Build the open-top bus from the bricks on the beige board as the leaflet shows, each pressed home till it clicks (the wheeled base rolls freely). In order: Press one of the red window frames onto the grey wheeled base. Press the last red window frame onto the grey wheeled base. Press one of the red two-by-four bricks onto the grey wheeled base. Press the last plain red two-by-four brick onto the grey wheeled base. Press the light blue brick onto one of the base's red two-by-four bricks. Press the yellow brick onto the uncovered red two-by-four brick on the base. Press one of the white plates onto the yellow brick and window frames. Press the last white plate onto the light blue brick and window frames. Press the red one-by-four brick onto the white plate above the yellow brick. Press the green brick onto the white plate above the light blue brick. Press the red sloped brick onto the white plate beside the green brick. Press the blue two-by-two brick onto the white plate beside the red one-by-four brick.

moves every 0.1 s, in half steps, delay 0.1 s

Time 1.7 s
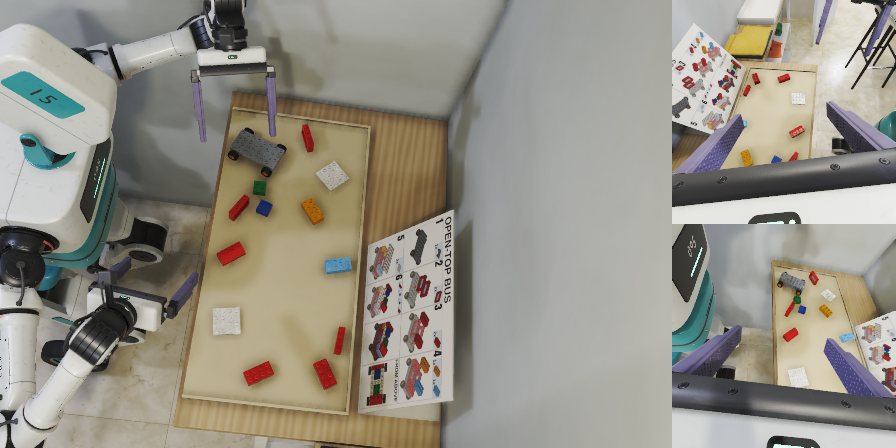C566 R452830366526565571596487476128e394841288 L486807430511568427402498483128e466828511

hold
B500500497
B500500490
B500500479
B500500468
L499500497 B500500459
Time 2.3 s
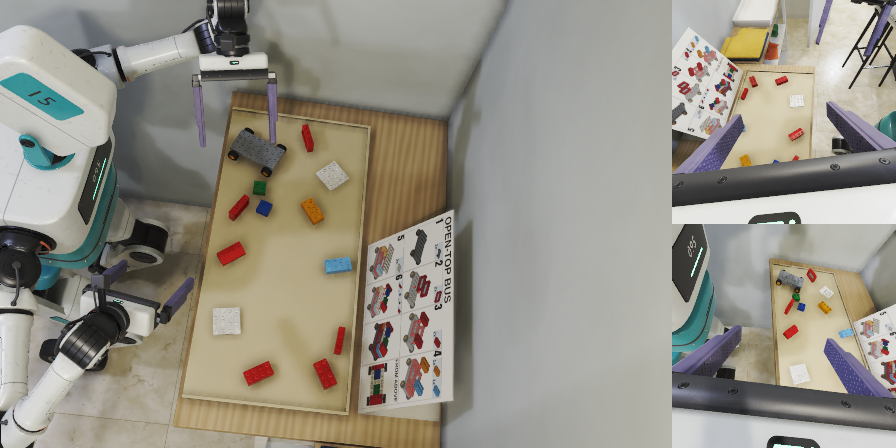C566 R448830362530566569595487470128e386841287 L486807423507568427401498488128e470828505

R498500499 B500500450
R498500499 B500500442
B500500435
B500500430
L498500499 B500500426
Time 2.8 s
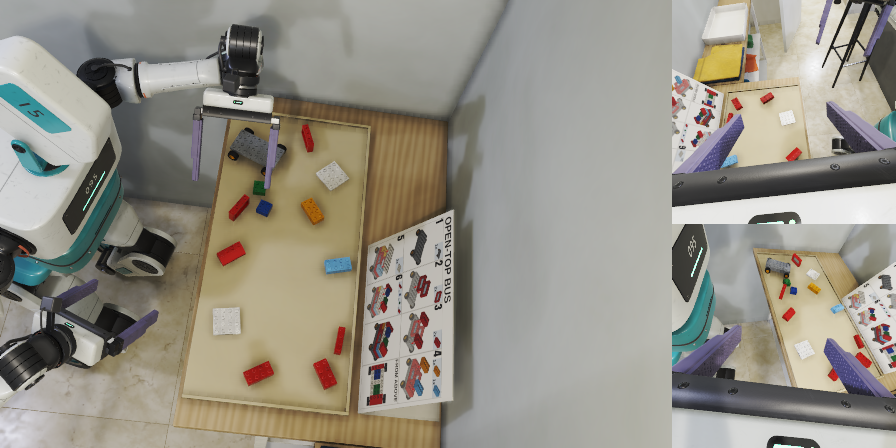C566 R434830348544565562587487452128e361841288 L483807401492568427400498508128e483828488

R498500499 B500500423
B500500421
B500500421
B500500422
B500500425
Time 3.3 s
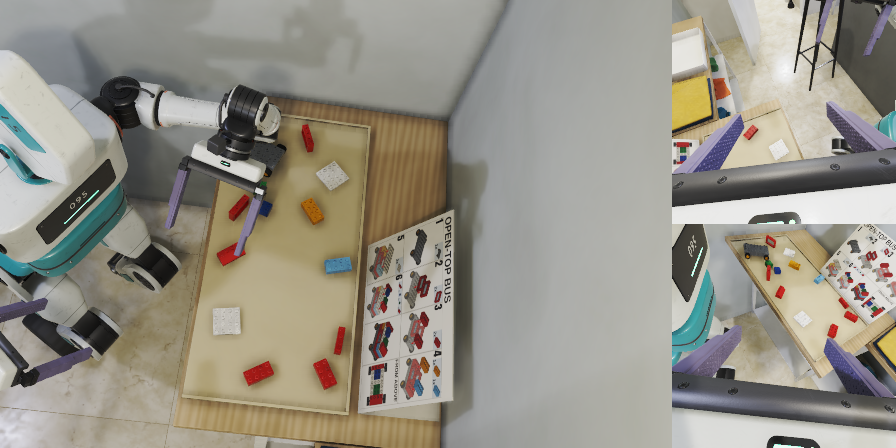C566 R406830333561565544567487427128e314841301 L469807368469568433408498540128e497828446

B500500429
B500500434
B500500441
R502500501 B500500449
B500500458
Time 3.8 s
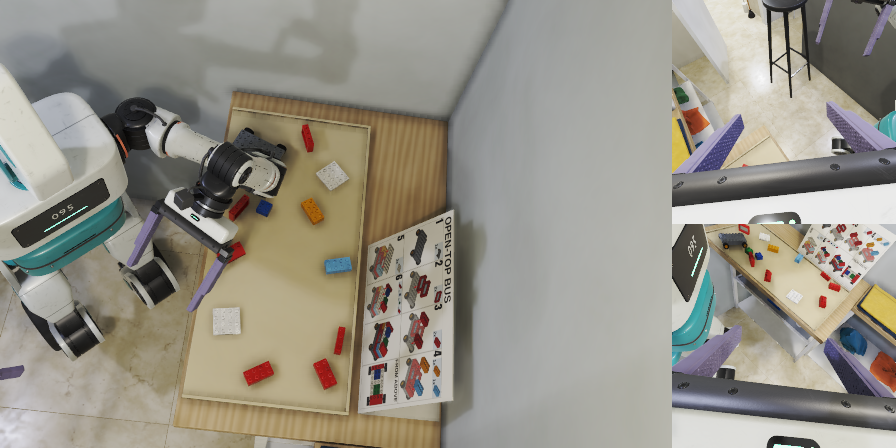C566 R383830329570565529547487413128e286841319 L452807347454568443421498561128e499828417

B500500467
L502500501 B500500477
B500500487
R503500499 L503500502 B503500496
B512500500
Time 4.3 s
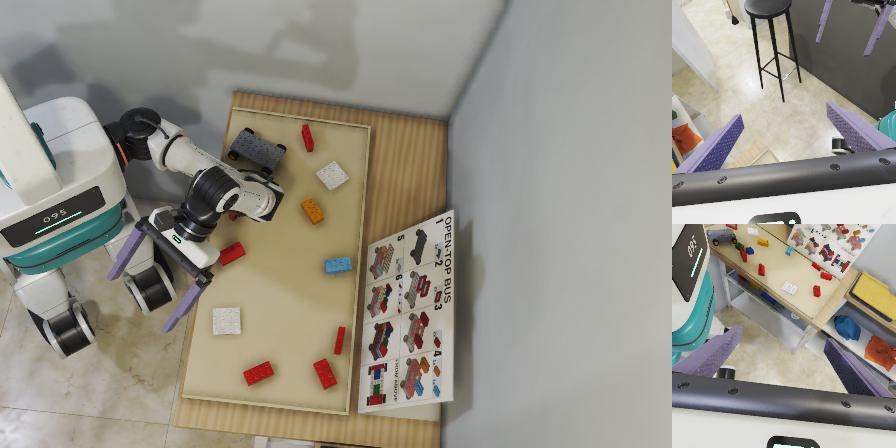C566 R375830328572565523541487409128e278841326 L446807341450568446425498567128e498828407

B525500500
B539500500
L502502494 B550500500
B557500499
B560500499
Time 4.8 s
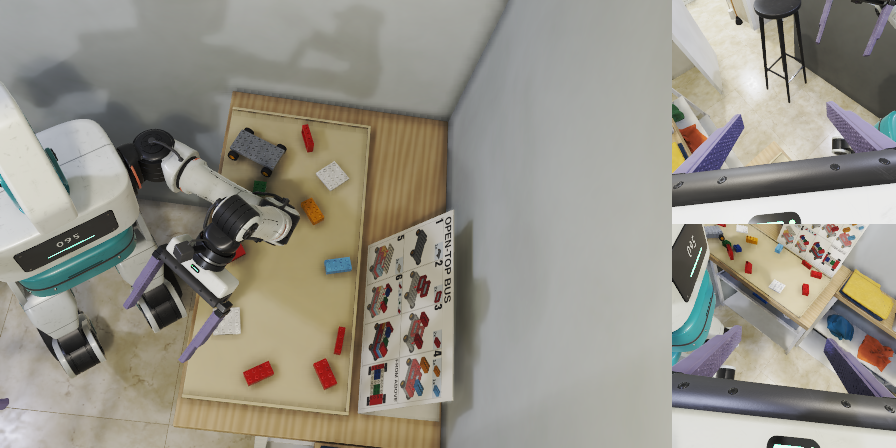C566 R387830310572565523541487409128e290841307 L458807323450568446425498567128e510828389

B559500499
B555500500
B547500500
B537500500
B524500499
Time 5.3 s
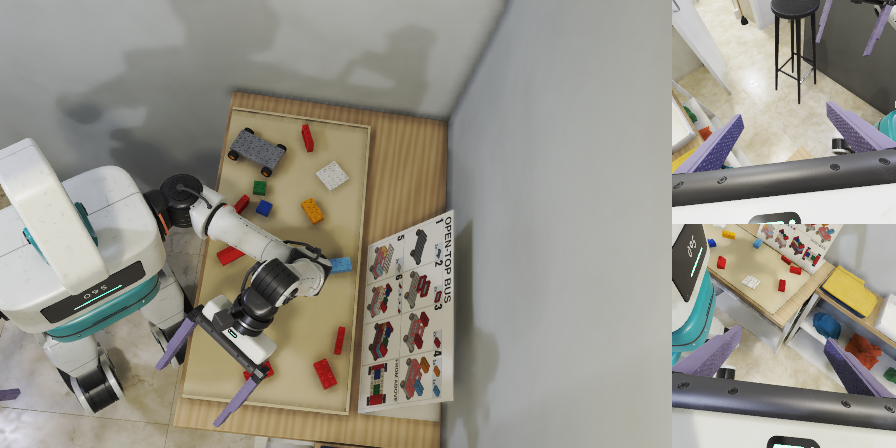C566 R403830286572566523541488409128e305841284 L473807299450568446426498567128e525828365

B510500500
B501500503
B498500508
B499500515
B500500521
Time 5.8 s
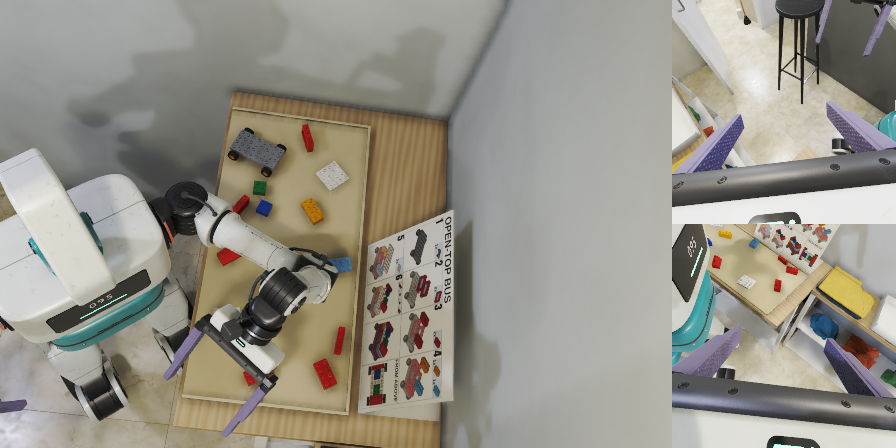C566 R406830284571565525543487410128e309841280 L476807299451568445424498565128e526828366

L502500501 B501500527
R502500501 B501500534
L502500501 B500500540
B500500545
B500500550
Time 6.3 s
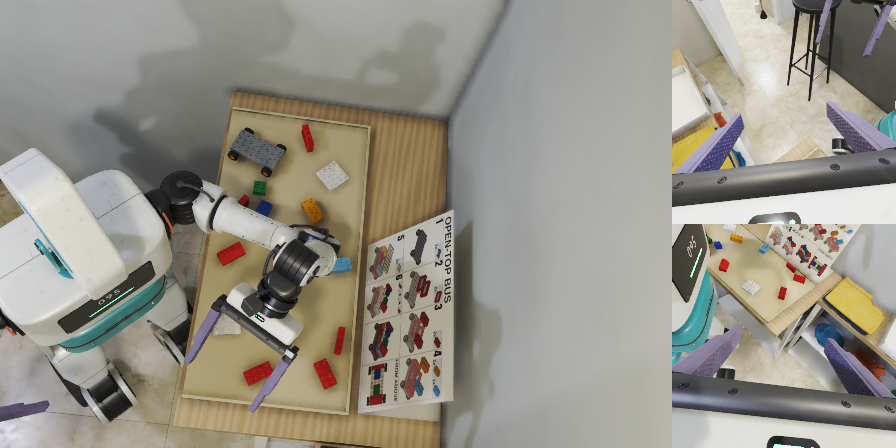C566 R418830285568565533553487416128e320841270 L486807308458568440417498556128e527828378

B500500555
B500500560
B500500564
B500500568
B500500572
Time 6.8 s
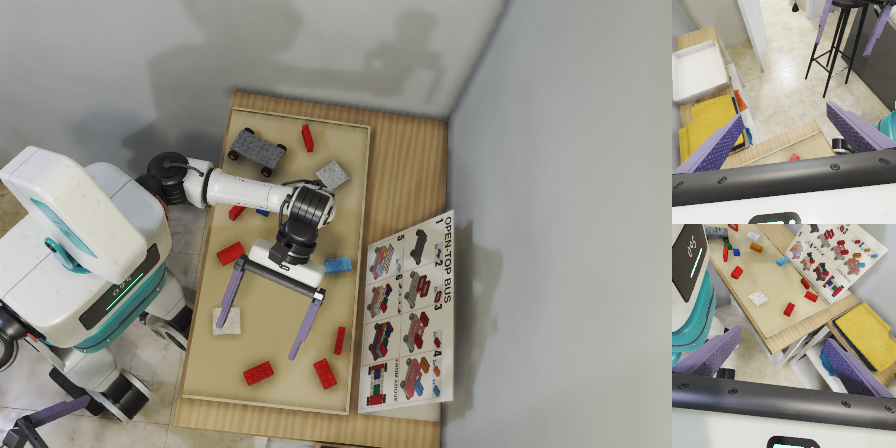C566 R441830292558565549572487432128e352841252 L502807331474568431406498533128e524828411

R502500501 L501500503 B500500576
B500500578
B500500580
B500500582
B500500583
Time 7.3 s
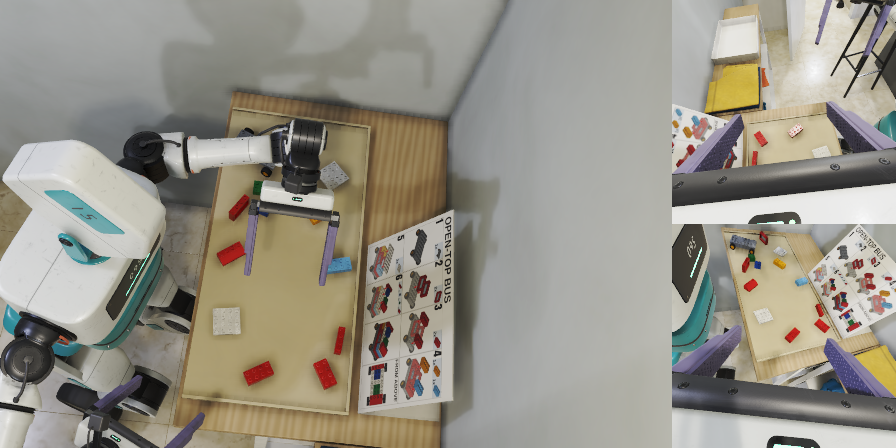C566 R466830307540565564589487456128e393841243 L512807363496568426400498504128e510828446

B500500584
B500500585
B500500585
B500500583
B500500582
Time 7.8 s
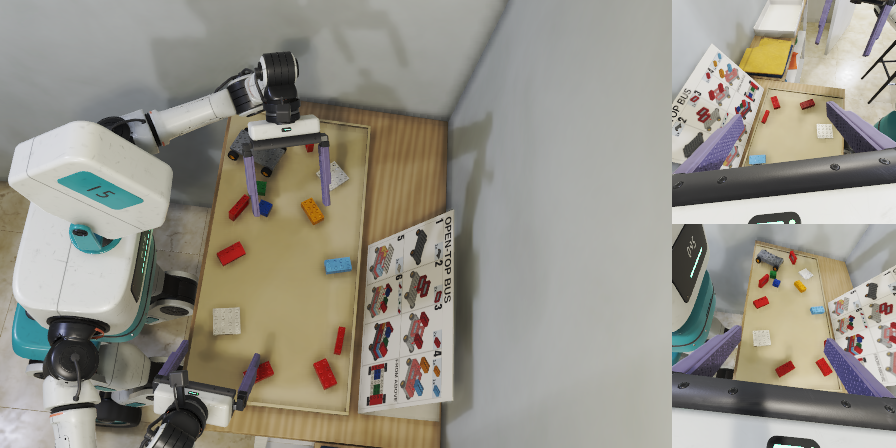C566 R487830331518566573598488487128e438841247 L513807398520568429404498472128e484828477

B500500581
B500500579
B500500576
B500500573
B500500570
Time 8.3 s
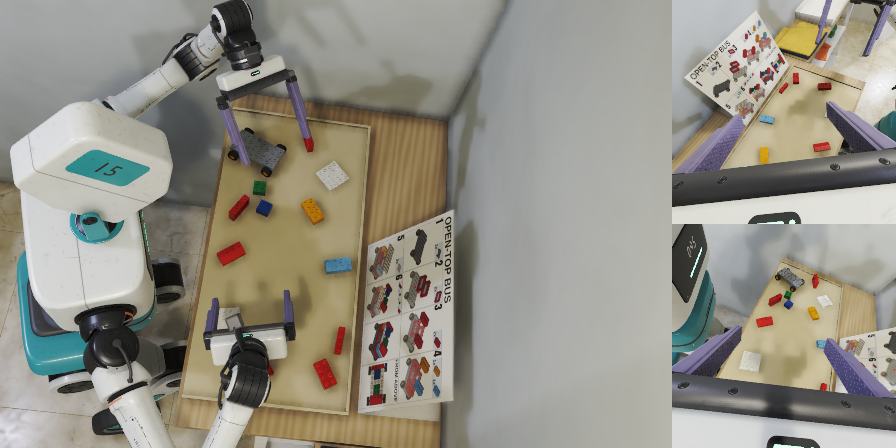C566 R498830358496566575598488516128e476841263 L503807430540568438417498445128e452828496

B500500566
L501500498 B500500562
B500500557
B500500552
R501500498 B500500547
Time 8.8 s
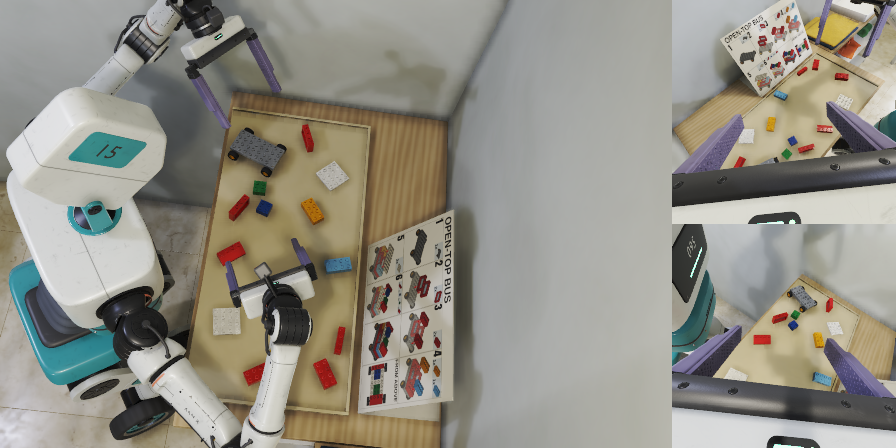C566 R501830380479566572591487538128e501841283 L489807451553568449432498427128e425828504

B500500541
B500500535
B500500530
B500500524
L501500498 B500500517
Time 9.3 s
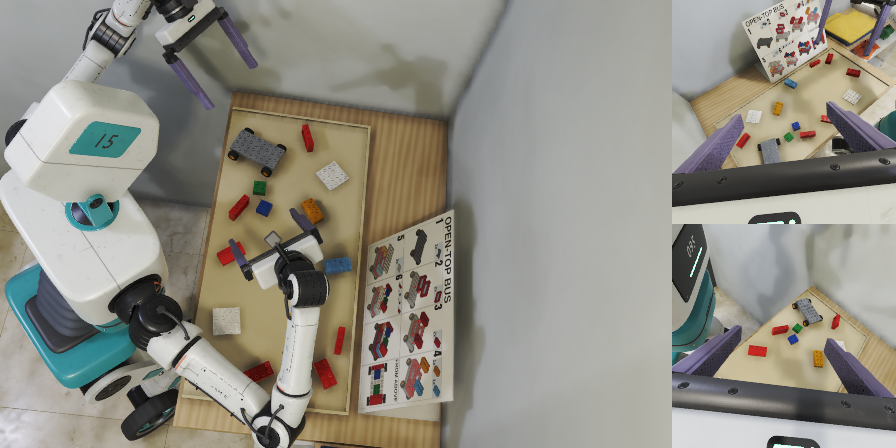C566 R500830392470566569586487549128e512841294 L480807461559568455441498419128e411828506

R499500497 B500500511
hold
hold
hold
R500498500 L500496500
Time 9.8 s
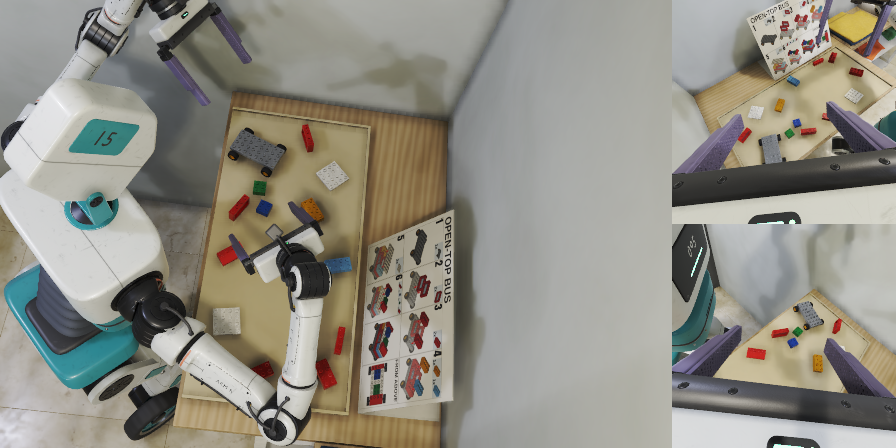C566 R500830394468565569585487551128e514841298 L478807463560568457443498418128e407828506

R500486500e500486500 L500486500e500486500
R500470500e500468500 L500472500e500472500
R500456500e504462505 L500458500e501458498
R500454500e508464513 L500454500e501454498
R500456500e504462508 L500456500e501456498
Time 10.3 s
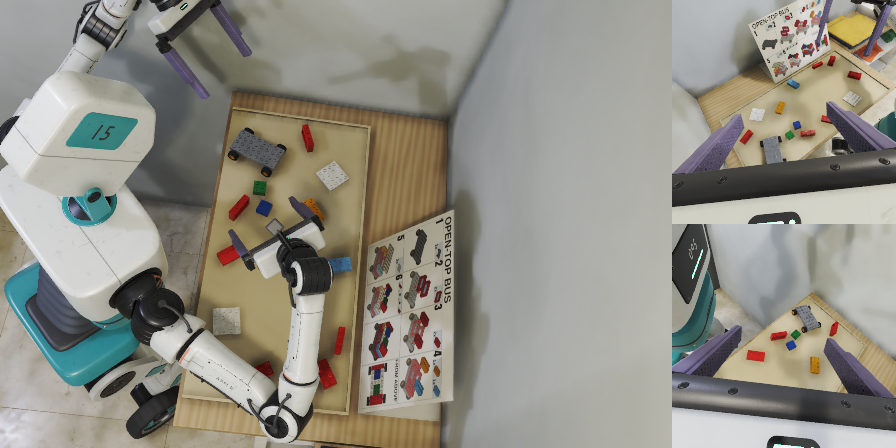C566 R500822394468565569585487551128e515836299 L478800463560568457443498418128e407822506

R500464500e500462500 L500462500e500464500
R500464500e500464500 L500464500e500464500
R500466500e500464500 L500464500e499466502
R500462500e498460499 L500462500e499462502
R500462500e495454494 L500462500e499462502
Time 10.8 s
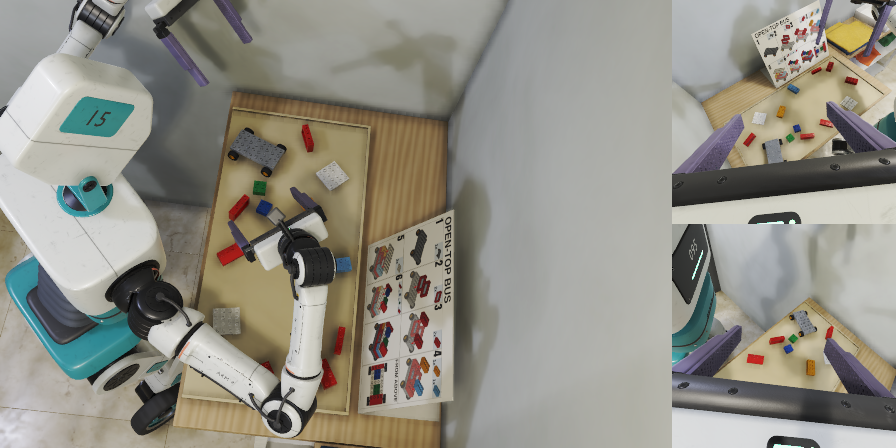C566 R500812394468566568585488551128e516826300 L478789463560568457443498418128e407811505

R500470500e490456486 L500470500e498470503
R500486500e492474487 L500486500
L499498502
hold
hold
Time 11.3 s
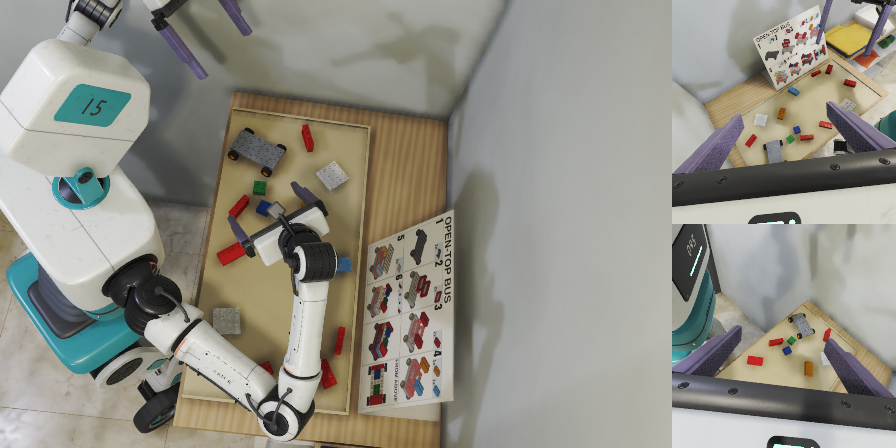C566 R500807394468566569585487551128e514818297 L478784463560568457443498418128e407805506

R499498502
R501500503500500500460 L501500498500500500460
R505506513500500500460 L502514494500500500460e485504507
R508516530500500500460 L504532488500500500460e478510511
R512528550499502502500 L505554479500500500460e479532512
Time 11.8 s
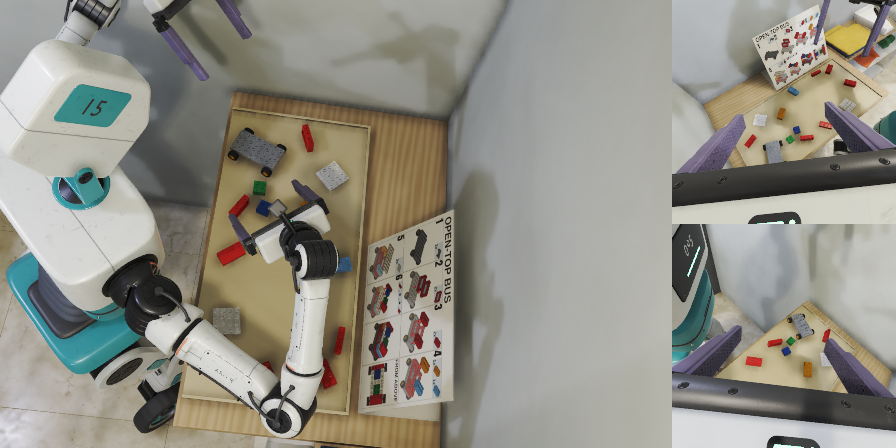C566 R501808396468565569585487551127e515818299 L478786462560568457443498418112e406806506

R516538567499506502460 L508574471500500500477
R523546579499506502460 L510588465
R524550585501506503460 L511594464500502500500
R525552590501508503460 L510598465502502501500
R526554589501508503460 L508600464
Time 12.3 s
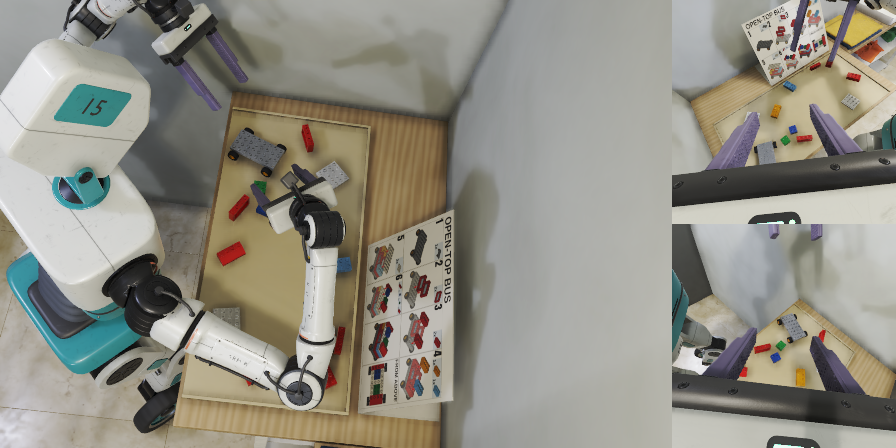C566 R506821419470565569588490547061e523826315 L481811453559568457443499418078e400822509

R523556589501508503469 L508600464
R524556588499508502500 L508602467
R524556588499508502500 L507602469500502500500
R524558588501508503500 L507600469
R524560585501508503500 L506600470502502501500
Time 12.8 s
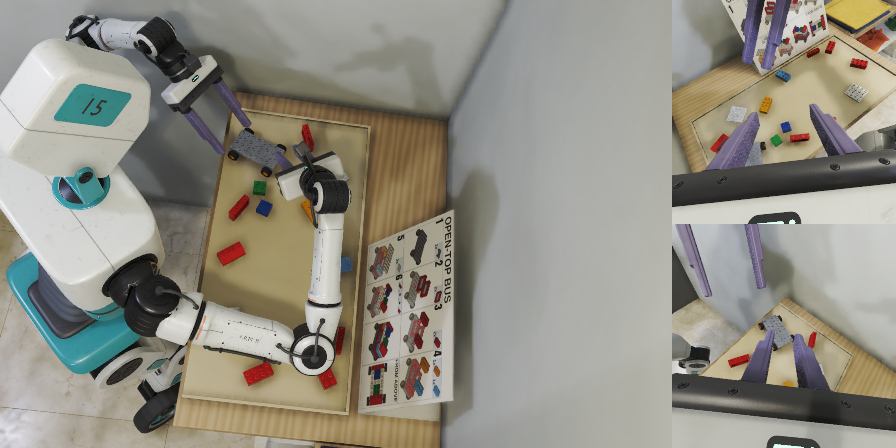C566 R512835441472565570590493543030e526831329 L483836444559568457442499418078e396836508

R525562583501508503500 L507602473
R525562583501508503500 L507604476
R525564583501508503500 L506604477
R525566583501508503500 L505604479502500501500
R524568580499508502500 L504604481
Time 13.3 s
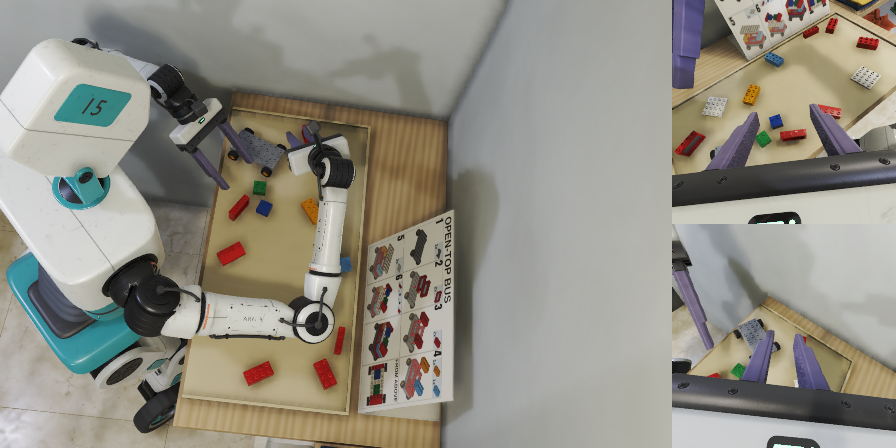C566 R519854466474565572593496537030e525840349 L485867436558569457442499419078e389854502

R522572576499510502500 L502596487
R522574574501510503500 L501586491
R522578569501508503500 L501566496501500498500
R521582564501508503500 L501546498
R518580554502508501500 L500524500
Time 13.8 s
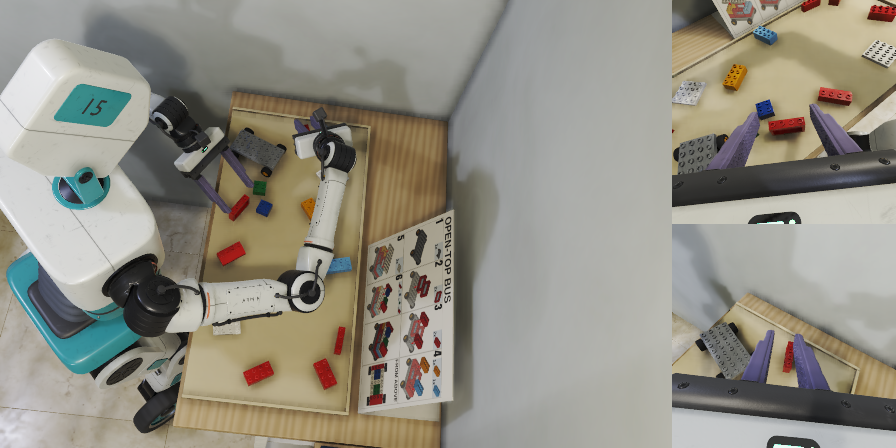C566 R524874486477565573595499531030e519846366 L485888434559569458441500419078e383863497

R514576539502506501500 L500508500
R510562521500506500500
R506546509500504500500
R503526502
R502508501
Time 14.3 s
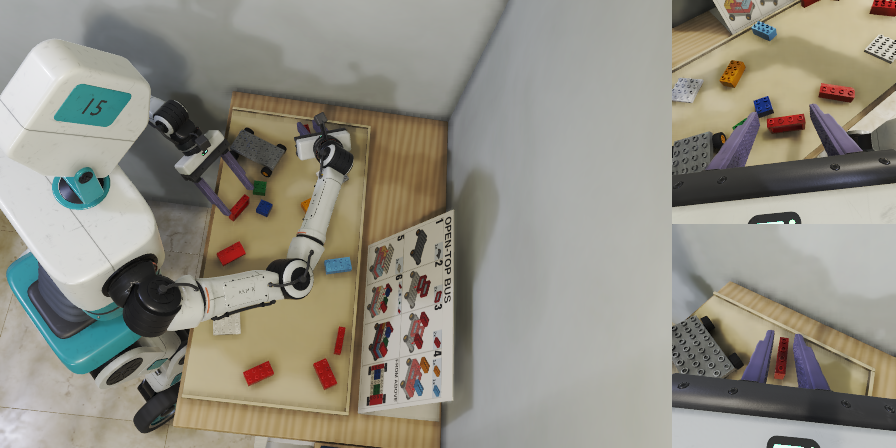C566 R526889491479564574596500528030e515850371 L485889434559569458441500419078e382863497

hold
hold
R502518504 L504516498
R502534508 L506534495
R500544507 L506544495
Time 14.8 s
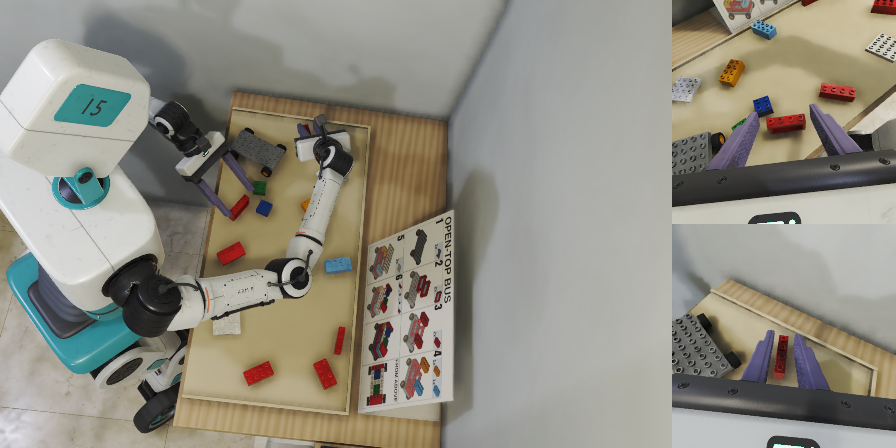C566 R526891492479564574596500527030e514851372 L486892434559569458442500419078e382863497

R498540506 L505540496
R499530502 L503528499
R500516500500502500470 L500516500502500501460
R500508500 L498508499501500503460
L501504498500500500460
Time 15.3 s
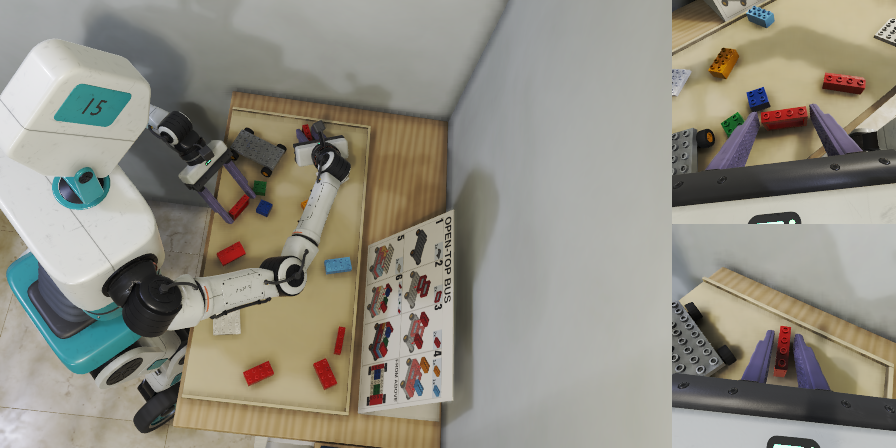C566 R526899493480564574596500527030e512854374 L487899433558570458441500419078e382867494

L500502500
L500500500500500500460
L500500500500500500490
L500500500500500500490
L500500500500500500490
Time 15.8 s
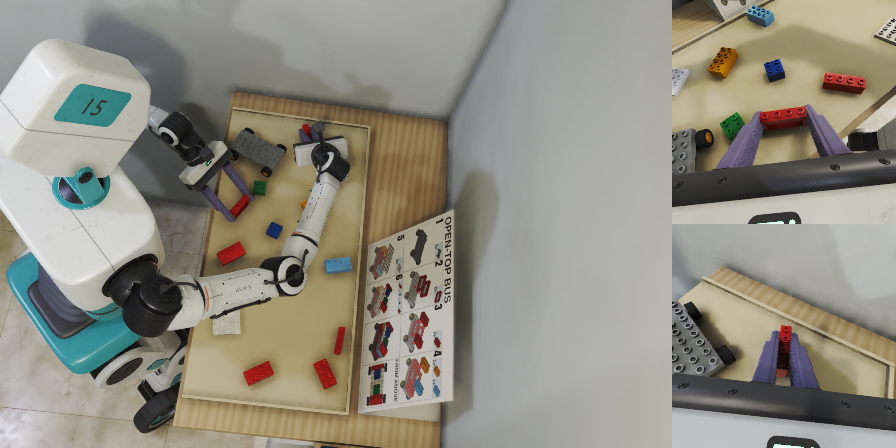C566 R526899493480564574596500527015e512854374 L487900433558570458441500419063e381867494

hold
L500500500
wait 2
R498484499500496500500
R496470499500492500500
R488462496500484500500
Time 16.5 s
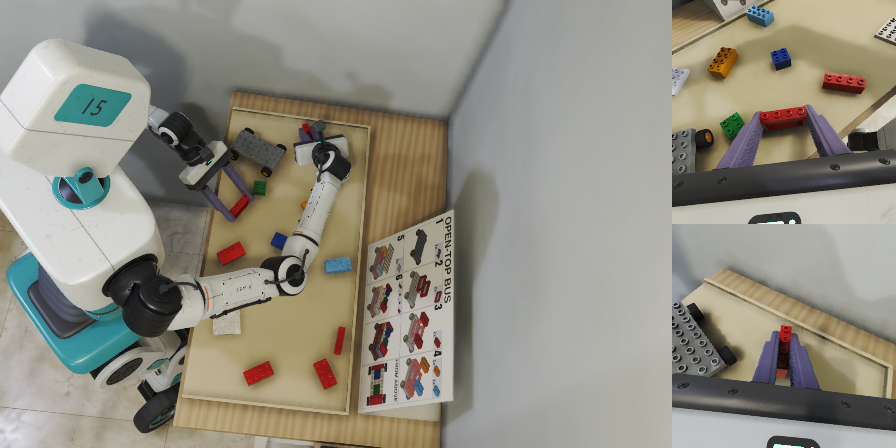C566 R526896493478564573596500529015e512852374 L487900433558570458441500419063e381867494

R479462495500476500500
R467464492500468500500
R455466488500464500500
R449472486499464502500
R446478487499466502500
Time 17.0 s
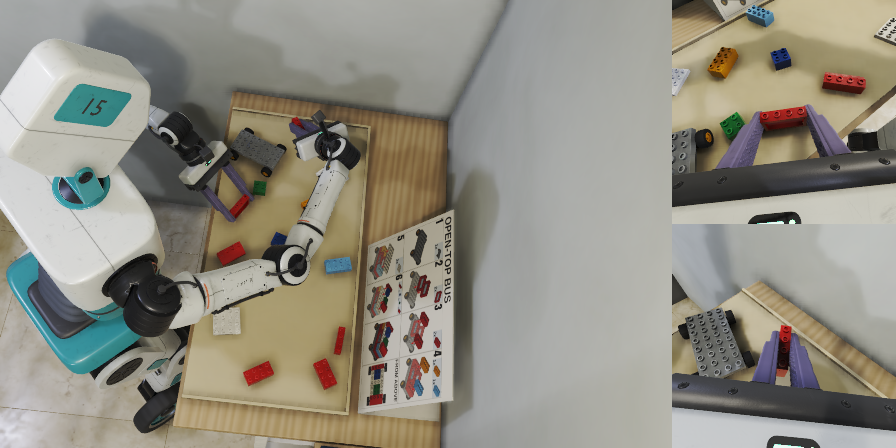C566 R516887490458564564583500555015e513846379 L487900433558570458441500419063e381867494

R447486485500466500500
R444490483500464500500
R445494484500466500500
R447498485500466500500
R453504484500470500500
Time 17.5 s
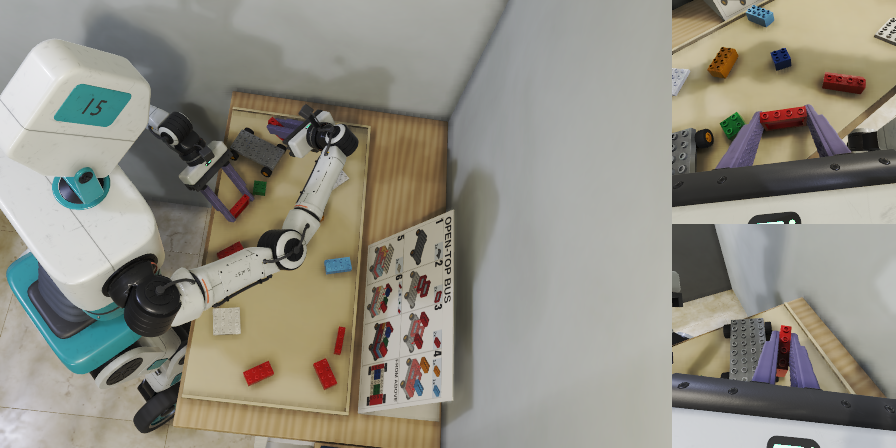C566 R503885487441564549564500577015e511843385 L487900433558570458441500419063e381867494

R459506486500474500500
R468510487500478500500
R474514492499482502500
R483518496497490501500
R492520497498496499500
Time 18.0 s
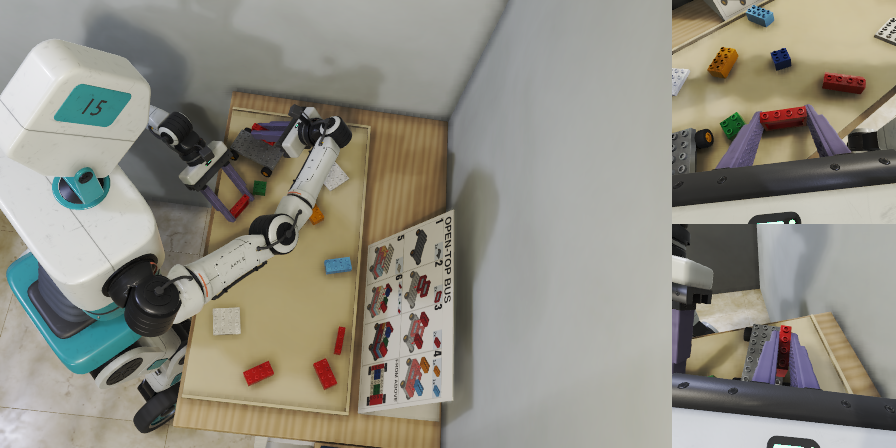C566 R493888484431564535546501589015e505840393 L487900433558570458441500419063e381867494

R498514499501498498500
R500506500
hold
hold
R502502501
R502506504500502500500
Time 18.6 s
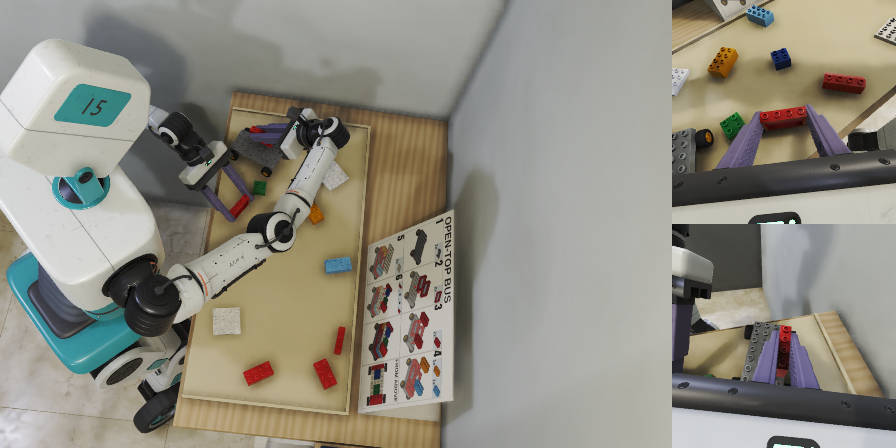C566 R493890483432564534545500589015e505841394 L487900433558570458441500419063e381867494

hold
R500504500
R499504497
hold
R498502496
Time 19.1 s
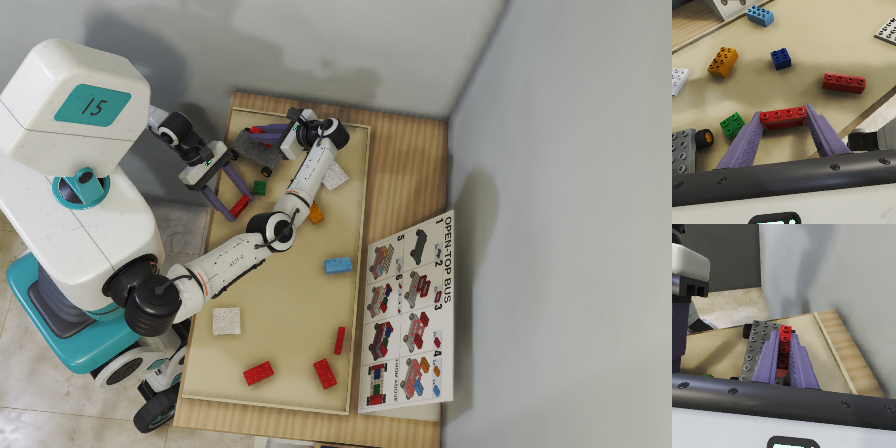C566 R493891484432564535545500589015e505841393 L487900433558570458441500419063e381867494

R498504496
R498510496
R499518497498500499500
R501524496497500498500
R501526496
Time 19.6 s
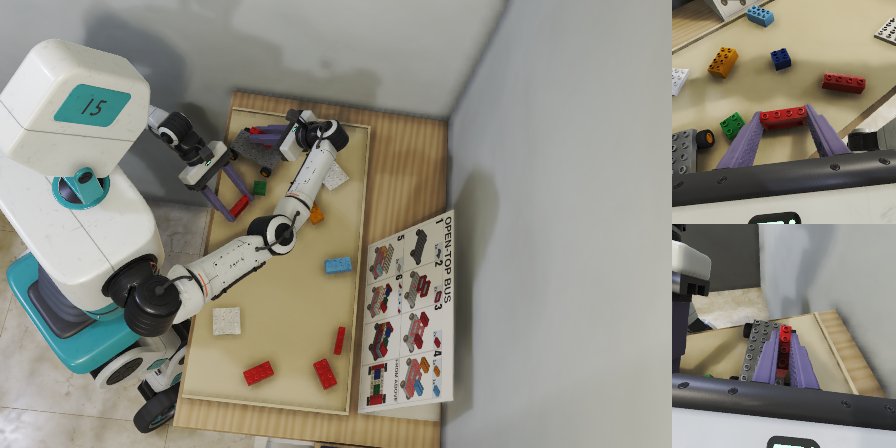C566 R492892483432564535546499589015e505842393 L487900433558570458441500419063e381867494

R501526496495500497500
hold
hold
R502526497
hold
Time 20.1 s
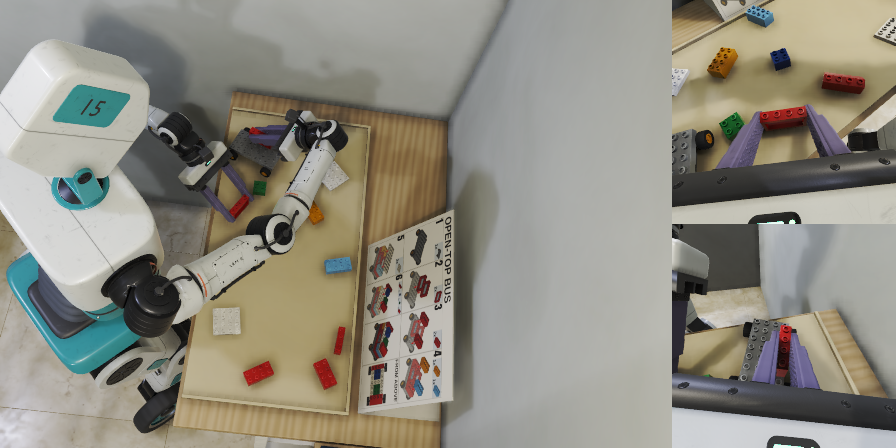C566 R492892484432564535546499589015e505842393 L487900433558570458441500419063e381867494

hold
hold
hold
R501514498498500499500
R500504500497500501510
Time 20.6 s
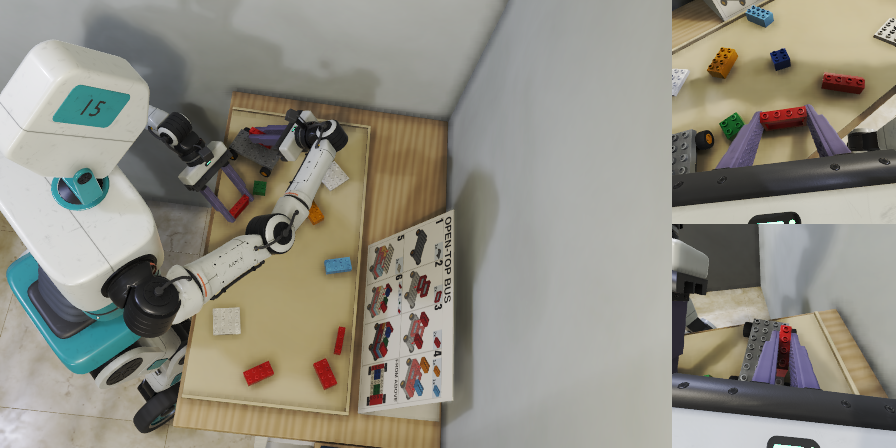C566 R492892484432564535546499589015e505842393 L487900433558570458441500419063e381867494

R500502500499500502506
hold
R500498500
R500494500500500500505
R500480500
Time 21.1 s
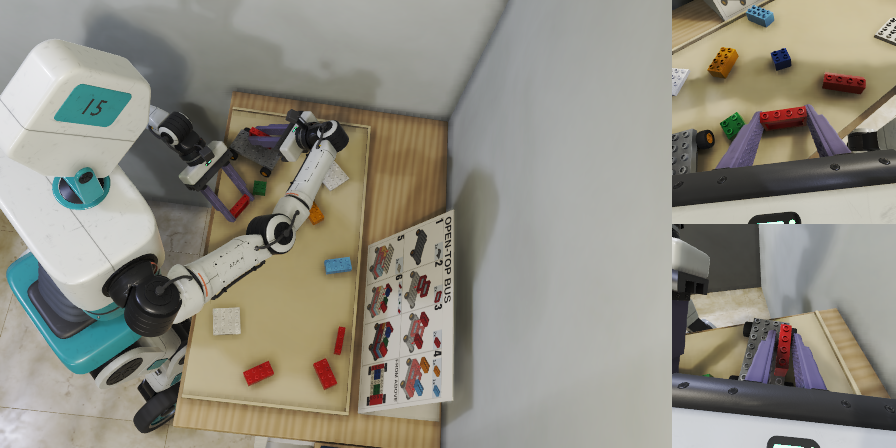C566 R492892483432564535546500589025e505842393 L487900433558570458441500419063e381867494

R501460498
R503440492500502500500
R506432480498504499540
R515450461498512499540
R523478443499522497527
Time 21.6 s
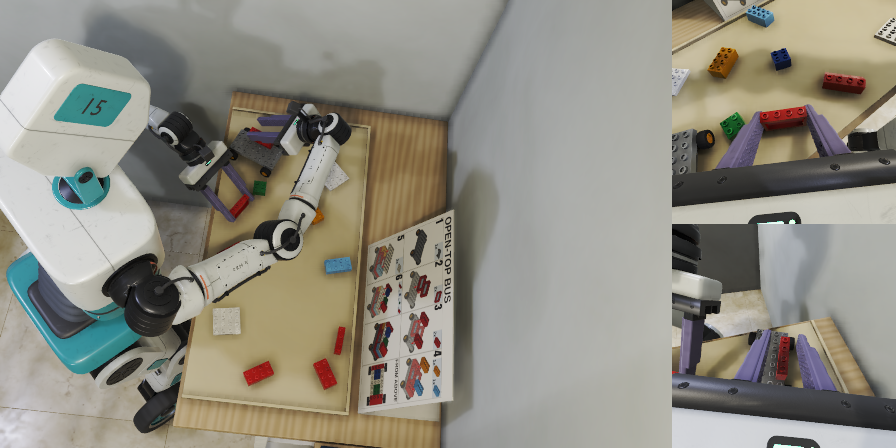C566 R493878481433565537548500588062e512842384 L487900433558570458441500419063e381867494

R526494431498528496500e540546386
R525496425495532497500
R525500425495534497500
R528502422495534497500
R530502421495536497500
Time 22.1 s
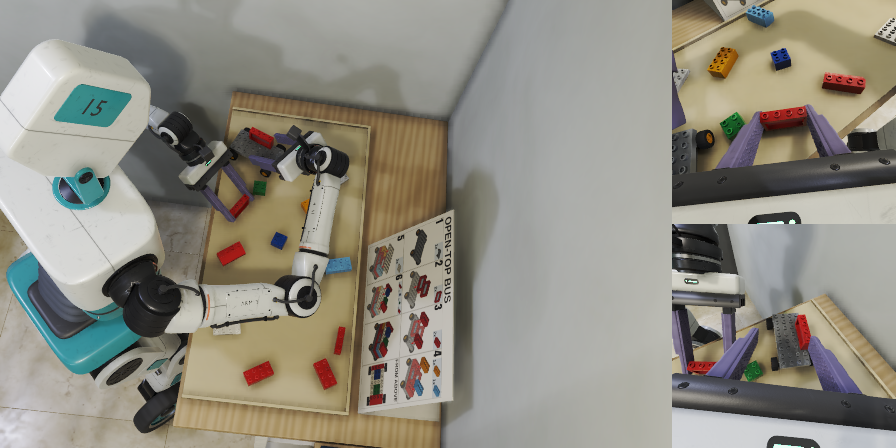C566 R501877461450569552572500570078e520850352 L487900433558570458441500419063e381867494

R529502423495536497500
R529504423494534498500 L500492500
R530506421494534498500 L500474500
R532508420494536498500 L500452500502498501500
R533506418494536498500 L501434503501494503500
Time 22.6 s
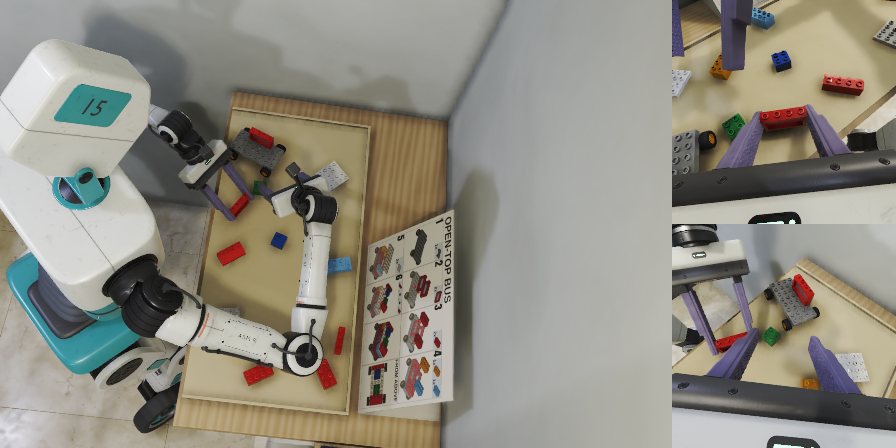C566 R509878439472573563591499541078e519847322 L487896433558570458442500419063e383865495

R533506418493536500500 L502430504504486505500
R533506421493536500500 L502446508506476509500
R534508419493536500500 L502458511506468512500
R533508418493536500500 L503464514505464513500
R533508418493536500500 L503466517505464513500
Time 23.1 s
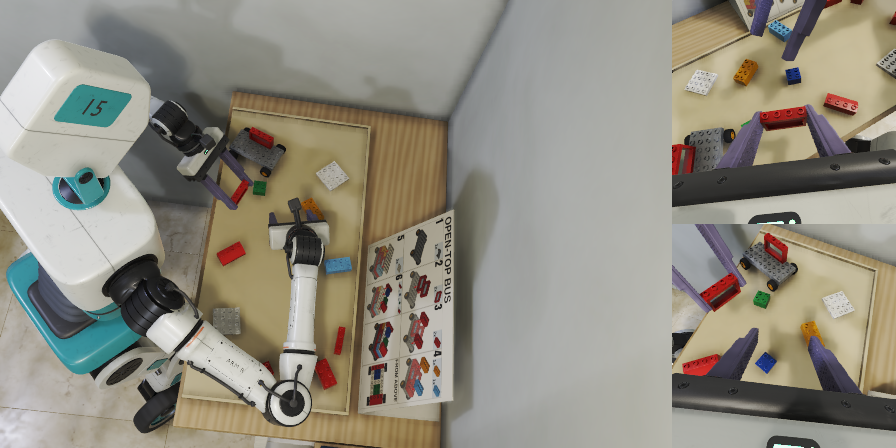C566 R518879417496577564600500507078e512833297 L487881435560576473459500409063e396861495

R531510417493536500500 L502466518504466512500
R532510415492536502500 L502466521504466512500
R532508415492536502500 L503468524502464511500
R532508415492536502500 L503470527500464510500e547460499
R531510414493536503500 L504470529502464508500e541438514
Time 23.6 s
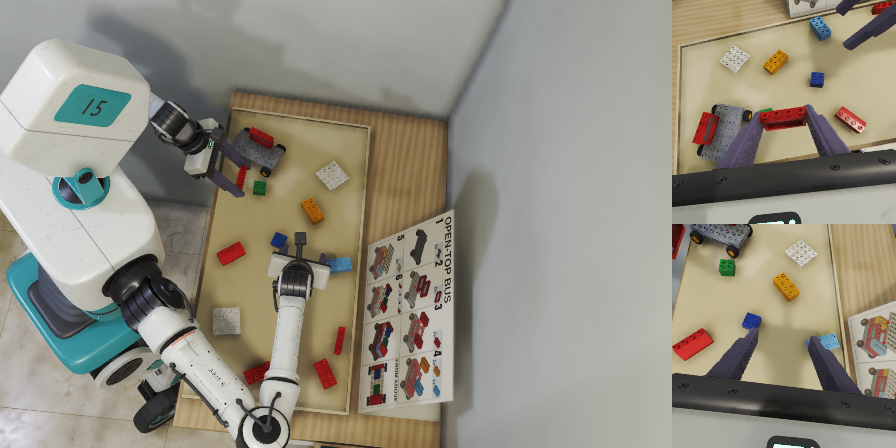C566 R527882394516581556596500472078e500807283 L488871441556583495492500400063e410854493

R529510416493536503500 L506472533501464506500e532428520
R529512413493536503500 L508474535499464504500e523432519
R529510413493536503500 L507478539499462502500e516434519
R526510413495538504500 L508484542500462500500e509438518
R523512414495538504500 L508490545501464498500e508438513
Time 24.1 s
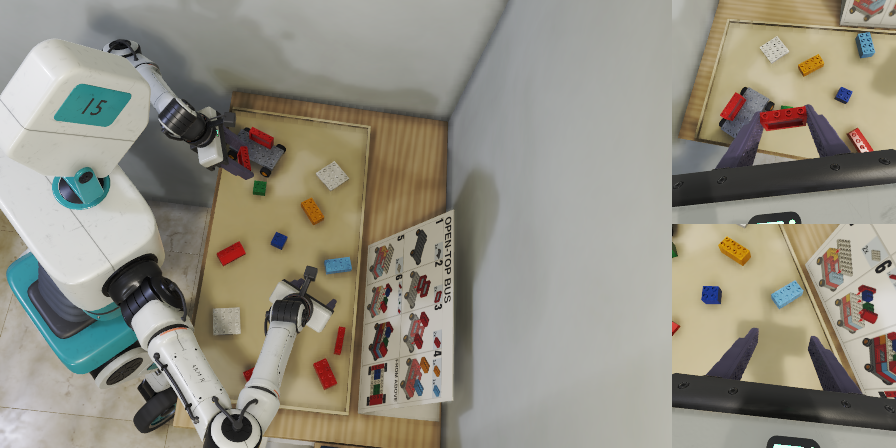C566 R534884373530584545583500444078e490792280 L489865449552585512523500403063e416839497

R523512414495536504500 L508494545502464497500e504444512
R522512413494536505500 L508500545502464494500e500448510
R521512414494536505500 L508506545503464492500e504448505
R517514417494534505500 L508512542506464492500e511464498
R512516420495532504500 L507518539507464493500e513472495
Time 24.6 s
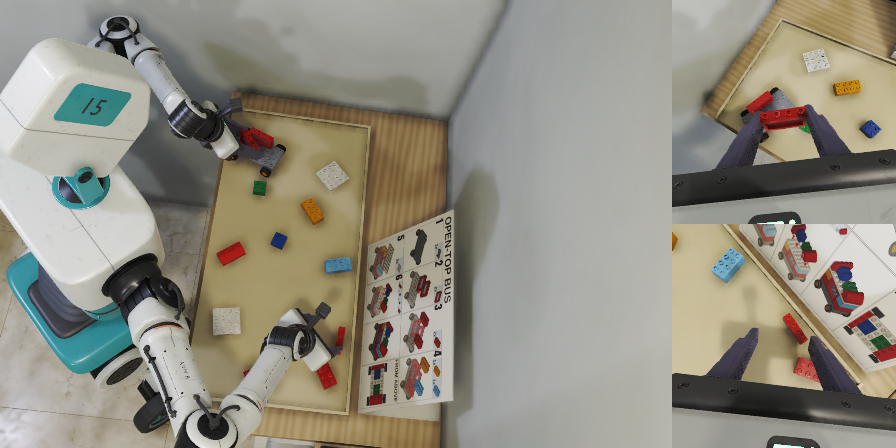C566 R540888347539588527556500417078e479783279 L492865463547582534558500419063e418822500

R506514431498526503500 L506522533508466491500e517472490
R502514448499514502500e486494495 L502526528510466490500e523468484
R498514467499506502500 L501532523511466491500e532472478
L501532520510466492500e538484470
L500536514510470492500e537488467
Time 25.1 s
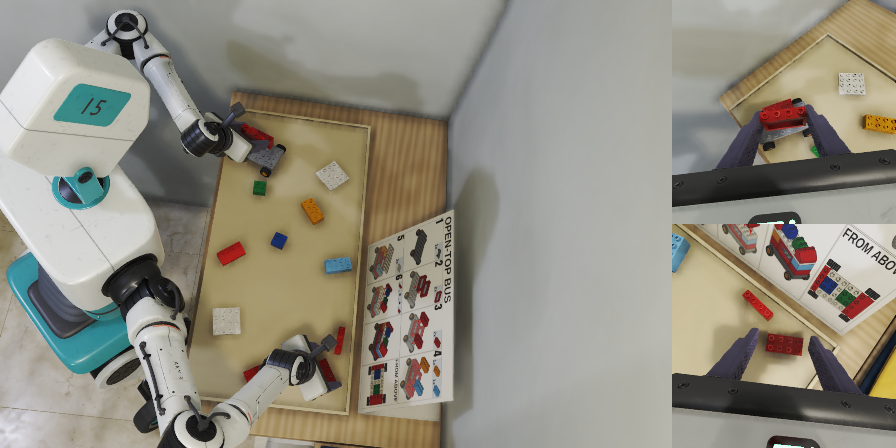C566 R541891332541589520542500409078e476781278 L493872471539574555581501442063e425815495

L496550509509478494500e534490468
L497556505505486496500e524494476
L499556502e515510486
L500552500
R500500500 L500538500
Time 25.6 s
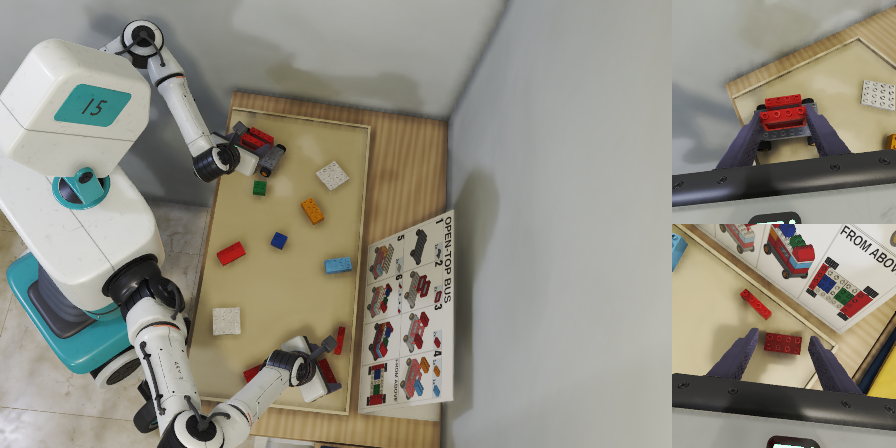C566 R541891332541589519542500409078e476781278 L493885473532569564589500455063e431817489

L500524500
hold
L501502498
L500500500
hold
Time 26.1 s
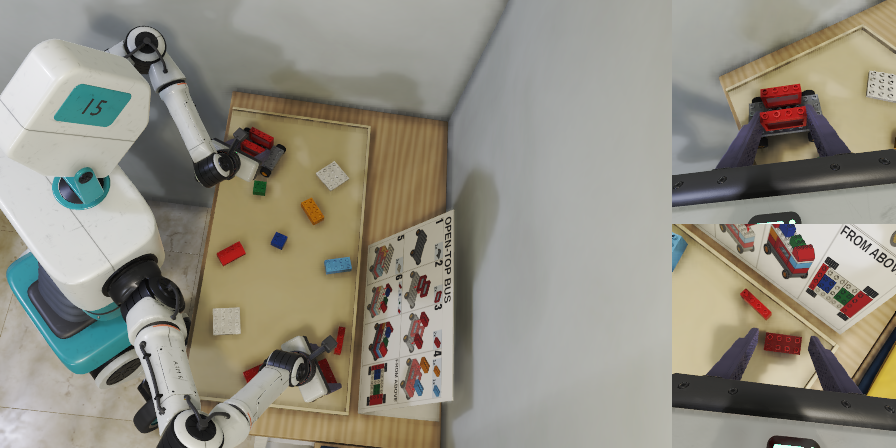C566 R541892332541589519542500409078e476781278 L493890473533570564589500454063e431819489

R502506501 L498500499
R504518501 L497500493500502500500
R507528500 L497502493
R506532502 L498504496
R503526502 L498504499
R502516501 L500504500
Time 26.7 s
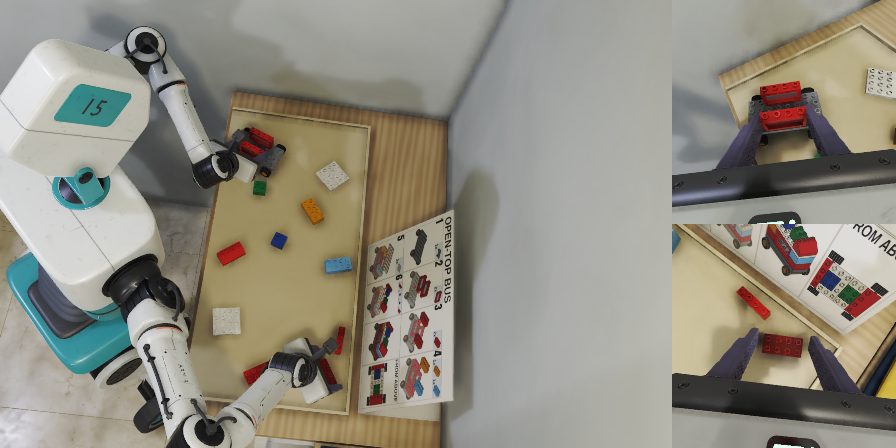C566 R542897333541589519542500409078e479786277 L492890472533570564589500454063e431819489

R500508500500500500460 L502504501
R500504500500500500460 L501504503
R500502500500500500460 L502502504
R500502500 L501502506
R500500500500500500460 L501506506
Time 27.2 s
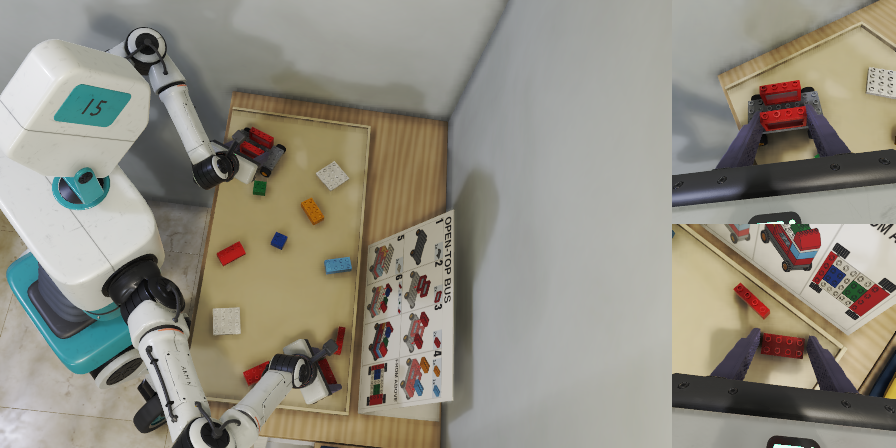C566 R543899333541589519542500409063e480788277 L493891472533570564589500454063e431819489

R500502500500500500490 L501512503499500502500
R500502500500500500490 L502518501
R502502501499500502490 L501522503
L499520502496500502500
L498520503496500502500
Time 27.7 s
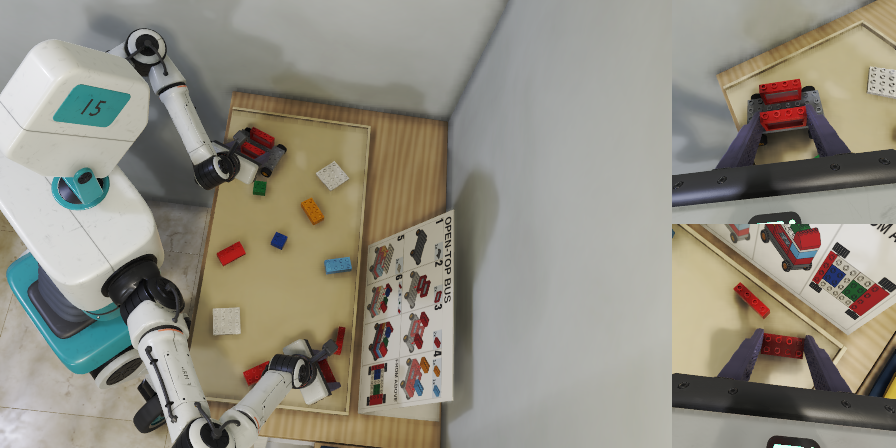C566 R543899333541589519542500409063e481788277 L493892472533570564589500454063e431820489

hold
hold
hold
hold
L499512502499500502500
L500502500500500500510
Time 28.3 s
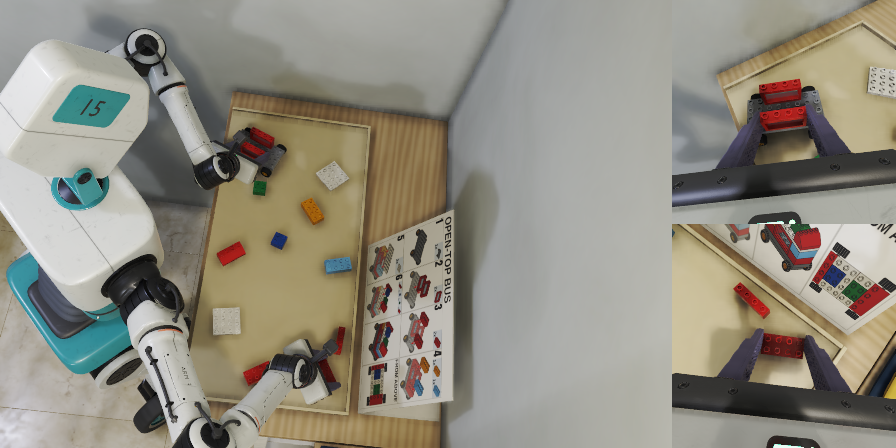C566 R543899333541589519542500409063e481788277 L493892472533570564589500454063e431820489

L500502500500500500506
L500500500
hold
R498502499
hold
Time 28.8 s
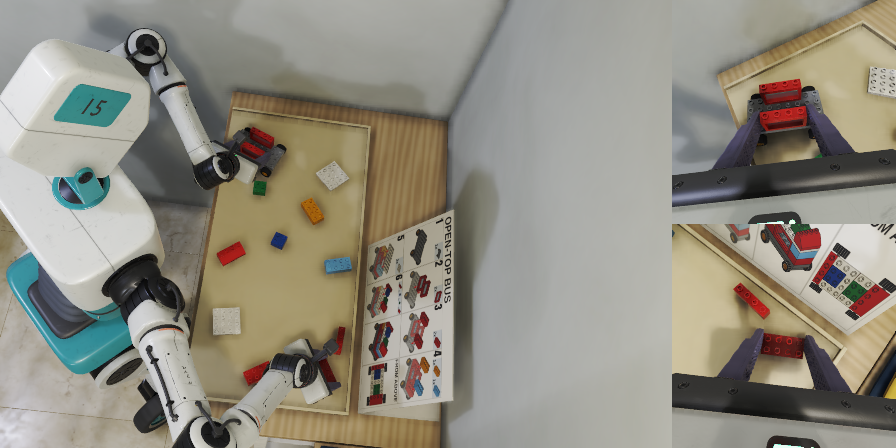C566 R543899333541589519542500409063e480788277 L493892472533569564589500454073e431820489

R500498500 L501498498500500500505
R500482500 L501482498
R501462503 L500462500500502500500
R501444520501492498500 L498440503500508500500
R502434543501482498500 L497424508500514500500
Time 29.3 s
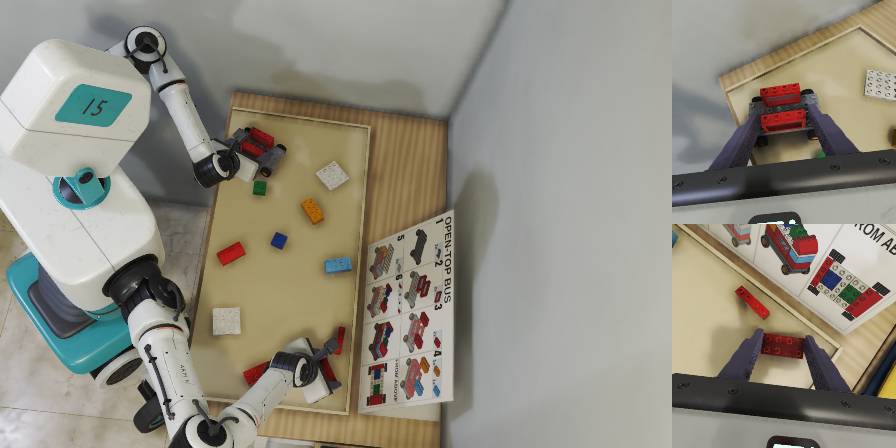C566 R543894333541589519543500410063e478783278 L493886472534570563588500452078e430815490

R492440565500472500500 L489420516503522499500e453438540
R480454578500466500500 L476424527503532499500
R473466584500464500500e519498508 L464436538501536498500
R468472588500462500500 L457448548501536498500
R466478588500462500500 L451464553503534499500
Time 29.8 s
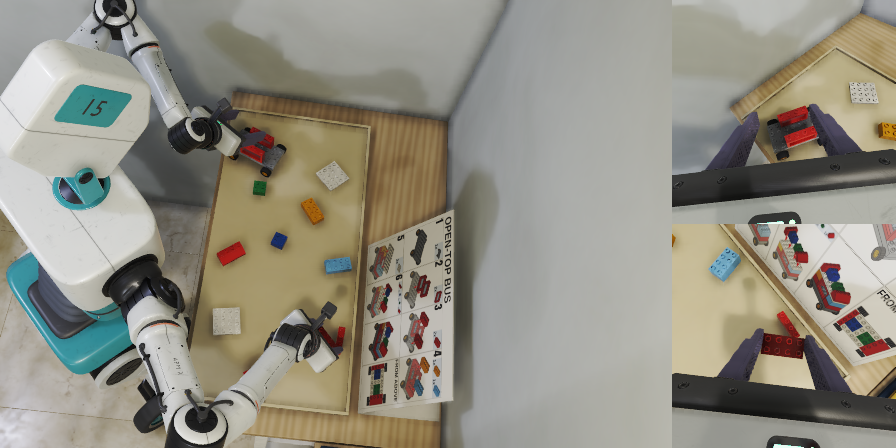C566 R538880353534589530567499426063e480779281 L487866479551568553572500431078e407801505

R464482587502464501500 L447472556504534498500
R464484587502464501500 L443480558502536497500
R463486589502462501500 L442488559501536498500
R462486590500462500500 L441494561501534498500
R461490587500464500500 L441498557501534498500
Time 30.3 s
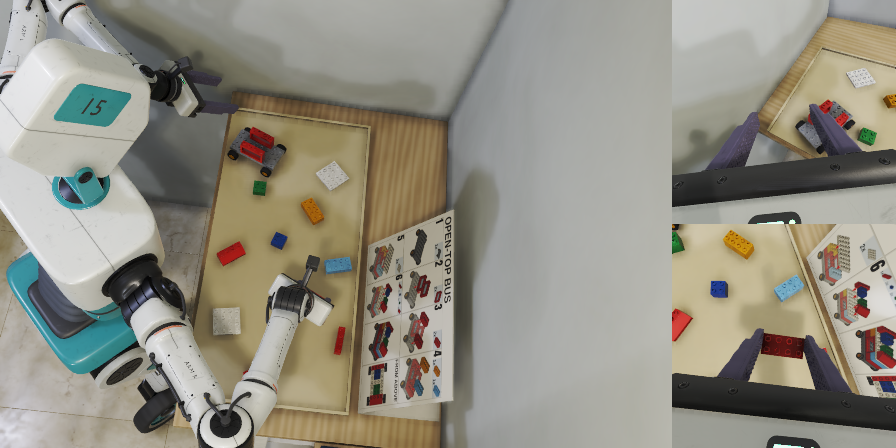C566 R528875377521589540589500454063e495794283 L472860495567566534545500411078e359806512

R465492578502468501500 L451500546501528498500
R472492568503472499500 L462502537501524498500
R472494565502472501500e551664563 L468504532501520498500
R466494576500468500500e553644595 L473506528501512498500
R459494586498464499500 L480506522500506500500
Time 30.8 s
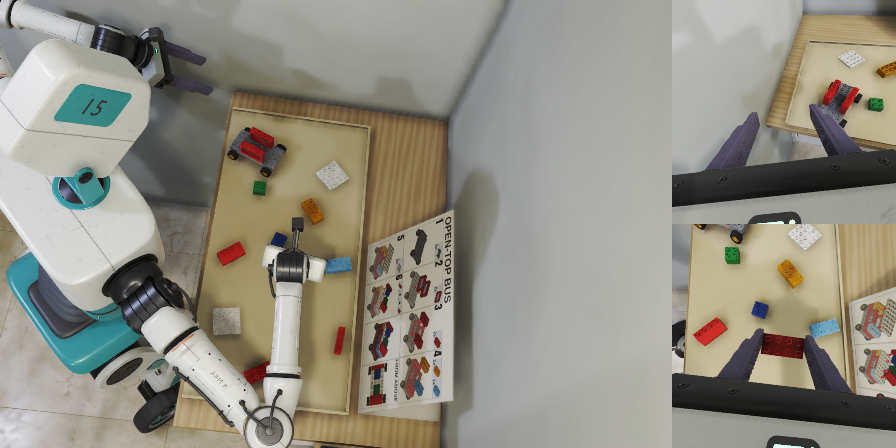C566 R520873395509589545598501479063e508827291 L461860505574565518524500403078e337813504

R457496590500462500500 L488504514
R456496588500462500500
R457496587501464498500
R457496587503464499500
R458498585502462501500
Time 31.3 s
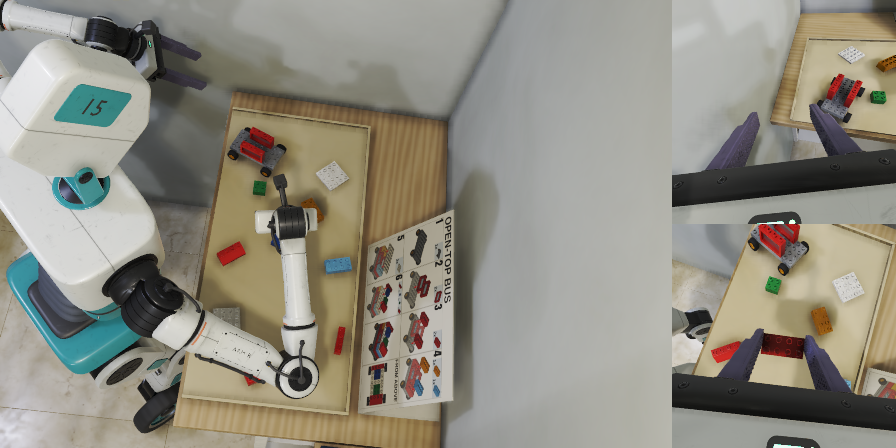C566 R508872421493589544599500517063e520848329 L458861508575565517522500402078e333814502

R457498582502462501500
R459498584502464501500 L501500498
R459500584500464500500
R459502584501464498500
R459502584503464499500
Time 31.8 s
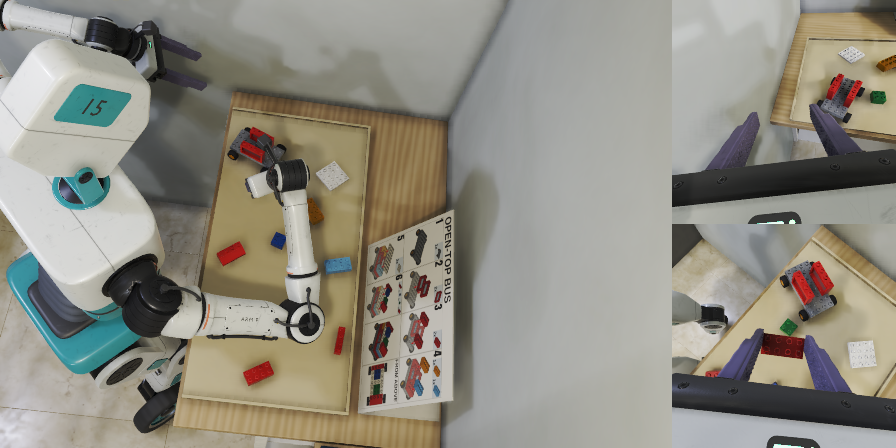C566 R498872442478589539588501548063e521849351 L458861508574565517522500402078e333814502

R459502584503464499500
R459504584502464501500
R459508584502464501500
R459510584503466499500
R459512584503466499500
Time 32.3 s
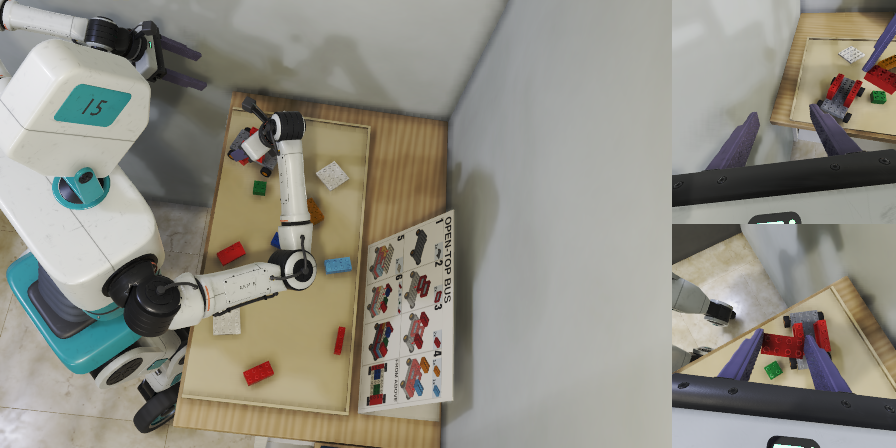C566 R485873467464589528563501577063e513842382 L458861508574565517522500402078e333814502

R465522575503470499500
R476538559501480498500
R490550539501490498500
R504554515
R510550500502500501500e495528494
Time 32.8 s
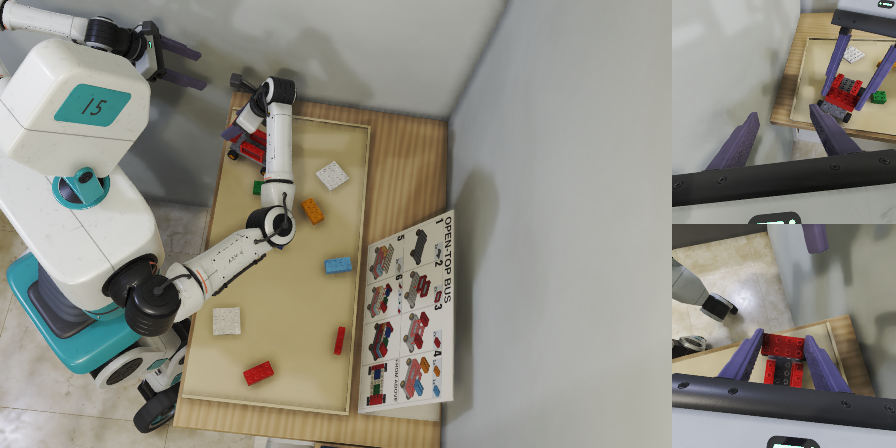C566 R479881483460589520546501589063e504838396 L458861508574565517522500402078e333814502

R508538496e496526492
R504524498
R503512499 L499500502
hold
hold
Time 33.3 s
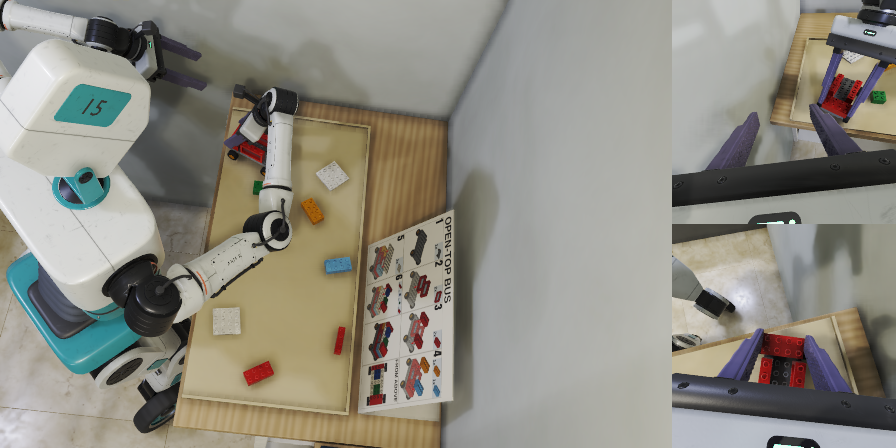C566 R480890482460589521546500589063e503843395 L458861508575565517522500402078e333814502

R502498504
R505498506
R507498505
R506502502
R504504498
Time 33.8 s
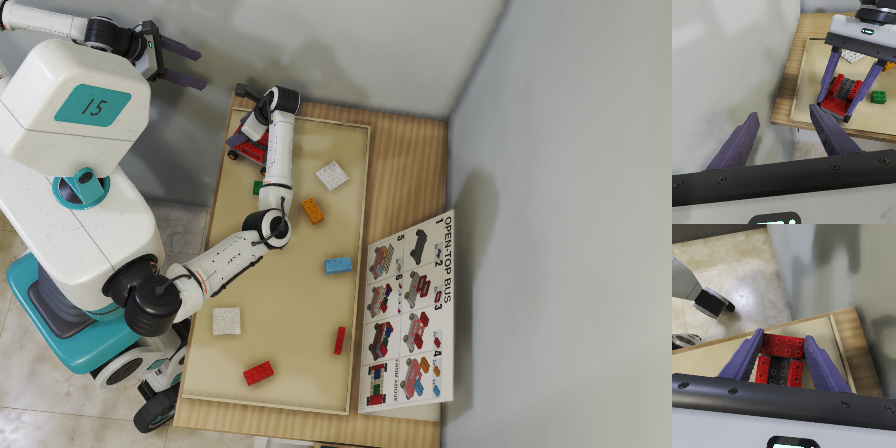C566 R481890483460589521546500589063e502842395 L458861508575565517522500402078e333814502

R502506497
R502504497
R501504496
R499504494
R496506495
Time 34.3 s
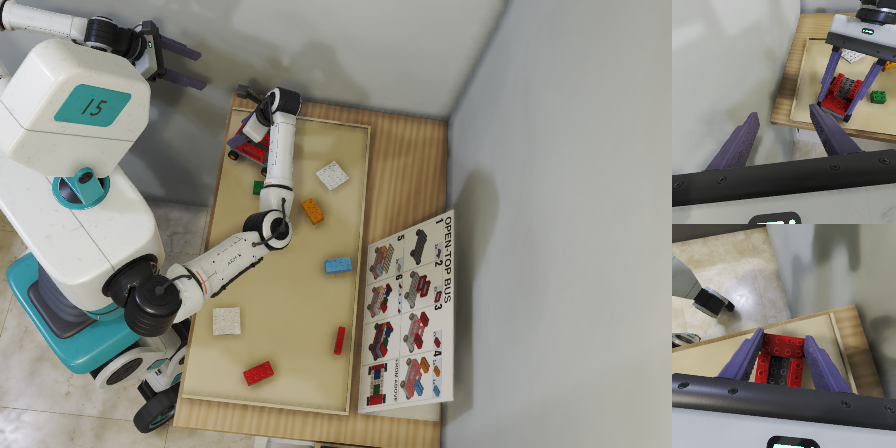C566 R482890483460589521546500589063e503843395 L458861508575565517522500402078e333814502

R498512496 L501500498
R499522497498500499500
R501530496 L502500501500502500500
R501536496497500498500 L501502503
R501534496 L501502503500500500500
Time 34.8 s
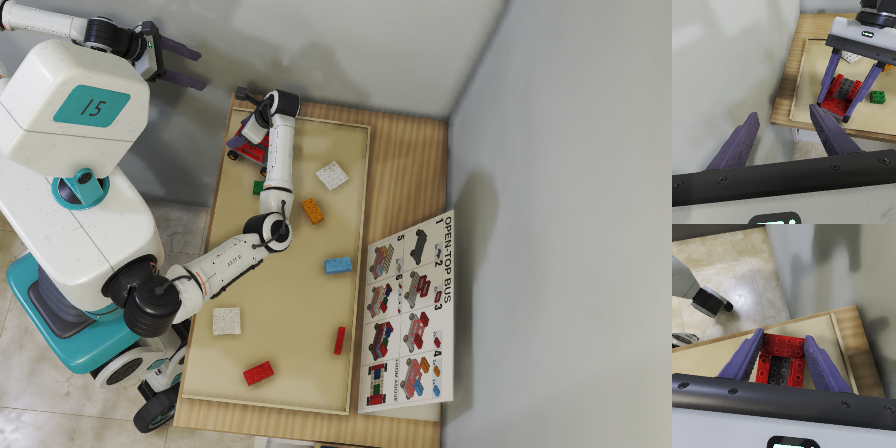C566 R481891483460589522546499589063e503844394 L458861508575564516521500402078e333814502

hold
R503532495
hold
hold
hold
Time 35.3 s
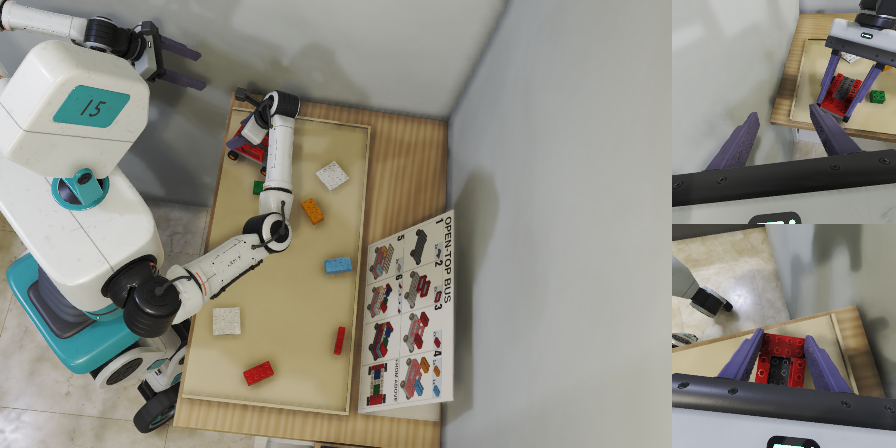C566 R481892483460589522546498589063e503844394 L458861508575564516521500402078e333814502

R501516498
R500502500497500501510
R497500501499500502507
hold
hold
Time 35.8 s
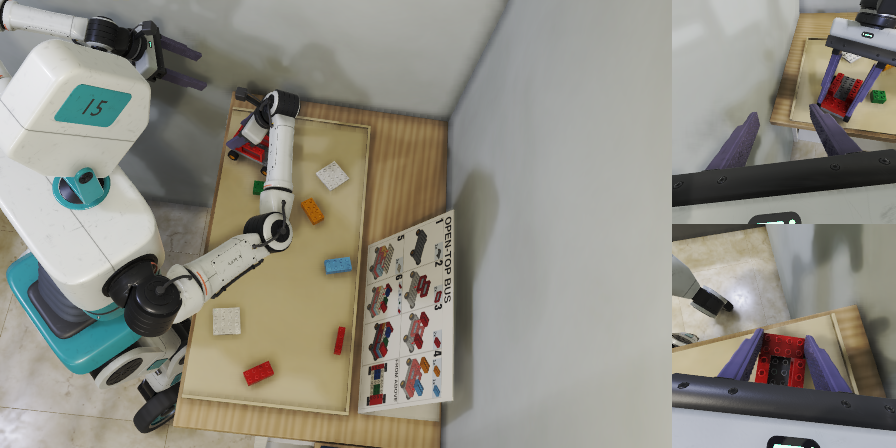C566 R481892483460589522546499589072e503844394 L458861508575564516521500402078e333814502

R500496500498500499507
R500480500
R499462497502500501500
R502448477504502505500
R508444450505506511500
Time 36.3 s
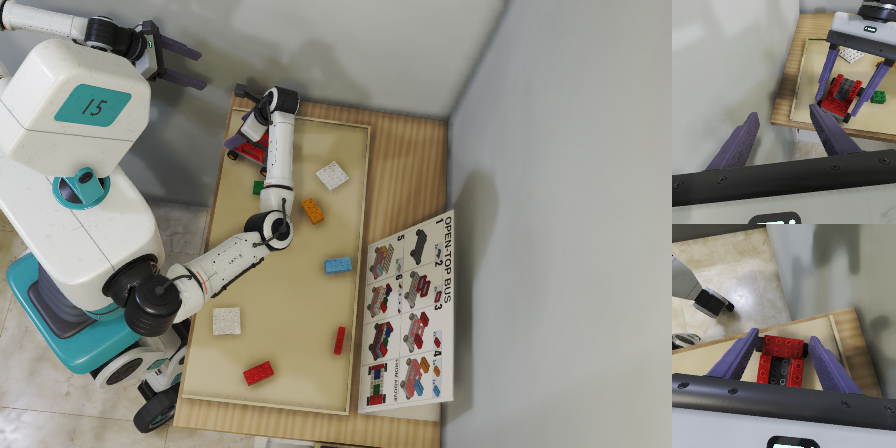C566 R481888483460589522546499589078e504842394 L458861508575564516521500402078e333814502

R509456424507508517500
R509468406511510522500
R509478399513512526500e531564378
R510484398513512526500e517560373
R510488398514512525500e507550371
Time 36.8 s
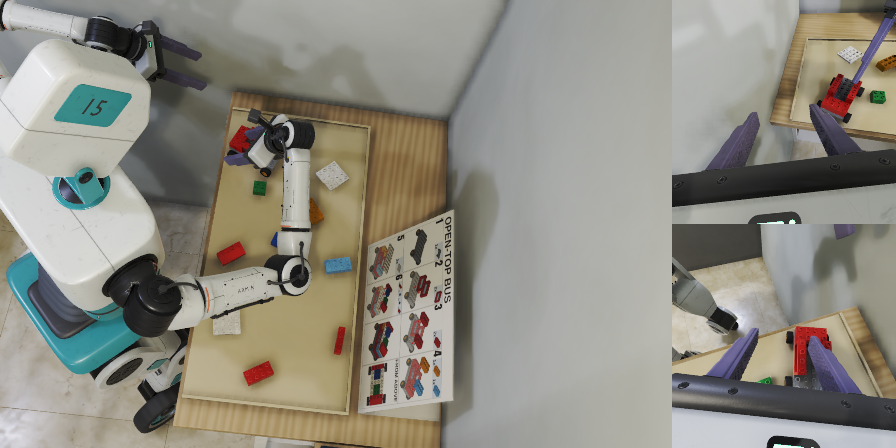C566 R484876459447577535555499584078e515855363 L458861508575564516521500402078e333814502

R510490398514512522500
R511492396512512521500
R511494396511512520500
R513496397512510518500
R514498395511510515500
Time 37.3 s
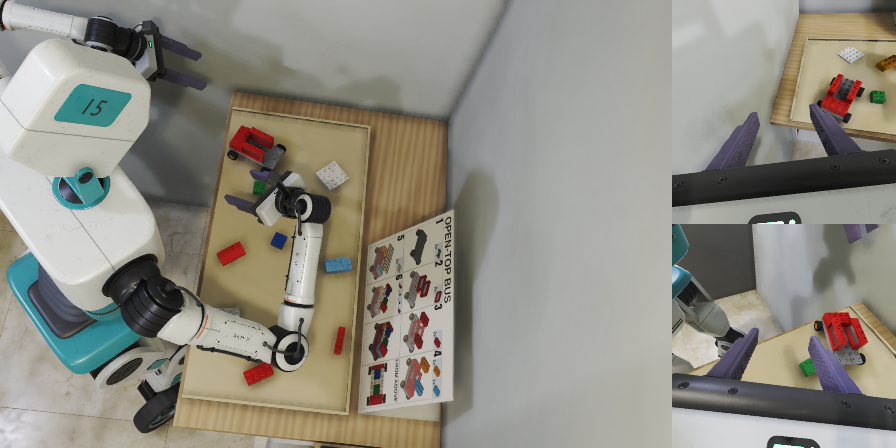C566 R486873431440561551565500576078e511861325 L458861508575564516521500402078e333814502

R514500395509512511500
R515502398508512510500
R515502408505510506500
R514502420504510505500
R513504426502508504500e446472431
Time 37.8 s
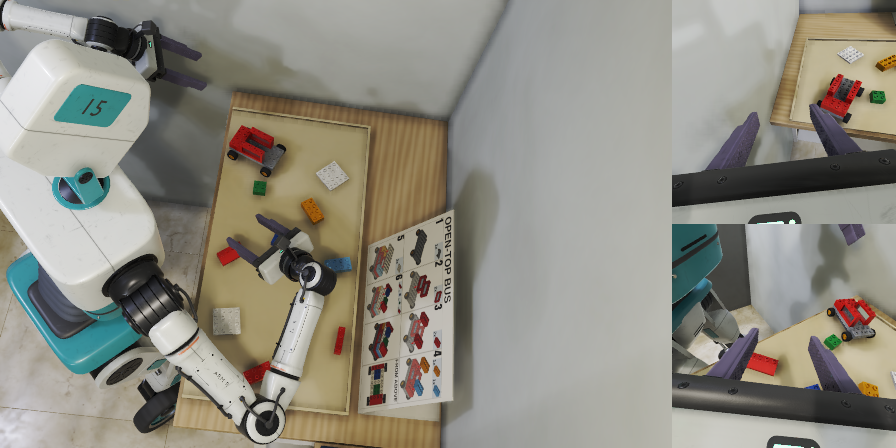C566 R490873404442552563573499568078e499848292 L458861508575564516521500402078e333814502

R512506423502508504500e428506445
R514508417502510501500e419520456
R516510407498510499500
R518514398497512498500
R520518394494512498500
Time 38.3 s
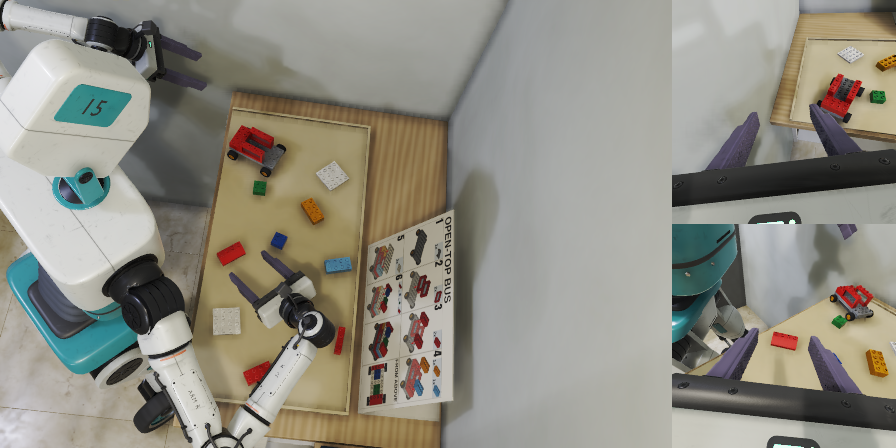C566 R494875381448551568579499561078e476853280 L458861508575564516521500402078e333814502

R518518393494512498500
R518520393492512497500
R519524392491514496500
R519530392489514495500e445492488
R520534394487512494500
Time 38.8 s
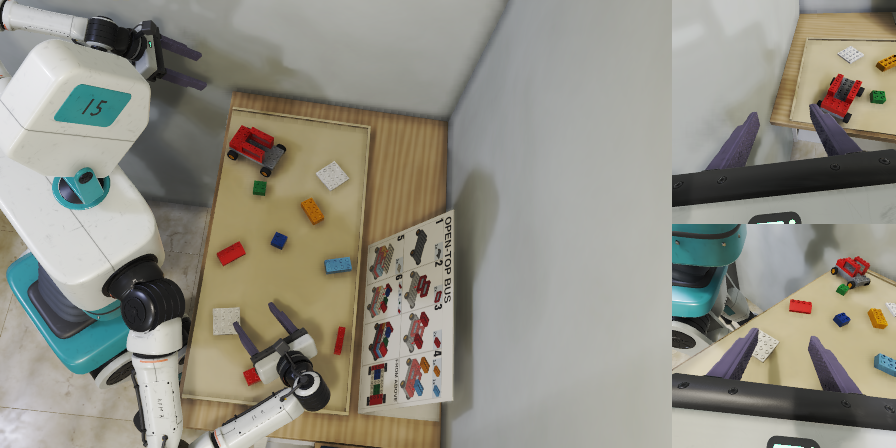C566 R498879356457556571586500552078e460855277 L458861508575564516521500402078e333814502

R517538405489510495500
R514544417491508496500
R509544441492506497500
R504540469496504499500
R501528488
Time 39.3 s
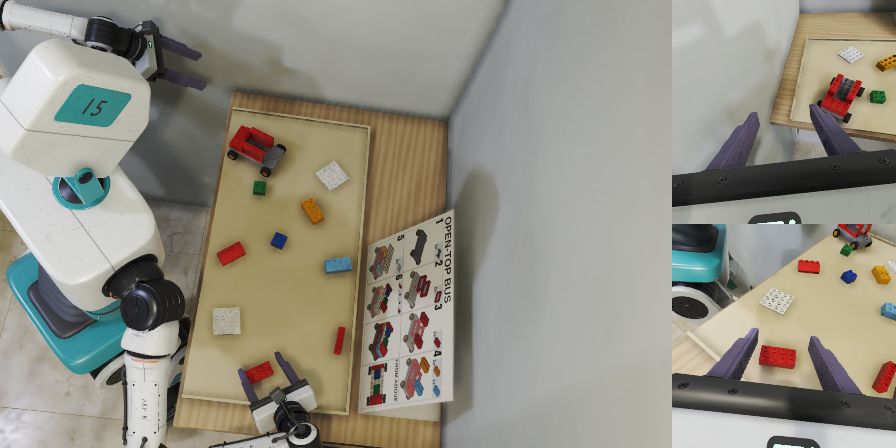C566 R502890332467564570590499544078e450854275 L458861508575564516521500402078e333814502

hold
hold
hold
R498514503
R495528507498498499500
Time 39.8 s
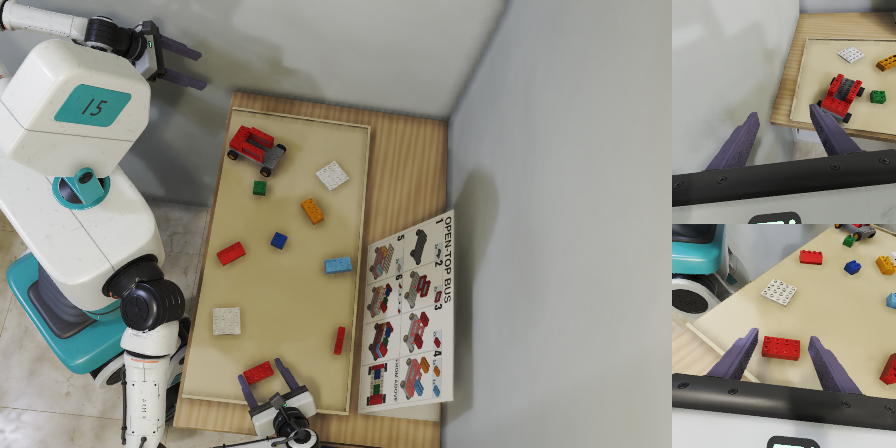C566 R502892331467564569590500543078e450854276 L458861508575564516521500402078e333814502

R495532507
R497530505
R499522502
R500512500500500500460
R500506500500500500460
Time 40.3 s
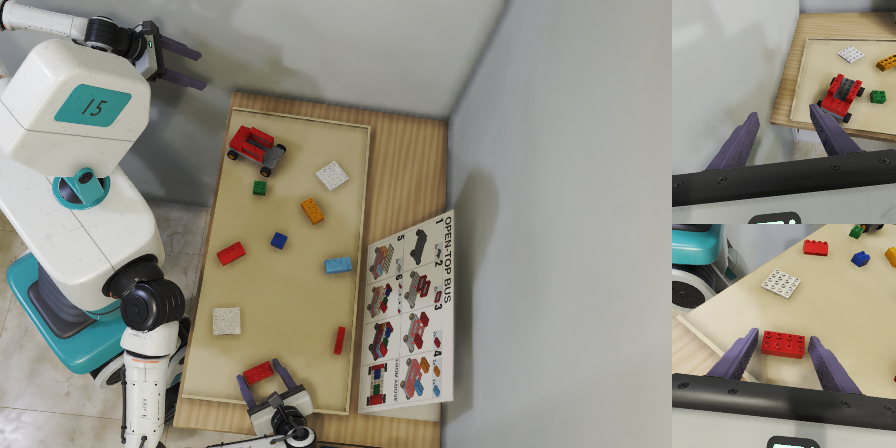C566 R501900332466564569590500544078e449856277 L458861508575564516521500402078e333814502

R500504500500500500460
R500502500500500500460
R500500500500500500490
R500500500500500500490
R500500500500500500490
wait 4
R501484506
R501466516500498500500
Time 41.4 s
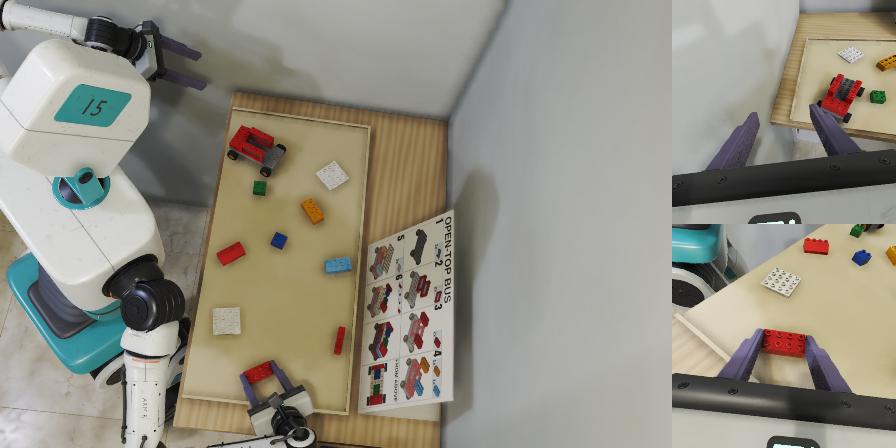C566 R501900332466564569590500544063e450856277 L458861508575564516521500402078e333814502

R500462542500494500500
R501466569500492500500
R502472589500490500500
R502476599502486501500
R502482602502486501500e575494508
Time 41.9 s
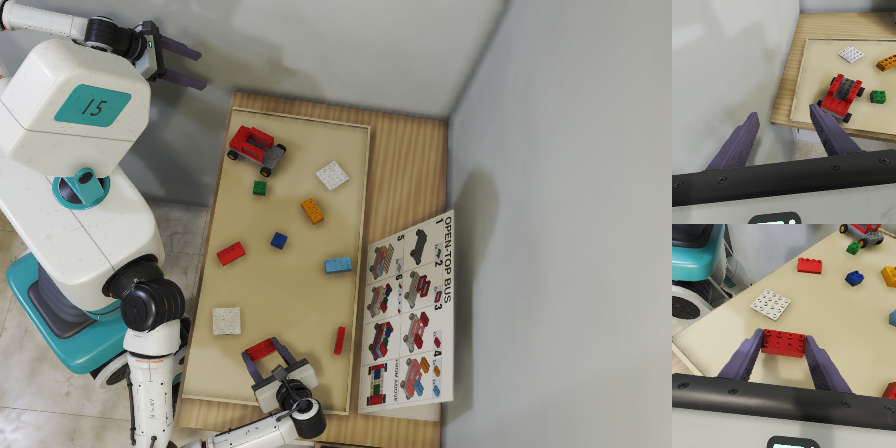C566 R502892346462565566587500550063e457856277 L458861508575564516521500402078e333814502

R504486603501488498500e580488512
R503488604501488498500
R503488604503488499500
R504490600503488499500
R504494593503488499500
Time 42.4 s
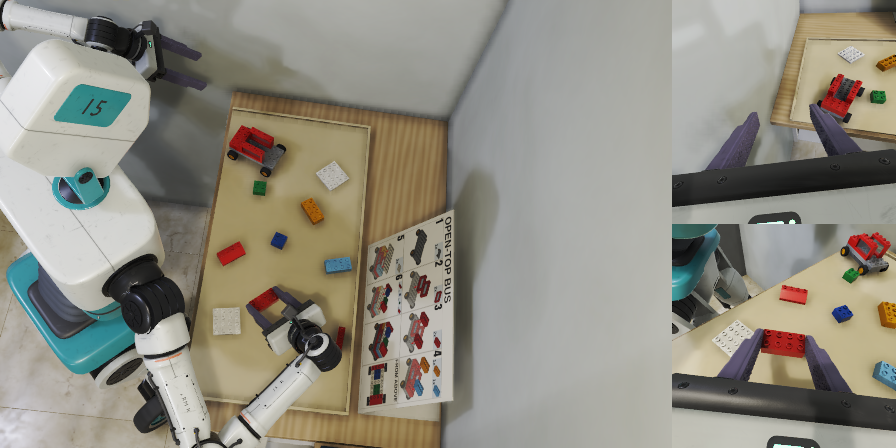C566 R502888377452565560578501562063e486850283 L458861508575564516521500402078e333814502

R506496587501490498500e577494551
R505496581501492498500
R505496581502492501500e547544576
R506496589502490501500e542560597
R505496601501486498500
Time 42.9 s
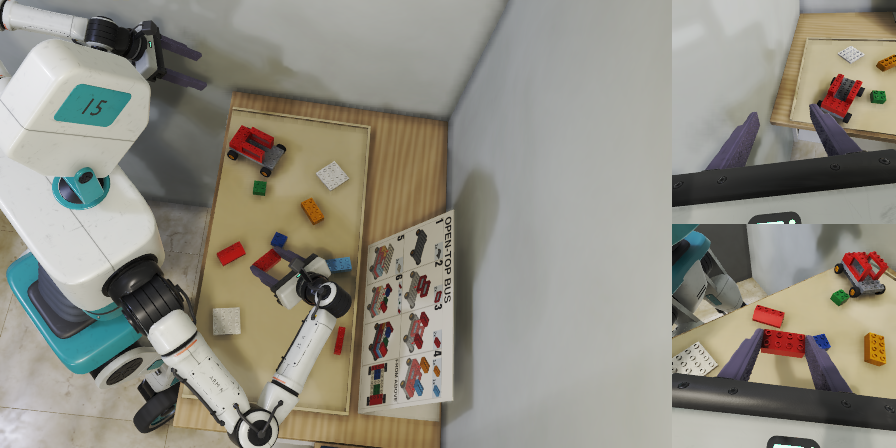C566 R503887400446564555572501570063e503857302 L458861508575564516521500402078e333814502

R502498606501486498500
R502498606501488498500
R503498604501488498500
R504500603501486498500
R503502604500486500500
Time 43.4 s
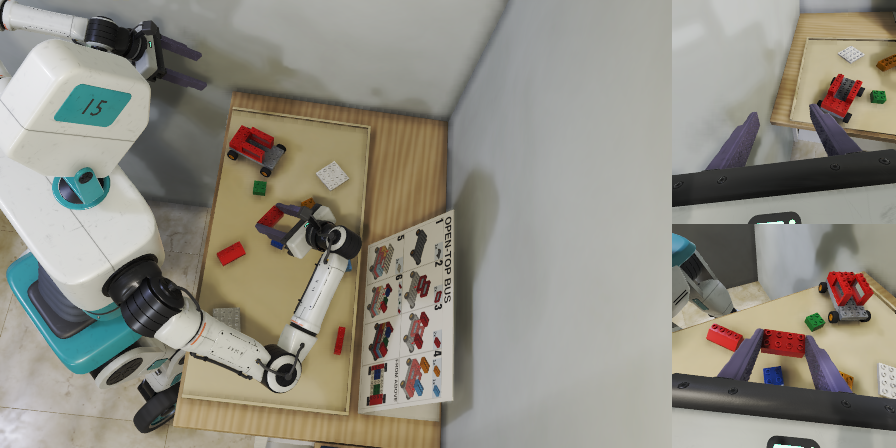C566 R504886426440564548562500578063e511863329 L458861508575564516521500402078e333814502

R503502604500488500500
R502502602501488498500
R503504597501490498500
R503506590501490498500
R505508581501492498500
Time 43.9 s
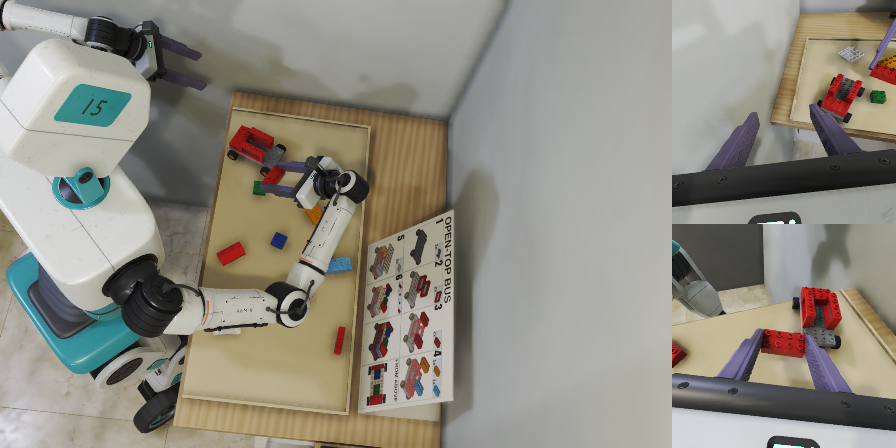C566 R504887456433564538550501586063e513855368 L458861508575564516521500402078e333814502

R504510568501494498500
R501512554
R499516533501500498500
R499520516
hold
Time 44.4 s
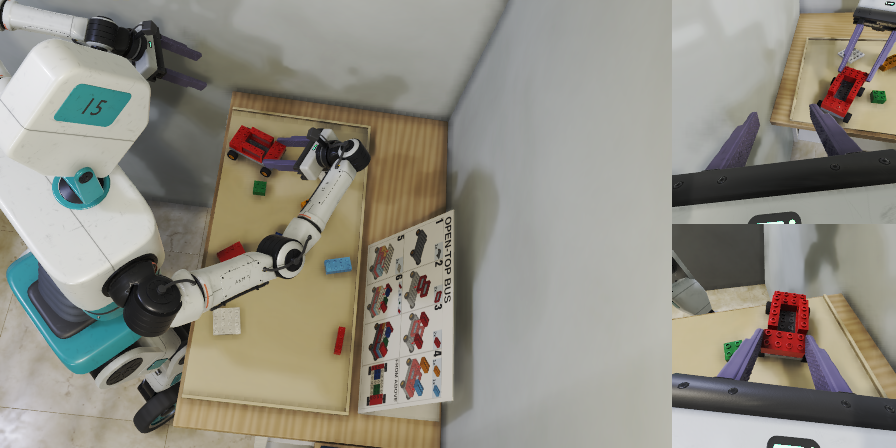C566 R504890470432565535546500589063e510847384 L458861508575564516521500402078e333814502

R499506502
R499500502
hold
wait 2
R498502499502498501500
R496504499
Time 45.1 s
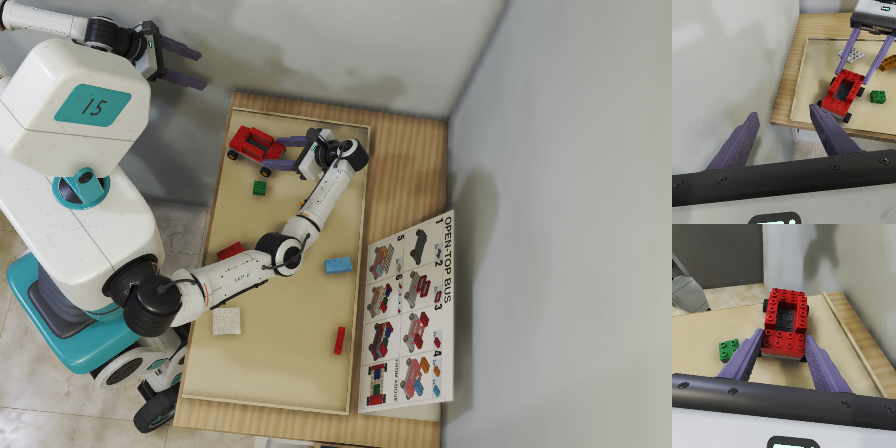C566 R504891471432565535546500589063e509847384 L458861508575564516521500402078e333814502

R494504501
R496504502
R501504503
R502506504
R502504504
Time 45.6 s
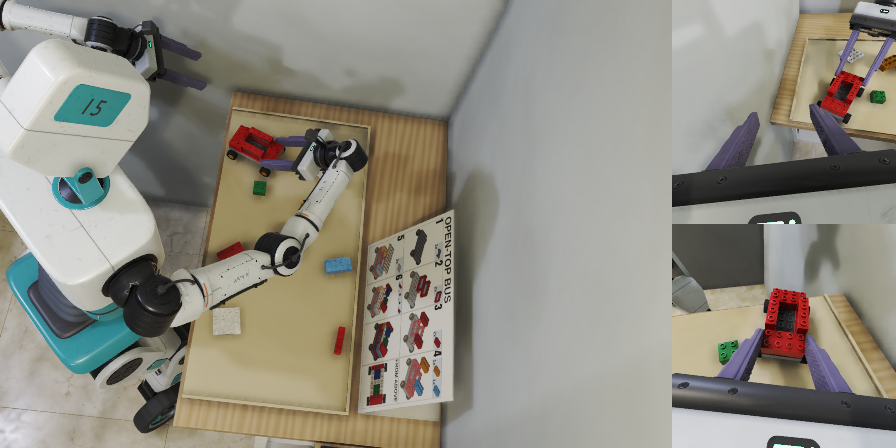C566 R503892471431564535545500589063e509847385 L458861508575564516521500402078e333814502

R504506505
R502514504499500497500
R502526504498500496500
R503534502496502495500
R504540501496502492500
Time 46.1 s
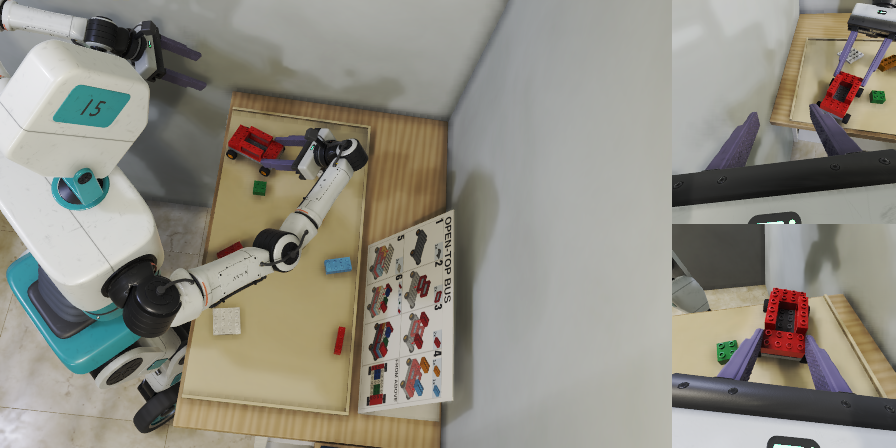C566 R503892472431563534545500590063e508846386 L458861508575564516521500402078e333814502

hold
R507536500
hold
hold
hold
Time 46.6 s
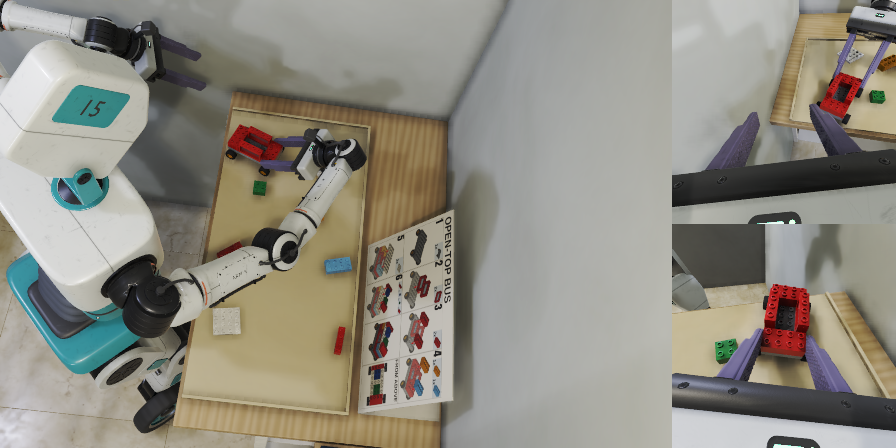C566 R503894472432565534545500590063e508846387 L458861507575564516521500402078e333814502

hold
R504516501498502499500
R502504501500502500510
R499502502500502500506
R500502500
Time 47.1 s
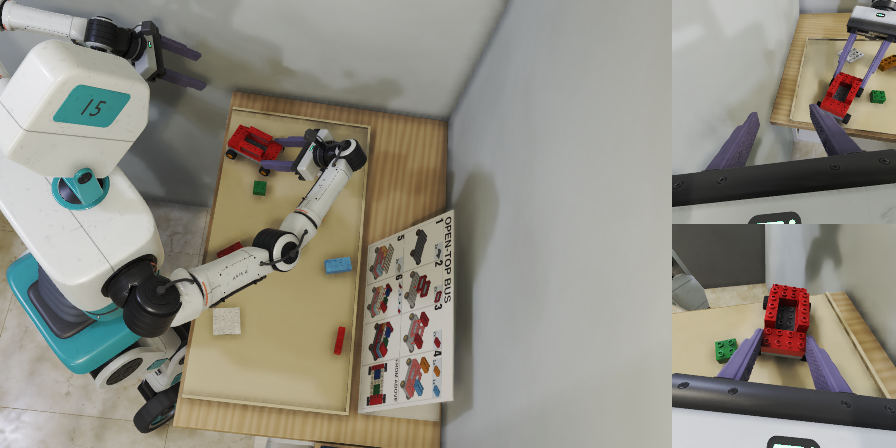C566 R503894472431564534545500589063e508847385 L458861508575564516521500402078e333814502

hold
R500496500500500500505
R500482500
R501464498
R510450485498504499500
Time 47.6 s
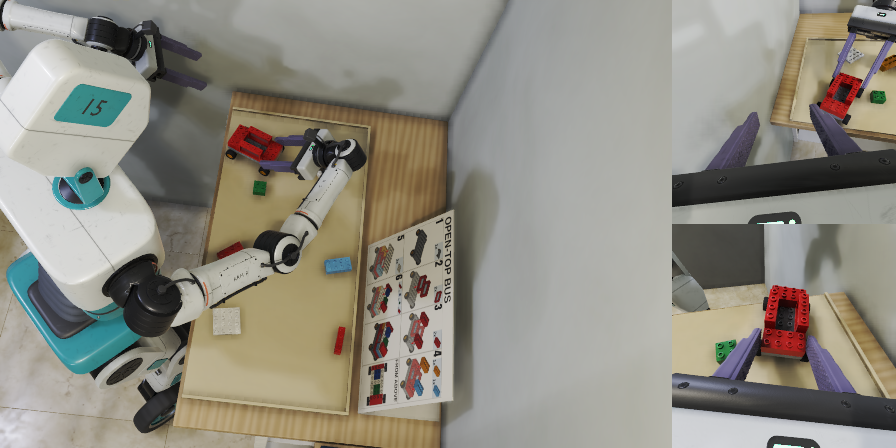C566 R503892472432564535545500589069e509847385 L458861508575564516521500402078e333814502

R522446469498510499500e523514450
R536462442499520497500e527538416
R549484422498528496500
R555498414497532498500
R553502413497532498500
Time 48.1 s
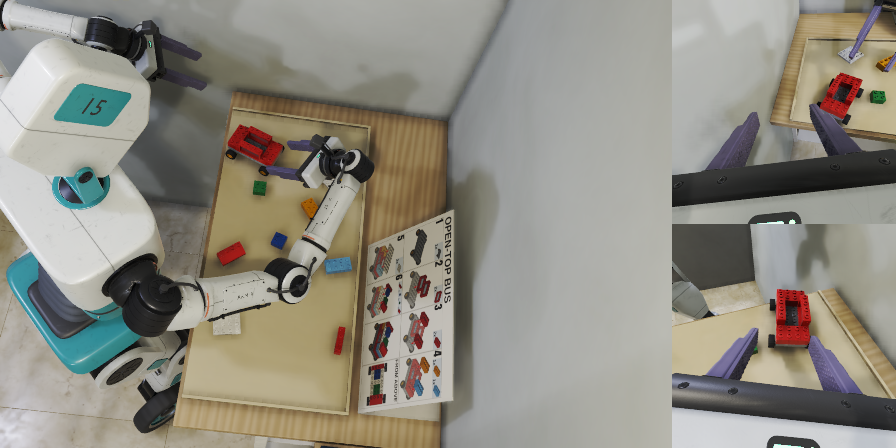C566 R512882458441567545560500580078e516855361 L458861508575564516521500402078e333814502

R553506413495532497500
R555508414495532497500
R555510414497532498500
R556512412497532498500
R556514412494532498500e484496404
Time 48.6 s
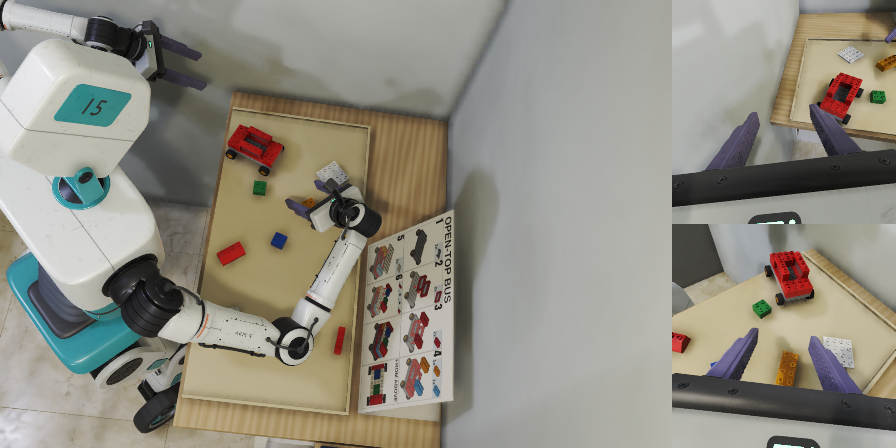C566 R527884434460570558582500557078e515858330 L458861508575564516521500402078e333814502

R556516412494532498500e480492410
R556518412494532498500e477486411
R553516413494532498500e475478414
R549516419494528498500
R542518432496524499500
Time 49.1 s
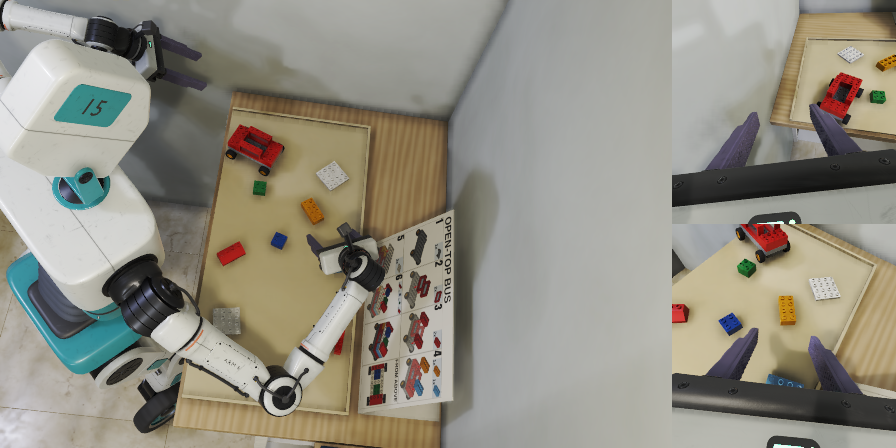C566 R541887412479574564595500532078e510854311 L458861508575564516521500402078e333814502

R531518451497516501500
R520514468498508499500
R511508484
hold
R498502499
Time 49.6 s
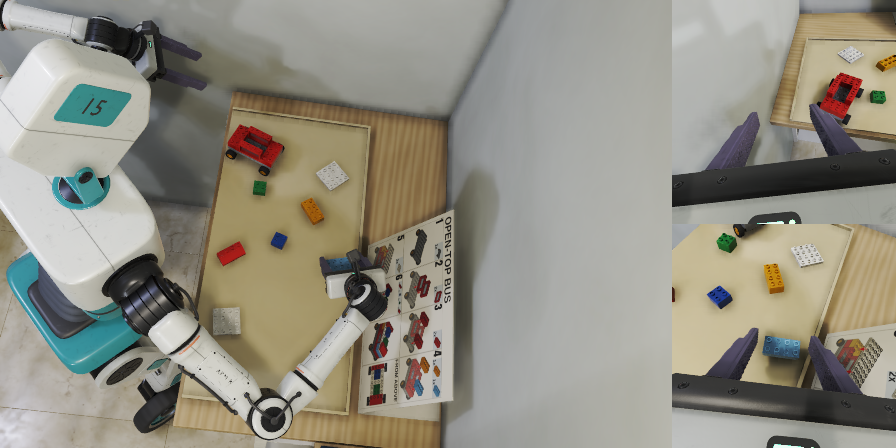C566 R548891400488575565598500519078e506850301 L458861508575564516521500402078e333814502

R498502499
R500502500500502500500
R499512504
R497526508
R497532508
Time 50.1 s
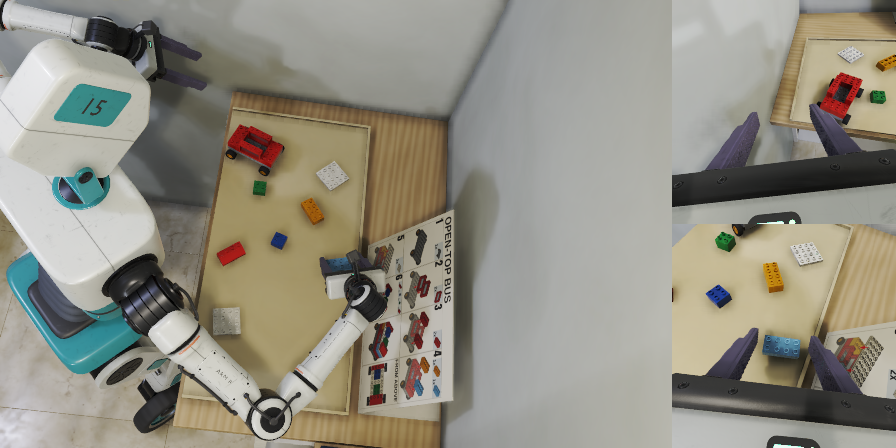C566 R548893400488575565598500518078e506851301 L458861508575564516521500402078e333814502

R498530506
R501522503500502500500
R499512502500502500460
R500506500500500500460
R500504500500500500460
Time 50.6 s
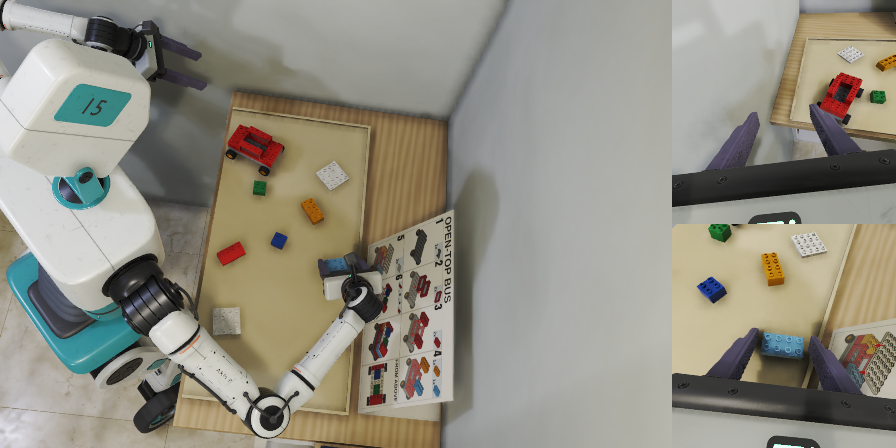C566 R548899401488575565598500518078e505854302 L458861508575564516521500402078e333814502

hold
R500500500500500500460
R500500500500500500490
R500500500500500500490
R500500500500500500490
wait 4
R498480503500498500500
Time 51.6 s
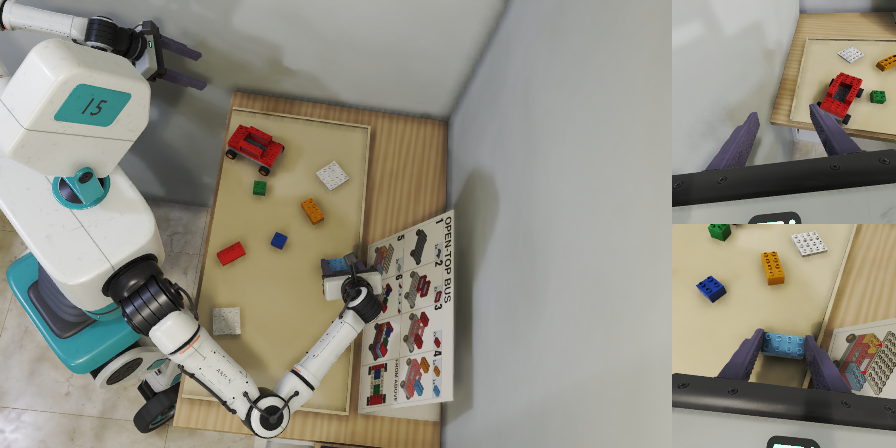C566 R548899401488575565598500518063e505854302 L458861508575564516521500402078e333814502

R494460508500494500500
R481448528500486500500
R465448554500478500500
R454454573500470500500
R447462583500466500500
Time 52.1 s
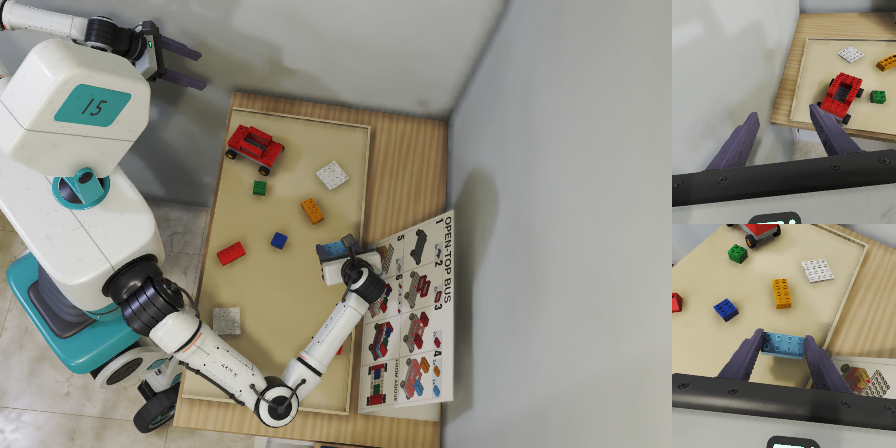C566 R542888410480575563595500530063e509853307 L458861508575564516521500402078e333814502

R443472589500466500500
R444478590500468500500
R444484590502468501500e518510607
R442488591502466501500
R440490593500466500500
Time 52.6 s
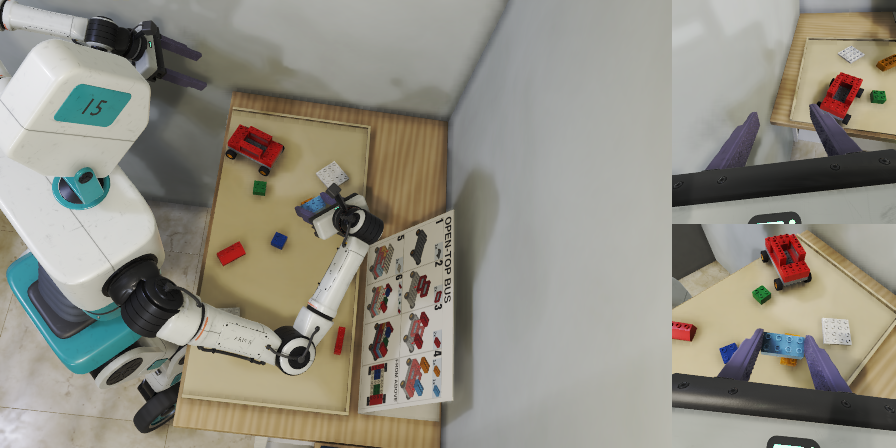C566 R525881437459575552579501562063e518855340 L458861508575565516521500402078e333814502

R443492592501468498500
R444496590501468498500
R445500586501468498500
R450502579502472501500
R455506568502476501500
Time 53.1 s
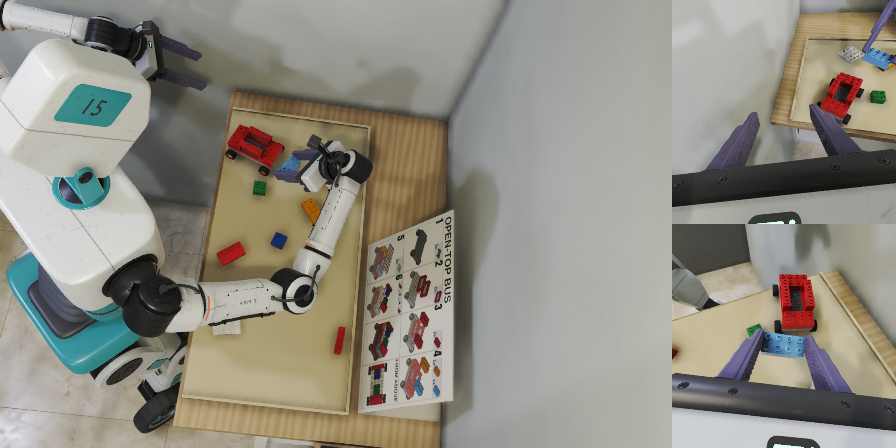C566 R510880461445575537556501583063e516849370 L458861508575564516521500402078e333814502

R463508557501480498500
R472512547501486498500
R482516529501494498500
R490520515500498500500
R495512507
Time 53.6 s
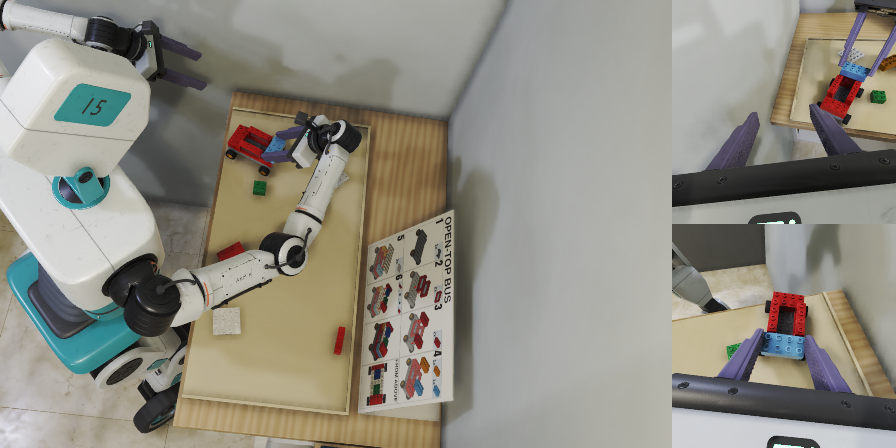C566 R503884471441575530546500589063e511844383 L458861508575564516521500402078e333814502

hold
R500500500
hold
hold
R498502503
R495504507500498500500
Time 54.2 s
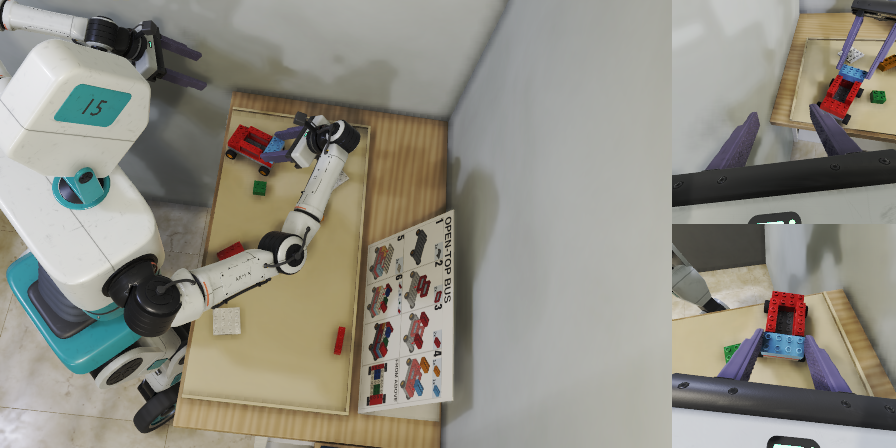C566 R503885472441575530546500589063e511844384 L458861508575564516521500402078e333814502

R495506507
R495504504
R497506501
R498506496
R499506494
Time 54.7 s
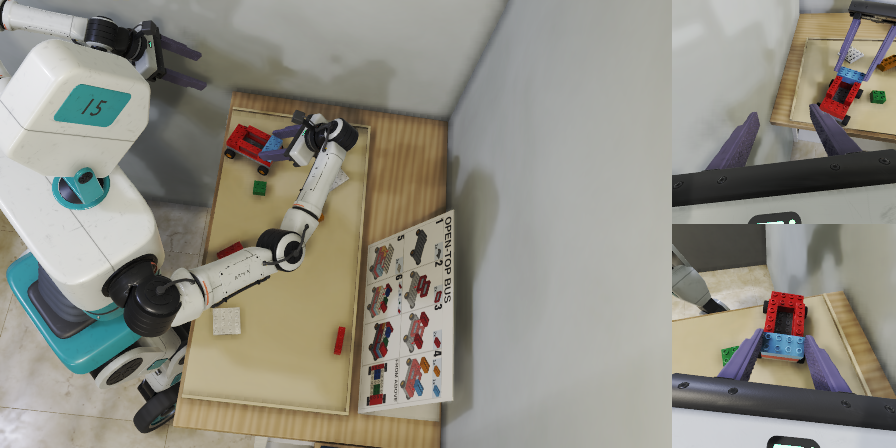C566 R502885473441575530545500589063e510844385 L458861508575564516521500402078e333814502

R499508494
R498518496498500499500
R498528496498500496500
R501536496496500495500
R503544495
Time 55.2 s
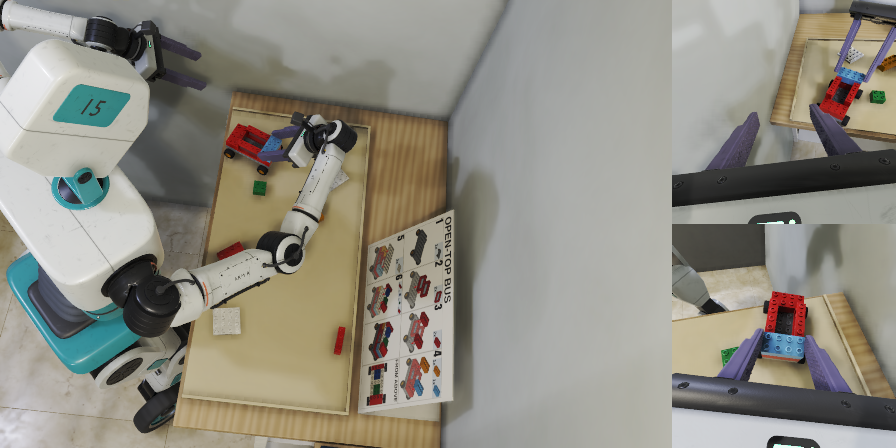C566 R501886473442575531545499589063e510845384 L458861508575564516521500402078e333814502

hold
R501536496
hold
R501534496493500495500
hold
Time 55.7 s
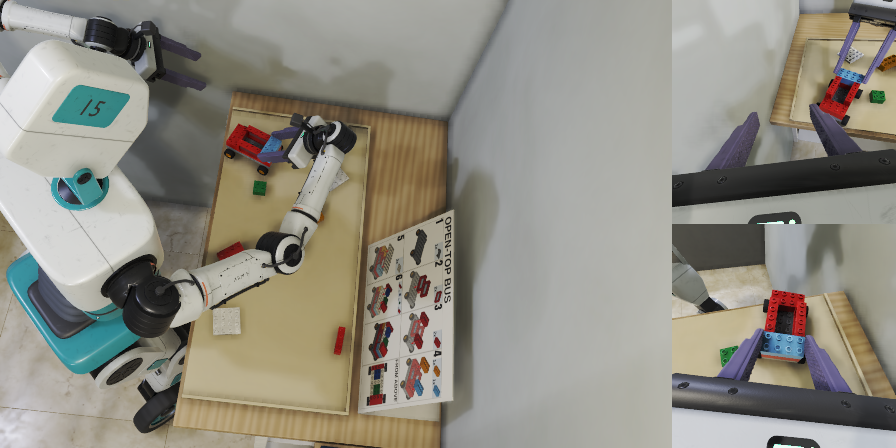C566 R501887473441575531545498589063e510845384 L458861508575564516521500402078e333814502

hold
hold
R502518497496500499500
R503504499497500501500
R512502494
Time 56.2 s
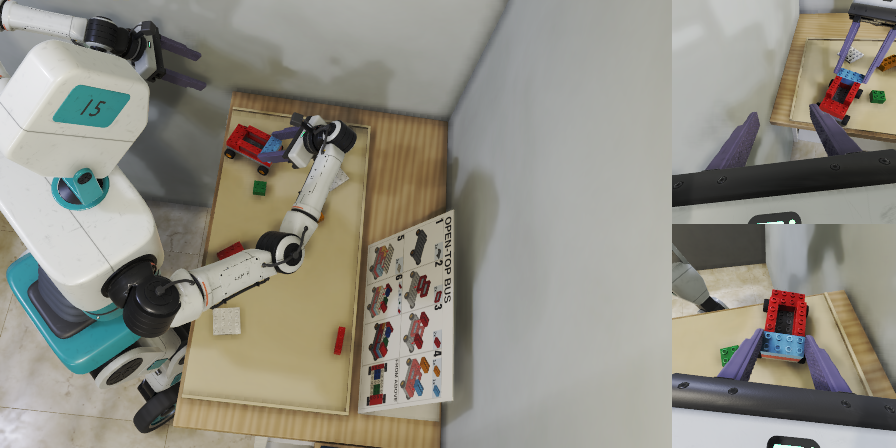C566 R502887472441575530545499589063e510845384 L458861508575564516521500402078e333814502

R522502489
R526502487
R522502489
R513502492
R505502496500502500510
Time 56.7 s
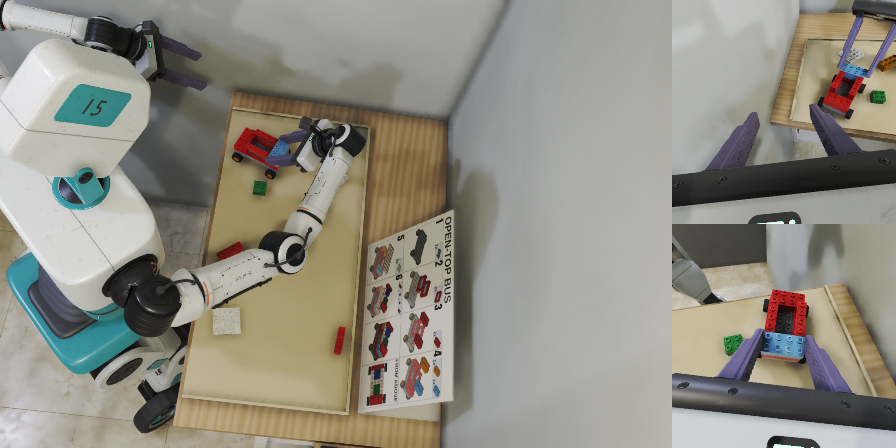C566 R507887470441575530545499589063e511844384 L458861508575564516521500402078e333814502

R500502500500500500507
hold
hold
R500496500500502500505
R503484495
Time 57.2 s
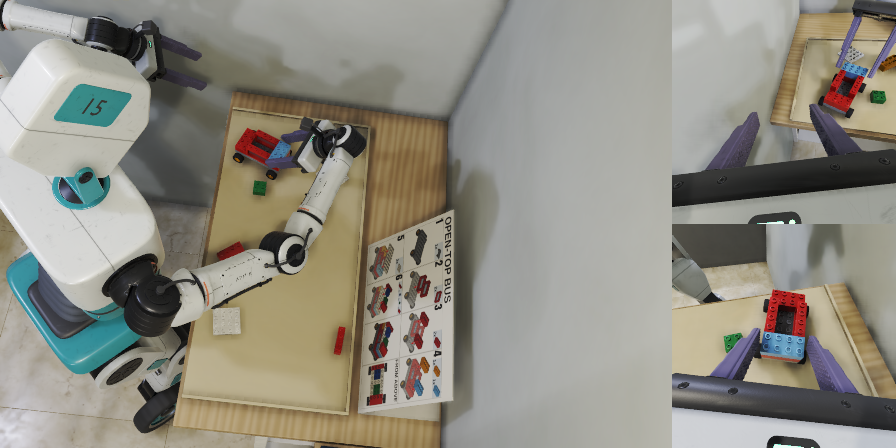C566 R507887470441575530545499589073e512844383 L458861508575564516521500402078e333814502

R509472487499506502473e507504486
R524476466501516503500
R540492443502526504500
R553504427504532505500 L501500498
R555510424504534505500
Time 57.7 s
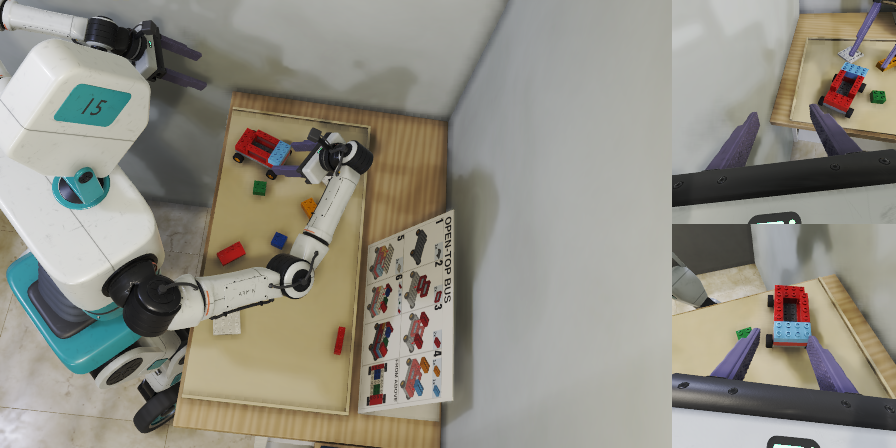C566 R513883461445574540558499581062e515849372 L458861508575564516521500402078e333814502

R554516426504536505500
R553520427504536505500
R550524432502532504500e490528410
R543524442502526504500
R531522458502518504500
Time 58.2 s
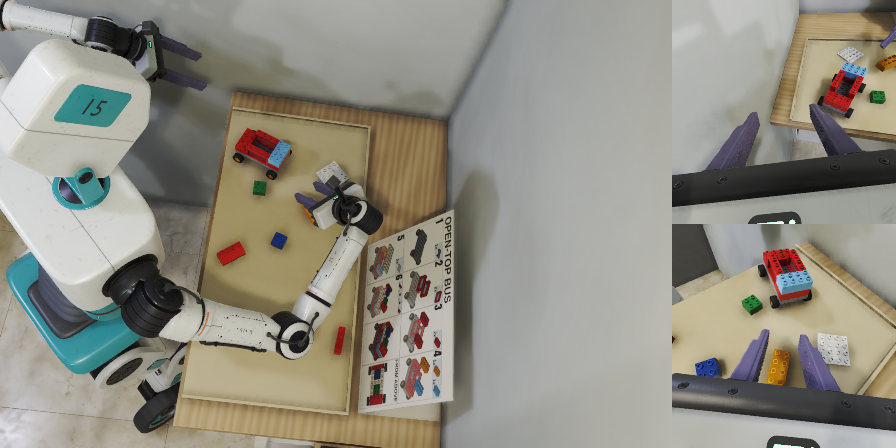C566 R529888439460570559582500557046e515859339 L458861508575564516521500402078e333814502

R521520473502512501500
R509512487
R503504495
hold
hold
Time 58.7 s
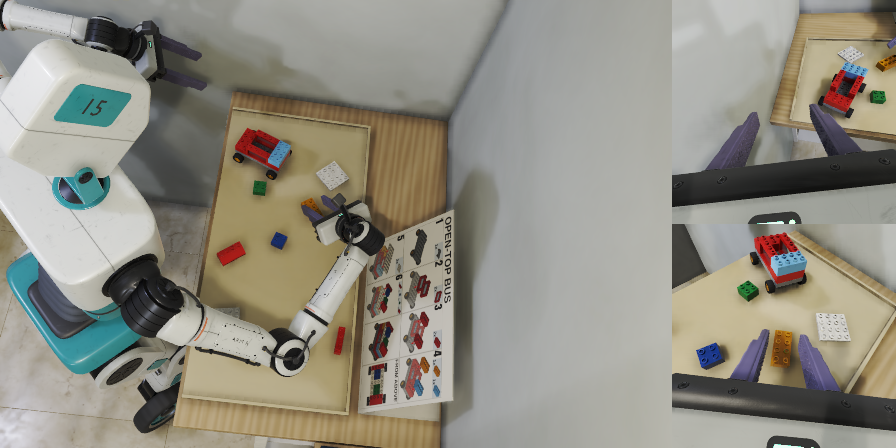C566 R532891435463569561585500552046e514860334 L458861508575564516521500402078e333814502

hold
hold
R498500503
hold
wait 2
R498514503
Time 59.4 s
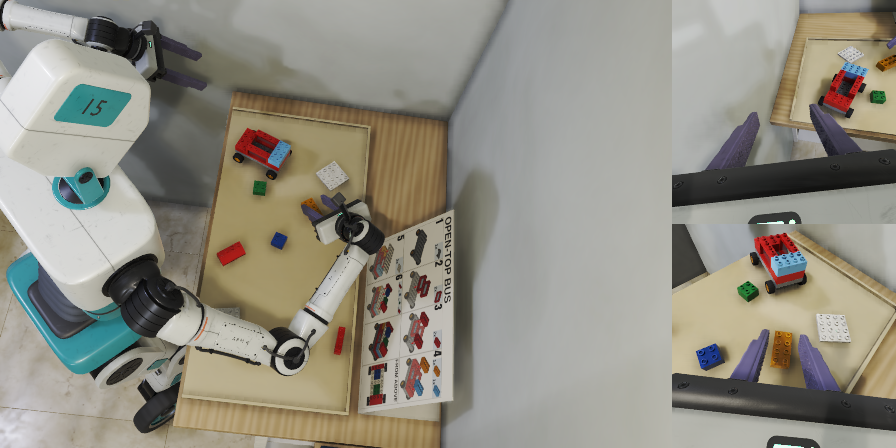C566 R531891436463570561585500552046e514860334 L458861508575564516521500402078e333814502

R497528508
R497534508
R498530506
R498520503
R499512502500500500460
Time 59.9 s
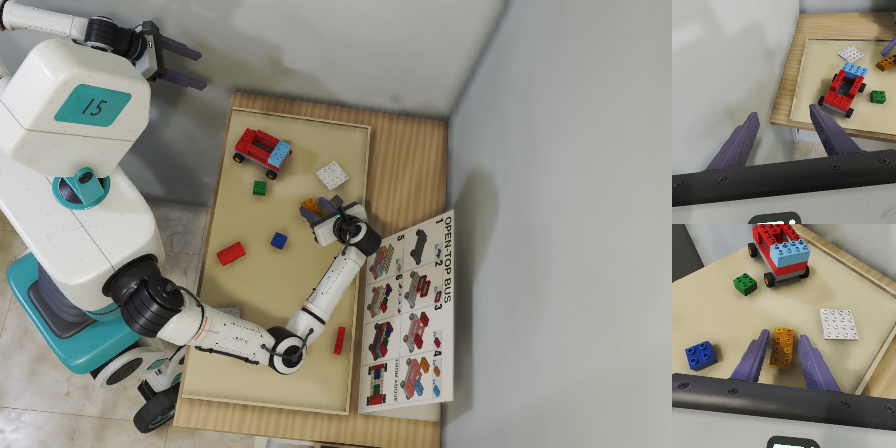C566 R531898438462569561585500552046e513862336 L458861508575564516521500402078e333814502

R500506500500500500460
R501504498500500500460
R501502498500500500464
hold
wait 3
R500482500
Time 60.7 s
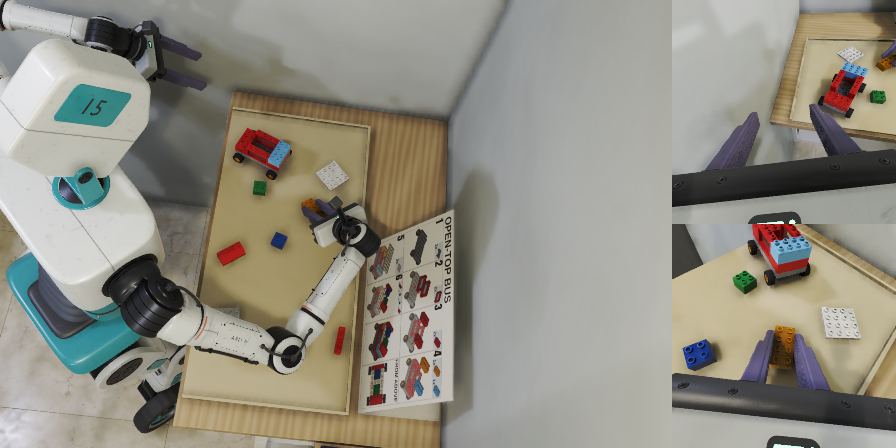C566 R531899437462569561585500553031e513863336 L458861508575564516521500402078e333814502

R500458500
R499430502498504499500
R497414505495508497500
R491412513489516495500
R480422522483524493500e518472523
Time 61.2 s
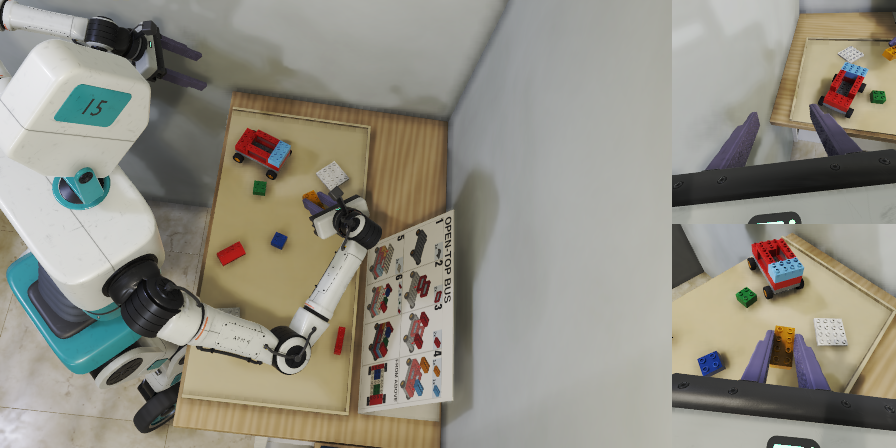C566 R530883438467572561588500548031e517856336 L458861508575564516521500402078e333814502

R467432533481530492500e516476536
R456440542482532495500e515476552
R446450550483534496500e512478567
R438460557487536498500e506480579
R432470562491536499500e496486587
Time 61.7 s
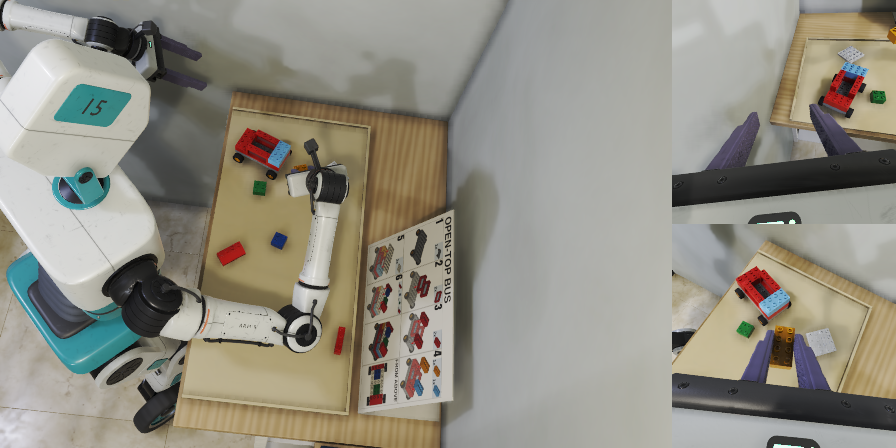C566 R519866449489583555598500521031e521850351 L458861508575564516521500402078e333814502

R429478567496538499500
R426488571503538499500
R425496572509536501500
R428504572513536499500
R433514568517536497500
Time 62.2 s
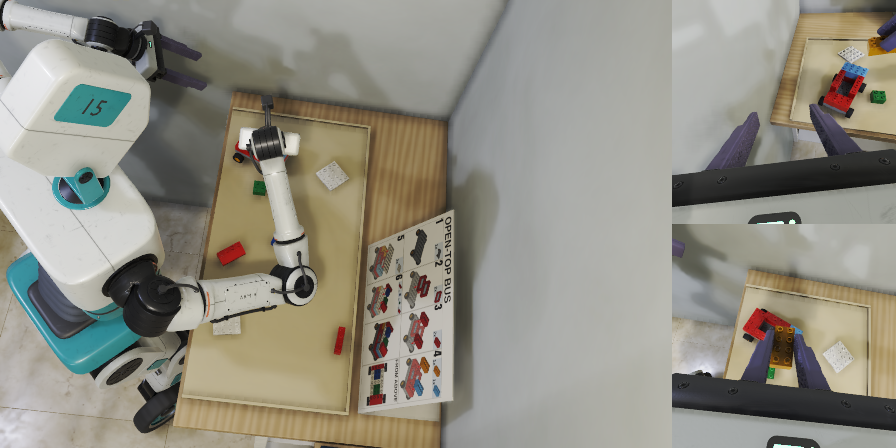C566 R499862468508583556599500486031e514849374 L458861508575564516521500402078e333814502

R441524561519532496500e460518550
R450536555521530495500e475504536
R467550540519528494500e491492520 L500500500
R483560525516522494500e498494506
R499562509509512497500e507496493
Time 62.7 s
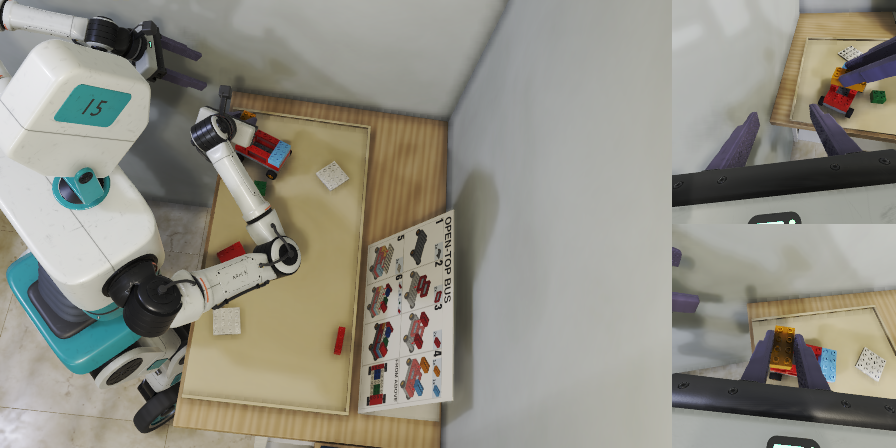C566 R486872483530571563591499458031e508850383 L458861508575564516521500402078e333814502

R508556498503506499500e513496485
R511544495e511500484
R506530495
R504516498
R501506498
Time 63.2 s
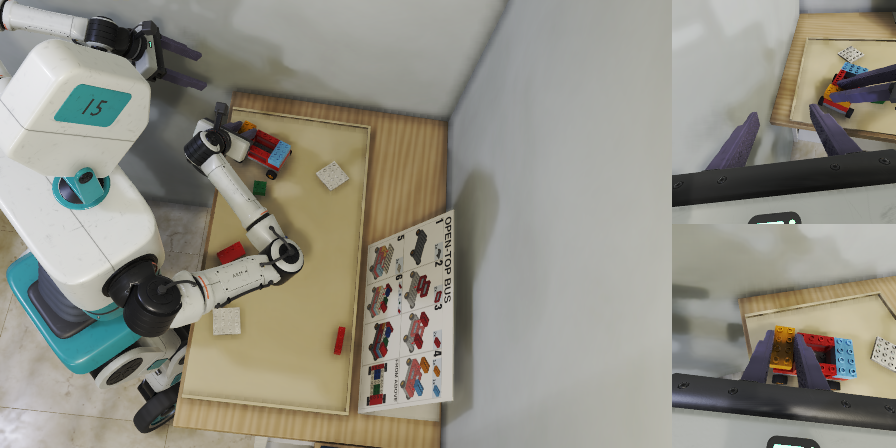C566 R488884482533569564589500454031e510851380 L458861508575564516521500402078e333814502

hold
hold
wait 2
R502498501
hold
hold
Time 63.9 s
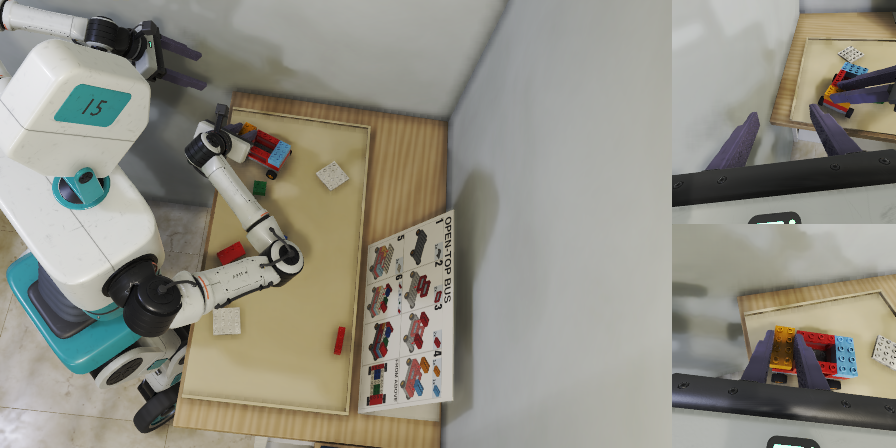C566 R488884482533570564589500454031e510851380 L458861508575564516521500402078e333814502

hold
R503500495500498500500
R505502493
R503504495
R502506497
R503506499
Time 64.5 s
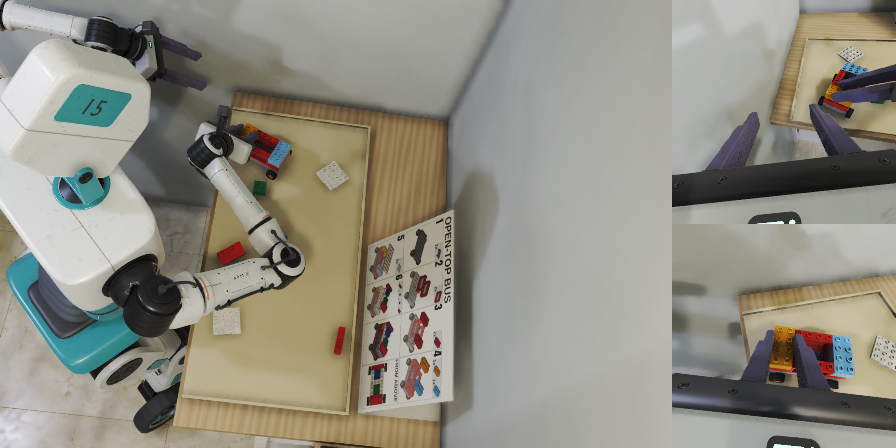C566 R489885482532569564589500455031e511851379 L458861508575564516521500402078e333814502

R503506502
R505506503
R504506505
R502514504
R503526502497500501500
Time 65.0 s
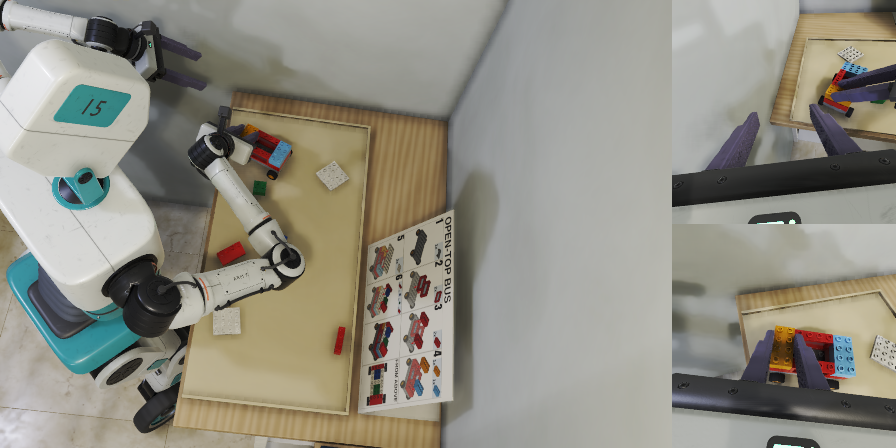C566 R489885482532569564589500455031e511851378 L458861508575564516521500402078e333814502

R503534502496500502500
R504542501
R504538501493500503500
R507538500
hold
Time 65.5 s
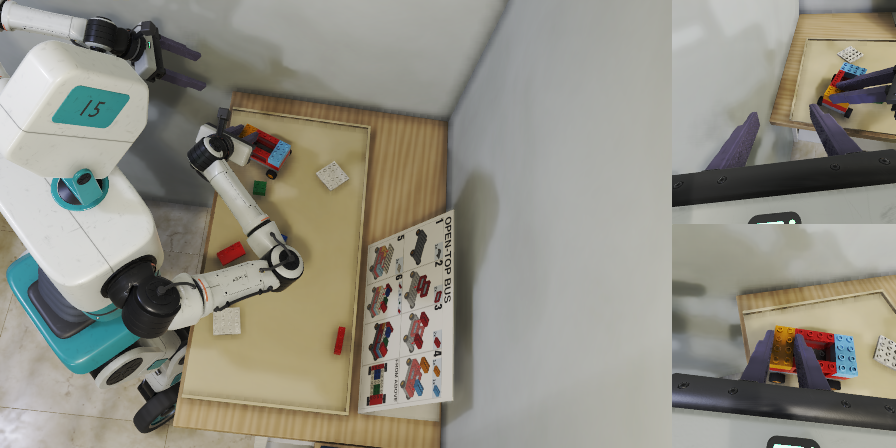C566 R488886482532569565590501456031e510852378 L458861507575564516521500402078e333814502

hold
hold
hold
hold
R503518499497502501500
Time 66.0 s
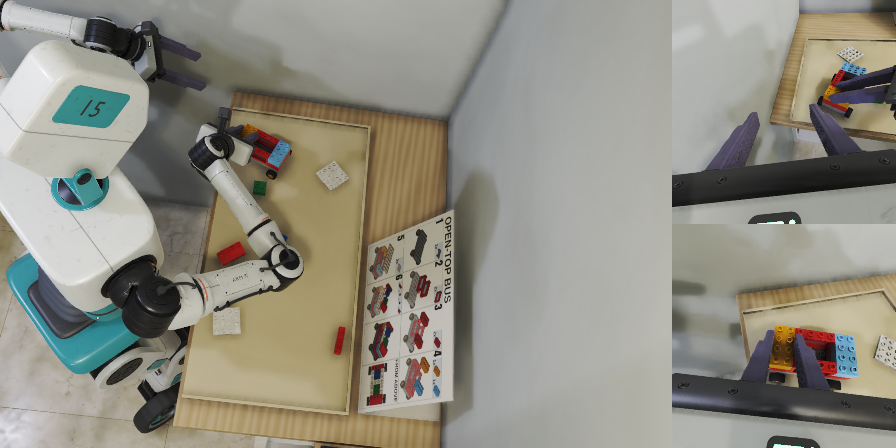C566 R489887482532569565590500456031e510852378 L458861507575564516521500402078e333814502

R500504500498500499510
R501502498500500500507
R501500498
R500498500
R499496502498500499508
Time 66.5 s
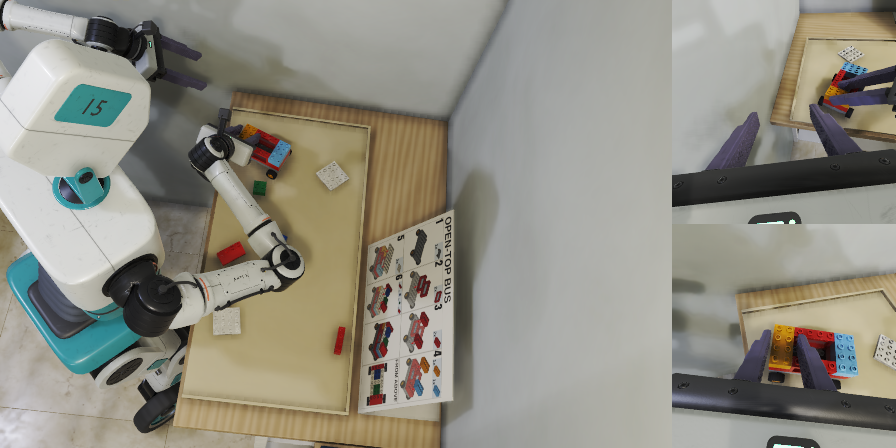C566 R489887482532569565590500456038e510852378 L458861508575564516521500402078e333814502

R503482499
R509466497499502502540
R531456490499508502500
R559456482497514501500
R582468474496518502500
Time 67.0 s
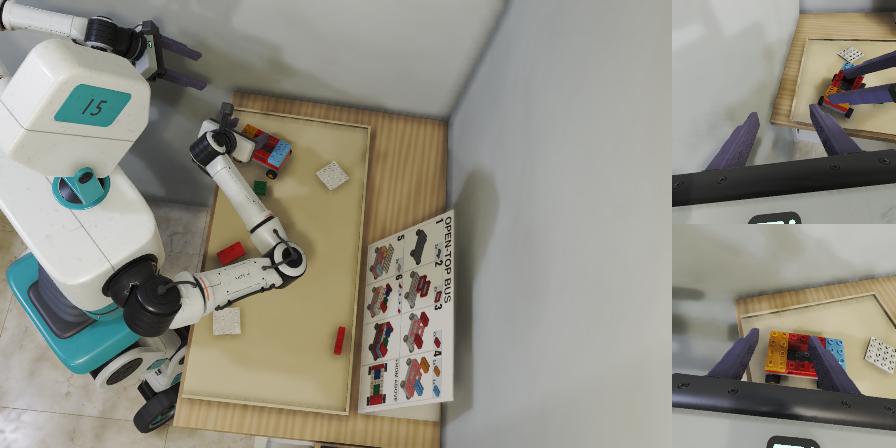C566 R493879480534570563588500452078e513848378 L458861508575564516521500402078e333814502

R595482469496520502500
R601494468496520502500
R601502468496520502500
R601512468498520503500
R599520466499520502500
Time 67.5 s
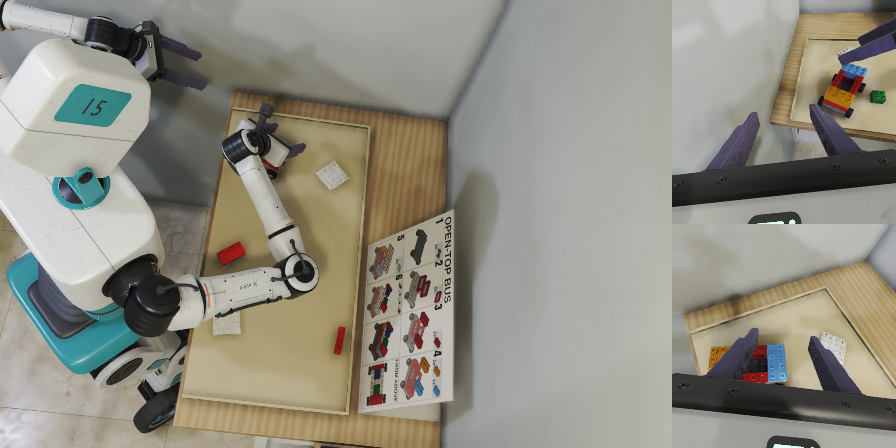C566 R517876473542573554579500438078e518845370 L458861508575564516521500402078e333814502

R596532467497520501500
R589542470496520502500
R573552475496518502500
R551554482499516502500
R528550488
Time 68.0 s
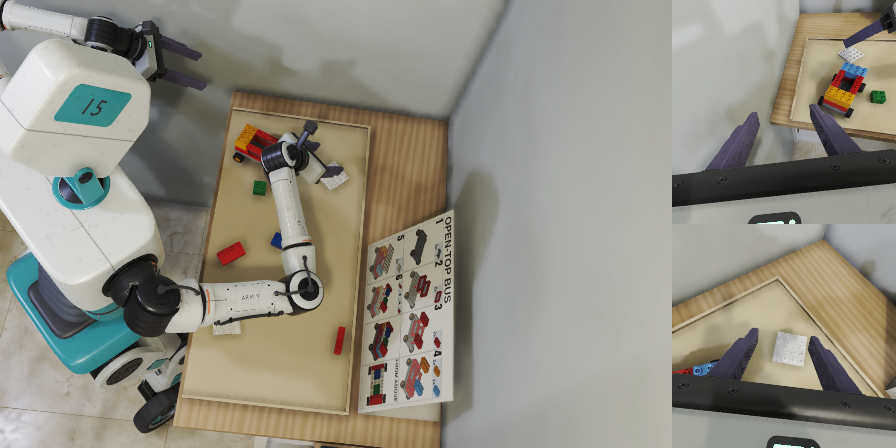C566 R541885464549575544566500425078e520846362 L458861508575564516521500402078e333814502

R511538495500504500500
R503520499
hold
hold
R502512501
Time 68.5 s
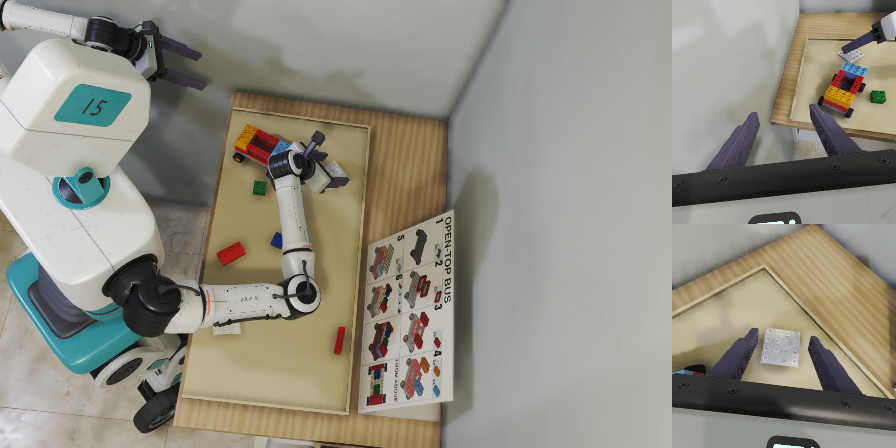C566 R545894463551576541562500422078e519849361 L458861508575564516521500402078e333814502

R505526503
R505532506
R504530505
R501522503
R502514501
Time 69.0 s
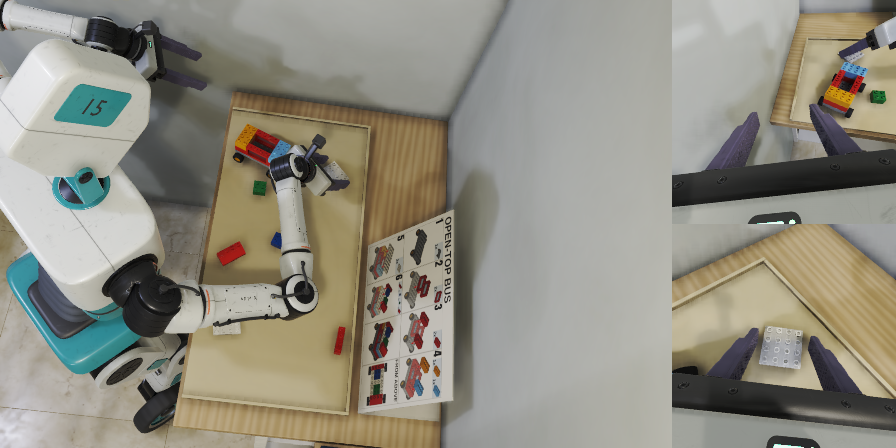C566 R546900464551576541562500422078e517852361 L458861508575564516521500402078e333814502

hold
hold
R500500500500500500460
R500500500500500500460
R500500500500500500460
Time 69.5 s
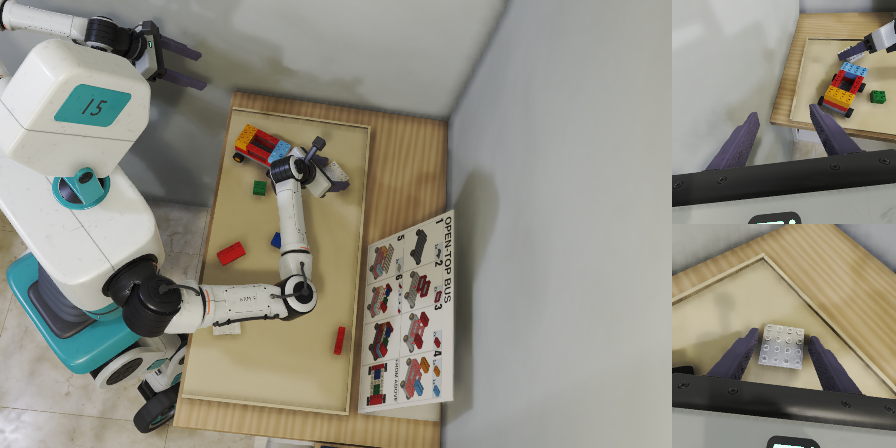C566 R547901464551576541562500422068e517852361 L458861508575564516521500402078e333814502

R500500500500500500460
R500500500500500500490
R500500500500500500490
R500500500500500500490
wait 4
R497480501e507484500
R493458503500496500500e512476501
R478436507500490500500
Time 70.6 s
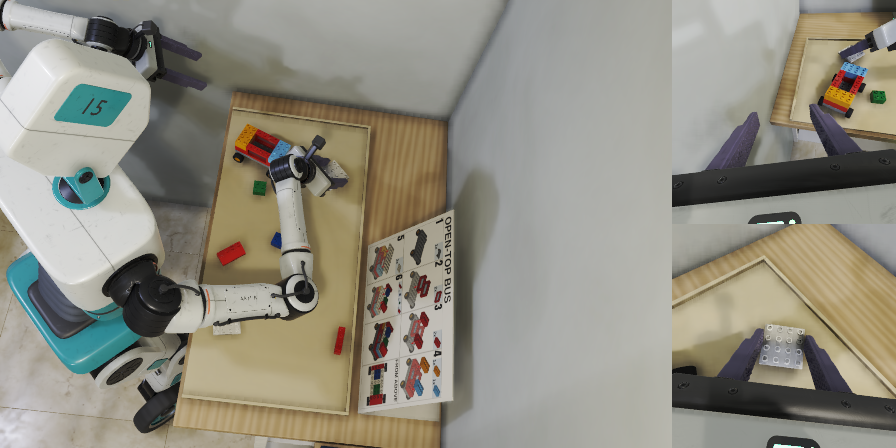C566 R546897464551575542563500423063e519850361 L458861508575564516521500402078e333814502

R459426513500484500500
R436428519500482500500
R415440524499480502500
R402454529500478500500
R398464531500478500500
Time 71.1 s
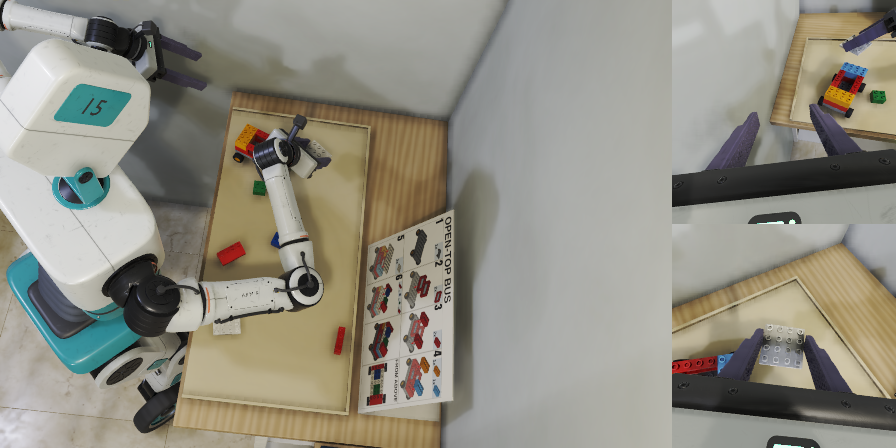C566 R530881469544575549575500433063e520845364 L458861508575564516521500402078e333814502

R395478529500478500500
R395488529500480500500
R403498527500482500500
R411504526499482502500
R427512520499484502500
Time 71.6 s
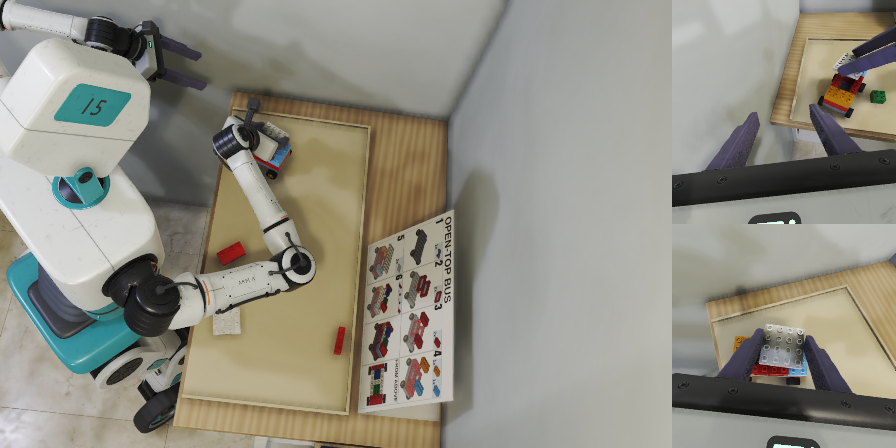C566 R500877478533576557587500450063e515845377 L458861508575564516521500402078e333814502

R445520516500488500500
R469524510
R488524504
R497516501
R500504500
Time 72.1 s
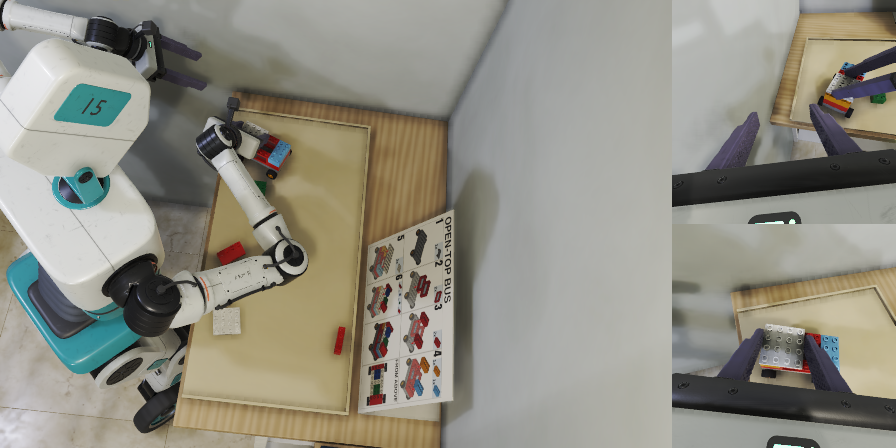C566 R492882480530575558589500455063e512848379 L458861508575564516521500402078e333814502

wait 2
R502502501500498500500
R503504502
R503506502
hold
R498504499
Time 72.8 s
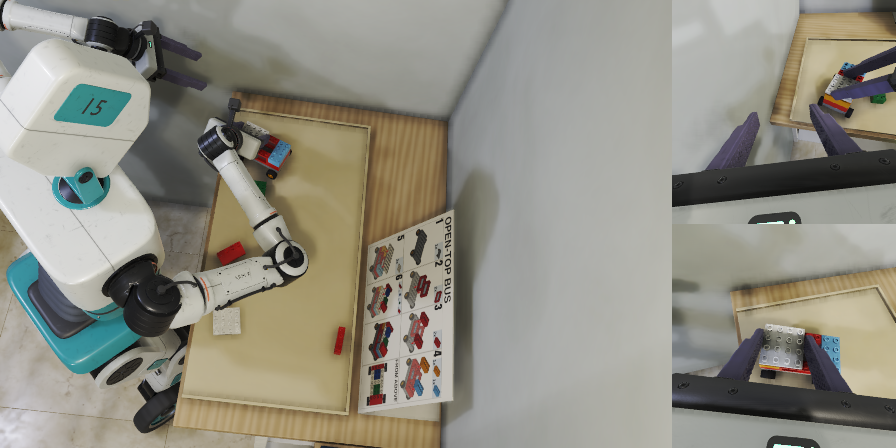C566 R492883480529576559590500456063e512848379 L458861508575564516521500402078e333814502

R498504496
R497504493
R499506494
R498514496
R499524497496500502500
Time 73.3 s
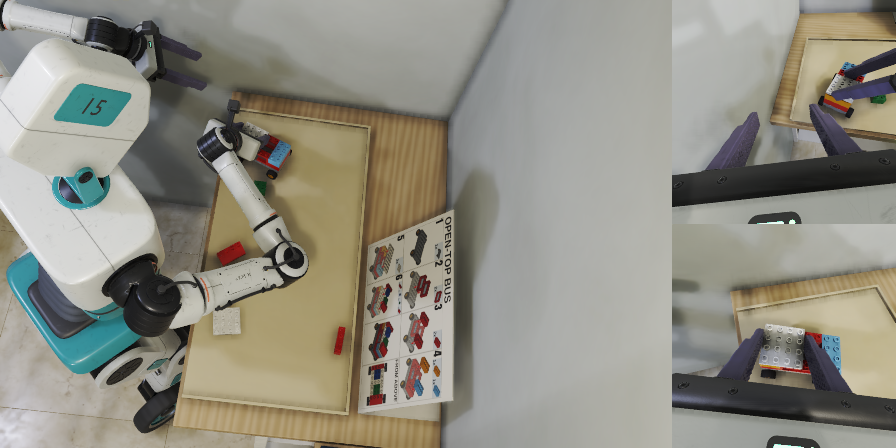C566 R492883480530575560590500456063e512849378 L458861508575564516521500402078e333814502

R498530496
R501538496493500503500
R501538496
R501534496
hold
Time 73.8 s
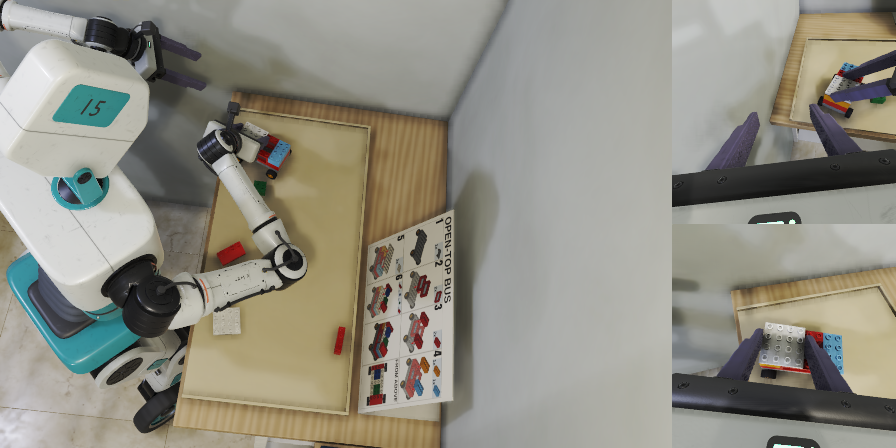C566 R492884480529575560590501456063e512850378 L458861508575564516521500402078e333814502

hold
hold
R501516498494500501500
R500504500497500501510
R500502500
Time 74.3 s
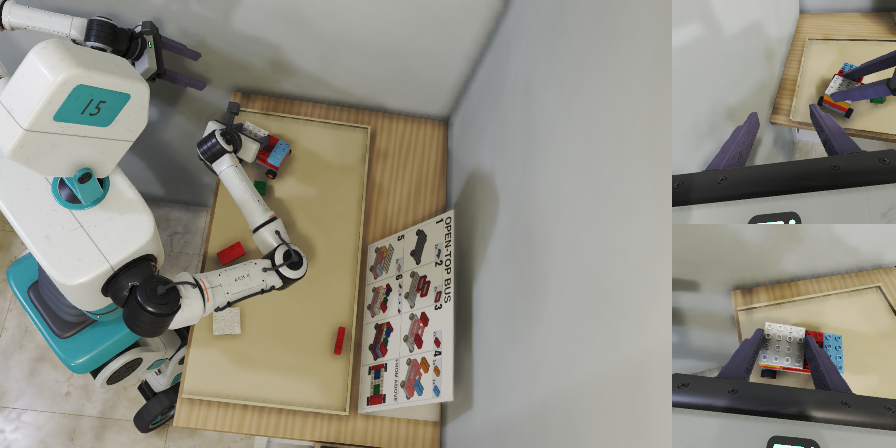C566 R492884480529575560590501456063e512850378 L458861508575564516521500402078e333814502

R501500498
R500500500
hold
hold
R500498500
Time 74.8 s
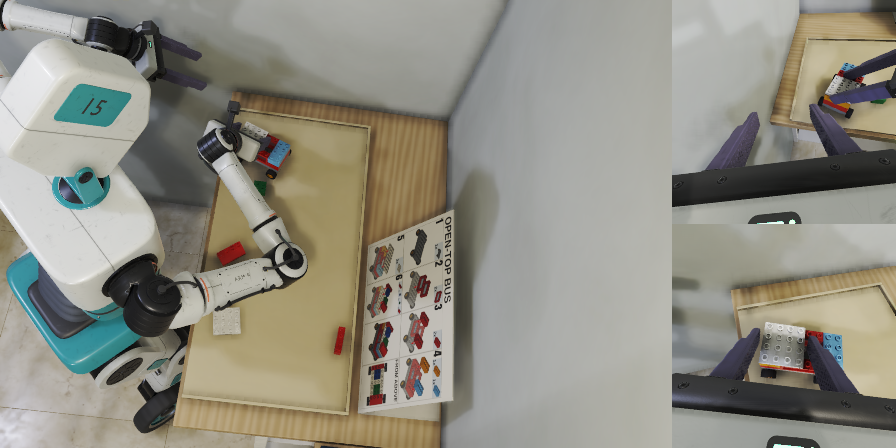C566 R492884480529575559590500456073e512849378 L458861508575564516521500402078e333814502

R500482500
R500466500
R500474500
hold
hold
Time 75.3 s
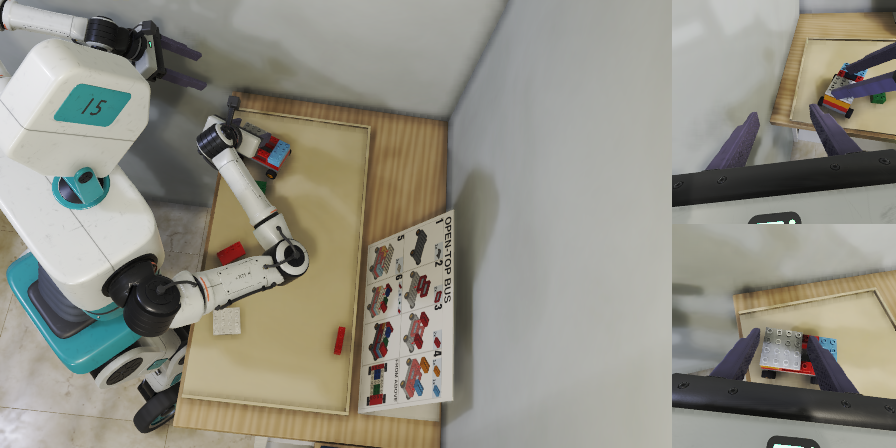C566 R492879480529575559590500456073e512847379 L458861508575564516521500402078e333814502

R500502500498500499464
hold
hold
hold
hold
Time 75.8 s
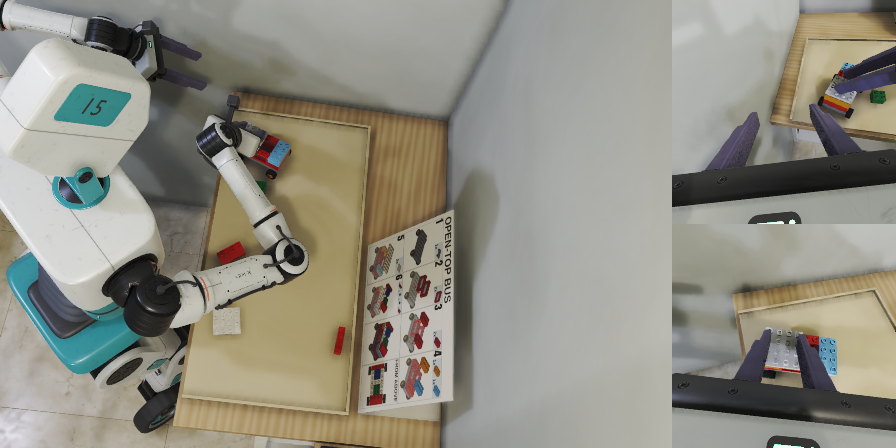C566 R492880480529576559590500456037e512847380 L458861508575564516521500402078e333814502

hold
R500502500
R500510500
R500520500
R500530500499500497500
R501538498
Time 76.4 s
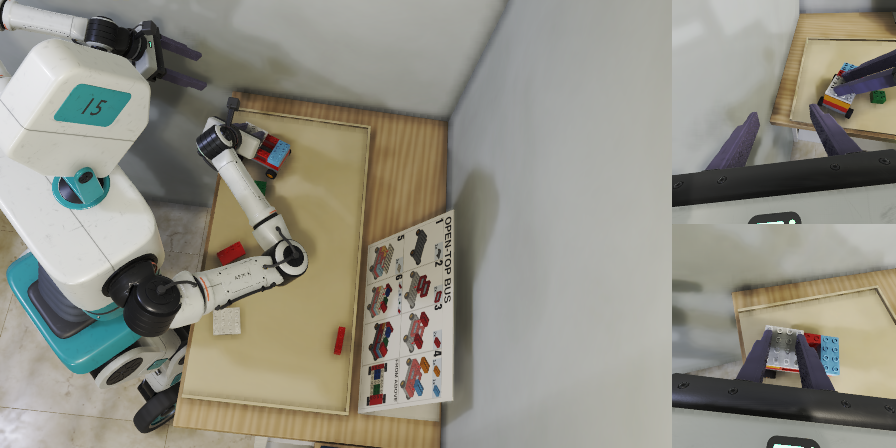C566 R491882480530575560590500456037e512848379 L458861508575564516521500402078e333814502

R504550498
R505556496
R505556496492500504500 L502504504
R507556497492500509500
hold
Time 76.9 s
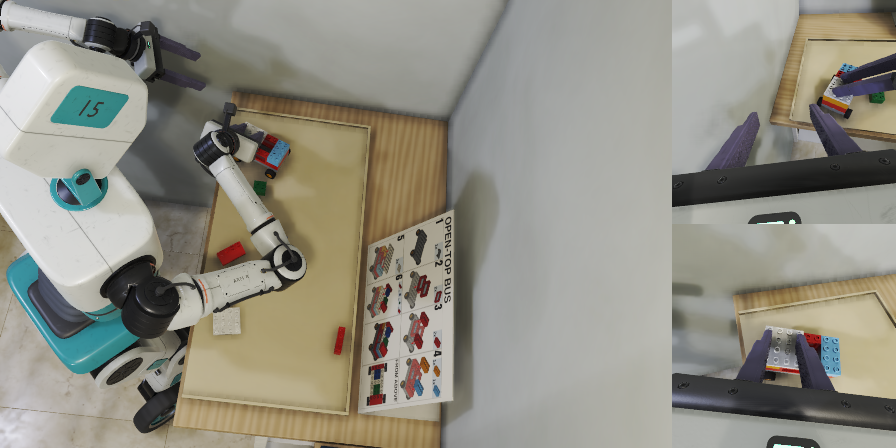C566 R491882480531572563590500456037e512850378 L458861507575564516521501402078e333814502

R504556498492502509500
R504556498
hold
hold
hold
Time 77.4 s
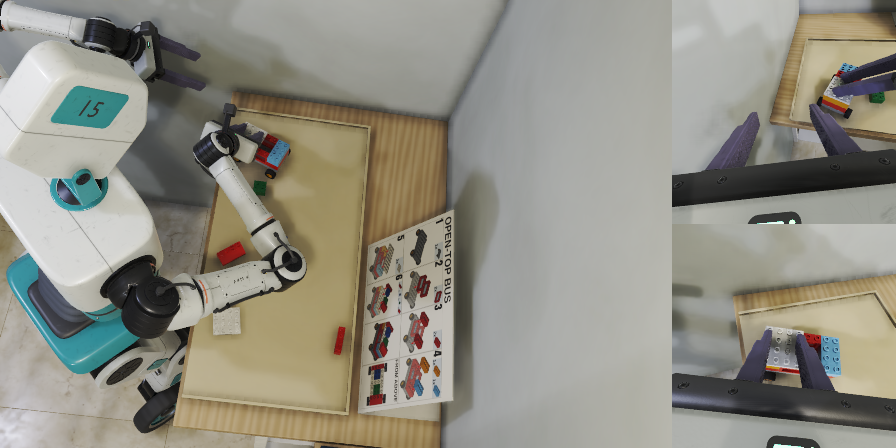C566 R491882480531571563590500456037e512850377 L458861507575564516521501402078e333814502

hold
R503524499494500505500e504498498
R501496498499500502500e507488500
R505484489500500500500 L503502502
R511476474500500500493
R522484447500498500500
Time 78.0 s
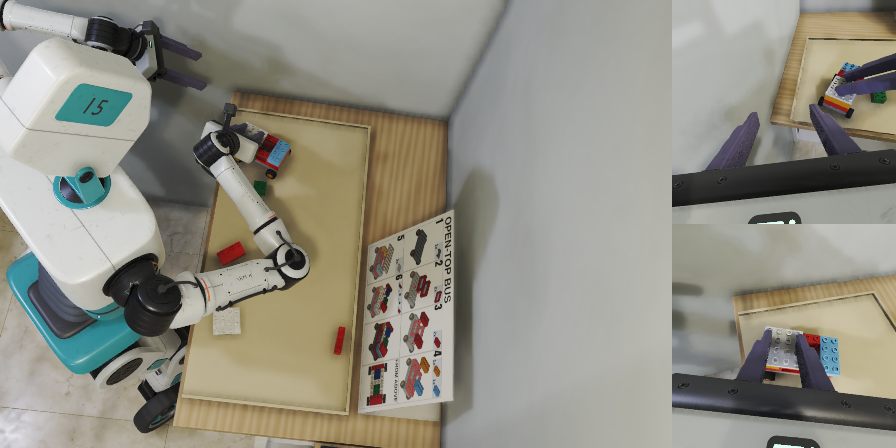C566 R492881479531571563590499456037e513848377 L458861508575565516521500402078e333814502

R533494428502496501500
R541502414499494502500
R542504408500494500500
R543504406500494500500
R543506406500494500500
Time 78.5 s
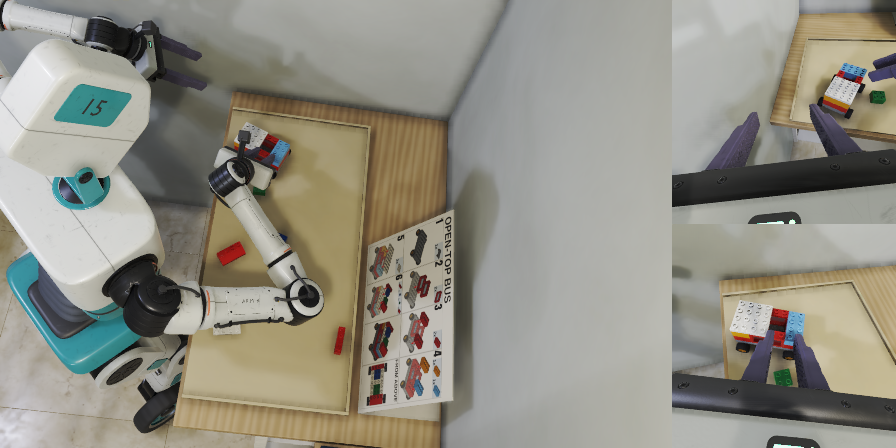C566 R502879457528571565592500460030e522847347 L458861508575564516521500402078e333814502

R545506404500494500500e506468368
R543508403500494500500e495456367
R545506404500494500500
R545508404500494500500
R545508404500494500500
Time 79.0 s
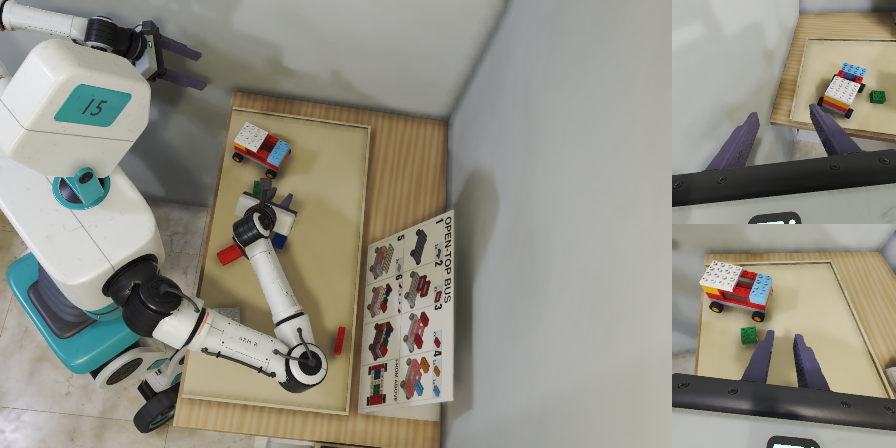C566 R512880433525570567594500465030e521838318 L458861508575564516521500402078e333814502

R545508404500494500500
R545510404498494499500
R545510404497494501500
R545510404499494502500
R543508406502494501500
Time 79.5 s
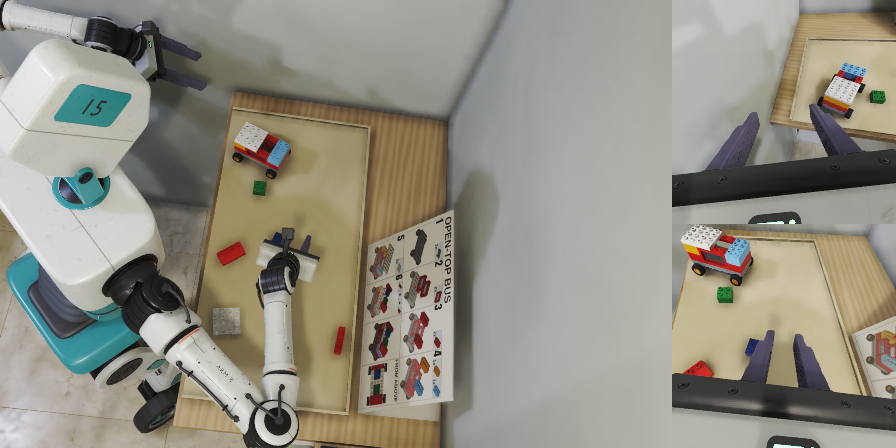C566 R525883404520571568596500471030e502815284 L458861508575564516521500402078e333814502

R540508411500494500500
R540508418500494500500e453458472
R539510420500494500500e455478474
R538510417501494498500e455492474 L500500500
R539510413501494498500e457504475
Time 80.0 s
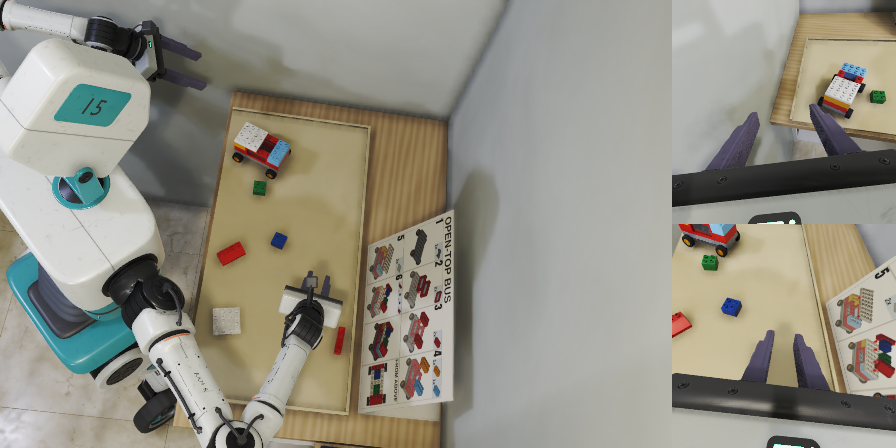C566 R536885380517570569597500476030e488805276 L458861508575564516521500402078e333814502

R541512409500494500500
R539514413500492500500
R535514422
R530514436500496500500
R522514454
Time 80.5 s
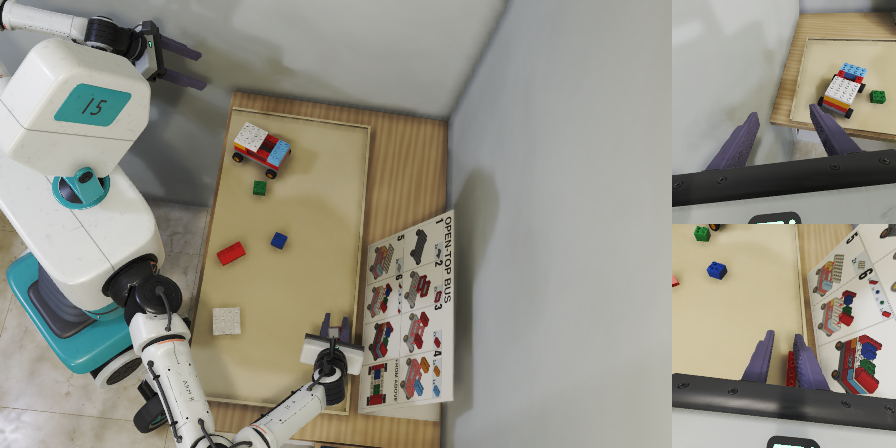C566 R547888357514569571598500481030e482808272 L458861508575564516521500402078e333814502

R513512475
R505508489
hold
hold
L514496488500502500500
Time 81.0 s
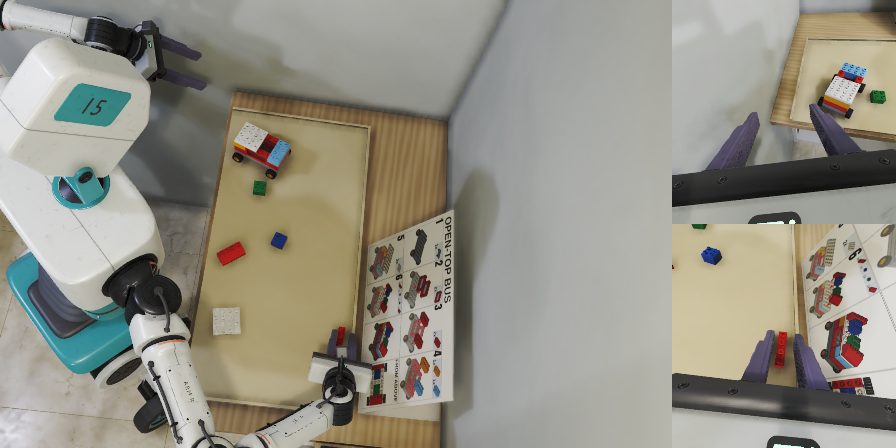C566 R549891352513570571598500481030e482809272 L458861508575564516521500402078e333814502

L525494471500506500500
R498500499 L534494444500516500500
R500500500 L536492420500526500500e533482518
L535494405499532497500e542478517
L531494395499536497500
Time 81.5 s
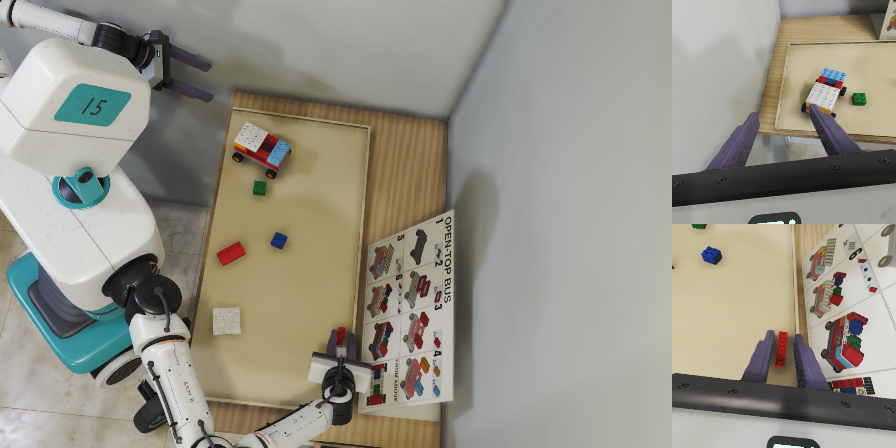C566 R549890352513570570598500481030e482809272 L465860496576565507510500400078e340811505

L529498388498538499500
L527500387499536497500
L524502388499536497500e565480516
L523502387498536499500
L522502388498536499500
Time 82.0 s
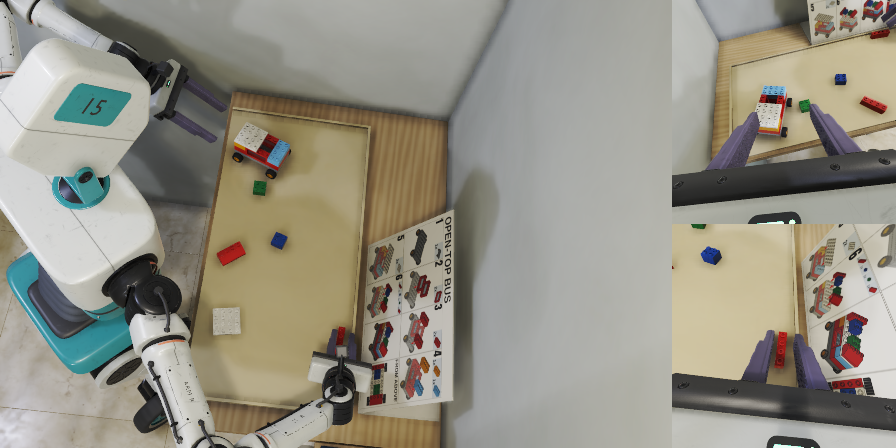C566 R549891352513570570598500481030e482809272 L473859463575563479473500404078e358805511

L519504389498536499500
L517506388499536497500e586484506
L516508387499536497500
L514510388498536499500
L513512390498536499500e600494486
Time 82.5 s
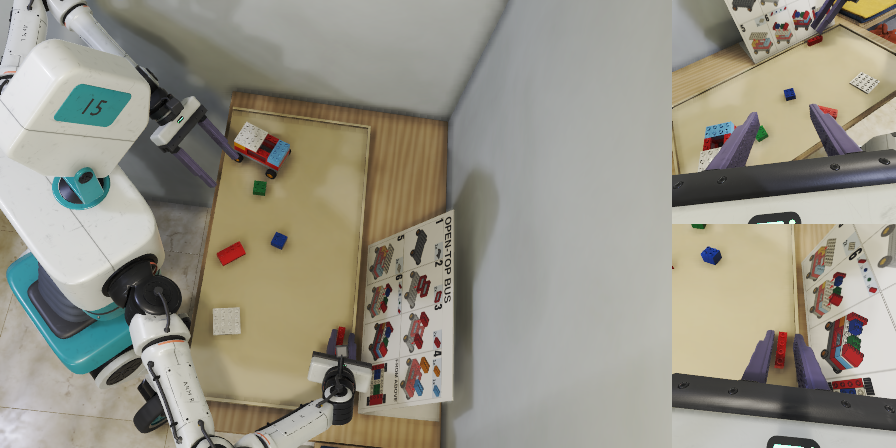C566 R549891352513570570598500481030e482809272 L477861435566562457445500417078e378802512

L513512390498534499500e603494479
L510514390498534499500e604500470
L509518392498534499500e601500463
L509522392498534499500e600502455
L508526394498534499500
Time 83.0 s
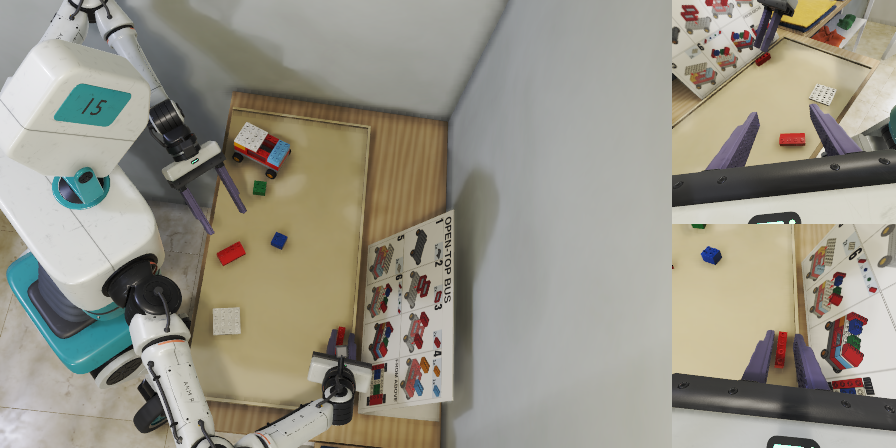C566 R549890352513570570598500481030e482808272 L480865405548561437421500439078e406801506

L507528395498534499500
L505534399498534499500
L505542401498534499500
L503552407498534499500
L501560415498534499500
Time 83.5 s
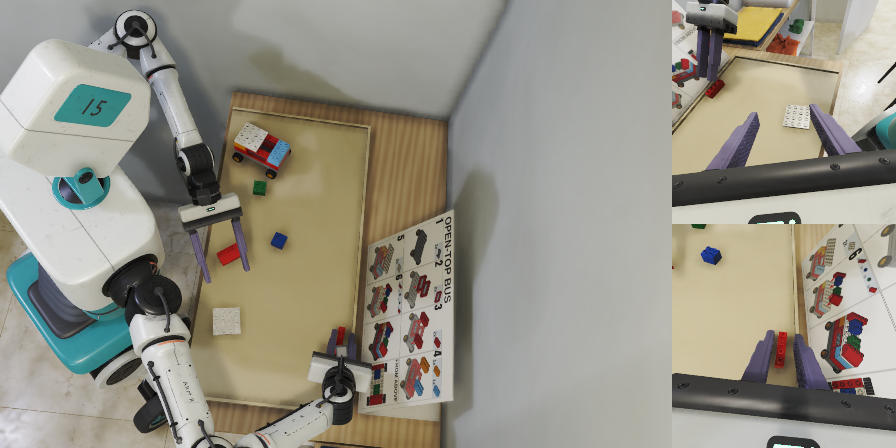C566 R549890352513570570598500481030e482809272 L482875374523560423404499471078e433819487

L498566436498528499500
L496566456498522499500
L499556477499514497500
L500540493
L500522500
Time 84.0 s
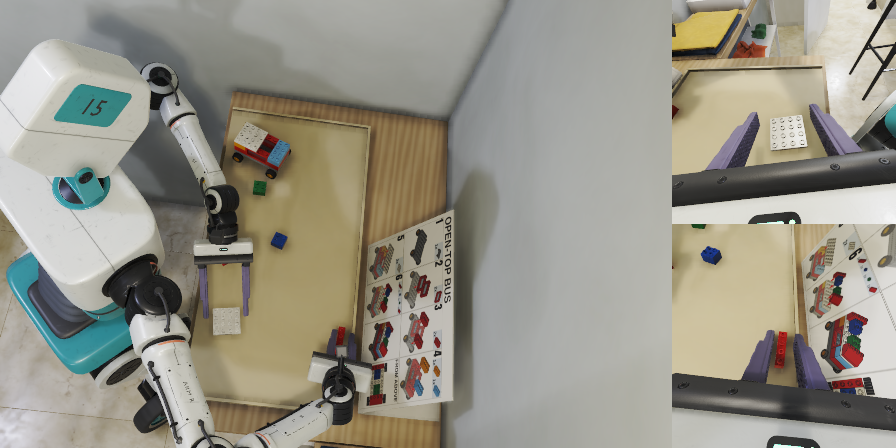C566 R549891352513570570598500481030e482809272 L482891360506559419400500492078e437838477

R498500499 L500508500500500500500
hold
hold
R501514506 L501512496
R502526508 L501524491500498500500
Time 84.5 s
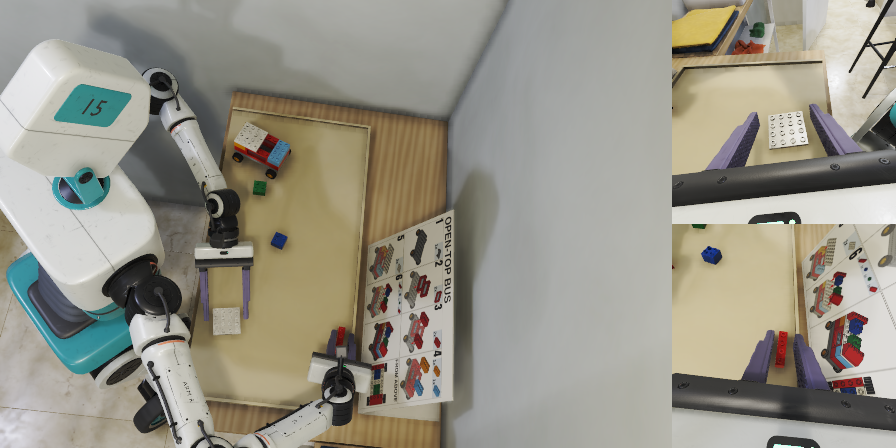C566 R549891352513570570598500481030e482809272 L482893360506559419400500492078e437839476

R502532508 L502532490
R501530506 L501530491
R501522503 L501522496
R500512500501502498470 L500514500500500500460
R500506500 L500506500500500500460
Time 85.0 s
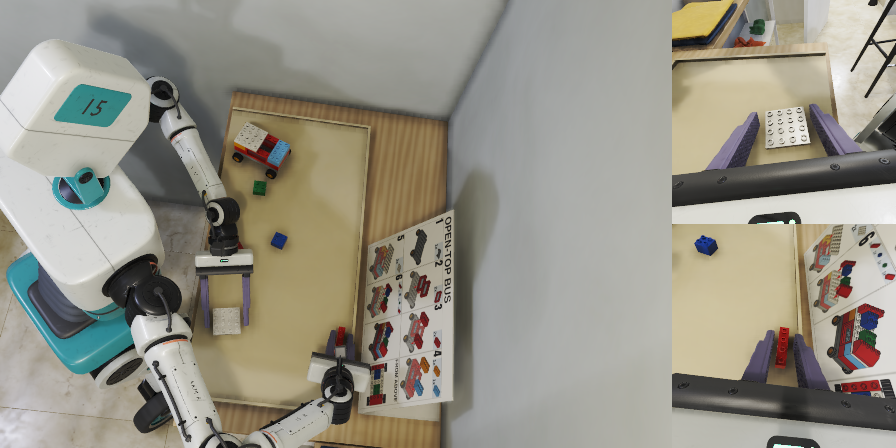C566 R549898354513570571598500481030e485811274 L482900358507559419400500491078e436844473

R500504500 L500502500500500500460
L500500500500500500460
L500500500500500500490
L500500500500500500490
L500500500500500500490
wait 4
L502480504500498500500
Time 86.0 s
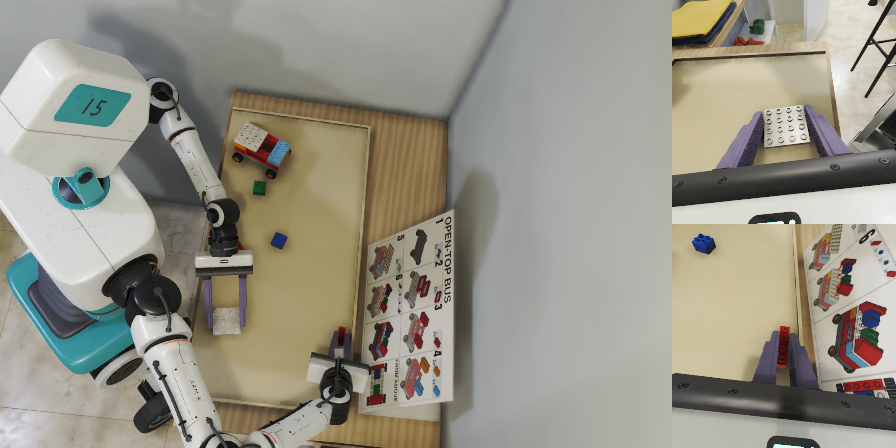C566 R549898353514569571598500480015e485811274 L482901358507559419400500491063e436844473

L503460509500496500500
L509446533500488500500
L517442560500480500500
L524446585500476500500e470434564
L526456596499474502500e455444568
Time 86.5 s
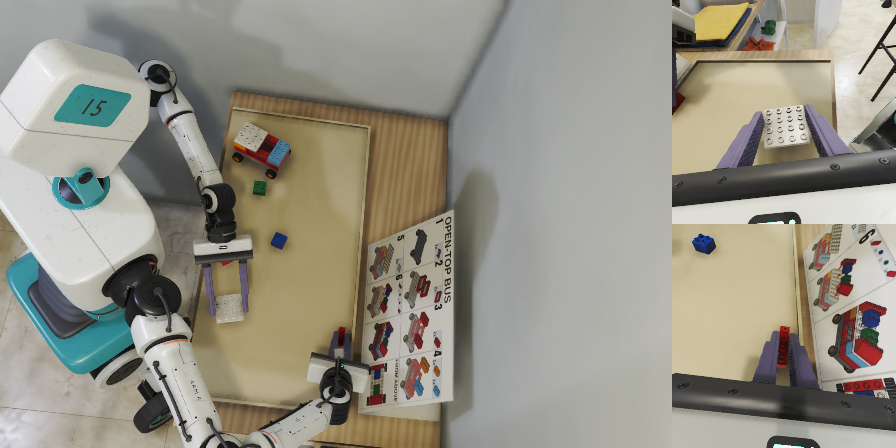C566 R549898353514569571598500481015e485811274 L485889368517559421402500480063e433830485

L527466604499470502500
L528472607500470500500
R498502499 L528478607500472500500
L529482608500472500500
L528486610500470500500
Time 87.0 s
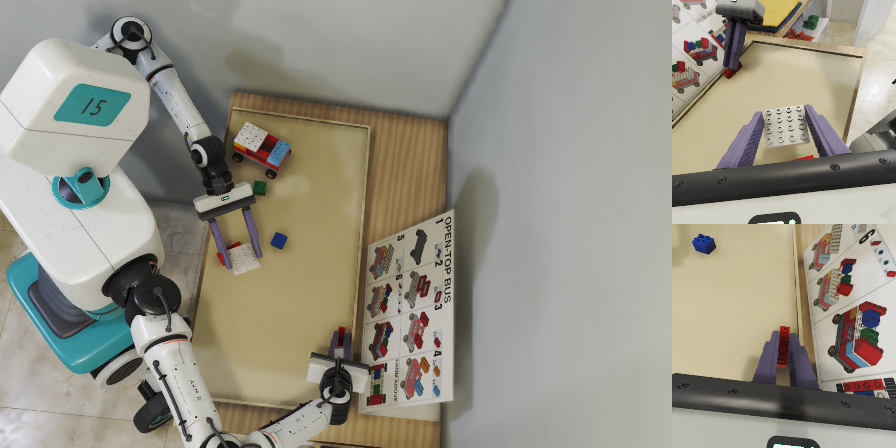C566 R549898353514569571598500480015e485811274 L492880397537559428411500454063e417820501

L529488613500470500500
L529490613500470500500
L529492613500470500500
L526494613502470501500
L528496614502470501500e454482517
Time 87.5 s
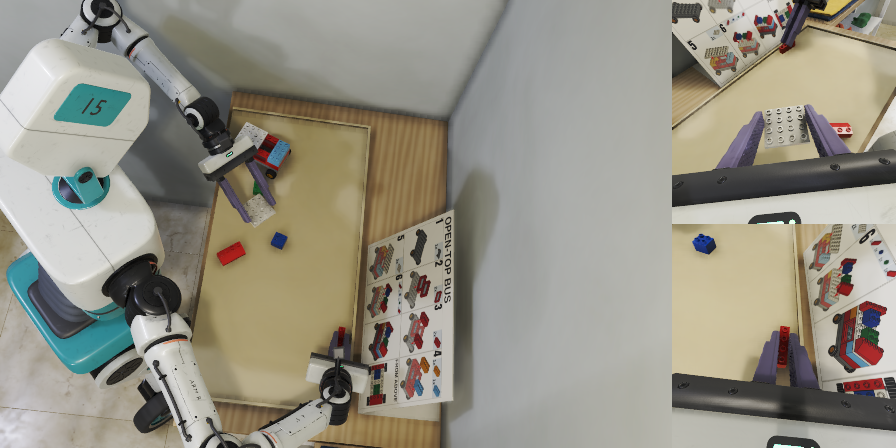C566 R549898353514569571598500480015e485811274 L500877427556558441428499431063e402816509

R500502500 L528500614501470498500e462486513
L524502612501472498500e463494511
L522502605500474500500e470494508
L520504594500476500500e479496505
L517508577500482500500
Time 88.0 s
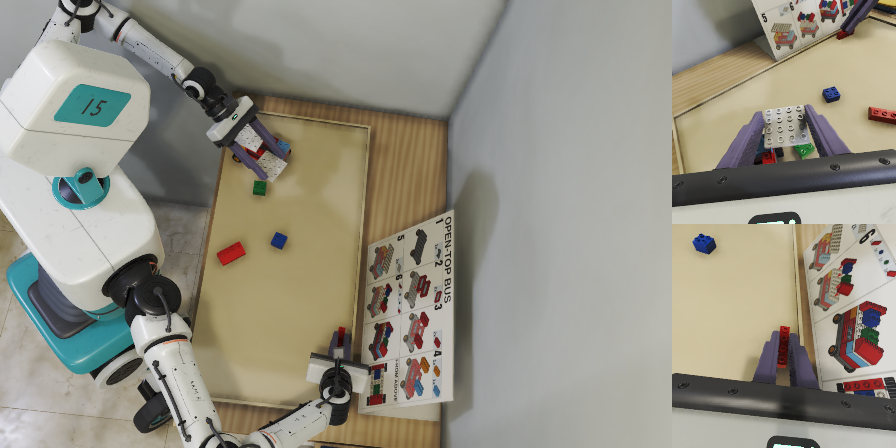C566 R549898353514569571598500481015e485811274 L506877455568558456446500416063e394815511

L511512561500486500500
L504516539
L501518520502496501500
L500514507
hold
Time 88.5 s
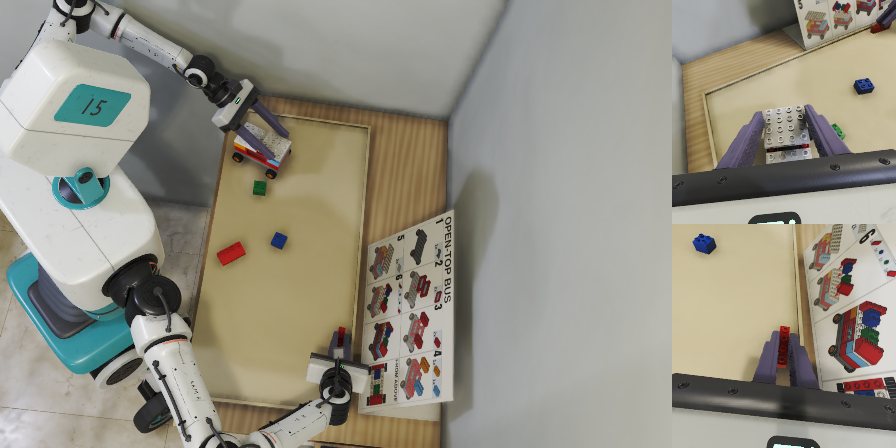C566 R549898353514569571598500481015e485811274 L509881469573559465456500410063e391817512

hold
hold
L497502498500502500500
L495504497
L497506498
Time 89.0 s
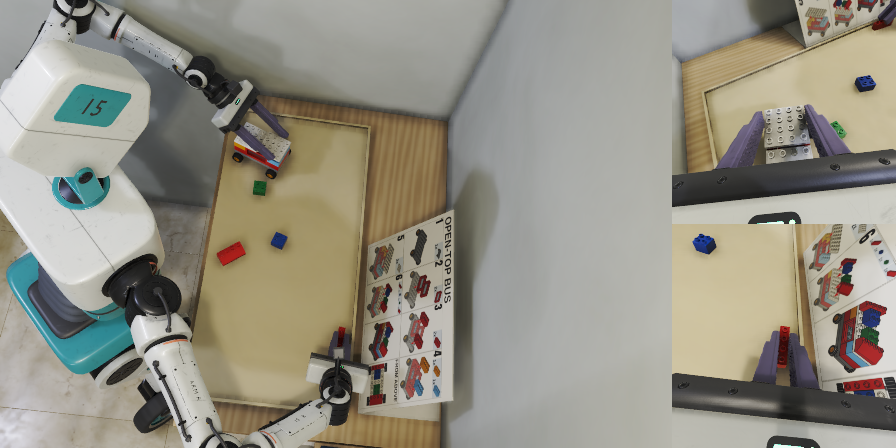C566 R549898353514569571598500481015e485811274 L508882469572559464455500410063e391818512

L497504501
L498504503
L499502504
L501502506500500500500
L502504504
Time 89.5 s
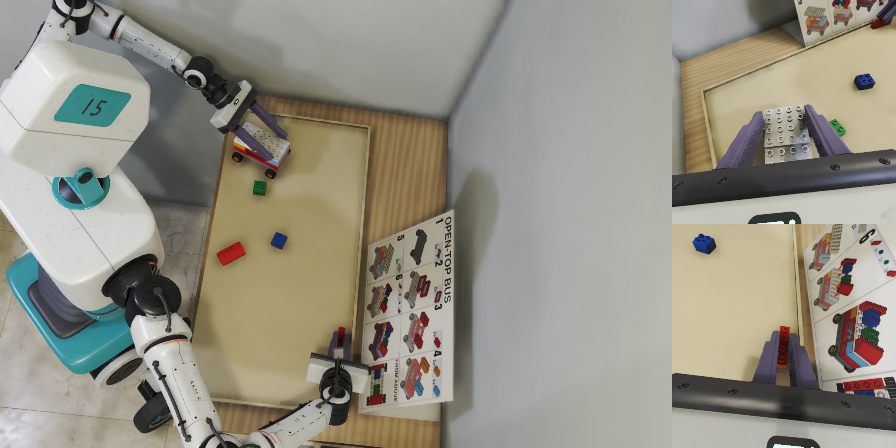C566 R549898353514569571598500481015e485811274 L508882469572559464455500411063e390819512

L502506504
L501508503
hold
hold
hold
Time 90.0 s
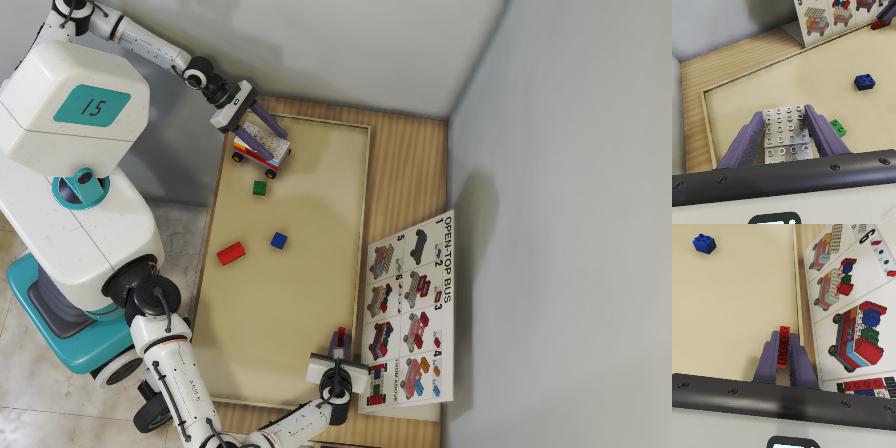C566 R549898353514569571598500481015e485811274 L508882469573558464455500411063e390819512

L502504501
L500502500500500500510
hold
L500500500
hold
L503496499
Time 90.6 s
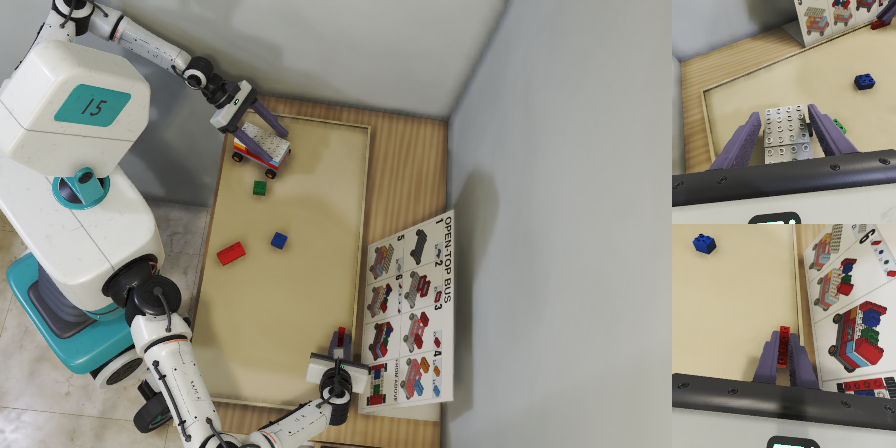C566 R549898353514569571598500481015e485811273 L508882469573558464455500411073e390819512

L501486498
L500478500
L495484504
L491494506
hold
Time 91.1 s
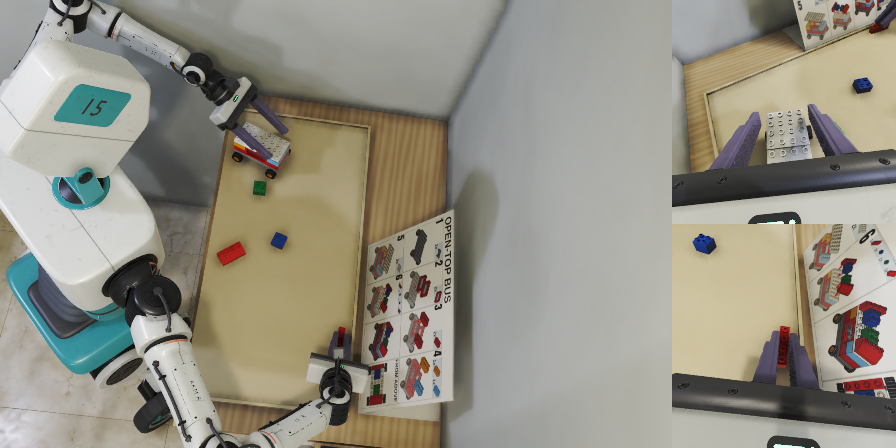C566 R549898353514569571598500481015e485811273 L507879470573558464455500411073e388817513

hold
hold
L501502498500500500464
L500502500
hold
hold
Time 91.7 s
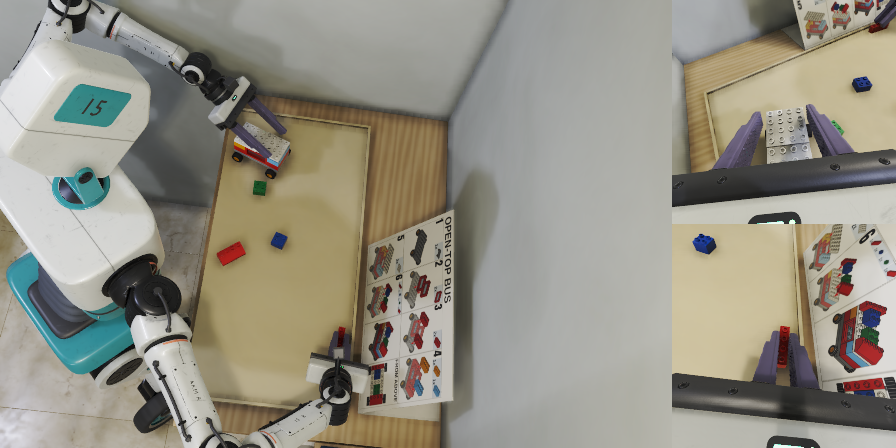C566 R549898353514569571598500481015e485811274 L506879470573558464455500411046e388818513

hold
hold
L500504500
L500514500
L500526500499500502500
L502538501
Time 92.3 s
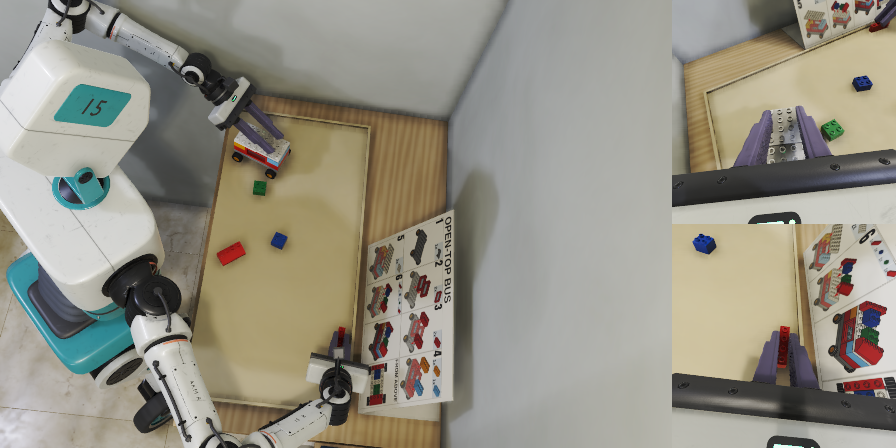C566 R549898353514569571598500481015e485811274 L507881470573558463455500411037e388819512

L499550502498500503500
L494562505
L491564506503500509500
L488562506508500510500
L488562506510500510500
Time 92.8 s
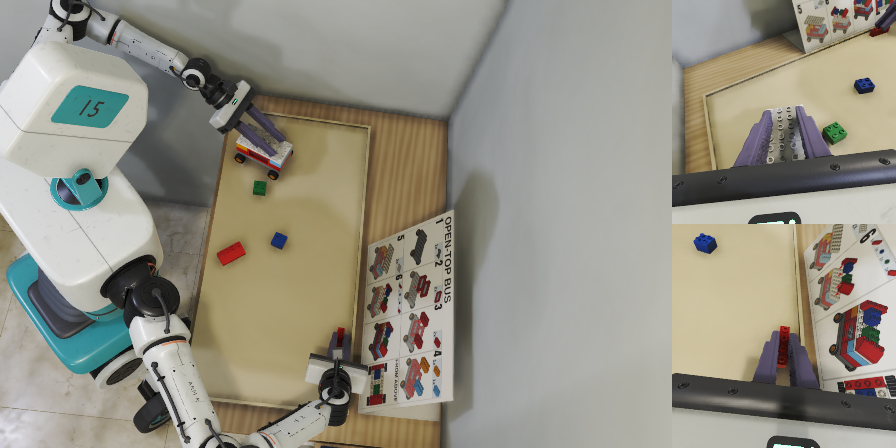C566 R549898353514569571598500481015e485811274 L508882469575554462455500411037e388823512

hold
hold
hold
R503484507 L493528503504500508500
R501462513 L500496500502500501508
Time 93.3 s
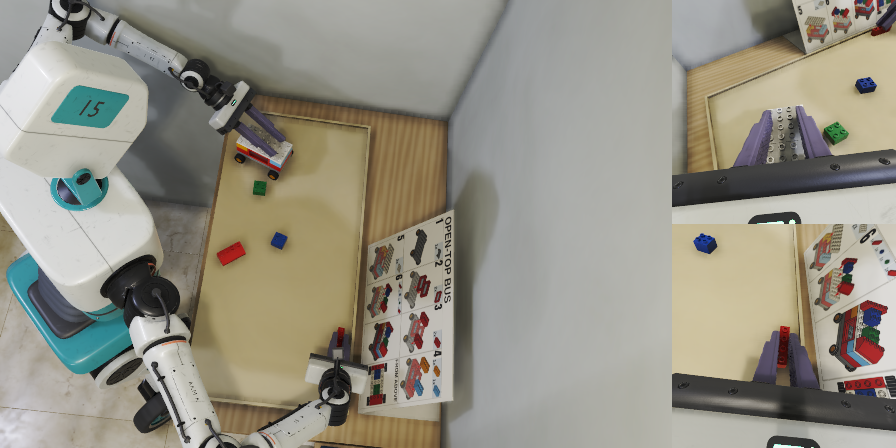C566 R549898353514569571598500481015e485811274 L508882469576553463455502410037e388823512

R490448535499502502500 L504474498
R478444556 L504454501503496499500e506448502
R471450577500504500500e502482504 L499440509503488502500e506412502
R466460591500506500500 L495430518501482506500e499392494
R460468599500506500500 L486420531502476508500e482402490
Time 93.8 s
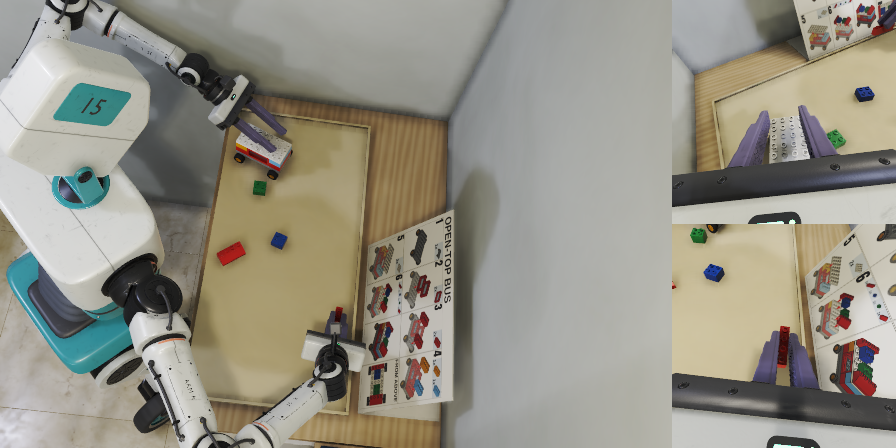C566 R544885367516570570598500478015e485806274 L508871470578554468461502408045e387807512

R458472600500506500500 L478416543502474508500e464430492
R457478597502506501500 L471426555500472507500
R457482594502506501500 L467436562500474507500
R457484594502508501500 L463448571499474509500
R457486597501508498500 L458460578499474509500
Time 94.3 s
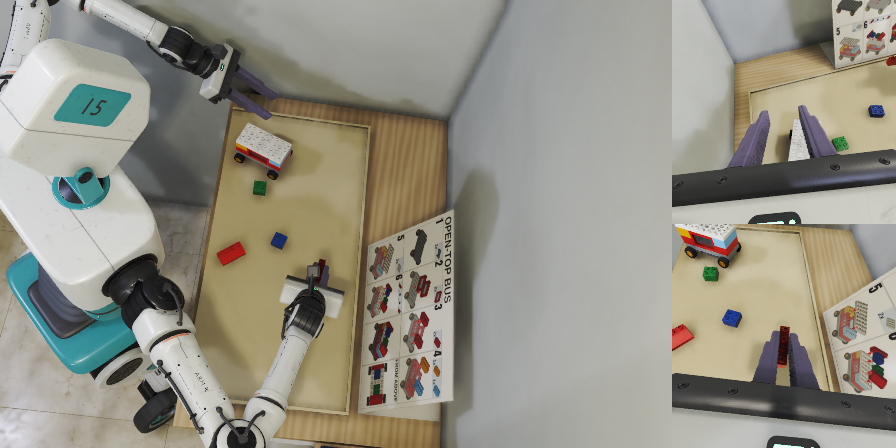C566 R532878394519570569596500473015e497809281 L500851484579560488484501401045e374794511

R459486598501508498500 L457474575500476507500e453490494
R458488600500508500500 L460486567500480507500e460492494
R456490598500508500500 L472496551499486504500
R454490597503506499500 L480502535501492503500
R451492595503506499500e551570623 L489502519
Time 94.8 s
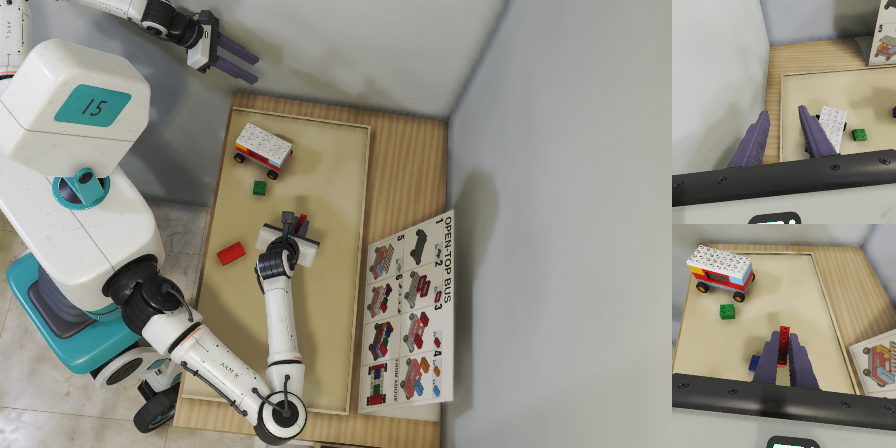C566 R522875418524570568595500467015e513827298 L491846501577564501501500400045e365793510

R450494597500506500500e542562639
R449496598500506500500e529552647
R447498597500506500500
R448498596500506500500 L500502500
R447498594500506500500
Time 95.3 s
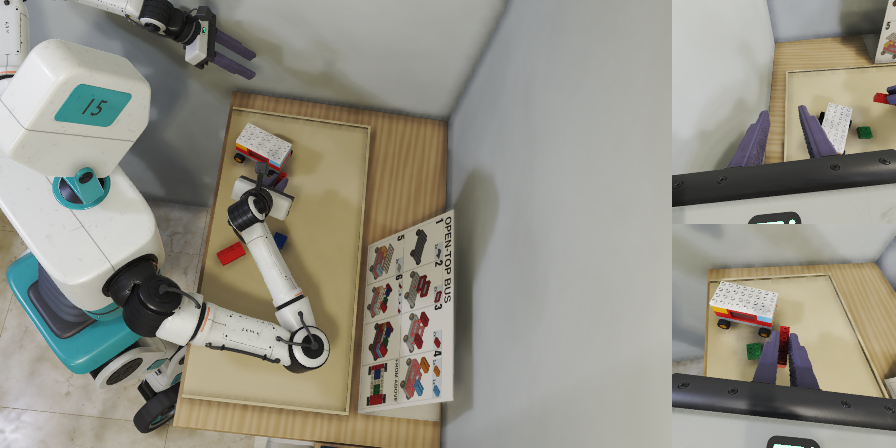C566 R508874445528569567592500462015e523844335 L490846503576565502503500400045e364794510

R444500595500506500500
R445502593502506501500 L500500500
R448504586502504501500
R453506575501502498500
R459506562501502498500 L501500498
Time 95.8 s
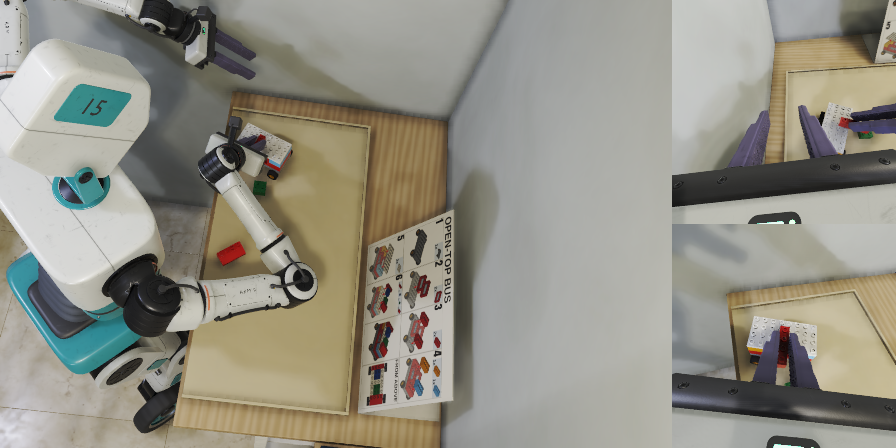C566 R494874470531570565590500456015e516849370 L490847503576565502503500400045e364794510

R466508549502502501500 L500500500
R477514533
R489520516
R497514505
hold
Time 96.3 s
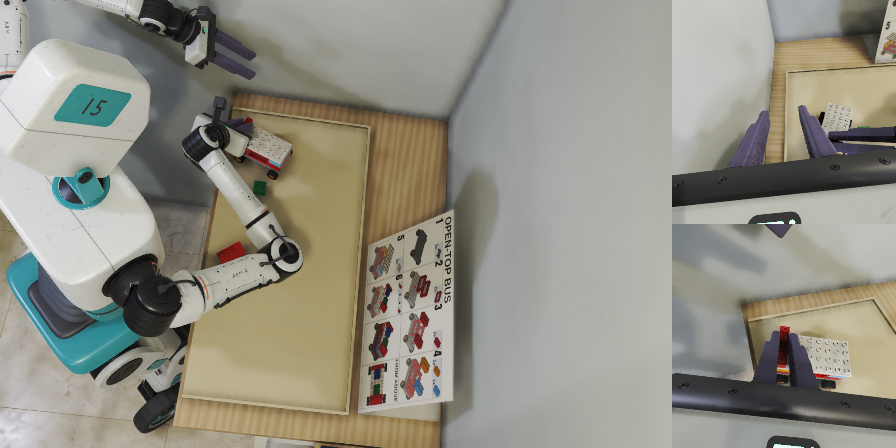C566 R486878482532569564589500455015e509851381 L490846503576565502503500400045e364794510

hold
R502502501
R506504502
R506504502
R503504499
R501506498498502499500
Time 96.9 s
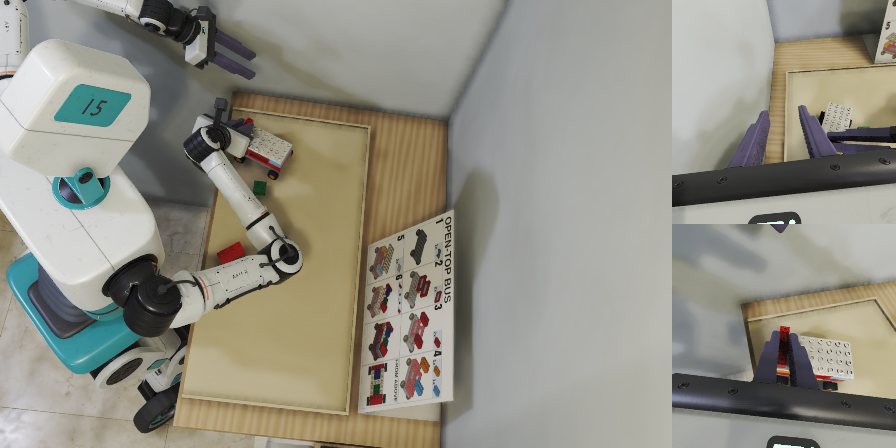C566 R487878483532569565589500455015e509851381 L490846503576564502503500400045e364794510

R499506497
R496506495
hold
R499508494 L501500498
R499512497
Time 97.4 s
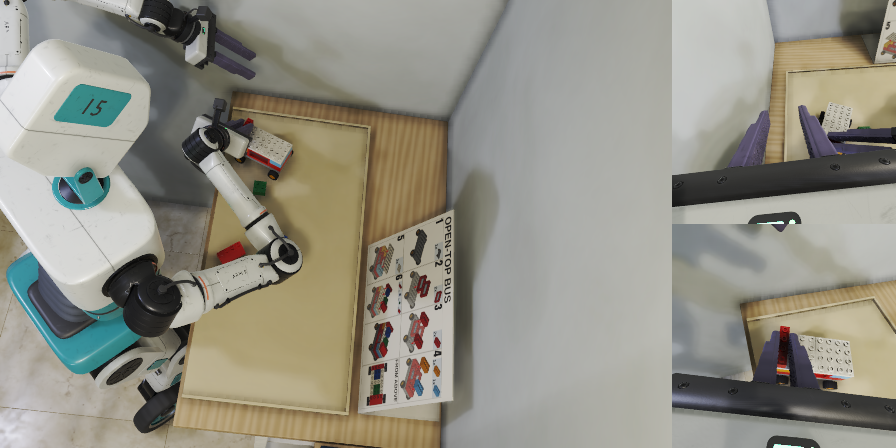C566 R487878482533569565589500454015e509851381 L490846503576564502503500400045e364794510

hold
hold
hold
hold
R498508499
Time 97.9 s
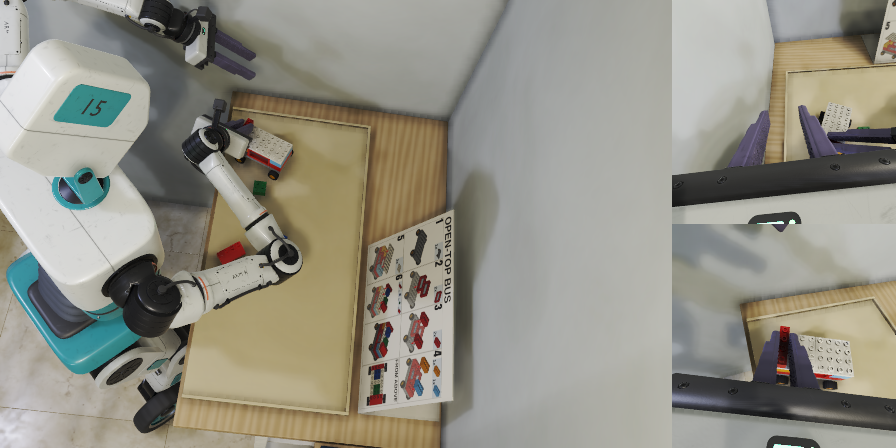C566 R487878482533568565589500454015e509851381 L490846503576564502503500400045e364794510

R500502500
R500498500
R500496500 L499500502
hold
hold
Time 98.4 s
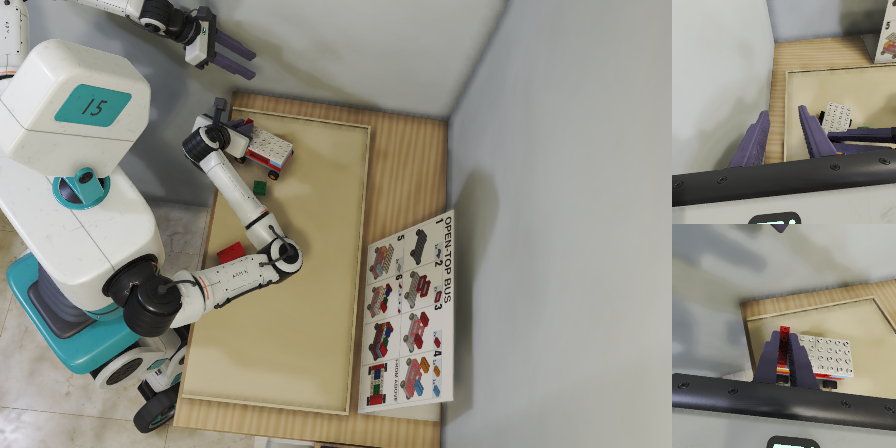C566 R487878482533569564589500454015e509850381 L490847503576564502503500400045e364794510

hold
R501500498
R502502497
R502504497
R500504500
R501504503
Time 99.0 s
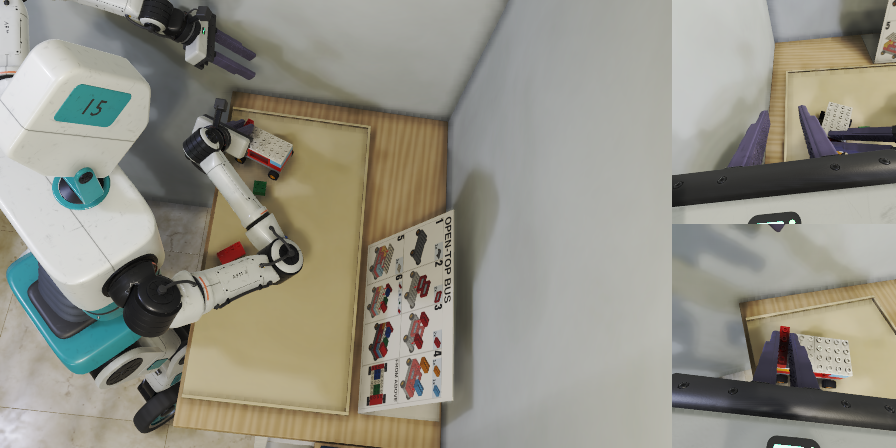C566 R487878482533569564589500454015e509851381 L490847503576564502503500400045e364794510

R502504504
R502504504
R502502504
R503506502500502500500
R503508502
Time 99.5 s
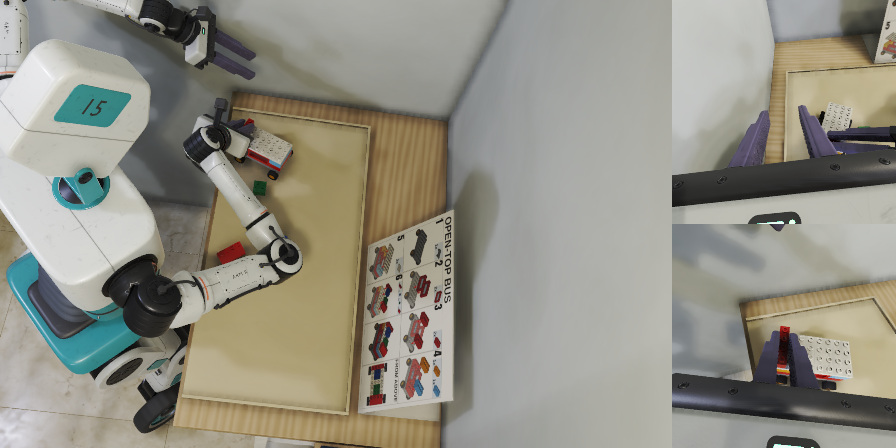C566 R487878482533569564589500454015e509851381 L490846503576564502503500400045e364794510

R502508501
hold
hold
R503514502499500502500
R503520502
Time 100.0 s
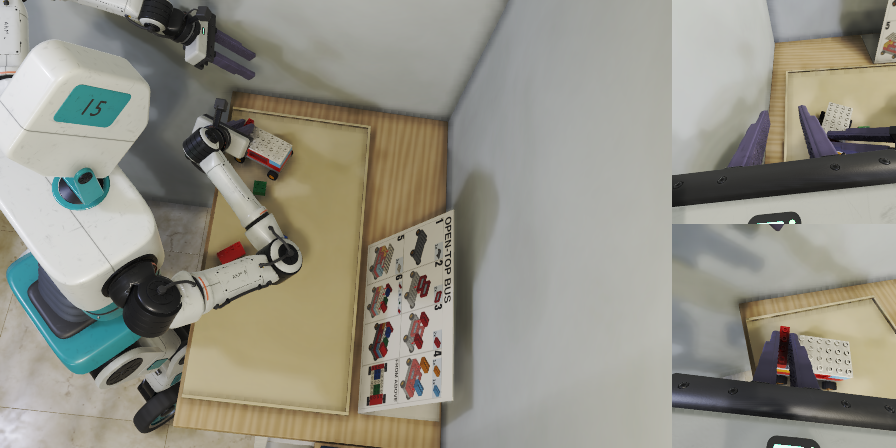C566 R487878482533569564589500454015e509851381 L490846503576564502503500400045e364794510

R504526501497500501500
R503526502496500502500
R504528501
hold
hold
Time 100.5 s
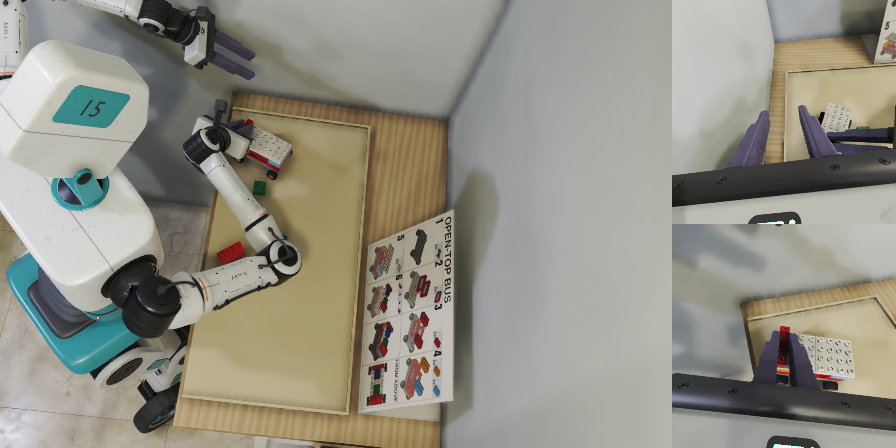C566 R487879482533569565589501454015e509852381 L489846503576564502503501400045e364794510

hold
hold
hold
hold
hold
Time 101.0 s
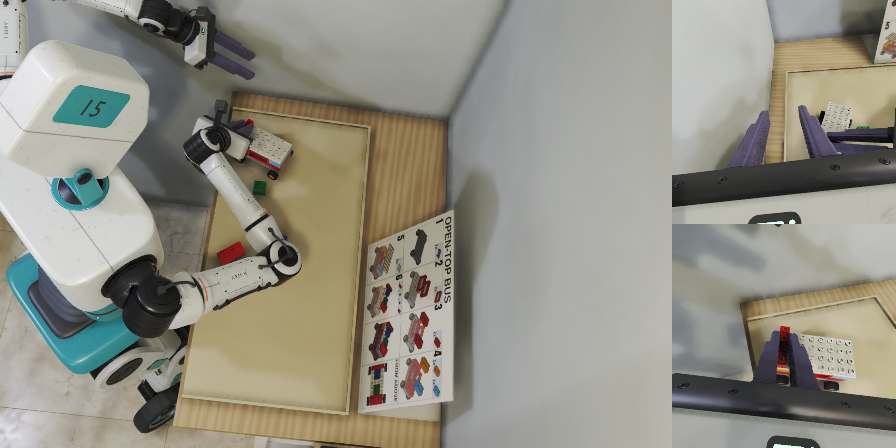C566 R487879482533569565589501454015e509852381 L489846503576564502503500400045e364794510

R502514501497502501500e502496501
R500504500498500499510
R500500500500500500507
R501500498 L503500499
hold
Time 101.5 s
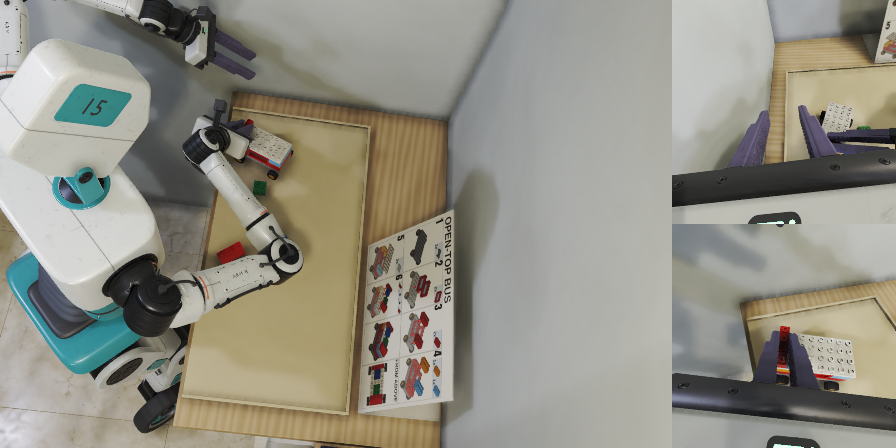C566 R487879482533569565589500454015e510851381 L490847503576565502503500400045e364794510

L500500500
hold
R500498500500500500508
R500486493
R500476483500496500540
R499480460500486500540
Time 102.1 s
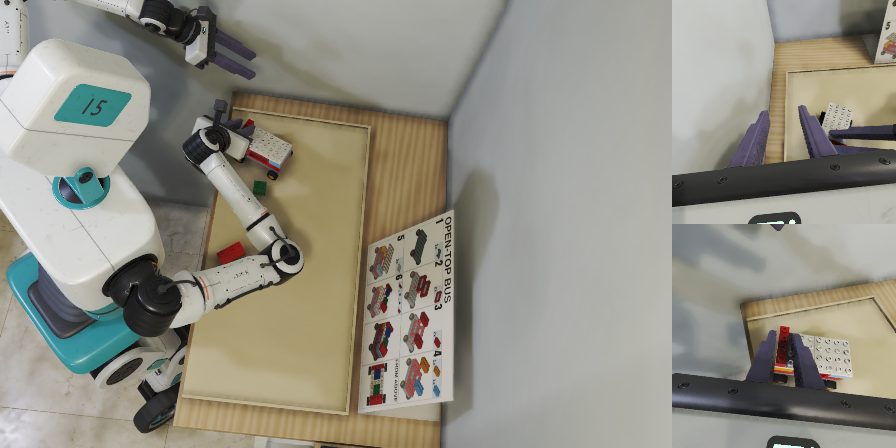C566 R487877481533569565589501455036e510850381 L490847503576564502503500400045e364794510

R497492437500476500531 L501502496
R499504421501470498500 L503508482
R498508416503466499500 L506518467
R496512414502464501500 L509530448499502502500
R496514414500464500500 L511540432499504502500
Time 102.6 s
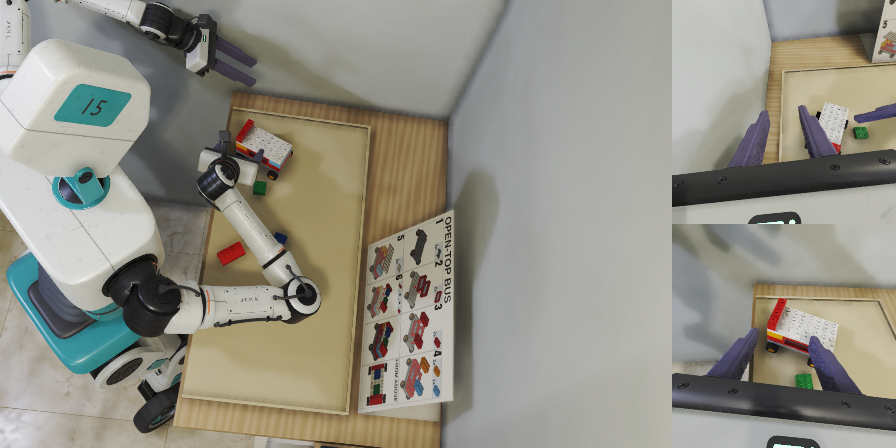C566 R486877460513567573598500482078e521849352 L491850497576565502502500400045e367794510

R496516414500464500500 L512548420501504503500e544500504
R494518413502464501500 L513554414501506503500e554504503
R496520412502464501500 L514558413501506503500
R496522412502464501500 L513560414499504504500
R494522411502464501500 L513560419498504503500
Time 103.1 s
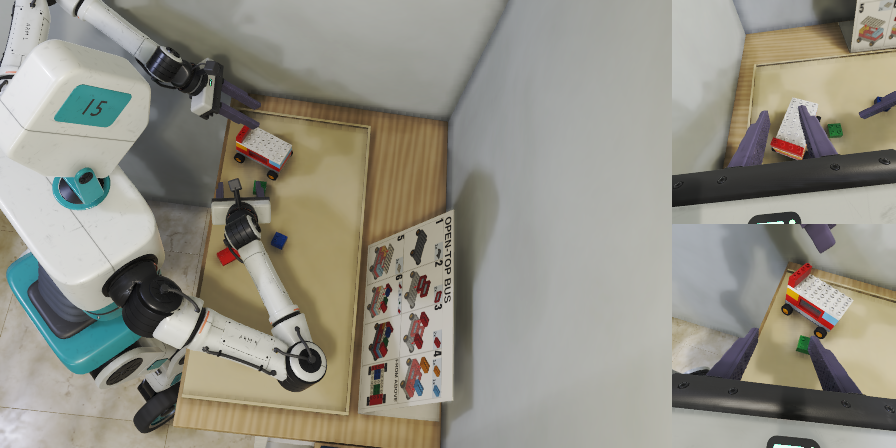C566 R485882436488566574599500516078e520838316 L494865474574567498498500400045e382798511

R494522411502464501500 L512562420499506502500e567540498
R493524412502464501500 L512566423501506503500e571544493
R494526413502466501500 L512570430501504503500e567552491
R494526421502468501500 L508570442499504502500e553554490
R492526431502470501500 L506564456499504502500e541550490
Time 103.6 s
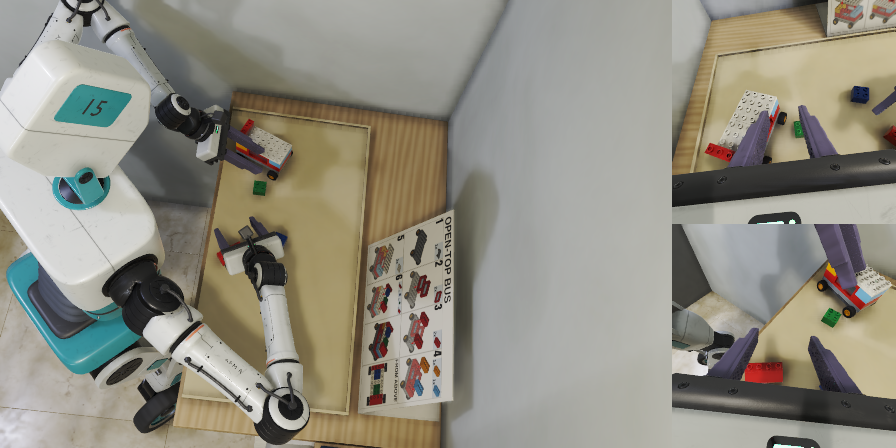C566 R484887414467565569590500543078e512826296 L497881455572569495493500400045e398808510

R491524450502478501500 L502554472e527542492
R494522467500488500500 L502538487502502501500
R495514482 L499520497
R497504493500498500500 L500506500
L500502500
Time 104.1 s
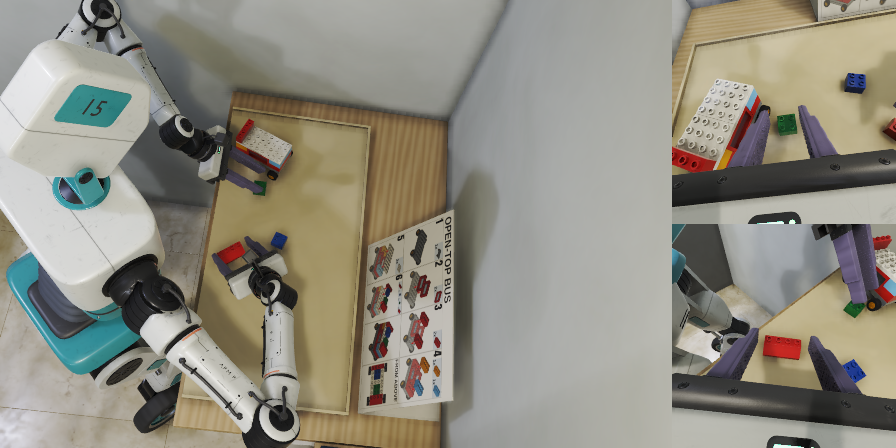C566 R482893404458564564584500555078e508823290 L498892450572569494492500400045e404817508

hold
R501502503 L500502500
R499512504 L503512499
R497524508 L506524499
R494532508 L507530497
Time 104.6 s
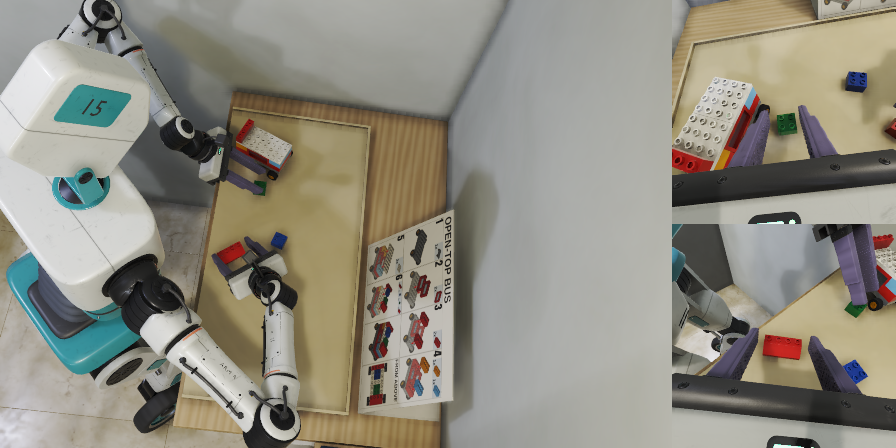C566 R482895405458564564584500555078e509824291 L498895450572570494491500400045e405820507

R495532507 L506530499498498499500
R498522503 L503522499
R500512500500500500460 L500512500500500500460
R500506500500500500460 L500506500500500500460
R500504500500500500460 L500504500500500500460
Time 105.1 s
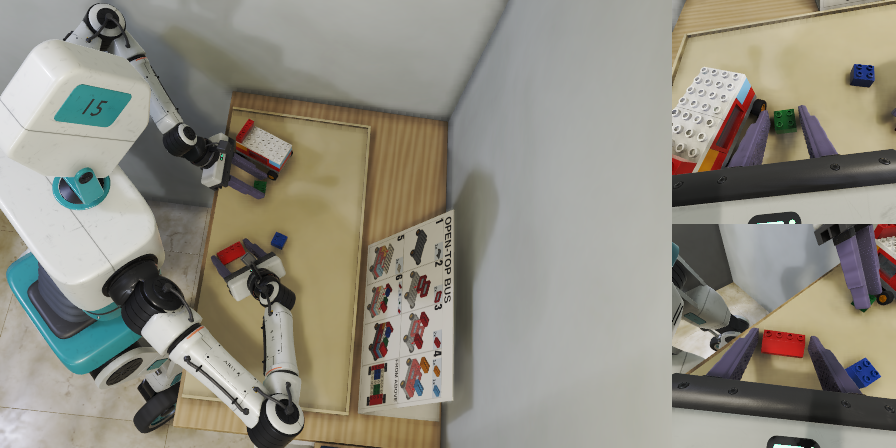C566 R481900405458564564584500555078e510827293 L499900450572569494492500400045e406824507

hold
L500500500500500500463
R500500500501500498490 L500500500
R500500500501500498490
R500500500500500500490
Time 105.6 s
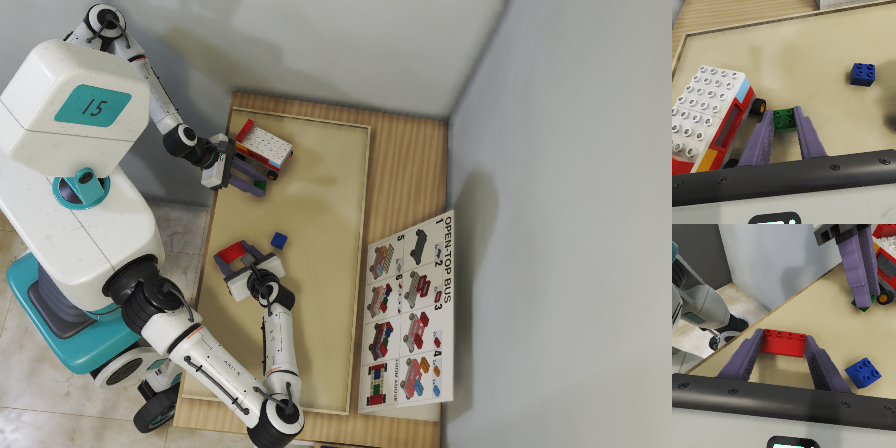C566 R481901405458564564584500555063e510827293 L499900450572569494492500400031e406825507

hold
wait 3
L500484500501502503500e508470498
L500466500502504508500e509446501
Re500500500 L497456501503508517500e515418496
L495452504503514524500e516394487
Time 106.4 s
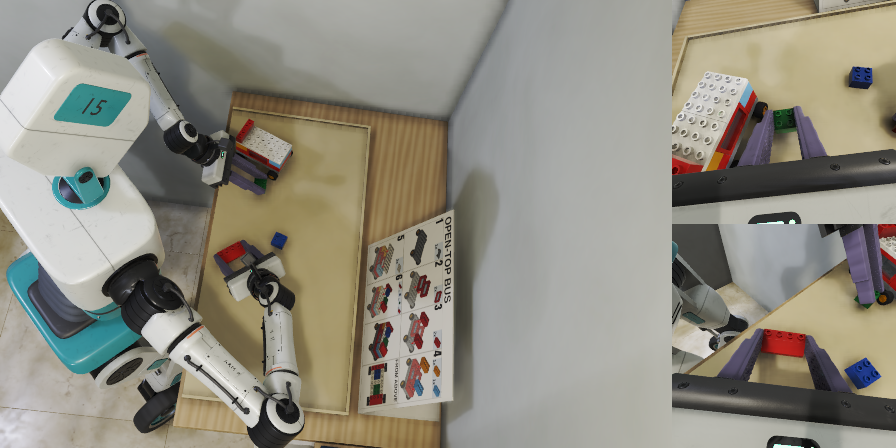C566 R481901406458564564584500555063e510827293 L499895450569572493490500400031e408814506

L496442512503516527500
L499434519503518524500e498406482
L504426532501524516500e472442498
L510422548499528504500
L514436556495526489500
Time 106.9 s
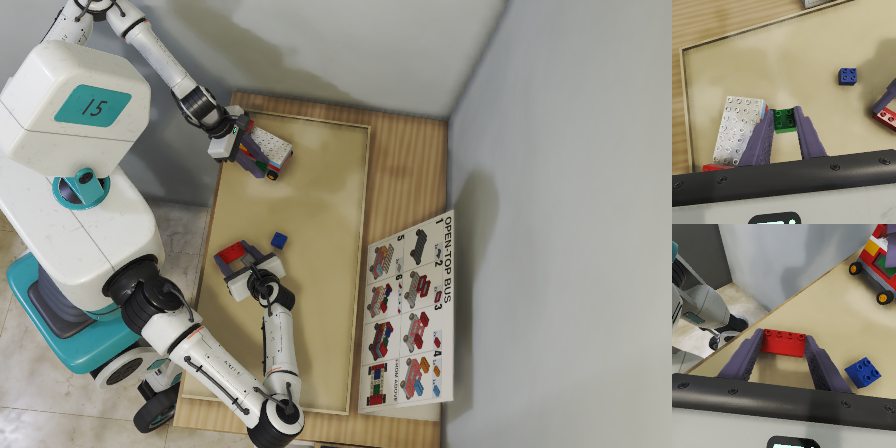C566 R481901405458564564584500555063e510827293 L499880455553583486475500403031e406795504

L517460560492524480500
L516486555490520476500
L516504543490516476500
L509524528494510484500
L503540514497504491500
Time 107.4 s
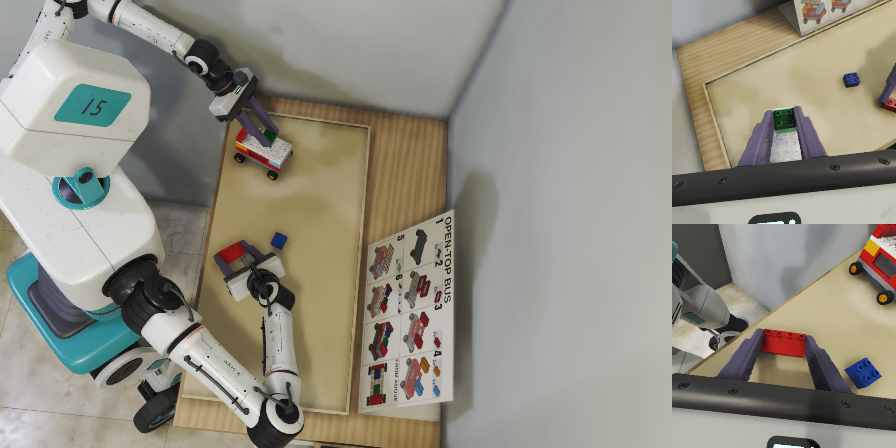C566 R481901406458564564584500555063e510827293 L504870469562572469456499410031e392805511

L502540504
L500532500
L500518500
hold
hold
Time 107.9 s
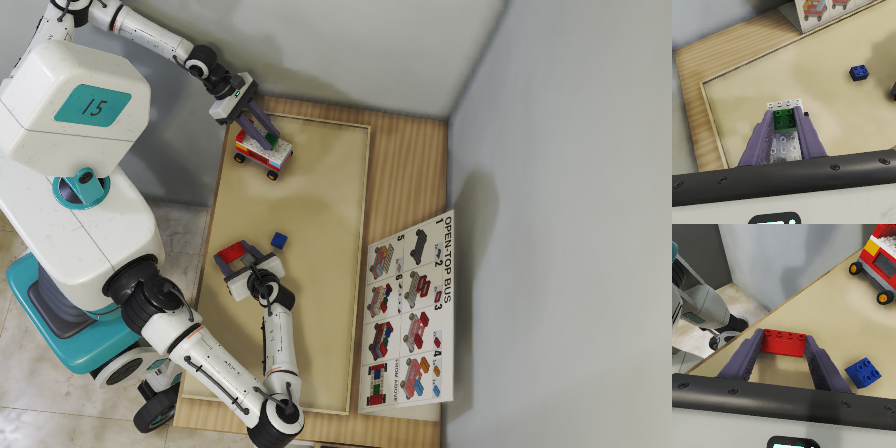C566 R481901406458564564584500555063e510827293 L504879471564569467454500411031e391812512

hold
L500502500
L500504500
L500506500
L500504500
L498502499
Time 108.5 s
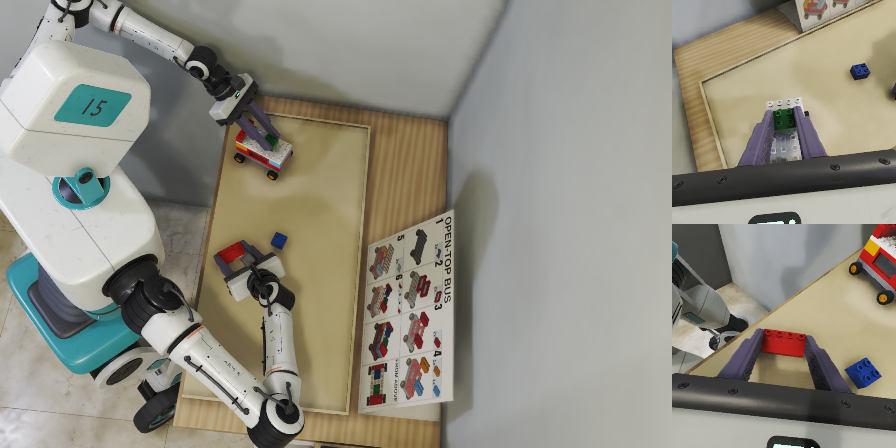C566 R481901406458564564584500555063e510827293 L504880471564569467454500411031e391812512

L498502496
L498502496
L498502496
L499510494
L499520497501502503500
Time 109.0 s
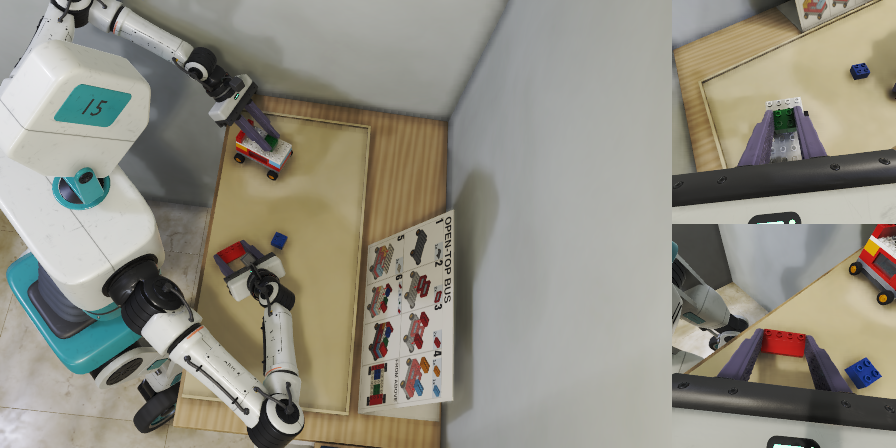C566 R481901406458564564584500555063e510827293 L504880471565569467454501411031e391812512

L498526496501502506500
L497530498
L494528498
hold
hold
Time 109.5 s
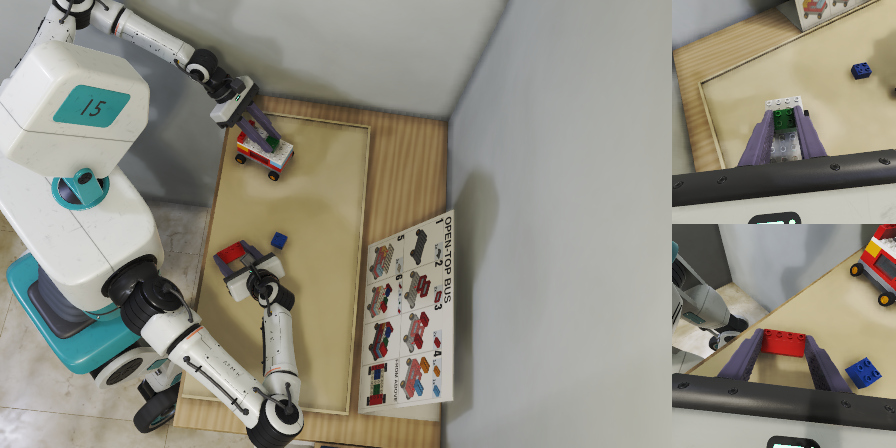C566 R481901405458564564584500555063e510827293 L505881470565569467454501411031e392813512

hold
L496514499499500504500
L500504500499500502510
L503502499499500502507
hold
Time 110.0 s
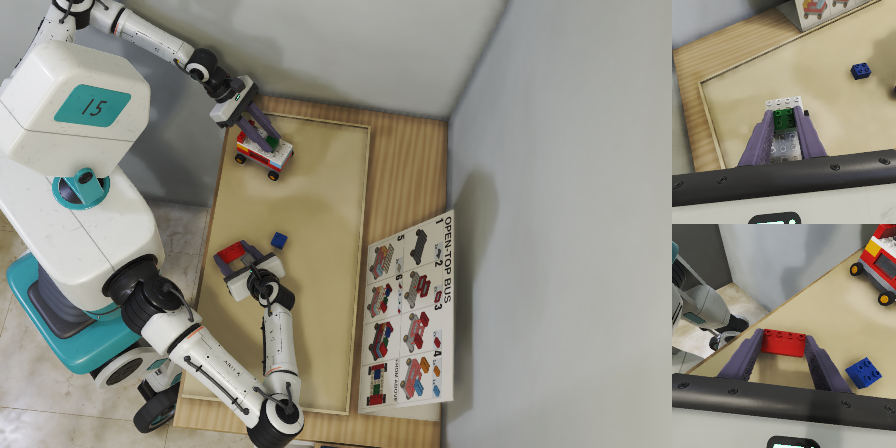C566 R481901406458564564584500555063e510827293 L505881470564569467454500411041e392813512

L500498500
R500498500 L500496500500500500505
R500482500 L500484500e501482498
R502464504500498500500e501486498 L499468502e496478502
R507448517500492500500 L493448503501500498500
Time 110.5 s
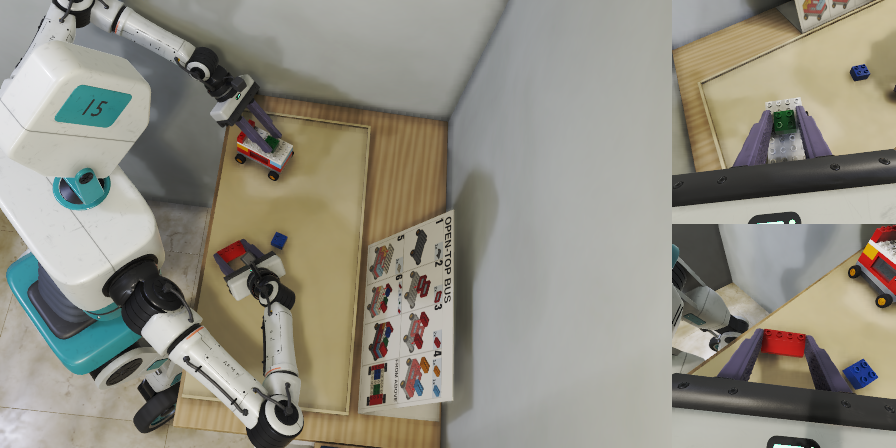C566 R481898406458564564584500555063e509827293 L505879470564569467454500411038e392812512

R513438534500486500500 L484436506499500497500
R524440553500484500500 L464434509498500496500
R532446569500482500500 L444438517498500496500
R534456580500480500500 L429456521497502498500
R537464584500482500500 L421474523497502498500
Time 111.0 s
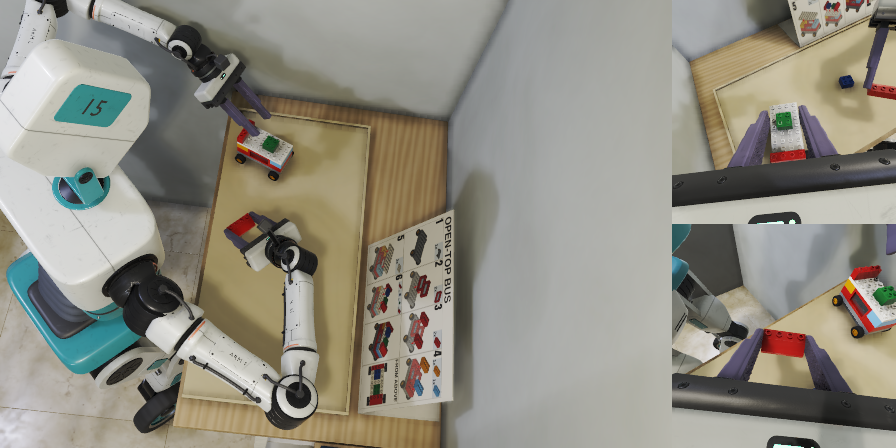C566 R487883419449564557575500566063e516828303 L495862473566567466454501411046e380806513

R541472585500482500500 L425490521498500496500
R541478585501482498500e531508609 L437502517498500496500
R542484587501482498500 L455508512
R543490589501482498500 L470510508
R542494587500484500500 L485506504
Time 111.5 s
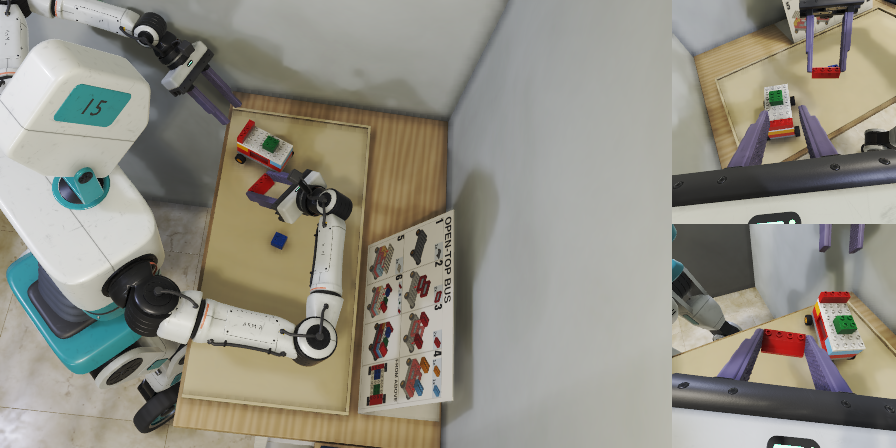C566 R499876444438564545559500580063e527833340 L478861478568564465454500411046e358810512

R540498586500484500500
R537502577501486498500
R532504569501488498500
R527510555501492498500 L500500500
R520514545501494498500
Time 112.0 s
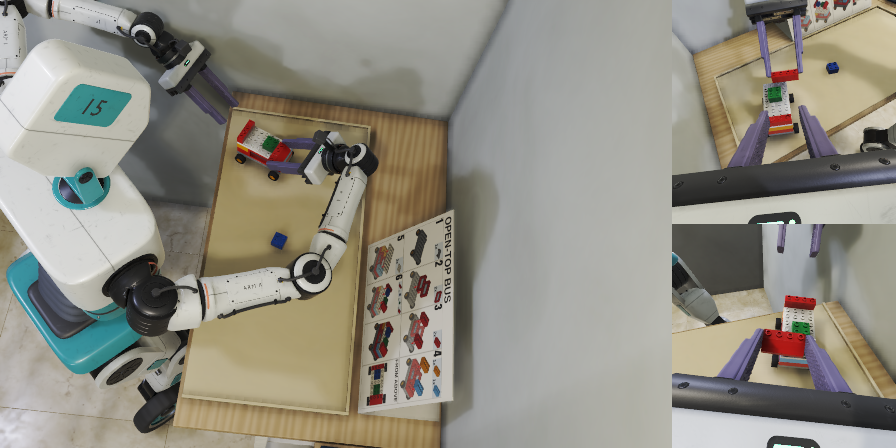C566 R508876464432563537548501588063e522832371 L477861479568565465454500411046e357811512

R513520526
R504520512
R502514504
R501506503
hold
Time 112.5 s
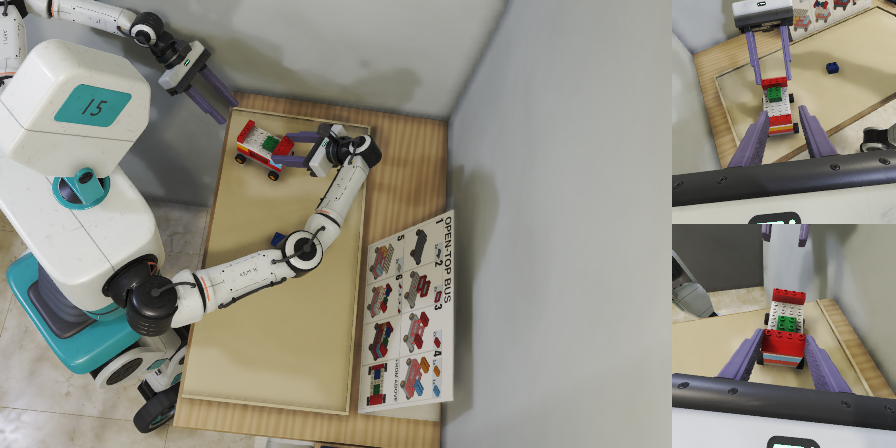C566 R510880468432564536547500588063e519832378 L477861479568565465454500411046e357811512

hold
R499502502500498500500
R496504502
R495506504
R496506502
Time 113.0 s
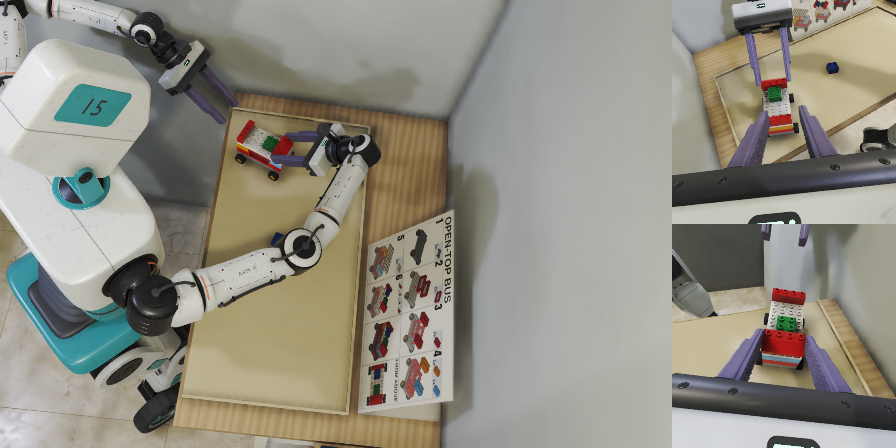C566 R509881469432564535546500589063e518832379 L477862479568565465454500411046e357811512

R499504502
R501504503
R501504506
hold
R504514505499500497500
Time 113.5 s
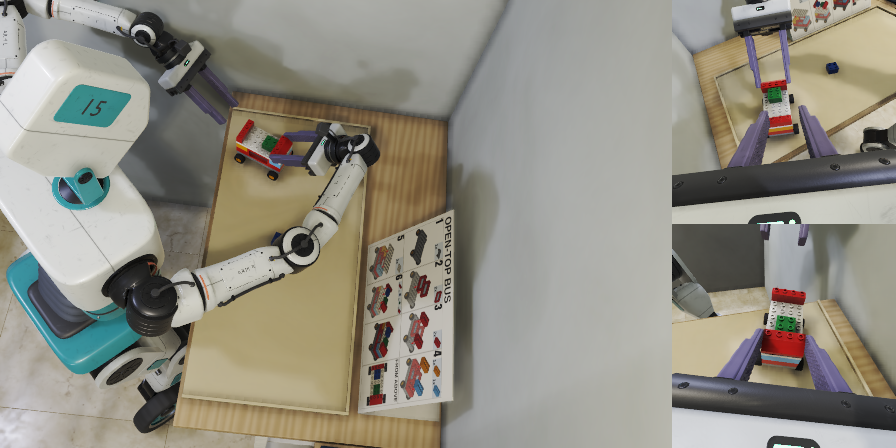C566 R508881469431564535546500589063e517832381 L477861479568565465454500411046e357811512

R503524502499500494500
R503534502497502493500
R506540502
R506536502
hold
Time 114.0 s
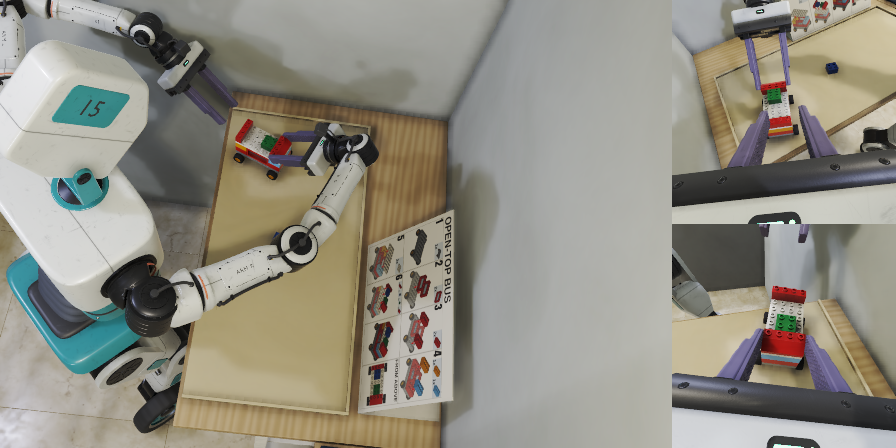C566 R508882469431564535545500589063e516833382 L477861478568564465454500411046e357811512

hold
hold
R504518501498502496500
R502504501498502499510
R500502500498502499506
hold
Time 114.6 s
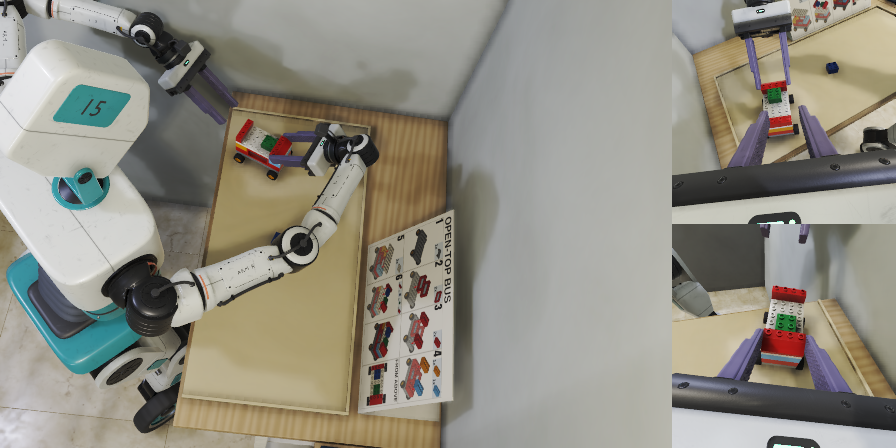C566 R508882469431563535546500589063e517833381 L477862479568565465454500411046e357811512

hold
R501496498500500500507
R501480498
R502464494500500500477
R501464464500498500500
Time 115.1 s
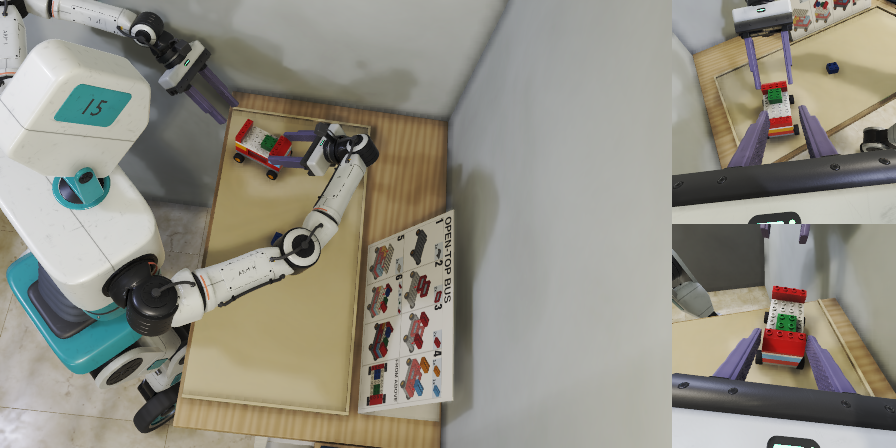C566 R508879469432564535546500589069e518832379 L477861479568565465454500411046e357811512

R503476429
R506498404500498500500
R505514394500496500500
R505524391e519510396
R505528394499496502500
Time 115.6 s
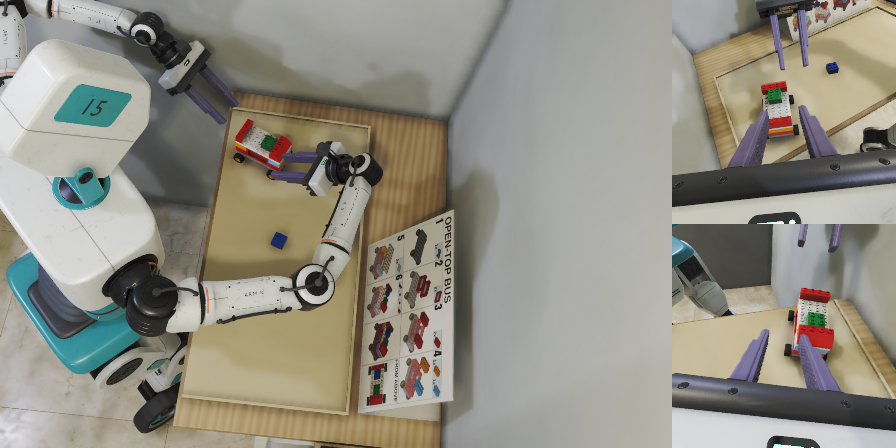C566 R509877450432565534544500590046e525833358 L477861479568564465454500411046e357811512

R505534394499494502500
R504538396
R503540407500496500500
R503538422
R503534446
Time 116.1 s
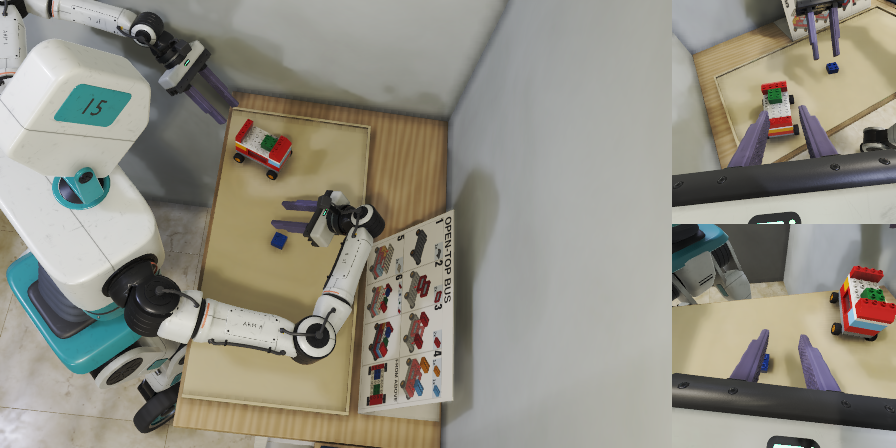C566 R510886422431565532542500591046e525836332 L477861479568564465454500411046e357811512

R502528470499498502500
R502516487
R501506496
hold
hold
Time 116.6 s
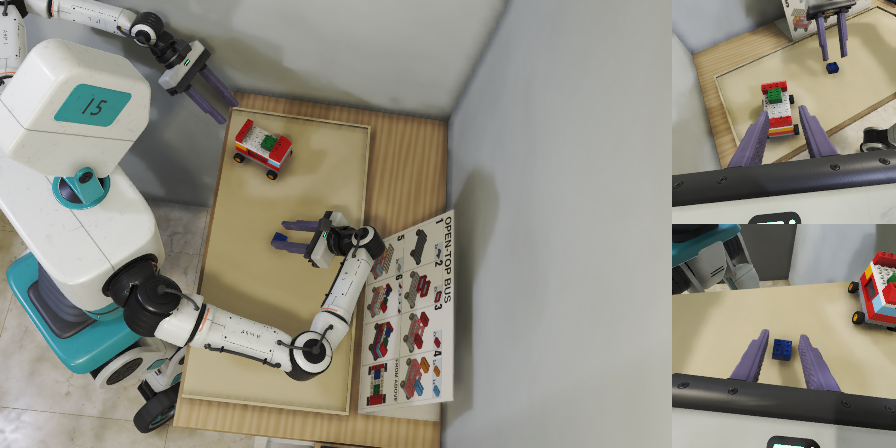C566 R511892414430564531541500591046e524837327 L477861479568565465454500411046e357811512

R500500500
hold
R499506502
R495520504
R494530505
R494532505
R495526504
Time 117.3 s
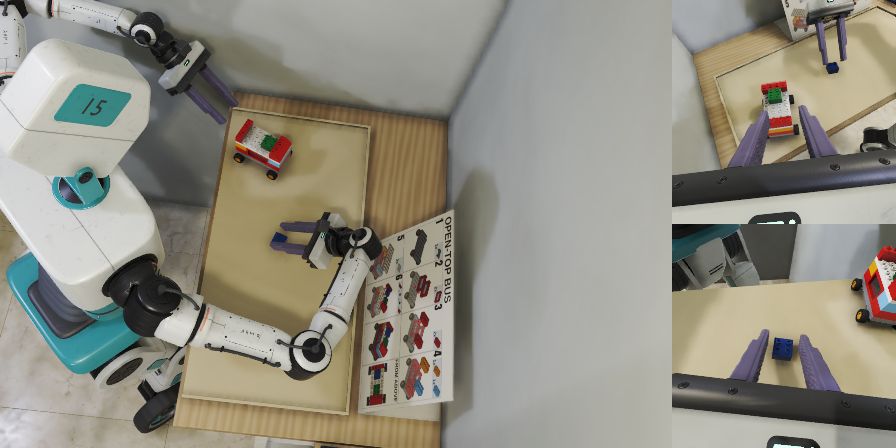C566 R510896415430564531541500591046e524839328 L477861479568565465454500411046e357811512

R497518501
R500508500500500500460
R500504500500500500460
R500502500500500500460
hold
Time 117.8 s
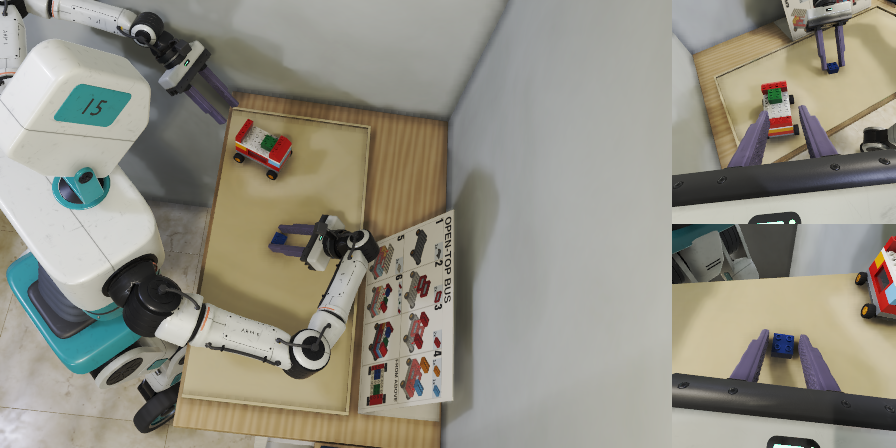C566 R509900415430564531541500591046e523841329 L477861479568565465454500411046e357811512

R500500500500500500464
hold
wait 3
R500482500
R501462503
R498442513500502500500
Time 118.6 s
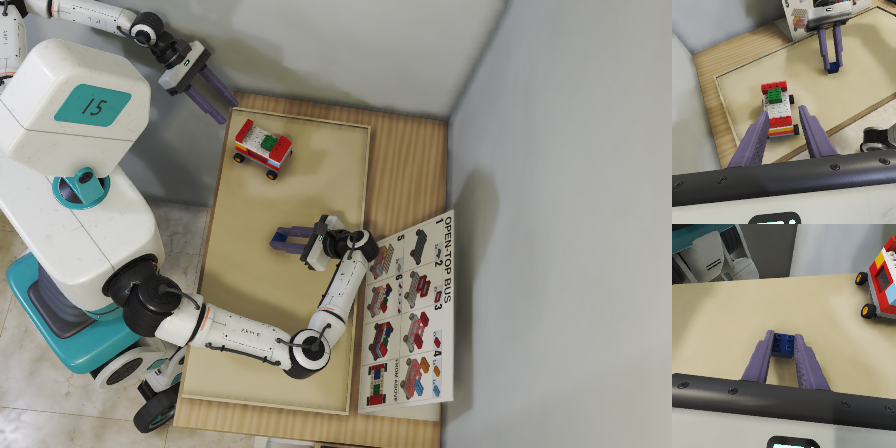C566 R509897415430564531541500591031e524839328 L477862479568565465454500411046e357811512

R492430529500502500500e510470507
R486426549
R482430565500502500500
R480440578
R479450586502502501500
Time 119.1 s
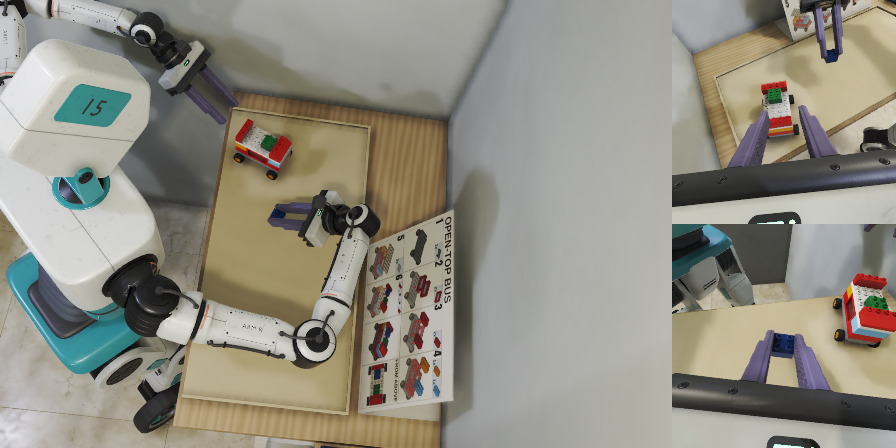C566 R506881425431565532542500591031e526834333 L477862479568565465454500411046e357811512

R476460591502502501500
R475468595500504500500
R474478597
R473486598
R471492597503504499500
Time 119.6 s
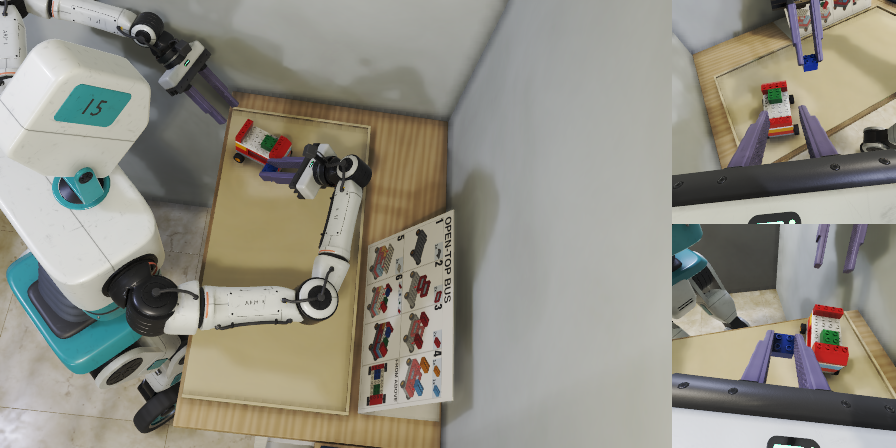C566 R500870450431564533543501590031e526831356 L477861479568565465454500411046e357811512

R472500593
R475510582501504498500
R478520570
R483530549
R487536530
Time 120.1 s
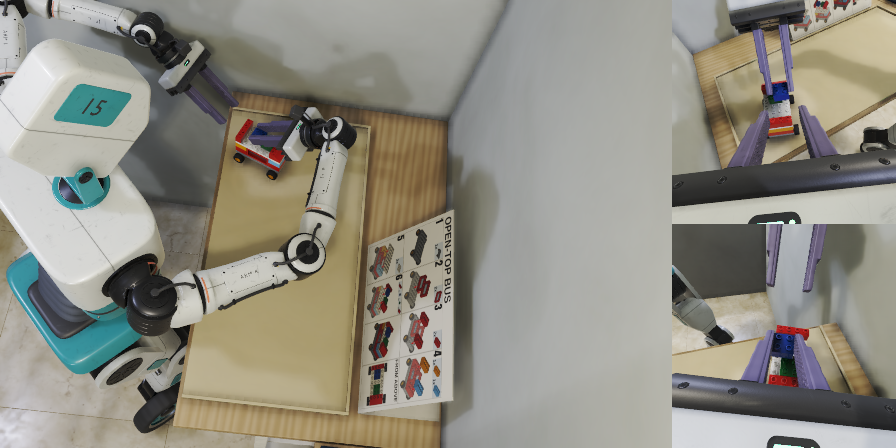C566 R492872475432564534545500589031e518831380 L477861479568565465454500411046e357811512

R493534514
R497526505
R497514501
hold
hold
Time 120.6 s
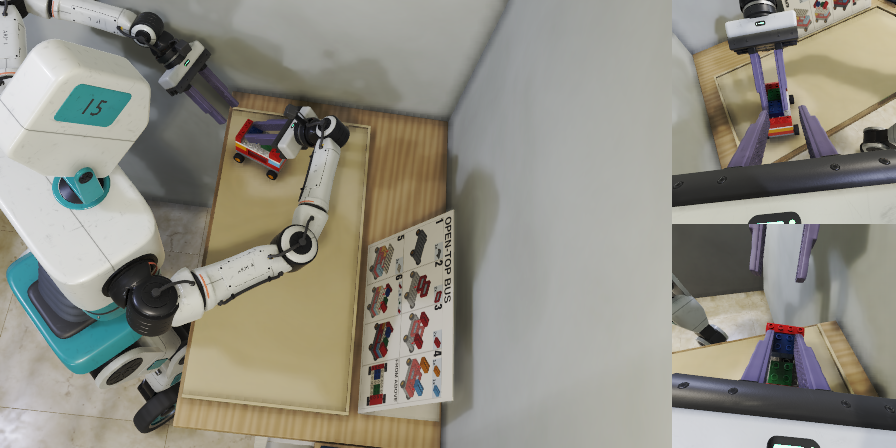C566 R491879478432564535546500589031e516834382 L477861479568565465454500411046e357811512

hold
R497502505
R494502508
R493504507
R496506502500502500500
hold
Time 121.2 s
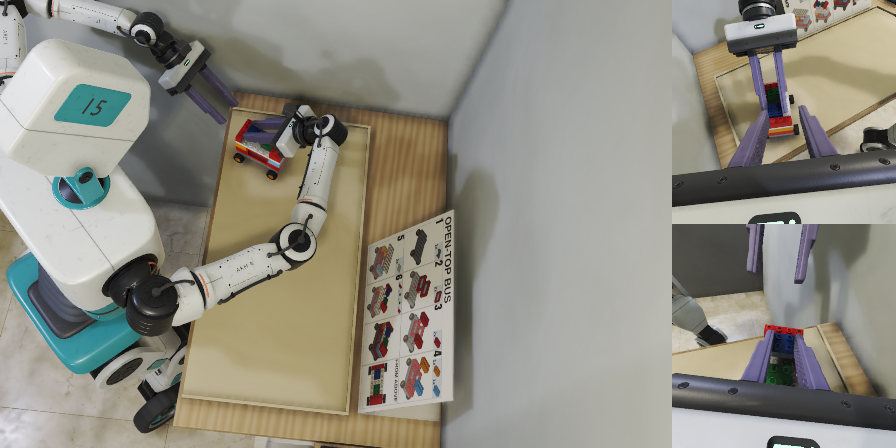C566 R490879479432564535546500589031e515834383 L477862479568565465454500411046e357811512

R499502497
R498504496
R498504496
R498512496
R498520496497500498500
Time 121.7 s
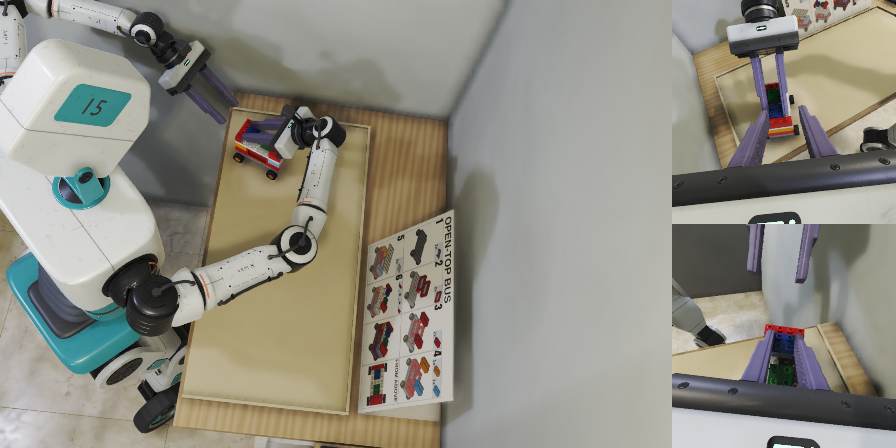C566 R489880479432564536546499589031e516835382 L477861479568565465454500411046e357811512

R498526496
R498528496
R501528496495498497500
hold
hold
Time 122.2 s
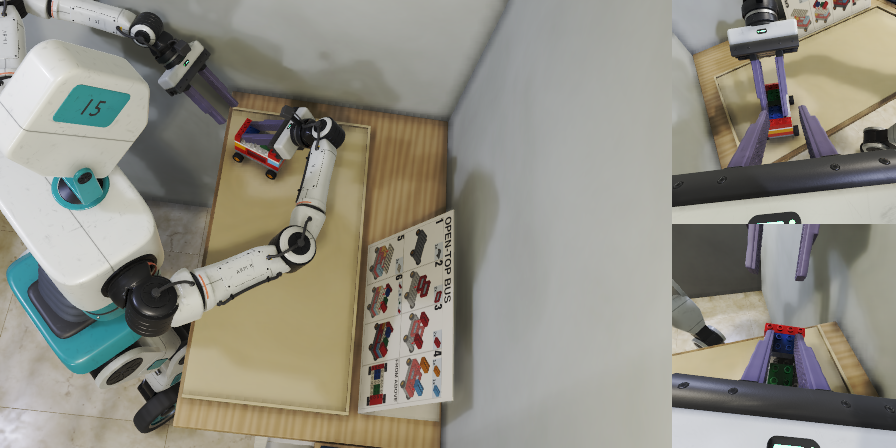C566 R489881479432564536546499589031e515835382 L477861478568565465454500411046e357811512

hold
R499514497497500498500
R500504500498500499510
R500500500498500499507
hold
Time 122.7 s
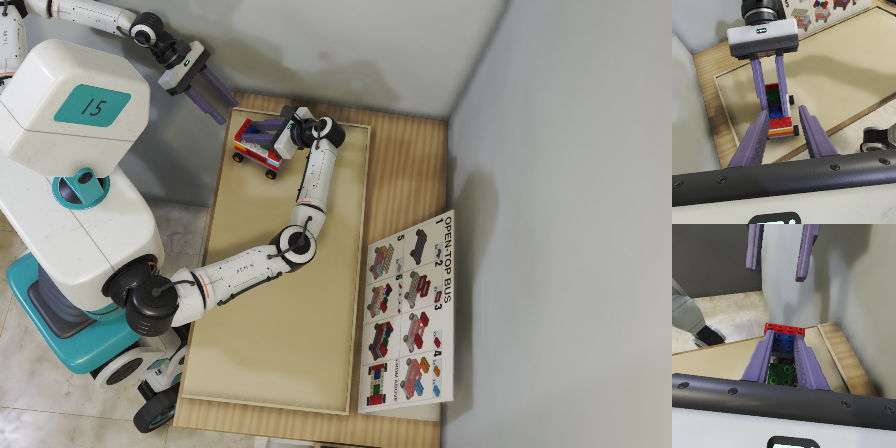C566 R489881479432564536546499589031e516835382 L477862479568565465454500411046e357811512

hold
hold
hold
R500498500500500500508 L499498502
R500482500 L494484508
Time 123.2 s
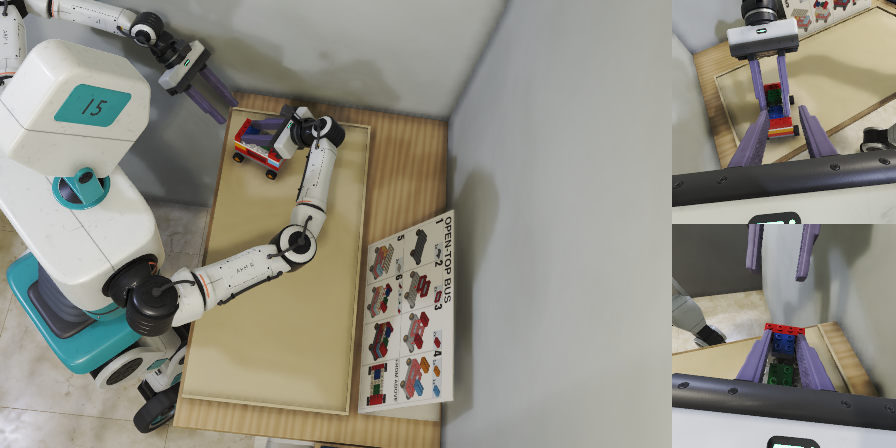C566 R489881479432565536546499589038e516835382 L477861479568565465454500411046e357811512

R502460501 L489466516
R508436503500504500500e512462496 L483448525
R517422500499506502500 L481440528
R528426478500506500500 L483450525
R534440451500508500500 L487466518
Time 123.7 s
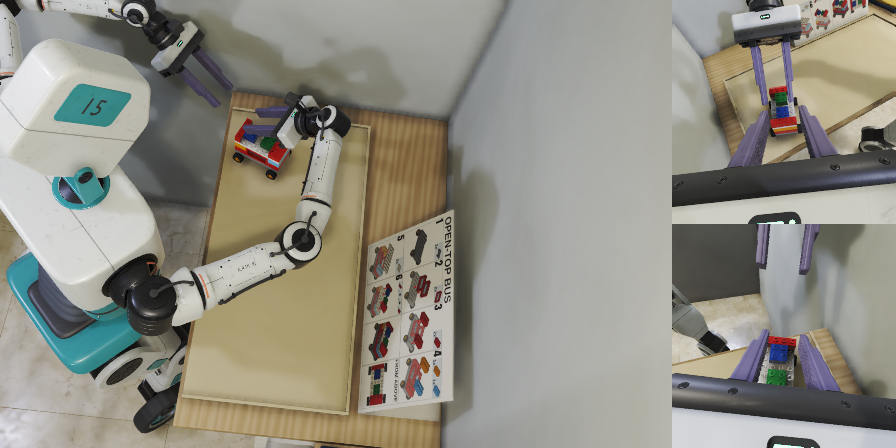C566 R492864478434565538549500587046e519826379 L473849485568564465454500411046e352809510

R523464421500510500500 L494482508
R505488401499508502500
R493502395499508502500
R486504398502508501500 L500502500
R483506408502506501500
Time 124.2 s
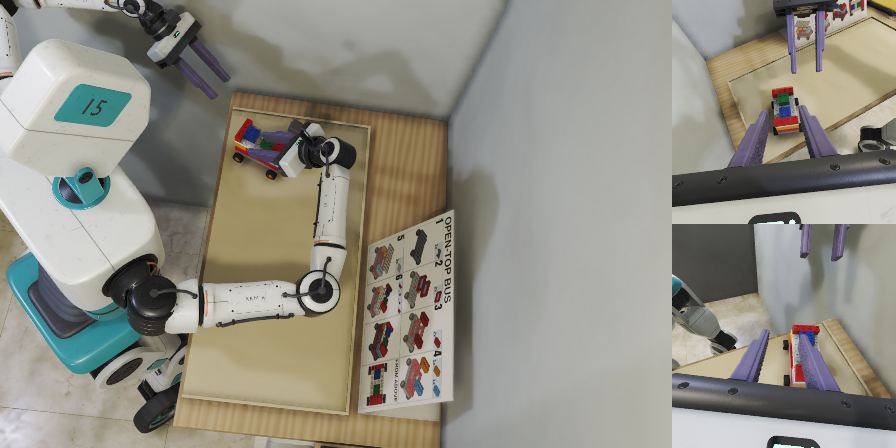C566 R494860455437565543557499582046e527827355 L472846486568564465454500411046e351809510

R485508419499504502500
R488510440
R491508460499502502500
R496506481
R500502493
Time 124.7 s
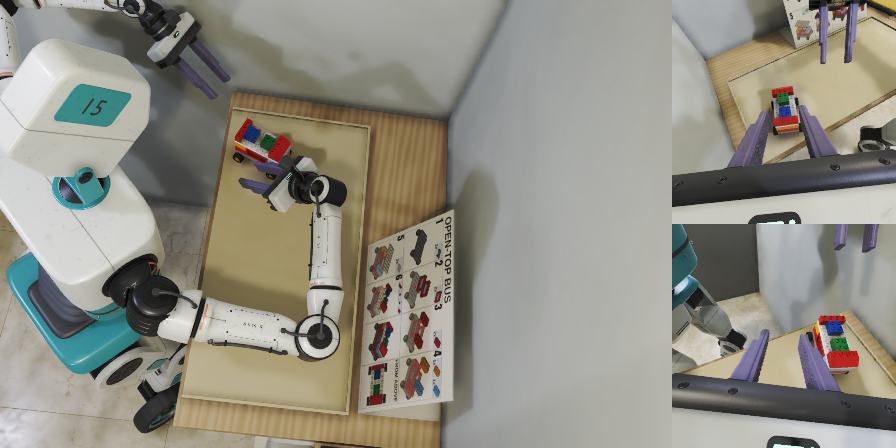C566 R491861438439564546560500580046e527828333 L472847486568564465454500411046e351809510

R500500500
hold
hold
R500500500
hold
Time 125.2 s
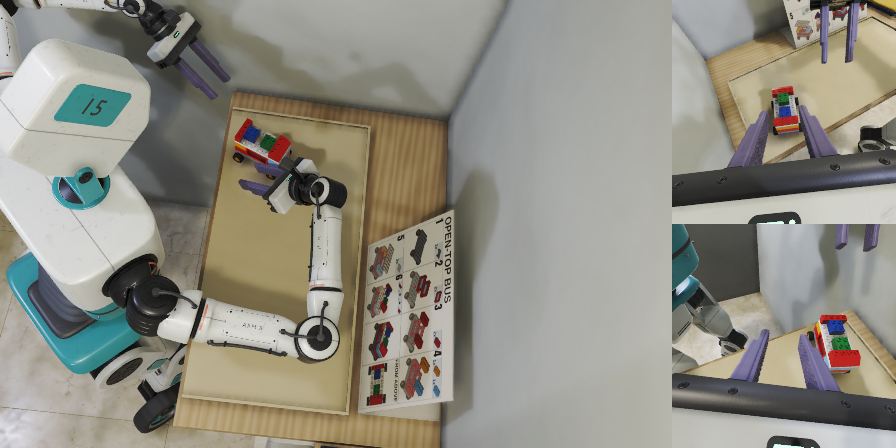C566 R491862438439564546560500580046e527828333 L472847486568565465454500411046e351809510

hold
hold
hold
hold
hold
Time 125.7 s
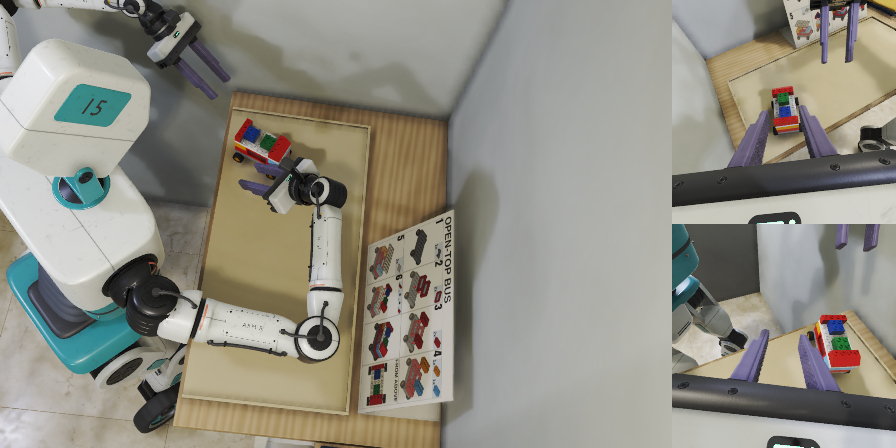C566 R491862438439564546560500580046e527828333 L472847486568565465454500411046e351809510

done
